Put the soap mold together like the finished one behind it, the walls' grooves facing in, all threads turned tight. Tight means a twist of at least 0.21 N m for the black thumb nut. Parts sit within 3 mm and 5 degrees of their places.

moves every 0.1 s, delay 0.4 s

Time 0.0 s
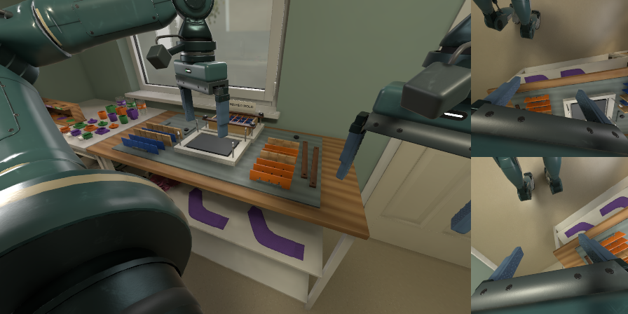C534 R547545286501600499430501572110e588497224 L480544339501600500430501571110e411506315 E546534

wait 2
B501503502
B503507503
B505511505
B506514506
B507517508
B508520509
B509523511
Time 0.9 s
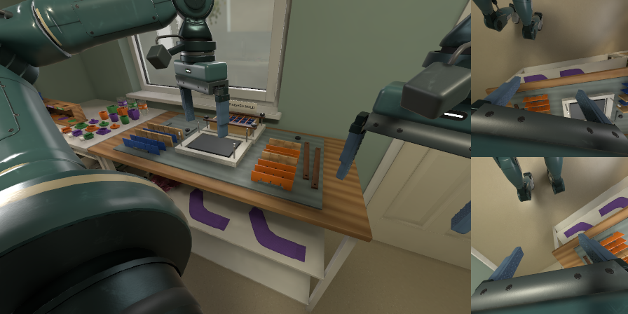C534 R547545286501600499430501572110e588497223 L480543339501600500430501571110e411506315 E546534

B510525512
B511527513
B512530514
B513532515
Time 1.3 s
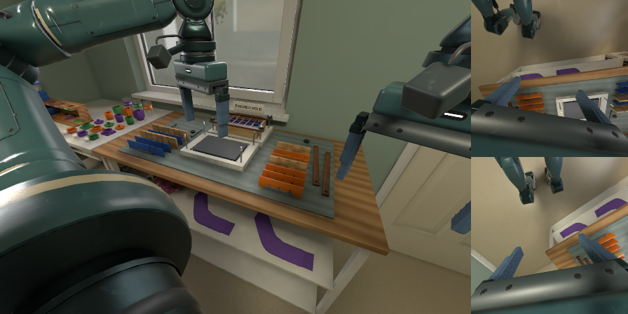C534 R547545286501600499430501572110e588497223 L480544339501600500430501571110e412506314 E546534

B514534516
B514535516
B515536517
B515537518
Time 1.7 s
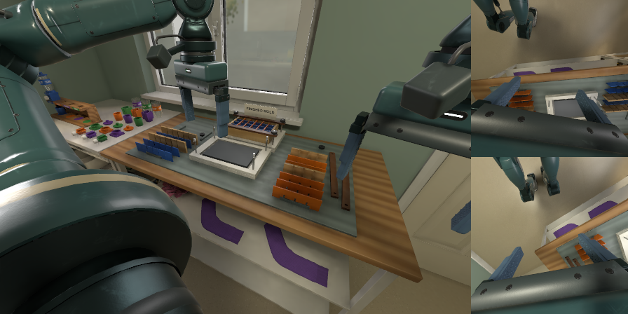C534 R547545286501600499430501572110e589497222 L480543339501600500430501571110e412506314 E546534

B515539518
B515539518
B516539518
B516538518
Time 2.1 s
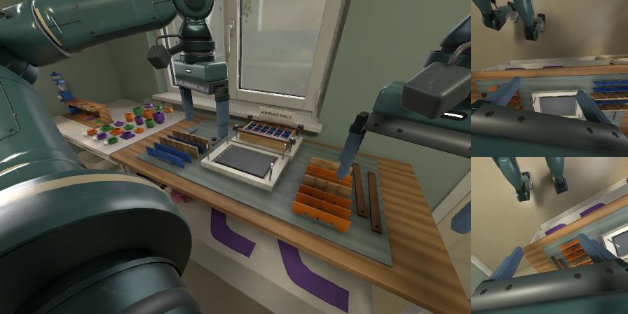C534 R547545286501600499430501572110e589497221 L480543339501600500430501571110e412506314 E546534

B515537518
B515537517
B514535516
B514534516
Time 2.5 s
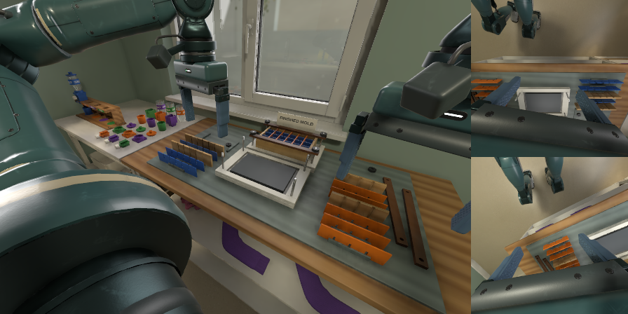C534 R547545286501600499430501572110e588497224 L480544339501600500430501571110e411506315 E546534

B513533516
B512530514
B511528513
B510525512
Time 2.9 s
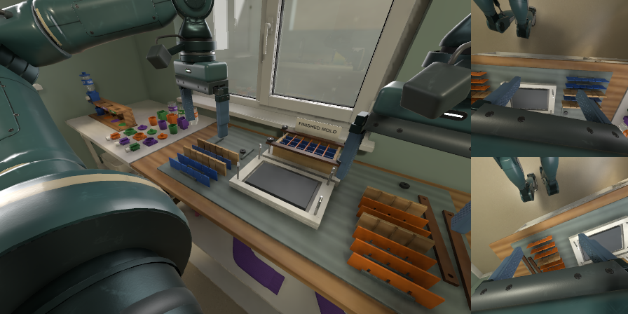C534 R547545286501600499430501572110e589497221 L480544339501600500430501571110e412506313 E546534

B509523511
B509520509
B507516507
B506514506
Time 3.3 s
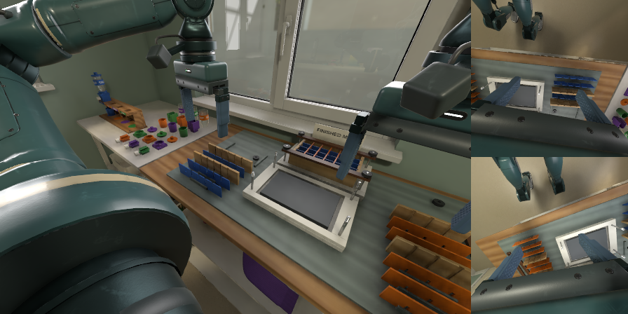C534 R547545286501600499430501572110e588497224 L481544339501600500430501571110e411506315 E546534

B504510505
B503507504
B501504502
hold
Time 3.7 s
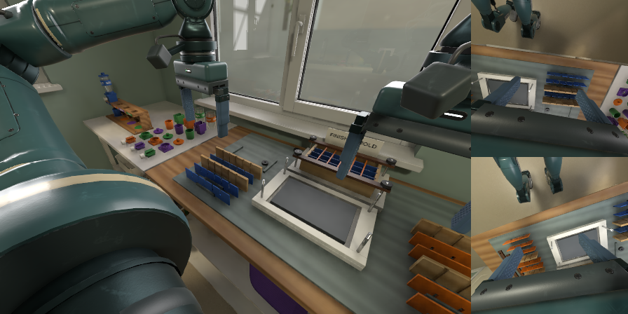C534 R547545286501600499430501572110e588497223 L480544339501600500430501571110e411506314 E546534

B500500500
B501501501
B502503501
B502504502
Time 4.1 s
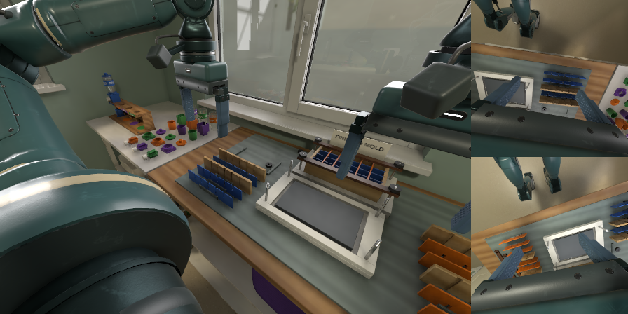C534 R547545286501600499430501572110e588497224 L480544339501600500430501571110e411506315 E546534

B502504502
B502505502
B502506502
B502506503
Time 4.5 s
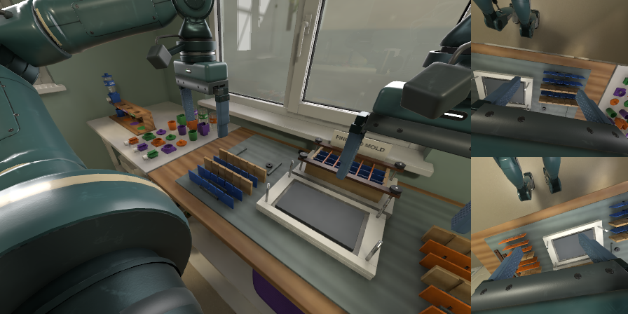C534 R547545286501600499430501572110e588497224 L480544339501600500430501571110e411506315 E546534

B503507504
B503508504
B503508504
B504508504
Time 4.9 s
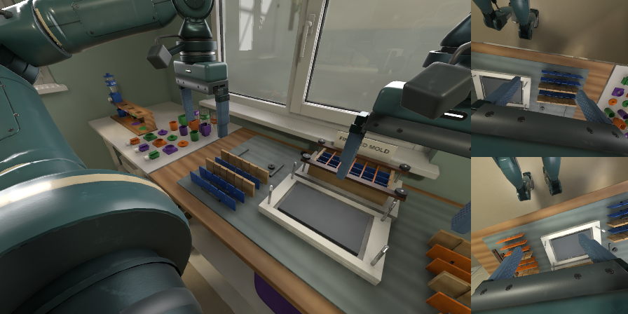C534 R547545286501600499430501572110e588497224 L480544339501600500430501571110e411506315 E546534

B504509504
B504509504
B504509504
B504510505
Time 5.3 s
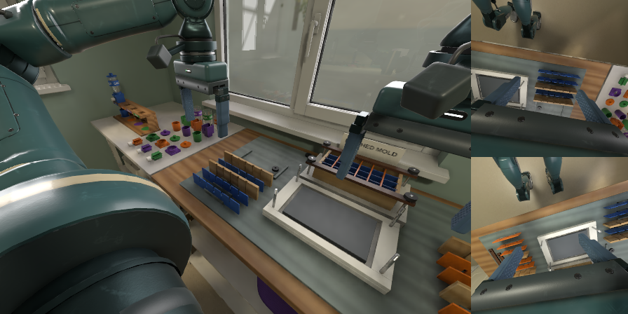C534 R547545286501600499430501572110e588497223 L481544339501600500430501571110e411506315 E546534

B504510505
B504510504
B504510504
B504510505
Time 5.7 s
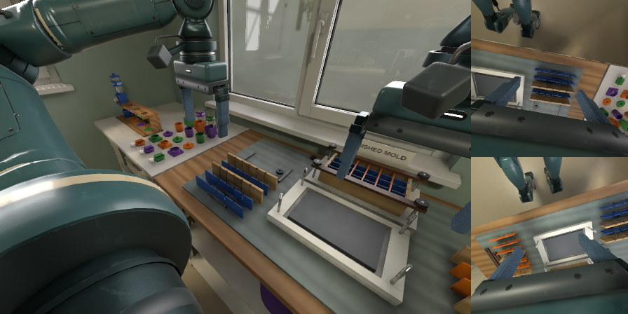C534 R547545286501600499430501572110e588497223 L480544339501600500430501571110e411506315 E546534

B504509505
B504509504
B504509504
B503508504
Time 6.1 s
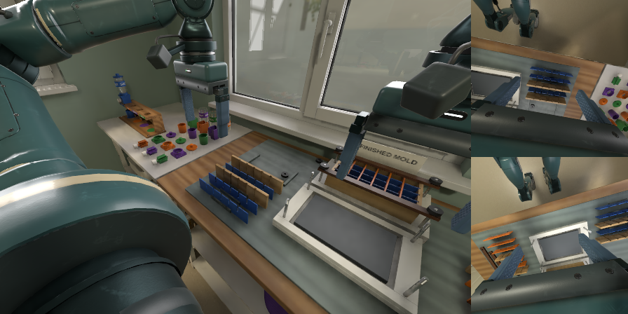C534 R547545286501600499430501572110e588497223 L480544339501600500430501571110e411506315 E546534

B503507504
B503507503
B503507503
B503506503
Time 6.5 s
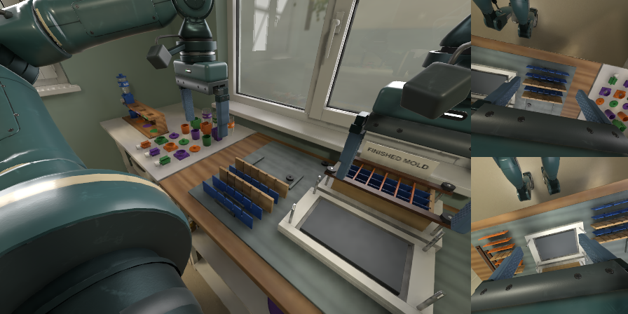C534 R547545286501600499430501572110e588497223 L480544339501600500430501571110e411506315 E546534

B502506503
B502505502
B501504502
B501503501
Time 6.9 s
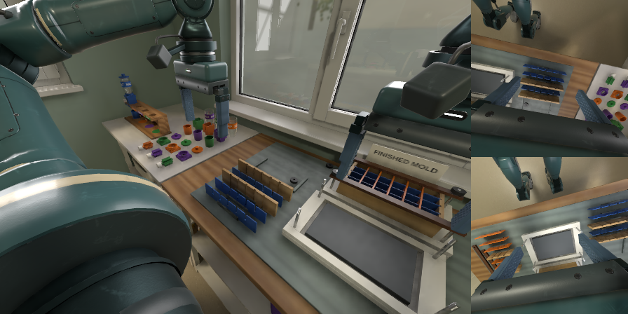C534 R547545286501600499430501572110e588497224 L480544339501600500430501571110e411506315 E546534

hold
B501501501
hold
hold
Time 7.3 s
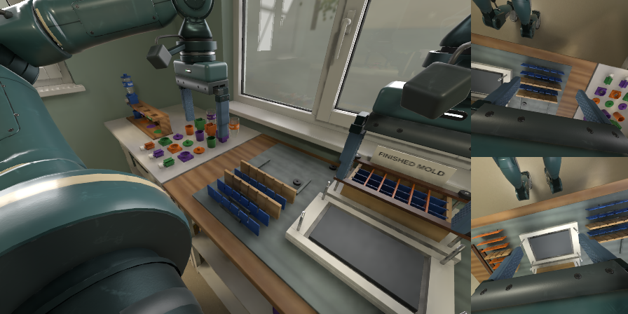C534 R547545286501600499430501572110e588497224 L480544339501600500430501571110e411506315 E546534

hold
hold
hold
hold
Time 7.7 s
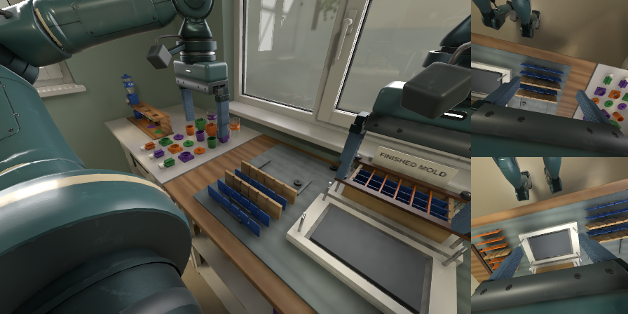C534 R547545286501600499430501572110e588497224 L480544339501600500430501571110e411506315 E546534

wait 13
E493502
E472509
E440519
E407530
E384537
E377539
E387536
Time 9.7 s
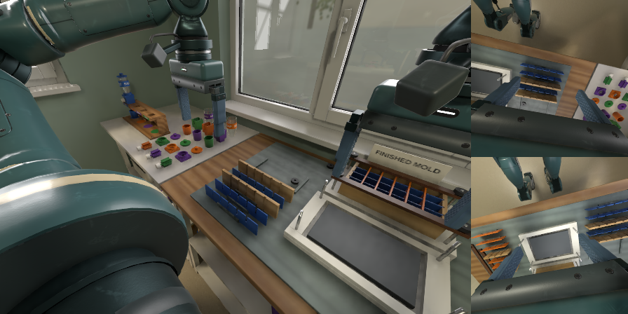C534 R545544288501600499428501569110e588496227 L476543338501600500427501569110e408506312 E544534

E412528
E447517
hold
hold
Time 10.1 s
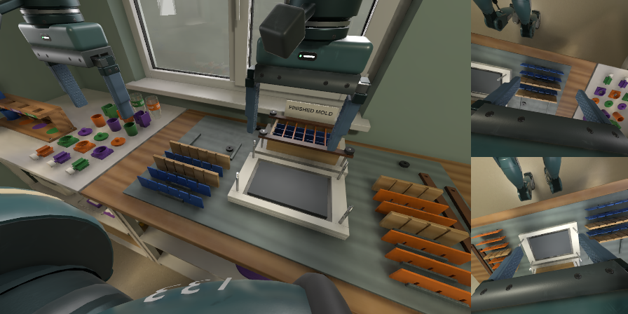C542 R512541304501600500405501531110e577493268 L429540320501600500405501531110e378502266 E518542

hold
hold
hold
hold
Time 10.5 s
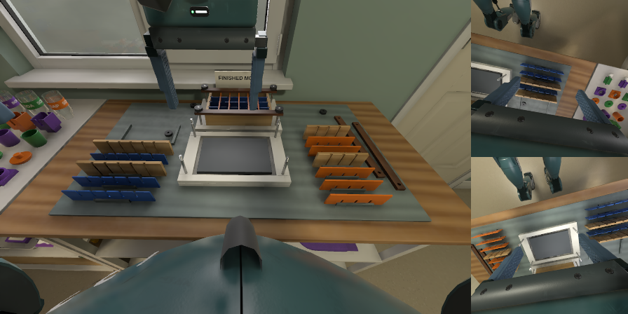C548 R488538306501600500400501501110e561490291 L404537296501600500400501501110e371500230 E501548

hold
L499500500500499500500
L497501501501497499500
L493503502501494497500
L490505503501491495500
L487507504501488494500
L485509505501486494500e493516495
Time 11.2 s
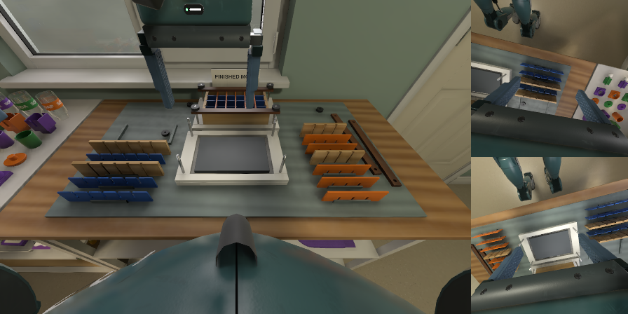C548 R487538306501600500400501500110e560490292 L403537295501600500400501499110e371500229 E500548

L484511506501484493500e493518495
L484514507501482491500
L484518509500480490500
L485522512499479490500e491529503
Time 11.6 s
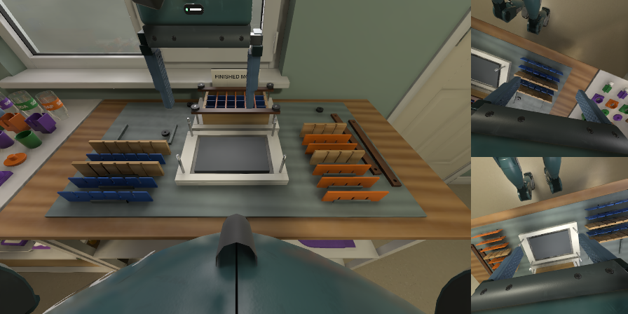C548 R487538306501600500400501500110e560490292 L398540297508600503402509483110e369506228 E500548

L488525514497479489500e491533507
L491528516496480489500e493533510
L495530519495481490500e495531515
L501530523493482491500e497530521
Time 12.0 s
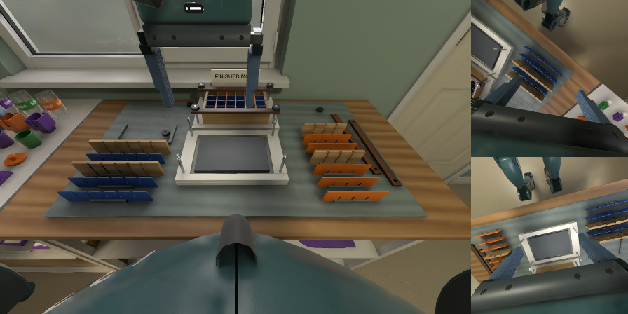C548 R487538306501600500400501500110e560490292 L390546301521598507413522456110e365515226 E500548

L506532526492483492500e499529526
Re499499500 L511532528491484493500e501525529
L515529528490485496500e503520531
L520526531490485498500e506515537
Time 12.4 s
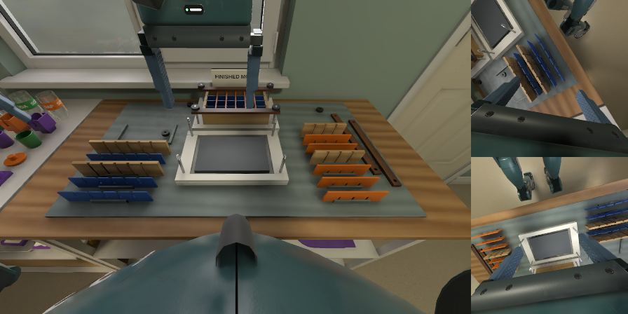C548 R487538306501600500400501500110e560490292 L387559308534594509435531431110e362529231 E500548

L522524531490487501500e508510536
L522519530491489503500e510503536
L521515528492489505500e512500536
L520512527493490508500e513495533
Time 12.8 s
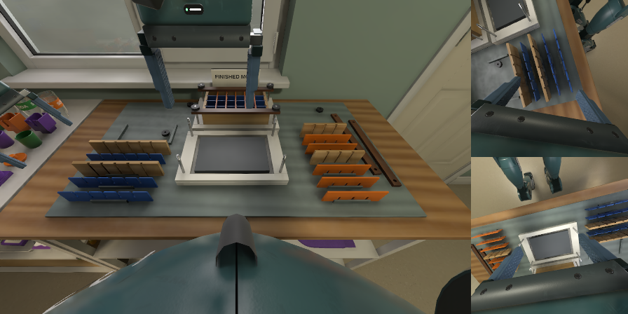C548 R487538306501600500400501500110e560490292 L393573321541591505457524413110e363541244 E500548

L518508525494490509500e514491532
L514503524496490510500e514489528
L511501522498491511500e514487526
Re500499499 L508499520499492512500e514484522
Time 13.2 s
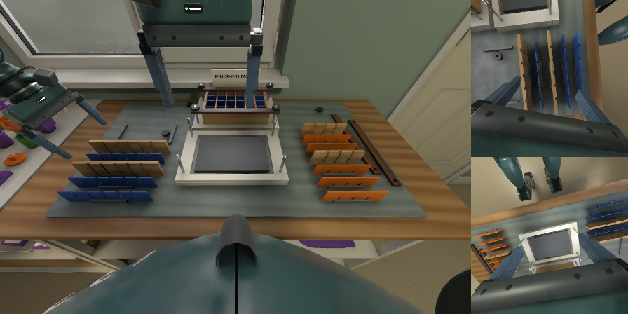C548 R487538306501600500400501500110e560490292 L403581334535594498472509404110e367543260 E500548

L505496518500492511500e513483518
L503494516501492510500e512483515
L501494513501493509500e510486511
L500494510501495508500e509489510
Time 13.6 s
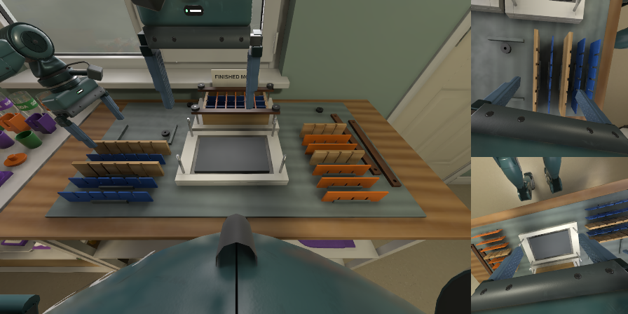C548 R487539306501600500400501500110e560490292 L409583344520598497485500401110e374539273 E500548

L499495508501496506500e507491507
L500496506501497504500e505492504
L500498503501498502500
hold
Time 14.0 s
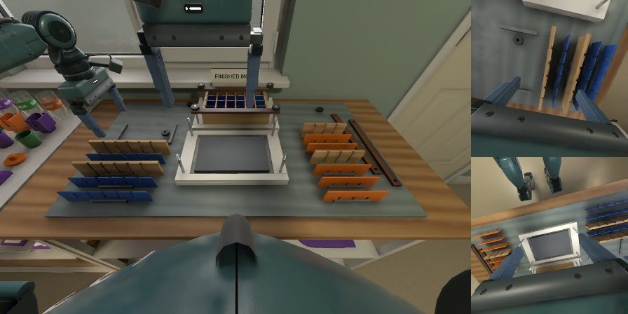C548 R487538306501600500400501500110e560490291 L410580350506600499497499400110e379531281 E500548

hold
R505502504500502500460 L500502500500501500460
R511504508500505500460 L500504500500501500460
R518506514500509500460 L500507500500500500460
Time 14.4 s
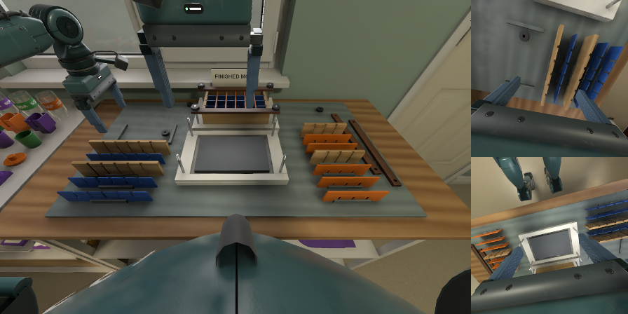C548 R487538306501600500400501500110e560490291 L410578353500600500501500400110e382528283 E500548

R525508520500513500460 L500510500500500500460
R534512526500517500460 L500513500500500500460
R540514531500520500460 L500515500500500500460
R542514532500521500460 L500516500500500500460
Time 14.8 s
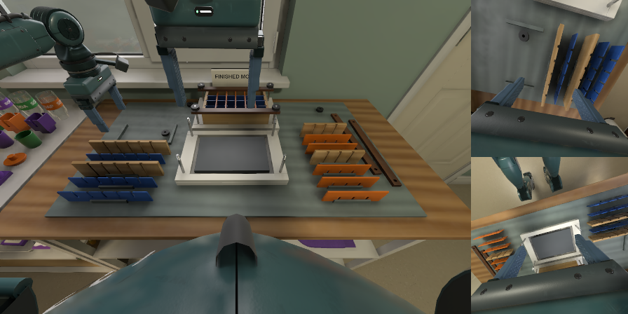C548 R490539308501600500400501506092e562490292 L410580353500600500500500400091e381528283 E500548

R543514533500521500465e527509496 L500517500500500500466
R544514533500521500500e524508496 L500517500
R543514533500521500500 L500516500
R542514532501521500500 L500515501
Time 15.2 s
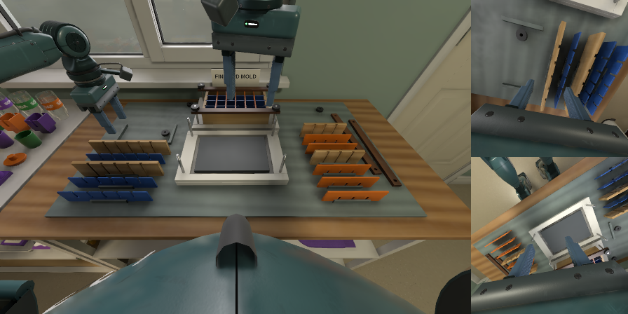C548 R506544320501600500405501532056e573494292 L409586353500600500500500400055e381530283 E500548

R543515533501522500500 L500516500
R542515533500521500500 L500516500
R542516532500521499500 L500516500
R542518532500521499500e506510502 L500515500
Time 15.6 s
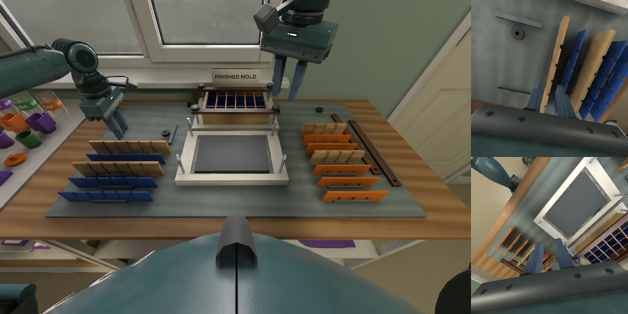C548 R525551335500600499421500561026e584499291 L409593353500600500500500400026e381533283 E500548

R542520532500521500500e504511503 L500512500
R540522531501520500500 L500509500
R540527530501519500500 L500507501
R537531529500518500500 L500505501
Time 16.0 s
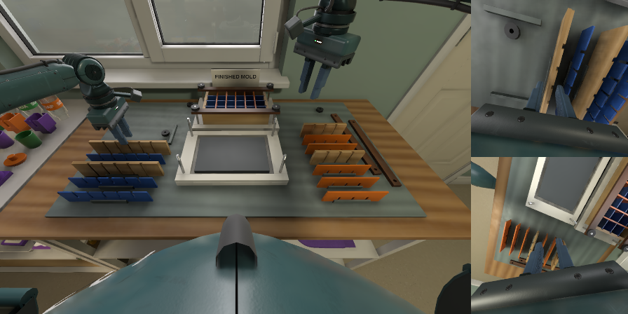C548 R544558349500600499445501584026e590505291 L410600353500600500500500400026e381536283 E500548

R536535528500518499500 L500504500
R532540525501516499500
R527545521501514500500 L500501500
R518545515501509500500
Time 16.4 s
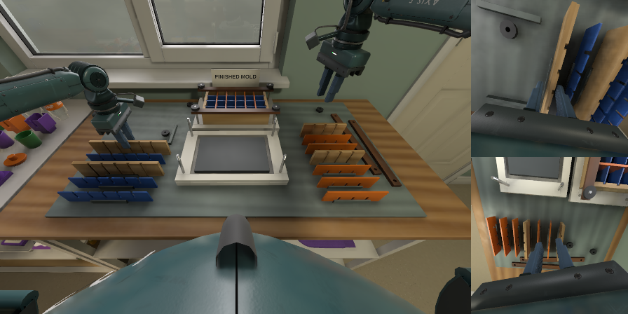C548 R562569363499600499473501596026e592511293 L409604353500600500500500400026e381538283 E500548

R511543510501506500500
R505535505
R502527502
R500519501500500499500
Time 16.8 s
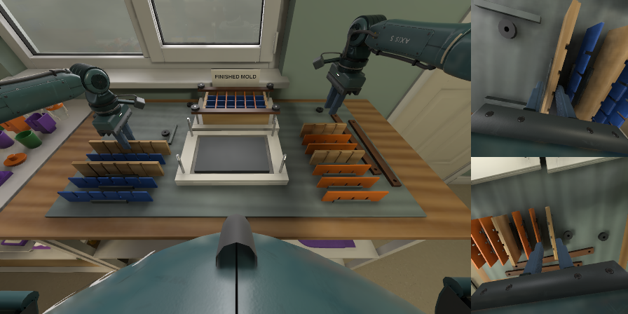C548 R575587373500600499496501600026e588523299 L409605353500600500500500400026e381538284 E500548

R499512500
R499507500
R500504500
hold
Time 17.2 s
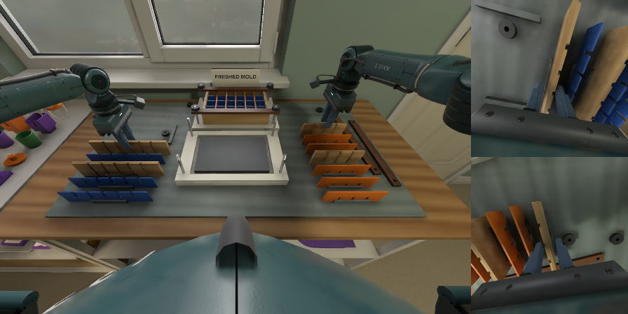C548 R577602375500600500500500600026e586532301 L409605353500600500500500400026e381538284 E500548

hold
hold
hold
hold
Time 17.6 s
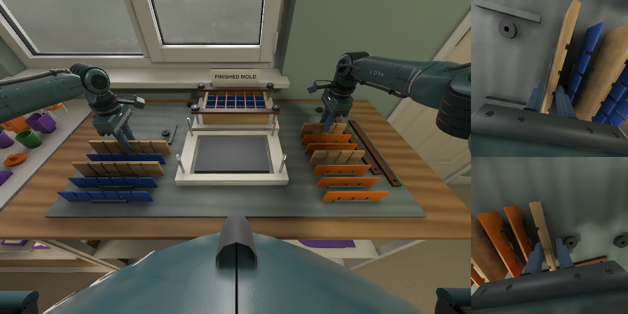C548 R577605375500600500500500600026e585534302 L409605353500600500500500400026e381538284 E500548

R499500498
R498499496500500501500
R499499497
R500500498
hold
R500500500
hold
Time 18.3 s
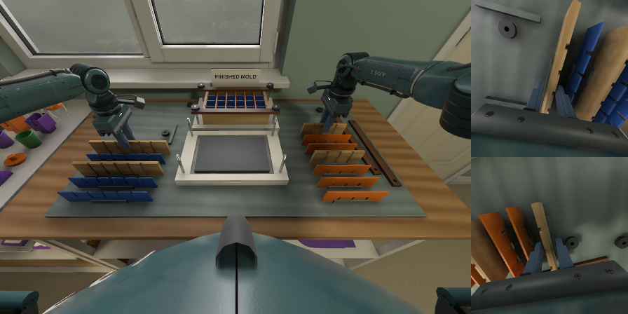C548 R577605374500600500500500600026e586534301 L409605353500600500500500400026e381538284 E500548

hold
hold
R500500500500500500474
hold
hold
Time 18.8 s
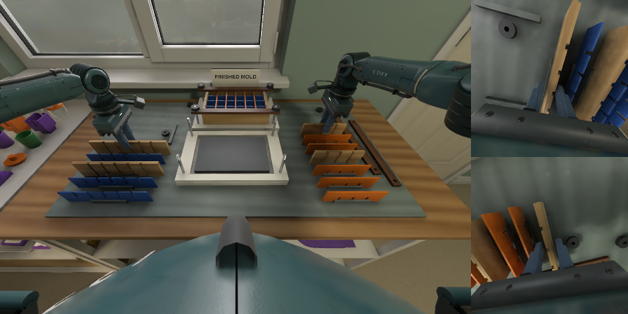C548 R577604373500600500500500600026e587534301 L409605353500600500500500400026e381538284 E500548

hold
hold
hold
R500498500
R500494500
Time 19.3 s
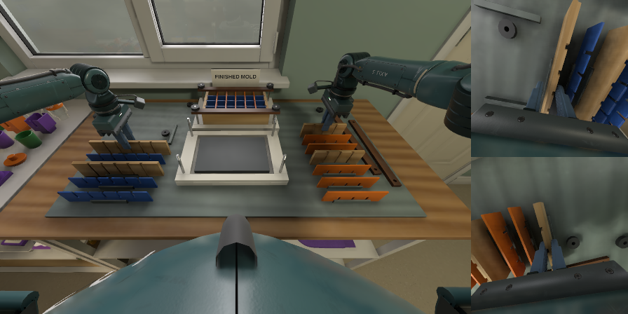C548 R577605373499600500500500600010e587534301 L409605353500600500500500400026e381538284 E500548

R500485500
R500474500
R492463498500497500500e500478498
R479455495500492500500e498472497
R466457492499486500500e494474497
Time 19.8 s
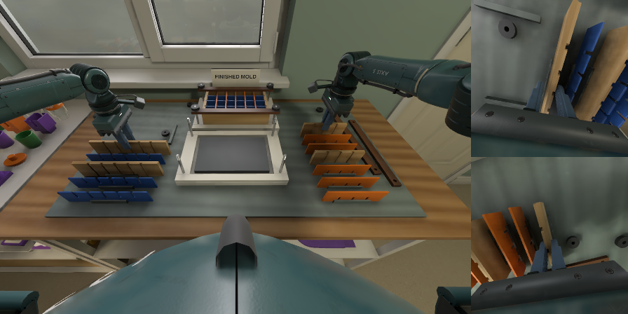C548 R577603373500600500500500600009e587533300 L409605353500600500500500400026e381538284 E500548

R455466489499482500500
R449478488500480500500
R447484488500479500500
R445488487500478500500
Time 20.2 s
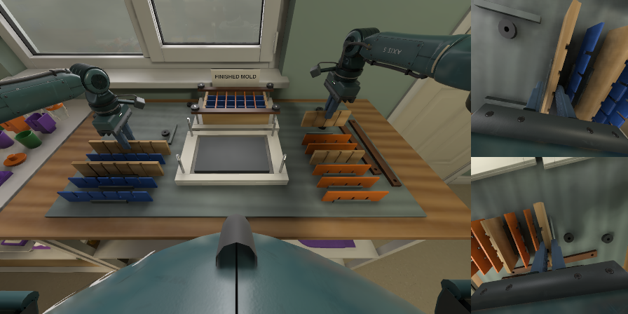C548 R573588372500600500494500600009e588524299 L409605353500600500500500400026e381538284 E500548

R444491486500478500500
R445493486500478501500
R444494486500477501500e472493507
R445496487500478500500
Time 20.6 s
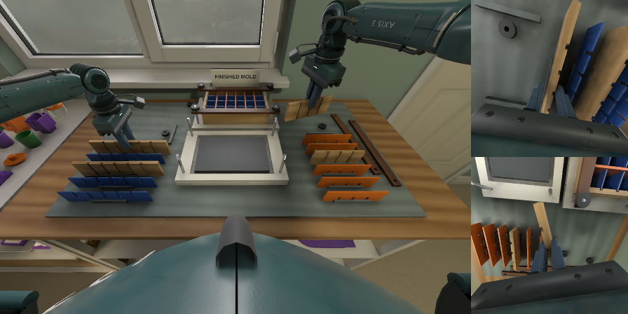C548 R551577367500600500465500594009e583517299 L409605353500600500500500400026e381538284 E500548

R445498487500478500500
R444500487499478500500
R444501487500478500500
R444503486500477500500
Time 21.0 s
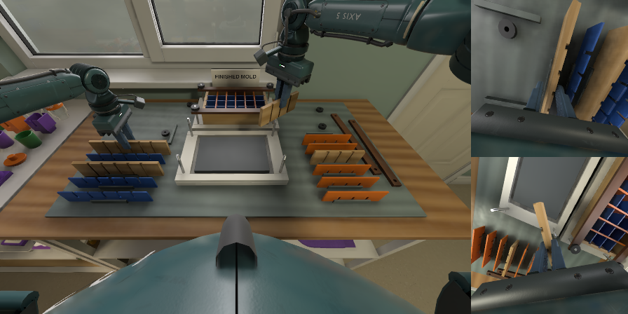C548 R526573361500600500435500576009e572514302 L409605353500600500500500400026e381538284 E500548

R446506487500478500500
R445510487500478501500
R446515487500478501500
R452521489500481500500
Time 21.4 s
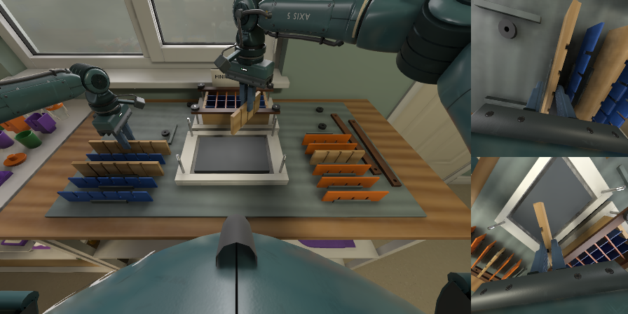C548 R502573355500600499413501550009e556514305 L409605353500600500500500400026e381538283 E500548

R461527491501485500500
R474529494501490501500
R485527497500494501500
R494521499500497500500
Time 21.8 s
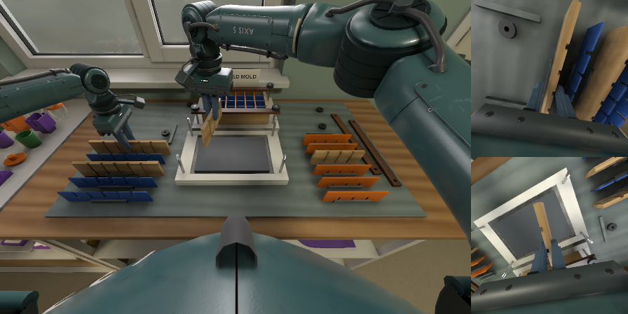C548 R478577350500600499402500518009e537520304 L409605353500600500500500400026e382538284 E500548

R498515499
R500510500
R500505501
R500502500
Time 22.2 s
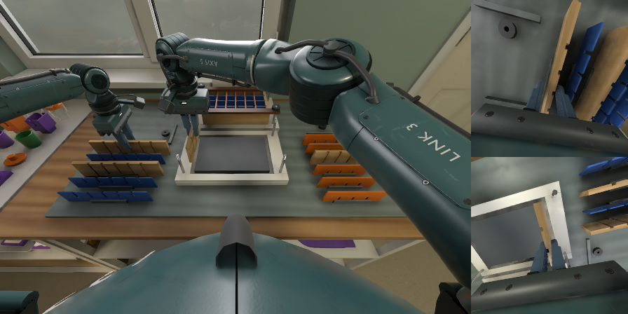C548 R465590347500600499400500500009e525529302 L409605353500600500500500400026e381538284 E500548

hold
hold
hold
hold
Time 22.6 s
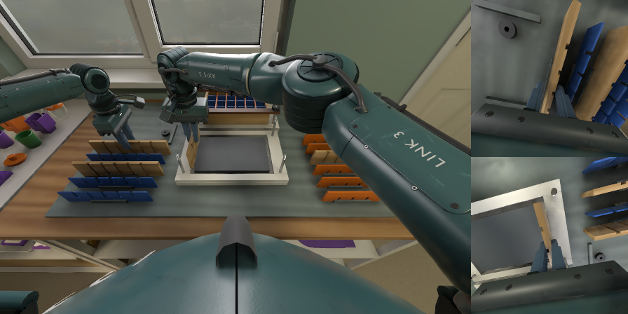C548 R464594347500600499400500499009e524531302 L409605353500600500500500400026e381538284 E500548

hold
R500501500
R499503500
R499505500499500500500
R500506500
R500506500
R500505500
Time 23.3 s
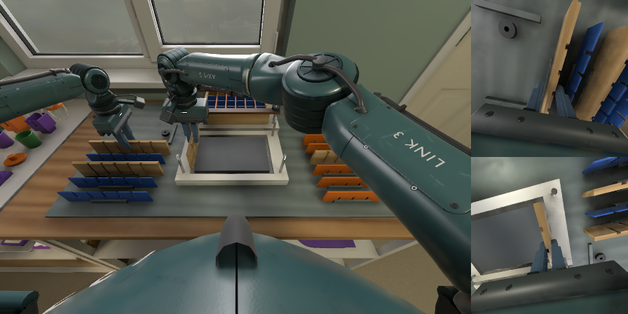C548 R464595347500600499400500500009e524531302 L409605353500600500500500400026e381538284 E500548

R500506500
R500508500
R500506500
R500504500
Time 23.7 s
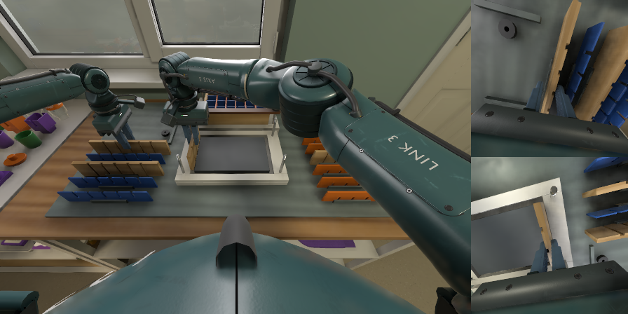C548 R464597347500600498400500500009e523533302 L409605353500600500500500400026e381538284 E500548

hold
hold
R500503500500500500517 L500501500499500500474
hold
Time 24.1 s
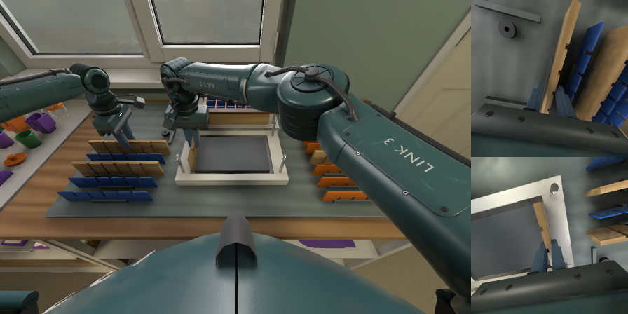C548 R464600347500600499400500500009e523535302 L409605353500600500500500400026e381538284 E500548

L500500500
hold
hold
hold
R500499500
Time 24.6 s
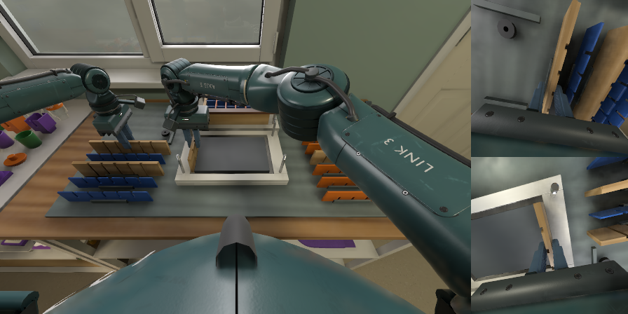C548 R464601347500600499400500500018e523535302 L409605353500600500500500400015e382538284 E500548

hold
R500498500
R500497500
R500493500 L500497501
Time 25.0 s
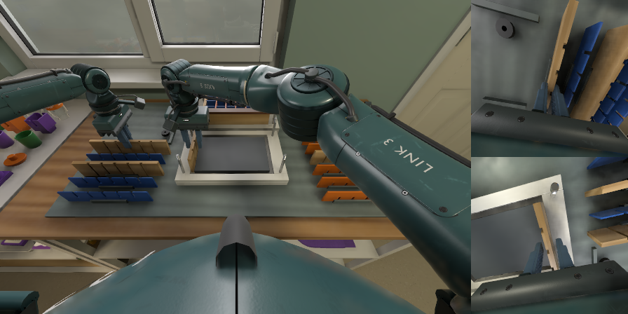C548 R464601347500600499400500500026e523535302 L409605352500600499500499400009e382538284 E500548

R500487500 L500493499
R505481499500502500500 L500484498
R514476499500506500500e519478505 L501473498
R529479499500511500500 L508460501
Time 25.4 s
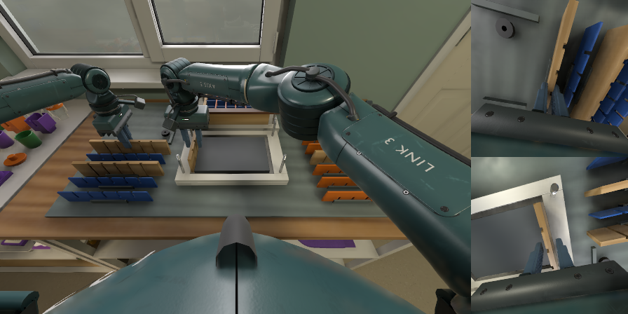C548 R464600347500600499400500500026e523534302 L409605352500600499500499400009e382538284 E500548

R544486498500517500500 L519450504e508477506
R552494497499521500500 L533451507500500501500e517476515
R555497496499522500500 L545459509
R555499496500522500500 L555469511
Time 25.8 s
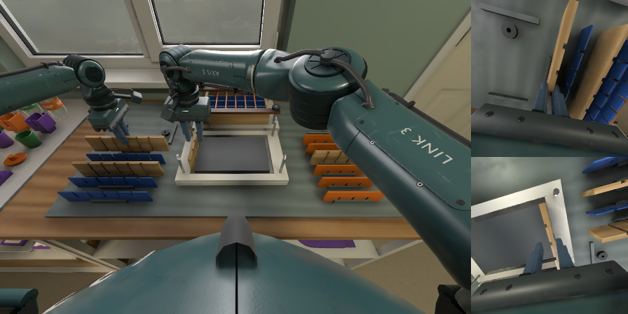C548 R467592346500600499400500504026e527529303 L410599352500600500500500400009e381536283 E500548

R554500497500522500500 L559479512
R555500497500522500500e548489491 L561485512
R556501497500522500500e546489488 L563489513
R555501497499522500500e543493486 L562492513
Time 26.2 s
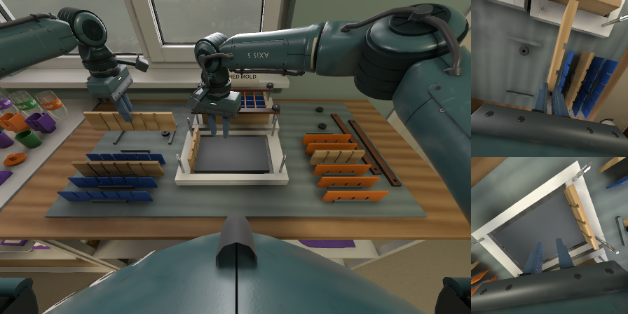C548 R489588345500600499406500533026e551520306 L423578355500600500500500400009e388527289 E500548

R555502497499522500500e543496483 L563494513
R555503497500522499500e540497481 L563496512
R556503497500522499500e538499480 L564498512
R554504497500522500500e536502479 L559506512
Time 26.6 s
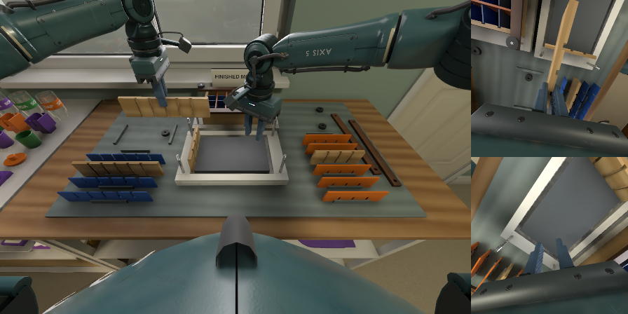C548 R513588344499600500422500562026e573515302 L450571360500600499500499400009e406523300 E500548

R555505497500522500500e534502477 L551519511
R555506497499522499500 L536532508
R555508496499522499500 L516542504
R550511497500520500500e527514479 L501543502
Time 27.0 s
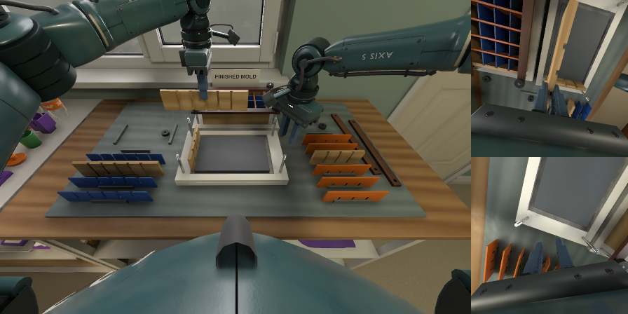C548 R537589342499600500448500585026e592514294 L478569365500600499500499400009e432522307 E500548

R544514498500517500500e523518482 L498536501
R533517498500513499500 L500525501
R519520498500508499500 L500517500
R507519500 L499509500
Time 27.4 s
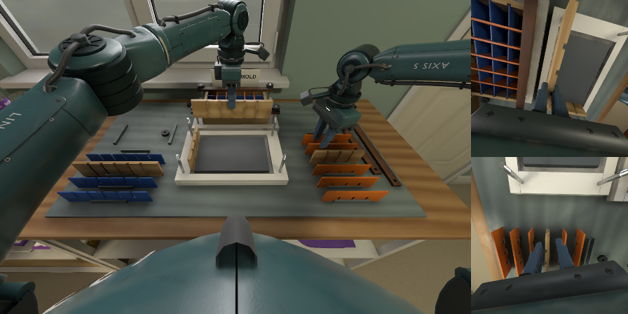C548 R561592341499600499479500598026e606516284 L494581368500600500500500400009e450529308 E500548

R502515500 L499505500
R500509500 L500503500
R500505500
R500503500
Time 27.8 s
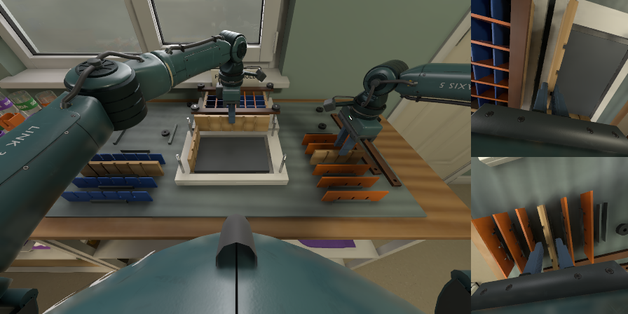C548 R576599340500600500499500600026e613522278 L494594369500600500500500400009e449536308 E500548

hold
hold
hold
L500500498
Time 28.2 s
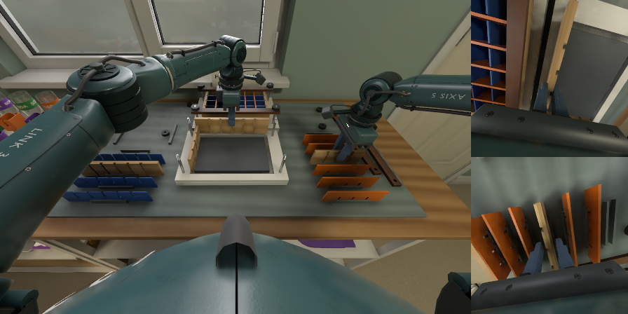C548 R577604340500600500500500600026e613524279 L494596368500600500500500400009e449537308 E500548

L500501496501500499500
L500501496
hold
L500502499
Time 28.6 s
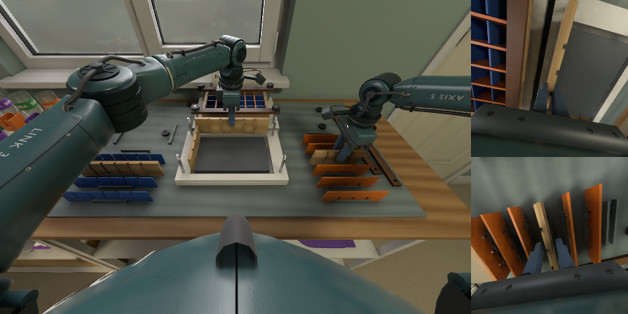C548 R577605340500600500500500600026e613524279 L494596368500600500500500400009e449537308 E500548

L500505500
L499506500
Re500500500 L500505500e501499500
L500507500
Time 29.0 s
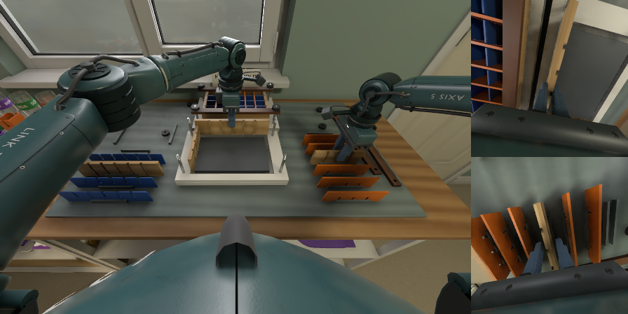C548 R577604340500600500499500600026e613524279 L494596367501600501500501400009e446536309 E500548

L500508500
L500506500
L500503500
hold
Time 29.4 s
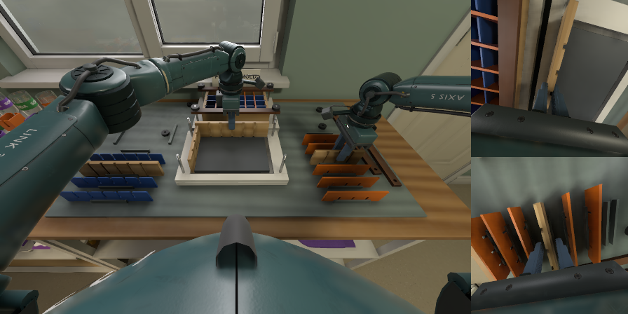C548 R577604340500600500499500600026e613524279 L494599367501600500500500400009e446537309 E500548

hold
R500500500500500500474 L500501500500500500517
hold
hold
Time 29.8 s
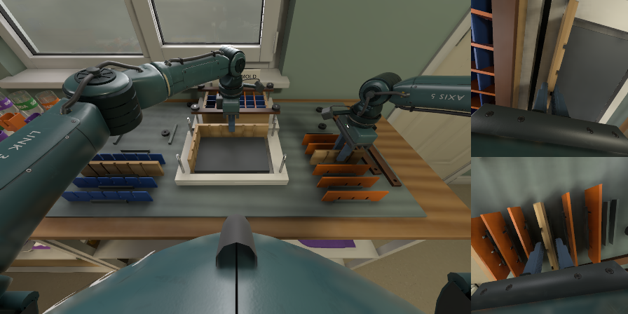C548 R577604340500600500499500600026e613524279 L494601367501600501500501400009e446538309 E500548

hold
hold
hold
R500499500
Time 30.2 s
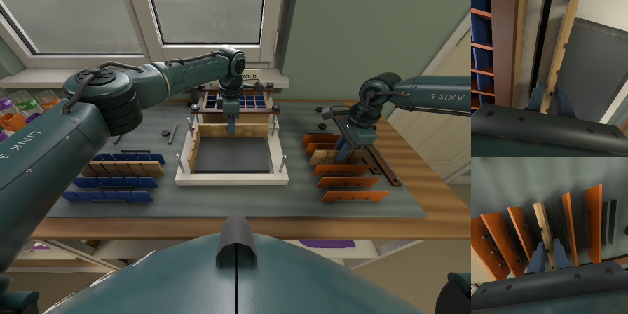C548 R577604340500600500499500600017e613524279 L494601367501600501500501400024e446538309 E500548

R500496500 L500499500
R500490500
R500480500500501500500 L500497500
R498469500500502500500 L500495500
R489459501500509500500e496482499 L500489500
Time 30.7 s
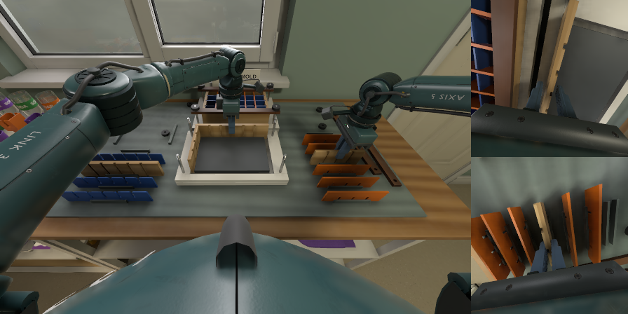C548 R577604340500600500500500600009e613524279 L494601367501600501500501400026e446538309 E500548

R479454502500517500500e490477503 L497483498
R471460503499524500500 L484480493
R465469503499529500500 L469480487
R462477504500531500500 L454485481
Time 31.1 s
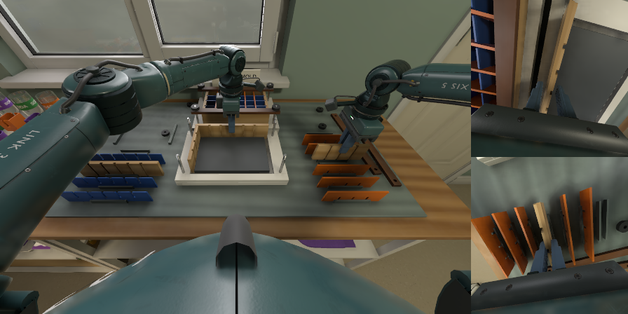C548 R577598340500600500501500600009e614521277 L494600367501600501500501400026e446538309 E500548

R462482504500532500500 L445491475e434489489
R462486504500533501500 L441497473e434492482
R461489504500533501500 L440499473e440496478
R461491505500533500500 L440502473e444499473
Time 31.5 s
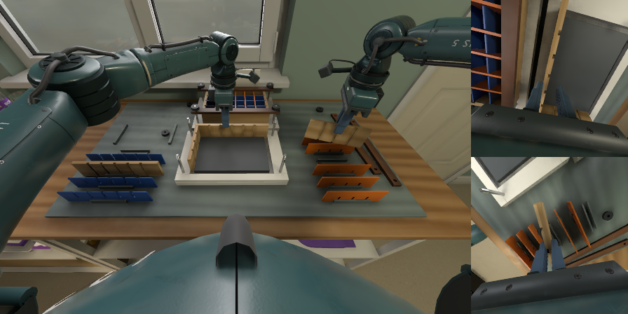C548 R565579341500600499535501594009e607512280 L487592364501600501500501400026e435533309 E500548

R461492505500533500500 L440503473
R461493504500533500500e469486511 L440504473
R462497504500533501500 L440505473
R467511504501529500500 L440508473
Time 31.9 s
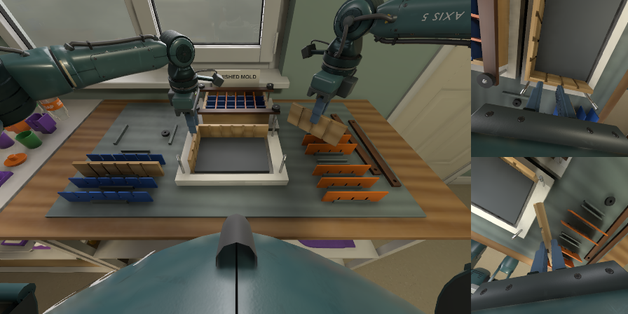C548 R550573342500600500571500570009e597506287 L465590354501600501500501400026e406530302 E500548

R475526503500522500500 L443511474498500501500
R486538502500512501500 L449514477
R496542501 L458516482
R500538500 L473520488
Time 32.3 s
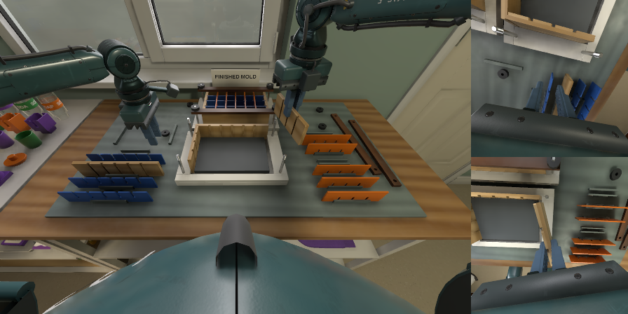C548 R531570345500600500598500521009e583501293 L436591341501600501500501400026e384531286 E500548

R501529499 L486523494
R500519500 L494519498
R500512500 L498513499500500500500e501500500
R500507500 L500508500
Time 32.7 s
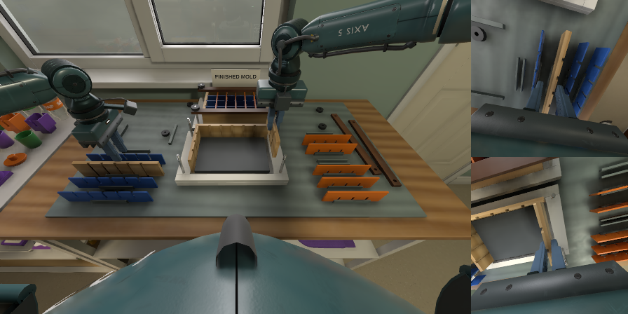C548 R524584346500600500600500500009e577506298 L413596331500600500500500400026e371535269 E500548

R500504500 L501504500
hold
hold
L500500500
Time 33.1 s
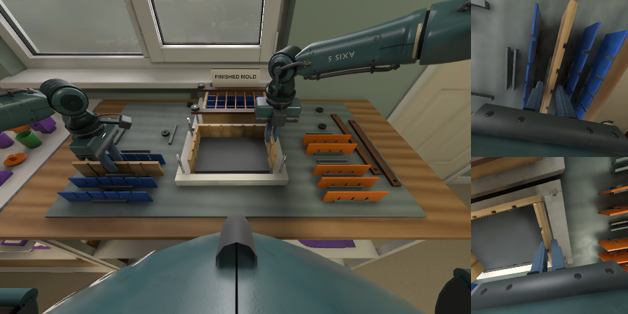C548 R524594345499600500600501501009e577511300 L409605329500600500500500400026e370537267 E500548

hold
R500500500
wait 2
R501501501499500499500
R502502501
R502504501
R501505500
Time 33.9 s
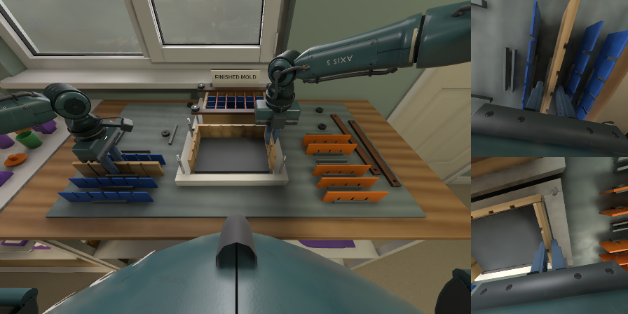C548 R524596345499600500600501501009e576511300 L409606329500600500500500400026e370537267 E500548

R500505500
R500505500
R500507500
R500508500
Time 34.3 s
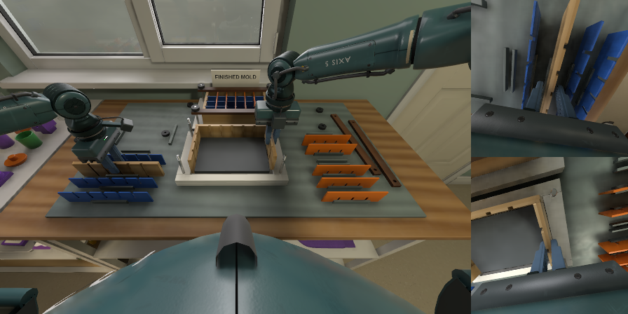C548 R524597346500600499600500501009e576512300 L409606329500600500500500400026e370537267 E500548

R500506500e501508502
R500503500e503508501
Re501504501
hold
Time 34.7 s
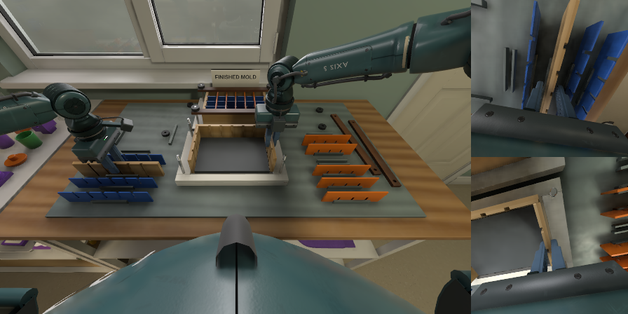C548 R524599346500600499600500501009e576513301 L409606329500600500500500400026e370537267 E500548

hold
hold
R500502500499500499515 L500500500500500500474
hold
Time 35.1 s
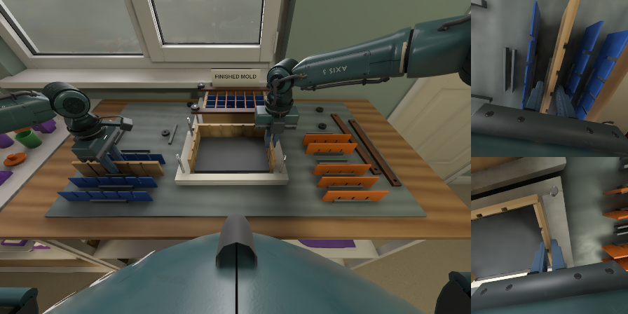C548 R524600346500600500600500501009e576515301 L409605329500600500500500400026e370537267 E500548

hold
hold
hold
R500500500
L500498500
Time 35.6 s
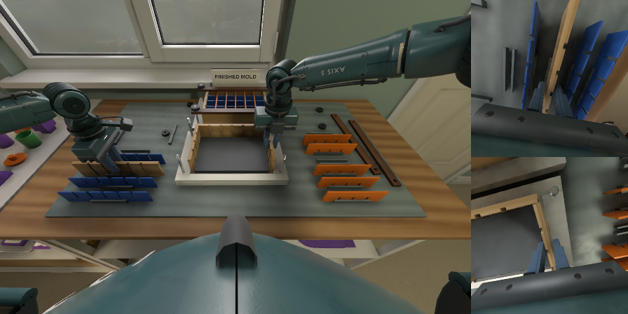C548 R524601346501600499600499501021e576515302 L409606329500600500500500400015e370537267 E500548

L500494500
R500498500 L500485500
R500496500 L500474500
R500492500 L505464499500506500500
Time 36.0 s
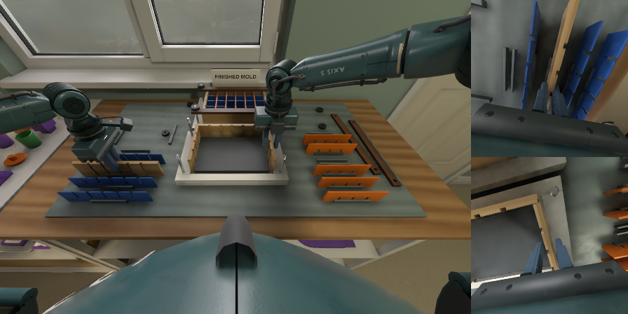C548 R524601346501600499600499501024e576515302 L409606329500600500500500400009e370537267 E500548

R500487499 L514457499500515500500
R504482501500497500500 L522459499500523500500e506483509
R512479504500490500500 L528468498499529501500e508485513
R521482507500481500500 L531478498499533501500e510491516
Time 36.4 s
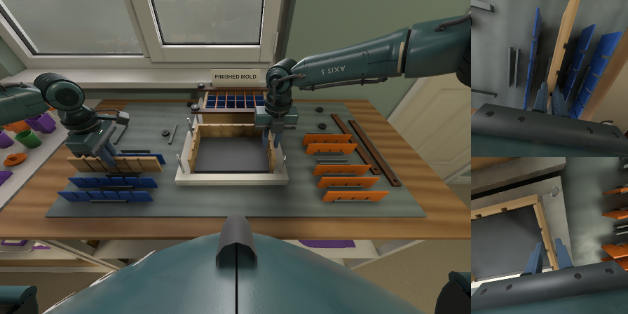C548 R524600346501600499600499501024e576515302 L409599329500600500500500400009e370536266 E500548

R529490510500473501500 L532485499499534500500e512493518
R533496512500469501500 L532489499500534500500
R535500512501468500500 L533491499500534500500
R535502511501467500500 L533493499499535500500
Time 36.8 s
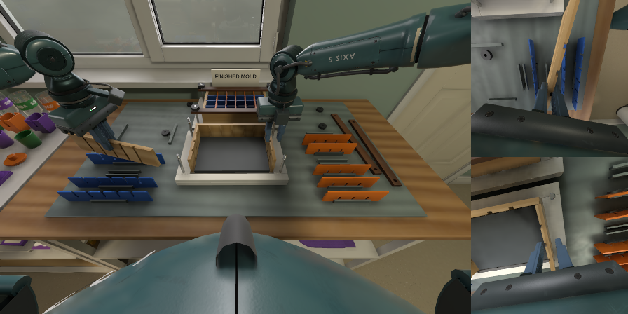C548 R526592347501600499600499508024e578512300 L418582329500600500468500405009e372530270 E500548

R535503512500467500500 L533494499500535500500
R535504512500467499500 L532496499500534500500e516494517
R534505511500467499500 L532497499500534500500
R534507511500468500500 L533497499499534500500
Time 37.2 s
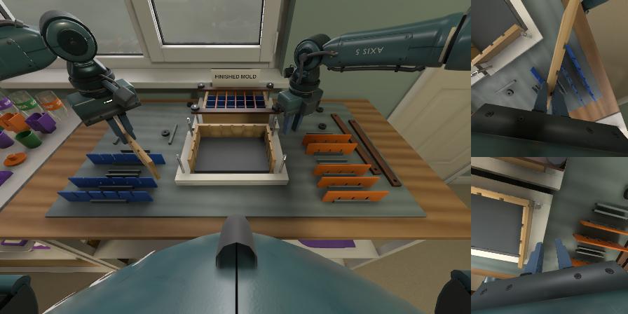C548 R540590351500600500587500550024e587515297 L433577328499600500425499434009e378527278 E500548

R535510512500468500500 L533498499499535500500
R532514511500470500500 L532499499500535500500
R527518509500474500500 L532500499500534499500e520497515
R520522506500481500500 L533499499500534499500
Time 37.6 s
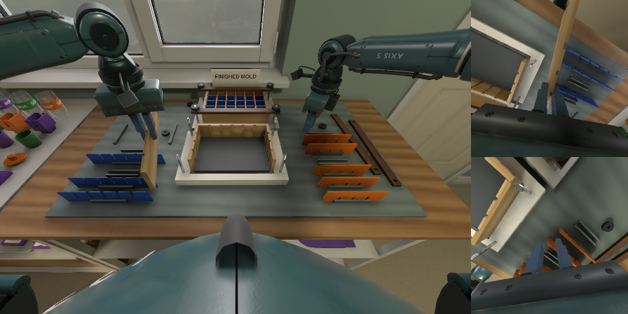C548 R556591356501600500552500586024e594519294 L447575328499600500402499482009e385525286 E500548

R511524504501489500500 L533499499500535500500
R503520502 L532500498500535500500
R500514500500499499500 L532501498500535500500
R499509500 L533502499500535500500
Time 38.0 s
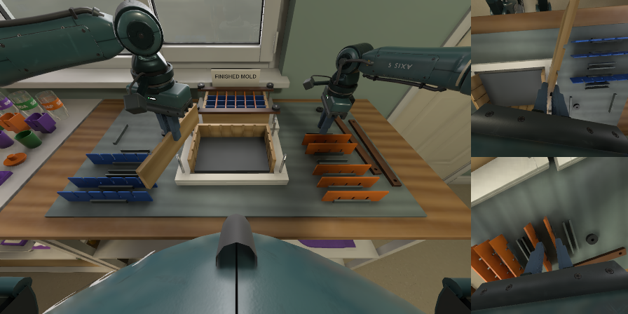C548 R569597361500600499510501599024e597526294 L462574327500600500406500535009e395524294 E500548

R500505500500500500500 L532502499500534500500e528501512
R500503500 L532504498500534500500e527499510
L532508499500534500500
L526519499499528500500
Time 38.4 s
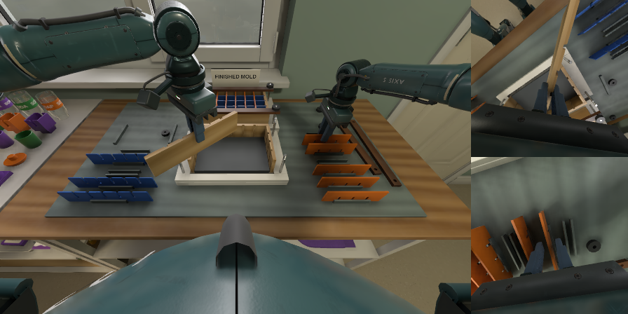C548 R572606362500600499500501600024e597531294 L477574326500600500438500579009e406525301 E500548

L514532500500515500500
L504537500500505499500
L500531500
L499523500
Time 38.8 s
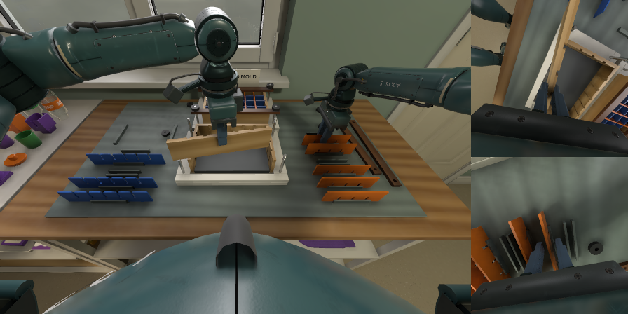C548 R572608362500600500500500600024e597531295 L491577326500600500486500599009e419526306 E500548

L500515500
L500510500
L500505500
L500502500
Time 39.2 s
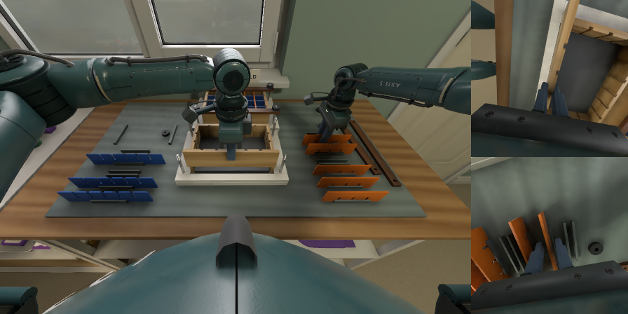C548 R572608362500600499500501600024e597531295 L495591325501600500500500600009e421534307 E500548

hold
hold
hold
hold
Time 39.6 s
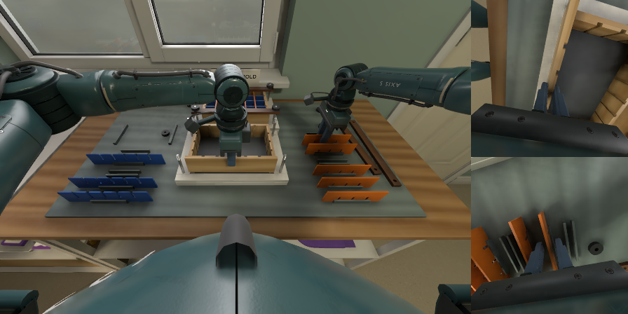C548 R572608362500600500500500600024e597531295 L495596325501600500500500600009e421537307 E500548

hold
L500500501
L501501502499500500500
hold
L501501500499500500500
L500502500
L500503500
L500504501
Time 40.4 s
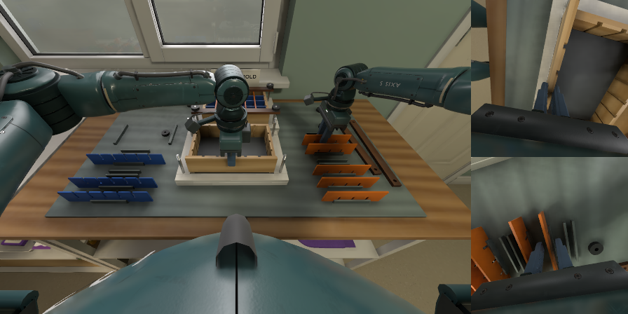C548 R572608362500600499500501600024e597531295 L495596326501600499500501600009e422537307 E500548

L500505500
L500507500
L500508500e500501500
L500506500e500499500
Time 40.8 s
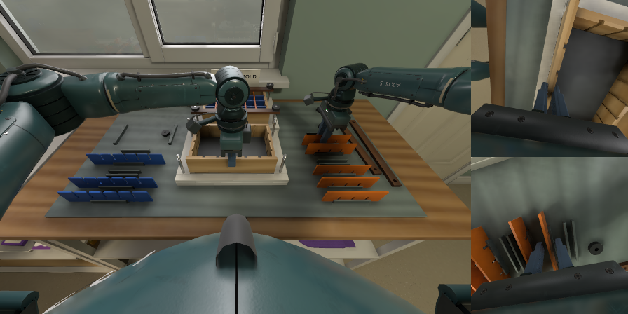C548 R572608362500600499500501600024e597531295 L495597326501600498500502600009e422538307 E500548

L500503500
L499502500500500501500
hold
hold
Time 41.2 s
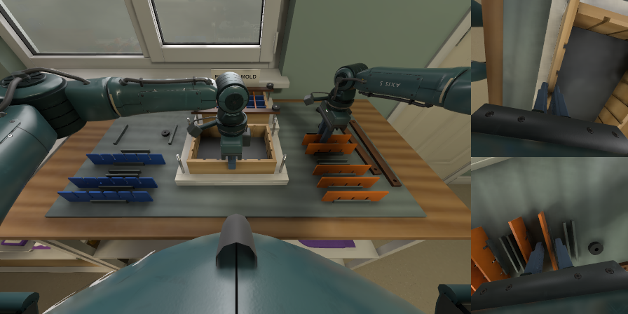C548 R572608362500600499500501600024e597531295 L495601326501600498500502600009e422539307 E500548

L500501500500500501515
hold
hold
hold
L499498500
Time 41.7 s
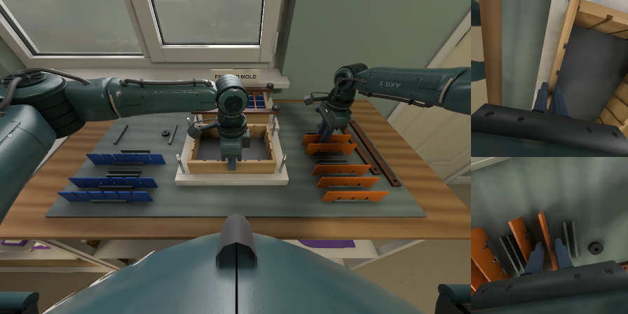C548 R572608362500600500500500600024e597531295 L495601326502600498500502600009e422539307 E500548

L499497500
L500493500
L500487500
L496479501
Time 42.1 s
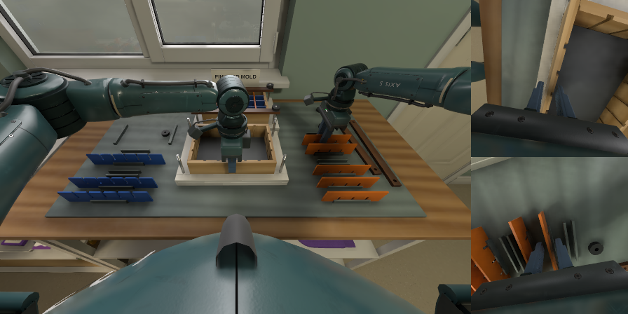C548 R572608362500600499500501600024e597531295 L495601326501600498500502600024e422539307 E500548

L489472501
L475471504
L458476507
L447484509e458490483
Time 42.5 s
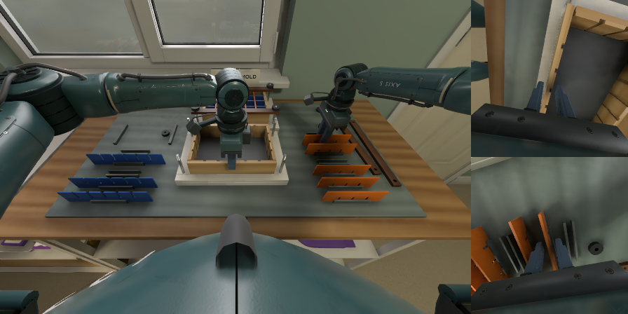C548 R572608362500600499500501600024e597531295 L495597326501600498500502600024e422537307 E500548

L443492509
L443496509
L443498509
L442501509
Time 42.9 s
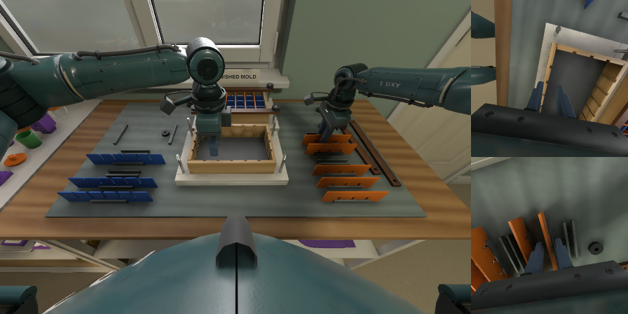C548 R572608362500600499500501600024e597531295 L481586329501600499500501600024e412532304 E500548

L443503509
L443505510e473501474
Re499497500 L443507510
L444512510
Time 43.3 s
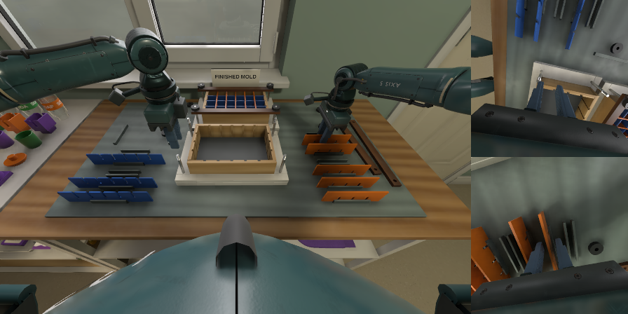C548 R572608362500600499500501600024e597531295 L458584332501600499500501600024e393532294 E500548

L447519509
L454527508
L466531506501500500500
L479531504
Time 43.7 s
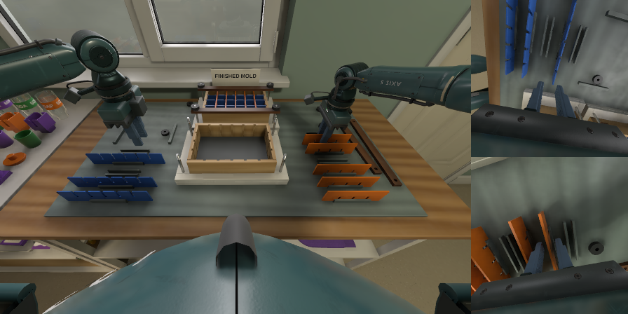C548 R572607362500600500500500600024e597531295 L429586337501600499500501600024e381533282 E500548

L490528502
L497522501
L500515500
L501509500
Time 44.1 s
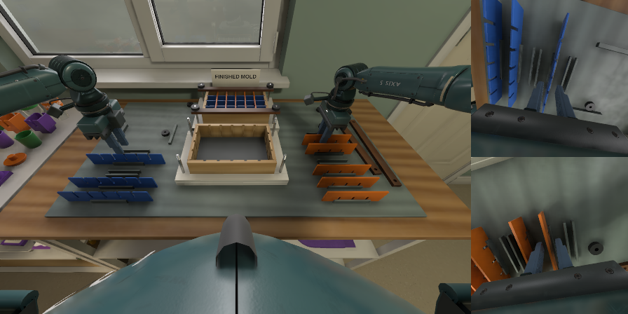C548 R572608362500600499500501600024e597531295 L411599340501600500500500600024e375537275 E500548

L501506500
hold
hold
hold
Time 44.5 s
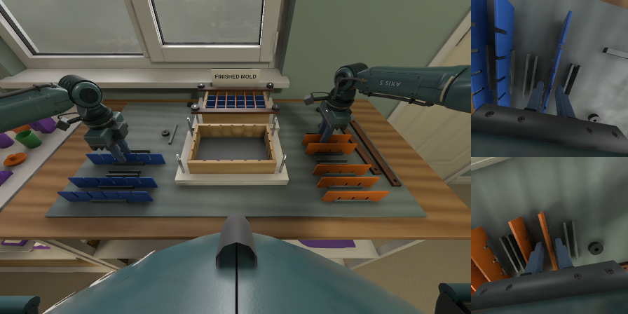C548 R572608362500600499500501600024e597531295 L410607340500600500500500600024e375541275 E500548

hold
hold
hold
L500500500500500500476
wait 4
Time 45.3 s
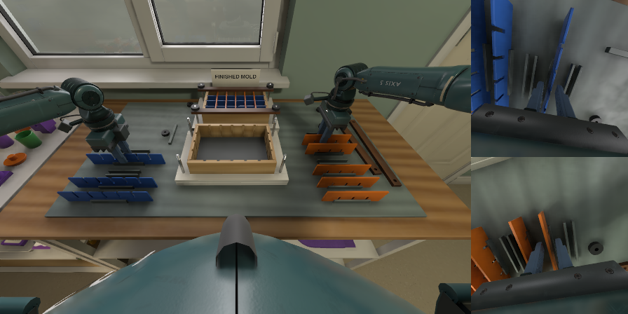C548 R572608362500600499500501600024e597531295 L410608340500600500500500600024e375541275 E500548

hold
L500498500
L500495500
L500486500
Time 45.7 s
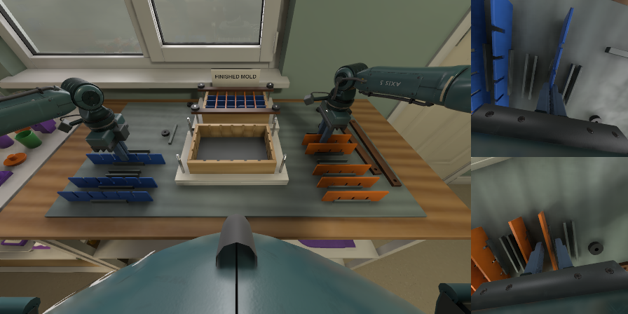C548 R572608362500600499500501600024e597531295 L410608340500600500500500600003e375541275 E500548

L501476500
L510467502
Re500500500 L525461504e509485513
L538462507e516483521
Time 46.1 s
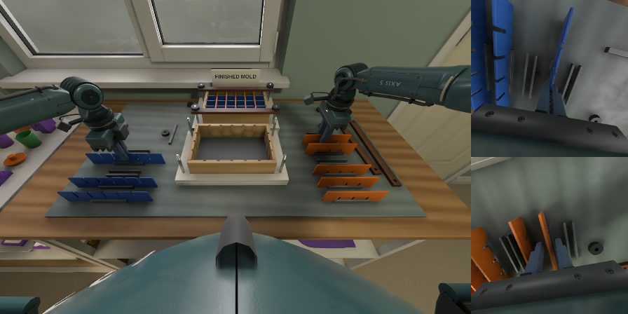C548 R572608362500600499500501600024e597531295 L410607340500600500500500600003e375541275 E500548

L548470508
L553479509
L554485510500500500500
L555489511
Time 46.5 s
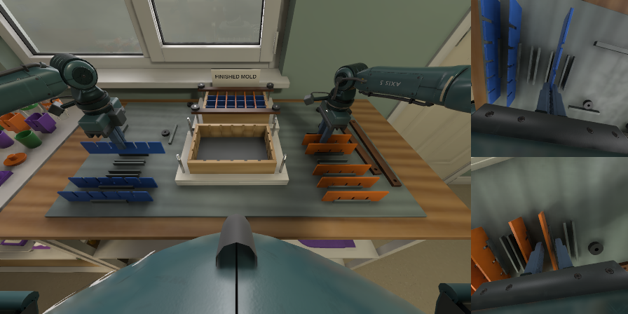C548 R572608362500600499500501600024e597531295 L415594342501600500500500600003e376537277 E500548

L558492511e539491529
L558494510
L556495510
L556496511
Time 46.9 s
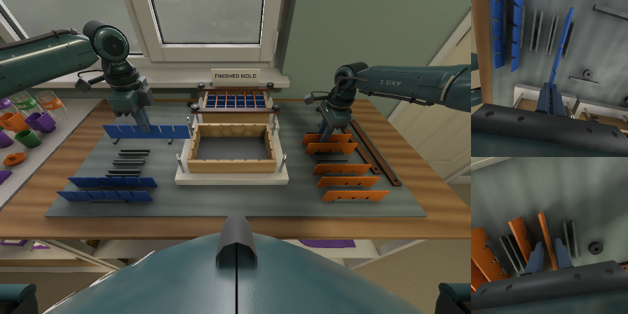C548 R572607362500600499500501600024e597530295 L437583345500600500500500600003e388532289 E500548

L557498511
L554501510
L547504508e545498510
L538507507
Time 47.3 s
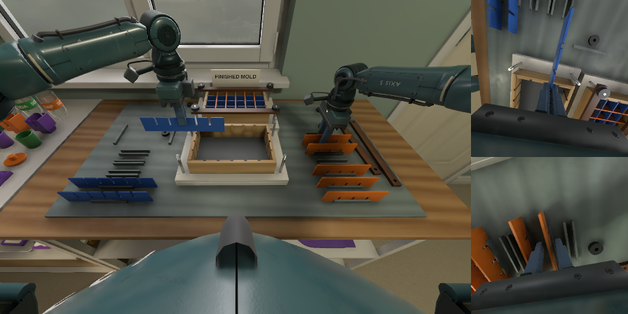C548 R572608362500600500500500600024e597531295 L463580350500600499500501600003e406530301 E500548

L527510505
L515513503
L506512502
L502508501
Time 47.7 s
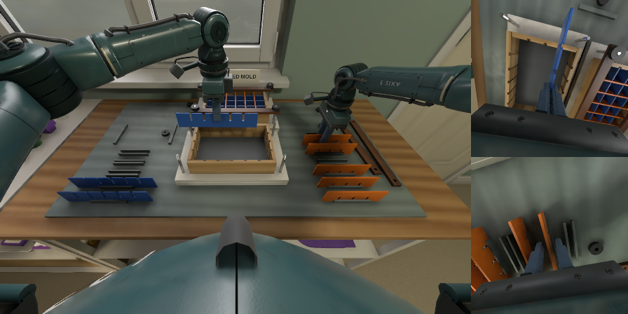C548 R572608362500600499500501600024e597530295 L487581354500600499500501600003e428529308 E500548

L500505500
hold
hold
L500500500
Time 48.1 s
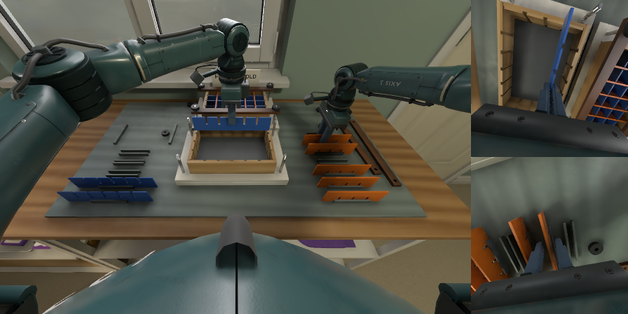C548 R572608362500600499500501600024e597530295 L495586356500600499500501600003e436532309 E500548

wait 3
L500501501
L500502502
L500503501
L500503500
L500505500
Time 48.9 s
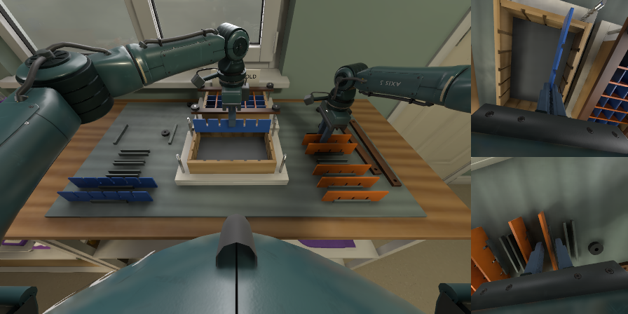C548 R572608362500600499500501600024e597530295 L495587356501600500500500600003e436533309 E500548

L499507500
L499510501
L500514501
L501518500
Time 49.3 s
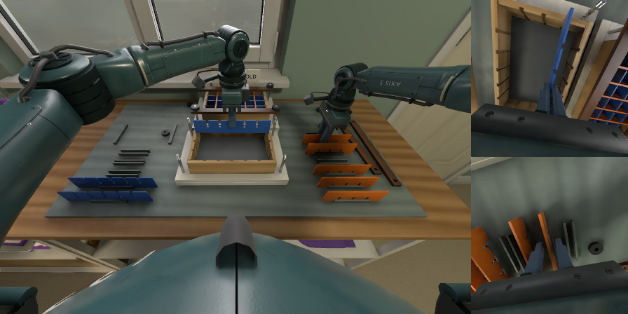C548 R572608362500600499500501600024e597530295 L495588356501600499500501600003e436533309 E500548

L500519500
L500517500
L500514500
L500509500
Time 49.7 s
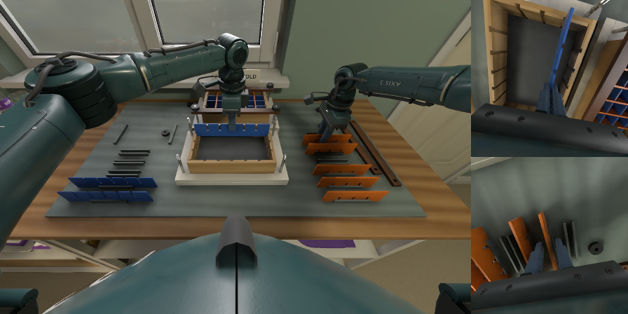C548 R572608362500600499500501600024e597531295 L495593356501600499500501600003e436536309 E500548

L500505500
L500503500
hold
hold
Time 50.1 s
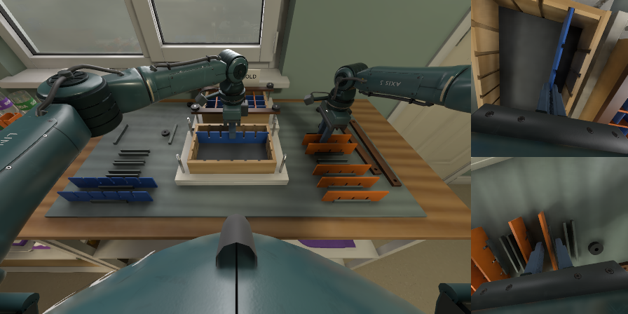C548 R572608362500600499500501600024e597530295 L495600356501600500500500600003e436540309 E500548

L500503500500500500521
hold
L500501500
hold
hold
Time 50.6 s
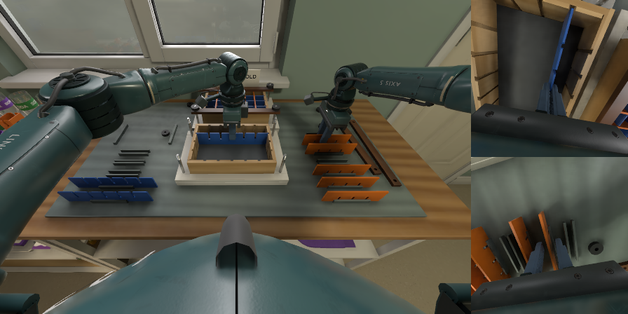C548 R572608362500600500500500600024e597531295 L495601356501600500500500600003e436540309 E500548

hold
L500498500
L500497500
L500493500
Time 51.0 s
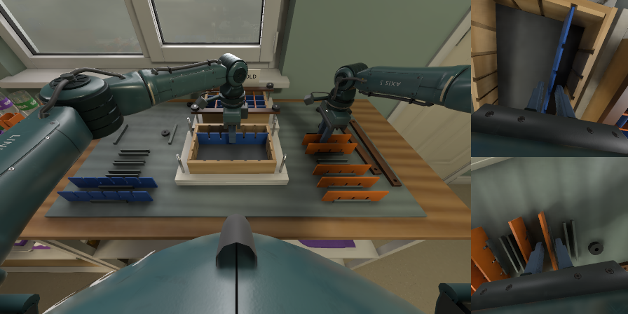C548 R572608362500600499500501600024e597531295 L495602356501600500500500600024e436541309 E500548

L500487500
Re500500500 L494481497e493486500
L484477493
L471478487
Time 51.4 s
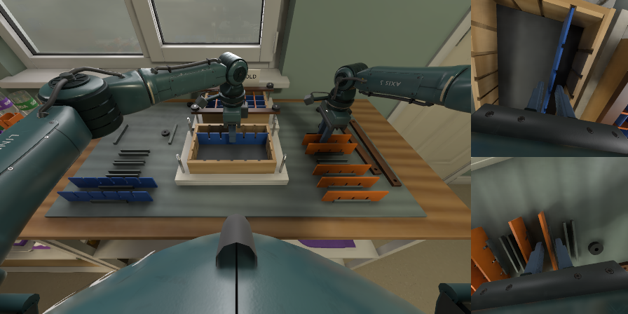C548 R572608362500600499500501600024e597530295 L495601356501600500500500600024e436540309 E500548

L457485481
L448493477
L445497475e443496480
L446499475
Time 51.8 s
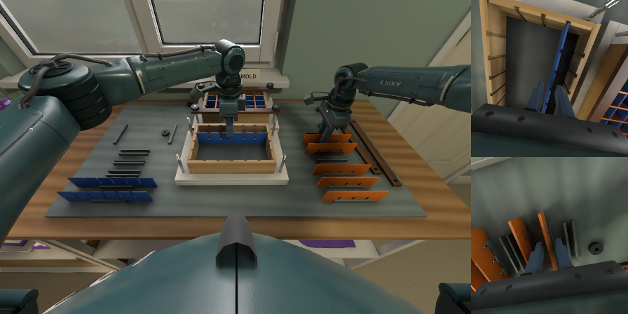C548 R572608362500600499500501600024e597530295 L492593355501600500500500600024e432535309 E500548

L445501475
L445503475
L446504475
L446506475
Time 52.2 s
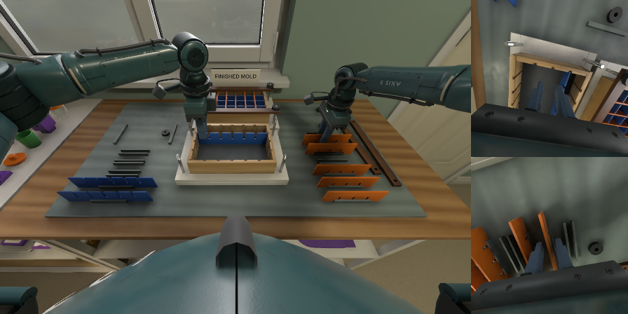C548 R572607362500600499500501600024e597530295 L471589345501600500500500600024e408533303 E500548

L446507476e462502458
L447509476e467502457
L447512476e471505455
L452516478e478505458
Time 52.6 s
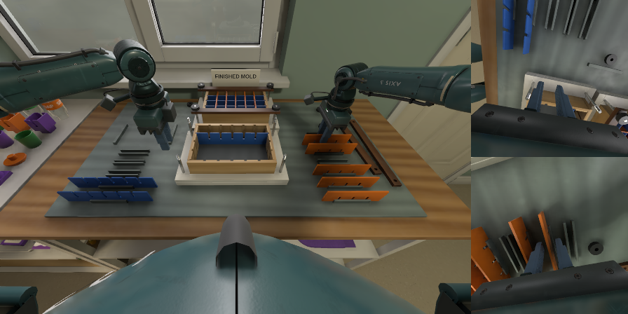C548 R572608362500600499500501600024e597530295 L447589335501600500500500600024e387534289 E500548

L460521482
L473523488
L486524494
L495521498
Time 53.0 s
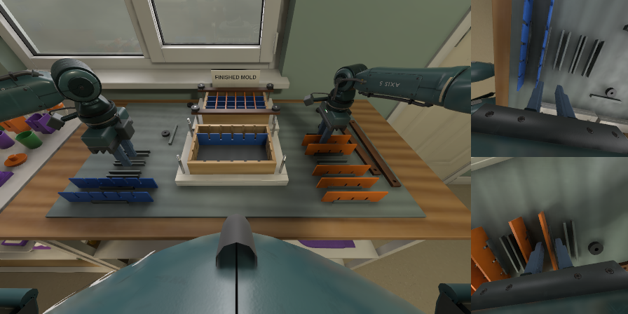C548 R572608362500600499500501600024e597531295 L423594324501600500500500600024e371537269 E500548

L499515500
L500509500
L500505500
hold
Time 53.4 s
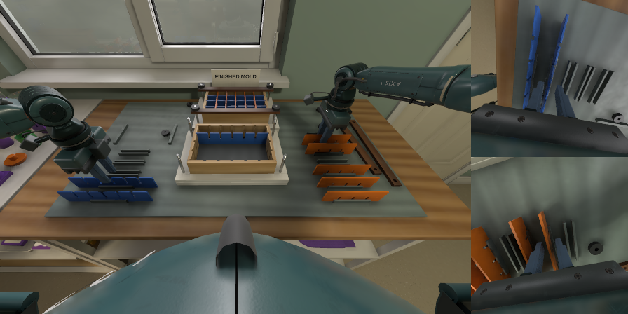C548 R572608362500600500500500600024e597530295 L410603318501600500500500600024e366539258 E500548

hold
hold
hold
L500501500500500500476
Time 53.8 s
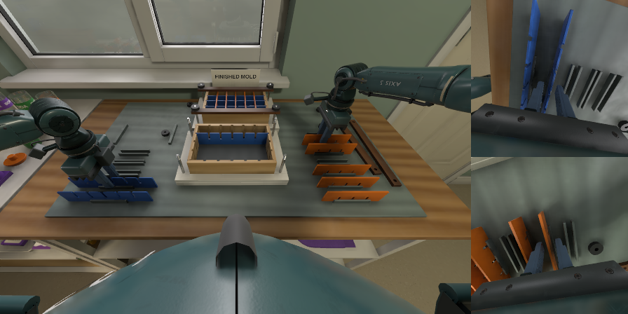C548 R572608362500600500500500600024e597530295 L410608318500600500500500600024e366540258 E500548

hold
L500500500
hold
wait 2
L500498500
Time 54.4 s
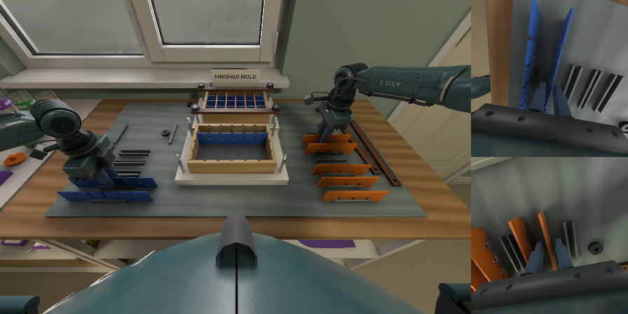C548 R572608362500600499500501600024e597530295 L410608318500600500500500600012e366540258 E500548

L500494500
L500486500
L501476500
L505464502
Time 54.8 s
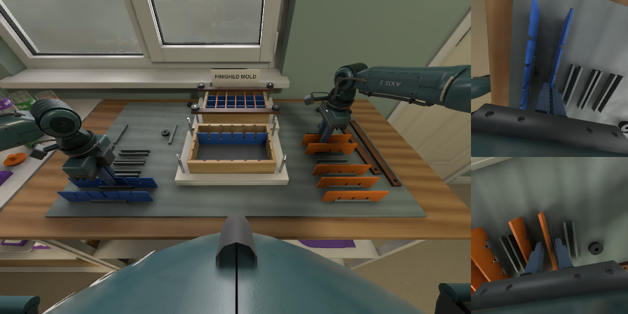C548 R572608362500600499500501600024e597530295 L410608318500600500500500600003e366540258 E500548

L511453504
L522451507
L533456511e513485529
L542465514e519481536
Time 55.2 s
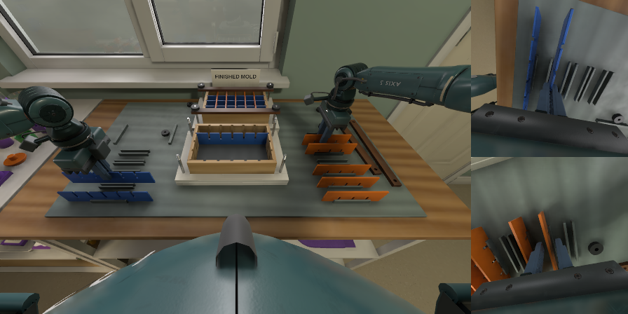C548 R572608362500600499500501600024e597530295 L410600318501600500500500600003e366539257 E500548

L548474516e525486541
L552482518e530490543
L554490519e534490541
L555495519501500500500e538491539
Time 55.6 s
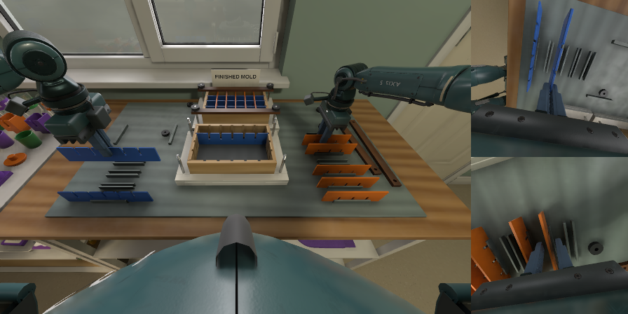C548 R572608362500600500500500600024e597531295 L422580322500600500500500600003e369534265 E500548

L555497519e541493536
L555500519e544495533
L556502519e547497530
L555505519e548500526
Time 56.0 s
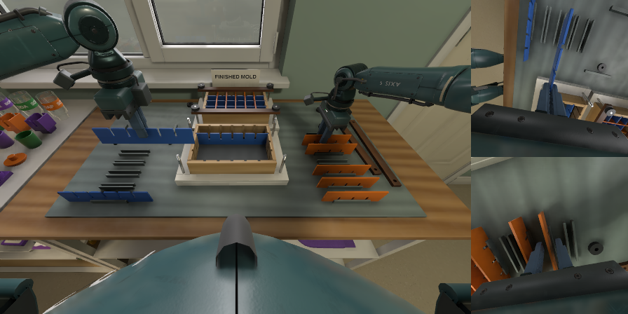C548 R572608362500600499500501600024e597530295 L445573330500600499500501600003e383528284 E500548

L555508519e552500523
L549511517
L543515515
L532519512
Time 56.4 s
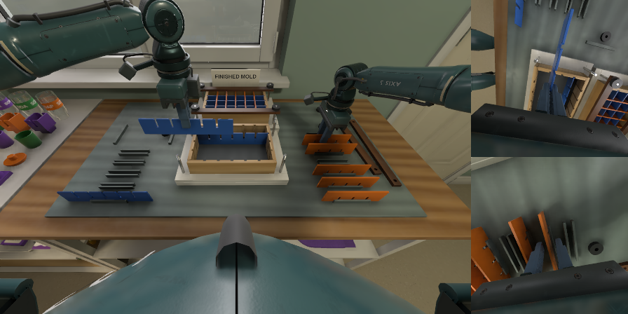C548 R572608362500600500500500600024e597530295 L470573338500600500500500600003e402525299 E500548

L520520508
L510518504
L503513502
L500509501
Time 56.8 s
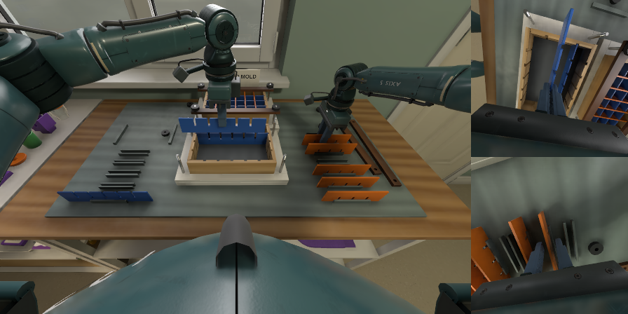C548 R572608362500600499500501600024e597530295 L490579345500600500500500600003e424527307 E500548

L500505500
L500503500
hold
hold
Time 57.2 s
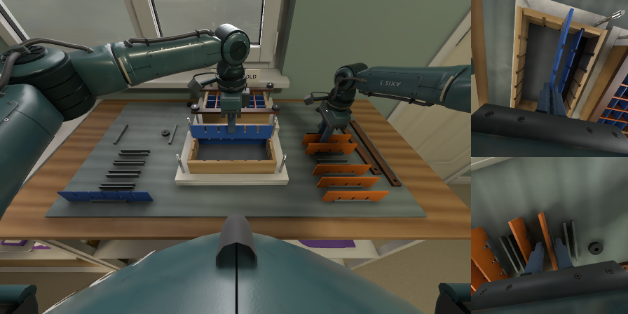C548 R572608362500600500500500600024e597530295 L495586347500600500500500600003e430531308 E500548

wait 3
L500500499499500500500
L500501499
L500502500
L500503500
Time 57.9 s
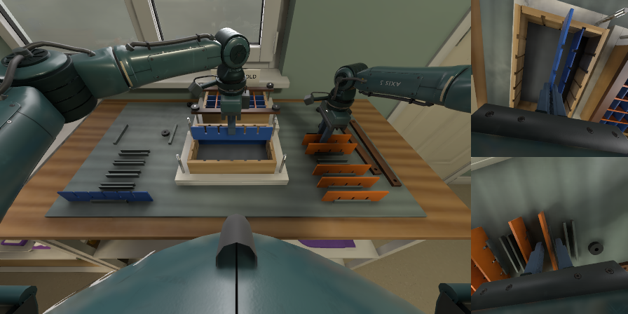C548 R572608362500600499500501600024e597530295 L495587347500600500500500600003e430532308 E500548

L500505500
L500507500
L500510500
L500514500
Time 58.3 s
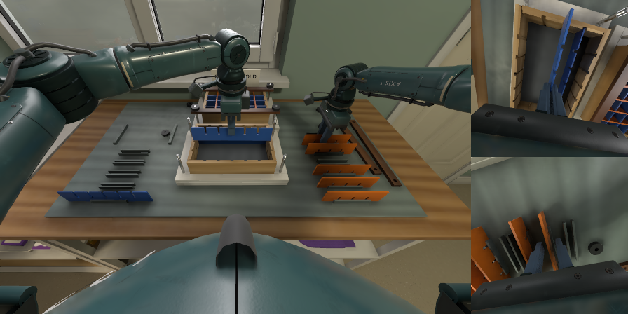C548 R572608362500600499500501600024e597530295 L495588346500600499500501600003e430532308 E500548

L500517500
L500519500e500507500
L500517500e500505500
L500514500
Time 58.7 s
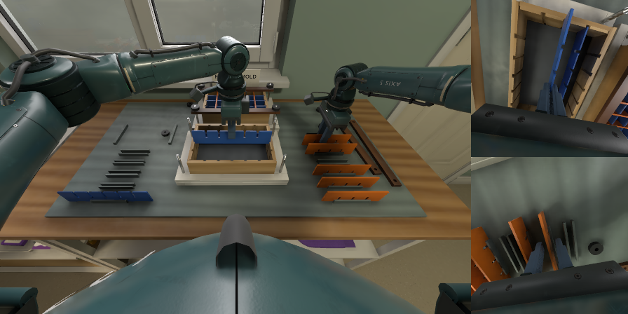C548 R572608362500600499500501600024e597530295 L495591346500600499500501600003e430534309 E500548

L500510500
L500505501
hold
L500501500
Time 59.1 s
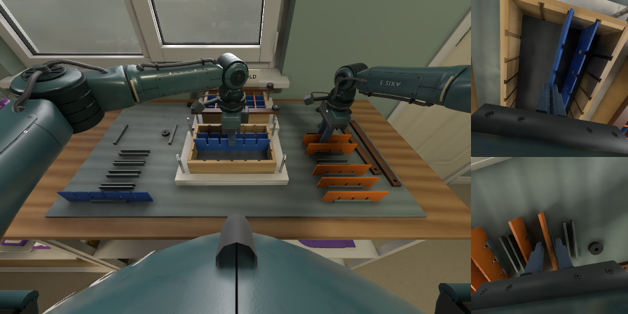C548 R572608362500600499500501600024e597531295 L494599346500600499500501600003e430537309 E500548

hold
hold
L500501500500499501521
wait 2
L500499500
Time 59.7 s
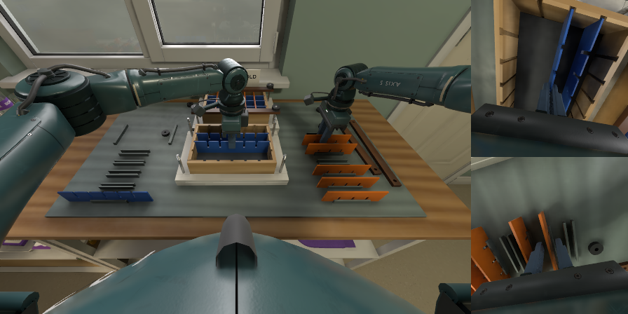C548 R572608362500600500500500600024e597531295 L495601347501600499500501600003e430539309 E500548

hold
hold
L500499500
L500497500
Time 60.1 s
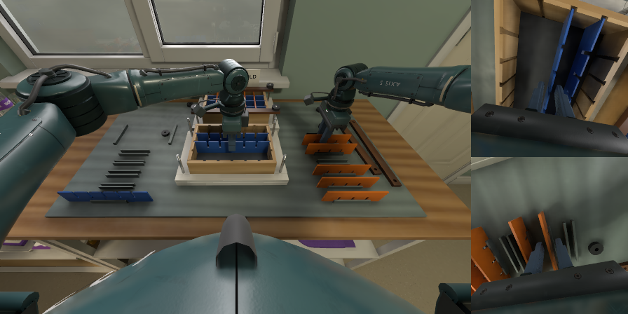C548 R572608362500600499500501600024e597531295 L495601346500600499499501600024e430539309 E500548

L500492500
L500486500
L495479498
L487472493
L474471487
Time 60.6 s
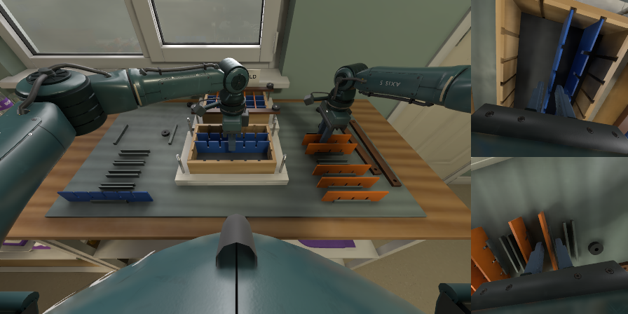C548 R572608362500600499500501600024e597531295 L495601346500600499499501600024e430538309 E500548

L458478480e455485488
L447486476
L444492474
L444497473
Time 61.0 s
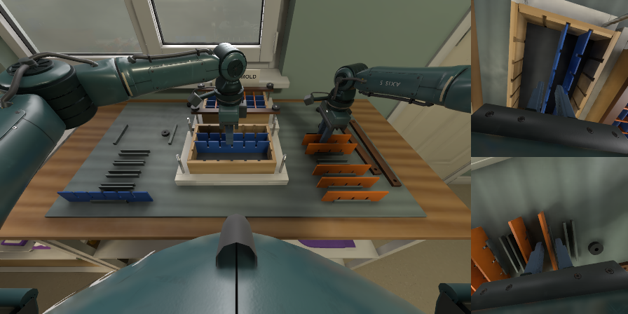C548 R572608362500600499500501600024e597531295 L492591345500600500499500600024e427534308 E500548

L443499473
L442501472e448503460
L443503472499501500500e453502456
L443506473e457505452
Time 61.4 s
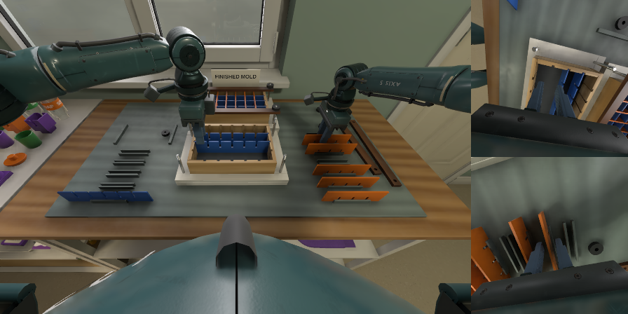C548 R572608362500600499500501600024e597530295 L471584335500600500499500600024e404530300 E500548

L444509473e462508449
L444514473e466508445
L446518474500500500500
L454524478
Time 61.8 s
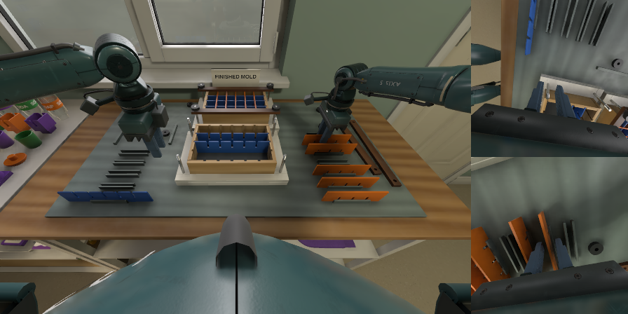C548 R572608362500600499500501600024e597531295 L446584323500600500499500600024e382531283 E500548

L464531483
L477533490
L490529496
L496523499
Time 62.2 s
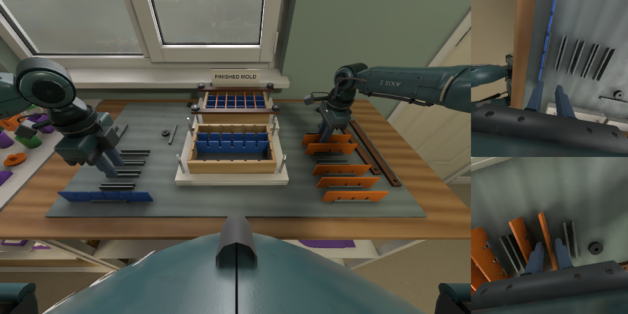C548 R572608362500600499500501600024e597531295 L421590312501600500500500600024e367535259 E500548

L499516500
L500510500
L500505500
L501502500
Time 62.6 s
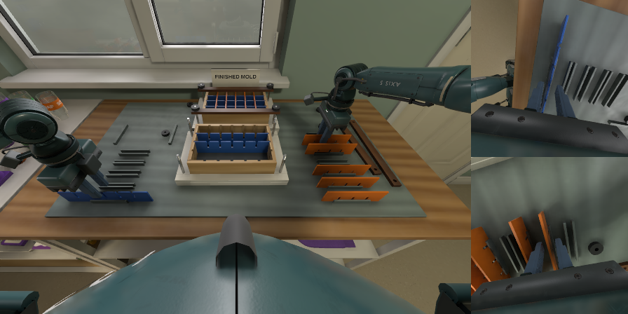C548 R572608362500600499500501600024e597531295 L410603307501600500500500600024e363539248 E500548

hold
hold
L500500500
hold
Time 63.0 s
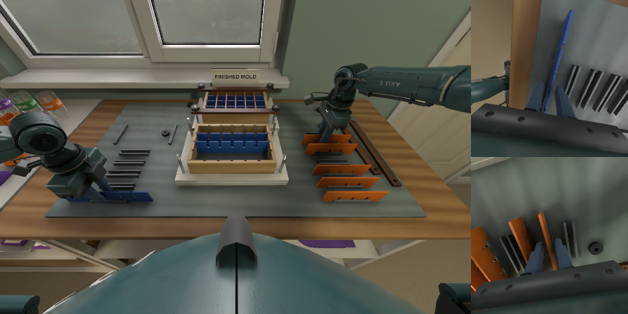C548 R572608362500600499500501600024e597531295 L410608307500600500500500600024e363539249 E500548

hold
L500500500500500500476
hold
hold
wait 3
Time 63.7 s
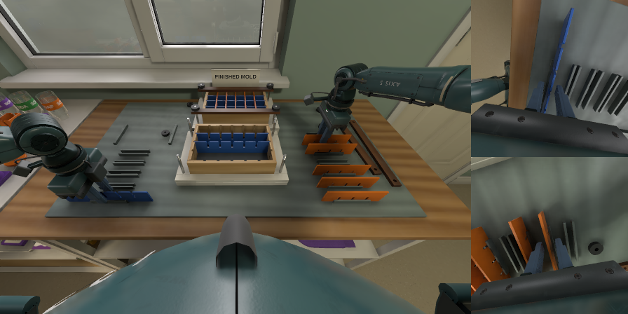C548 R572608362500600499500501600024e597531295 L410608307500600500500500600019e363539249 E500548

L500498500
L500494500
L500485501
L502474501
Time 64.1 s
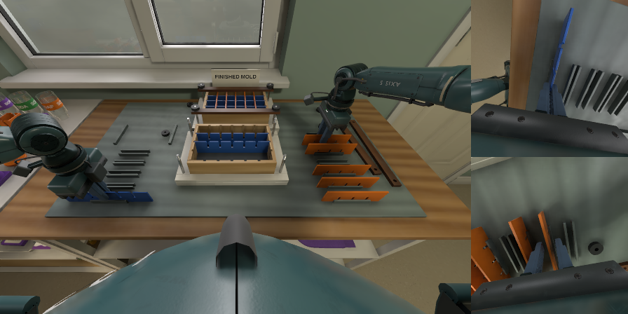C548 R572608362500600499500501600024e597531295 L410608307500600500500500600003e363539249 E500548

L510465503
L524458508
L538459514e513488539
L548467518e519484549
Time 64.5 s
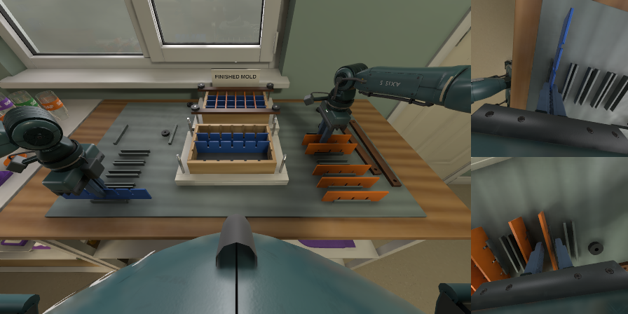C548 R572608362500600499500501600024e597531295 L410604307500600500500500600003e363539248 E500548

L553476520
L555483520
L557487520
L557490521
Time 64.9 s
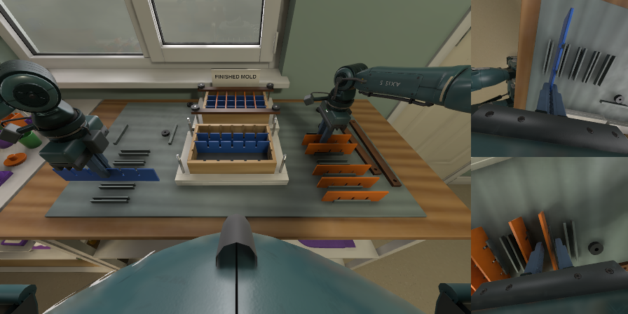C548 R572608362500600499500501600024e597530295 L423586311500600500500500600003e366535258 E500548

L557492521
L559494521e548490538
L558496521
L559499521
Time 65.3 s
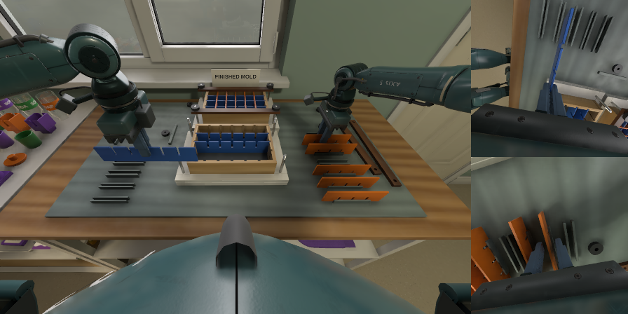C548 R572608362500600499500501600024e597530295 L447579320500600499500501600003e380530281 E500548

L554504520
L548508518
L537513514e536503511
L524518509
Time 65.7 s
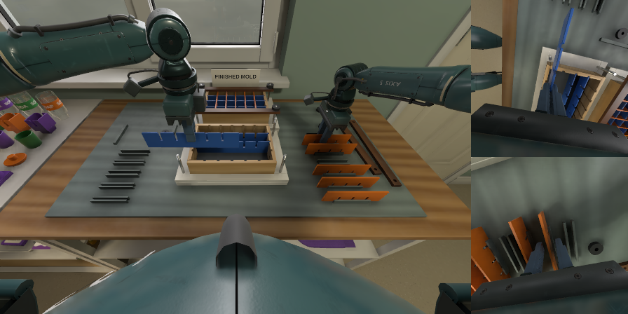C548 R572608362500600500500500600024e597530295 L473577329500600499500501600003e401526298 E500548

L511518505
L504515503
L501509501
L500505500
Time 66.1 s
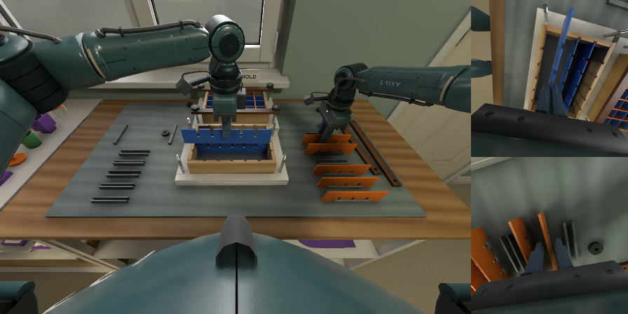C548 R572608362500600500500500600024e597530295 L492580336500600499500501600003e422527307 E500548

L499503500
hold
L500500500
hold
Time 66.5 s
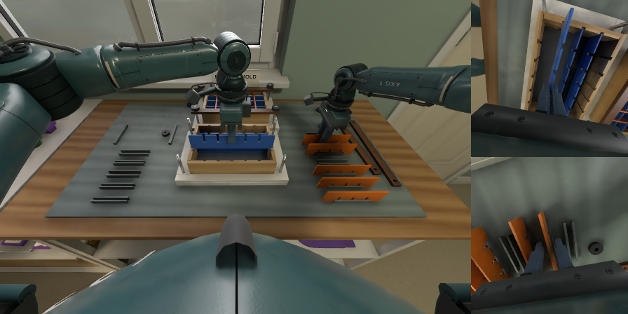C548 R572608362500600499500501600024e597531295 L495587337501600500500500600003e425530308 E500548

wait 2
L500500500500499501500
L501501500499499501500
L501502500
L500503500
L499505500
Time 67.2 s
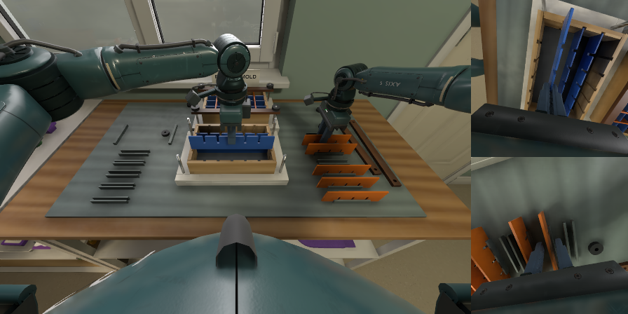C548 R572608362500600499500501600024e597531295 L495587337501600500500500600003e425531308 E500548

L499507500
L500510500
L500514500
L500518500
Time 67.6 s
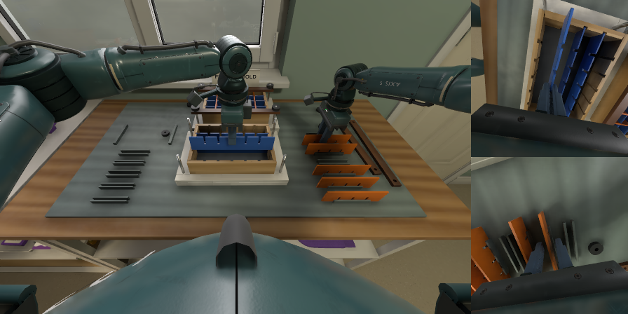C548 R572608362500600499500501600024e597531295 L495588337500600499499501600003e426531308 E500548

L500519500
L500517500
L500514500
L500509500
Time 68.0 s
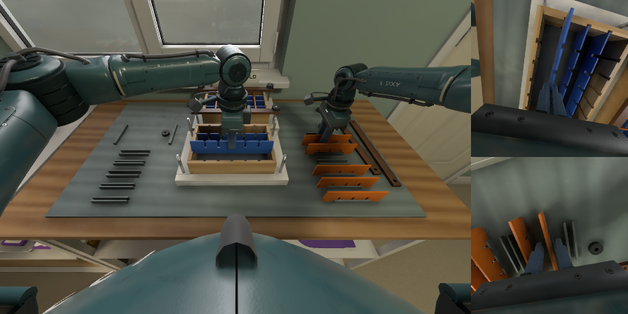C548 R572608362500600499500501600024e597531295 L495592337500600499499501600003e426534308 E500548

L500505500
L500502500
hold
hold
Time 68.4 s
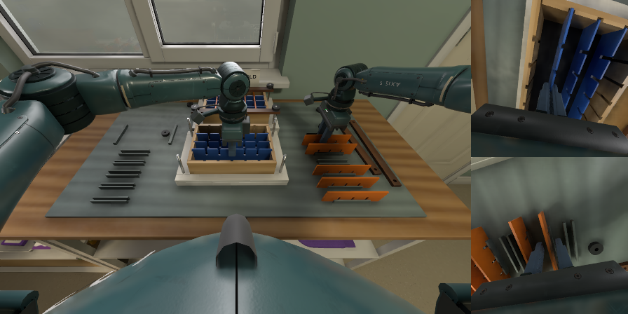C548 R572608362500600499500501600024e597531295 L495600337500600499499501600003e426538308 E500548

R500500500500500500476 L500502500500500501520
hold
hold
hold
hold
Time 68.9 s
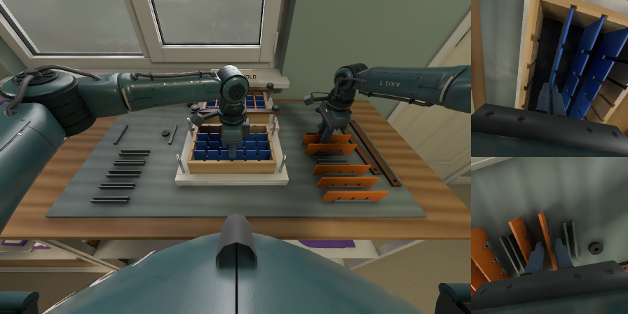C548 R572608362500600500500500600024e597531295 L495601337501600499499501600003e426539308 E500548

hold
R500498500 L500499500
R500494500
R500486500 L500498500
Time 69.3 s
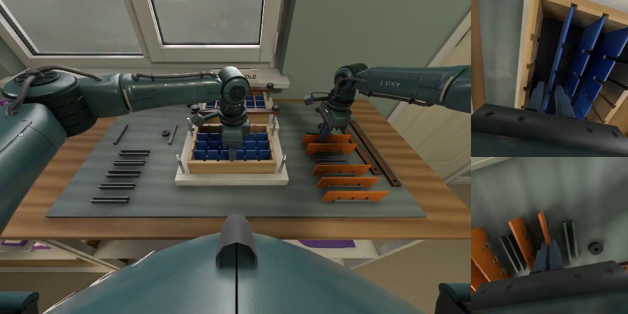C548 R572608362500600500500500600003e597531295 L495602337500600499499501600023e426539308 E500548

R500476499 L500496500
R494464499500503500500 L499492500
R485453499500507500500e499490500 L499486500e499489500
R473452497500512500500e491475500 L494478499
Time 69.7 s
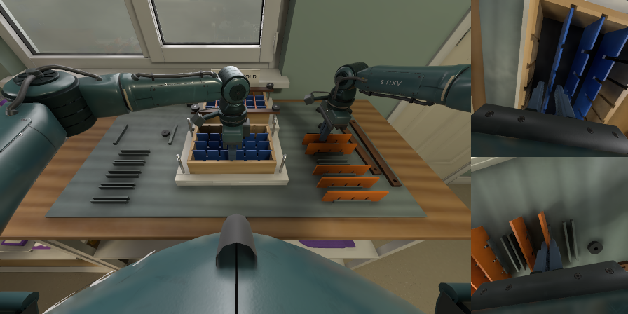C548 R572607362500600500500500600003e597530295 L495602337500600499499501600023e426539308 E500548

R463461495500517500500 L485469497
R454471494500521500500 L471466494
R450481494499523501500 L456467491
R449487494500524501500 L446472490
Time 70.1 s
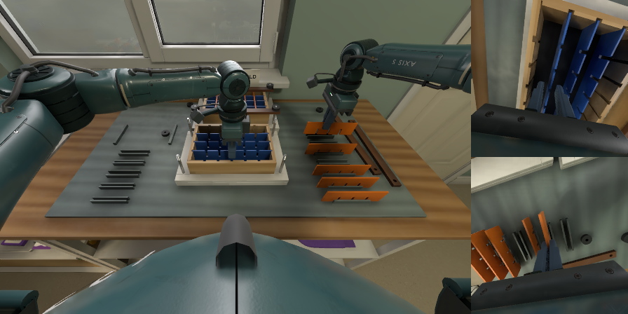C548 R569591362500600500505500600003e598525293 L495598337500600499499501600023e426536308 E500548

R448491494500524500500 L442478489e449490475
R447494494500524500500 L439483488e449492470
R447497494500524500500 L438487488
R448499494500524501500e465493508 L439489488500500500500
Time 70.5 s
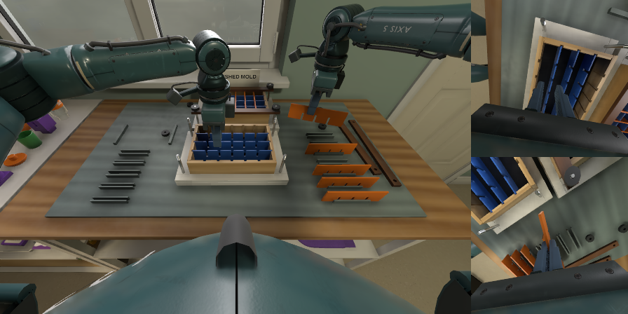C548 R550578359500600500535500594003e589515296 L482584335500600499499501600023e413529304 E500548

R448501494500525501500 L438490488
R448501494500525500500 L437491488
R447503493500525500500 L438492488
R448504494500525500500 L438492488
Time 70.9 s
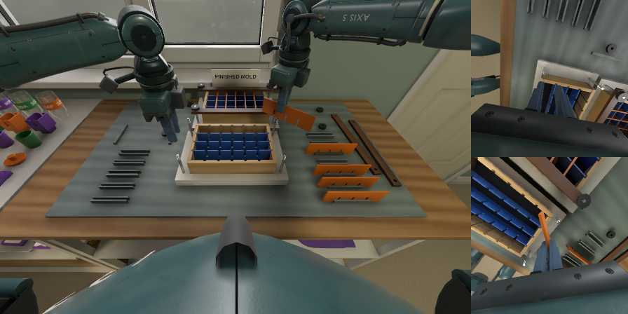C548 R530575357501600500563500578003e576511300 L459576330500600499499501600023e391526292 E500548

R447505494500524500500 L437491488e477503458
R451507494500522500500 L444492489
R457510494500520501500 L455494491500499500500
R467512496501516501500 L468496494
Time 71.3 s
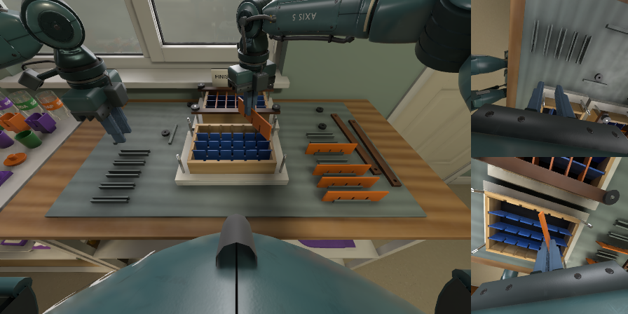C548 R504576354501600500589500545003e558510303 L428571325500600500499500600023e374529274 E500548

R477514498500512500500 L480497497
R486514499500507500500 L489498498
R494513499
R499508500 L499500500
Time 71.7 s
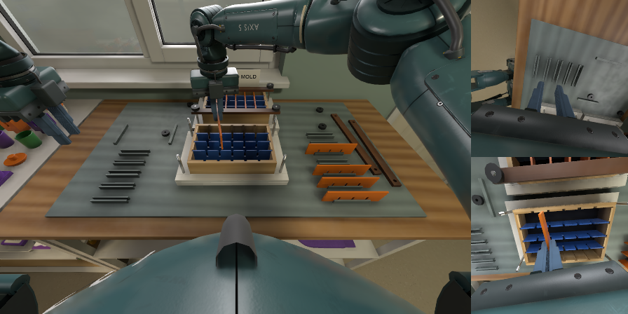C548 R482579351501600499599499512003e539514303 L404568320501600500498500600023e366531257 E500548

R500505501500500500500
R500503500
hold
hold
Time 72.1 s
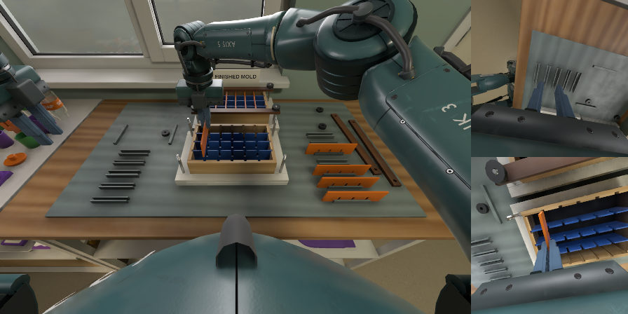C548 R475585351501600500600499501003e532519303 L398567319500600500498500600023e365532254 E500548

hold
hold
hold
R500501501
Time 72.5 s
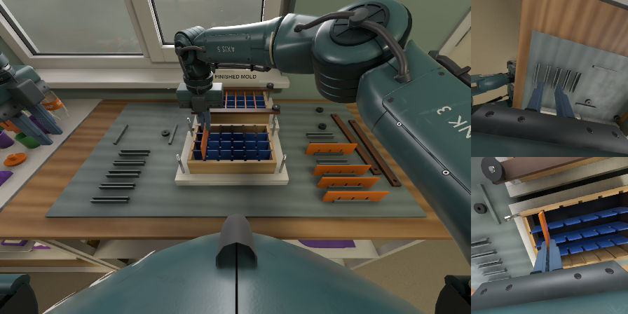C548 R475586351501600500600499500003e531520303 L397567319500600500498500600023e365532254 E500548

R501502501499499499500
R501503500
R500504500
R499505500
R499507500
R500511500
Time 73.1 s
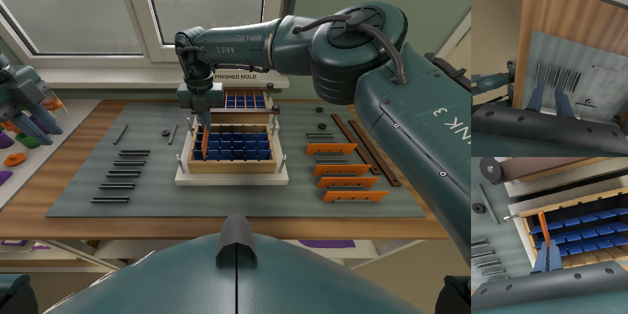C548 R475587351501600499600499501003e531520303 L397567319500600500498500600023e365532254 E500548

R500514500
R500517500
R500519500
R500518500
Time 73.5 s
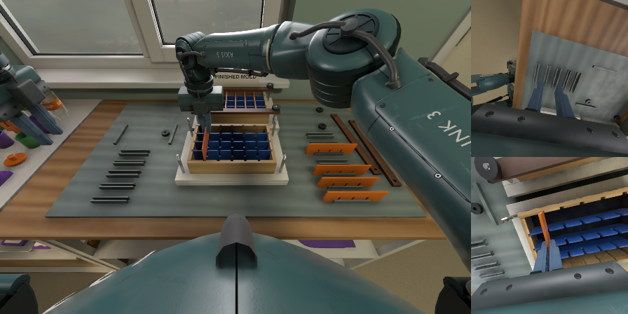C548 R475590351502600499600498501003e530522303 L397567319500600500498500600023e365532254 E500548

R500514500
R500509500
R500505500
hold
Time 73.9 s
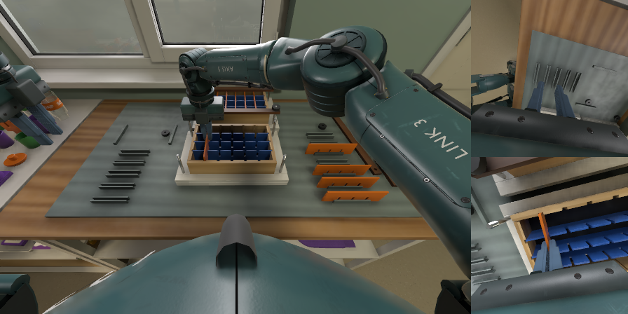C548 R475597351502600499600498501003e530525304 L397567319500600500498500600023e365532254 E500548

hold
R500502500499500500521
hold
hold
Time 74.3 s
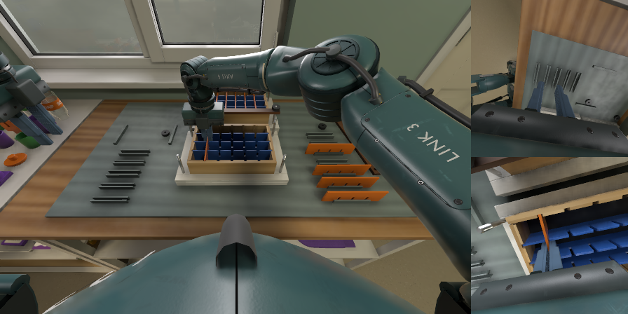C548 R475600351502600500600499501003e530528304 L397567319500600500498500600023e365532254 E500548

R501499500
hold
R500498500
R500495500
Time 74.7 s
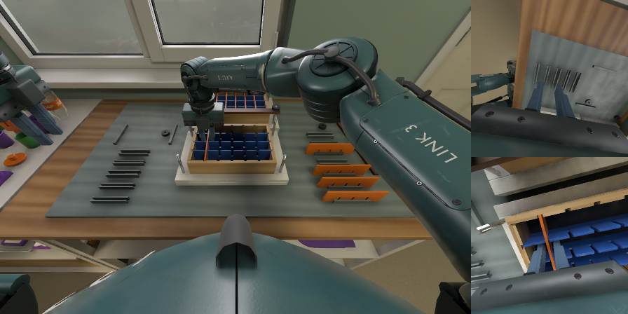C548 R475601351502600499600498501021e530528304 L397567319500600500498500600023e365532254 E500548

R500489500
R502483500
R509478500501496500500
R520476500500490500500
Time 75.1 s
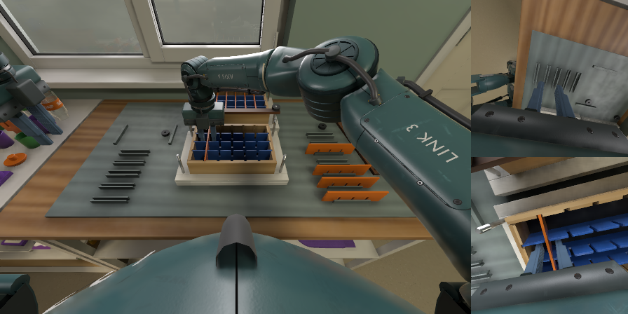C548 R475600351502600499600499501024e530528304 L397567319500600500498500600023e365532254 E500548

R536482500500484500500e540483505
R548490500500478500500
R554495501500475500500
R553498500500475500500
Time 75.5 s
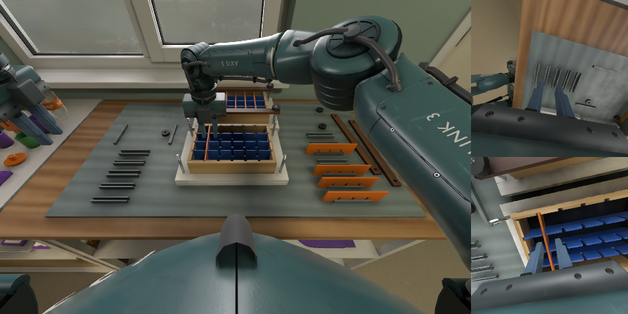C548 R478592351502600499600498506024e533523304 L397567319500600500498500600023e365532254 E500548

R554500500500475500500
R554501500499476500500
R555501500499475500500
R554502500500475500500
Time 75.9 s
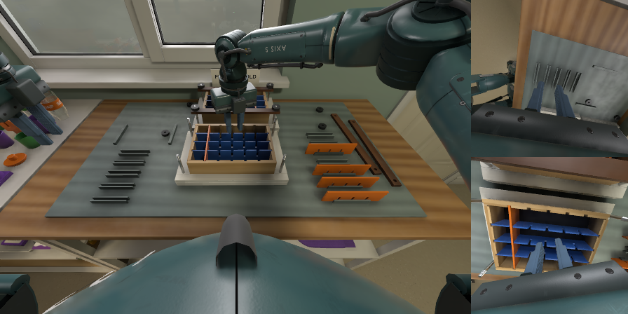C548 R499588351501600500592499539024e553517305 L397567319500600500498500600023e365532254 E500548

R553503500500475500500
R554504500500475500500e538503484
R553505500500475500500e533503484
R554507501500475499500
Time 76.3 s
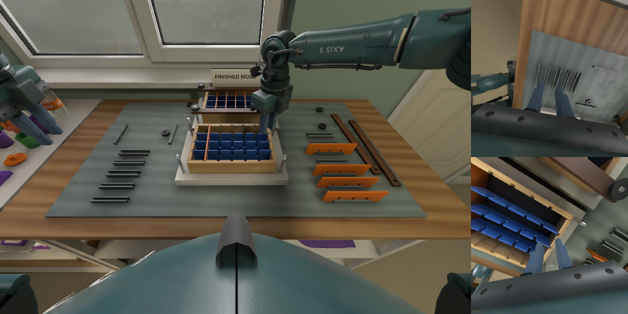C548 R523588351500600500571500570024e575516302 L397567319500600500498500600023e365532254 E500548

R553510500500476499500
R553514500499476500500
R544518500499479500500
R535522500500483499500
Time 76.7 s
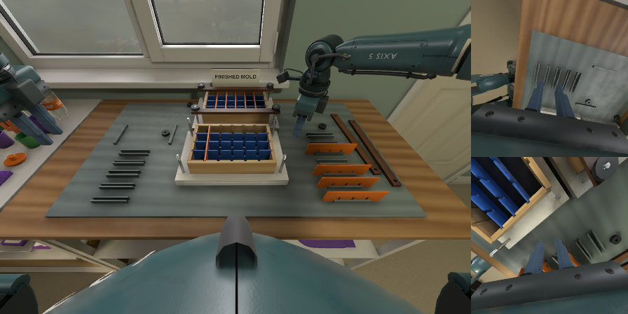C548 R547590351500600500540500592024e592518295 L397567319500600500498500600023e365532254 E500548

R522525500500489499500
R510524500
R503518500500499500500
R500512500
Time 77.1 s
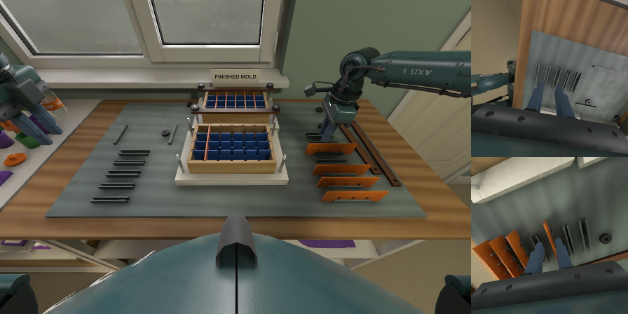C548 R568597351500600499507501600024e604523288 L397567319500600500498500600023e365532254 E500548

R499507501
R500504500
R500502500
hold
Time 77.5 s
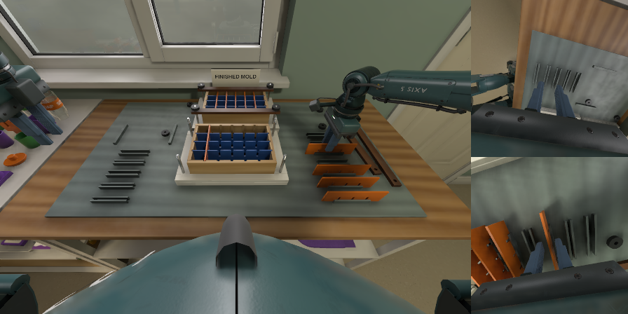C548 R572606351500600499500501600024e606528287 L397567319500600500498500600023e365532254 E500548

hold
hold
R500499500500500500476
hold
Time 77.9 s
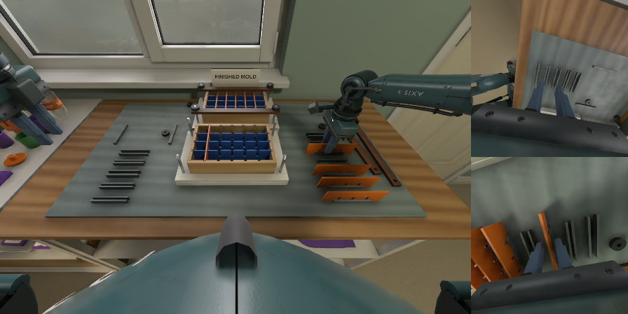C548 R572608351500600499500501600024e605529288 L397567319500600500498500600023e365532254 E500548

hold
hold
hold
hold
R500498500
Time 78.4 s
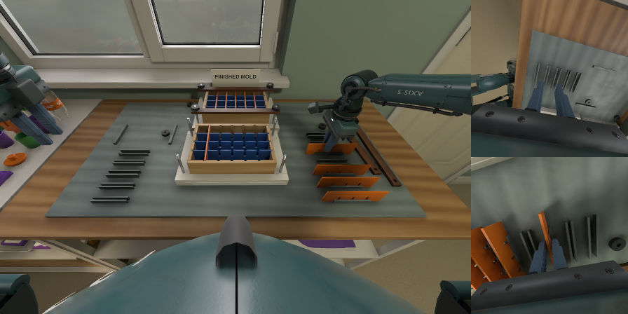C548 R572608351500600499500501600008e605529288 L397567319500600500498500600023e365532254 E500548

R500494500
R499486500
R498476500500499500500e500488498
R489467499500494500500e498483498
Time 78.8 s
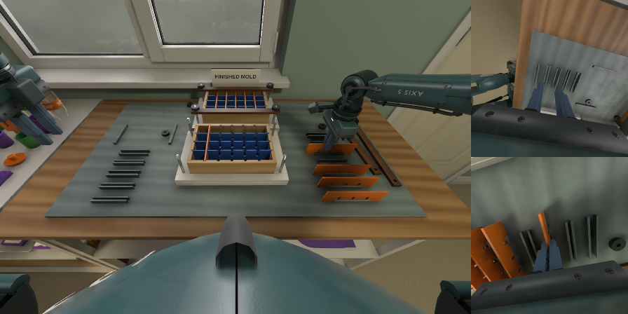C548 R572608351500600499500501600003e605529288 L397567319500600500498500600023e365532254 E500548

R475461497500487500500e493481502
R462462496500481500500
R455471495500477500500
R451479495500475500500
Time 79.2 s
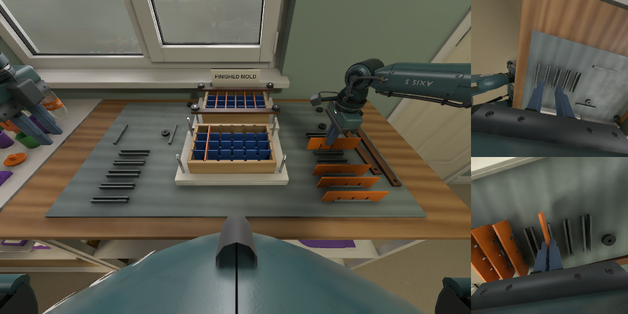C548 R571600351500600499499501600003e606526287 L397567319500600500498500600023e365532254 E500548

R450483495500474500500
R449486495500474500500
R450490495500474500500e470492515
R449491495499474501500
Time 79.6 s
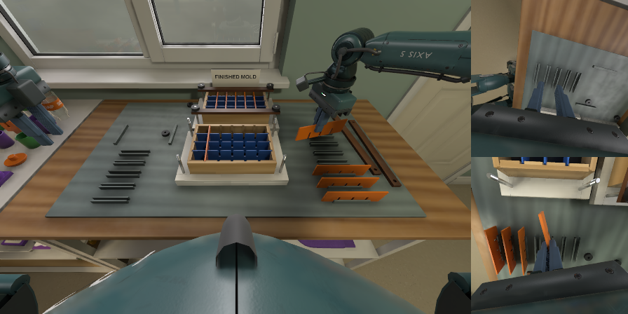C548 R555585349500600500469500595003e601519290 L397567319500600500498500600023e365532254 E500548

R449492495500474501500
R450495494500474500500
R449495495500474500500
R449497495500474500500
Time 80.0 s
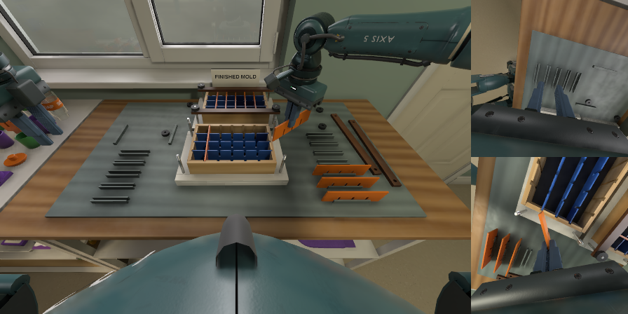C548 R532579347501600500433501575003e589516296 L397567319500600500498500600023e365532254 E500548

R450500495500474500500
R452503495500475500500
R457507496500478501500e464505504
R467512497500483501500
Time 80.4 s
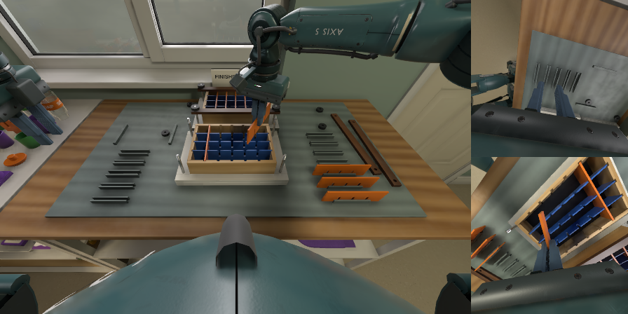C548 R509577344500600499410501543003e573516302 L397567319500600500498500600023e365532254 E500548

R478516498501489500500
R488517499501494500500
R496514499
R500509500
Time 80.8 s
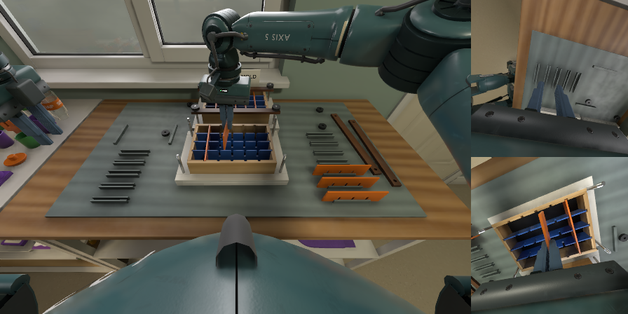C548 R489579342501600499400501508003e556518306 L397567319500600500498500600023e365532254 E500548

R500506500500500500500
R500503500
hold
hold
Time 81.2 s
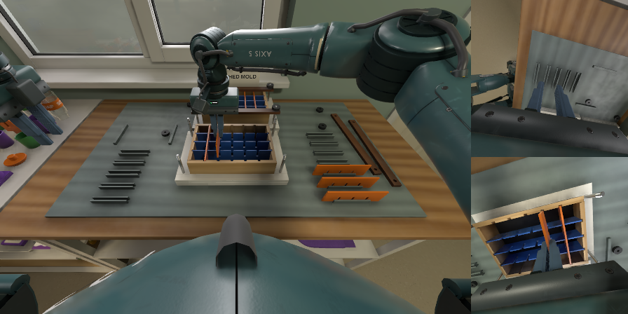C548 R485585342501600499400501500003e550522307 L397567319500600500498500600023e365532254 E500548

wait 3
R500500500500499500500
R500501499
R500502499
R500503500
R500505500
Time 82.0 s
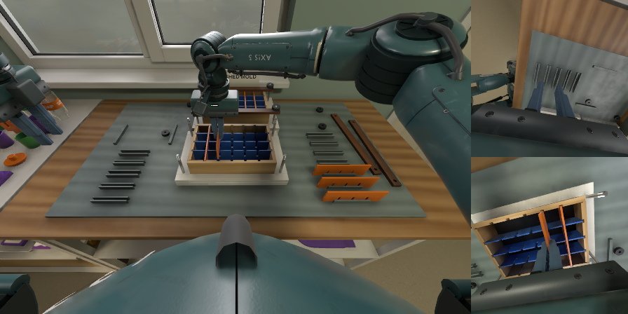C548 R485587342501600499400501500003e550523307 L397567319500600500498500600023e365532254 E500548

R500507500
R500511500
R500514500
R500517500
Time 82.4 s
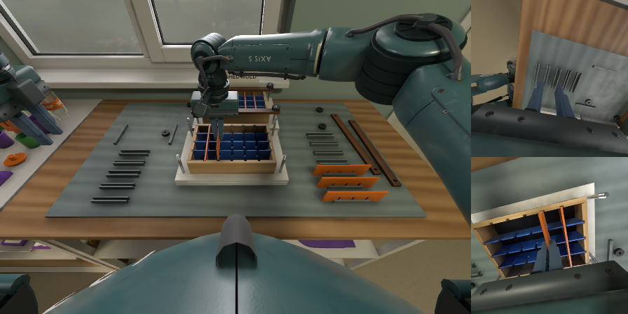C548 R485587342501600499400501499003e550523307 L397567319500600500498500600023e365532254 E500548

R500519500
R500518500
R500514500
R500509500
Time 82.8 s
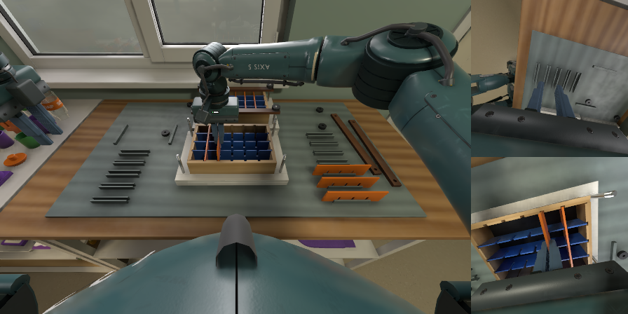C548 R485592342501600499400501499003e550525307 L397567319500600500498500600023e365532254 E500548

R500505500
R500503500
hold
hold
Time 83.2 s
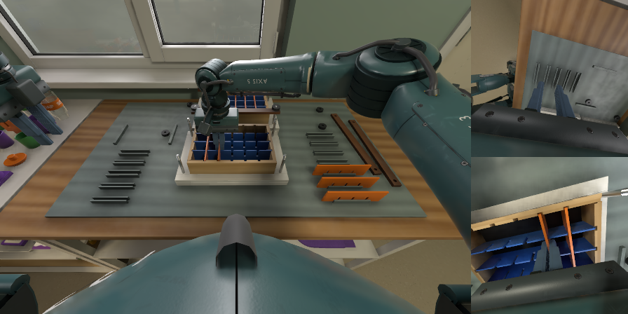C548 R485599342501600499400501499003e550529308 L397567319500600500498500600023e365532254 E500548

R500503500500500500521
R500502500
hold
hold
hold
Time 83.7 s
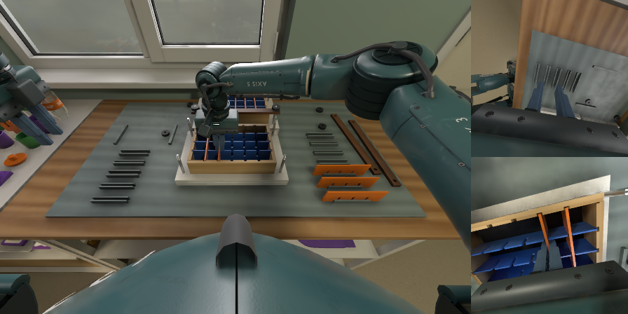C548 R485600342501600499400501499003e549530308 L397567319500600500498500600023e365532254 E500548

hold
R500499500
R500497500
R500493500
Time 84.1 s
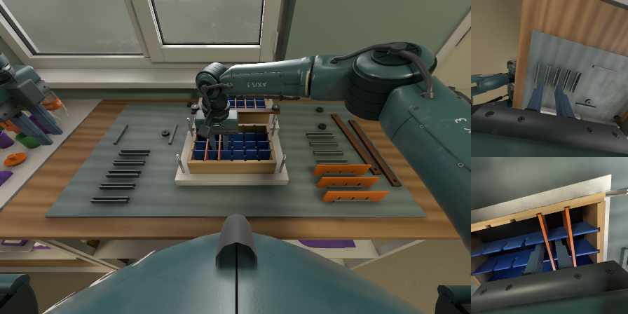C548 R485601342501600499400501499024e549530308 L397567319500600500498500600023e365532254 E500548

R500487500
R504480499500502500500
R511473498500505500500
R524474497500512500500
R538482494500520500500e538483495
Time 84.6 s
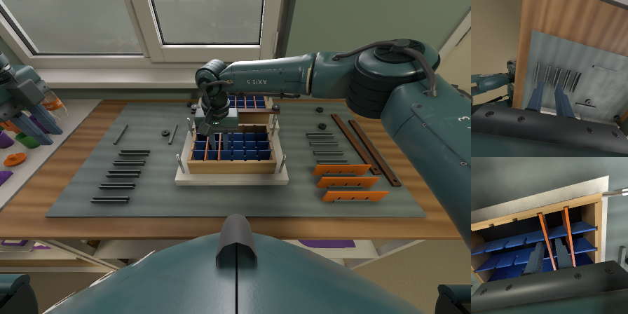C548 R485599342501600499400501499024e550529308 L397567319500600500498500600023e365532254 E500548

R547490493500524500500e545484492
R550495493499526500500e546488489
R550497492499526500500
R550498492500526500500
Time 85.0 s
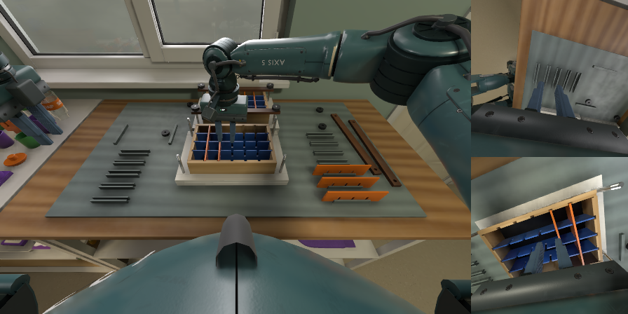C548 R493588341501600500401501513024e556523307 L397567319500600500498500600023e365532254 E500548

R550499493500526500500
R550501493499526500500
R550502493499526500500
R549503493500525499500e535498476
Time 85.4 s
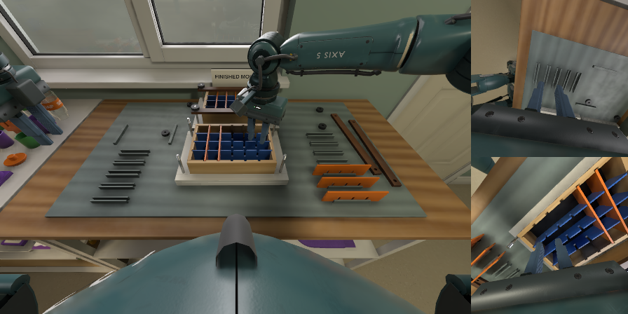C548 R515586337500600500413500550024e576517302 L397567319500600500498500600023e365532254 E500548

R550505492500526499500e533499474
R549507492500526500500e532504473
R549511493499525500500
R549514493499525499500
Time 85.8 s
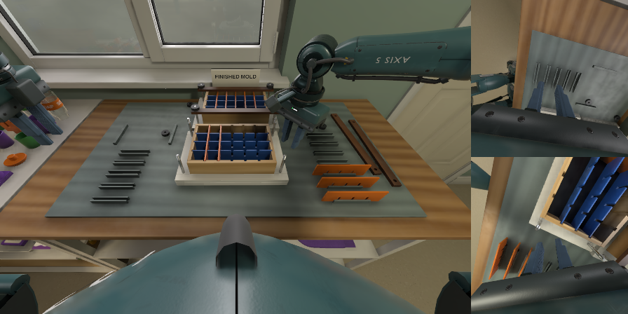C548 R537586334500600500440500580024e595517293 L397567319500600500498500600023e365532254 E500548

R543520493500522499500
R535526495500518500500
R523529497500512500500
R512527499500506499500
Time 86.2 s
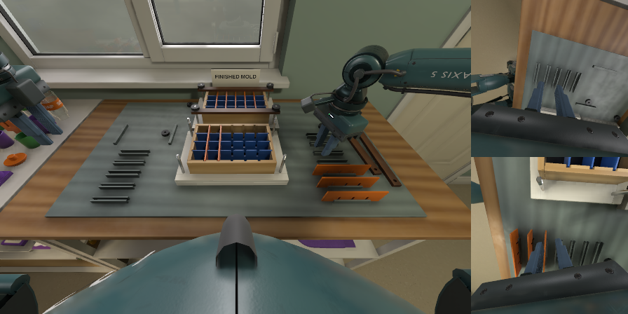C548 R558590331500600499475500597024e610519281 L397567319500600500498500600023e365532254 E500548

R504521500e499504503
R501515500
R499509500
R499506500
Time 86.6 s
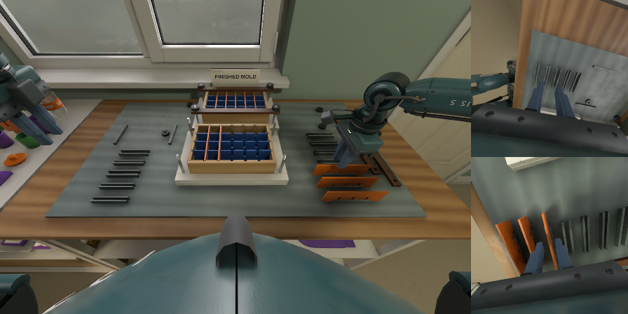C548 R572601328500600500499500600024e617525273 L397567319500600500498500600023e365532254 E500548

hold
R500501500
R500500500
hold
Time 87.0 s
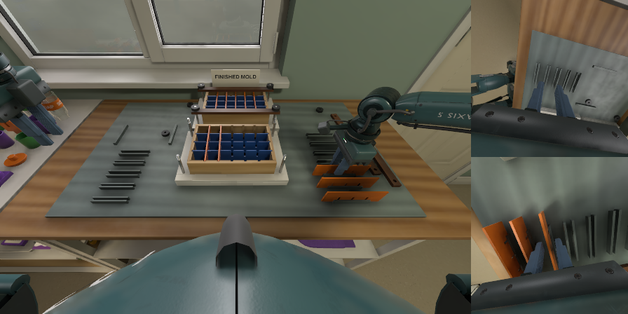C548 R572608328500600499500501600024e617527274 L397567319500600500498500600023e365532254 E500548

hold
R500500500500500500476
hold
hold
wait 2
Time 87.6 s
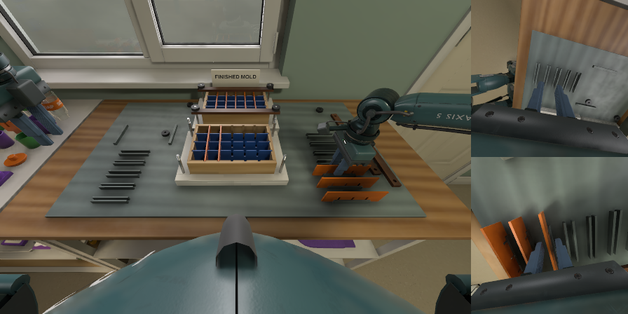C548 R572608328500600500500500600024e617527274 L397567319500600500498500600023e365532254 E500548

hold
R500498500
R500494500
R500485500
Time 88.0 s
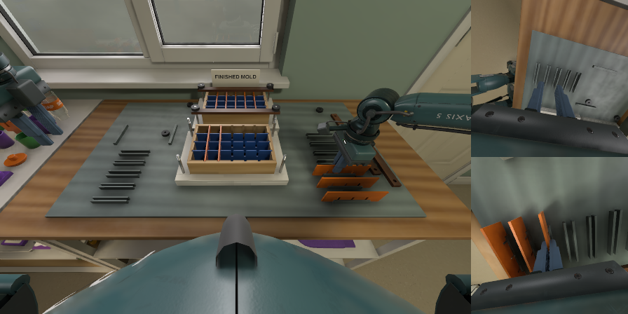C548 R572608328500600500500500600003e617527274 L397567319500600500498500600023e365532254 E500548

R499475500
R493465501500496500500
R483456503500490500500
R472455504500484500500e486478511
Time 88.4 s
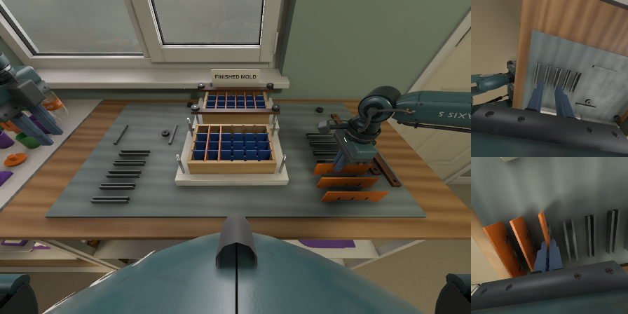C548 R572606328500600499500501600003e617527274 L397567319500600500498500600023e365532254 E500548

R463465506499479500500
R457473508500475500500
R454480508500474500500
R453485507500473500500
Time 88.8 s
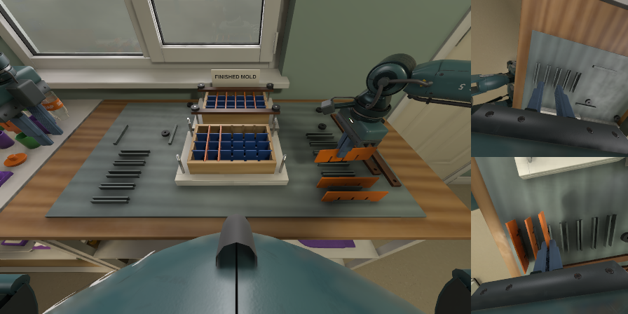C548 R567589329500600500489500599003e617522273 L397567319500600500498500600023e365532254 E500548

R453489508500473501500
R453492508500473501500e466493523
R453494508500473500500
R452495508501472500500
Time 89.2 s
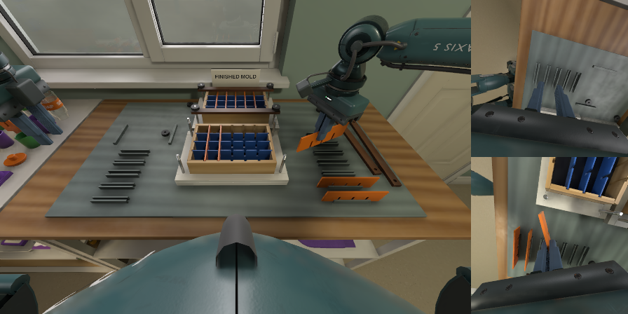C548 R548578332501600500453501588003e606514283 L397567319500600500498500600023e365532254 E500548

R451497508500472501500
R453499508500473501500
R452502508501472500500
R455507508501474500500
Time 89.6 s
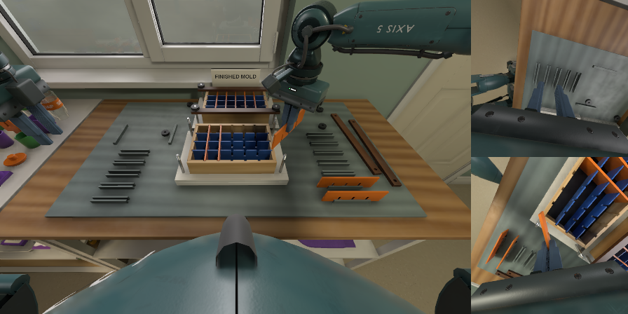C548 R527574336501600499421501561003e591512294 L397567319500600500498500600023e365532254 E500548

R462513507500478500500e464509510
R472517505500483500500e472509507
R483520503501489500500
R492519502501495501500
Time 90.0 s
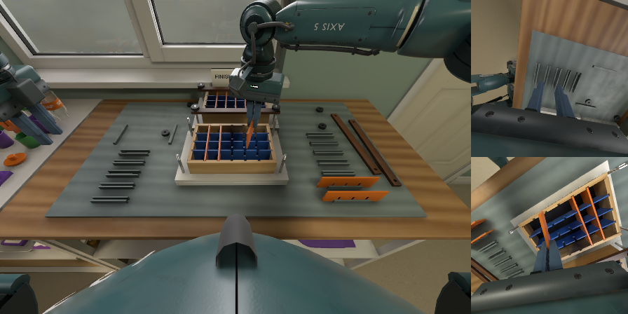C548 R506575340501600499403501522003e573514302 L397567319500600500498500600023e365532254 E500548

R497514501
R499509500500500500500
R500505500
R500503500
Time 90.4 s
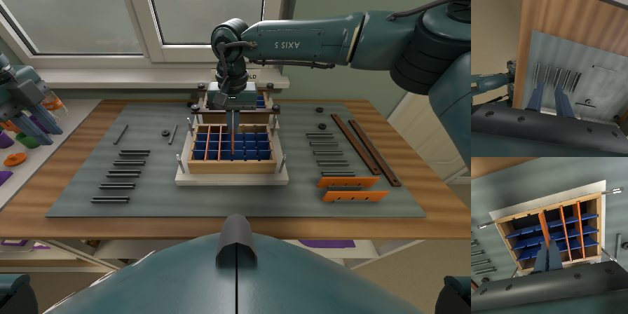C548 R495583341501600500400501500003e560519306 L397567319500600500498500600023e365532254 E500548

hold
hold
hold
hold
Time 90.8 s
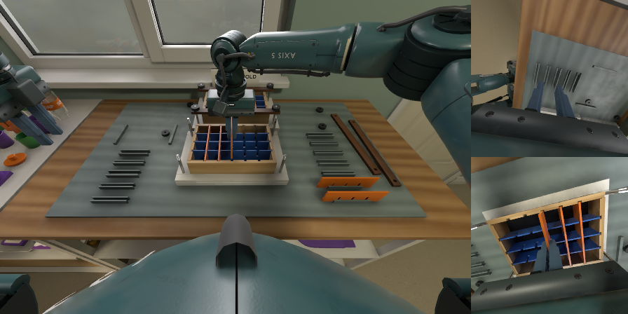C548 R494586342500600500400500500003e560521306 L397567319500600500498500600023e365532254 E500548

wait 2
R500501500501499500500
R500503499
R501504500
R501505500
R500507500
R500511500
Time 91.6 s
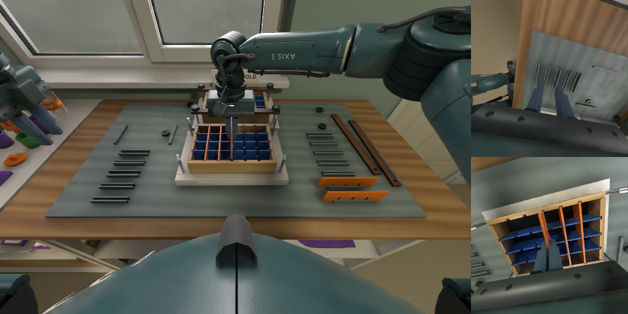C548 R494587342500600500400500499003e560521306 L397567319500600500498500600023e365532254 E500548

R500514501
R500517500
R500518500
R500518500
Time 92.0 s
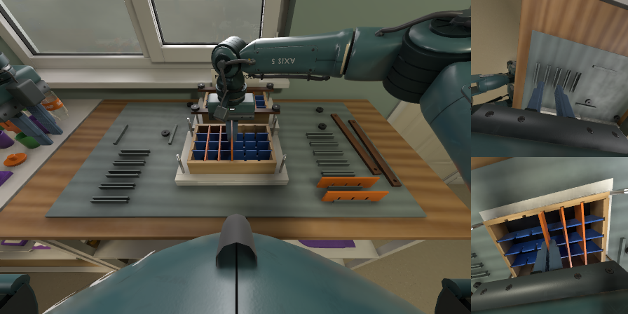C548 R494589341500600501400500499003e560522307 L397567319500600500498500600023e365532254 E500548

R500514500
R500509500
R500505500
hold
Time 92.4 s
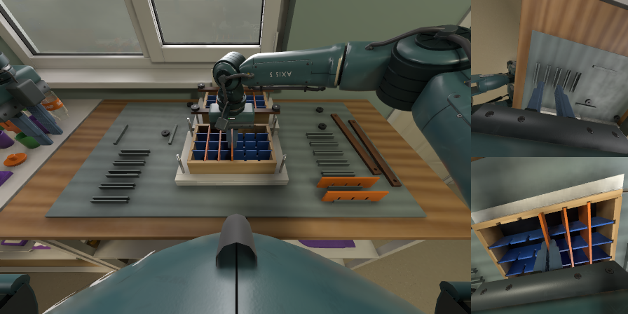C548 R494596341500600500400500499003e560526307 L397567319500600500498500600023e365532254 E500548

hold
R500502500501500500521
hold
hold
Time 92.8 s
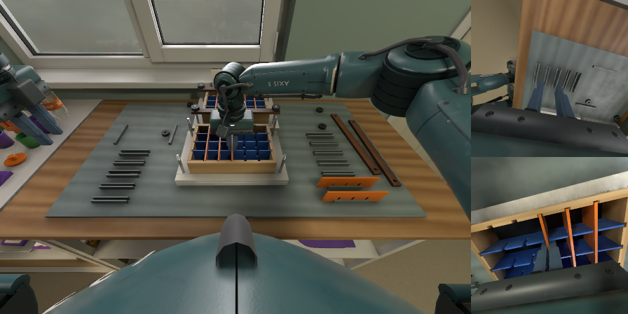C548 R494600342500600500400500499003e559528308 L397567319500600500498500600023e365532254 E500548

hold
R500499500500500500500
hold
R499498500
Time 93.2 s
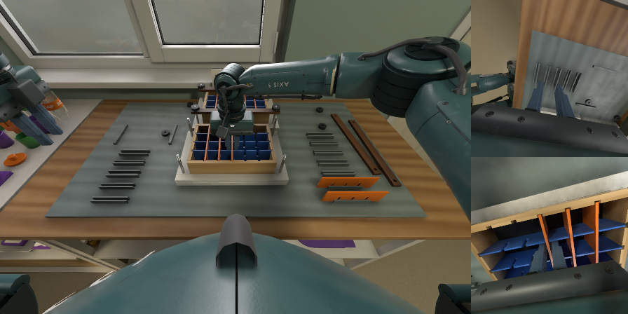C548 R494601341500600500400500499011e559529308 L397567319500600500498500600023e365532254 E500548

R499497500
R500493500
R500487500
R503479499500502500500
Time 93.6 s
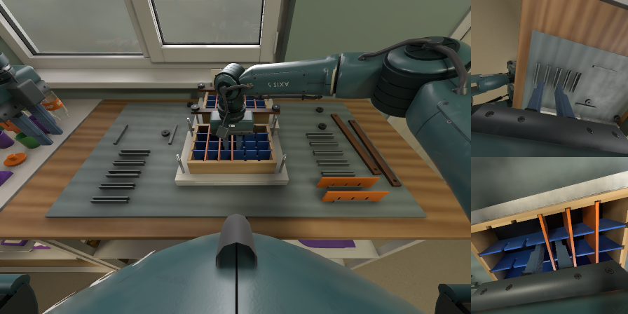C548 R494601341500600501400500499024e559529308 L397567319500600500498500600023e365532254 E500548

R508472497500505500500
R519471494500511500500e521479493
R534478490500519500500e534480490
R543486487499524500500e542485487
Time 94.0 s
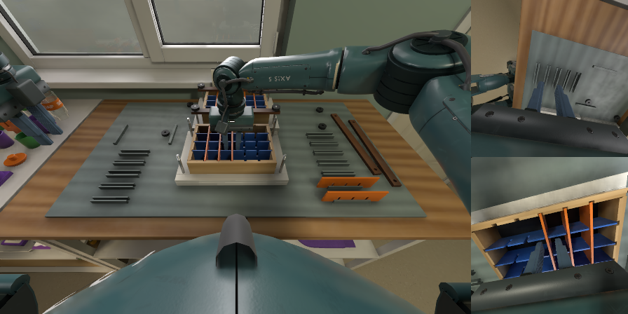C548 R494596341500600501400500499024e559527307 L397567319500600500498500600023e365532254 E500548

R546492486499526500500e543489485
R546496486499527500500e541492483
R545498486499527500500
R545500486499526500500
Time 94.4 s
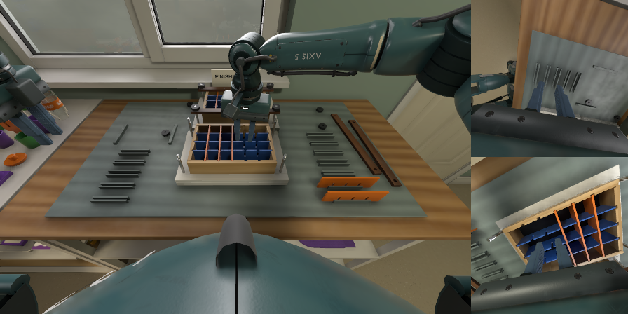C548 R505585338500600501402500521024e569519304 L397567319500600500498500600023e365532254 E500548

R545501486500526500500
R546502486500527500500
R545503486499527500500
R546505486499527499500e532503471
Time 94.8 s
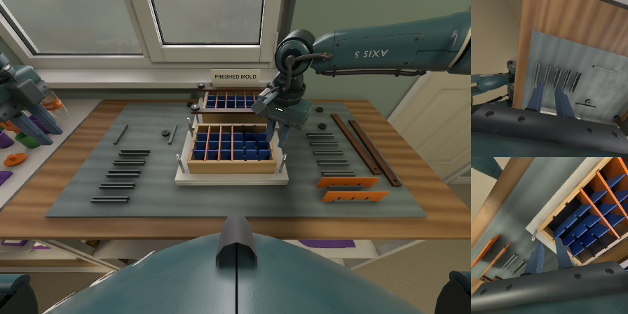C548 R523584332500600500416500554024e588515297 L397567319500600500498500600023e365532254 E500548

R546508487499526499500e531506469
R545513487500526500500e529510468
R543518486500525500500e525512469
R538523488499522500500e521515473
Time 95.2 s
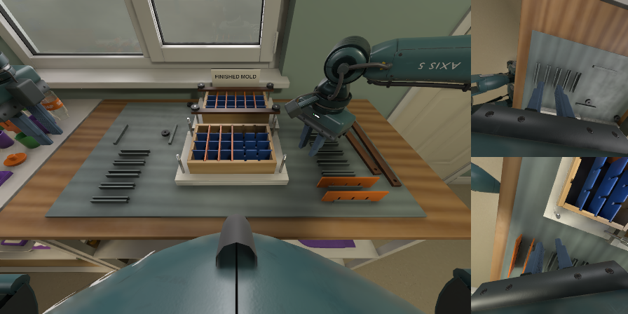C548 R546585325500600500449500586024e605516285 L397567319500600500498500600023e365532254 E500548

R529529491499516500500
R519532494500510499500
R509528498500505499500
R502521500
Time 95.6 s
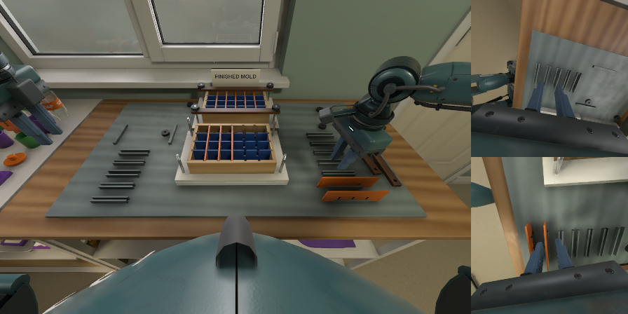C548 R565591319500600500486500599024e618520270 L397567319500600500498500600023e365532254 E500548

R500515500
R500509500
R500505500e502507499
hold
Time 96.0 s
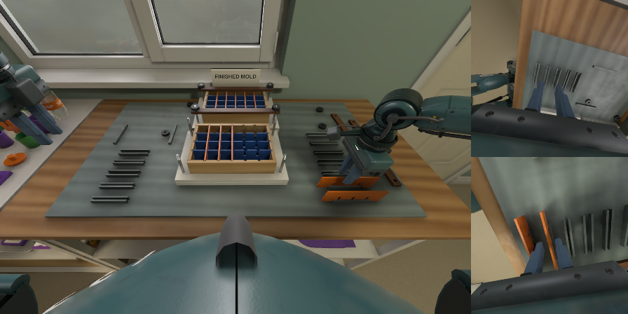C548 R572604317500600499500501600024e622526265 L397567319500600500498500600023e365532254 E500548

R500501500
hold
hold
hold
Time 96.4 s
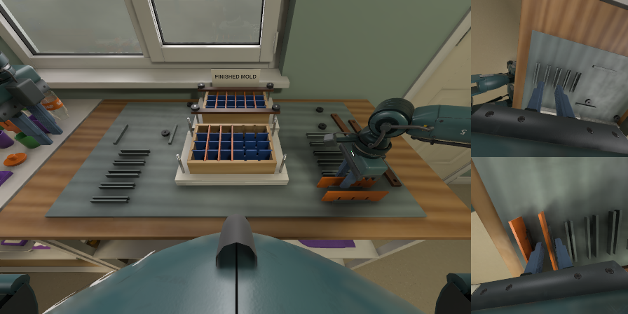C548 R572608317500600499500501600024e622529266 L397567319500600500498500600023e365532254 E500548

R500500500500500500476
hold
hold
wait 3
R500497500
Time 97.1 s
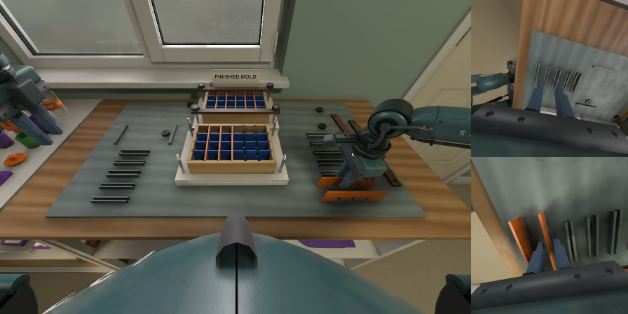C548 R572608317500600499500501600014e622529266 L397567319500600500498500600023e365532254 E500548

R500493500
R500485500
R499474501
R492463503500495500500
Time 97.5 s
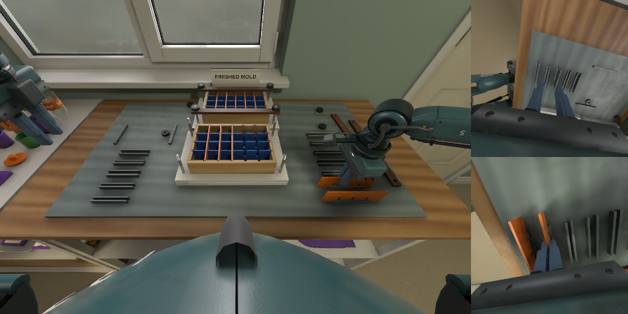C548 R572608317500600499500501600003e622529266 L397567319500600500498500600023e365532254 E500548

R480454507500487500500
R469455511500479500500
R461464514500474500500e477477528
R456474515500471500500
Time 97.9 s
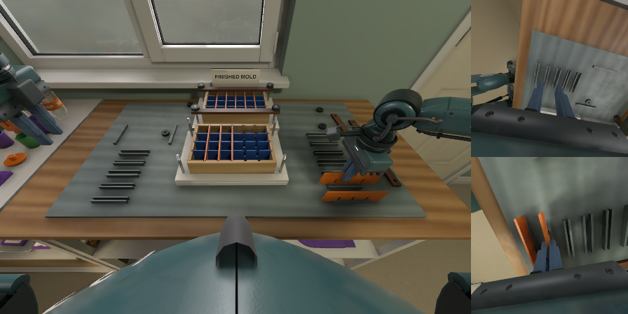C548 R572603317500600499500501600003e623528265 L397567319500600500498500600023e365532254 E500548

R453480516500470500500
R453486516500470500500
R453490517500469501500
R454492517500469501500e463495528
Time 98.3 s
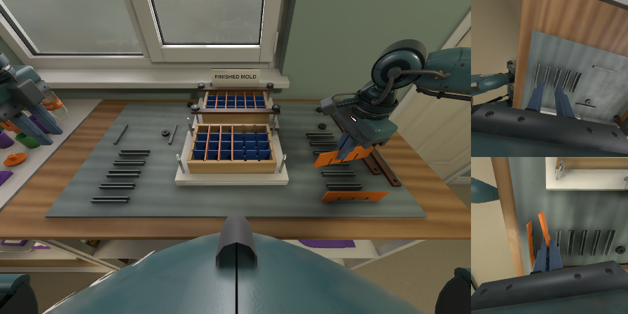C548 R560583322500600500471501596003e616520273 L397567319500600500498500600023e365532254 E500548

R452494517501469500500e460495526
R452497517501469500500e459499524
R452500517500468501500e458503522
R457505516500471501500
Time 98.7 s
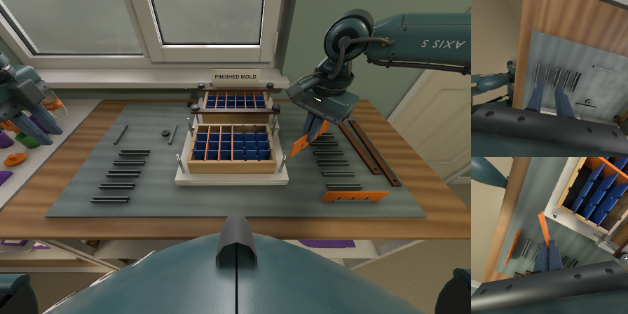C548 R539576329501600499431501572003e601515288 L397567319500600500498500600023e365532254 E500548

R463511513501475500500
R471516510501481500500
R482520507501488500500
R491520504501493500500
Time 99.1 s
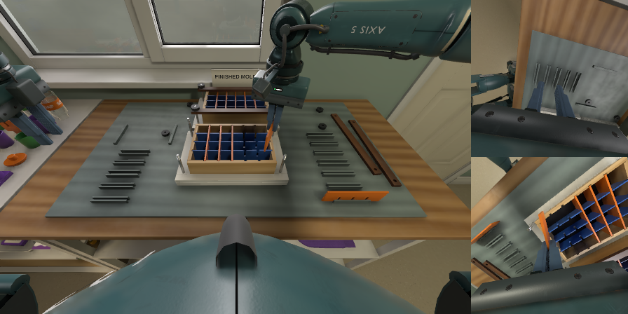C548 R518574337500600499405501531003e582514299 L397567319500600500498500600023e365532254 E500548

R497515502
R499510500
R500506500
R501503500
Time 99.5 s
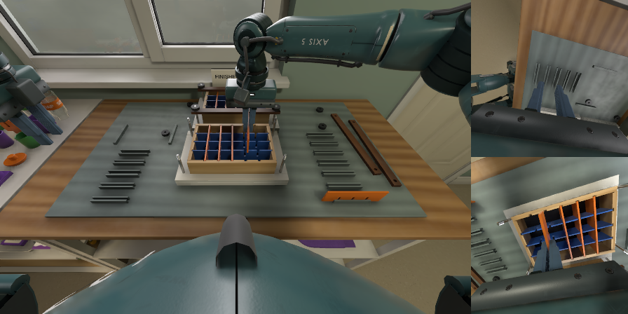C548 R505581341501600500400501502003e570519304 L397567319500600500498500600023e365532254 E500548

hold
hold
R500500500
hold
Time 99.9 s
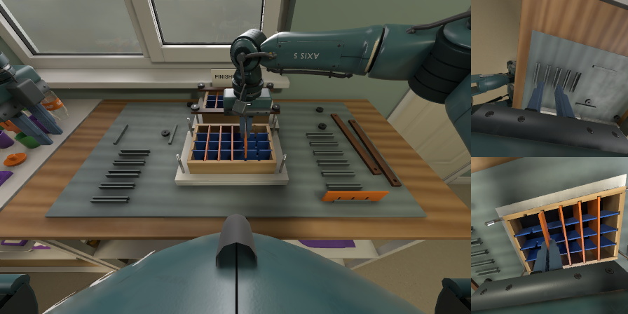C548 R504586342501600500400501499003e569522305 L397567319500600500498500600023e365532254 E500548

hold
R499501499
R499502499500499500500
R499503499
R500504500
R500505500
R500507500
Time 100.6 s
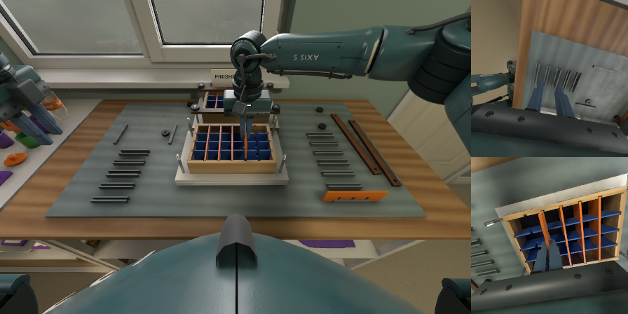C548 R504586341501600500400501499003e569522305 L397567319500600500498500600023e365532254 E500548

R500511500
R500514500
R500517500
R500519500
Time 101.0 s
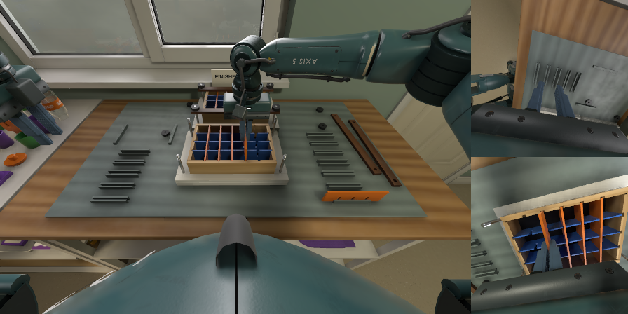C548 R504588341501600500400501499003e569523305 L397567319500600500498500600023e365532254 E500548

R500517500
R500514500
R500509501
R500505500
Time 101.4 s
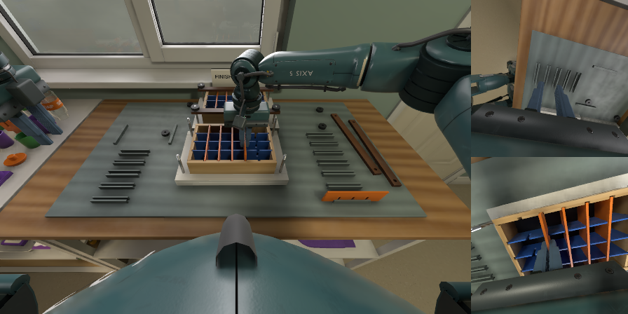C548 R504595341501600500400501499003e568526306 L397567319500600500498500600023e365532254 E500548

hold
R500502500
hold
hold
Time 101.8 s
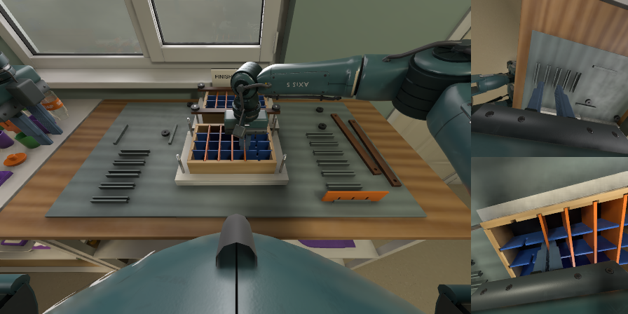C548 R504600342501600500400501499003e568529307 L397567319500600500498500600023e365532254 E500548

R500502500500500500521
hold
R500501500
hold
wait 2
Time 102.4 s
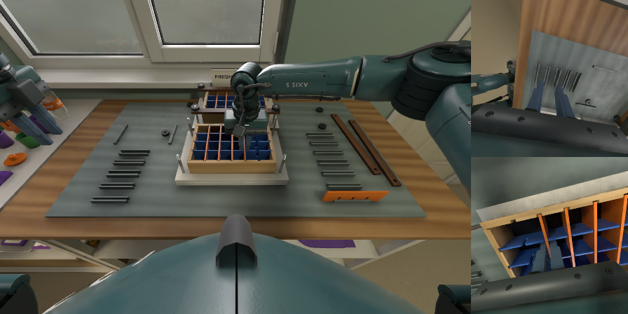C548 R504601342501600500400501499011e568529307 L397567319500600500498500600023e365532254 E500548

R500498500
R500497500
R500492500
R500486500
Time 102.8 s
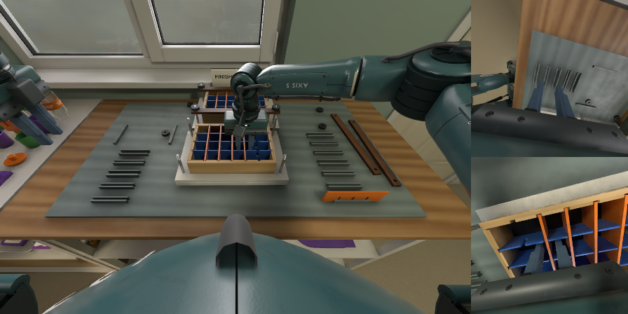C548 R504601342501600500400501499024e568530307 L397567319500600500498500600023e365532254 E500548

R504478498500503500500
R511471494500507500500e513480494
R522471488500514500500
R535477482500523500500
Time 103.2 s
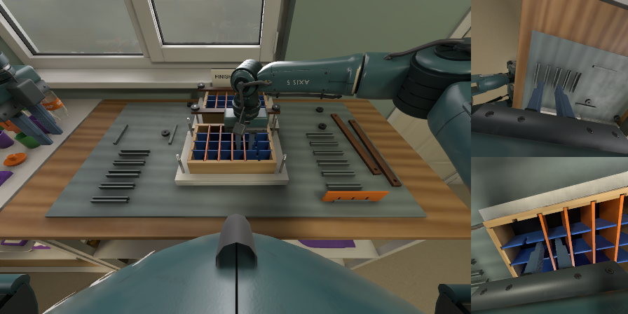C548 R504599342501600500400501499024e568529306 L397567319500600500498500600023e365532254 E500548

R543486478499528500500
R545492477499530500500
R545497477500530500500
R545499477500530500500e541495472
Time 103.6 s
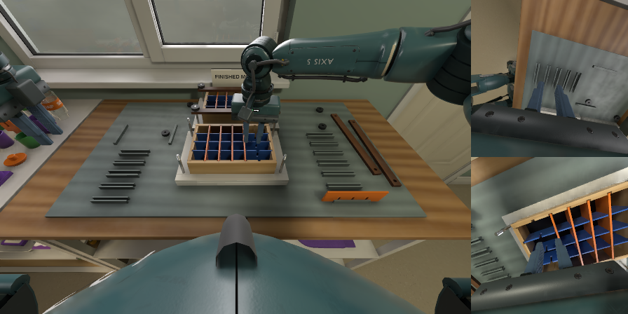C548 R511587338501600500401501515024e574521304 L397567319500600500498500600023e365532254 E500548

R546501477499530500500e540497469
R546502477499530500500
R545505477499530500500
R545508477499529500500
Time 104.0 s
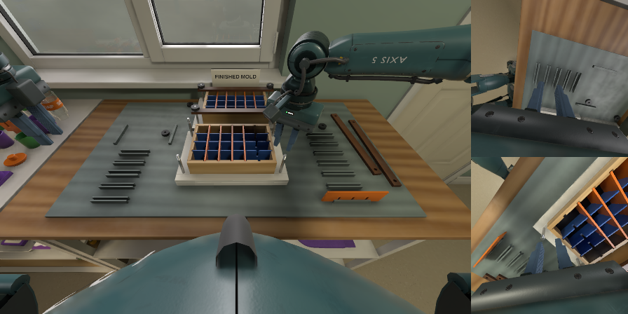C548 R530583327500600500418500557024e594518294 L397567319500600500498500600023e365532254 E500548

R545512477500529499500
R544517477499529499500
R538524480499526500500
R530531485500520500500
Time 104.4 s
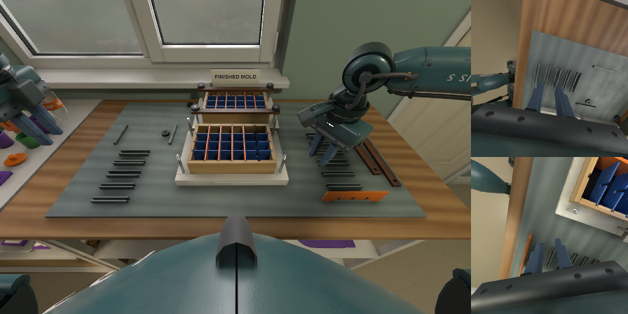C548 R551585317499600500452500588024e611519279 L397567319500600500498500600023e365532254 E500548

R520533490500513499500
R509529496500506499500e503506495
R503524499e499502503
R501516500
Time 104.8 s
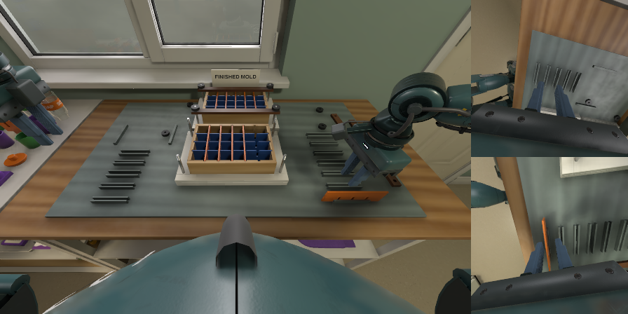C548 R568594308499600500491500600024e624527261 L397567319500600500498500600023e365532254 E500548

R500510500500500500500
R500506500
hold
hold
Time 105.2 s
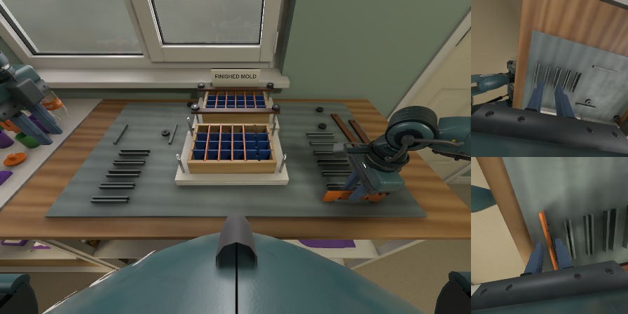C548 R572606306500600500500500600024e626531257 L397567319500600500498500600023e365532254 E500548

R500500500
hold
hold
R500500500500500500476
hold
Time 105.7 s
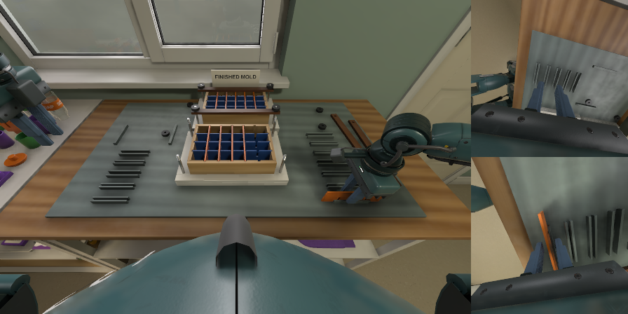C548 R572608306500600500500500600024e626532258 L397567319500600500498500600023e365532254 E500548

hold
hold
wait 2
R500498500
R500494500
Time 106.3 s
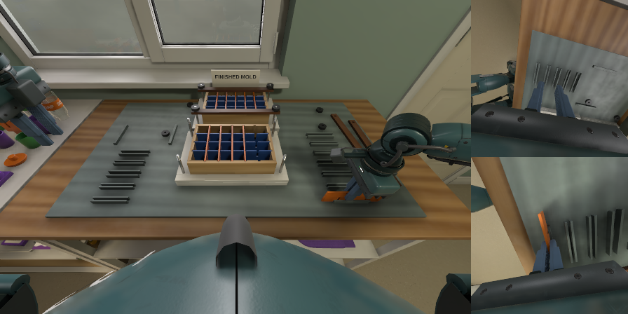C548 R572608306500600500500500600004e626532258 L397567319500600500498500600023e365532254 E500548

R499485500
R498475501500499500500
R492465505500494500500
R481459511499485500500
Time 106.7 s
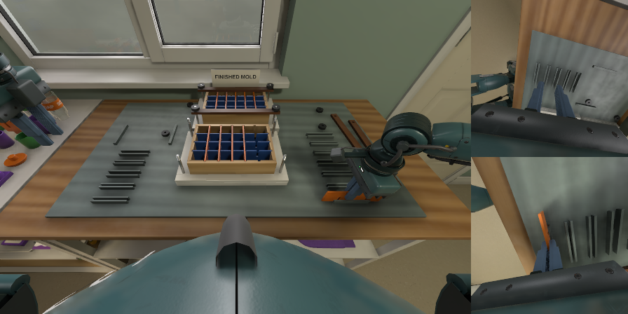C548 R572607306500600500500500600003e626532258 L397567319500600500498500600023e365532254 E500548

R471461517499478500500e483475529
R465469521500474500500
R463478522500472500500
R461483524500470501500
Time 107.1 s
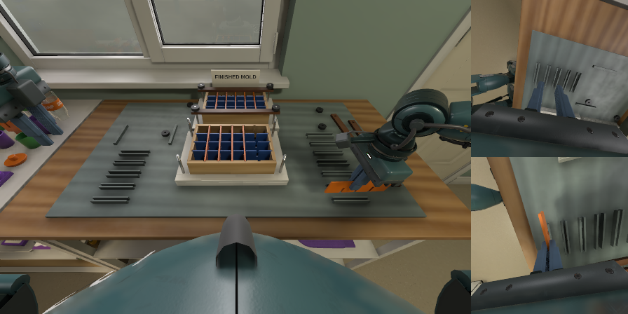C548 R570595308500600500493500600003e626529258 L397567319500600500498500600023e365532254 E500548

R461487524501470501500
R460489524501470500500
R460491524500470500500
R460493524500469501500e464494528
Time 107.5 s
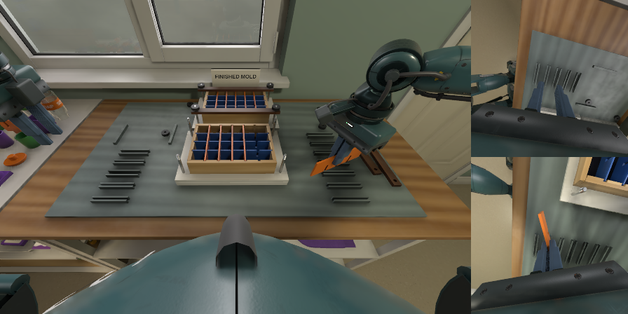C548 R556583315501600499459501591003e617519272 L397567319500600500498500600023e365532254 E500548

R461495523501470501500
R461497524501470500500
R463502523500471500500
R467507520500474500500
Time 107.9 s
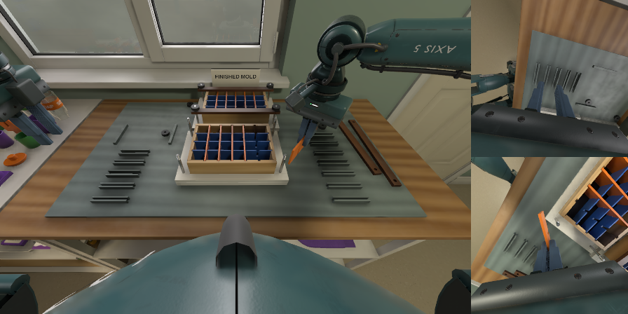C548 R537577327500600499419501558003e602516287 L397567319500600500498500600023e365532254 E500548

R475512515501480501500
R484516510501487501500
R491517506501493500500
R497514503
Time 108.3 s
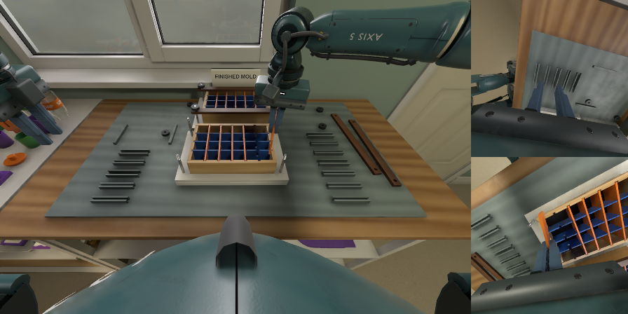C548 R520577338501600498402501517003e585516298 L397567319500600500498500600023e365532254 E500548

R500510500500499500500
R501505500
R500502500
R500501500
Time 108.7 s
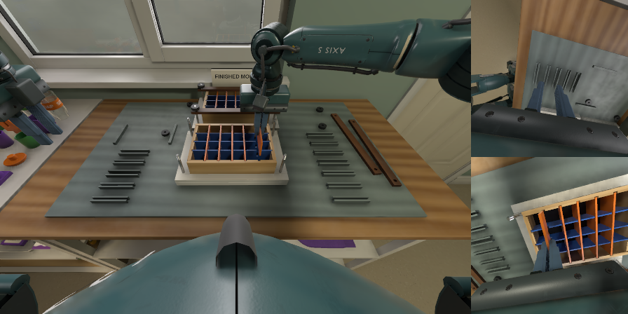C548 R513584342500600499400500500003e577520303 L397567319500600500498500600023e365532254 E500548

hold
hold
hold
hold
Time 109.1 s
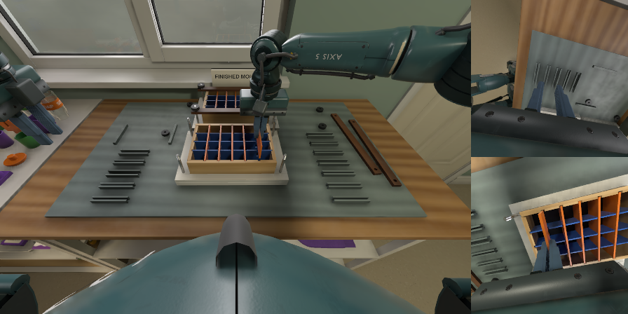C548 R513586342500600499400500499003e577522303 L397567319500600500498500600023e365532254 E500548

R500501500
hold
R500503500
R500504500
R500505500
R500507500
R500511500
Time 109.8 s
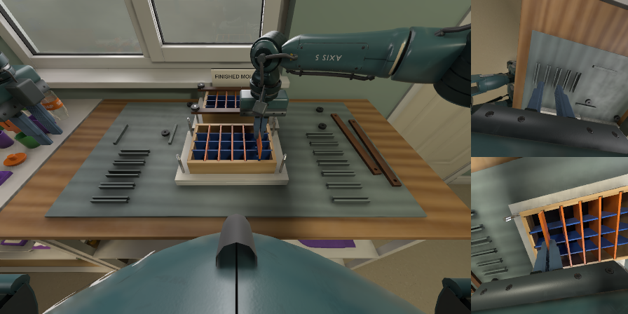C548 R513586342500600499400500499003e577522303 L397567319500600500498500600023e365532254 E500548

R500514500
R500517500
R500519500e498507502
R500518500e499505501
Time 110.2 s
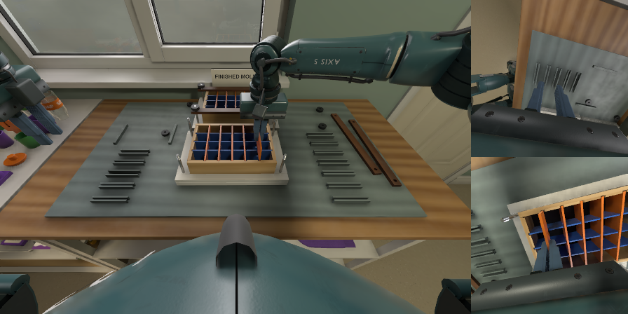C548 R513588342500600499400500499003e577523303 L397567319500600500498500600023e365532254 E500548

R500514500
R500509500
R500505500
hold
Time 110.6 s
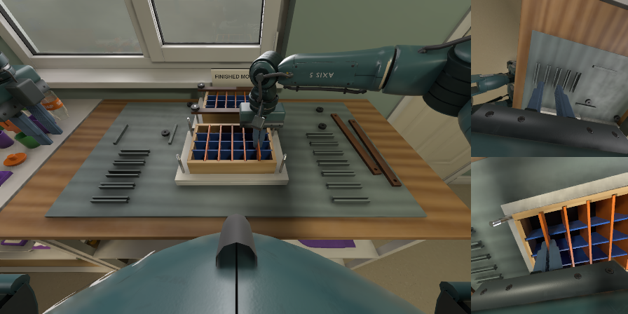C548 R513596342500600499400500499003e576527304 L397567319500600500498500600023e365532254 E500548

hold
hold
R500502500500500500520
hold
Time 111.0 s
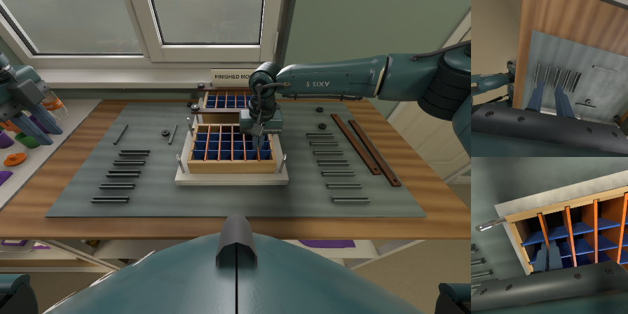C548 R513600342500600499400500499003e576528304 L397567319500600500498500600023e365532254 E500548

R500500500
hold
hold
R500498500
R500495500
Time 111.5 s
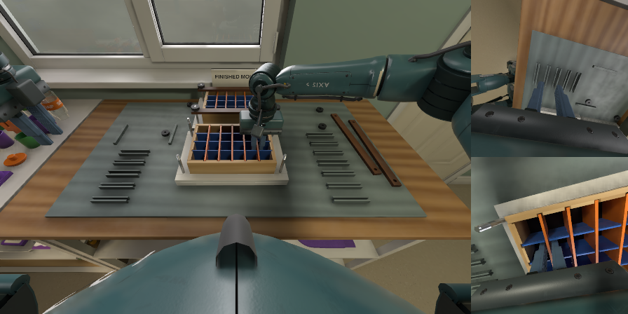C548 R513601342500600499400500499015e576528304 L397567319500600500498500600023e365532254 E500548

R500489500
R500482500500501500500
R504473499500506500500
R510468497500513500500
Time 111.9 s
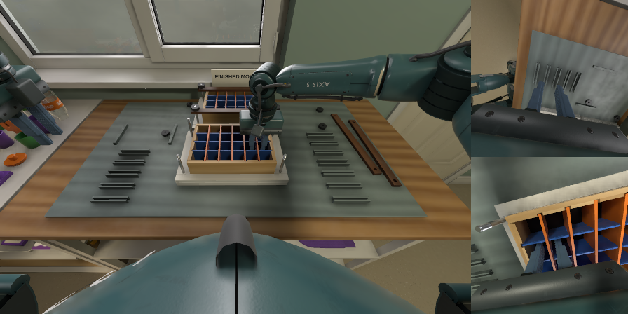C548 R513600342500600499400500499023e576528304 L397567319500600500498500600023e365532254 E500548

R520471495500523500500
R527478493499531500500
R530484493499536500500e525486485
R530488493500537500500
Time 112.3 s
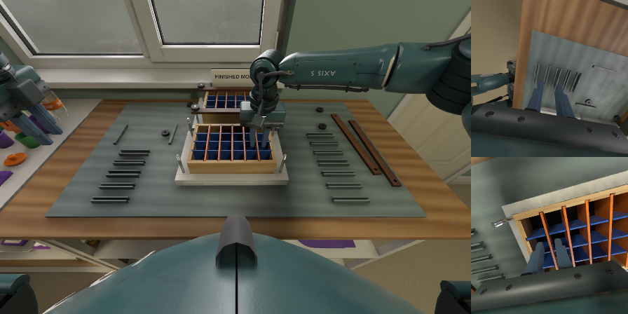C548 R514592341500600500400500503023e577524303 L397567319500600500498500600023e365532254 E500548

R530490493500537500500
R531492492499537500500
R531493493500537500500
R531494493500537500500e522494481
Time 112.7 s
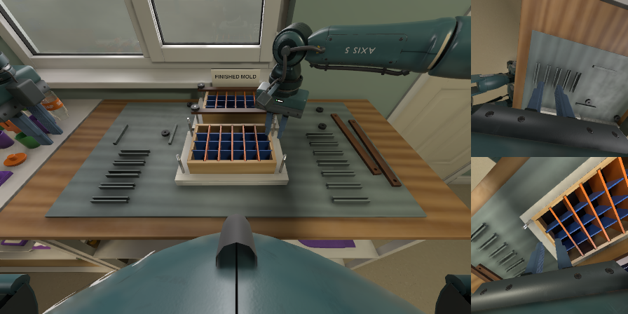C548 R525582339500600499411500546023e587518298 L397567319500600500498500600023e365532254 E500548

R531495492500537500500e521494480
R531496492500537500500e520497481
R531496493499538500500e520498480
R531497493499538500500
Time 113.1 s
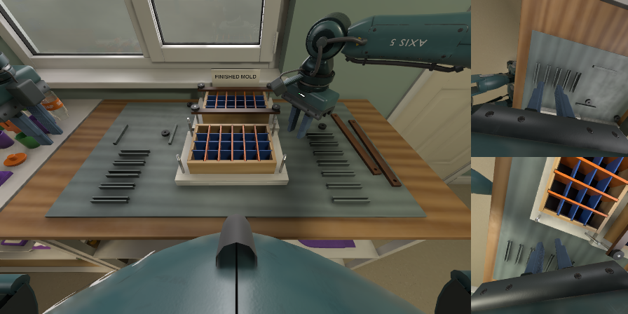C548 R537578336499600500443500583023e598515290 L397567319500600500498500600023e365532254 E500548

R531497493500537500500
R531497492500537500500
R531497492499538500500
R531497493499538499500
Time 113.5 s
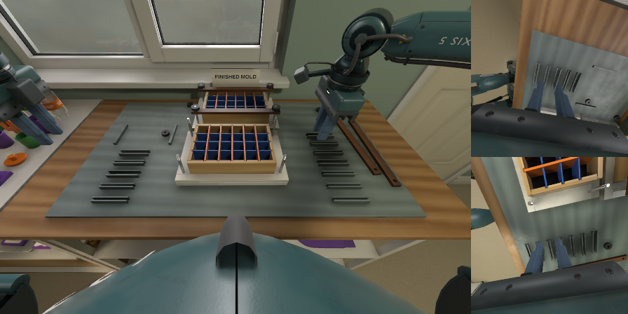C548 R552576332499600500505500600023e607513281 L397567319500600500498500600023e365532254 E500548

R531497493500537499500e513502480
R531497492500537500500e513502478
R530497492500537500500
R531497493499537500500
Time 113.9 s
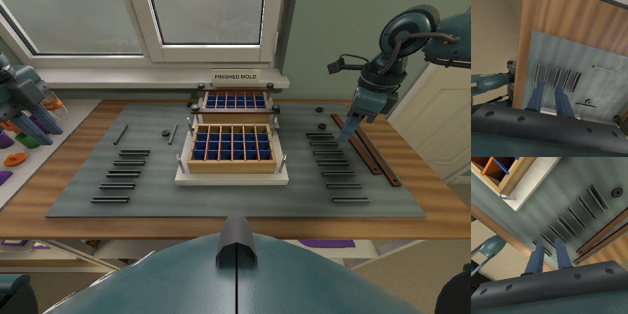C548 R566575329499600500558500581023e615515272 L397567319500600500498500600023e365532254 E500548

R531497493499536500500
R530497493500536500500
R526498493500532499500
R522498494499527499500
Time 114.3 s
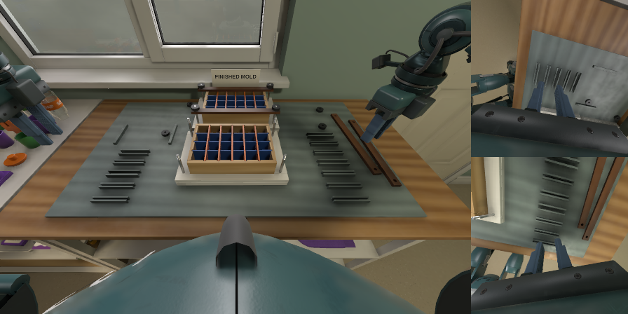C548 R579573325500600500593500536023e621517263 L397567319500600500498500600023e365532254 E500548

R516498496499520500500
R509499498500511500500
R504500499500505500500
R501500500
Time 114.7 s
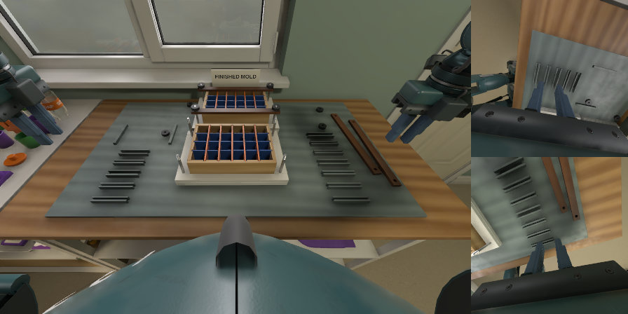C548 R592572322500600500599500484023e625521255 L397567319500600500498500600023e365532254 E500548

hold
hold
B500499504
B499496515
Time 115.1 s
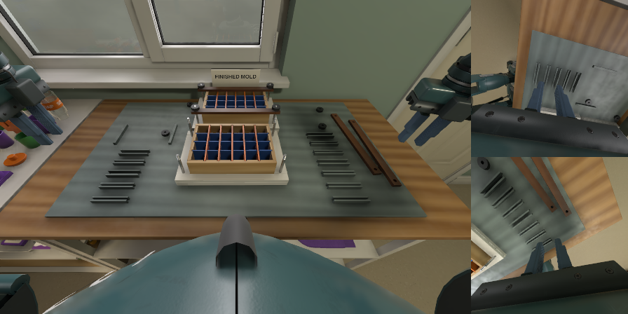C548 R597571321500600500593500463023e627523252 L397567319500600500498500600023e365532254 E500548

B498492530
B497488544
B496485555
B495483564
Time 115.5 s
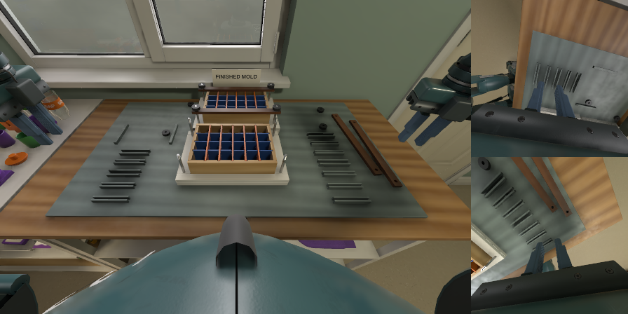C548 R597571321500600499593500463023e627523252 L397567319500600500498500600023e365532255 E500548

B495482568
B496482569
B496483564
B496485556
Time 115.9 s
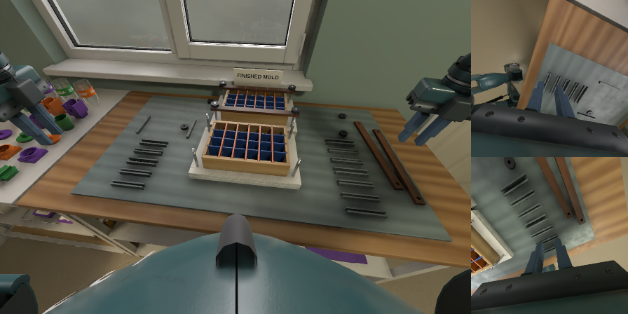C548 R597572321500600499593500464023e627523249 L397567319500600500498500600023e365532257 E500548

B497487546
B498491534
B499496518
hold
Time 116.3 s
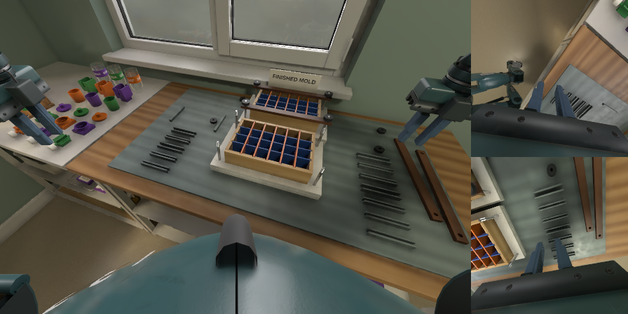C548 R597572321500600499593500464023e627523252 L397567319500600500498500600023e365532254 E500548

hold
hold
hold
hold
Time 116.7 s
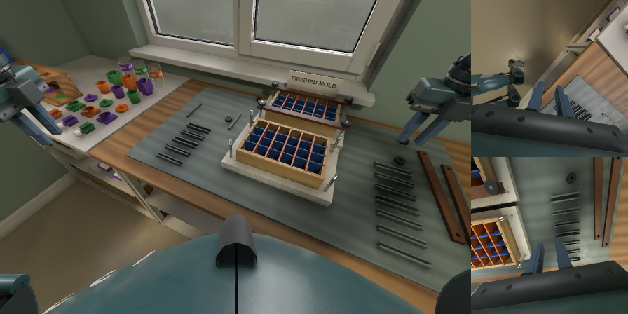C548 R597572321500600499593500464023e627523252 L397567319500600500498500600023e365532254 E500548

R506502501500500500521
R515505503
R526508506
R536511509
R547515511
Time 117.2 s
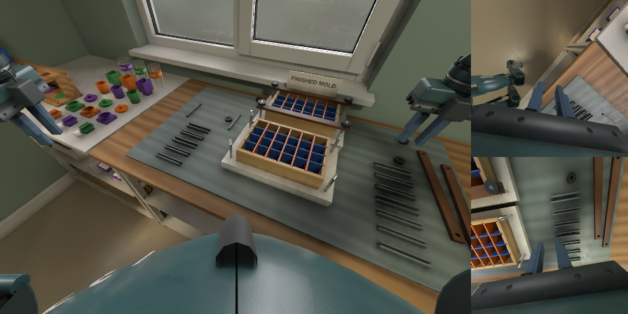C548 R597571321500600499593500463023e627523252 L397567319500600500498500600023e365532254 E500548

R555517513
R558519514
R557522514
R555529513
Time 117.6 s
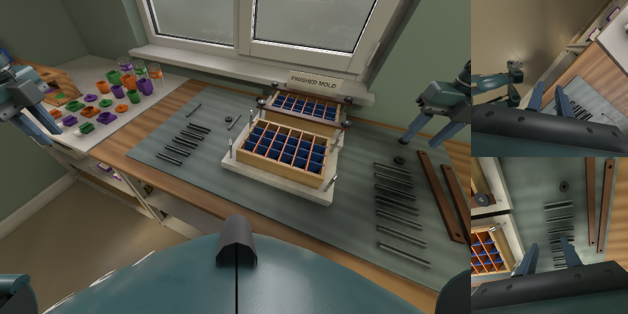C548 R608575323500600499593500464044e627525251 L397567319500600500498500600023e365532254 E500548

R549535512501500499500
R538539510
R526539507
R514535504
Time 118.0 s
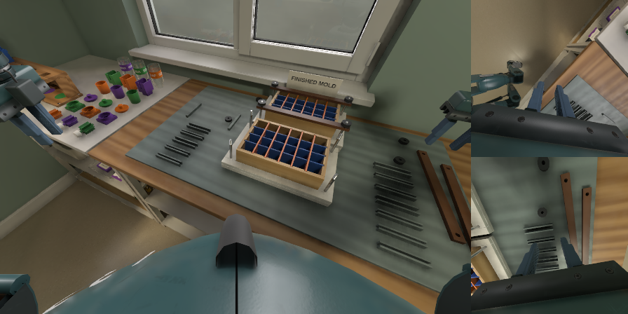C548 R633584329499600499593500463044e627527255 L397567319500600500498500600023e365532254 E500548

R506529502
R502519501
R500512501
R499507501
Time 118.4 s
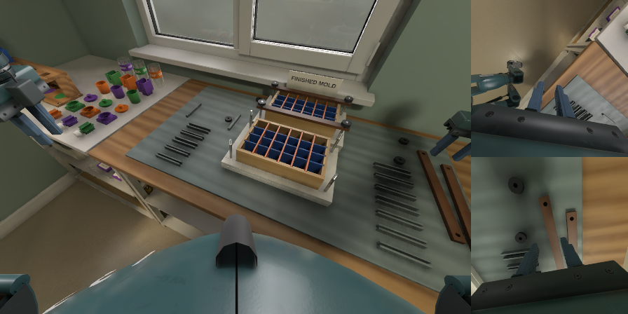C548 R650600333499600499593500463044e623532265 L397567319500600500498500600023e365532254 E500548

R499504501
R500502500
hold
hold
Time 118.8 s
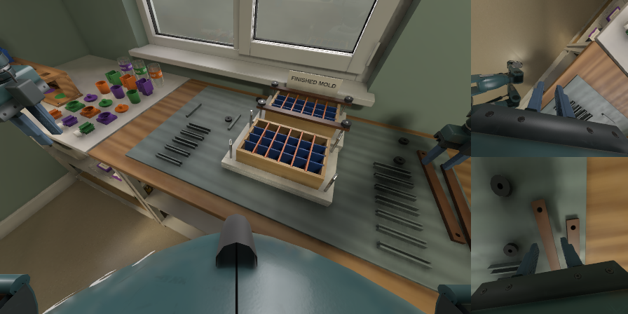C548 R652609334499600500593500463044e622536267 L397567319500600500498500600023e365532254 E500548

hold
hold
R499502500500500499500
R498505500
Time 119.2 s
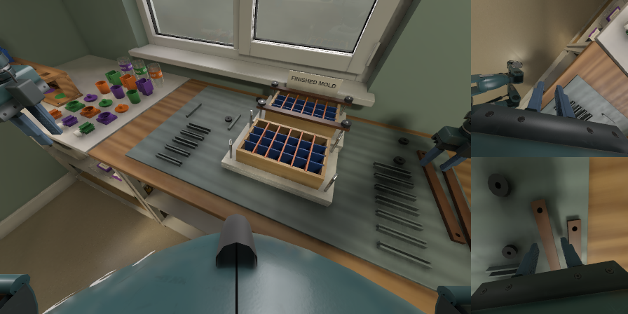C548 R652611334500600500593500463044e622536268 L397567319500600500498500600023e365532254 E500548

R499506499
R499506499
R500505500
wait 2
R500500500
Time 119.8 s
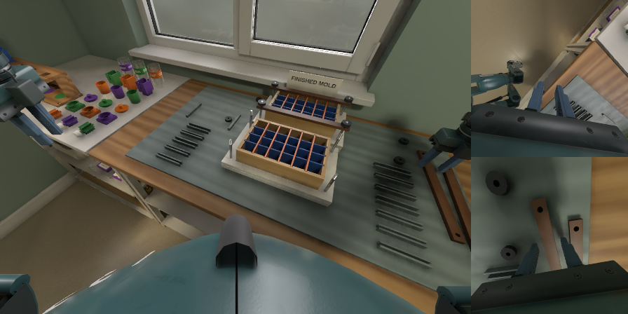C548 R651612333501600500593499463044e622537267 L397567319500600500498500600023e365532254 E500548

hold
hold
R500500500500500500460
R500500500500500500460
R500500500500500500460
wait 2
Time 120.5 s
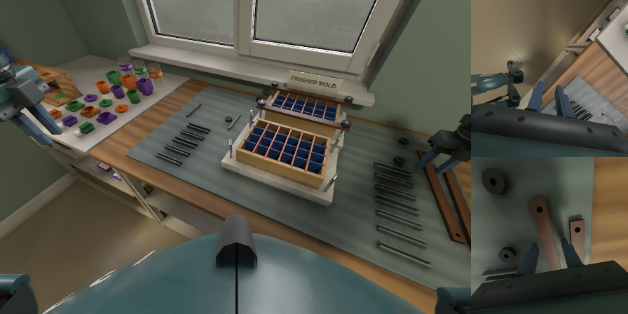C548 R651614333500600500593499463044e622537268 L397567319500600500498500600023e365532254 E500548

hold
R500498500
R500494500
R498485500500501500500
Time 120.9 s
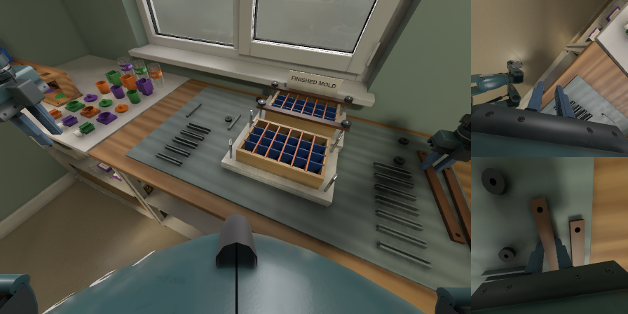C548 R651614333500600500593499463023e622537268 L397567319500600500498500600023e365532254 E500548

R495475501500502500500
R486467503500507500500
R473461506499514500500
R462462509499520501500e499481496
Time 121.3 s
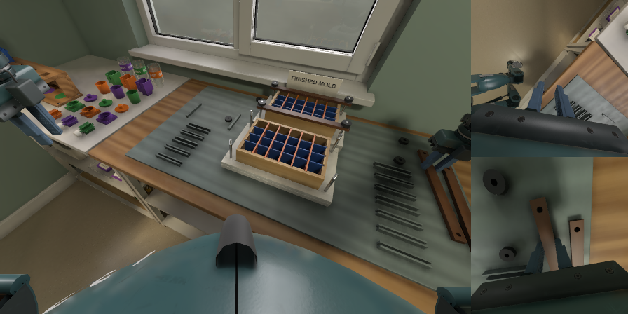C548 R651613333501600500593499463023e622537267 L397567319500600500498500600023e365532254 E500548

R456469510500523501500
R453476510500524500500
R450481511500526500500
R449484511500527501500
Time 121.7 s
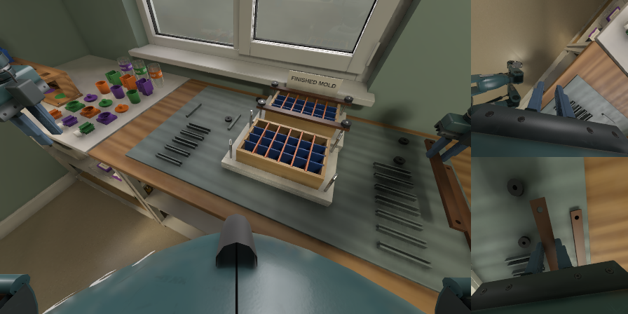C548 R644599335501600500588499453023e623531264 L397567319500600500498500600023e365532254 E500548

R450487511500527501500
R450489511500527501500
R448491512499527501500e485487519
R448492512500527501500e483486520
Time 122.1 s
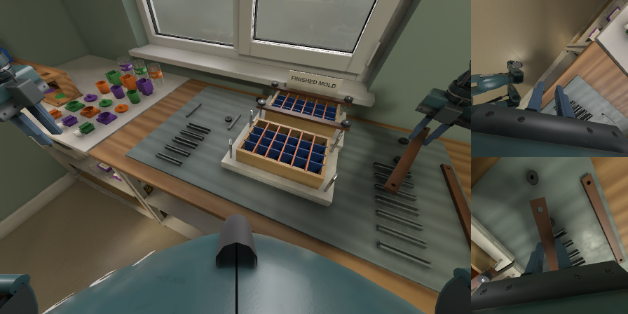C548 R624587340501600500565499424023e622525265 L397567319500600500498500600023e365532254 E500548

R450493511500527501500e482488520
R449493511500527501500
R448494512500527501500
R451498511500526501500
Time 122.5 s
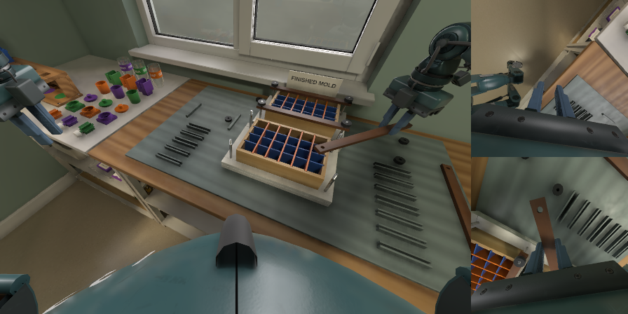C548 R604582344501600500534499406023e617520272 L397567319500600500498500600023e365532254 E500548

R457501509500523500500
R465504508500519500500
R474508506500514501500
R484511504500508501500
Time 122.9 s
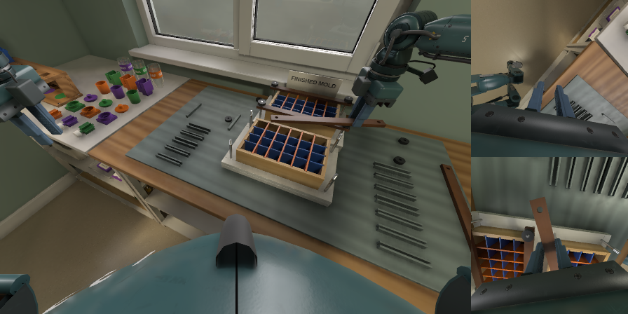C548 R579579350500600499488499401023e608515281 L397567319500600500498500600023e365532254 E500548

R494511502
R499509500500501500500
R500505500
R500502500
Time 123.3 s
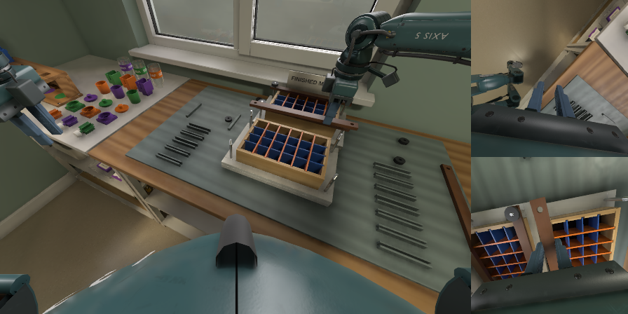C548 R563581353500600499460499408023e599514289 L397567319500600500498500600023e365532254 E500548

hold
hold
hold
hold
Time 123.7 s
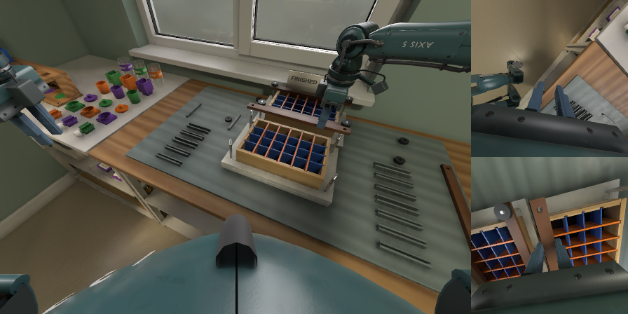C548 R561585354500600499457499410023e598516290 L397567319500600500498500600023e365532254 E500548

hold
R500501500501500500500
R499502499501499500500
R499503499501499500500
R500505500
R501505500
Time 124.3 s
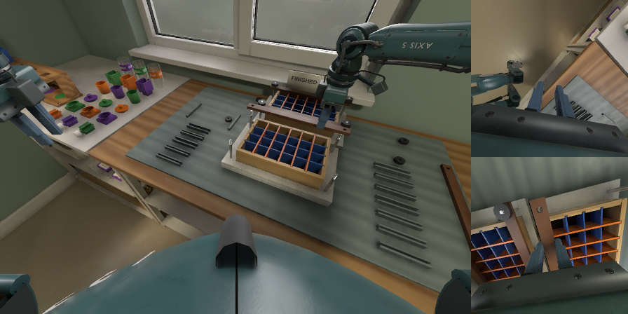C548 R561585354500600499457499410023e598516290 L397567319500600500498500600023e365532254 E500548

R500505500
R500506500
R500507500
R500504500
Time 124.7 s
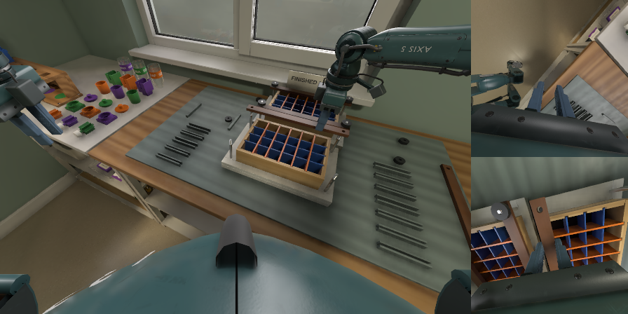C548 R561587353500600500458501409023e599516290 L397567319500600500498500600023e365532254 E500548

R500502500
hold
hold
hold
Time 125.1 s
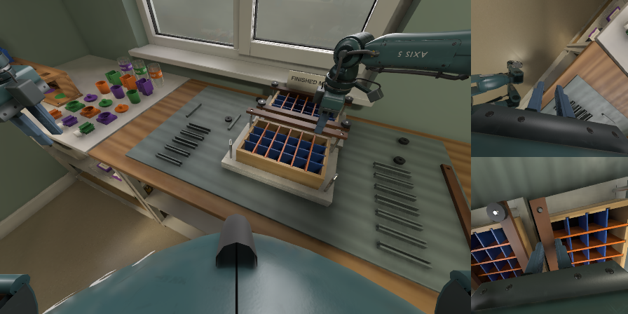C548 R561589353500600500458501409023e599517290 L397567319500600500498500600023e365532254 E500548

R500502501
R499504501
R499505501500499500500
R499504501500498500500
R500503501500500501500
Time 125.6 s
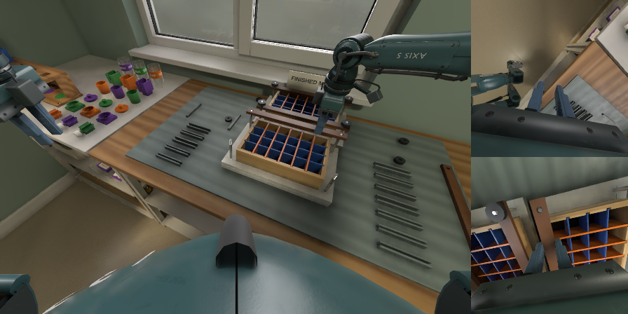C548 R561590353500600500458501409023e599518291 L397567319500600500498500600023e365532254 E500548

R501503500501502501500
R501504500501500501500
R500504500e499499501
R500505500500499500500
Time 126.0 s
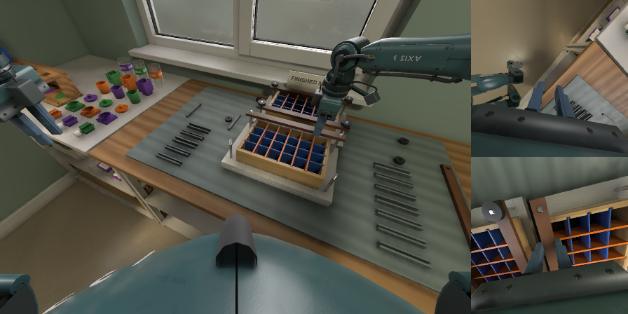C548 R561591354501600500458500409023e598518292 L397567319500600500498500600023e365532254 E500548

R500506500
R500508500
R500509500
hold
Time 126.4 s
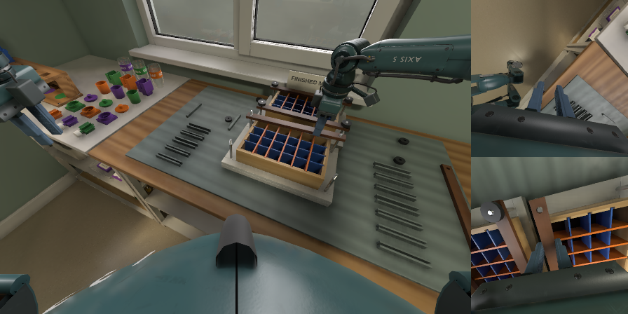C548 R561592354500600500458500409023e598518291 L397567319500600500498500600023e365532254 E500548

hold
R500506500500499501500
R500503500500498501500
R499502501501500501500
R500502501501501502500
R500502501501500502500
R501502501501498502500
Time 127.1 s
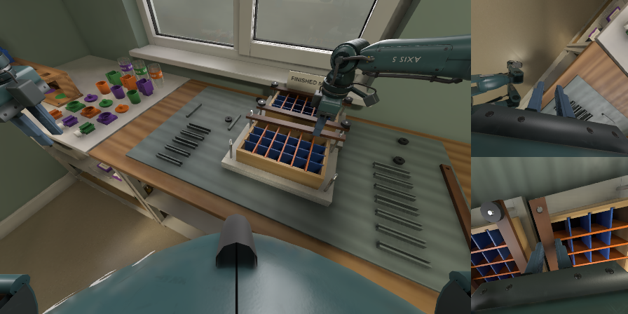C548 R561592354500600500458501409023e598518292 L397567319500600500498500600023e365532254 E500548

R501502501501499502500
R502502501501501501500
R502502501501500501500
R502502500501499501500
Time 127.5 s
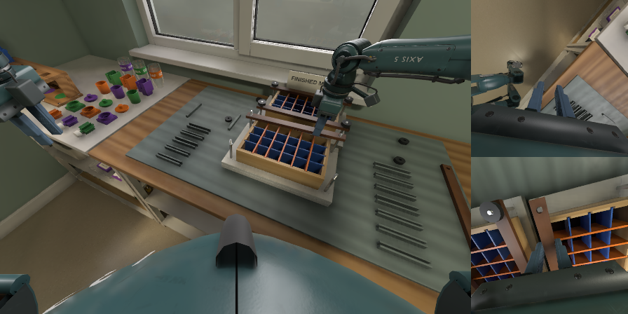C548 R561592354499600501458500409023e599518291 L397567319500600500498500600023e365532254 E500548

R501502500501500502500
R501502499501501502500
R500503499501500502500
R500502500501498501500
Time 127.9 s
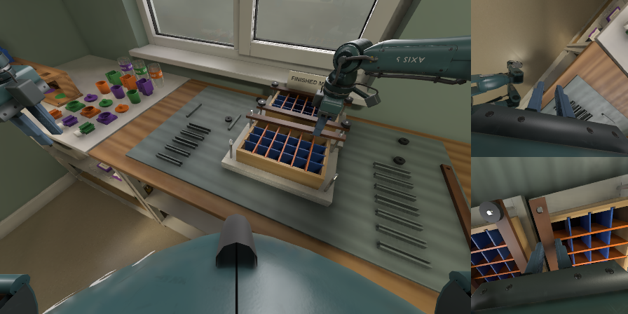C548 R561592354498600501458500409023e599518291 L397567319500600500498500600023e365532254 E500548

R499502500500499501500
R499502500500502501500
R499502500500501501500
R500502500
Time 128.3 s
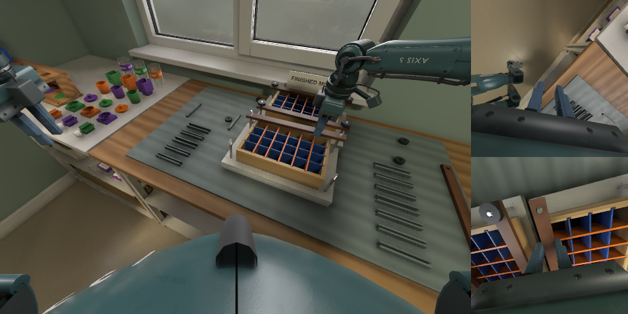C548 R561592354497600502458501409023e600519290 L397567319500600500498500600023e365532254 E500548

R500502501500499500500
R500503500
R500504500
R501505500
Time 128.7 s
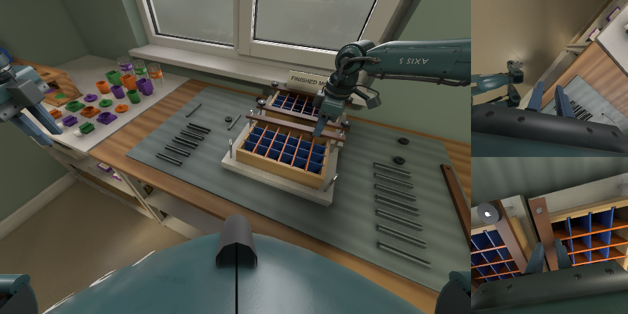C548 R561592354496600502457500410023e600519290 L397567319500600500498500600023e365532254 E500548

hold
hold
R500501500500500499513
hold
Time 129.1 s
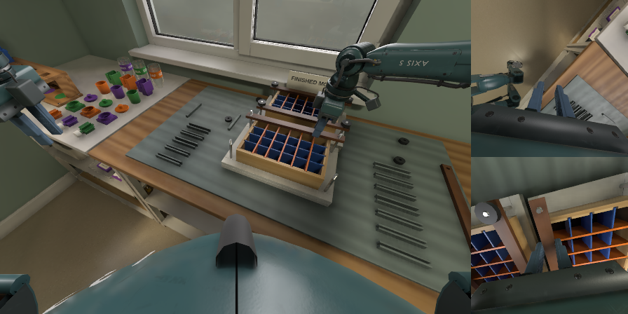C548 R560593354495600503458500409023e601519290 L397567319500600500498500600023e365532254 E500548

hold
hold
hold
R500498500
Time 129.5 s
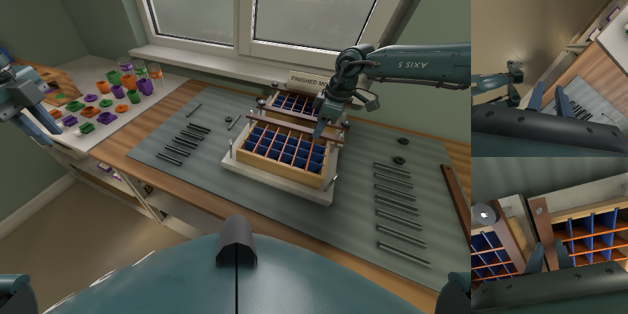C548 R561594354495600503458500409029e601520290 L397567319500600500498500600023e365532254 E500548

R500495500
R501489500
R504483499500498500500
R514480495499493500500
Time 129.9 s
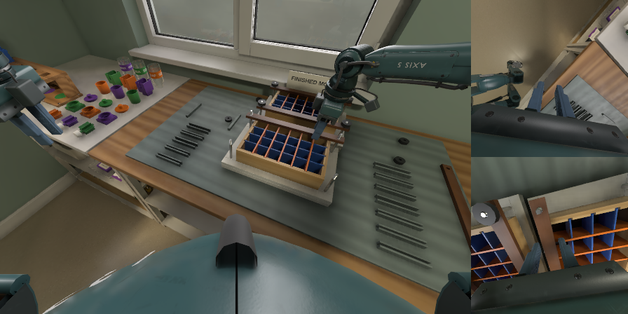C548 R561594354496600503458501409036e601520290 L397567319500600500498500600023e365532254 E500548

R527480490499488500500
R541485485500482499500
R550492482500477499500
R553498480500476499500
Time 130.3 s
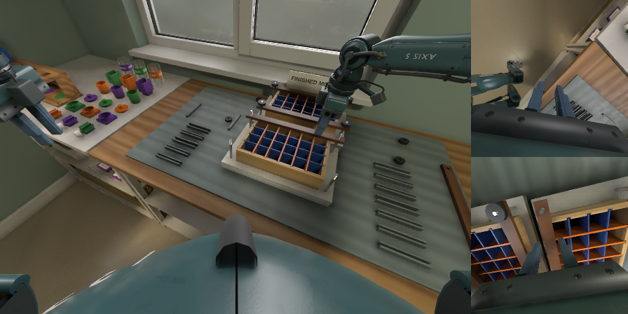C548 R562588353496600503460501408036e601518289 L397567319500600500498500600023e365532254 E500548

R554500481500476499500e524506470
R553503481500475499500
R554505481500475498500
R554506481500475498500
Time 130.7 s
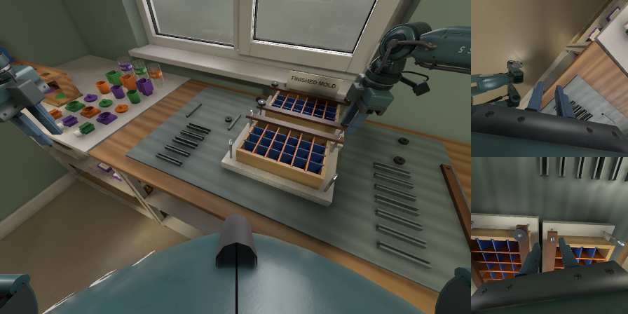C548 R581583346496600501489500401036e611518279 L397567319500600500498500600023e365532254 E500548

R554507480500475498500
R553508481500476499500
R553510481500476499500
R552512482500476498500
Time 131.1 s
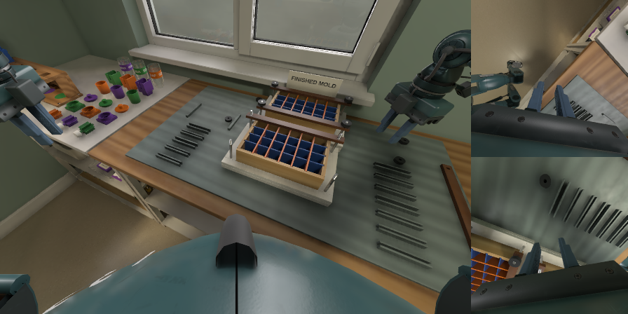C548 R604584338497600500526501403036e621522266 L397567319500600500498500600023e365532254 E500548

R552514481500475498500
R551517482500476499500
R549520483501477499500
R543524485501480499500
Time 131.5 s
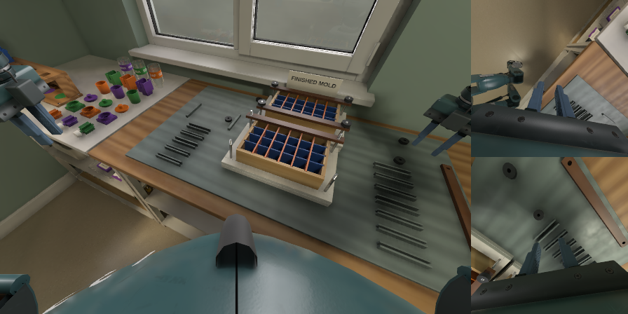C548 R628588329498600499559500419036e626528256 L397567319500600500498500600023e365532254 E500548

R534526488500484499500
R522526492500489499500
R512524496500494499500
R505519499
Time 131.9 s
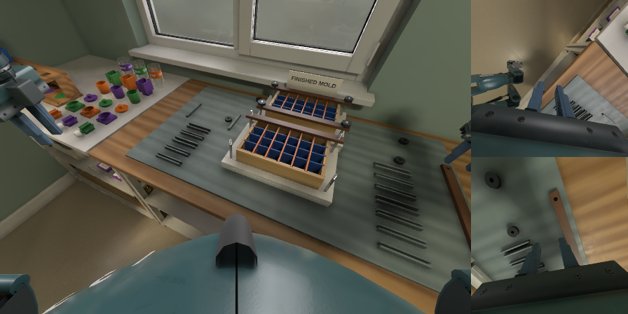C548 R650596321499600499583500444036e628532250 L397567319500600500498500600023e365532254 E500548

R501512500
R500507500
R500504500
hold
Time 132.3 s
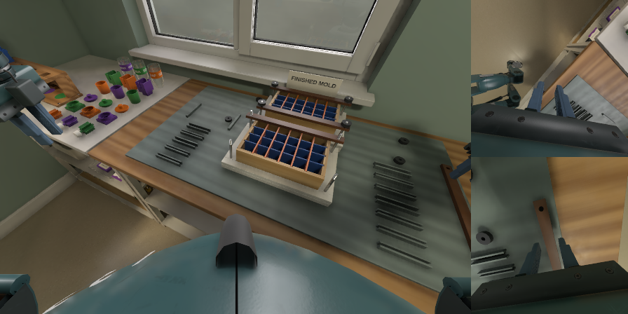C548 R659607318500600499590500457036e628535252 L397567319500600500498500600023e365532254 E500548

hold
hold
hold
hold
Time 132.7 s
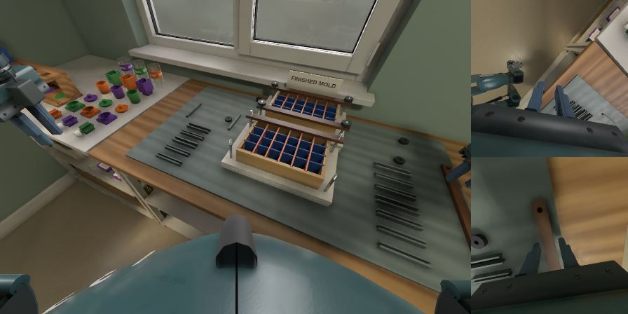C548 R659610318500600499590500457036e628536253 L397567319500600500498500600023e365532254 E500548

R499503500
R498505500501499499500
R498507500
R499507500
R500505500
R500502500
hold
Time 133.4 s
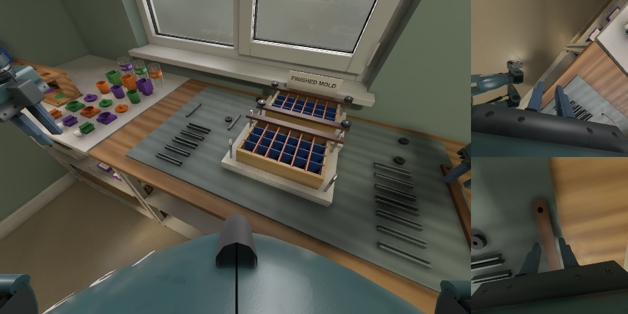C548 R658611318501600500590499457036e628536252 L397567319500600500498500600023e365532254 E500548

hold
hold
R500500500500500500464
hold
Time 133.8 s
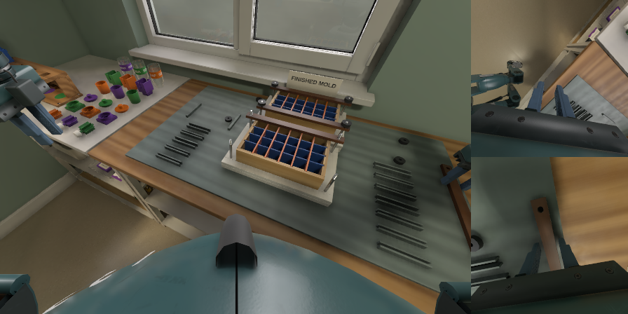C548 R658614318501600500590499457036e628537253 L397567319500600500498500600023e365532254 E500548

hold
hold
hold
hold
R500498500
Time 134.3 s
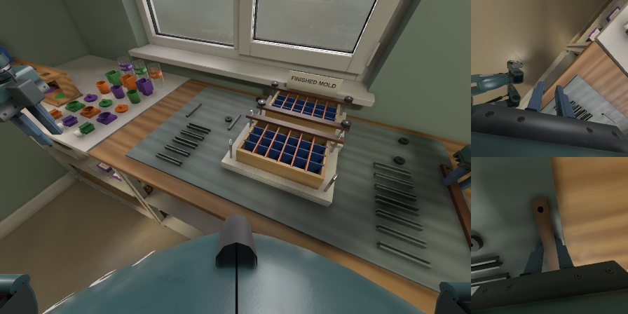C548 R658614318501600500590499457025e628537253 L397567319500600500498500600023e365532254 E500548

R500494500
R497485500
R492475500500498500500
R480468502499494501500
R464465504499489501500
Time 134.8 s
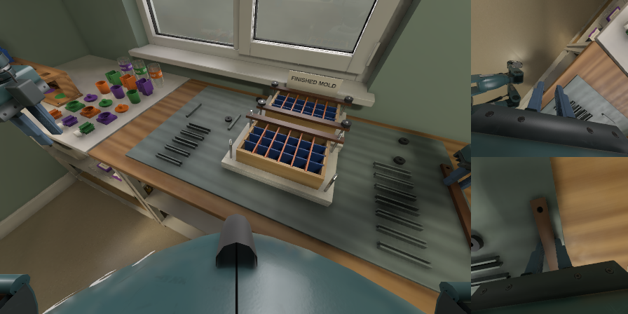C548 R658613318501600500590499457023e628537253 L397567319500600500498500600023e365532254 E500548

R452468505500485500500
R446474505500484500500
R442479506500483501500
R441483506499482501500e498492505
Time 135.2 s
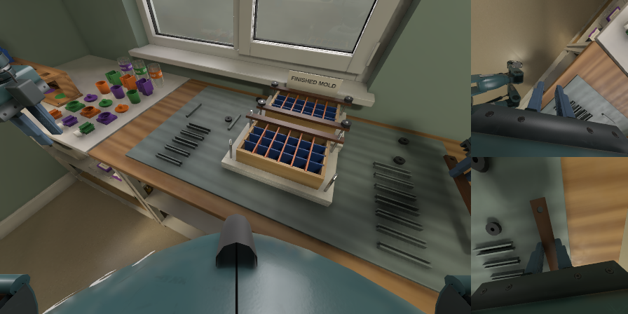C548 R651601319501600500593499463023e629535249 L397567319500600500498500600023e365532254 E500548

R439486506499482501500e497490510
R438488506500482501500e495489516
R439490505500482501500
R440491506500482500500
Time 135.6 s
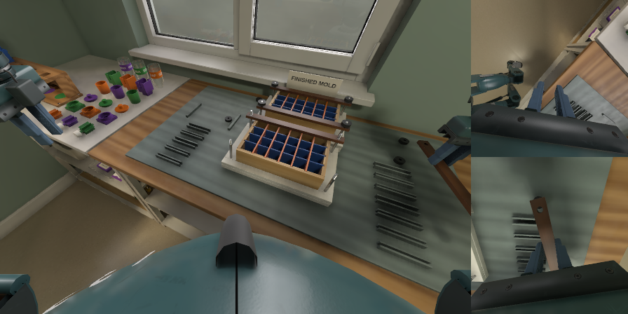C548 R631591321501600501599499485023e630534246 L397567319500600500498500600023e365532254 E500548

R439493506499482500500
R438493506499481501500
R439493506500482501500e482483532
R439494506500482501500
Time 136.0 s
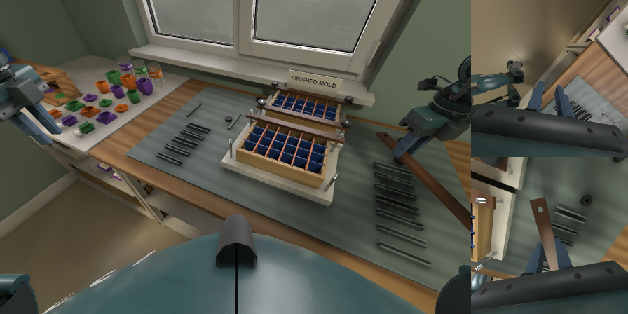C548 R601585324501600501599499516023e628529252 L397566319500600500498500600023e365532254 E500548

R439494506500481500500
R439495506500481501500
R439495506500482501500
R438496506500482501500e462488535
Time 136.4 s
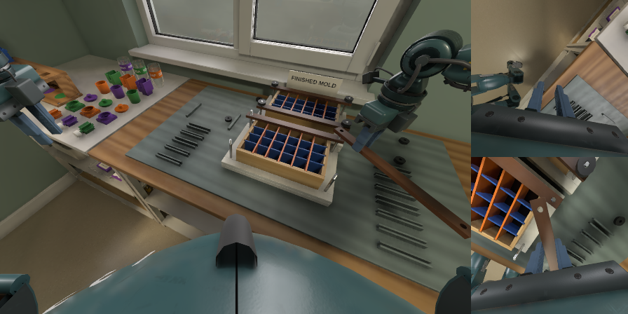C548 R574582326501600500590499543023e621523266 L397567319500600500498500600023e365532254 E500548

R439497506500482500500
R439498506500481500500
R443500505500483501500
R449502505500485501500
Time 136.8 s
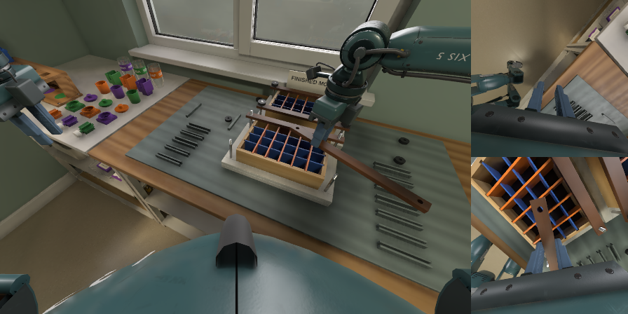C548 R547580329500600500575500567023e608518282 L397567319500600500498500600023e365532254 E500548

R459505504500488500500
R469508503501491500500
R480510502501494501500
R492510501500497501500
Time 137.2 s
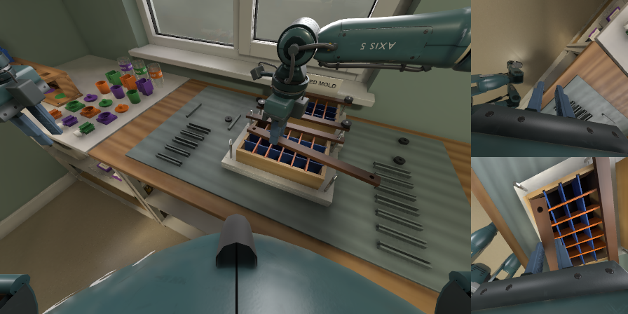C548 R521579332500600500554500584023e589515296 L397567319500600500498500600023e365532254 E500548

R498509500e497501501
R500506500
hold
hold
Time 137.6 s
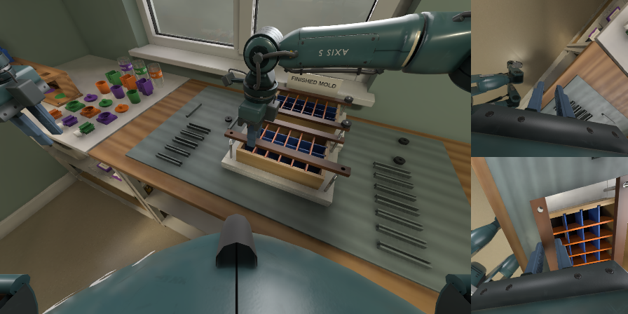C548 R508583333499600500543500590023e577517302 L397567319500600500498500600023e365532254 E500548

R501500500500500499500
hold
hold
R500500500
hold
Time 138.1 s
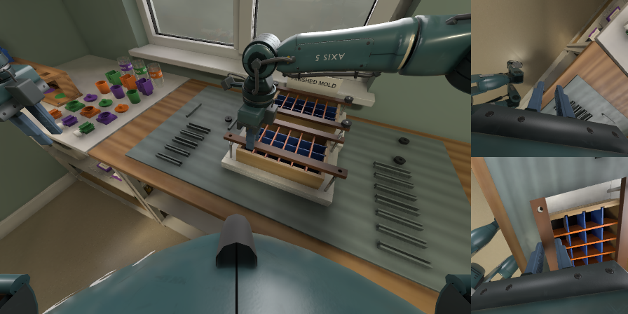C548 R508585333499600500543500590023e576517302 L397567319500600500498500600023e365532254 E500548

hold
R499501501
R499501502
R500502501
R500503500
R500504500
R500505500
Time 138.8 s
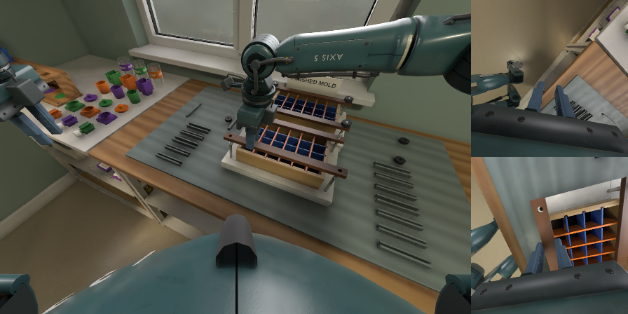C548 R508585333500600500543500590023e576518302 L397567319500600500498500600023e365532254 E500548

R500505500
R500505500
R500504500
R500503500
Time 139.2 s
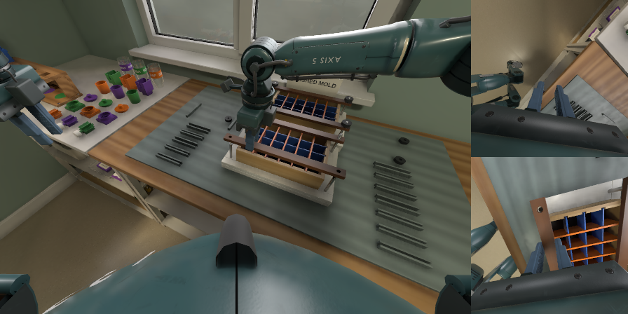C548 R508587333500600500543500590023e575518303 L397567319500600500498500600023e365532254 E500548

hold
hold
hold
R500502500
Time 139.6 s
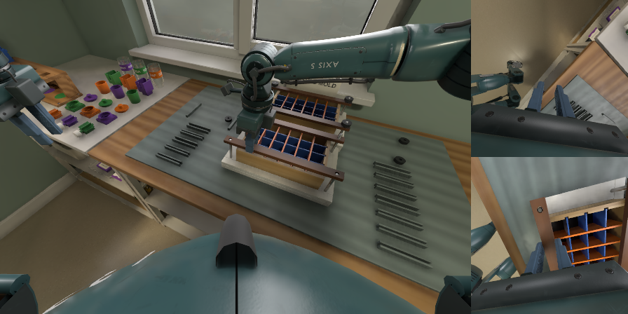C548 R508589333500600500543500590023e575519303 L397567319500600500498500600023e365532254 E500548

R501505500
R501505500500499500500
R500503500
R500502500500501500500
R501502500500502500500
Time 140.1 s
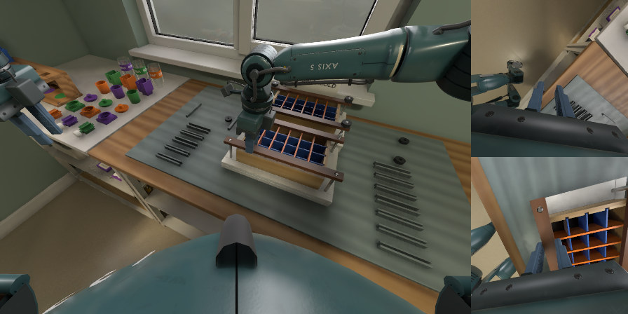C548 R508590333500600500543500590023e575520303 L397567319500600500498500600023e365532254 E500548

R501502500500501500500
R500502500500499500500
R499503500
R499504500500500500500
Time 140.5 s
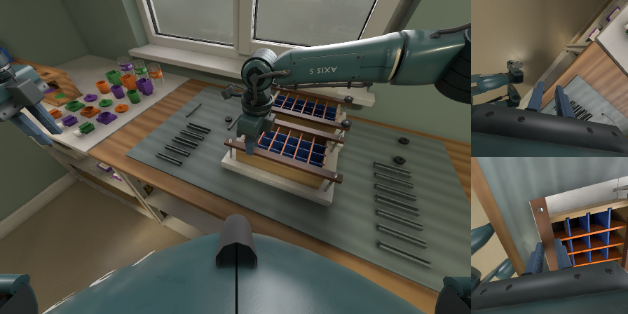C548 R508591333500600500542500591023e576521303 L397567319500600500498500600023e365532254 E500548

R500504500
R500503500
hold
hold
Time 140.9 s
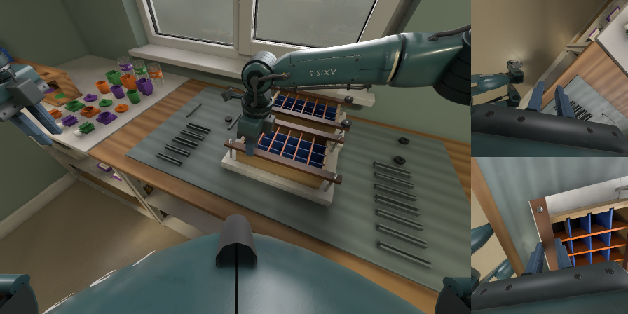C548 R508593333500600500542500591023e576521303 L397567319500600500498500600023e365532254 E500548

R500501500500500500529
hold
R500500500
hold
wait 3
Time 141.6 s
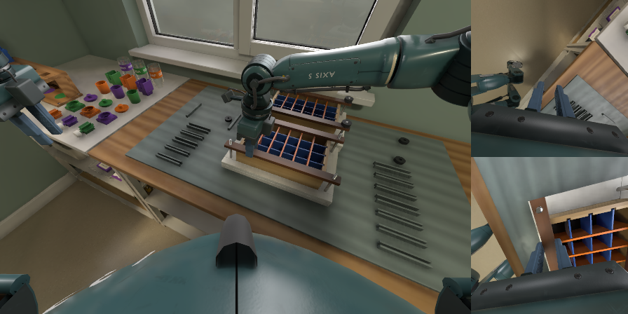C548 R508594333500600500542500591023e575522303 L397567319500600500498500600023e365532254 E500548

hold
hold
hold
R500499500
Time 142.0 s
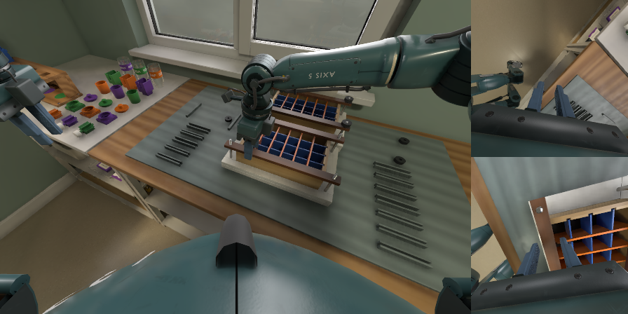C548 R508594333500600500542500591046e575522303 L397567319500600500498500600023e365532254 E500548

R500497500
R501492500
R502487500500501500500
R510483500500503501500
R524482501501507502500
R539485503502511504500
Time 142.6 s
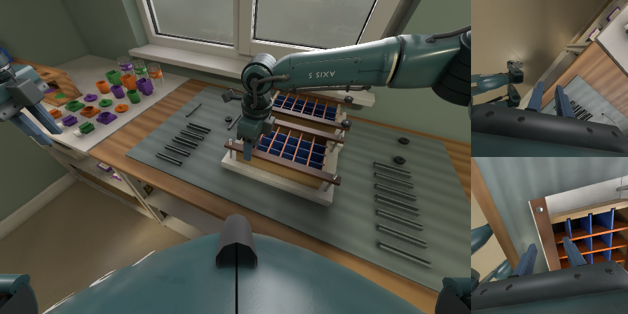C548 R508593333500600500542500591052e576521303 L397567319500600500498500600023e365532254 E500548

R551490504503514505500
R558495504504516505500e551500469
R560498504504517505500e549503465
R558500504504516505500e544508464
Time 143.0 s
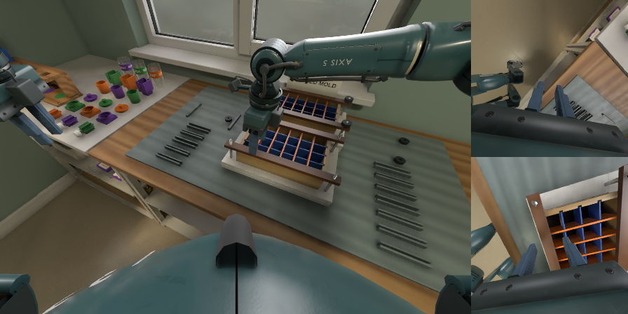C548 R514586333498600501547500588052e581518301 L397567319500600500498500600023e365532254 E500548

R558502505505516504500e540511462
R560503505505517504500e535512461
R560503505505517504500e530513461
R560504505505516503500e525513462
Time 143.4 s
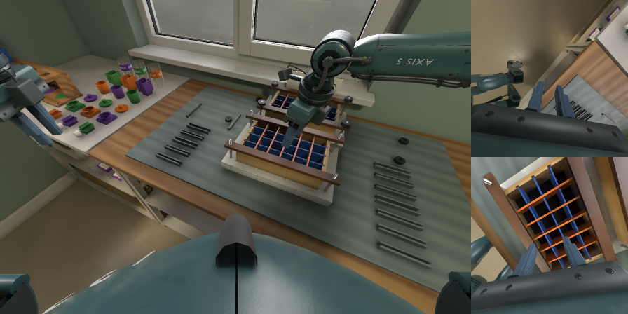C548 R538583335491599508567500574052e603519287 L397567319500600500498500600023e365532254 E500548

R561505505506516503500e522515462
R559505505506517503500e517514466
R560507504506517502500e513512469
R561509505506516501500
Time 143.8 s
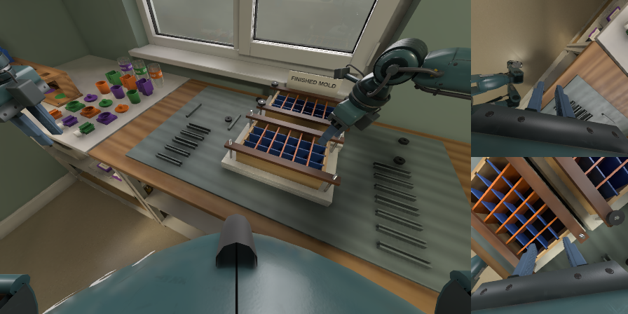C548 R564584337487597519583500555052e619524270 L397567319500600500498500600023e365532254 E500548

R559510505506516501500
R560513504507516501500
R559517504507516500500
R553521504506515500500
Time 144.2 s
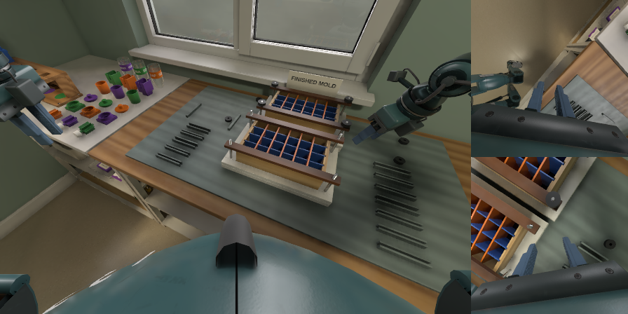C548 R591587339489595530595500532052e627530254 L397567319500600500498500600023e365532254 E500548

R545525503505512500500
R532526502503509499500
R518525501502505499500
R508521501501502500500
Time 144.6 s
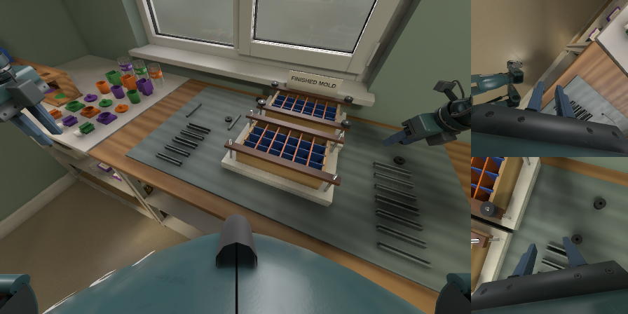C548 R617593341497591541600500508052e630535245 L397567319500600500498500600023e365532254 E500548

R503516500
R500509501
R499505501
R499503500
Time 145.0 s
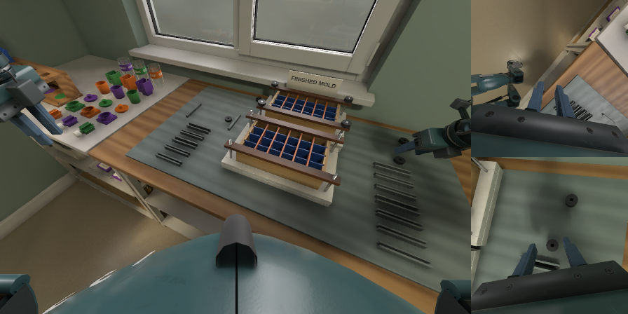C548 R631604342503589546600500494052e630537244 L397567319500600500498500600023e365532254 E500548

hold
hold
hold
hold
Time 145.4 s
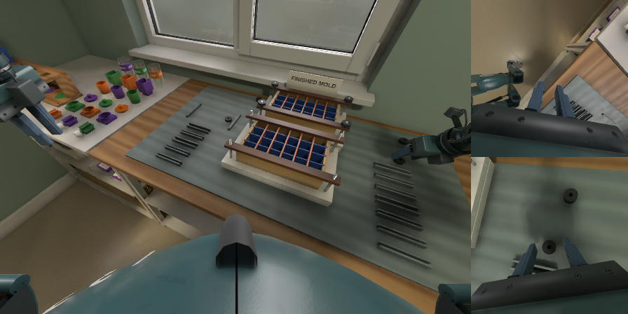C548 R632609343503589546600500494052e630538245 L397567319500600500498500600023e365532254 E500548

hold
R499502500
R499505500501500499500
R499508500
R499508500
R499505501
R500502500
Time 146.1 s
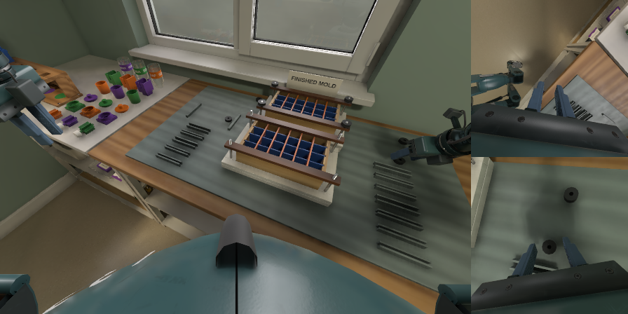C548 R632610342503589546600500494052e630538245 L397567319500600500498500600023e365532254 E500548

R500501500
hold
hold
hold
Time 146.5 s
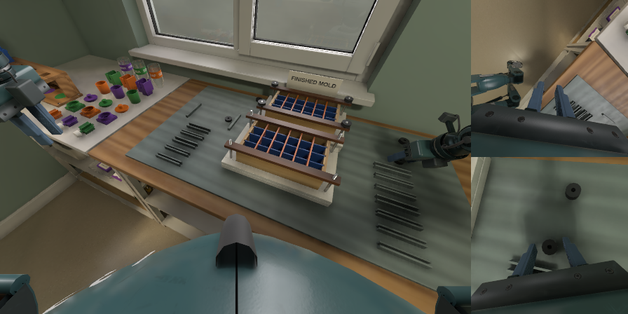C548 R632613342504588547600499494052e630538246 L397567319500600500498500600023e365532254 E500548

R500500500500501500460
R500500500500501500460
R500500500500500500460
R500500500500500500461
hold
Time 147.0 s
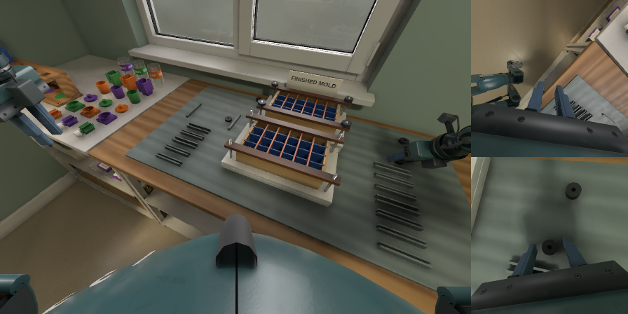C548 R632613342504588547600499494052e630538246 L397567319500600500498500600023e365532254 E500548

hold
R500497500
R500493500
R498485499500499500500
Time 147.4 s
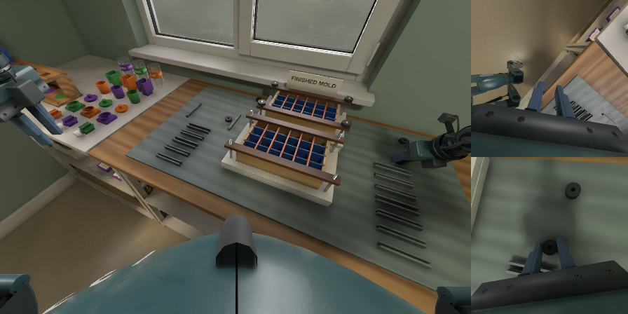C548 R632613342504588547600499493029e630538246 L397567319500600500498500600023e365532254 E500548

R495475497500497500500
R486465494500492500500
R472460487499485500500
R460462482500479500500
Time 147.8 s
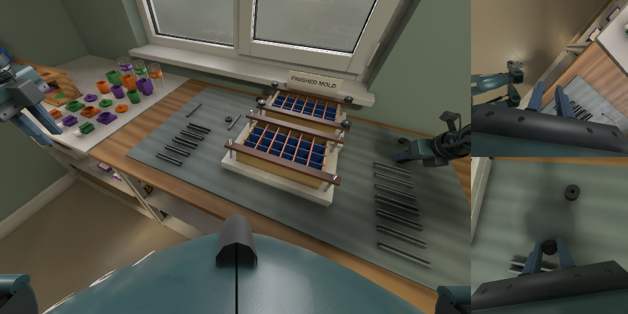C548 R631611342504588547600499493029e630538246 L397567319500600500498500600023e365532254 E500548

R453469478500475501500
R450477477499473501500
R448482476499472501500
R448486475500471501500
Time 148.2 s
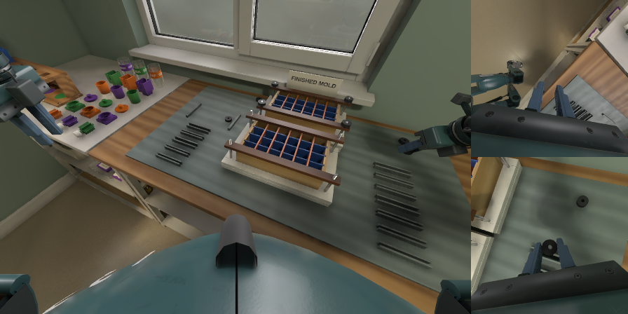C548 R622595338496588547599499510029e631538239 L397567319500600500498500600023e365532254 E500548

R447488474500471501500
R447490474500472501500
R448491474499472500500
R451493475499473500500
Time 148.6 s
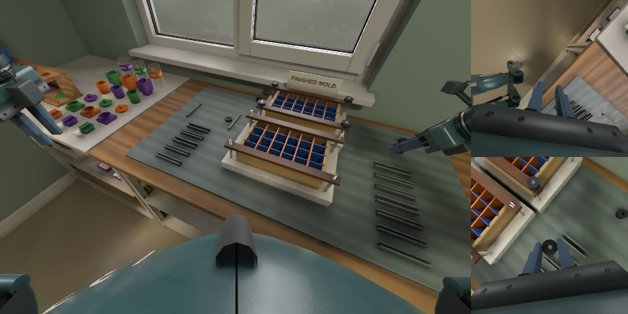C548 R601585328478588541587499549029e631538233 L397567319500600500498500600023e365532254 E500548

R455497477499475501500
R464501481500480501500
R473504485500485501500
R483507490500490501500
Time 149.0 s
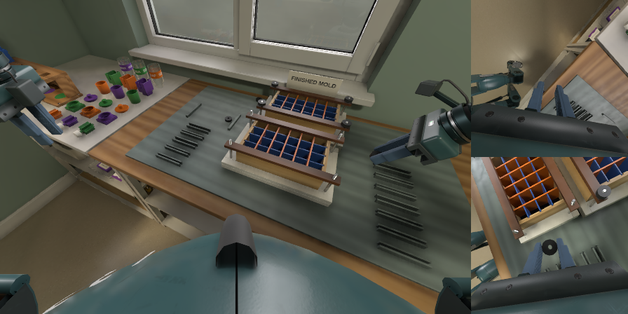C548 R578580316463588528559499581029e631538233 L397567319500600500498500600023e365532254 E500548

R492510496
R498509499500499500500
R500506500
R500503501
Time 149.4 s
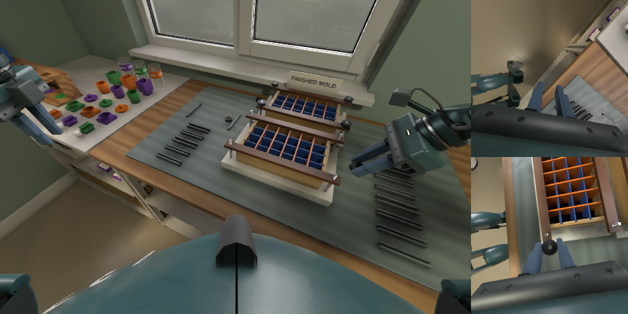C548 R564581308456588516534500594029e631537237 L397567319500600500498500600023e365532254 E500548

hold
hold
hold
hold
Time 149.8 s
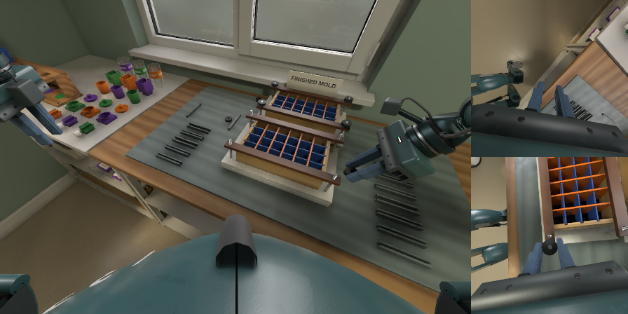C548 R562584308455588515532500595029e631537238 L397567319500600500498500600023e365532254 E500548

hold
R496500502
R491501503
R488501504500499500500
R488501504
R492500503
R496500501
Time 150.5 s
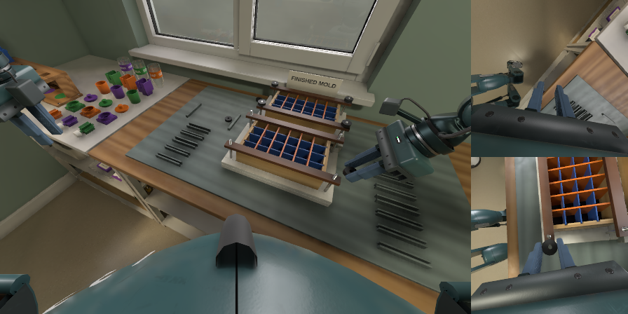C548 R562585308455588515532500595029e631537239 L397567319500600500498500600023e365532254 E500548

R499501500
R500502500
R500502500
R500502500
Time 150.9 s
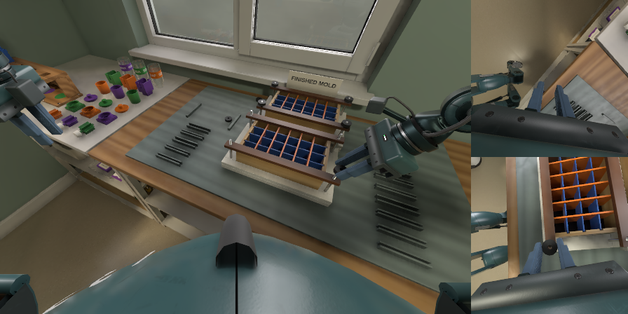C548 R557585310455588515531500595029e630536244 L397567319500600500498500600023e365532254 E500548

R500503500
R500504500
R500504500
R500503500
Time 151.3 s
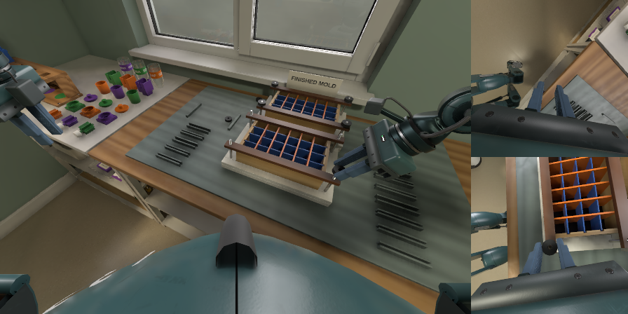C548 R557586310455588515531500595029e630536244 L397567319500600500498500600023e365532254 E500548

hold
hold
hold
R500503500
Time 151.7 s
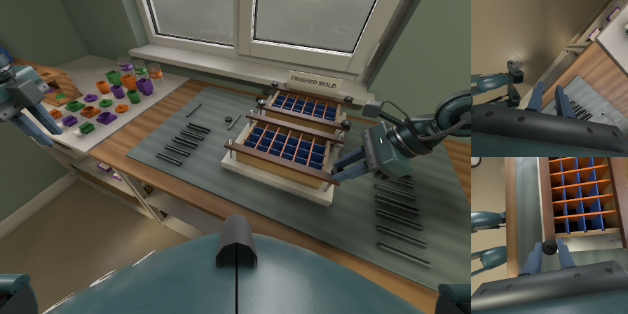C548 R557587310455588515531500595029e630537244 L397567319500600500498500600023e365532254 E500548

R500505500
R501505500
R501504500
hold
hold
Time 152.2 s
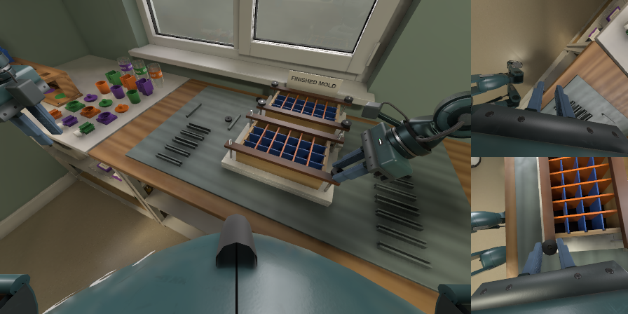C548 R557588310455588515531500595029e630537244 L397567319500600500498500600023e365532254 E500548

R501500501500500500523
hold
hold
hold
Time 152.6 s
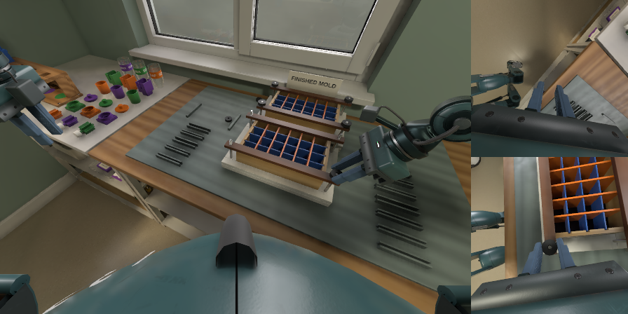C548 R557589310455588515531500595029e630537244 L397567319500600500498500600023e365532254 E500548

hold
hold
R499499500
R499497500
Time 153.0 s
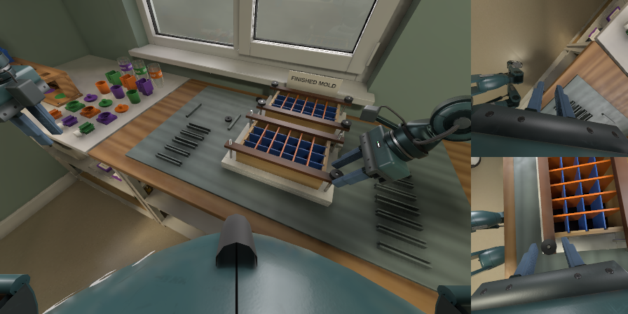C548 R557589310455588515531500595052e630537244 L397567319500600500498500600023e365532254 E500548

R501492500
R502486501500501500500
R510484506500506500500
R522486515499513500500
R534491522499520500500
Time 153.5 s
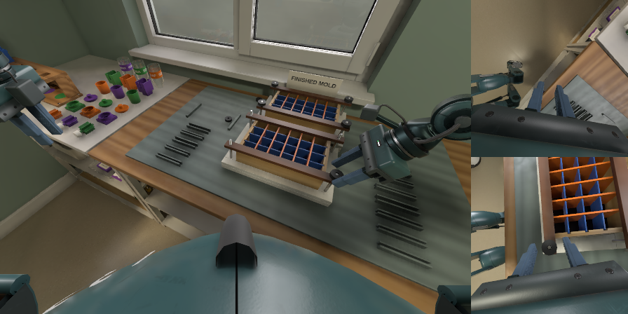C548 R557588310455588515531500595052e630537244 L397567319500600500498500600023e365532254 E500548

R544495528500525500500
R549499531500527500500
R550502531500528499500
R550504531500529499500
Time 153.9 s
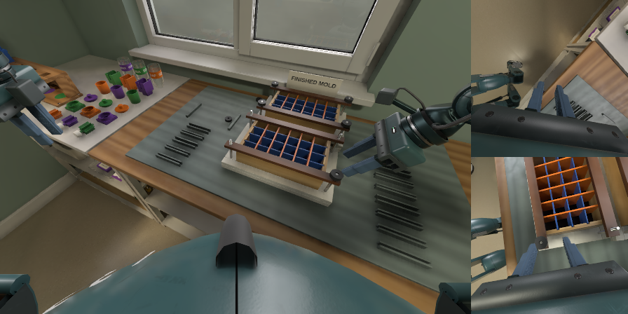C548 R564582315457588520544501590052e630536242 L397567319500600500498500600023e365532254 E500548

R551505531501529500500
R550506531501528500500
R550506531500528499500
R550507530500528499500
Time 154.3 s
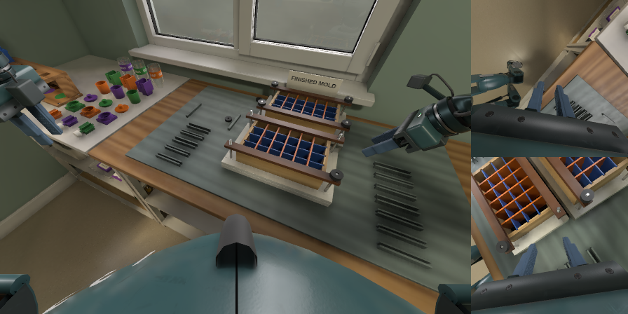C548 R585582328470588536577500564052e631537239 L397567319500600500498500600023e365532254 E500548

R550508529500528499500e496496519 Le501500500
R550510529500528500500e495495523
R550511529500528500500
R549515528500527499500
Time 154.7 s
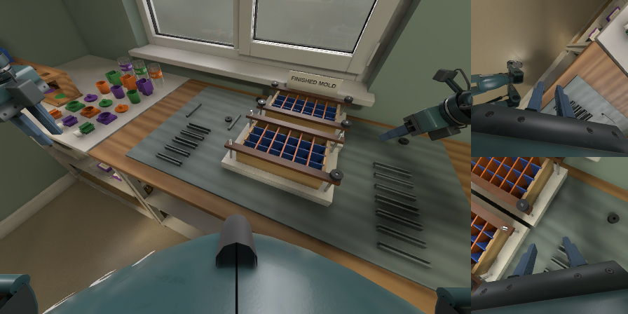C548 R607585341488588545597500526052e630537242 L397567319500600500498500600023e365532254 E500548

R549518528500527499500
R544523525500525499500
R537526521500521499500
R527527515500516499500
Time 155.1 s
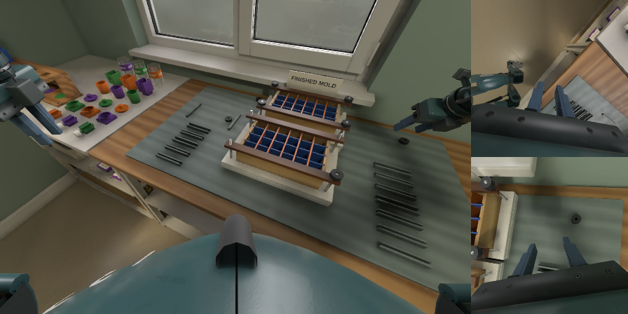C548 R630589354507589546599501483052e628536252 L397567319500600500498500600023e365532254 E500548

R515526509501510499500
R507522505
R502516502500501500500
R500510501
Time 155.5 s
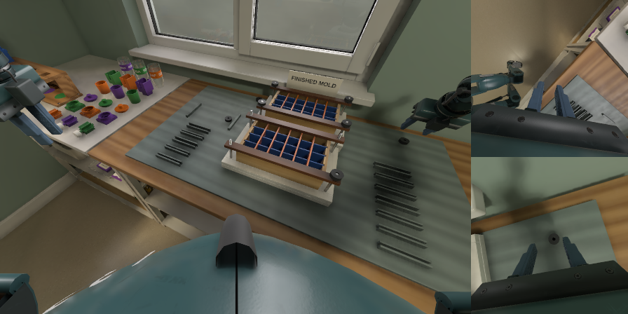C548 R648599364523589540587500450052e622538268 L397567319500600500498500600023e365532254 E500548

R500506501
hold
R499501500
hold
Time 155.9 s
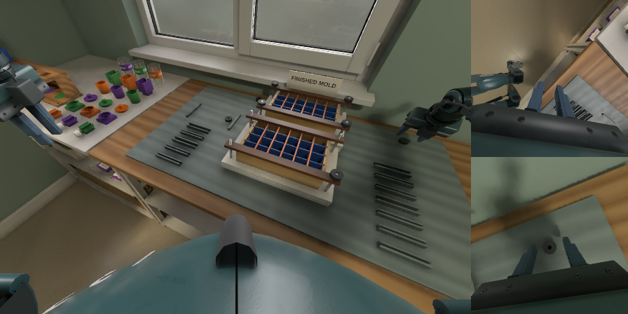C548 R651608366526588539583500444052e618542273 L397567319500600500498500600023e365532254 E500548

hold
hold
hold
R499503500
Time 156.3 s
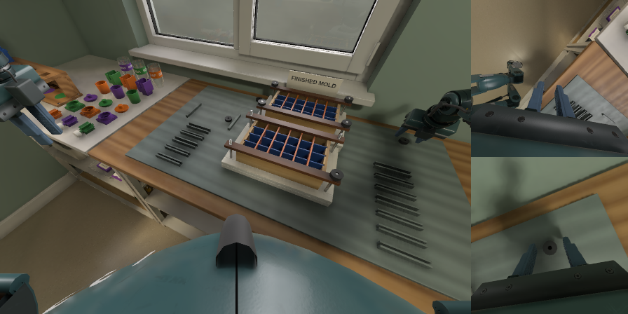C548 R651609366526588539583500445052e618543274 L397567319500600500498500600023e365532254 E500548

R499506500500500499500
R499508500
R499507500
R500505500
hold
R500501499
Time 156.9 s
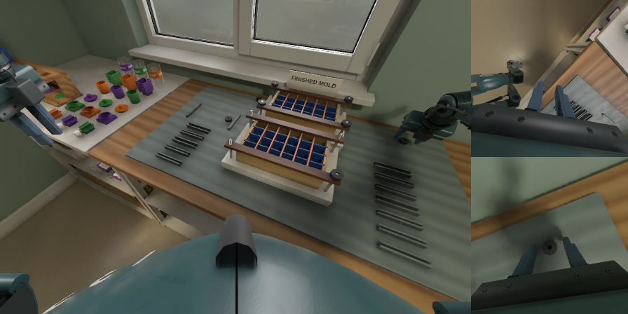C548 R651611366527588539583499445052e618543274 L397567319500600500498500600023e365532254 E500548

hold
hold
hold
R500500500500500500460
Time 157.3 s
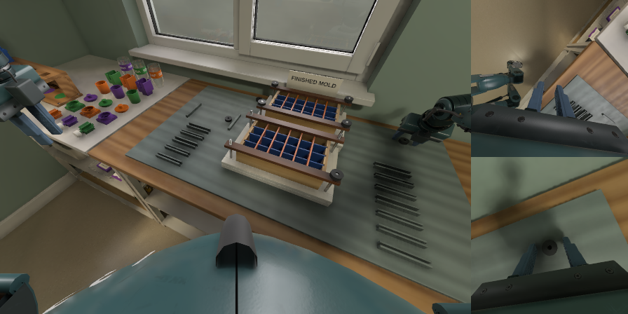C548 R651612366527588539583499445052e617544274 L397567319500600500498500600023e365532254 E500548

R500500500500500500460
R500500500500500500460
R500500500500500500460
R500500500500500500467
hold
R500498500
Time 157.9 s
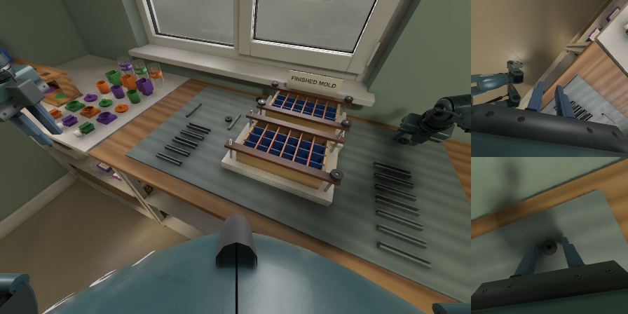C548 R651613366527588539583499445042e618544274 L397567319500600500498500600023e365532254 E500548

R500494500
R498486500
R495476499500499500500
R486466496500496500500
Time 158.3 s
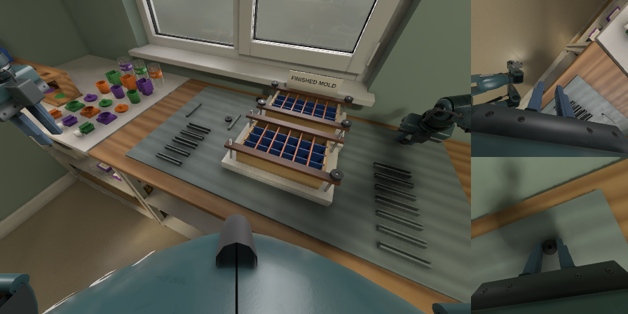C548 R651613366527588539583499445027e618544274 L397567319500600500498500600023e365532254 E500548

R472460492500491501500e513480479 Le500501500
R460461488500488501500
R452468484499485500500
R448476483499484500500
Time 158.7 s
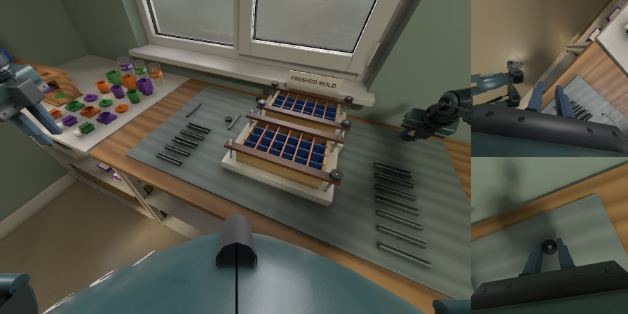C548 R650606365527588539584499445027e619541272 L397567319500600500498500600023e365532254 E500548

R445481483500483501500
R443485483500483501500
R442488482499483501500
R443490482499482500500
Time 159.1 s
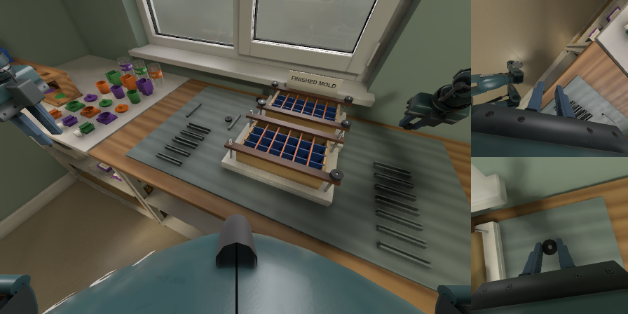C548 R637592361521588543590499457027e625535262 L397567319500600500498500600023e365532254 E500548

R442491482500482500500
R444494482500483501500e499496501
R450497484499485501500e499495503
R460501488499487501500e498496505
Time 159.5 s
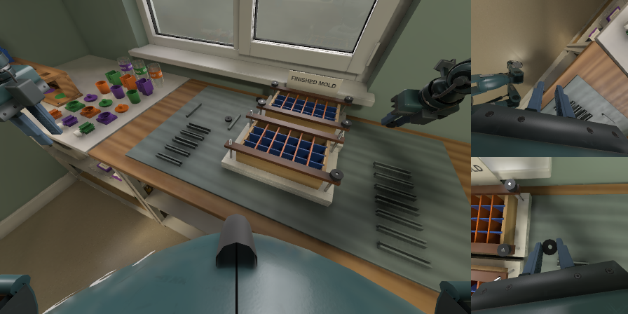C548 R609583353508588547599499484027e627534255 L397567319500600500498500600023e365532254 E500548

R470506491500491501500e498499505
R480508494500494500500
R491510497
R498509499
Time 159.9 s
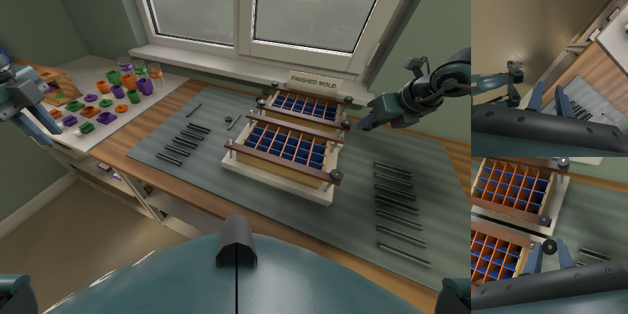C548 R588580346497588547600499507027e627533255 L397567319500600500498500600023e365532254 E500548

R500506500
hold
R500501500
hold
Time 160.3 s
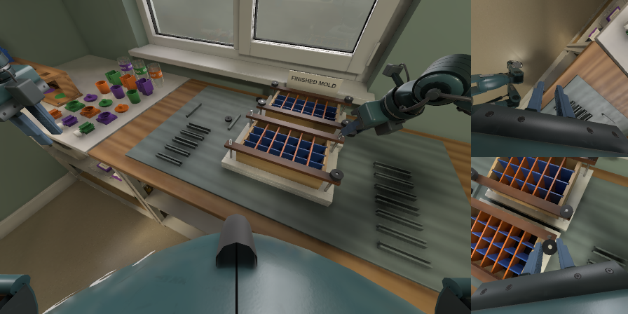C548 R576583342491588546598499519027e627533257 L397567319500600500498500600023e365532254 E500548

hold
hold
hold
R500500505
R499500510500500501500
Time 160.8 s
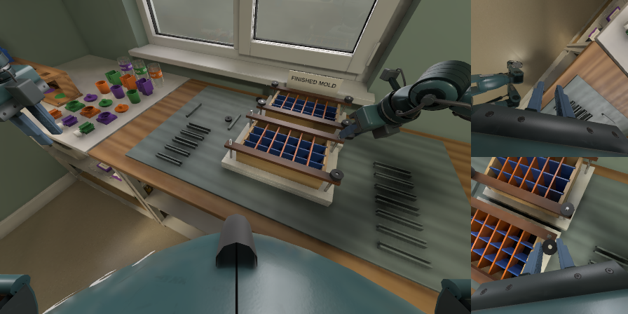C548 R576585342491588546598499519027e627533257 L397567319500600500498500600023e365532254 E500548

R497501512
R497501510
R499500507
R500500504
R500501502
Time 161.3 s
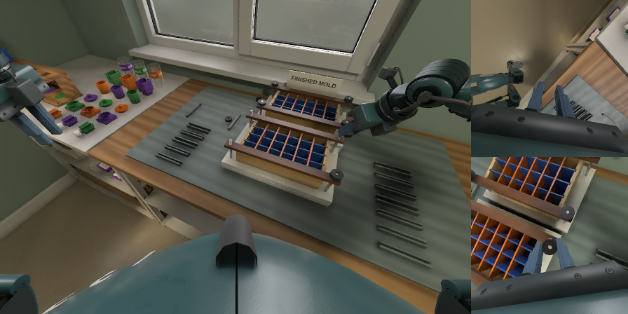C548 R576585345491588546598501519027e626533258 L397567319500600500498500600023e365532254 E500548

R500502500
R500502500
R500503500
R500503500
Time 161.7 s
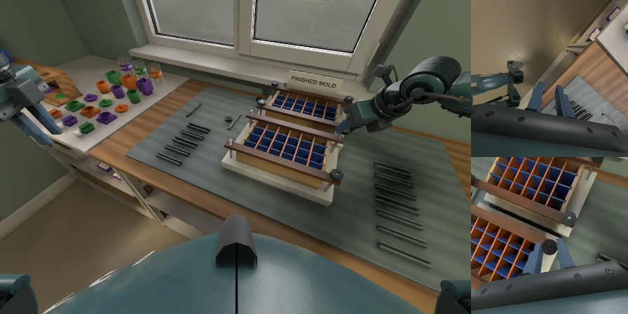C548 R575585347491588546598500519027e625533261 L397567319500600500498500600023e365532254 E500548

R500503500
R500504500
R500504500
hold
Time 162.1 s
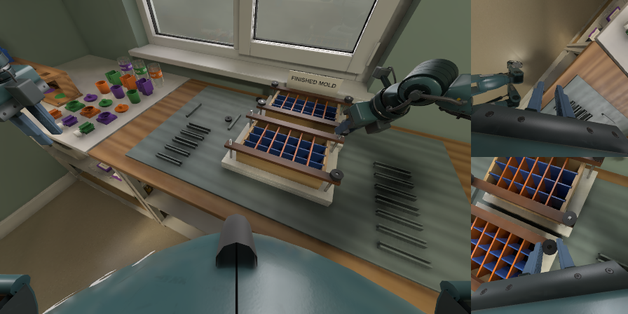C548 R575586348491588546598500519027e625533261 L397567319500600500498500600023e365532254 E500548

hold
hold
R500503500
R500505500
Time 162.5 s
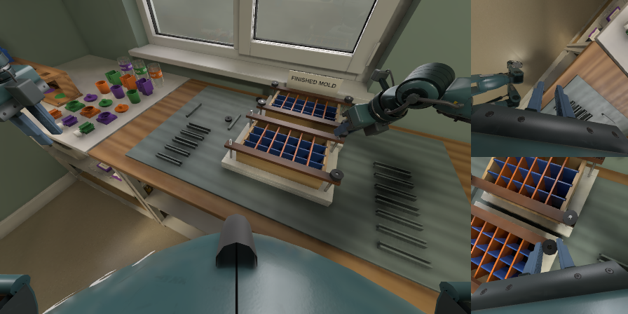C548 R575587348491588546598500519027e625533262 L397567319500600500498500600023e365532254 E500548

R500505500
R500503500
hold
hold
R501501500500500500520
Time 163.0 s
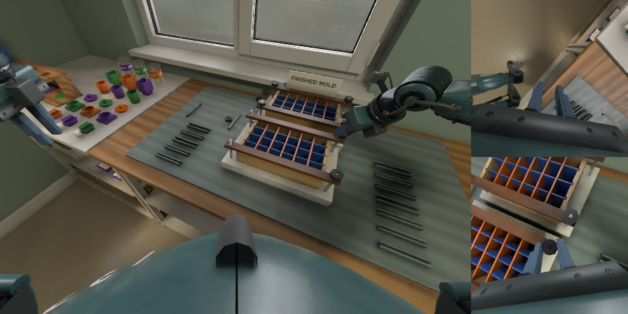C548 R575589347490588546598500519027e625534262 L397567319500600500498500600023e365532254 E500548

hold
hold
hold
hold
hold
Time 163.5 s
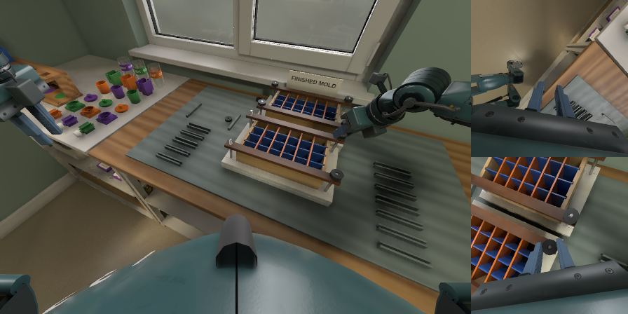C548 R575589347490588546598500519028e625534262 L397567319500600500498500600023e365532254 E500548

R499499500
R499497500
R500492500
R500487500
R502480497498500500500
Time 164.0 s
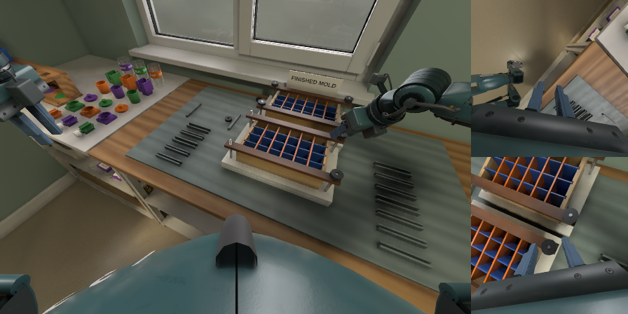C548 R575589347491588546598500519047e625534262 L397567319500600500498500600023e365532254 E500548

R506470491496500499500
R513468481492500498500
R521470469486500497500
R528478460481500496500
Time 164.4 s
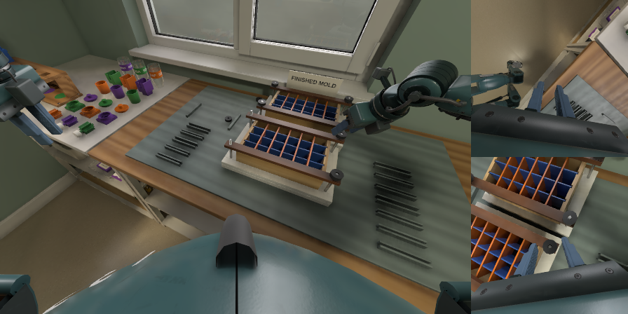C548 R575585347490588546598501519047e625533261 L397567319500600500498500600023e365532254 E500548

R531484455479500496500
R529489457480500496500
R524492465483500497500
R518495474488500497500
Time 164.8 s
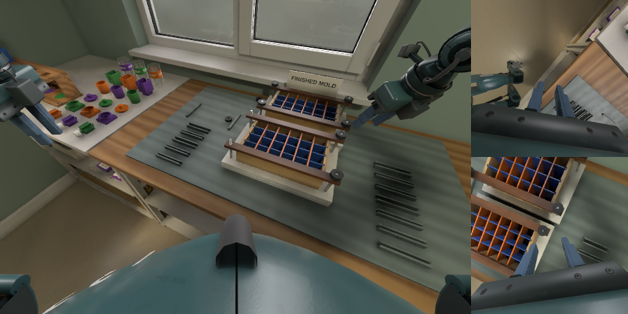C548 R583572337494595531598500519047e626530258 L397567319500600500498500600023e365532254 E500548

R511497484492500498500e501498496
R506498491495500499500e500495498
Re500499500
hold
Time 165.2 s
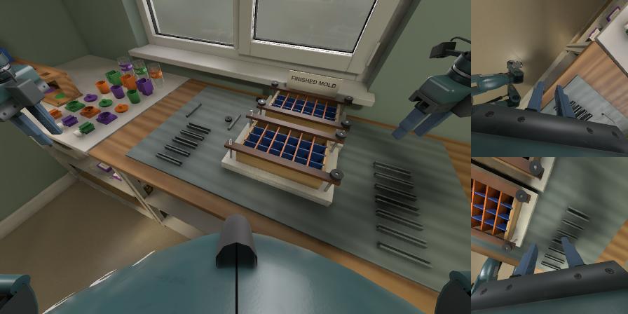C548 R594567320499600505598500519047e628530252 L397567319500600500498500600023e365532254 E500548

hold
hold
B500500498
B500501491
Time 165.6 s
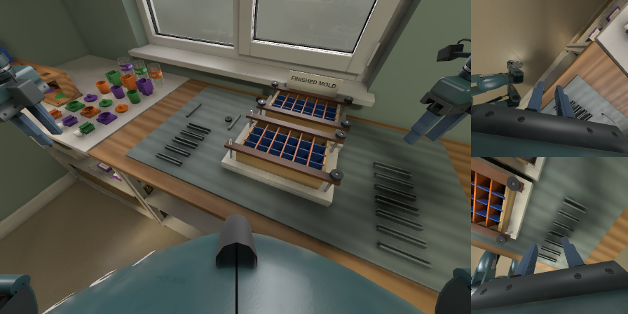C548 R596566317500600499598500520047e628529251 L397567319500600500498500600023e365532254 E500548

B500503482
B500504473
B500505465
B500506456
B499507448
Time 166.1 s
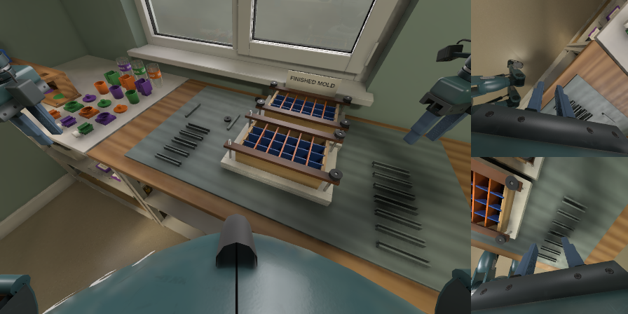C548 R596566317500600499598500520047e628529251 L397567319500600500498500600023e365532254 E500548

B499508442
B500509436
B500510431
B500510426
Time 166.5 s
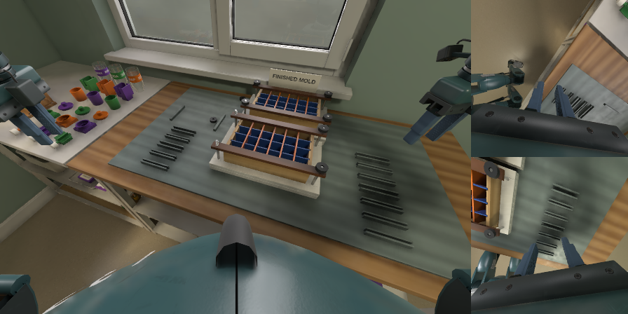C548 R596566317500600499598500520047e628529251 L397567319500600500498500600023e365532254 E500548

B500510424
B500511421
B500511421
B500511421
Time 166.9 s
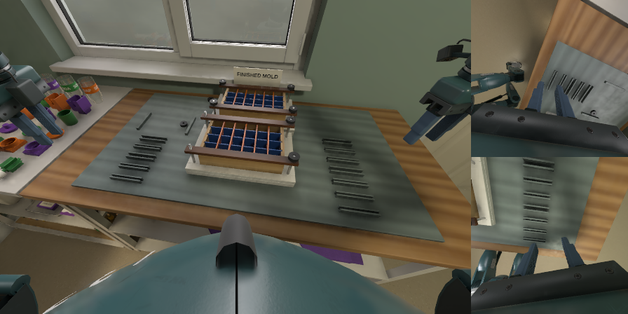C548 R596566317500600500598500520047e628529247 L397567319500600500498500600023e366532258 E500548

B500511421
B500510425
B500509428
B500509433
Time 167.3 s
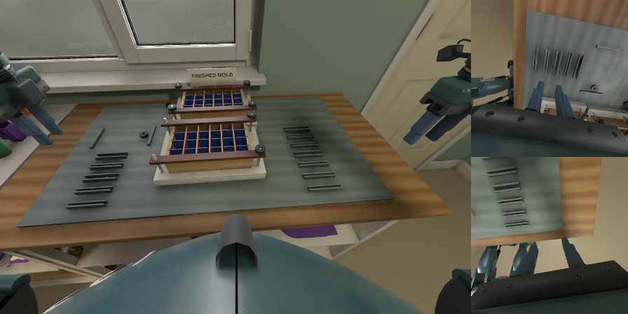C548 R596566317500600500598500520047e628529251 L397567319500600500498500600023e365532254 E500548

B500509438
B499508444
B499506451
B500505460
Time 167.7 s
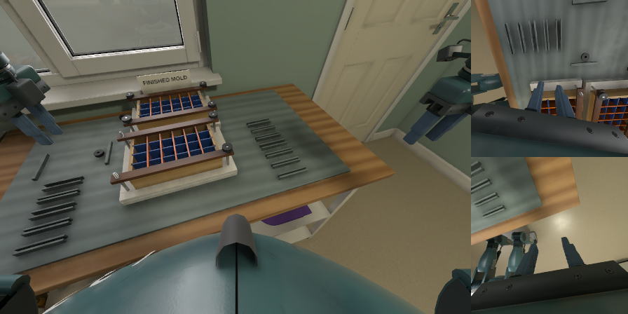C548 R596566317500600500598500520047e628529251 L397567319500600500498500600023e365532254 E500548

B500505467
R500500500 B500504476
B500502485
hold
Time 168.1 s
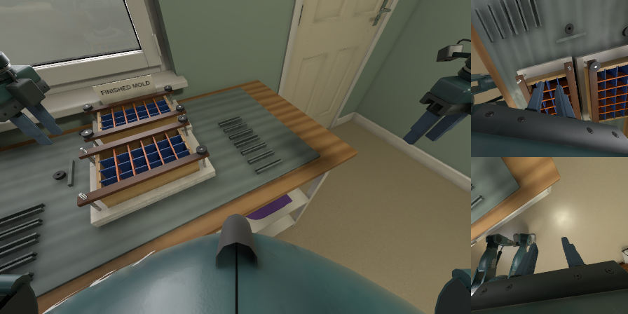C548 R596566317500600500598500520047e628529251 L397567319500600500498500600023e365532254 E500548

hold
hold
hold
hold
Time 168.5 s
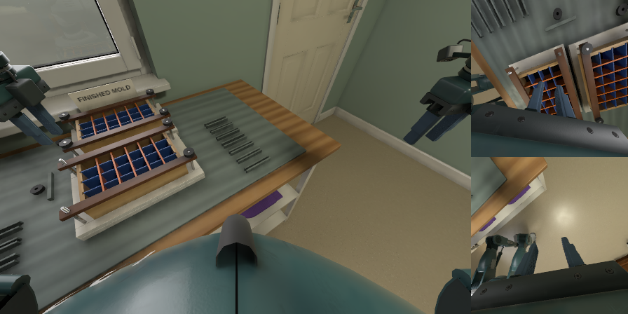C548 R596566317500600500598500520047e628530251 L397567319500600500498500600023e365532254 E500548

L498501500500496501519
L496502499500491501500
L492503499500484502500
L489504499500478503500
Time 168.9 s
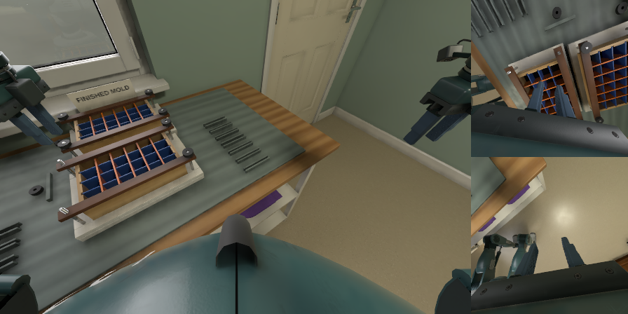C548 R596566317500600499598500520047e628530251 L397567319500600500498500600023e365532254 E500548

L486505498499471504500
L484506497498465504500
L483507496497464504500
L483507496497463504500
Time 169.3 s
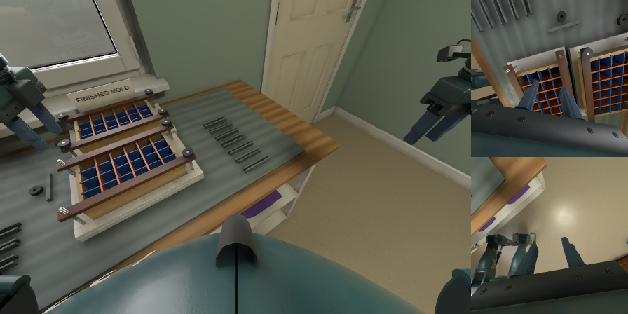C548 R596566317500600499598500520047e628530251 L396568319498600500485500599042e365532253 E500548

L483506496497463504500
L484506496496463503500
L485507496496464502500
L485507496495464502500e501498501
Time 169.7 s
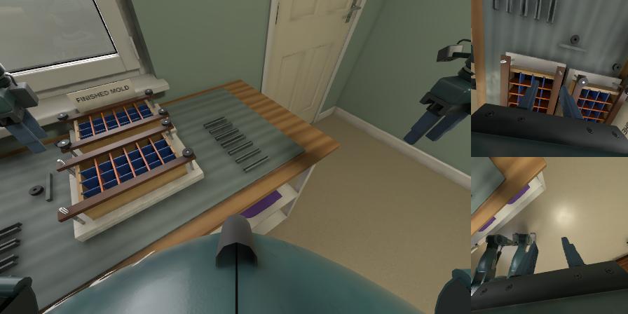C548 R596566317500600499598500520047e628529251 L390570318494600496445500583042e365533253 E500548

L485506497495463501500
L486505497495463500500
L486507497495463500500
L486507497496464499500
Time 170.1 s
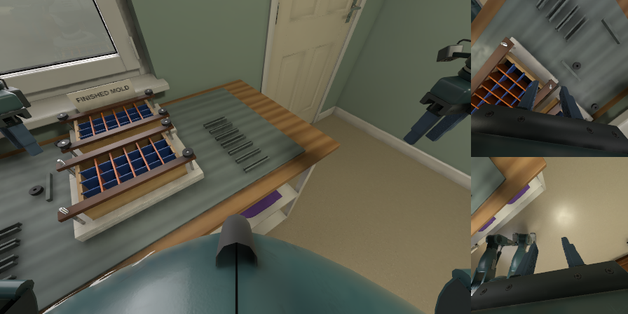C548 R596566317500600499598500520047e628529251 L381573316494599485406500534042e365534253 E500548

L486507497496463498500
L486508498496463497500
L487509499496464497500
L487510499496464497500
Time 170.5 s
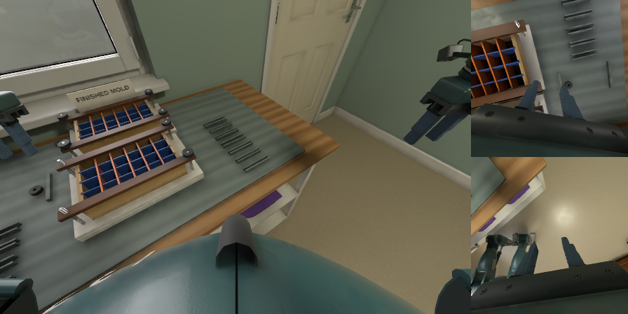C548 R596566317500600499598500520047e628529251 L375576314505597476403500478042e365534253 E500548

L487511500497464496500
L486513500498463495500
L486515501499463495500
L486517502499464495500
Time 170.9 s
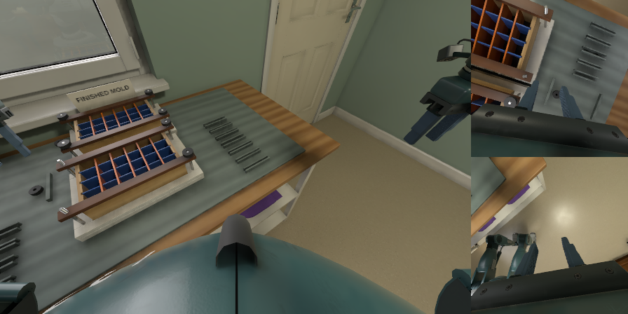C548 R596566317500600499598500520047e628529251 L369580313522595478430500429042e364535251 E500548

L486520502500464495500
L485524502501465496500
L487529502501470496500
L490531502501477497500
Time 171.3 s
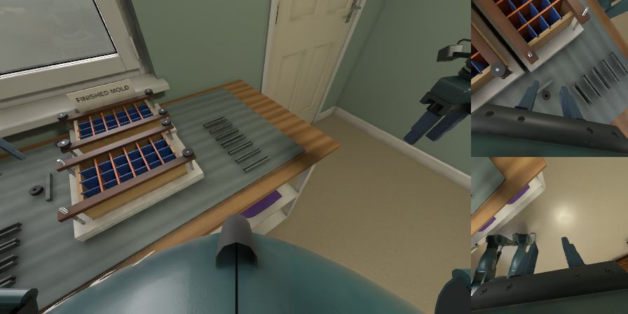C548 R596566317500600499598500520047e628529251 L362585313538592492479500402042e363537246 E500548

L493530501501485498500
L496526500501492499500
L498519501
L500513501
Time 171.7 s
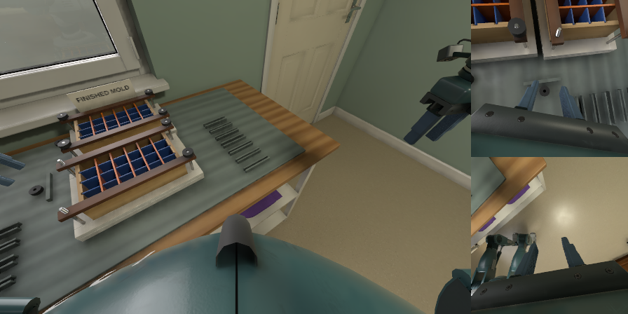C548 R596566317500600499598500520047e628529251 L356596314543589514530500405042e362538238 E500548

L501507500
L500504500
hold
hold
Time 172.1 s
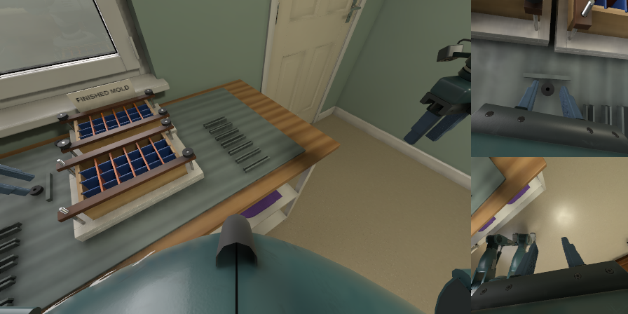C548 R596566317500600499598500520047e628529251 L354607314542588521545500411042e362539237 E500548

hold
hold
hold
L500503500
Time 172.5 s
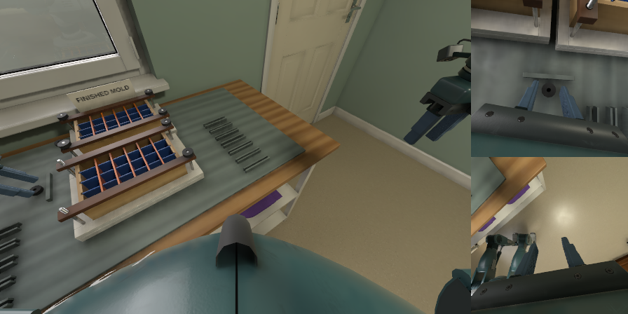C548 R596566317500600499598500520047e628529251 L354609314542588521545500411042e362539238 E500548

L500506499500500499500
L500507499
L500507500
L500505501
L500503501
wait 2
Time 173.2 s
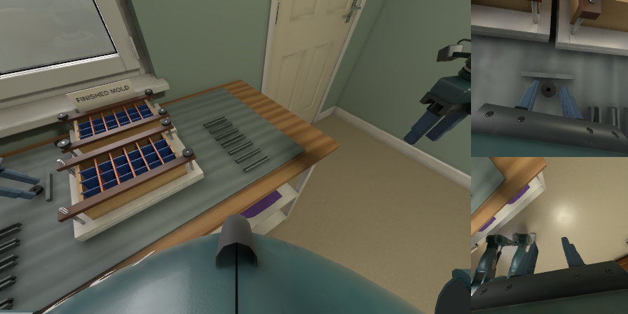C548 R596566317500600499598500520047e628529251 L354612314543588521545500411042e362540238 E500548

hold
L500500500499500500460
L500500500499500500460
L500500500500500500462
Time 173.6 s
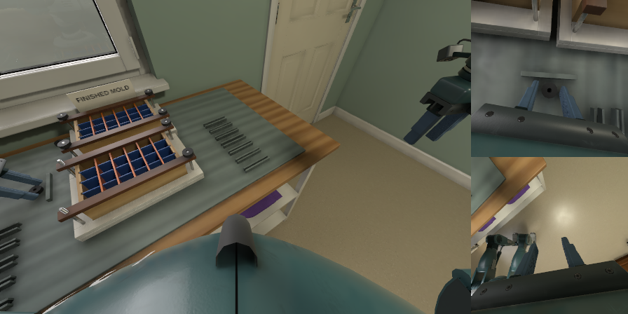C548 R596566317500600499598500520047e628529251 L354613314543588521545500411042e362540239 E500548

hold
hold
hold
L500498500
L500494500
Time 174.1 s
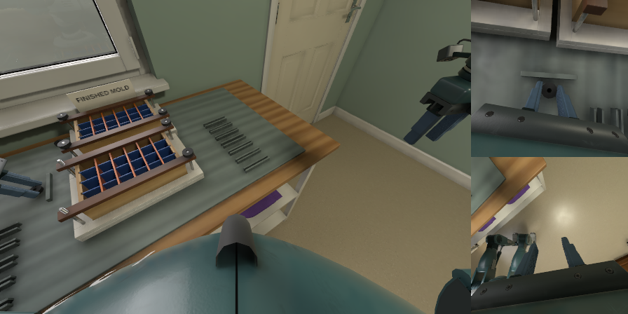C548 R596566317500600499598500520047e628529251 L354613314543588521545499411028e362540239 E500548

L501484499
L504473498500501500500
L512463493500502500500
L524456485500504500500
L536455478500506500500
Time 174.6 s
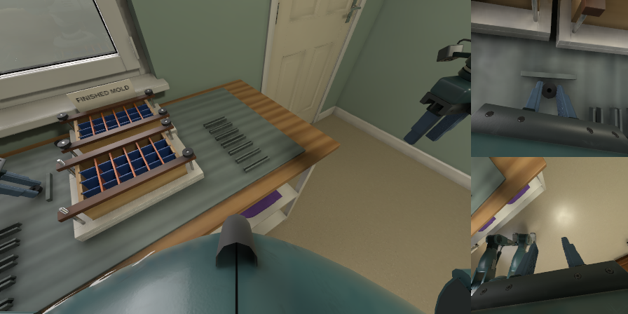C548 R596566317500600499598500520047e628529251 L354612314543588521545499411027e362540239 E500548

L545463474500507500500
L550473471500508500500
L554479469500509499500e505499470
L552485470499509499500e505501475
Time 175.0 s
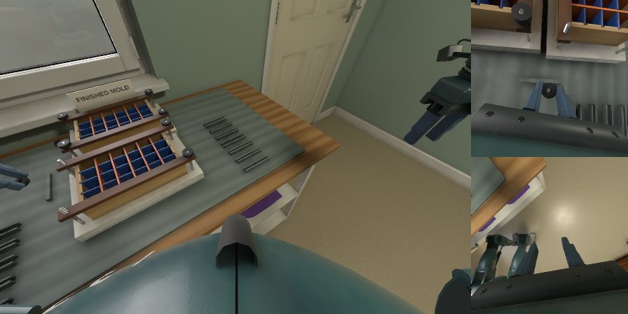C548 R596566317500600499598500520047e628529251 L360596311543588520542500409027e362537230 E500548

L548490473499508499500e505500479
L539496478500507499500e504500485
L531502483500505499500e503501489
L520507489500503499500
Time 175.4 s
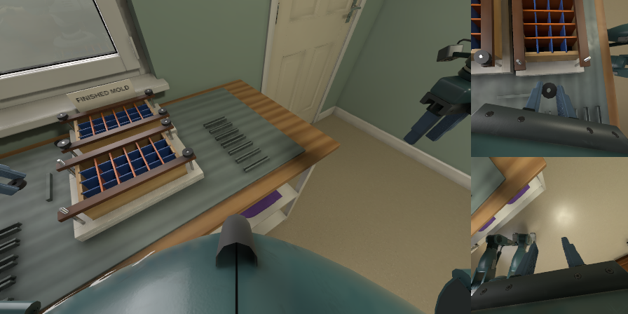C548 R596566317500600499598500520047e628529251 L381583299544588515531501405027e363535216 E500548

L509510495
L502510499
L500506500
L500503500
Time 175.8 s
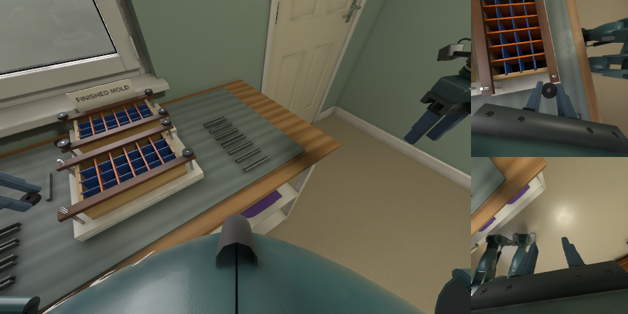C548 R596566317500600499598500520047e628529251 L398581289546588511522500402027e365536208 E500548

hold
hold
hold
hold
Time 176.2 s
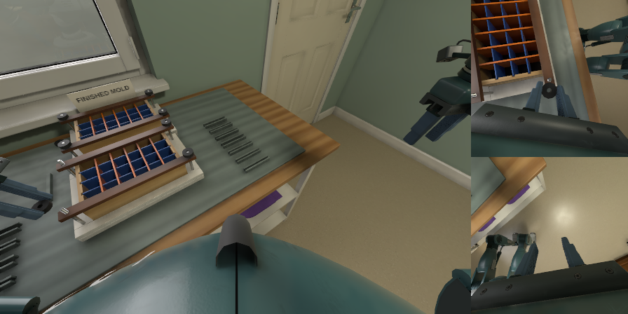C548 R596567317500600499598500520047e628530251 L401585287547588510520500402027e365536207 E500548

hold
L504500501
L509500502
L511501503
L511501503500500499500
L508501502
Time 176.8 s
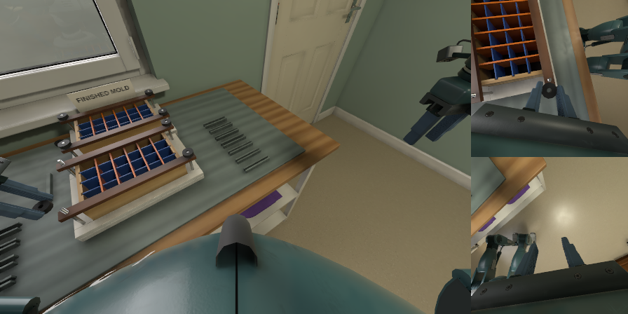C548 R596567317500600499598500520047e628530251 L401585287547588510521500402027e365535207 E500548

hold
L501501500
L500502500
L500502500
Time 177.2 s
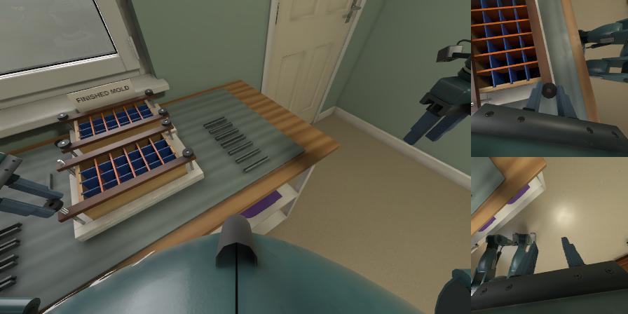C548 R596567317500600499598500520047e628530251 L406585289547588510520500402027e365535209 E500548

L500502500
L500503500
L500504500
L500504500
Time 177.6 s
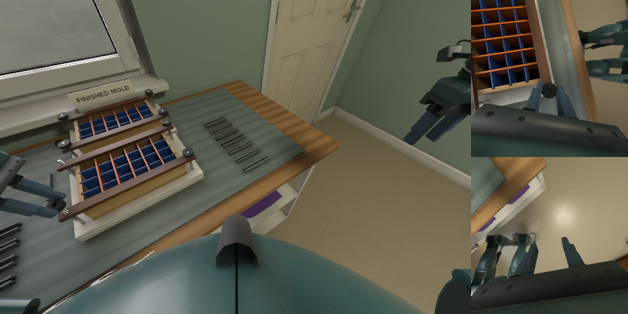C548 R596567317500600499598500520047e628530251 L406586289547588510520500402027e365535210 E500548

L500504500
hold
hold
hold
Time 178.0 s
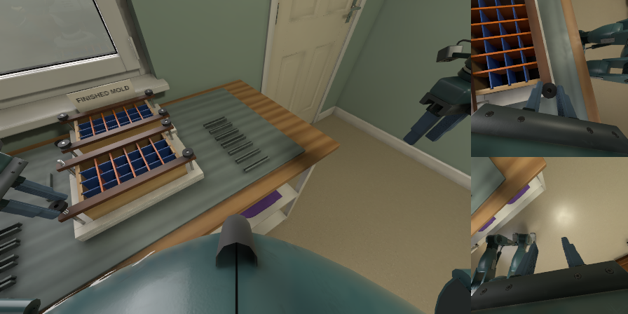C548 R596567317500600499598500520047e628530251 L406587289547587510521500402027e365535210 E500548

L500502501
L500505501
L499505500
L499503500501500500500
hold
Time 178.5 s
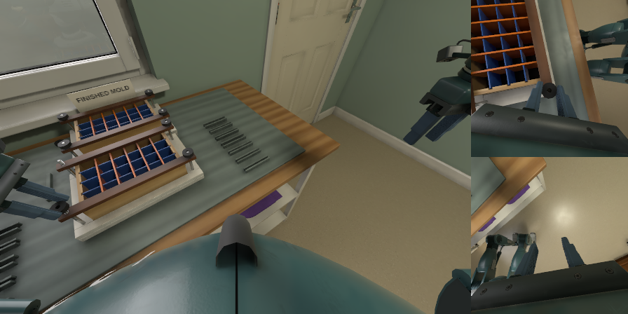C548 R596567317500600499598500520047e628530251 L406588289547588510521500402027e365535210 E500548

hold
L499501501501500500515
hold
hold
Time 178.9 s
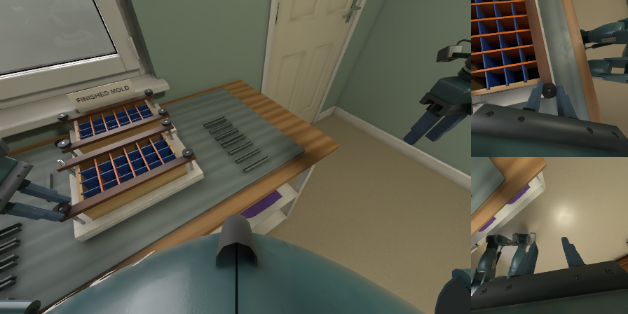C548 R596567317500600499598500520047e628530251 L406590289548587510520500402027e364535210 E500548

hold
L501499499
L500498499
L500495500
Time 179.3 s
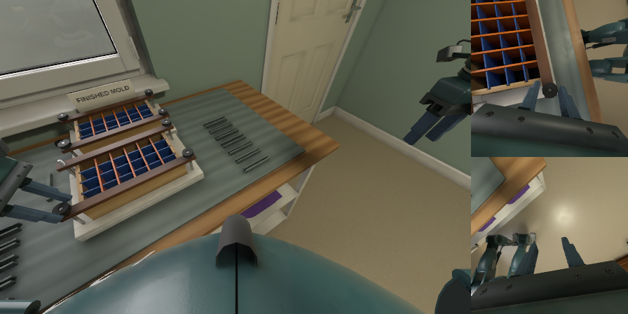C548 R596567317500600499598500520047e628530251 L406590289548587510520501402041e365535210 E500548

L499490501
L497485504500498501500
L489484513500492500500
L480486524500486500500e497505510
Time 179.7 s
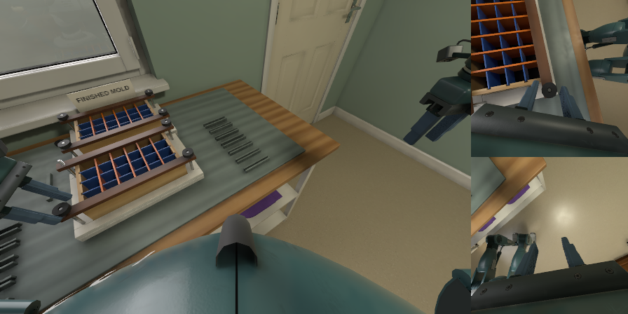C548 R596567317500600499598500520047e628530251 L406589289548587511520501402042e365535209 E500548

L472492534499481500500
L466496541499477500500
L463499543500475500500
L463502543500475501500
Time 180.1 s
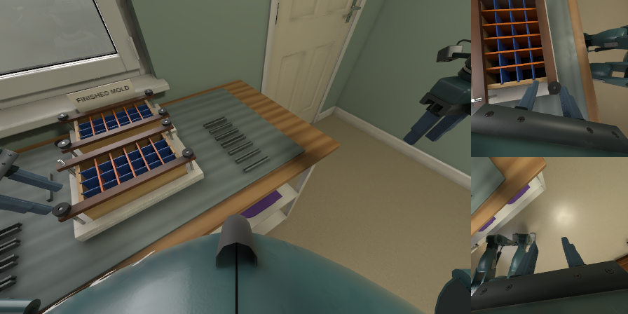C548 R596567317500600499598500520047e628529251 L402583293546587515529501404042e364535210 E500548

L463504542500475501500
L462504542500475500500
L462505543500475500500
L462506543500475501500
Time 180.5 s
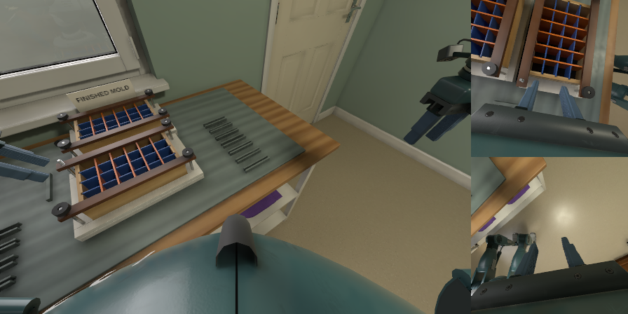C548 R596566317500600499598500520047e628529251 L387581311539588528560500420042e363536219 E500548

L462507541500475501500
L462509541500475501500
L462512541500475501500
L463514540500476501500
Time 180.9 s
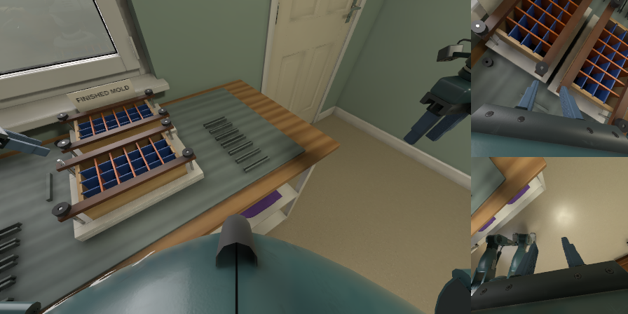C548 R596566317500600499598500520047e628529251 L371583329526588540585499447042e361537231 E500548

L463518539500476501500e510503541
L465522537500477501500e515506543
L470525531501481501500e516510539
L478531523500486500500e518511534
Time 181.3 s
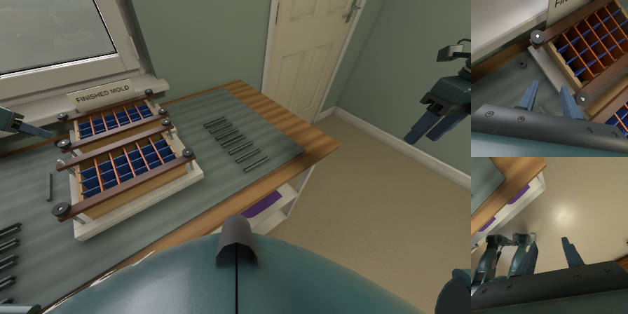C548 R596566317500600499598500520047e628529251 L354588347509588546598499482042e363539246 E500548

L485530515500491501500
L492526508500495501500
L497519503
L499512501
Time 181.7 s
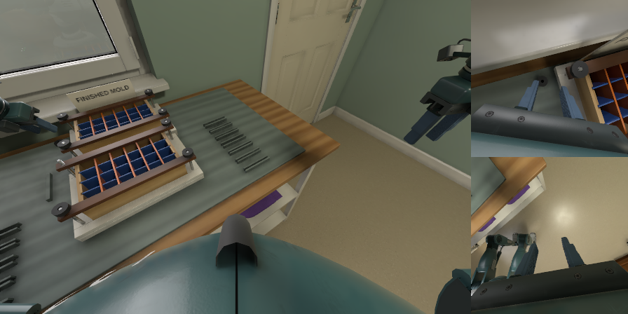C548 R596566317500600500598500520047e628530251 L340598362495588546599499513042e369542265 E500548

L500508500
L500505500
hold
hold
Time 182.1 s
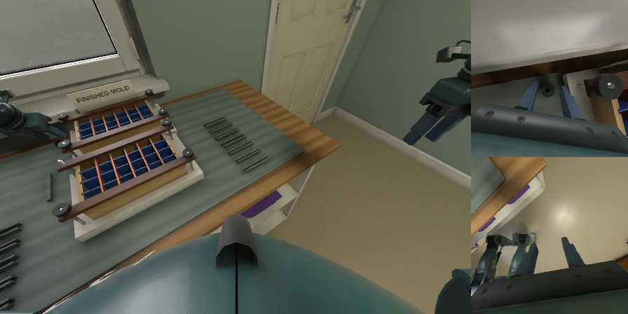C548 R596567317500600499598500520047e628530251 L337608365491589546598499520042e374547273 E500548

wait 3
L500503499
L500506498
L500508498
L500508499
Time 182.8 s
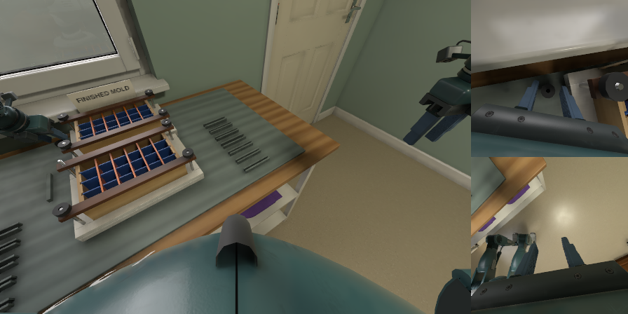C548 R596567317500600499598500520047e628530251 L337610365491588546598500520042e375548273 E500548

L500506500
L500503500
L500501500501499500500
hold
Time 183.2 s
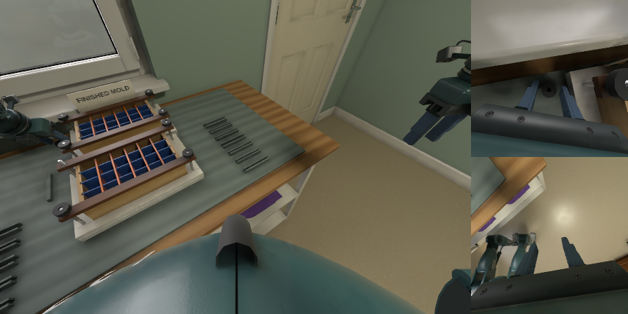C548 R596567317500600499598500520047e628530251 L337613364491589546598500520042e374549273 E500548

L500500500500500500500
hold
hold
L500500500500500500460
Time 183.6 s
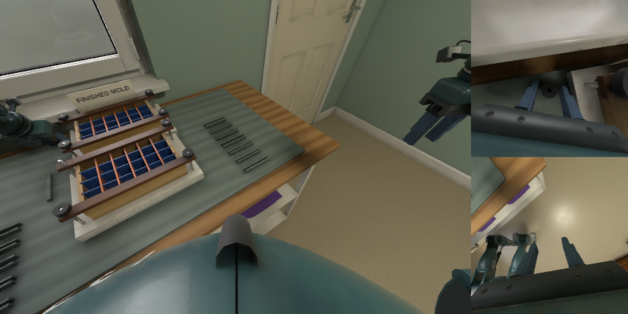C548 R596567317500600499598500520047e628530251 L337614364491588546598500521042e375550273 E500548

L500500500500500500460
L500500500500500500463
hold
L500499500
L500496500
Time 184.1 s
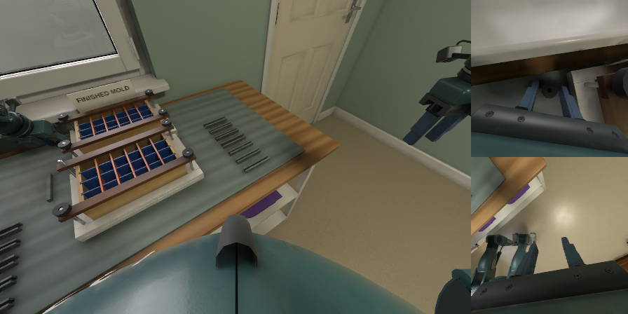C548 R596567317500600499598500520047e628530251 L337614364491588546598500520037e375550273 E500548

L500490499
L502480497500502500500
L505469494500504500500
L514460485500510500500
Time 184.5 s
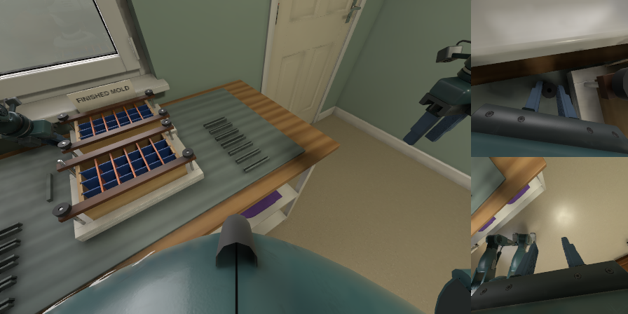C548 R596567317500600499598500520047e628530251 L337614364491588546598500520028e375550273 E500548

L523456475500517500500
L530462467500522500500
L534471464500525500500
L537478461500527499500
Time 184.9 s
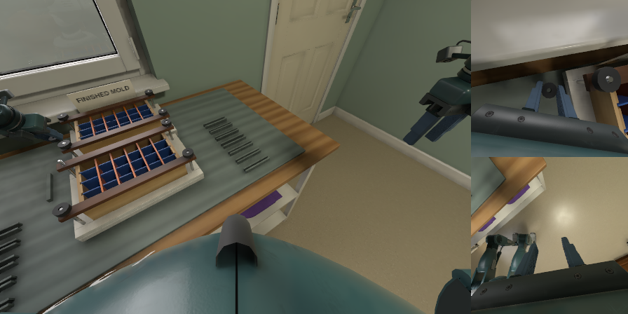C548 R596567317500600499598500520047e628530251 L338605363492588547598500518028e372546269 E500548

L539483459499528499500
L539487458499528499500
L538489458500528499500
L534493461500526499500e498497472
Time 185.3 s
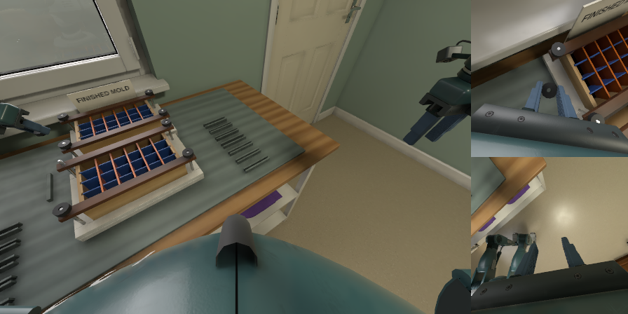C548 R596567317500600499598500520047e628530251 L350589350505588547599501487028e364540251 E500548

L530496466500523499500e499500478
L524501474499518499500e499500485
L517506481499513499500e500499490
L509510489500507500500e500500494
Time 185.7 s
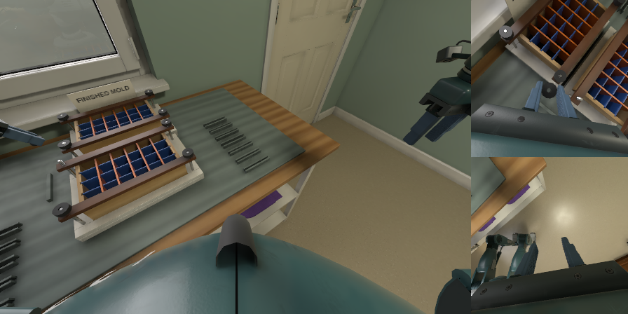C548 R596567317500600499598500520047e628530251 L367582332524588541586500448028e362537235 E500548

L504511497
L501508500500501500500
L500504500
hold
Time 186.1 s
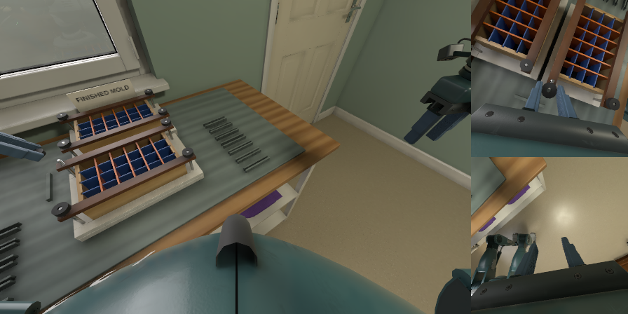C548 R596566317500600499598500520047e628529251 L378581320535588532568500427028e362536227 E500548

hold
hold
hold
hold
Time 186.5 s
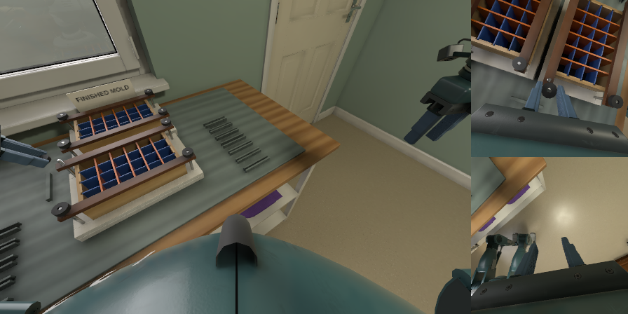C548 R596566317500600499598500520047e628529251 L379584319536588531566500425028e362536226 E500548

L503501504
L507501507
L508501508499500501500
L508501507
L505501505
L503501503
hold
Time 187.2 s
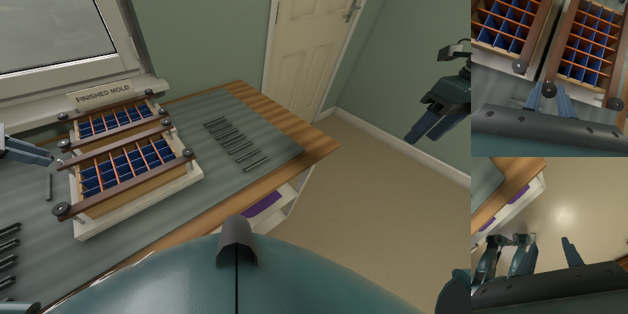C548 R596566317500600499598500520047e628529251 L380585320536588532566500425028e362536228 E500548

L500501500
L500502500
L500503500
L500504500
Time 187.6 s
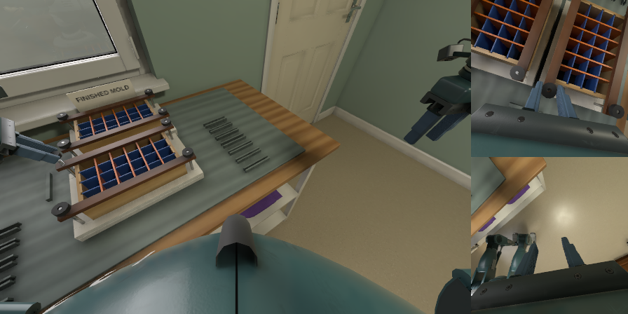C548 R596566317500600499598500520047e628529251 L382585323535588531566500425028e361537231 E500548

L500504500
L500504500
L500503500
hold
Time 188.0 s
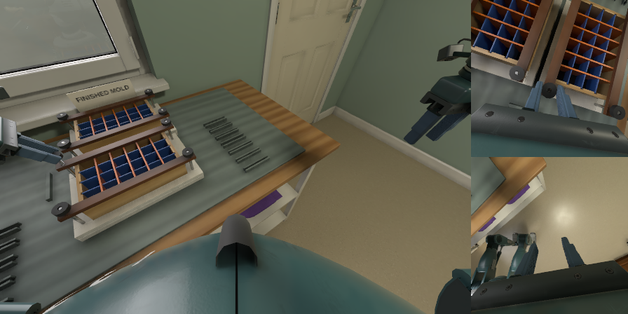C548 R596566317500600499598500520047e628529251 L383586323535588531566500425028e361537231 E500548

hold
L500503500
L500505500
L500505500
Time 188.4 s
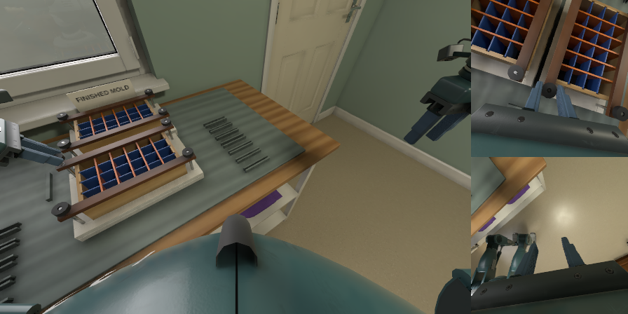C548 R596566317500600499598500520047e628529251 L383588323535588531566500425028e361537231 E500548

L500503500
hold
hold
L499501500500500500520
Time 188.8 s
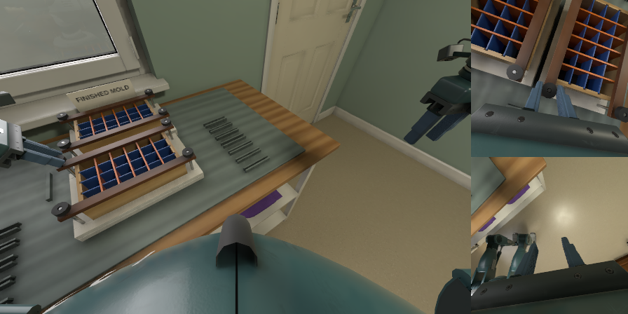C548 R596566317500600499598500520047e628529251 L383589323535588531566500425028e361537231 E500548

hold
hold
hold
hold
hold
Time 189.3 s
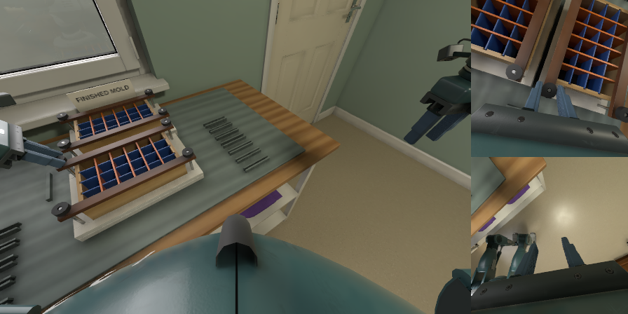C548 R596566317500600499598500520047e628529251 L382590323535588531566500425033e361537231 E500548

L500499500
L500497500
L500494500
L500489500
L502481500499500501500
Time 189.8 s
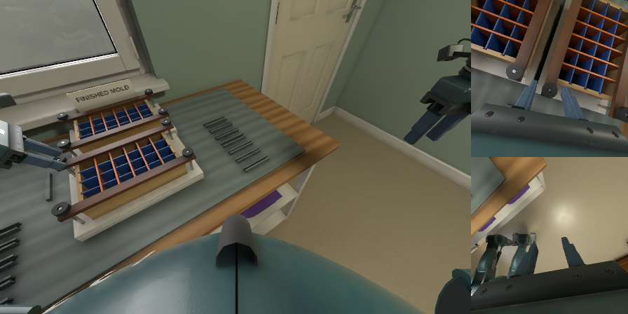C548 R596566317500600499598500520047e628529251 L382590323535588531566500425048e361537231 E500548

L504473499498502502500
L508470498495505506500
L514469496492509511500
L520474495490513515500
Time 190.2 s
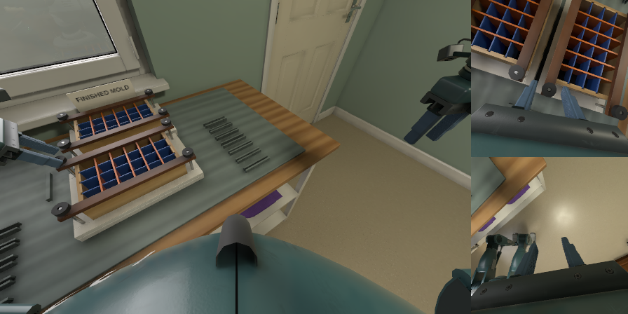C548 R596566317500600499598500520047e628529251 L382586323535589531566500425048e361537231 E500548

L522482494489515517500
L520488495489514517500
L516490496492511515500e507495529
L512493497495509511500e506494520
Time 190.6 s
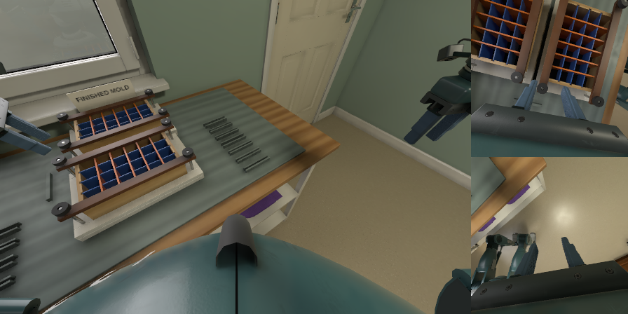C548 R596566317500600499598500520047e628529251 L387573322526595519558500419048e362537237 E500548

L507496498497505507500
L504498499498503503500
L501500500499501501500
hold
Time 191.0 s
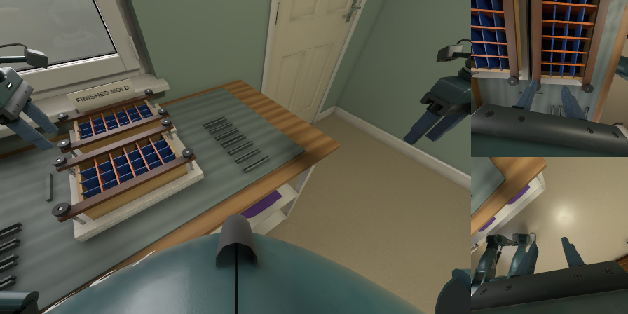C548 R596567317500600499598500520047e628530251 L396568319505600503541501409048e364536251 E500548

L500500500
hold
B500500503
B500500512
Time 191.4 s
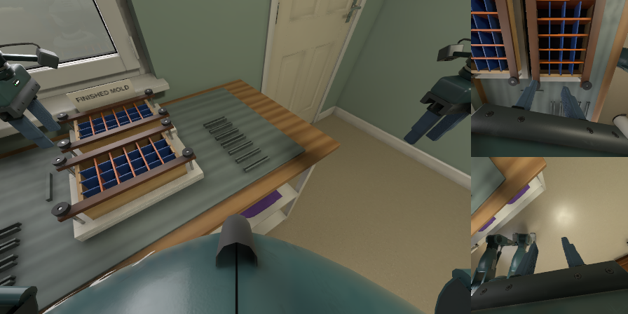C548 R596566317500600499598500520047e628529251 L397567319500600500537500407048e365535255 E500548

B500500525
B500500538
B500500550
B500500558
B500499566
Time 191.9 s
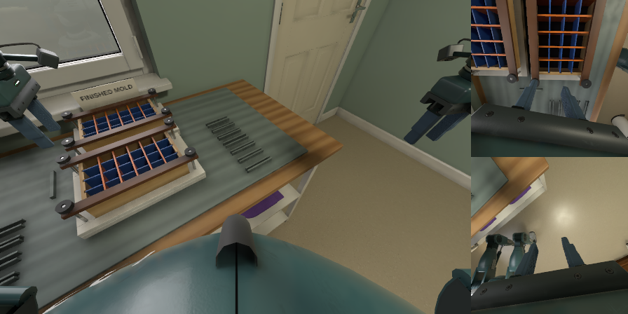C548 R596566317500600499598500520047e628529251 L397566319500600500538500407048e365535255 E500548

B500499571
B500500574
B500500574
B500500571
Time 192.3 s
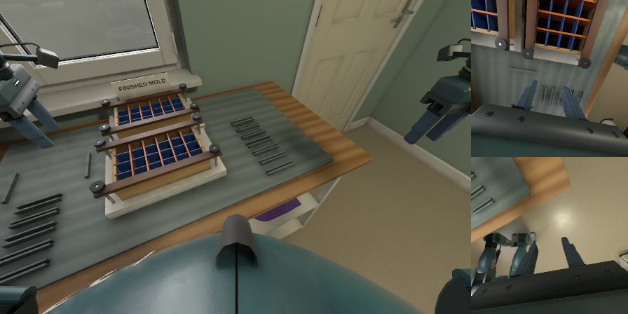C548 R596566317500600499598500520047e628529251 L397566319500600500538500407048e365535255 E500548

B500499566
B500499559
B500500549
B500500539
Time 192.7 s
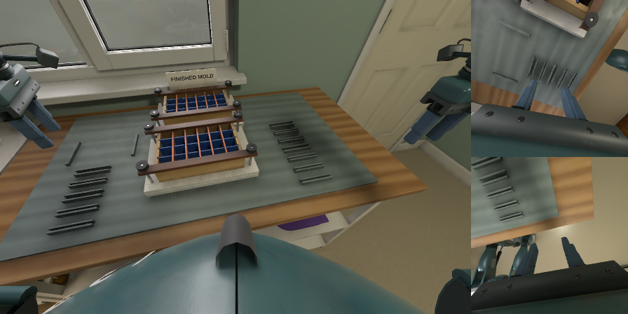C548 R596566317500600499598500520047e629529248 L397567319500600500538500407048e366535258 E500548

B500500526
B500500513
hold
hold
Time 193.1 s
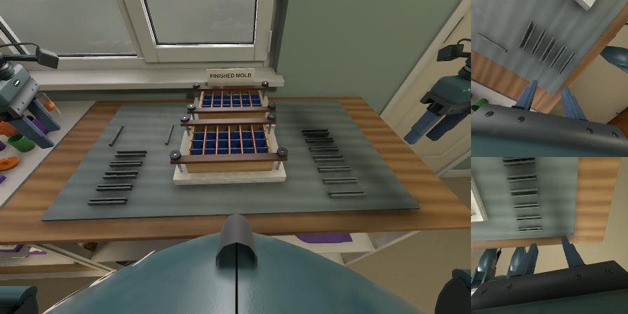C548 R596566317500600499598500520047e629529249 L397566319500600500538500407048e366535257 E500548

hold
hold
L500500500500500500497
R497500502500496500500 L503500502
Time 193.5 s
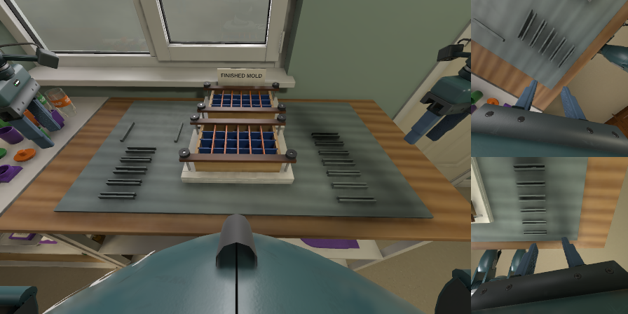C548 R596566317500600499598500520047e628529251 L397566319500600500538500407048e365535255 E500548

R494501505500492500500 L507501505
R490502509500486500500 L511502509500499500500
R486502512500479500500 L516502513500498500500
R481502515500472500500 L521502517500498500500
R478503518500468500500 L525503519500498500500
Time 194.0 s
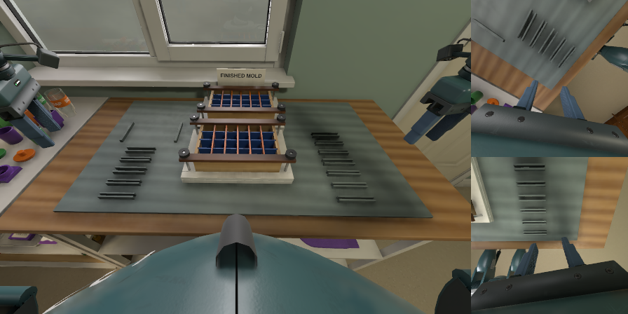C548 R596566317500600499598500522047e628529252 L398566319500600500538500407045e365535256 E500548

R476503520500466500500 L526504521500497500500
R476503520501466500500 L526503521500497500500
R476503519501465500500e487493522 L527503521501497500500
R476503519500465500500 L527503521501498500500
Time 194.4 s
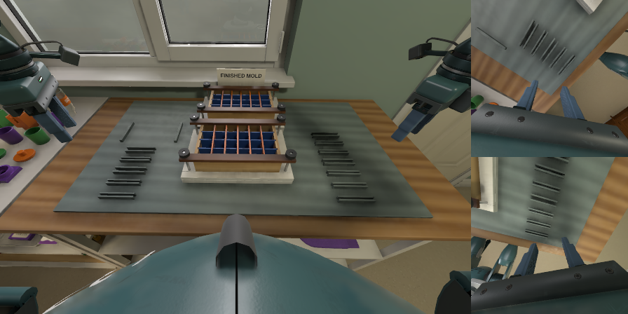C548 R590567322500600499586500551047e626528258 L405567325500600500540500408045e368535263 E500548

R476502519500466501500 L527503521500498500500
R476504519500466501500 L526504521500497500500
R476503520501465500500 L527504520
R476503520501465500500 L527503520500498500500e522496522
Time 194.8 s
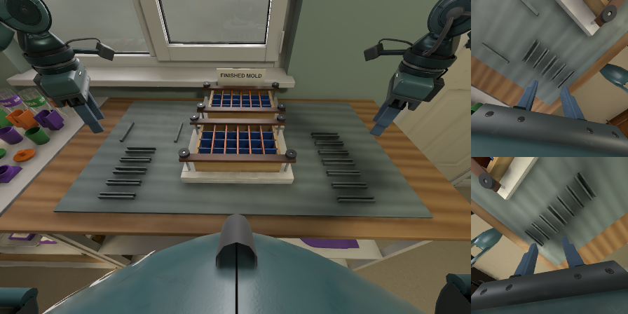C548 R579568331500600500549500587047e620526269 L416569334500600500544500410045e375534275 E500548

R477503519500466500500 L526503521501497500500
R477504519500465500500 L527503521501497500500
R477504519501466501500 L526505520500498500500
R476504519501465501500e478500519 L526506520500498500500
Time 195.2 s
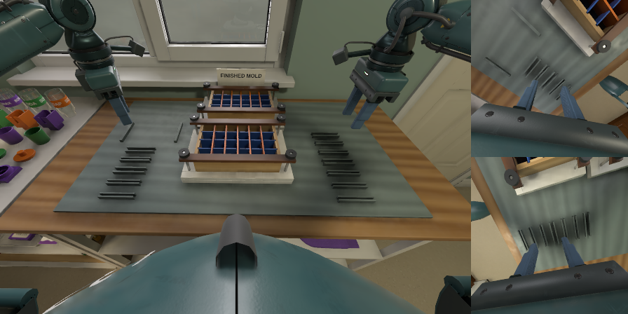C548 R568570339500600499498501600047e613525280 L428571343500600500547500411045e384535286 E500548

R476505519500465500500e476498518 L526506520501498500500
R476506519500465500500 L526507521501497500500
R476507519501465500500 L526510521
R477509519501466500500 L525512519500498499500
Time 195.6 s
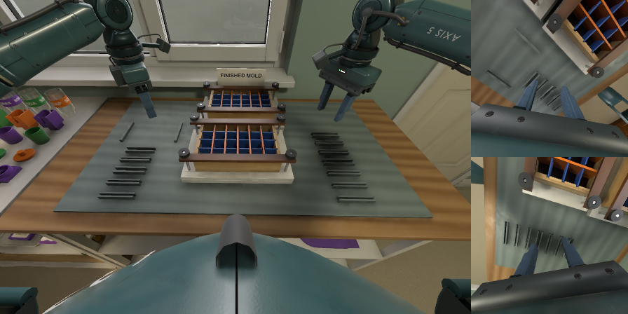C548 R558571348500600499448500585047e604525289 L440572352500600500550500413045e395533295 E500548

R477511519500466500500 L524514518500498499500
R477513519500467500500 L521517517501498500500
R479516517501470500500 L516520513
R483518514501475500500 L510521509500499500500
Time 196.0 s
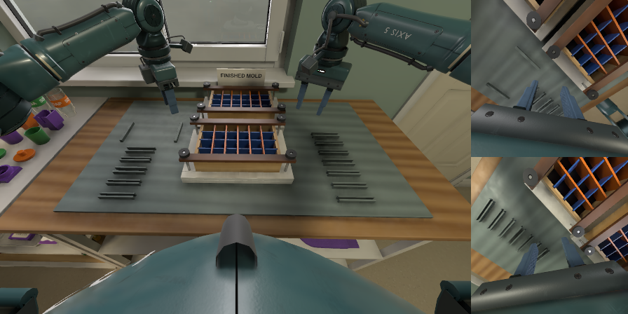C548 R548574356500600499412500547047e592526297 L452576361500600500553500415045e407534302 E500548

R489521509500483500500 L505519504500499500500
R494522505500490500500 L502515502
R498517502 L500511500
R500512500 L500507500
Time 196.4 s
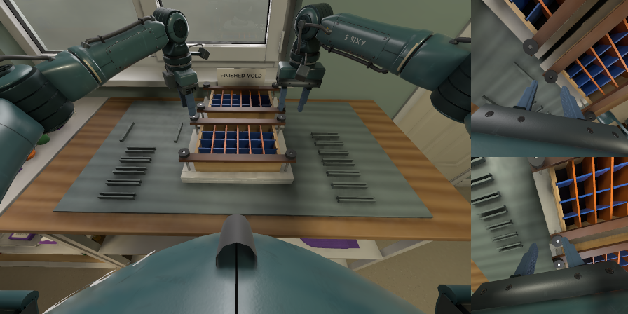C548 R538580365500600499400500499047e580529303 L461583368500600500555500417045e419537306 E500548

R500507500 L500504500
R500504500
hold
hold
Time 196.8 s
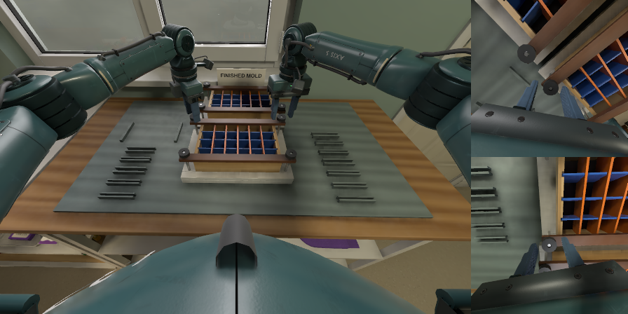C548 R534588367500600498402500481047e575534305 L462590369500600500556500417045e421540307 E500548

hold
hold
hold
R501499501501500500491 L501500499500500499493
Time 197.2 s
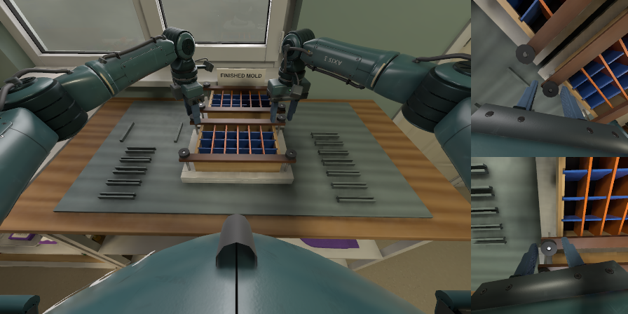C548 R534591367500600499402500482047e576535305 L462591369500600500556500417045e421541307 E500548

R501498501
L501501499
Le499495500
L501500500
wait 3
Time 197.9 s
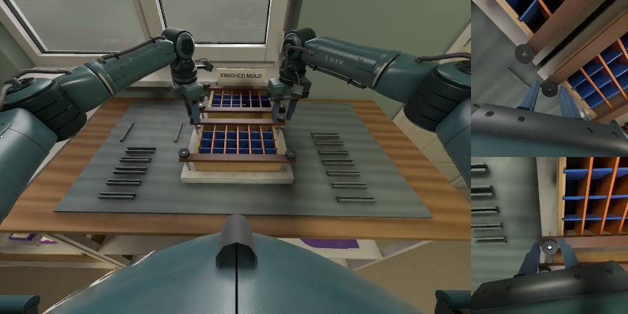C548 R535590367500600500402500482038e576534305 L463592369501600500556500417038e420541307 E500548

R500500500500508500462 L500500500500508500462
R500500500500519500500 L500500500500518500500
R500500500500531500500 L500500500500530500500
R500500501500542500500 L500501500500540500500
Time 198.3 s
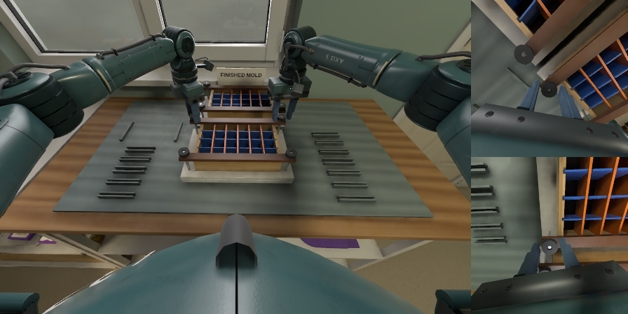C548 R535589367500600500402500482038e576534305 L463591369501600500556500417038e420539307 E500548

R500500501500550500500e499495500 L500501500500548500500
R500500500500556500500 L500501500500553500500
R501500500500557500500 L500501500500554500500
R501500500500558500500 L500501500500555500500
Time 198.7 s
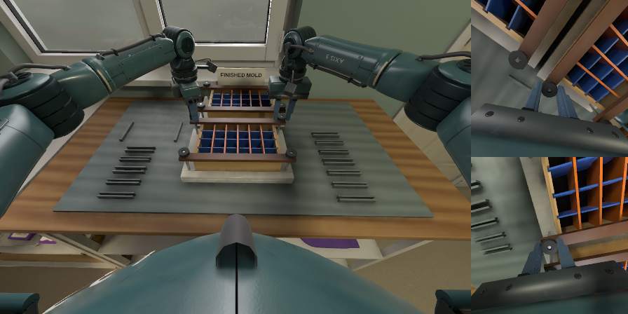C548 R534589367500600500400500509029e576534305 L463591369501600500533500405028e420539307 E500548

R501500500500559500500 L500501500501556500500e498497500
R500500500500558500500 L500501500501555500500
R500500500500557501500 L500501500501555500500
R501500500500558501500 L500501500501555500500
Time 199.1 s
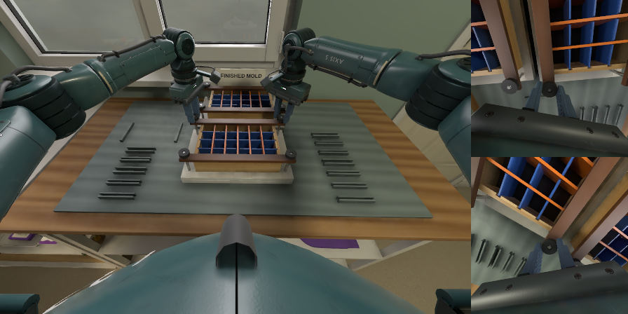C548 R534590367500600500430500571029e576533305 L463592369501600500467500406028e421540307 E500548

R501500500500559500500 L500501499500556500500
R501500500500558500500 L500501499500555500500e499497500
R501500500500557500500 L500501499500555500500
R500500500500559501500 L500501499500556500500
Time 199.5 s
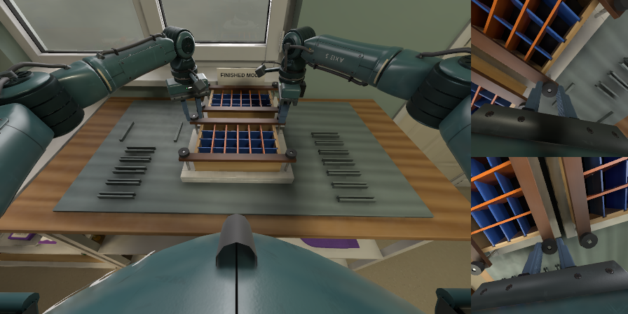C548 R534590367500600500521500598029e576533305 L463591369501600500404501472028e421539307 E500548

R500500500500558501500 L500501500500555500500
R500500500500559501500 L500501500500556500500
R500500500500558501500 L500501500501555500500e498497500
R500500500500558501500e500496500 L500501500501555500500
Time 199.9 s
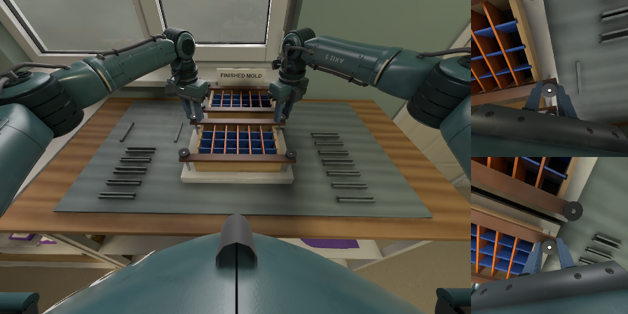C548 R534590368500600500589500545029e576533305 L463592369501600500415501553028e420539307 E500548

R500500500500557501500 L500501500500555500500
R500500500500558501500 L500501500501555500500
R500500500500558501500 L500501500501555500500
R500500500500558501500 L500500500501555500500
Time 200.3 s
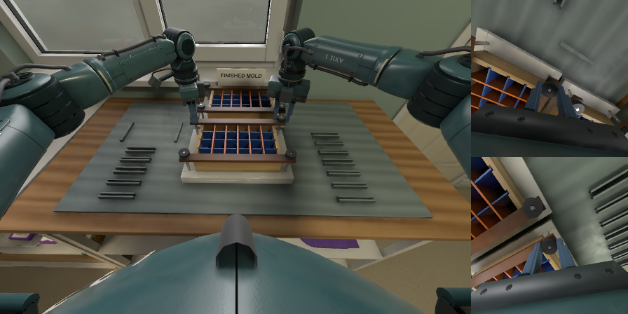C548 R535590368501600500591499459029e576532305 L463591369501600500484500599028e420538307 E500548

R500500500500558501500 L500500500501555500500
R500500500501556501500 L500500500501555500500e498497500
R500500500501546501500e502496499 L500501500501555500500
R500500501500532500500 L500500500501553500500
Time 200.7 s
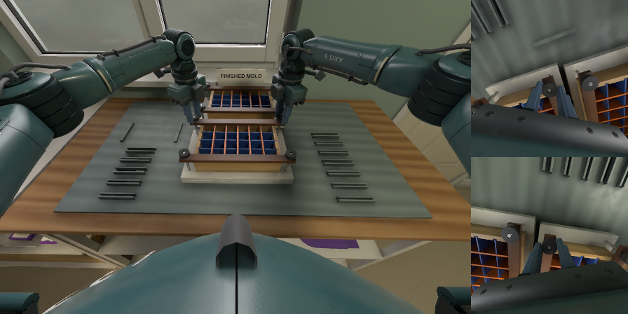C548 R535591367501600500526499404029e575531305 L463592369501600500563499578028e420539307 E500548

R500500501500517500500 L500500500501543500500
L500500500500531500500
L500500500500517500500
hold
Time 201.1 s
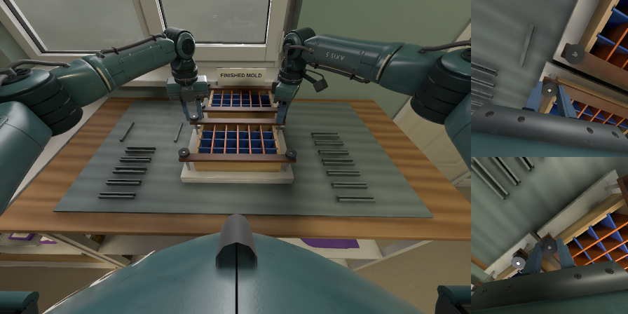C548 R535590367500600500448500414029e575530305 L463591369501600500600499505028e420538307 E500548

hold
R500500501501492500510 L500500500500492500510
R500500501501482500508 L500500500500482500509
R500500500500469500500 L500500500500469500500
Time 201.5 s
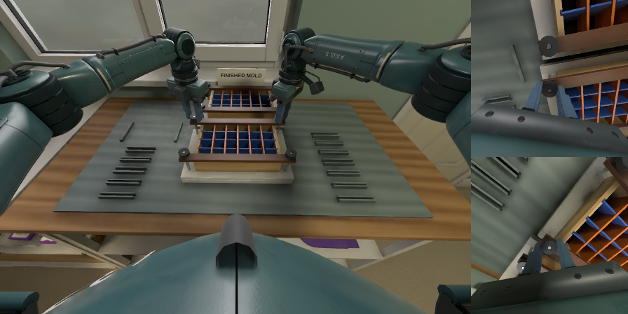C548 R535590367500600499436500423029e575529305 L463592369501600500591499458028e420538307 E500548

R500500499500459500500e501501500 L500500500500459499500e500498500
R500500500500451500500 L500500500500451499500
R500500500500447500500 L500500500500447500500
R499500500500444500500 L500501500499444500500
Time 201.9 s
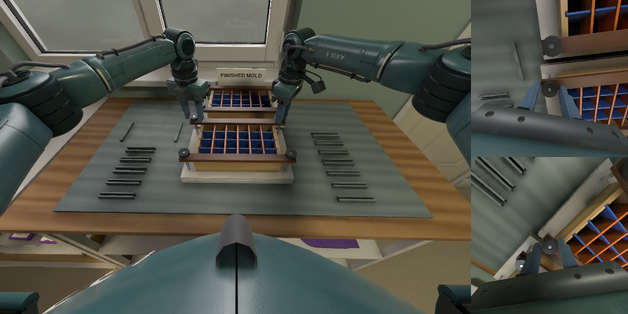C548 R535590368500600500446500416037e575530305 L463592369501600500595499469037e420538307 E500548

R500500500501445500500 L500500500499445500500e501499500
R500500500501444500500 L500500500500444500500
R500500500500444499500 L500500500500444500500
R500501500500443499500 L500500500500443500500e501500501
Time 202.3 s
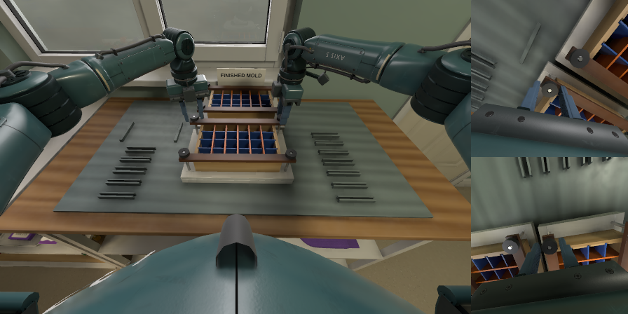C548 R535590368500600500515500401037e575530305 L463592369501600501592499540037e420538307 E500548

R500500500500444500500 L500500500500444500500
R501500500500445500500 L501500500500445499500
R500500500501444500500 L500500500499444499500e500499500
R500500500501444500500 L499500500499444500500
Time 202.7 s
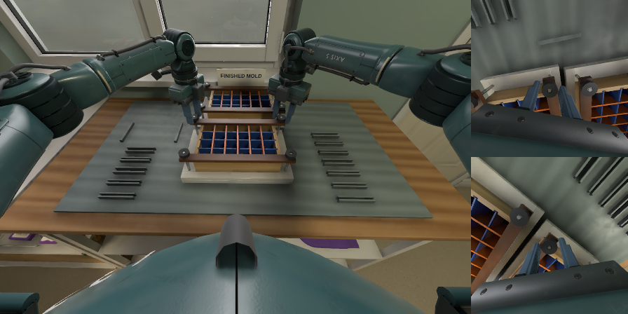C548 R535590368500600500584500446037e576532305 L463592369501600501531499595037e420539307 E500548

R500500500500445500500 L500500500500444500500
R500500500500444500500 L501500500500443500500
R499500500500443500500 L500500500499443500500e500498499
R500500500500443499500 L500500500500443500500
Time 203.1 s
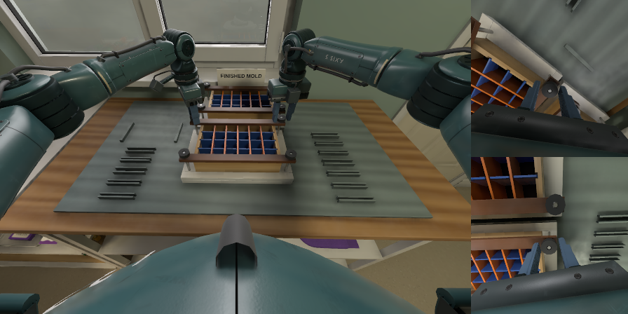C548 R535591367500600500596500528037e576532305 L463592369501600500448500586037e420539307 E500548

R500500500500444499500 L500500500500444500500
R500500500500444500500 L500500500500444499500
R500500500500444500500 L500500500500444499500
R500500500500444500500 L500500500500444500500e500500500
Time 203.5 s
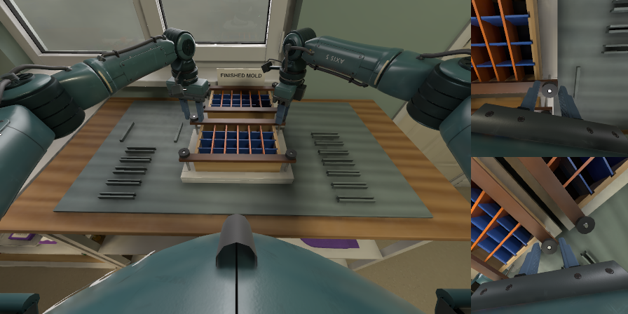C548 R535590368500600500542500591037e576533305 L463592369501600500401501517037e420539307 E500548

R500500500500444500500 L500500500499444500500
R500500500500444500500 L500500500500443499500
R500500500500445500500 L500500500500444500500e500500500
R500500500500444500500 L500500500500444500500
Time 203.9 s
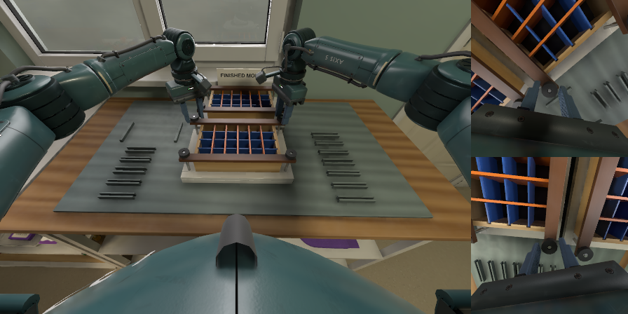C548 R535590368500600500459500591037e576534305 L463592369501600501423501437037e420540307 E500548

R500500500501446500500 L500500500500447500500
R500501500501456500500 L499501500500456500500e499500500
R500500500500469500500 L500500500500468500500
R500499500500483500500 L500499500500483500500
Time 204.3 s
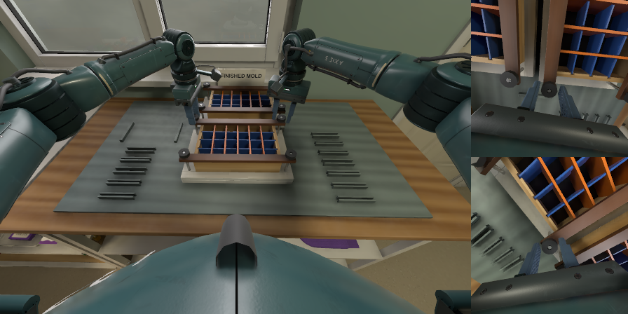C548 R535591368500600500408500539037e576534305 L463592369501600500487501401037e420540307 E500548

hold
hold
hold
R501501500500509500463 L500500500500508500463
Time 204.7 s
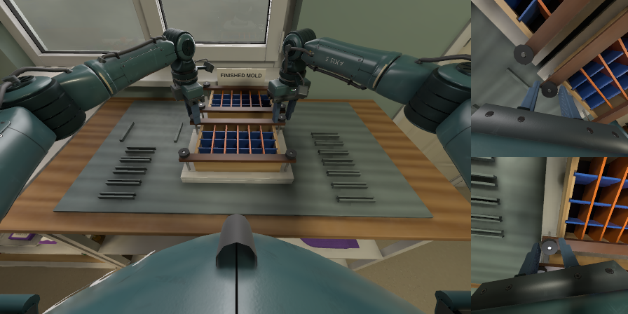C548 R535590367500600500407500464037e576535305 L463592369501600500560500420037e420540307 E500548

R501501500500519500500 L500500500500518500500
R500500500499530500500 L500500500500530500500
R500500501499540500500e498497500 L500500500500541500500
R500500501500548500500 L500500500500549500500
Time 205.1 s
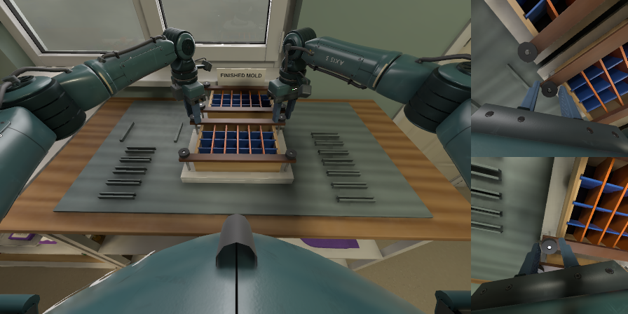C548 R534590368500600500409500459037e576535305 L463592369501600500563500423037e420540307 E500548

R500500501500553500500 L500500500500553500500
R501500501500556500500 L500500500500556500500e499496500
R501500501500556500500e500498500 L500500500500556500500
R501500501500556500500 L500500500500556500500
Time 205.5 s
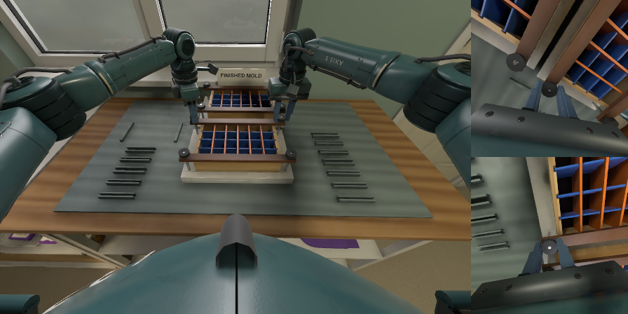C548 R534591367500600500400500502029e576535305 L463592369501600500524500403029e420541307 E500548

R501500500500557500500 L500501500501557500500
R501500500500557500500 L500500500501557500500
R501500500500556500500 L500500499501556500500
R501500500500556501500 L500500499501556500500
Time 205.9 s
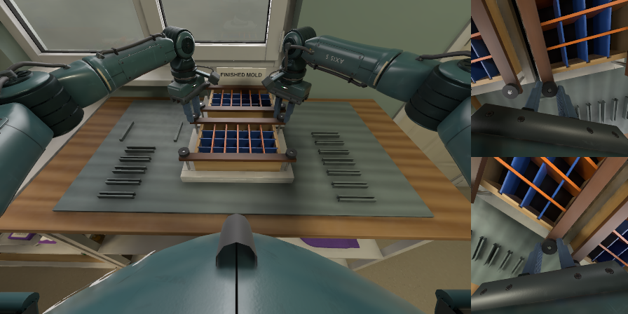C548 R534590367500600500434500575029e576534305 L463591369501600500445501416029e420539307 E500548

R501500500500557501500 L500500499500557500500
R501500500499556500500 L500500499500556500500
R501500500499555500500e498496500 L500500499500555500500e499496500
R501500500500556501500 L500500499500556501500
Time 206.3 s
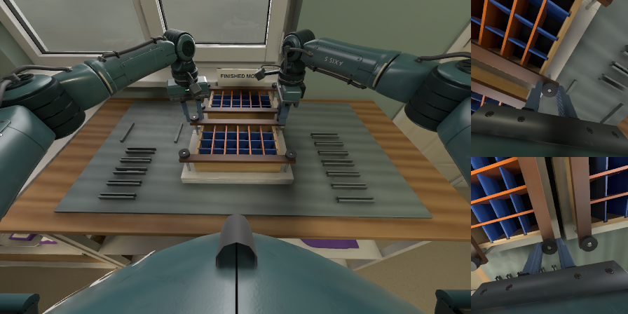C548 R534591367500600500513500599029e576534305 L463592369501600500401501486029e420540307 E500548

R501500500500556501500 L500500500500556501500
R500500500500556501500 L500500500501556500500
R500500500500556501500 L500500500501556500500
R500500500500556501500 L500500500501556501500e498497499
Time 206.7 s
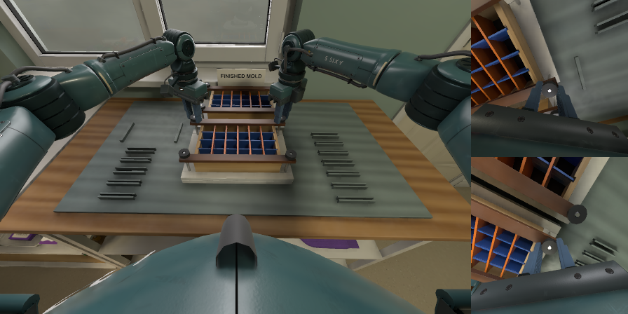C548 R534591368501600500583499555029e576533305 L463592369502600500425501566029e420539307 E500548

R500500500500556501500 L500500500501556500500
R500500500500555501500 L500500500501556500500
R500500500500556501500 L500500500501556500500
R500500500500556501500e501495499 L500500500501556500500e498498499
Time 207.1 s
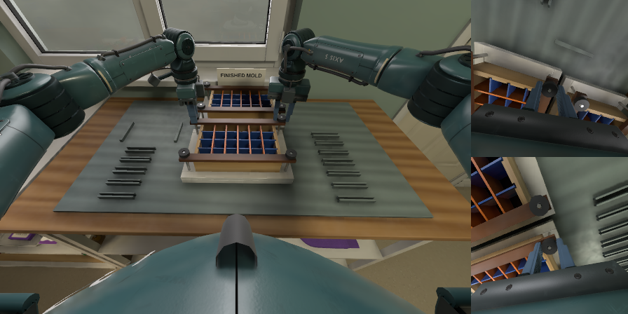C548 R535590368501600500599499484029e576532305 L463592369502600500490500600029e421539307 E500548

R500500500501556501500 L500500500501556500500
R500500500501556501500 L500500500501556499500
R500500500500554501500 L500500500501555499500
R500500500500545500500 L500500500501545499500e497497500
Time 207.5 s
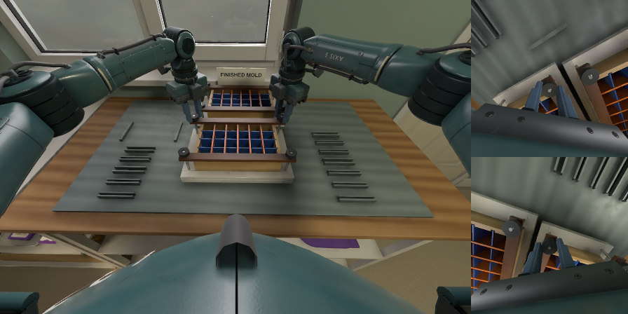C548 R535590367501600500543499410029e575531305 L463591369501600499576500565029e421538307 E500548

R500500501500532500500 L500500500501532499500
R500500501500517500500 L500500500500517500500
hold
hold
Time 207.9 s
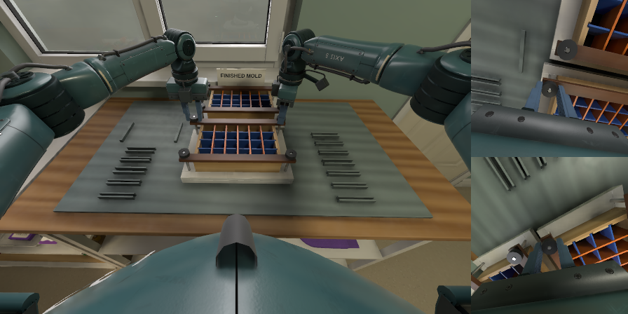C548 R535591367500600500462500408029e575530305 L463592369501600500599499486029e421539307 E500548

R500500501500491500510 L500500500500491500510
R500500501500481500508 L500500500500481500508
R500500500500470500500 L500500500500470500500
R500500499500460500500 L500500500500460500500
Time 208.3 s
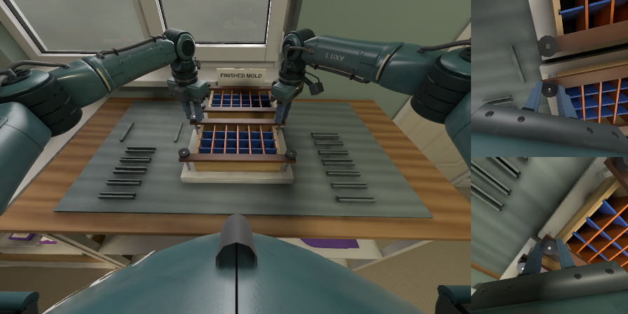C548 R535591368500600500436500424029e575530305 L463592369501600500590499457029e420538307 E500548

R500500500500451500500 L500500500500451500500
R500500500501446500500 L500501500500446499500
R500500500501444500500 L500501500499444499500e501498501
R500500500500444499500 L500500500499444500500
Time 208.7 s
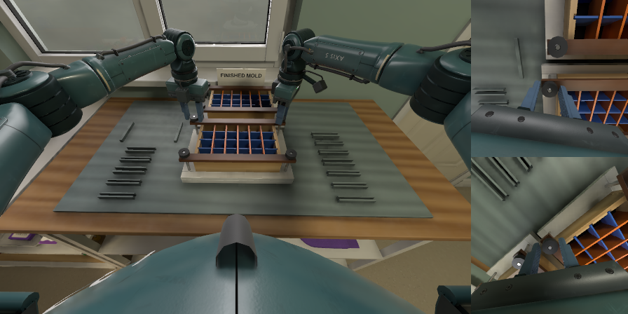C548 R535591368500600500458500409037e575530305 L463592369501600501599499483037e420538307 E500548

R500500500500444499500 L501499500500444500500
R500500500500444500500 L500501500500444500500e499499500
R500500500500444500500 L499500500500444500500
R500500500500444500500 L500499500500444500500
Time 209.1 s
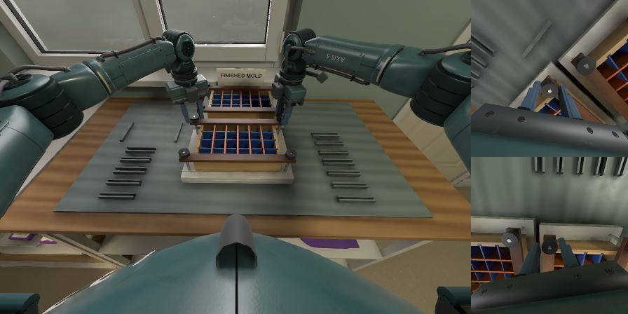C548 R535591368500600500535500406037e576531305 L463593369501600500581499558037e420539307 E500548

R500500500500444500500 L500499500499444499500
R500500500501443500500 L500500500499443499500
R500500500501444500500e501497500 L500501500500444500500e500499500
R500500500500445500500 L500501500500445500500
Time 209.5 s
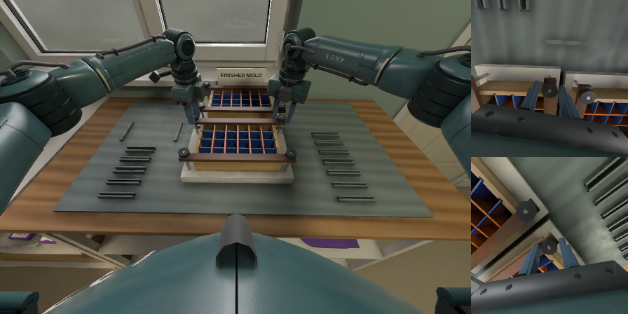C548 R535590368500600500594500465037e576532305 L463592369501600501509499600037e420538307 E500548

R500500500500444500500 L500500500500444500500
R500501500500443500500 L500500500499443500500
R500500500501444500500 L500500500499444500500e501498500
R500500500501445500500 L500500500500445499500
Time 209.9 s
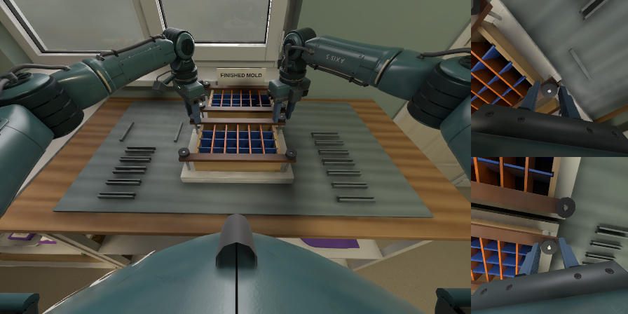C548 R535590368500600500588500548037e576533305 L463592369501600501431500572037e420539307 E500548

R500500500500444499500 L500499500500444500500
R500500500500444499500 L500500500500444500500
R500500500500444500500 L500500500500443500500e500501500
R500500500500444500500 L500500500500444499500
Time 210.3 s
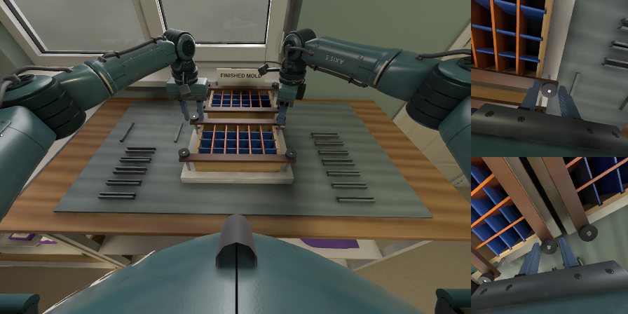C548 R535591368500600500521500598037e576533305 L463592369501600500400501496037e421539307 E500548

R500500500500444500500 L500500500500445499500e499500500
R500500500500445500500 L500501500500444500500
R500500500501445500500 L500500500500444500500
R500500500501446499500 L501500500499446500500e501500499
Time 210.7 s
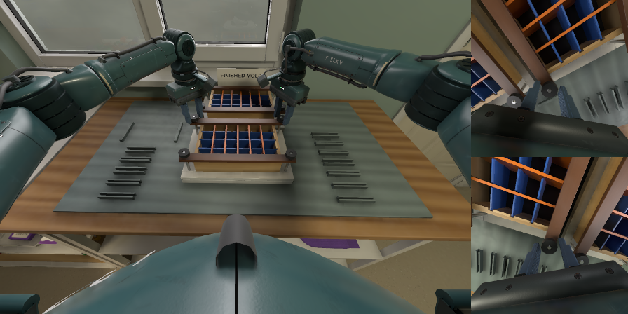C548 R535591368500600500440500580037e576534305 L463592369501600500438501421037e420540307 E500548

R500500500500456499500 L500500500499456500500
R500500500500469500500 L500500500500469500500
R500501500500483500500 L500500500500483500500
R500500500500494500500 L500500500
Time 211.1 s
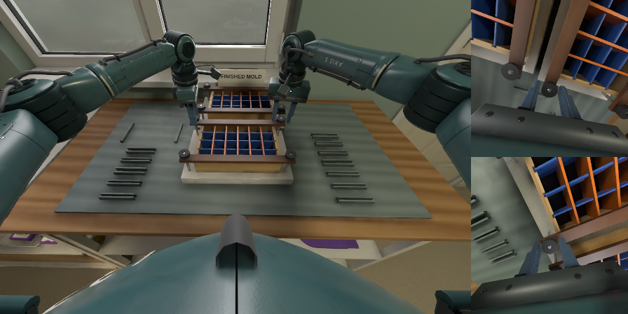C548 R535591368500600500400500508037e576535305 L463593369501600501519500402037e420542307 E500548

hold
L500500500500500500500
hold
R500500500500502500463 L500500500500501500463
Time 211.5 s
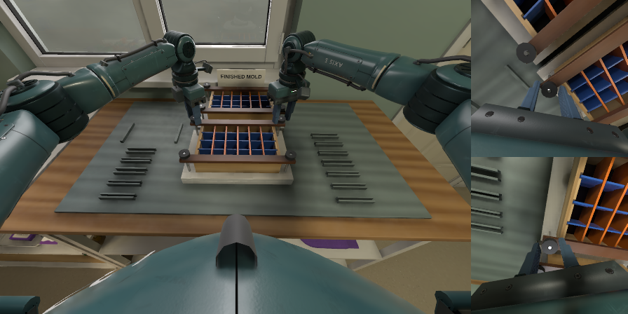C548 R535592368500600500408500460037e576535305 L463593369501600500563499422037e421542307 E500548

R500500500500509500500 L500500500500508500500
R500500500500518500500 L500500500500518500500
R500500500500529500500 L500500500500530500500
R500500500500540500500 L500500500501541500500e498498500
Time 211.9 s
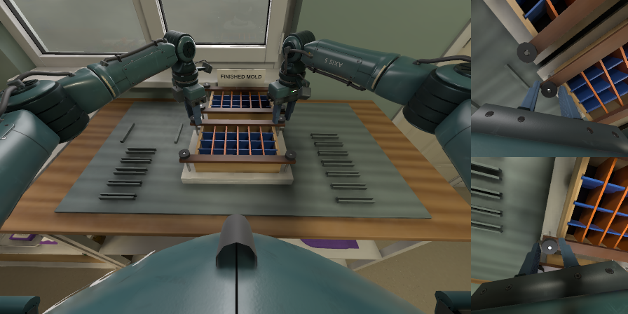C548 R535592368500600500409500459037e576535305 L463593369501600500563499423035e421542307 E500548

R500500500500549500500 L500500500501549500500
R500500500500554500500 L500500500500554500500
R500500500499556500500 L500500500501556500500e498496500
R500500500499556501500 L500500500501556500500
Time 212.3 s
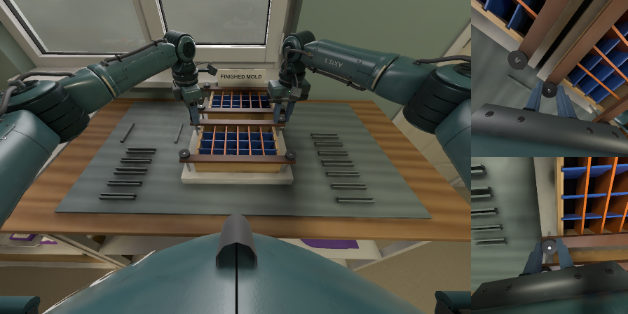C548 R534592368500600500400500492027e576535305 L463593369501600500533500406027e421542307 E500548

R500500500500557501500 L500500500501556500500
R500500500500556501500e500495500 L500500500501556500500
R500500500500556501500 L500500500501556500500
R500500500500557501500 L500500500501557500500e498496500
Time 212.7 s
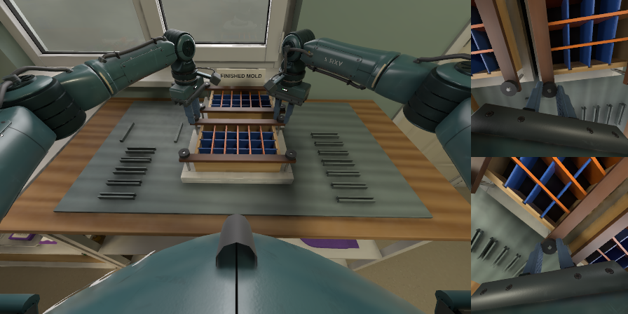C548 R534591368500600500426500567027e576535305 L463592369501600500454500411027e421540307 E500548

R500500500500555501500 L500500500501555500500
R500500500500556501500 L500500500501556500500
R500500500500556501500 L500500500501556500500
R500500500500556501500 L500500500501556500500
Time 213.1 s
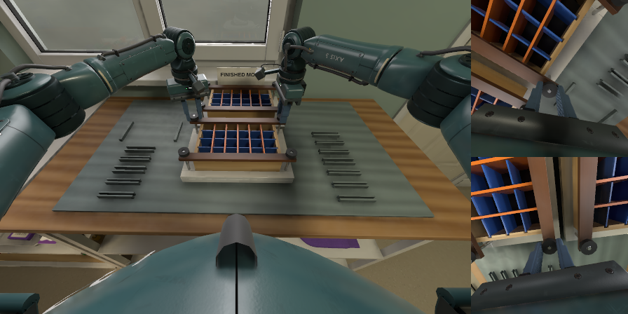C548 R535590367501600500503500600027e576532305 L463591369501600500403501476027e421539307 E500548

R500500500500557501500 L500500500501557500500e498497500
R500500500500557501500 L500500500501556500500
R500500501501556501500 L500500500501556500500
R500500501501556501500 L500500500501557500500
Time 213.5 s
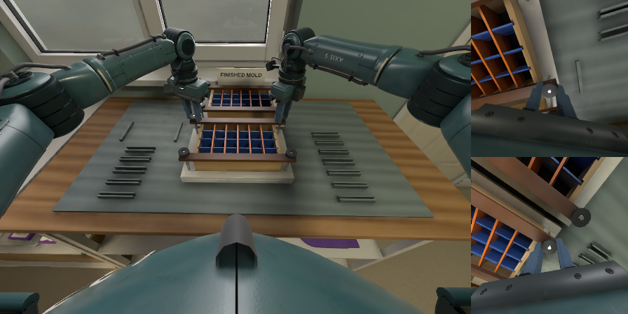C548 R535590367501600500577500564027e576532305 L463592369501600500418501557027e420539307 E500548

R500500501501556501500 L500500500501556500500e498497500
R500500501501556501500 L500500500501556500500
R500500501501556501500 L500500500501556500500
R500500501501556501500 L500500500501556500500
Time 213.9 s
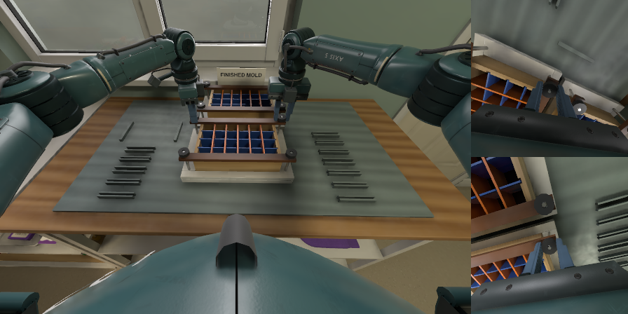C548 R534590367501600499599499483027e575531305 L463592369501600500490500600027e420538307 E500548

R500500500501557501500 L500500500501557500500
R500500500501556500500 L500500500501555499500e497497500
R500500500501556500500 L500500500500556500500
R500500500501555500500 L500500500500555500500
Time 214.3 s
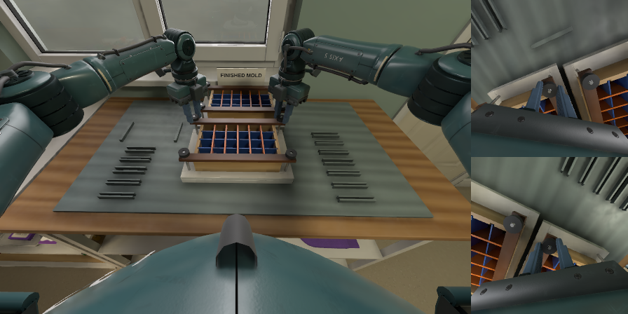C548 R534591367501600499552499415027e575531305 L463592369501600500568500573027e421538307 E500548

R500500500501544500500 L500500500500544499500
R500500500501531500500 L500500500500531499500
R500500500501517500500 L500500500500517500500
hold
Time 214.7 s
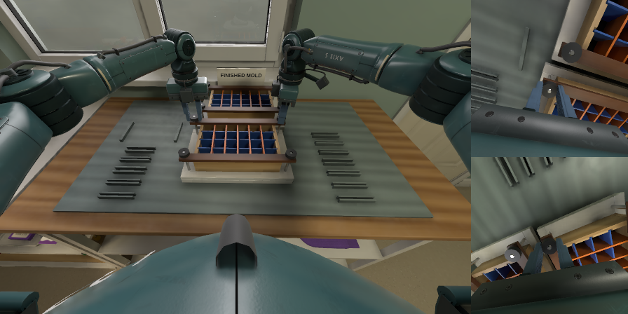C548 R534591367500600499470499405027e575530305 L463592369501600500600499496027e421538307 E500548

hold
R500500500500492500510 L500500500500492499510
R500500500500482500500 L500500500500483499500
R500500500501470500500 L500500500500472500500e499496500
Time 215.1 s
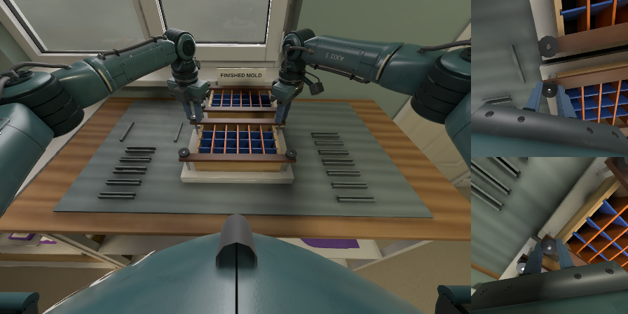C548 R534591367500600500436500423027e575530305 L463592369501600500591499459027e421538307 E500548

R500500500501460500500 L500500499500462500500
R500500501500452500500 L500499500500454500500
R500500501500448499500 L500500500500450500500
R500500500500445500500 L501500500500447500500
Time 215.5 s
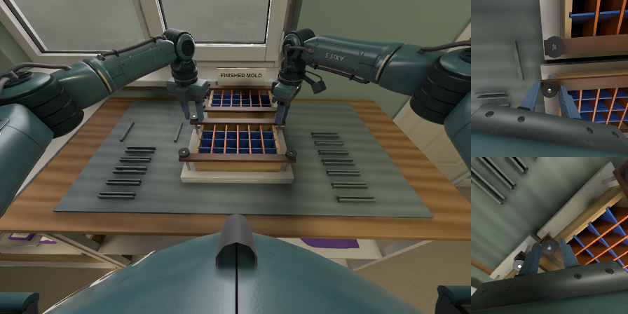C548 R534591367500600500451500413037e575530305 L463592369501600500597499475037e420539307 E500548

R500500499500444500500 L500500500500446500500
R501500500501445500500 L500500500500447499500e499499500
R500500500501445500500 L500501500499447499500
R500500500500446500500 L500501500499448500500
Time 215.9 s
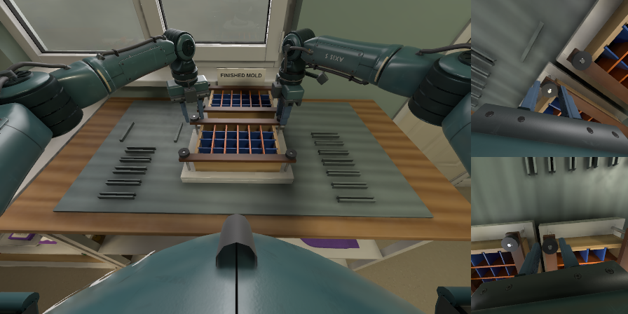C548 R534591368500600500523500403037e575531305 L463592369501600501590499545037e420538307 E500548

R500501500500445499500 L500501500500447500500e500499501
R500500500500444499500 L500499500500447500500
R500499500500445500500 L500499500500447500500
R500499500500445500500 L500500500500447500500
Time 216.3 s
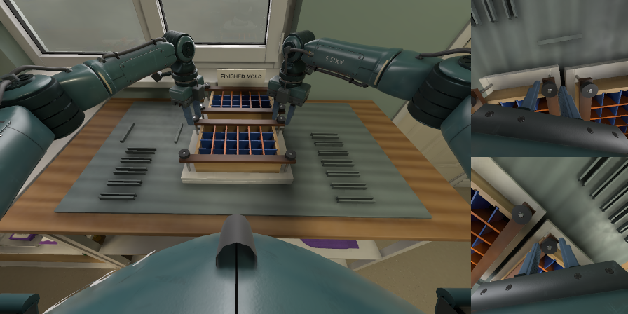C548 R535592368500600500588500452037e576533305 L463593369501600500530499595037e420540307 E500548

R500501500500444500500 L500500500499447499500
R500501500500445500500 L500500500499447499500e500497500
R500501500500445500500 L500500500500447500500
R500500500501445500500 L500500500500447500500
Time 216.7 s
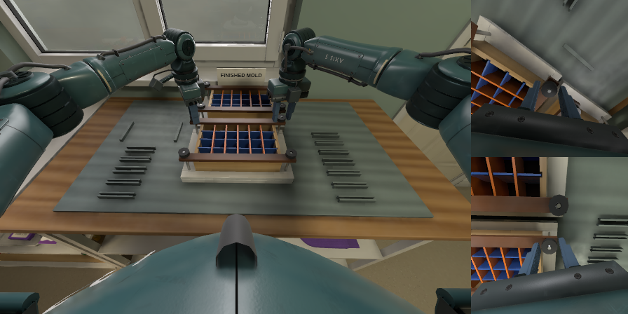C548 R535590368500600500594500534037e576533305 L463592369501600501451500587037e420539307 E500548

R500500500501446500500 L500501499500449500500
R500500500500457500500 L500500500500459500500
R500500500500470500500 L500500500500471500500
R500500500500484500500 L500500500500484500500
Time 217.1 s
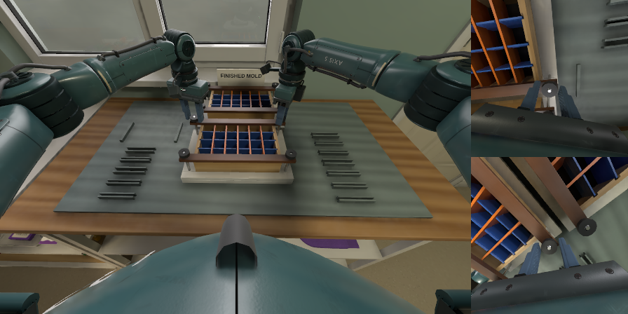C548 R535591368500600500537500593037e576534305 L463592369501600501403501525037e420539307 E500548

R500500500500494500500
hold
hold
R500500500500509500463 L500500500500508500463
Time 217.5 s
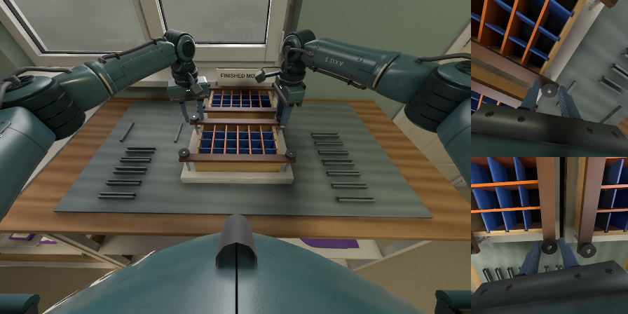C548 R535591368500600500480500598037e576534305 L463593369501600501405501470037e420540307 E500548

R500500500500519500500 L500500500500518500500
R500500500500531500500e500501500 L500500500500529500500e500497500
R500500500500542500500e499494500 L500500500500539500500
R500500500500550500500 L500500500500547500500e500499500
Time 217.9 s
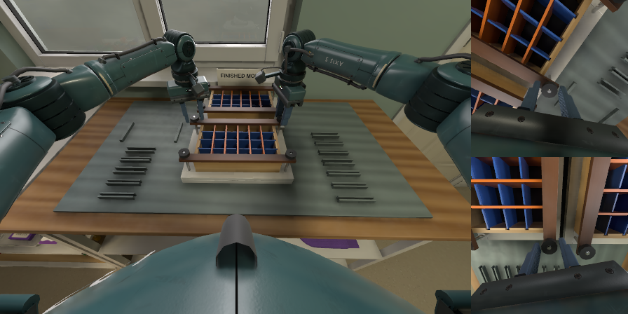C548 R535591368500600500480500598037e576535305 L463593369501600501405501470037e420540307 E500548

R500500500499556501500 L500500500500552500500
R500500500500558501500 L500500500500554500500
R500500501500557501500 L500500500500553500500e500498500
R500500501500558501500 L500500500500554500500
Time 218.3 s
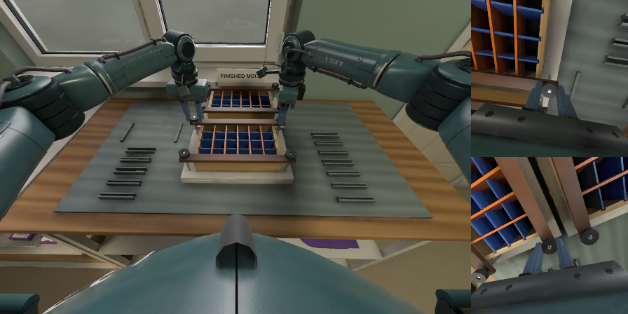C548 R535591368500600500532500595027e576533305 L463592369501600501402501519028e420540307 E500548

R500500501500558501500 L500500500500554501500
R500500501500558501500 L500500500501554501500
R500500501500556501500 L500500500501552500500e498497500
R500500501500546501500 L500500500501543500500
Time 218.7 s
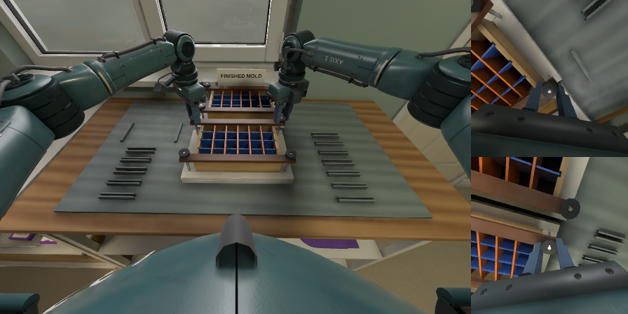C548 R535591367501600500593499537027e576532305 L463593369502600500446501584028e420539307 E500548

R500500501500534501500 L500500500501532500500
R501500501501523501500 L500500500501522500500
R501500501501515501500 L500500500501513500500
R501500501501509501500 L500500500501507500500
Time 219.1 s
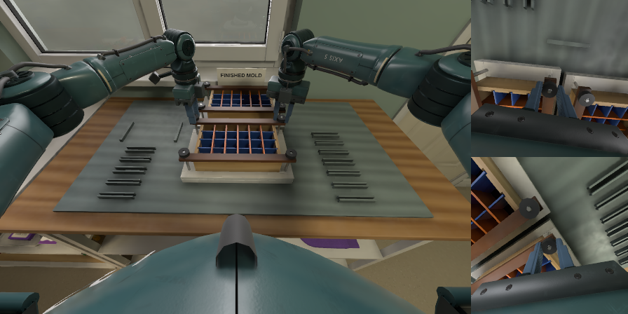C548 R534591367501600500590499456027e575531305 L463592369501600500521500598028e421538307 E500548

hold
hold
L500500500501506500500
L500500500501513500500
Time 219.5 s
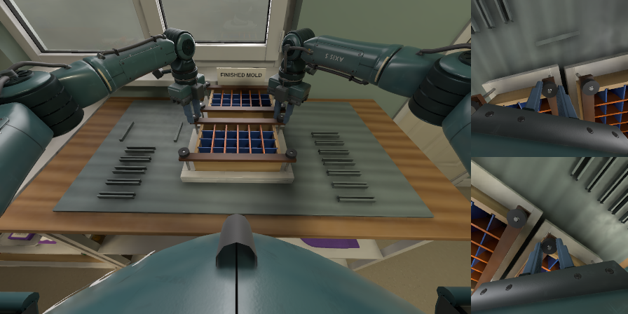C548 R534591367500600500573499432027e575531305 L463592369501600500548500588028e421538307 E500548

L500500500501518500500
L500500500501520500500
L500500500500517500500
L500500500500511500500
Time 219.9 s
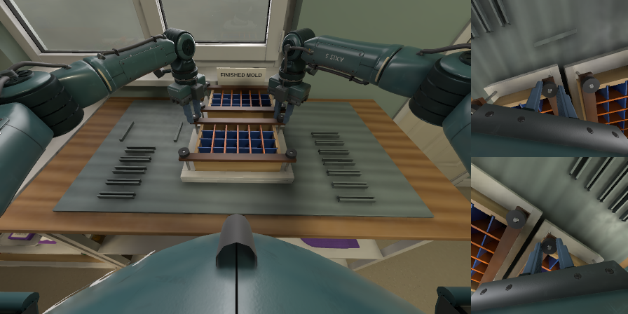C548 R534591367500600500572500431027e576531305 L463592369501600500554500584028e421538307 E500548

L500500500500506500500
hold
hold
R501500501500501500500 L500500500500507500500
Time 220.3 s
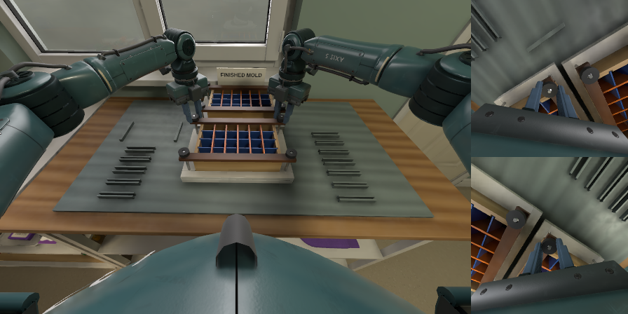C548 R534591367500600500572500431027e576531305 L463592369501600500573499568028e421539307 E500548

L500500500500514500500
L500500500500519500500e498495499
L500500500500520500500
L500500500500517500500
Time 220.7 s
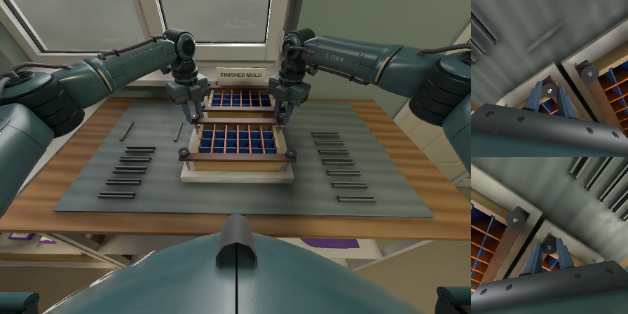C548 R534591367500600500572500430027e576531305 L463592369501600500576499565028e421539307 E500548

L500500500500512500500
L500500500500507500500
hold
hold
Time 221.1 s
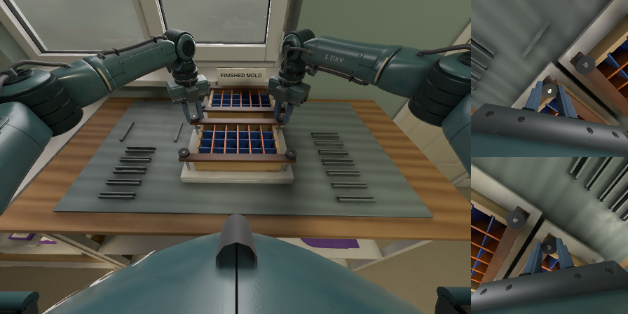C548 R534591367500600500572500430027e576531305 L463592369501600500590499543028e421538307 E500548

L500500500501507500500
L500500500501514500500
L500500500500519500500
L500500500500521500500
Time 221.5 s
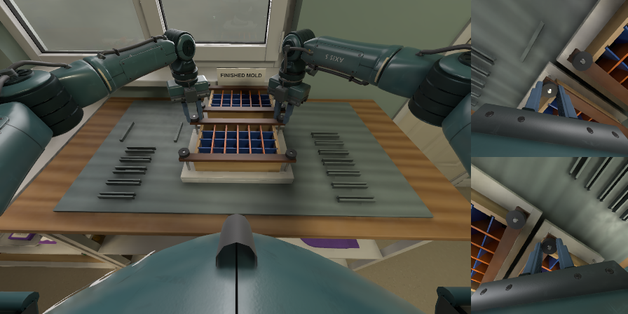C548 R534591367500600500572500430027e576531305 L463592369501600500593499536028e421538307 E500548

L500500500500517500500
L500500500500512500500
L500500500500507500500
L500500500500504500500
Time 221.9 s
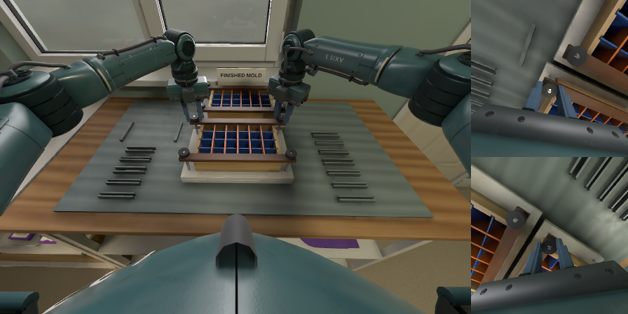C548 R534591367500600500572500430027e576531305 L463592369501600500599499516028e420538307 E500548

hold
hold
R501499501501501500519 L500500500500502500518
L500499500
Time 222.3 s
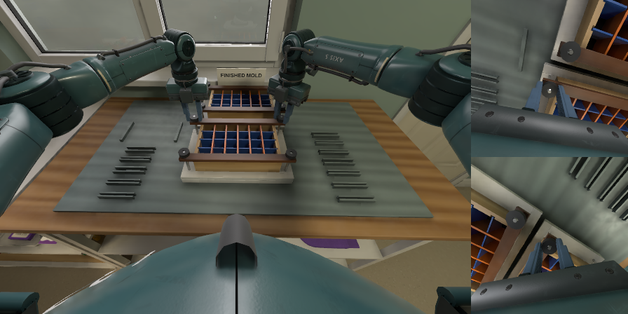C548 R534591367500600500572500430027e576531305 L463592369501600500600499503028e420538307 E500548

R500499500500500500500
hold
hold
hold
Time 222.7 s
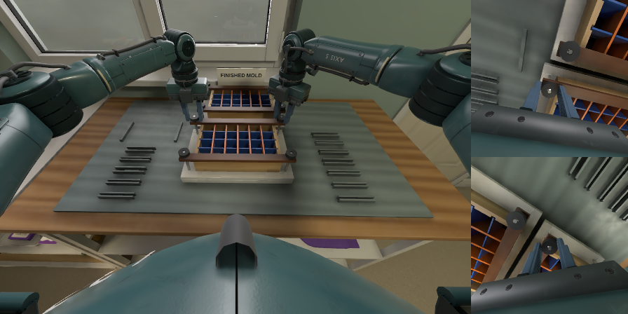C548 R535591368500600500571500430035e576531305 L463592369501600500600499502037e420538307 E500548

R500499500 L500499500
R500497500 L500497500
R500493499500499500500 L500492499500499500500
R500487499500498500500 L500487498500498500500
R500484496500492500500 L500484496500492500500
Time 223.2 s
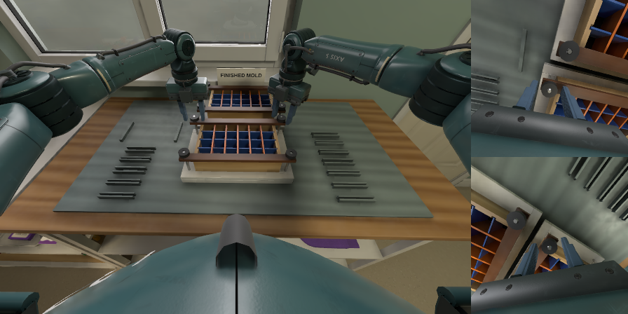C548 R535590368500600500571500430046e576531305 L463592369501600500600499501046e420538307 E500548

R499485491500483500500 L500485491500482500500
R500489486500474500500 L500489487500473500500e488492496
R500491484500467500500 L499491484500466500500
R500493482500463500500 L499493482500462500500
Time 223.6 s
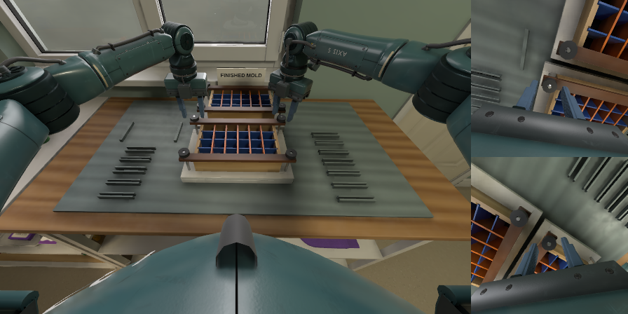C548 R535586367500600500573500432046e576530305 L463588369501600501600499504046e420537307 E500548

R500495481500462500500 L500495481500461500500
R500497481500463500500 L500497481500462500500
R500498481500463500500 L499498482500462500500
R500499481500462500500 L499499482500461500500
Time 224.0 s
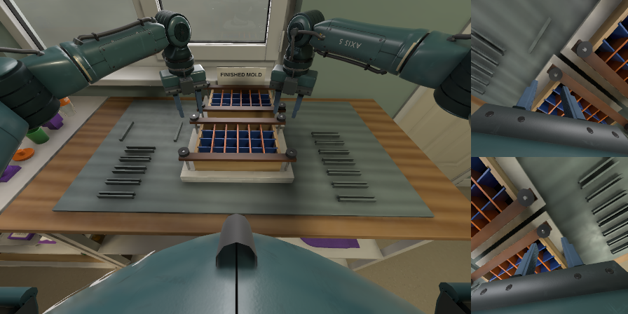C548 R534581361500600500595500469046e581527303 L463582363501600501589499546046e415533305 E500548

R500499482499463500500 L500500481500461500500e490498496
R500500482499463500500 L500500481500462500500e489496495
R500500481500463500500 L499500482500462500500
R500501481500463500500 L499501482499462500500
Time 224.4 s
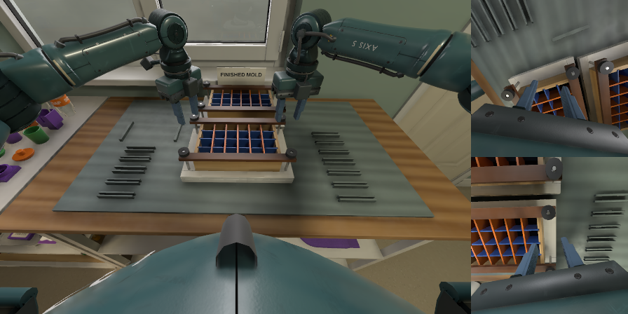C548 R535580352500600500597500526046e587526300 L463581354500600502548499588046e409534303 E500548

R500500482500463500500 L500501482500462499500
R500501482500463500500 L500501482500462499500
R500501481500462500500 L500501481500461499500
R500502481499463500500 L500502482500462500500e492498495
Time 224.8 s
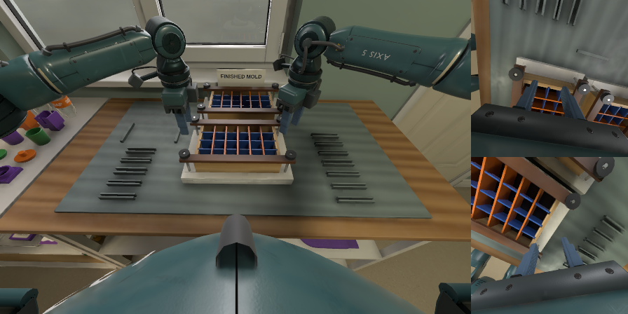C548 R535581344500600500567500574046e592528297 L462582346499600501492499600046e404535301 E500548

R500504481499463500500e507501495 L500504482500462500500e492498495
R500505482500465500500 L499504483500463499500e492502495
R500506485500469500500 L499506485500468499500e494503496
R500510488500475500500 L500510488500475500500e495504497
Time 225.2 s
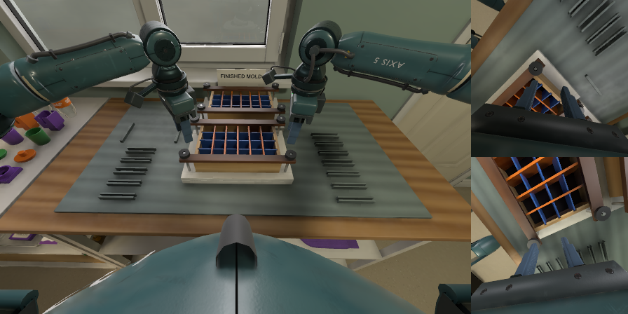C548 R534581336500600500516500599046e597529295 L462583338500600501438500579046e400536298 E500548

R500513492500483500500 L500513492500482500500e497505498
R500514495500491500500 L500514496500490499500
R500513498499496500500 L500513498500496500500
R500509500 L500509500500499500500
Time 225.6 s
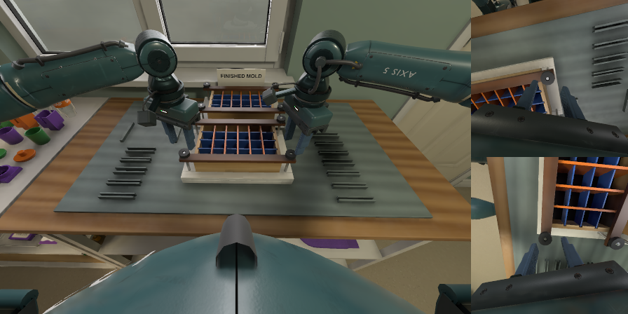C548 R535584328500600500466500594046e600529293 L462585331500600500407500538046e396535296 E500548

R500506500 L500506500
R500503500
L500501500
hold
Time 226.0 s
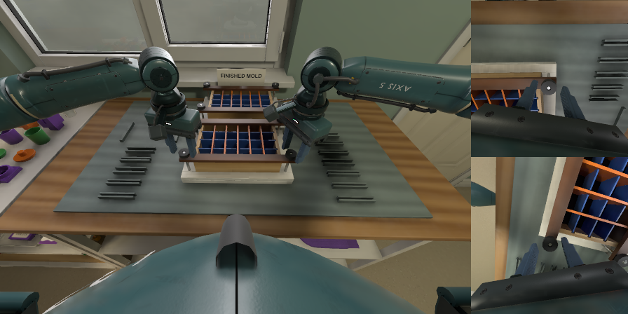C548 R535589326500600499454501589046e601532292 L462590329500600500403500525046e395538295 E500548

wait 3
R499500500500500500492 L500500500500500500492
R499500501 L500500499
L501499499
L501499499
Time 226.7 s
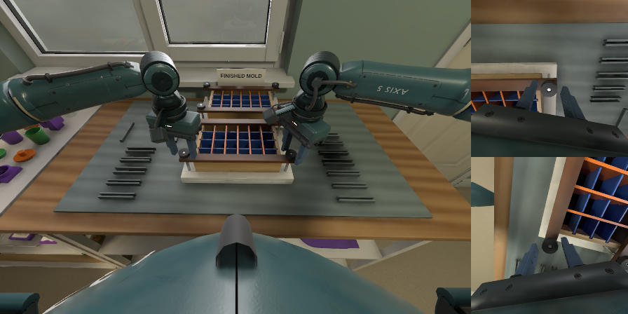C548 R535590327500600499454501589046e601533292 L462592329500600500403500525046e395539295 E500548

hold
hold
hold
R500500500500509501462 L500500500500508500462
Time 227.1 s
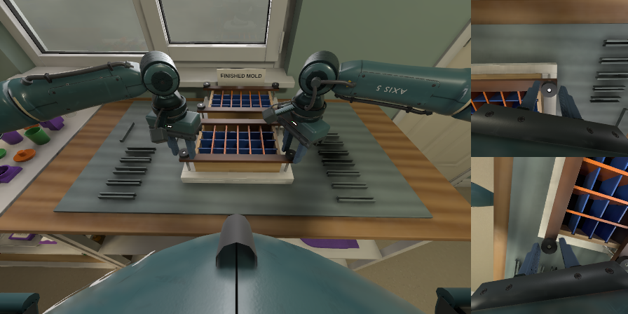C548 R534590327500600499454501589038e601533292 L463591328500600500403500525038e395539295 E500548

R500500500500519501500 L500500500500517500500
R500500500500531500500 L500500500500528500500
R500500500500541499500 L500501500500538501500
R500500500500549499500 L500501500500545501500e499497500
R499500500499556500500e498496501 L500501500499550501500
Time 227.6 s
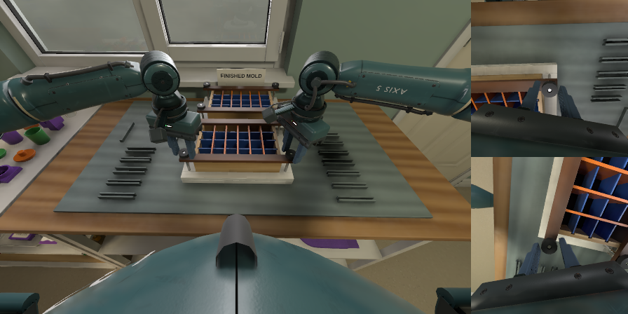C548 R534590327500600499459501591036e601533292 L463591328500600500405500530032e395539295 E500548

R499500501499559500500 L499501500499552501500
R500500501499558500500 L499501500500552501500
R500500501500558500500 L499500500500553501500
R500500501500558500500 L499500500499552501500
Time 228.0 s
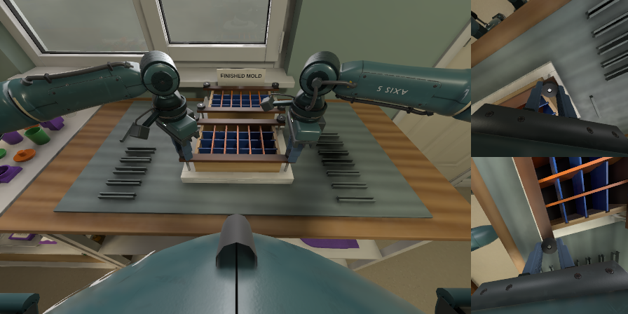C548 R534590327500600499506501600028e601533292 L463591328500600501427500568028e395539295 E500548

R500500502500559500500e501496499 L499500501499553501500
R500500502499558500500 L499500501500552501500
R501500502499558500500 L499501501500552501500e500498500
R501500502500559500500 L499501501499553501500
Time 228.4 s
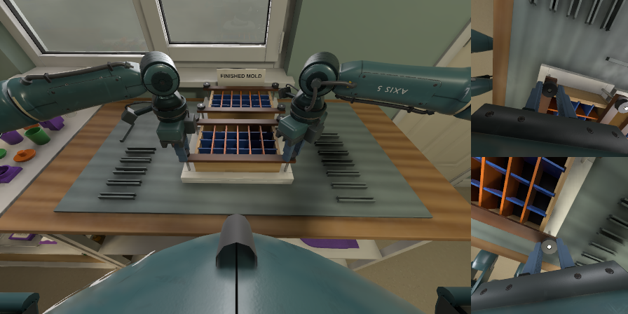C548 R534591326500600499587500550028e601532292 L463591328501600500507499600028e395539295 E500548

R501500502500559499500 L500501501499553501500
R501500502499558499500 L500501501499552501500
R502500501499557500500 L500501501500552501500e499496500
R502500501499556500500e500494499 L500501501500552501500
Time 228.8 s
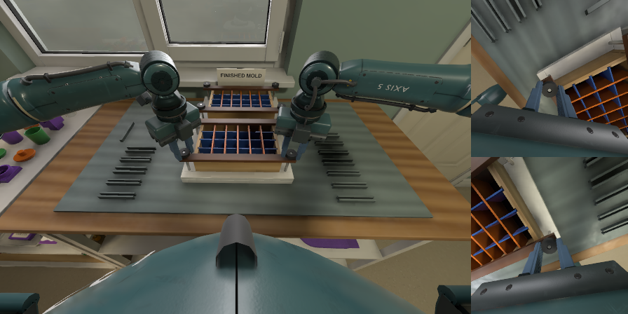C548 R534590326499600499597500475028e601531292 L463591328501600501569499572028e395539295 E500548

R502500501499546499500 L500501501499552501500
R502500501499533499500 L500501501499551501500
R502500501499518499500 L500501500500542501500
R502500500499506500500 L500501500500529501500
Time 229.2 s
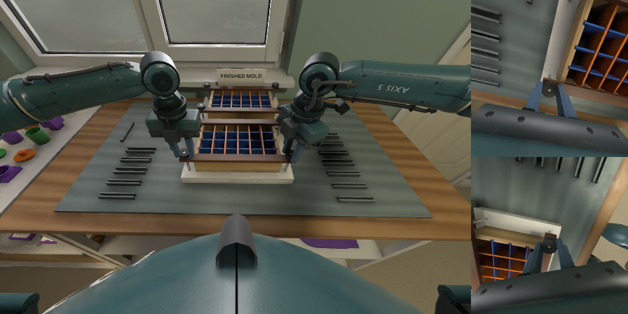C548 R534590327499600500532500405028e601531292 L463591328501600500600499491027e395538295 E500548

L500501500500516501500
hold
hold
R502500500499492500510 L500501501500491500510
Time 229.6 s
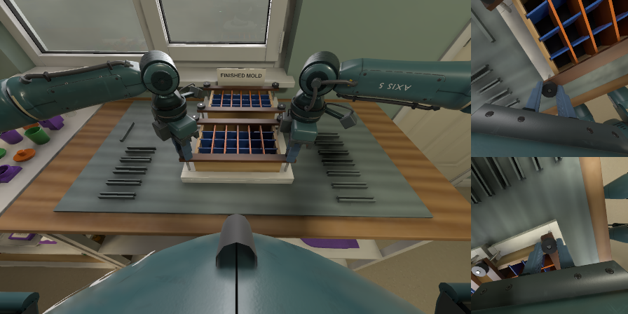C548 R534590327499600500481500402028e601529292 L463591328501600500568500427027e395538295 E500548

R502500500499482500509 L500501501500481500500
R501500500500469500500 L500501500501469501500e499496500
R500500500500459500500 L500500500501459501500
R500500500500451500500 L500499500500452500500
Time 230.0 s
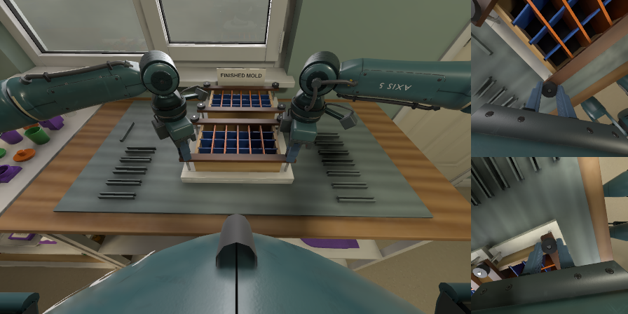C548 R534590327499600500480500402028e601529292 L463591328501600500557500418027e395539295 E500548

R500500500501446500500 L500500500500447499500
R500500500501444500500 L500500500501444499500
R500500500501444500500 L500499500501444500500e499497500
R500500501501444500500 L500500500500444500500
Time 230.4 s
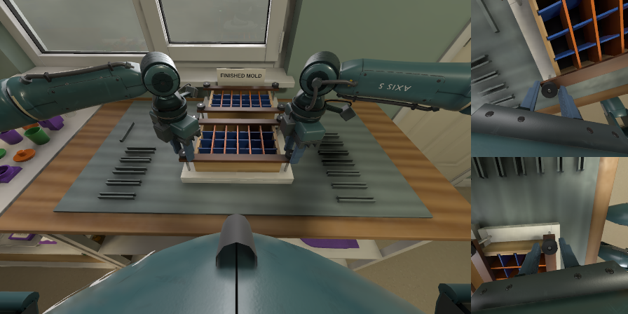C548 R534590327499600499524499403037e601530292 L463592328500600501587500450037e395538295 E500548

R500500500500444500500e500499500 L500500500500443500500
R500500500500445500500 L500500500501444499500
R500500500501444500500 L500500500501444499500
R500500500501444500500 L500500500500445500500
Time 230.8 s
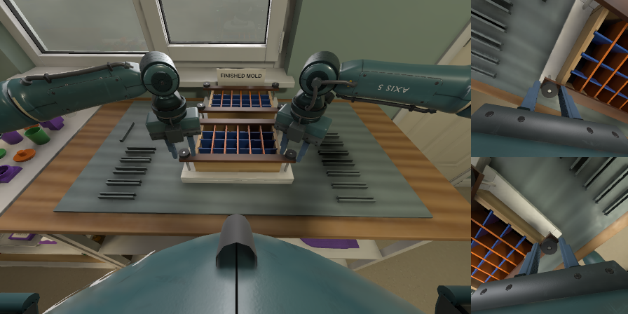C548 R534590327500600500588500452037e601531292 L462591328500600500595500530037e395538295 E500548

R500500500500443500500 L500500500500444500500e501497501
R500500500500444501500 L500500500500444499500
R500500500500444501500e501498499 L500500500501444499500
R500500500501444500500 L500500500501444500500
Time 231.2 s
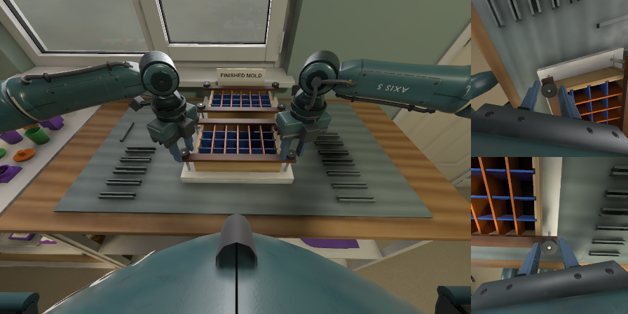C548 R534590327500600500594500534037e601532292 L463591328501600501540499592037e395539295 E500548

R500500500501444500500 L500500500500444500500
R500500500500444500500 L500500500500443499500e500499500
R500500500500443500500 L500500500500443499500
R500500500501443500500 L500500500500444500500
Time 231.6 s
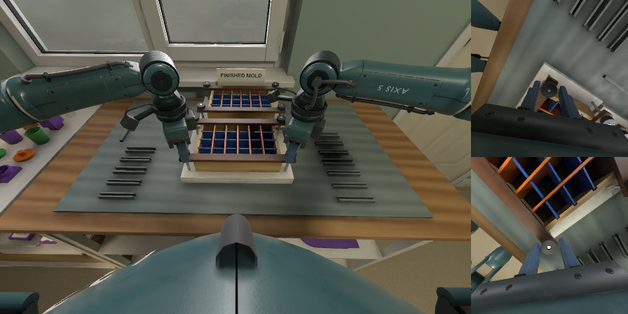C548 R534590327499600499535501594037e601532292 L463591328501600501456500590037e395538295 E500548

R500501500501444500500 L500501500500444500500
R500500500500444500500 L500500500501444499500e500497500
R500500500500443500500 L500500500501443499500
R500500500500443501500 L500499500501443500500
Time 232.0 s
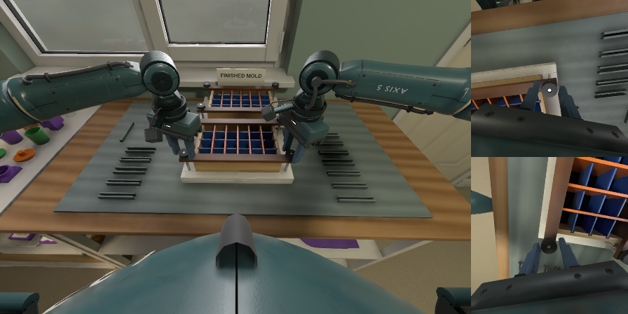C548 R534590327500600499452501588037e601533292 L463591328501600500403500526037e395539295 E500548

R500500500500445500500e500498500 L500500500500445500500
R500500500501445500500 L500500500500445499500
R500500500501446500500 L500500500501446499500
R500500500500456500500 L500500500501456500500e500500500
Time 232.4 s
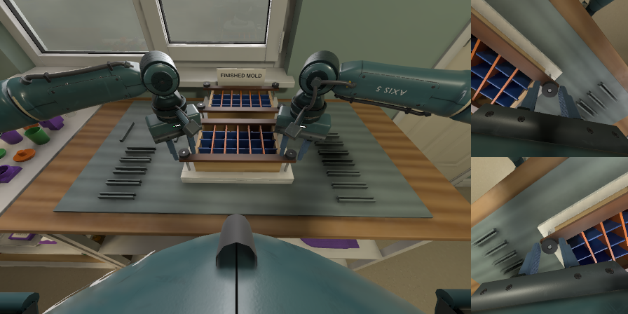C548 R534590327500600499402500520037e601534292 L463591328501600500417501444037e395539295 E500548

R500500500500468500500 L500500500500468500500
R500500500500483500500 L500500500500483500500
hold
hold
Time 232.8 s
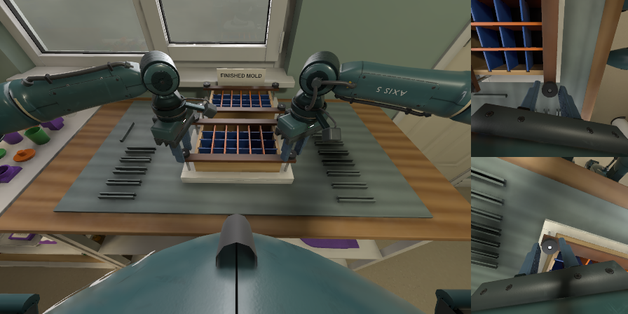C548 R534590327500600500419500441037e601534292 L463591328500600500486500401037e395540295 E500548

R500500500500509500463 L500500500500509500463
R500500500500519500500 L500500500500519500500
R500500500500530500500 L500500500500530500500
R500500501500541500500 L500500500500540500500e498497499
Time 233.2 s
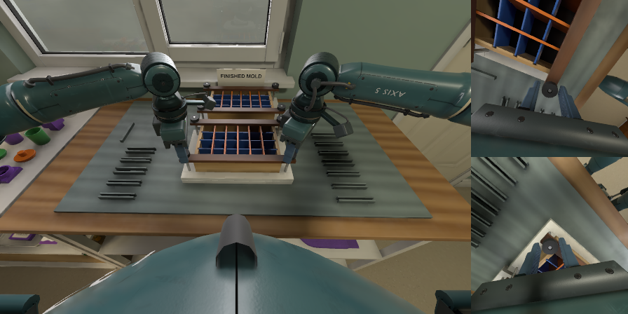C548 R534591327500600499441499419037e601535292 L462592328500600500517500401037e395540295 E500548

R500500501500549500500e501497499 L500500500499549500500
R501500501500554500500 L500500501499554501500
R501500501499557500500 L500500501500556501500
R501500501499557500500 L500500501500556501500e500498500
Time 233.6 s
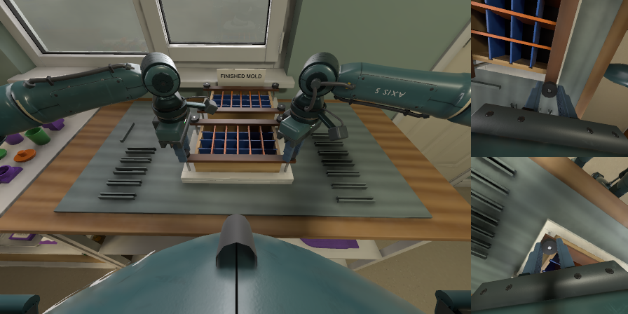C548 R534591327500600499421499438027e601535292 L463592328500600500490500401029e395540295 E500548

R501500501499556500500 L500500501499556501500
R501500501500556500500 L500500501499556501500
R501500501499557499500 L500500501500556501500e501497501
R501500501499556500500e498497501 L500500501500555502500
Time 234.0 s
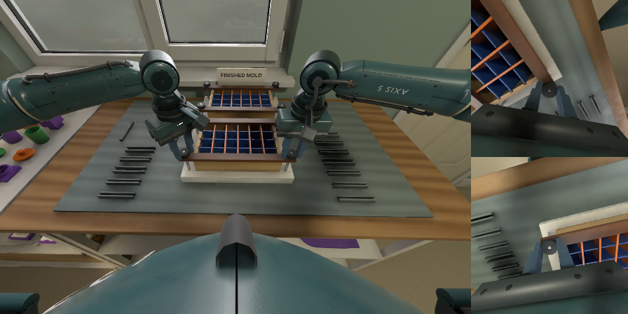C548 R534590327499600499401499512027e601534292 L463591328501600501422501437028e395539295 E500548

R501500501499556500500 L500500501500555502500
R501500501499557499500 L500500501500556501500
R501500501499557499500 L500500501500557501500
R501500500499556499500e498496501 L500500501500556501500
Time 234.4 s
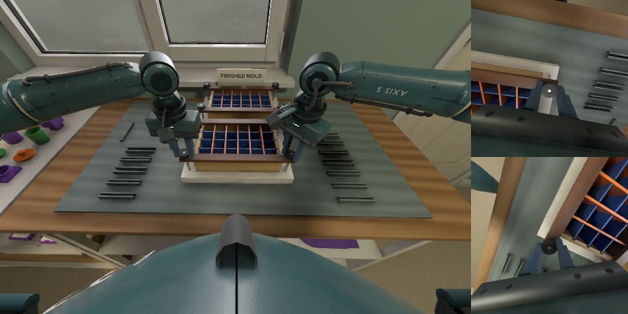C548 R534590327499600499445500583027e601534292 L463591328501600500402501518028e395539295 E500548

R501500500499556500500 L500500501500556501500
R501500500498556500500 L500500501501556501500
R501500500498556500500 L500500501501555501500e501496501
R501500500498557500500 L500500501500556501500
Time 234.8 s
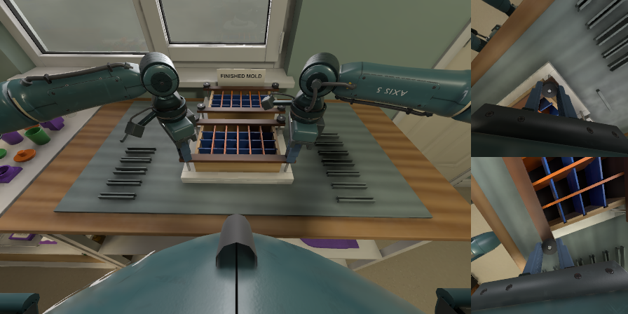C548 R534591327499600500526500596027e601533292 L463592328501600500449501586028e395539295 E500548

R501500500498557500500e500497500 L500500501500557501500
R501500500499557501500 L500500500500557501500
R501500500499556501500 L500500500500556501500
R501500500499557501500e499498500 L500500500500557501500
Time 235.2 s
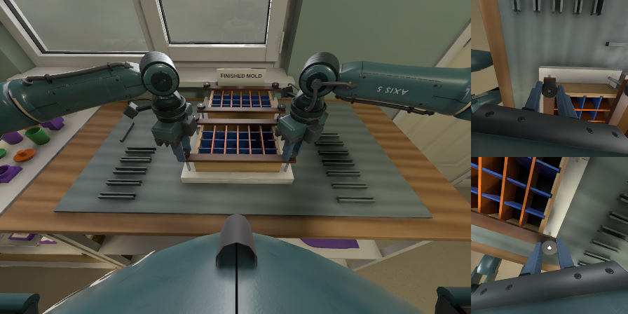C548 R534590327500600500590500544027e601532292 L463591328501600500531500595028e395539295 E500548

R501500500499556501500 L500500500500556501500
R500500500499556501500 L500500500500556501500e499497500
R500500500499557501500 L500500500500556501500
R500500500499554500500e500497500 L500500500500554501500
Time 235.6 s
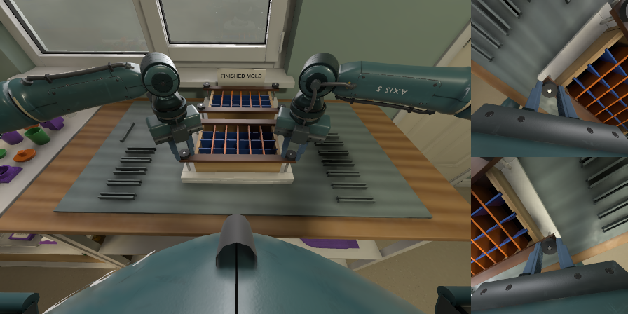C548 R534591327500600500592500460027e601532292 L463592328501600500592499538028e395539295 E500548

R500500500499544500500 L500500500500544501500
R500500500499531500500 L500500500500532502500
R500500501499517500500 L500500500500517502500
L500500500500505501500
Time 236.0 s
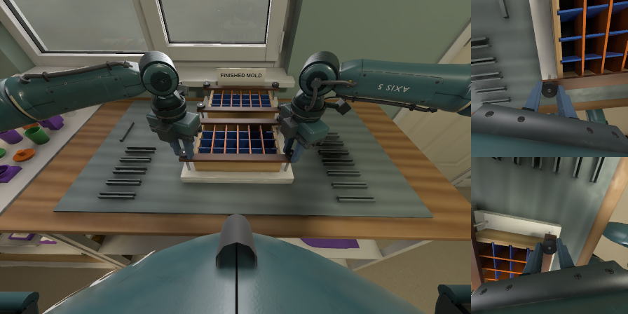C548 R534590327500600500529500404027e601530292 L463591328501600500590499456028e394538295 E500548

hold
hold
R500500501499492500510 L500500500501492500510
R500500501500482500500 L500500500501482500509
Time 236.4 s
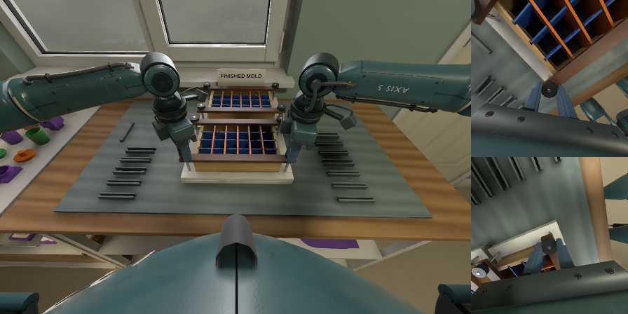C548 R534591327500600500481500402027e601530292 L463592328501600500558499418028e395539295 E500548

R500500500500469500500 L500500501500470501500
R500500499499459500500e500499500 L500500500500459500500
R500500500500451500500 L500500500501451500500
R500500500501446500500 L499500500501446500500e499497500
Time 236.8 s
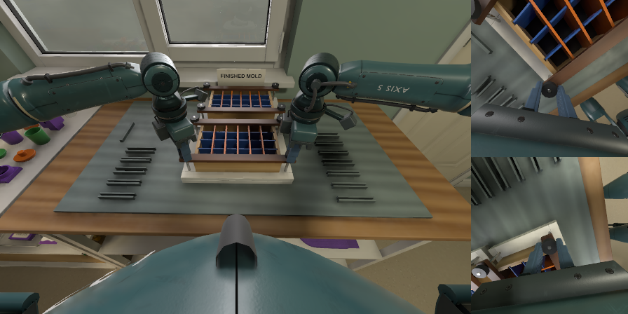C548 R534591327500600500484500401027e601530292 L463592328501600500561499421032e395539295 E500548

R500501500500444500500 L500500500500444500500
R500500500500443500500 L500500500500444499500
R500499500501444500500e500499500 L500500500501444499500
R500500500501444500500 L500500500501444500500
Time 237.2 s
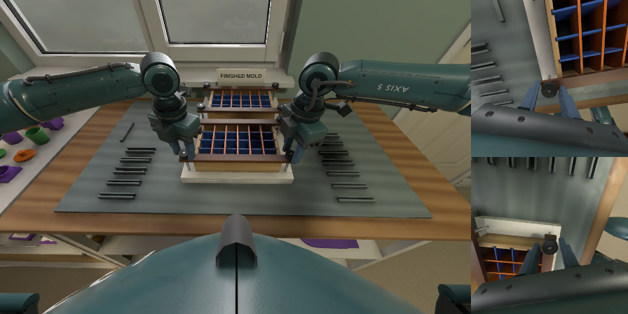C548 R534591327500600500542500409037e601530292 L463592328500600501595500468037e395539295 E500548

R501500500500444500500 L500500500500444500500
R500500500500444500500 L500501500500444499500e500500500
R500500500500444501500 L500500500500444499500
R500500499501444501500 L500499500500444500500
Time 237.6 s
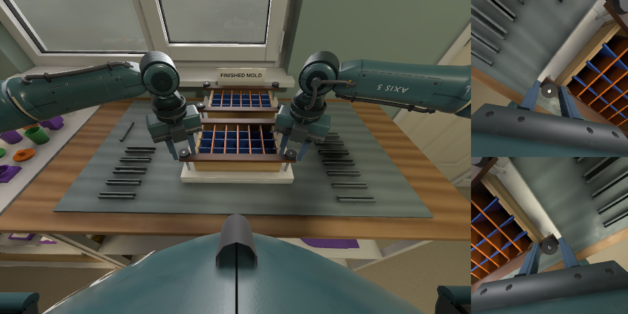C548 R534591327500600500596500472037e601531292 L463592328501600501587499550037e395539295 E500548

R500500500501444500500e500499500 L500500500500444500500e500499501
R500500500501444500500 L500501500501444500500
R499500500500444500500 L499500500501444500500
R500500500500444500500 L500500500500444499500
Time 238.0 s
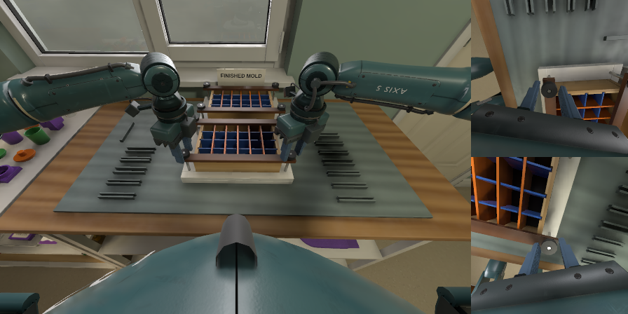C548 R534591327500600499584501554037e601533292 L463592328501600500519500598037e395539295 E500548

R500500500501444500500 L500500500500444499500e500499500
R501500500501444500500 L500500500501444500500
R500500500500444500500 L500499500501444500500
R500500500500444500500e500499500 L500500500500444499500e500500500
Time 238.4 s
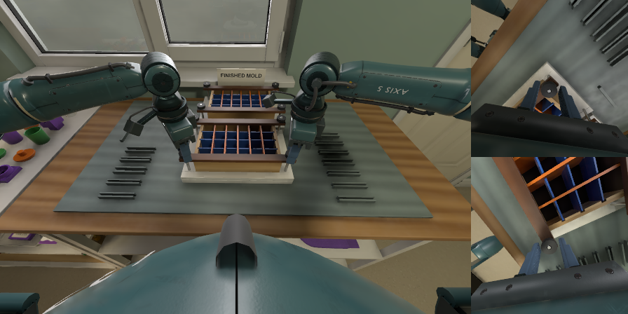C548 R534591327500600499514501599037e601533292 L462592328500600501438500578037e395539295 E500548

R500500500500443500500 L500500500500443499500
R500500500500443500500 L500500500501443499500
R500501500500444500500 L500501500501444500500e500501500
R500500500501444501500 L500500500500444500500
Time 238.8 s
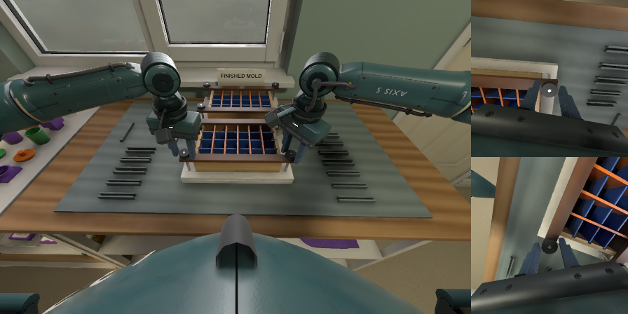C548 R534591327500600500443500582037e601534292 L462592328500600501401500516037e395539295 E500548

R500500500501444501500 L500499500500444499500
R500500500501446500500 L500500500501446499500e500498500
R500500500500455500500e498497501 L500500500501455500500
R500500500500468500500 L500500500500468500500
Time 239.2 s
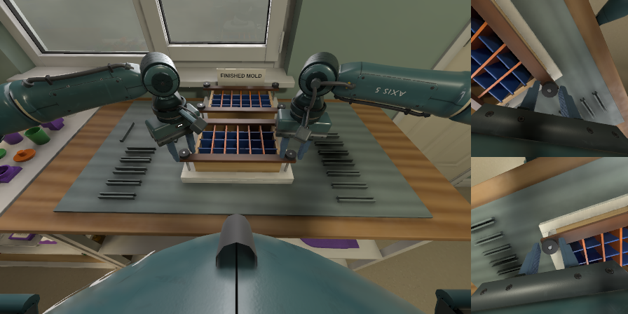C548 R534591327500600499400500500037e601534292 L462592328500600500431500428037e395540295 E500548

R500500501500483500500 L500500500500483500500
R500500500
hold
hold
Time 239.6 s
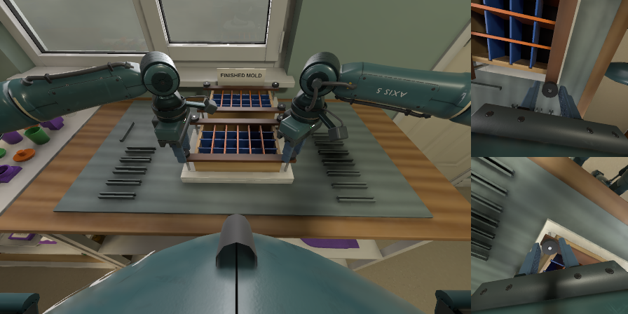C548 R534591327499600500424499434037e601534292 L462592328500600500495500400037e395539295 E500548

R500500500500509500463 L500500500500509500463
R500500500500518500500 L500500500500519500500
R500500500500530500500 L500500500500530500500
R500500501500541500500 L500500500500540500500
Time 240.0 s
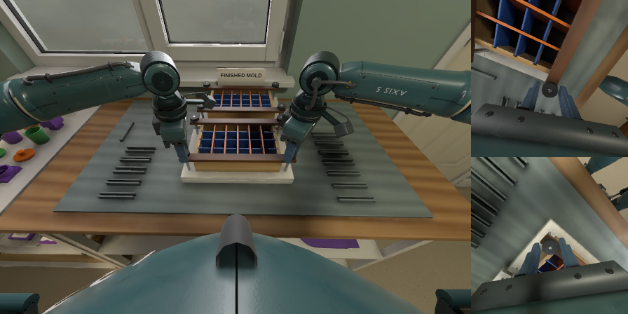C548 R534590327499600499441499420037e601534292 L462591328500600500517500401037e395539295 E500548

R500500501500549499500 L500500500499549500500e500498500
R500500501500554499500 L500500501499553501500
R501500501500556500500 L500500501500555501500
R501500501499556500500 L500500501500556501500
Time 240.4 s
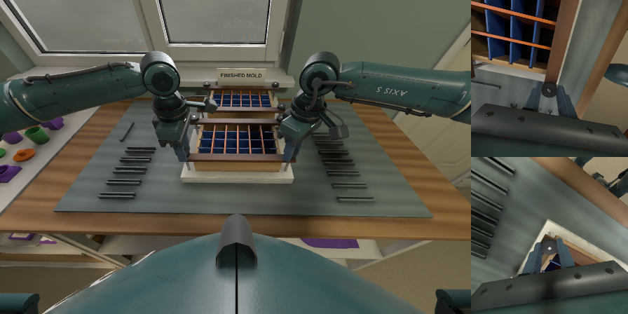C548 R534590327499600499422499438028e601534292 L463591328500600500490500401029e395539295 E500548

R501500501499556500500e499495500 L500500501499556501500e502497501
R501500501499557500500 L500500501500557501500
R501500501499557499500 L500500501500557502500
R501500501499556499500 L500500501500556502500
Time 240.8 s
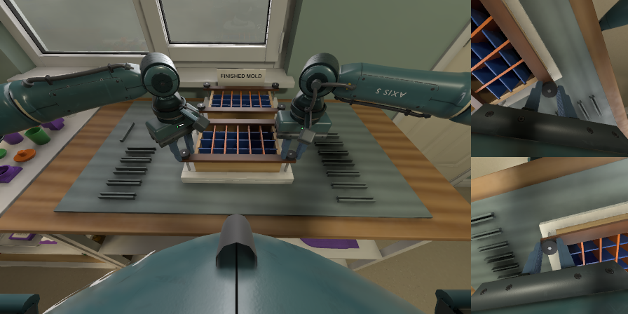C548 R534591327499600500401499513028e601535292 L463592328501600501422501437029e395540295 E500548

R501500501499556499500 L500500501500556501500e501496501
R502500501499556499500 L500500501500556501500
R502500501499557499500 L500500501500556502500
R502500500499557500500e501496499 L500500501500556502500
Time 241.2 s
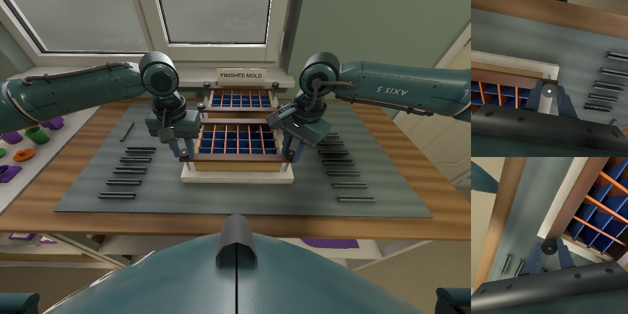C548 R534591327499600499445500583028e601533292 L463592328501600500402501518029e395539295 E500548

R502500500498557500500 L500500501501557501500
R501500500498556500500 L500500501500556500500
R501500500498556500500 L500500501500555501500e499497500
R501500500498556500500 L500500501500556501500
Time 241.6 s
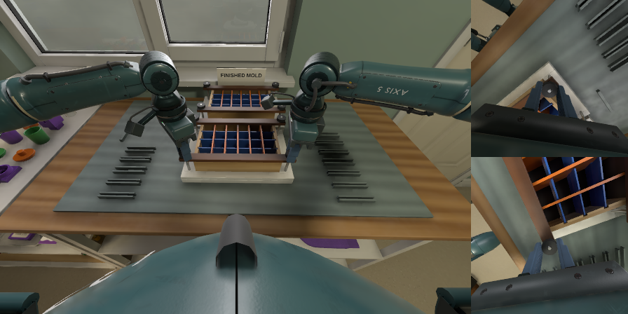C548 R534591327499600500526500596028e601533292 L463591328501600500449501586029e395539295 E500548

R501500500498555500500 L500500500500556501500
R501500500499556500500e500497500 L500500500500556501500
R501500500499556500500 L500500500500556501500
R501500500499556501500 L500500500500556501500
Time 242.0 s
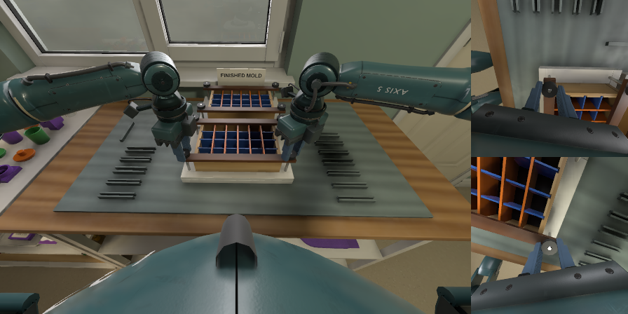C548 R534591327500600500591500542028e601532292 L463591328500600500532500595029e395538295 E500548

R500500500499557500500e501495499 L500500500499557501500e501497502
R500500500499557500500 L500500500499557501500
R500500500500556500500 L500500500500556501500
R500500500499554500500 L500500500500554501500
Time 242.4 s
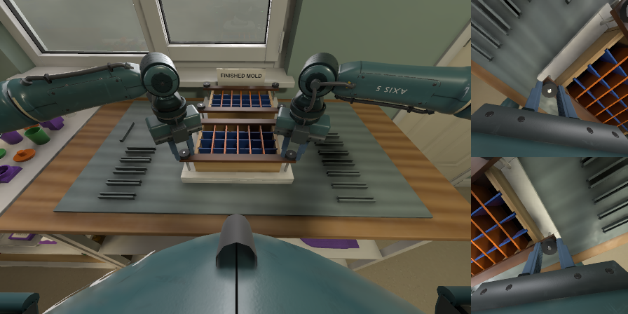C548 R534591327500600500592500461028e601532292 L463592328501600501592499539029e395539295 E500548

R500500500499545500500 L500500500500545501500
R500500500499532500500 L500500500500532501500
R500500501499517500500 L500500500500517501500e501496501
hold
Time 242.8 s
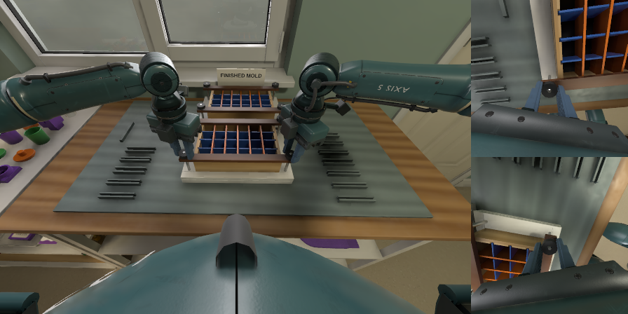C548 R534591327500600500540500408028e601530292 L463592328501600500594499466029e394539295 E500548

R500500501499501500500 L500500500501501501500
hold
hold
R500500501500491500510 L500500500501492501510
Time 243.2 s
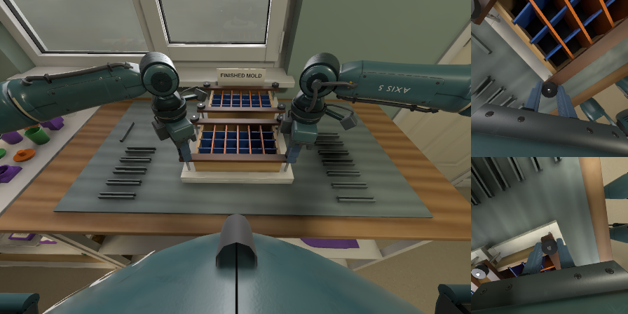C548 R534591327499600500481500402028e601530292 L463592328501600500558499418029e395539295 E500548

R500500501500481500509 L500500500501482501508
R500500500499469500500 L500500501501470501500
R500500499500459500500e498498501 L500500501500459500500
R500500499500452500500 L499500500500452499500
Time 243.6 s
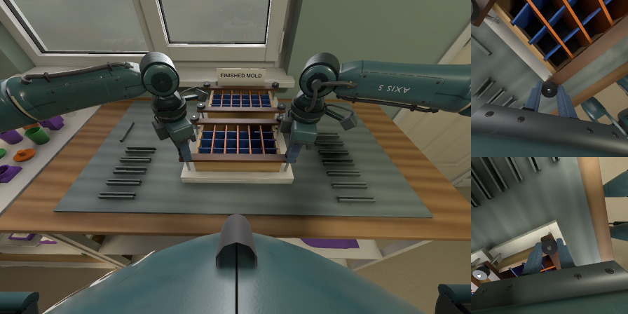C548 R534591327499600500479500402028e601530292 L463592328501600500557499418029e395538295 E500548

R500500500500447500500 L499500500501447500500
R500500500501444500500 L500501500501444500500e499497500
R500500500501444500500 L501500500500445500500
R500500500501444500500 L500499500500444500500
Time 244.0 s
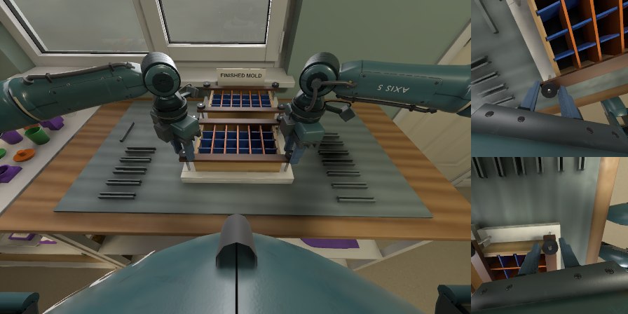C548 R534591327499600500523500403037e601530292 L463592328500600500586500449037e395539295 E500548

R500500500500445500500 L500500500501445499500
R500500500500444500500e500499500 L500500500501445499500
R500500500501444501500 L500500500500444500500
R500500500501444501500 L500500500500444500500e501498501
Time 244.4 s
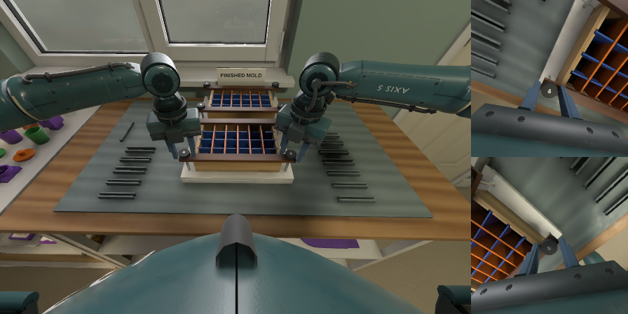C548 R534591327500600499588500452037e601531292 L463592328500600500596500529037e395538295 E500548

R500500500500444500500 L500500500500445500500
R500500500500444500500 L499500500501444499500
R500500500501444500500e500499500 L500500500501444499500
R500500500501444500500 L500500500500445500500
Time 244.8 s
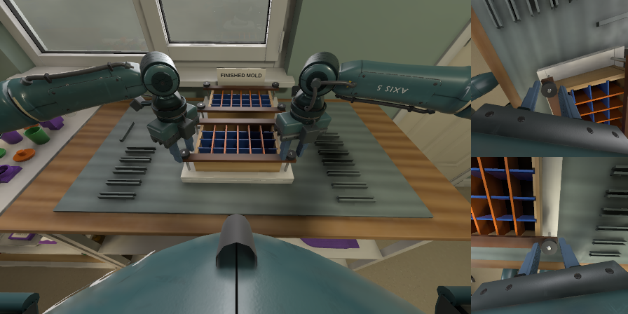C548 R534591327500600499597501524037e601532292 L463592328501600501551499586037e395539295 E500548

R500500500501443500500 L500500500500444500500
R500500500500444500500 L500501500500444499500e500499500
R500500500500444500500 L500500500501444499500
R500500500500445500500 L500500500501444500500
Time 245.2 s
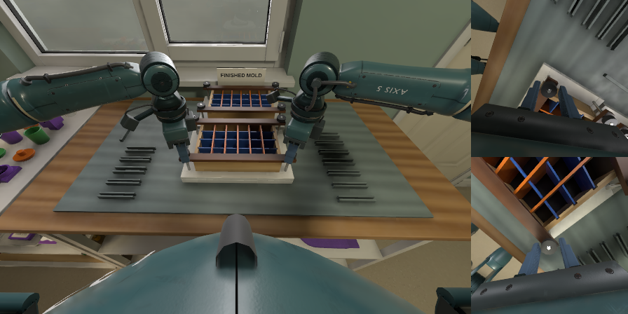C548 R534591327500600499536501593037e601533292 L462592328501600501459500591037e395539295 E500548

R500500500501444501500 L500500500500444500500
R500500500501444501500e501499499 L500500500500445499500e500499500
R500500500500444500500 L500500500501444499500
R500500500500444500500 L500500500501445500500
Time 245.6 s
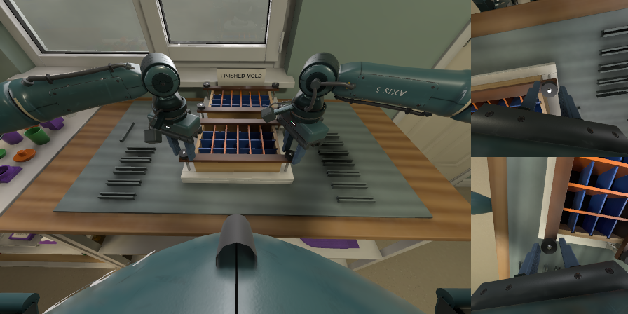C548 R534591327500600499453501588037e601534292 L463592328500600501404500529037e395539295 E500548

R500500500501445500500 L500500500500445499500
R500500500501444500500 L500500500500444499500e500498500
R500500500501446500500 L500500500500446500500
R500500500500456500500 L500500500501457500500
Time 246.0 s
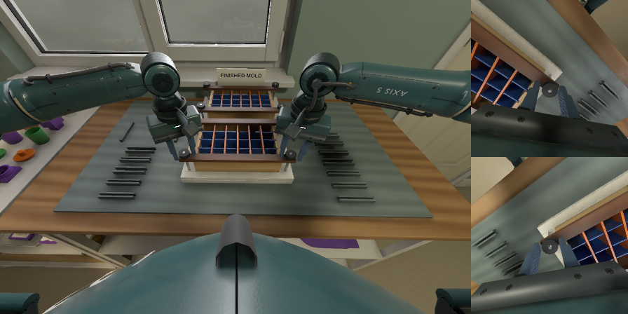C548 R534591327499600499403500522037e601534292 L463592328500600501415501447037e395539295 E500548

R500500500500468500500 L500500500501468500500
R499500500500483500500 L500500500500483500500
R500500500
hold
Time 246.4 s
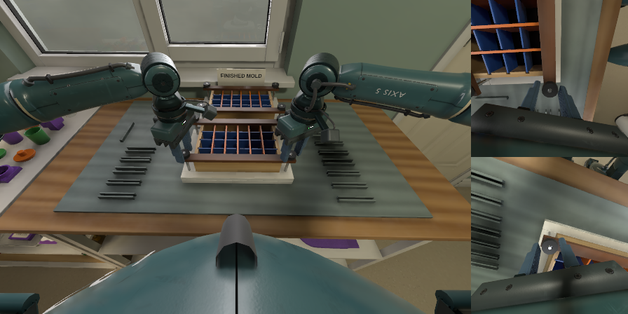C548 R534591327499600500418499443037e601535292 L463592328500600500482500402037e395539295 E500548

hold
R500500500500509500463e500497500 L500500500500508500463
R500500500500519500500 L500500500500518500500
R500500500500531500500 L500500500500531500500
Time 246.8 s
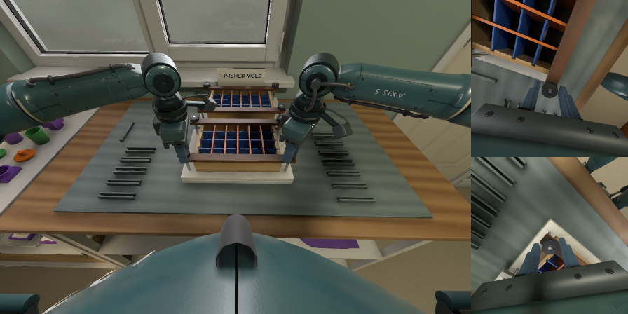C548 R534591327500600499439499421037e601535292 L463592328500600500512500401037e395540295 E500548

R500501500500541500500 L499500501500542500500
R500500500499549500500 L499500501500549500500
R501500501499556500500e501496499 L499500501500555500500
R501500501499557500500 L499500501499557501500e501497501
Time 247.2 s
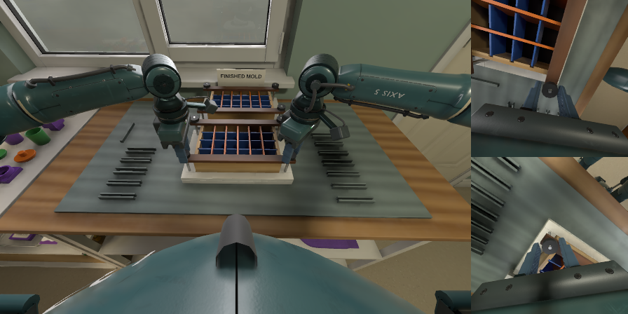C548 R534592327500600499428499430037e601535292 L463593328500600500498500400029e395540295 E500548

R501500501499557500500 L499500501499557501500
R501500501499557500500 L500500501500556501500
R501500501500558500500 L500500501500556501500e500499500
R501500501500558499500 L500500501500557501500
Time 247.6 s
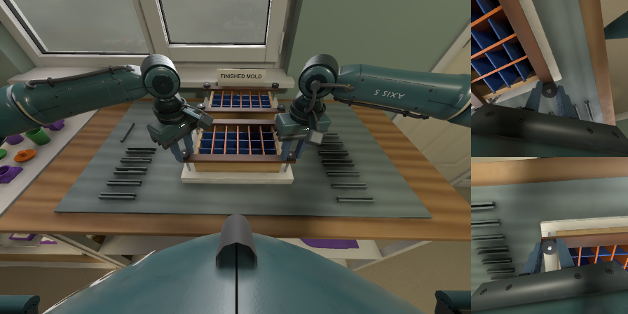C548 R534591327500600499401499485028e601535292 L463593328501600501441501420028e395541295 E500548

R501500501499558499500 L500500501500557501500
R501500501499557499500 L500500501500557501500e501496501
R501500501499557499500e500497500 L500500501500557501500
R501500500499557499500 L500500501500557501500
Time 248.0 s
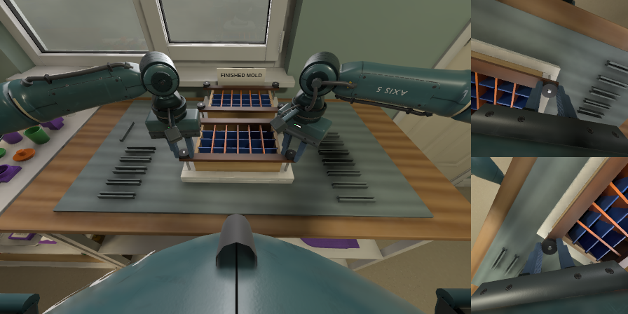C548 R534591327499600499432500574028e601534292 L463592328501600500400501504028e395540295 E500548

R501500500499558500500 L500500501500557501500
R501500500499557500500 L500500501500556501500
R501500500498557500500e498496501 L500500501500557501500
R501500500498557500500 L500500501500557501500
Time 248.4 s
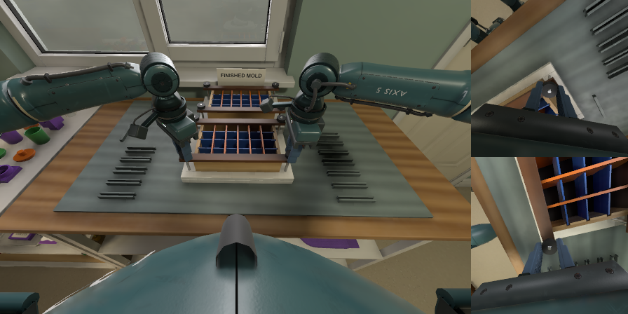C548 R534591327499600500513500599028e601533292 L463592328501600500439501579028e395539295 E500548

R501500500499556500500 L500500500500556500500
R501500500499546500500 L500500500500546501500e499496500
R501500500499534500500 L500500500500534501500
R501500500499523500500 L500500500500524501500
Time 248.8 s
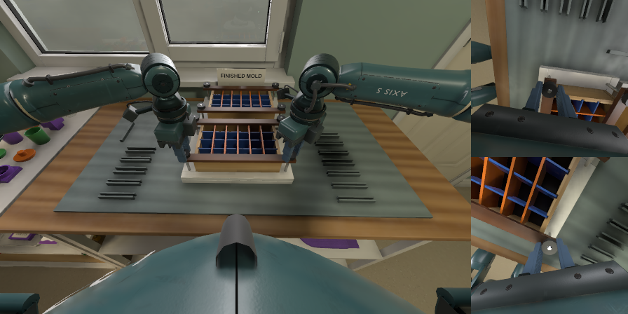C548 R534591327500600500584500554028e601533292 L463592328500600500520500598028e395539295 E500548

R501500501500514500500 L500500500500517501500
R501500501500508500500e500497500 L501500500499510500500
hold
hold
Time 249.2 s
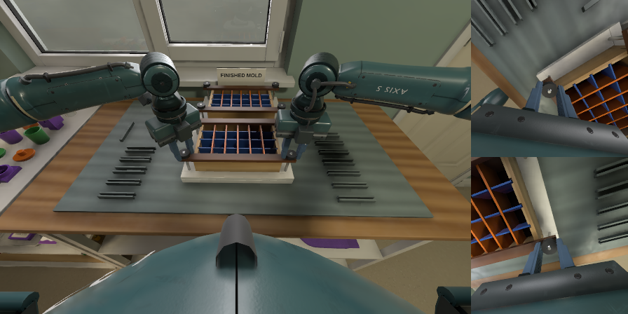C548 R534591327500600500599500487027e601532292 L463592328501600501576499564028e395538295 E500548

hold
R501500501500507500500
R501500501500514500500
R501500501500518500500
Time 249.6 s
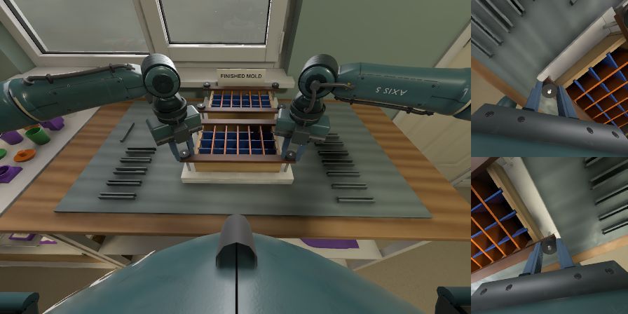C548 R534592327500600499597500474027e601532292 L463593328500600500585500553028e395539295 E500548

R501500500500520500500
R501500500500517500500
R501500500500512500500
R501500500500507500500
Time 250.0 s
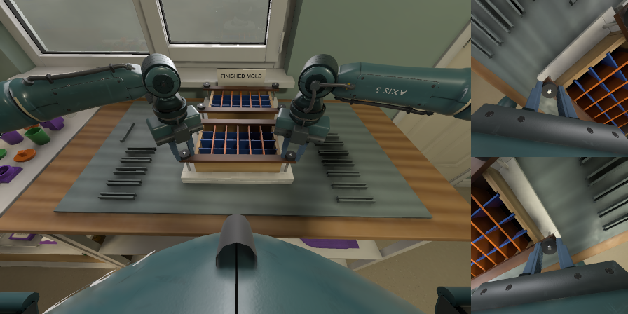C548 R534592327500600499594500465027e601532292 L463593328500600500585500553028e395539295 E500548

hold
hold
R501500500500508500500
R501500500500515500500
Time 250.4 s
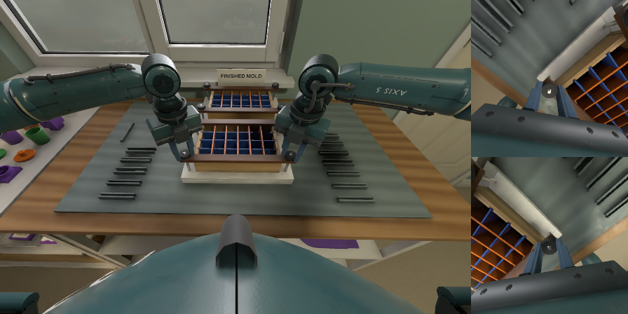C548 R534592327500600500584500445027e601532292 L463593328500600500585500553028e395538295 E500548

R501500500500520500500
R501500500500522500500
R500500500499518500500e499495500
R500500500499513500500
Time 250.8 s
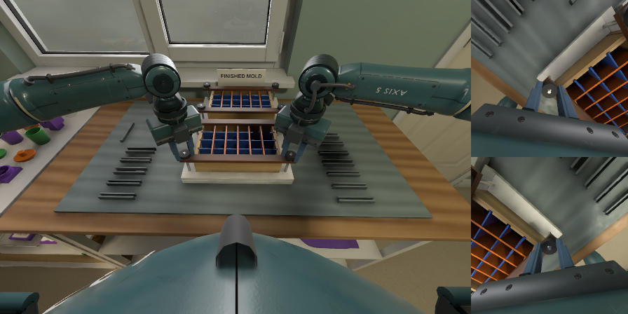C548 R534592327500600500581500441027e601532292 L463593328500600500585500553028e395538295 E500548

R500500500500509500500
hold
hold
R500500500500503500520 L500500500500501500520
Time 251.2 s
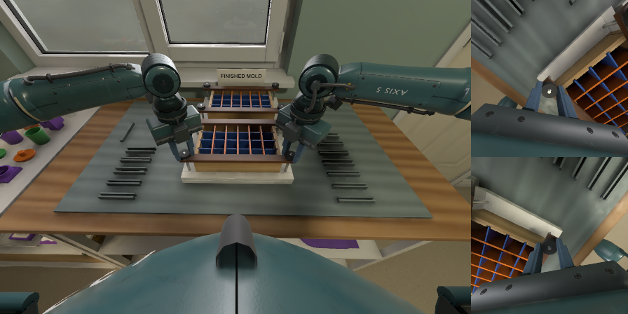C548 R534591327500600500563500423027e601531292 L462592328500600500585500553028e395538295 E500548

hold
hold
R500499500 L500499500
hold
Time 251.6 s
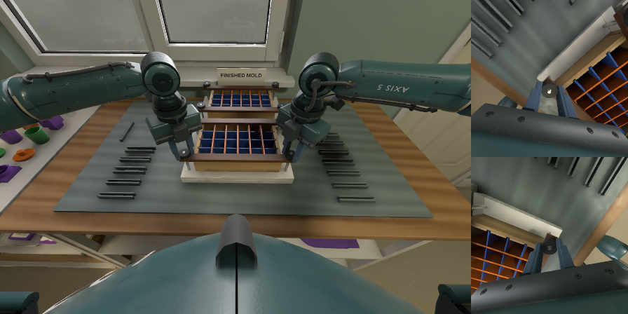C548 R534591327500600499559500419027e601530292 L462592328500600500585500553028e395538295 E500548

R500498500 L500498500
R500495500 L500495500
R500489500 L500489500
R502483500 L498482499
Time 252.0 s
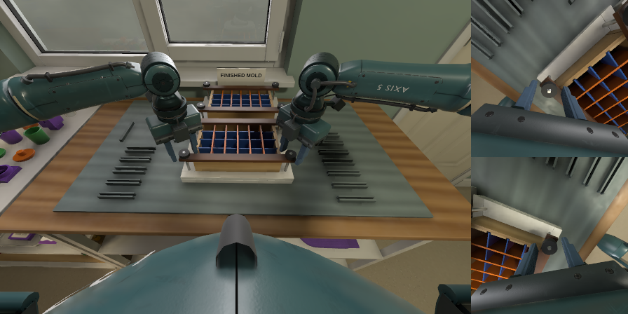C548 R534591327500600499557500418047e601530292 L463592328500600500586500552048e395538295 E500548

R507472498 L492472497
R515464495500499500500 L482464494
R530463490 L467463489
R544468485500499500500 L453468485500499500500
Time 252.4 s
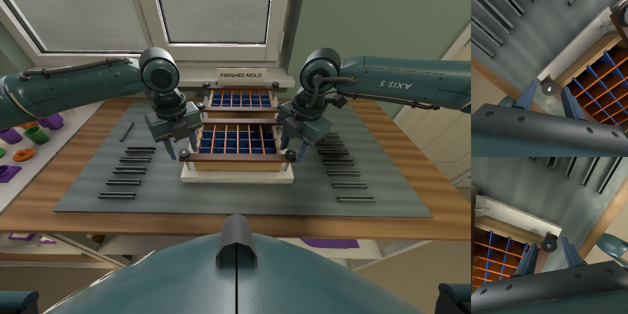C548 R534588327500600499557500418047e601529292 L463589328500600500586500552048e395537295 E500548

R552475482 L445476482e462492460
R555482482500499499500 L443482481500499500500
R549487484500498499500 L450487483
R537491488 L461491488499499500500
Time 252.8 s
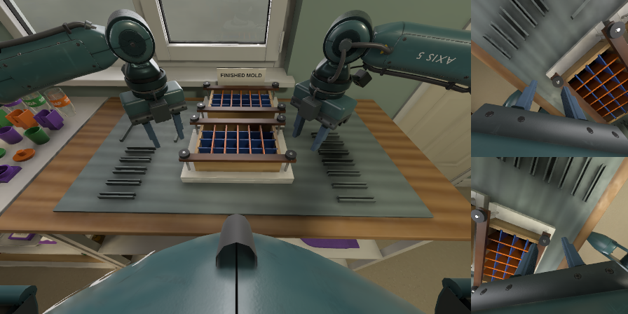C548 R542574324500600500558500418047e606524286 L454575326500600500586500552048e389532290 E500548

R525494492 L474494493
R515497495499500499500 L485497496
R507499498 L493499498
hold
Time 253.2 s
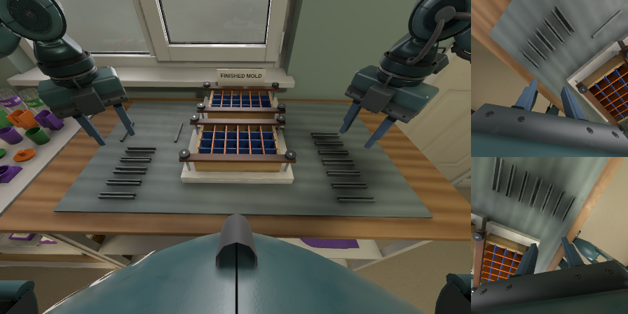C548 R564565317500600500559500419047e620525269 L431566318501600501585499553048e373531273 E500548

hold
hold
hold
hold
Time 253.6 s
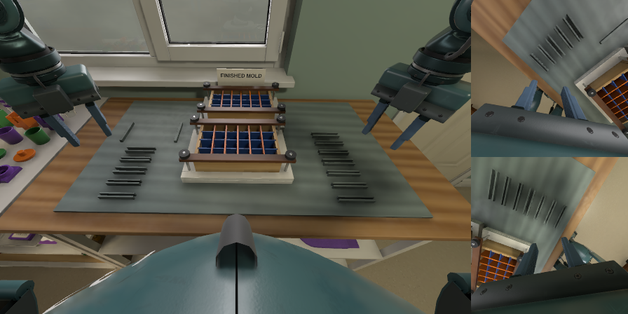C548 R572564314501600499560499420047e623527263 L422564316501600500584499554048e370531266 E500548

hold
hold
hold
hold
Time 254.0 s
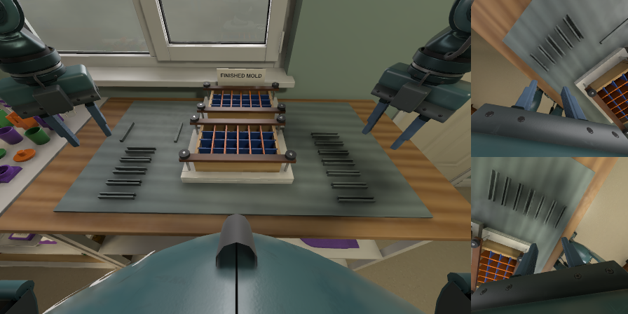C548 R572564314501600499560499420047e623526263 L422564316501600500584499554048e370531266 E500548

hold
hold
hold
hold
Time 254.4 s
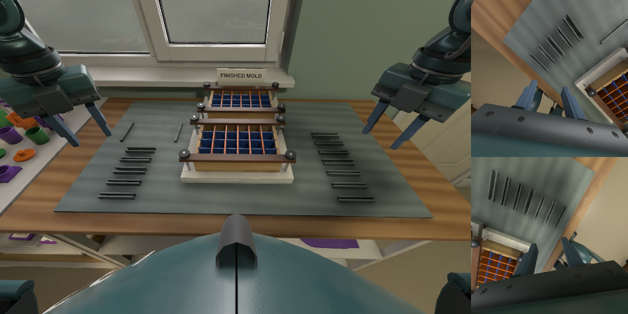C548 R572564314501600499559499420047e623526263 L422564316501600500584499554048e370531266 E500548

done
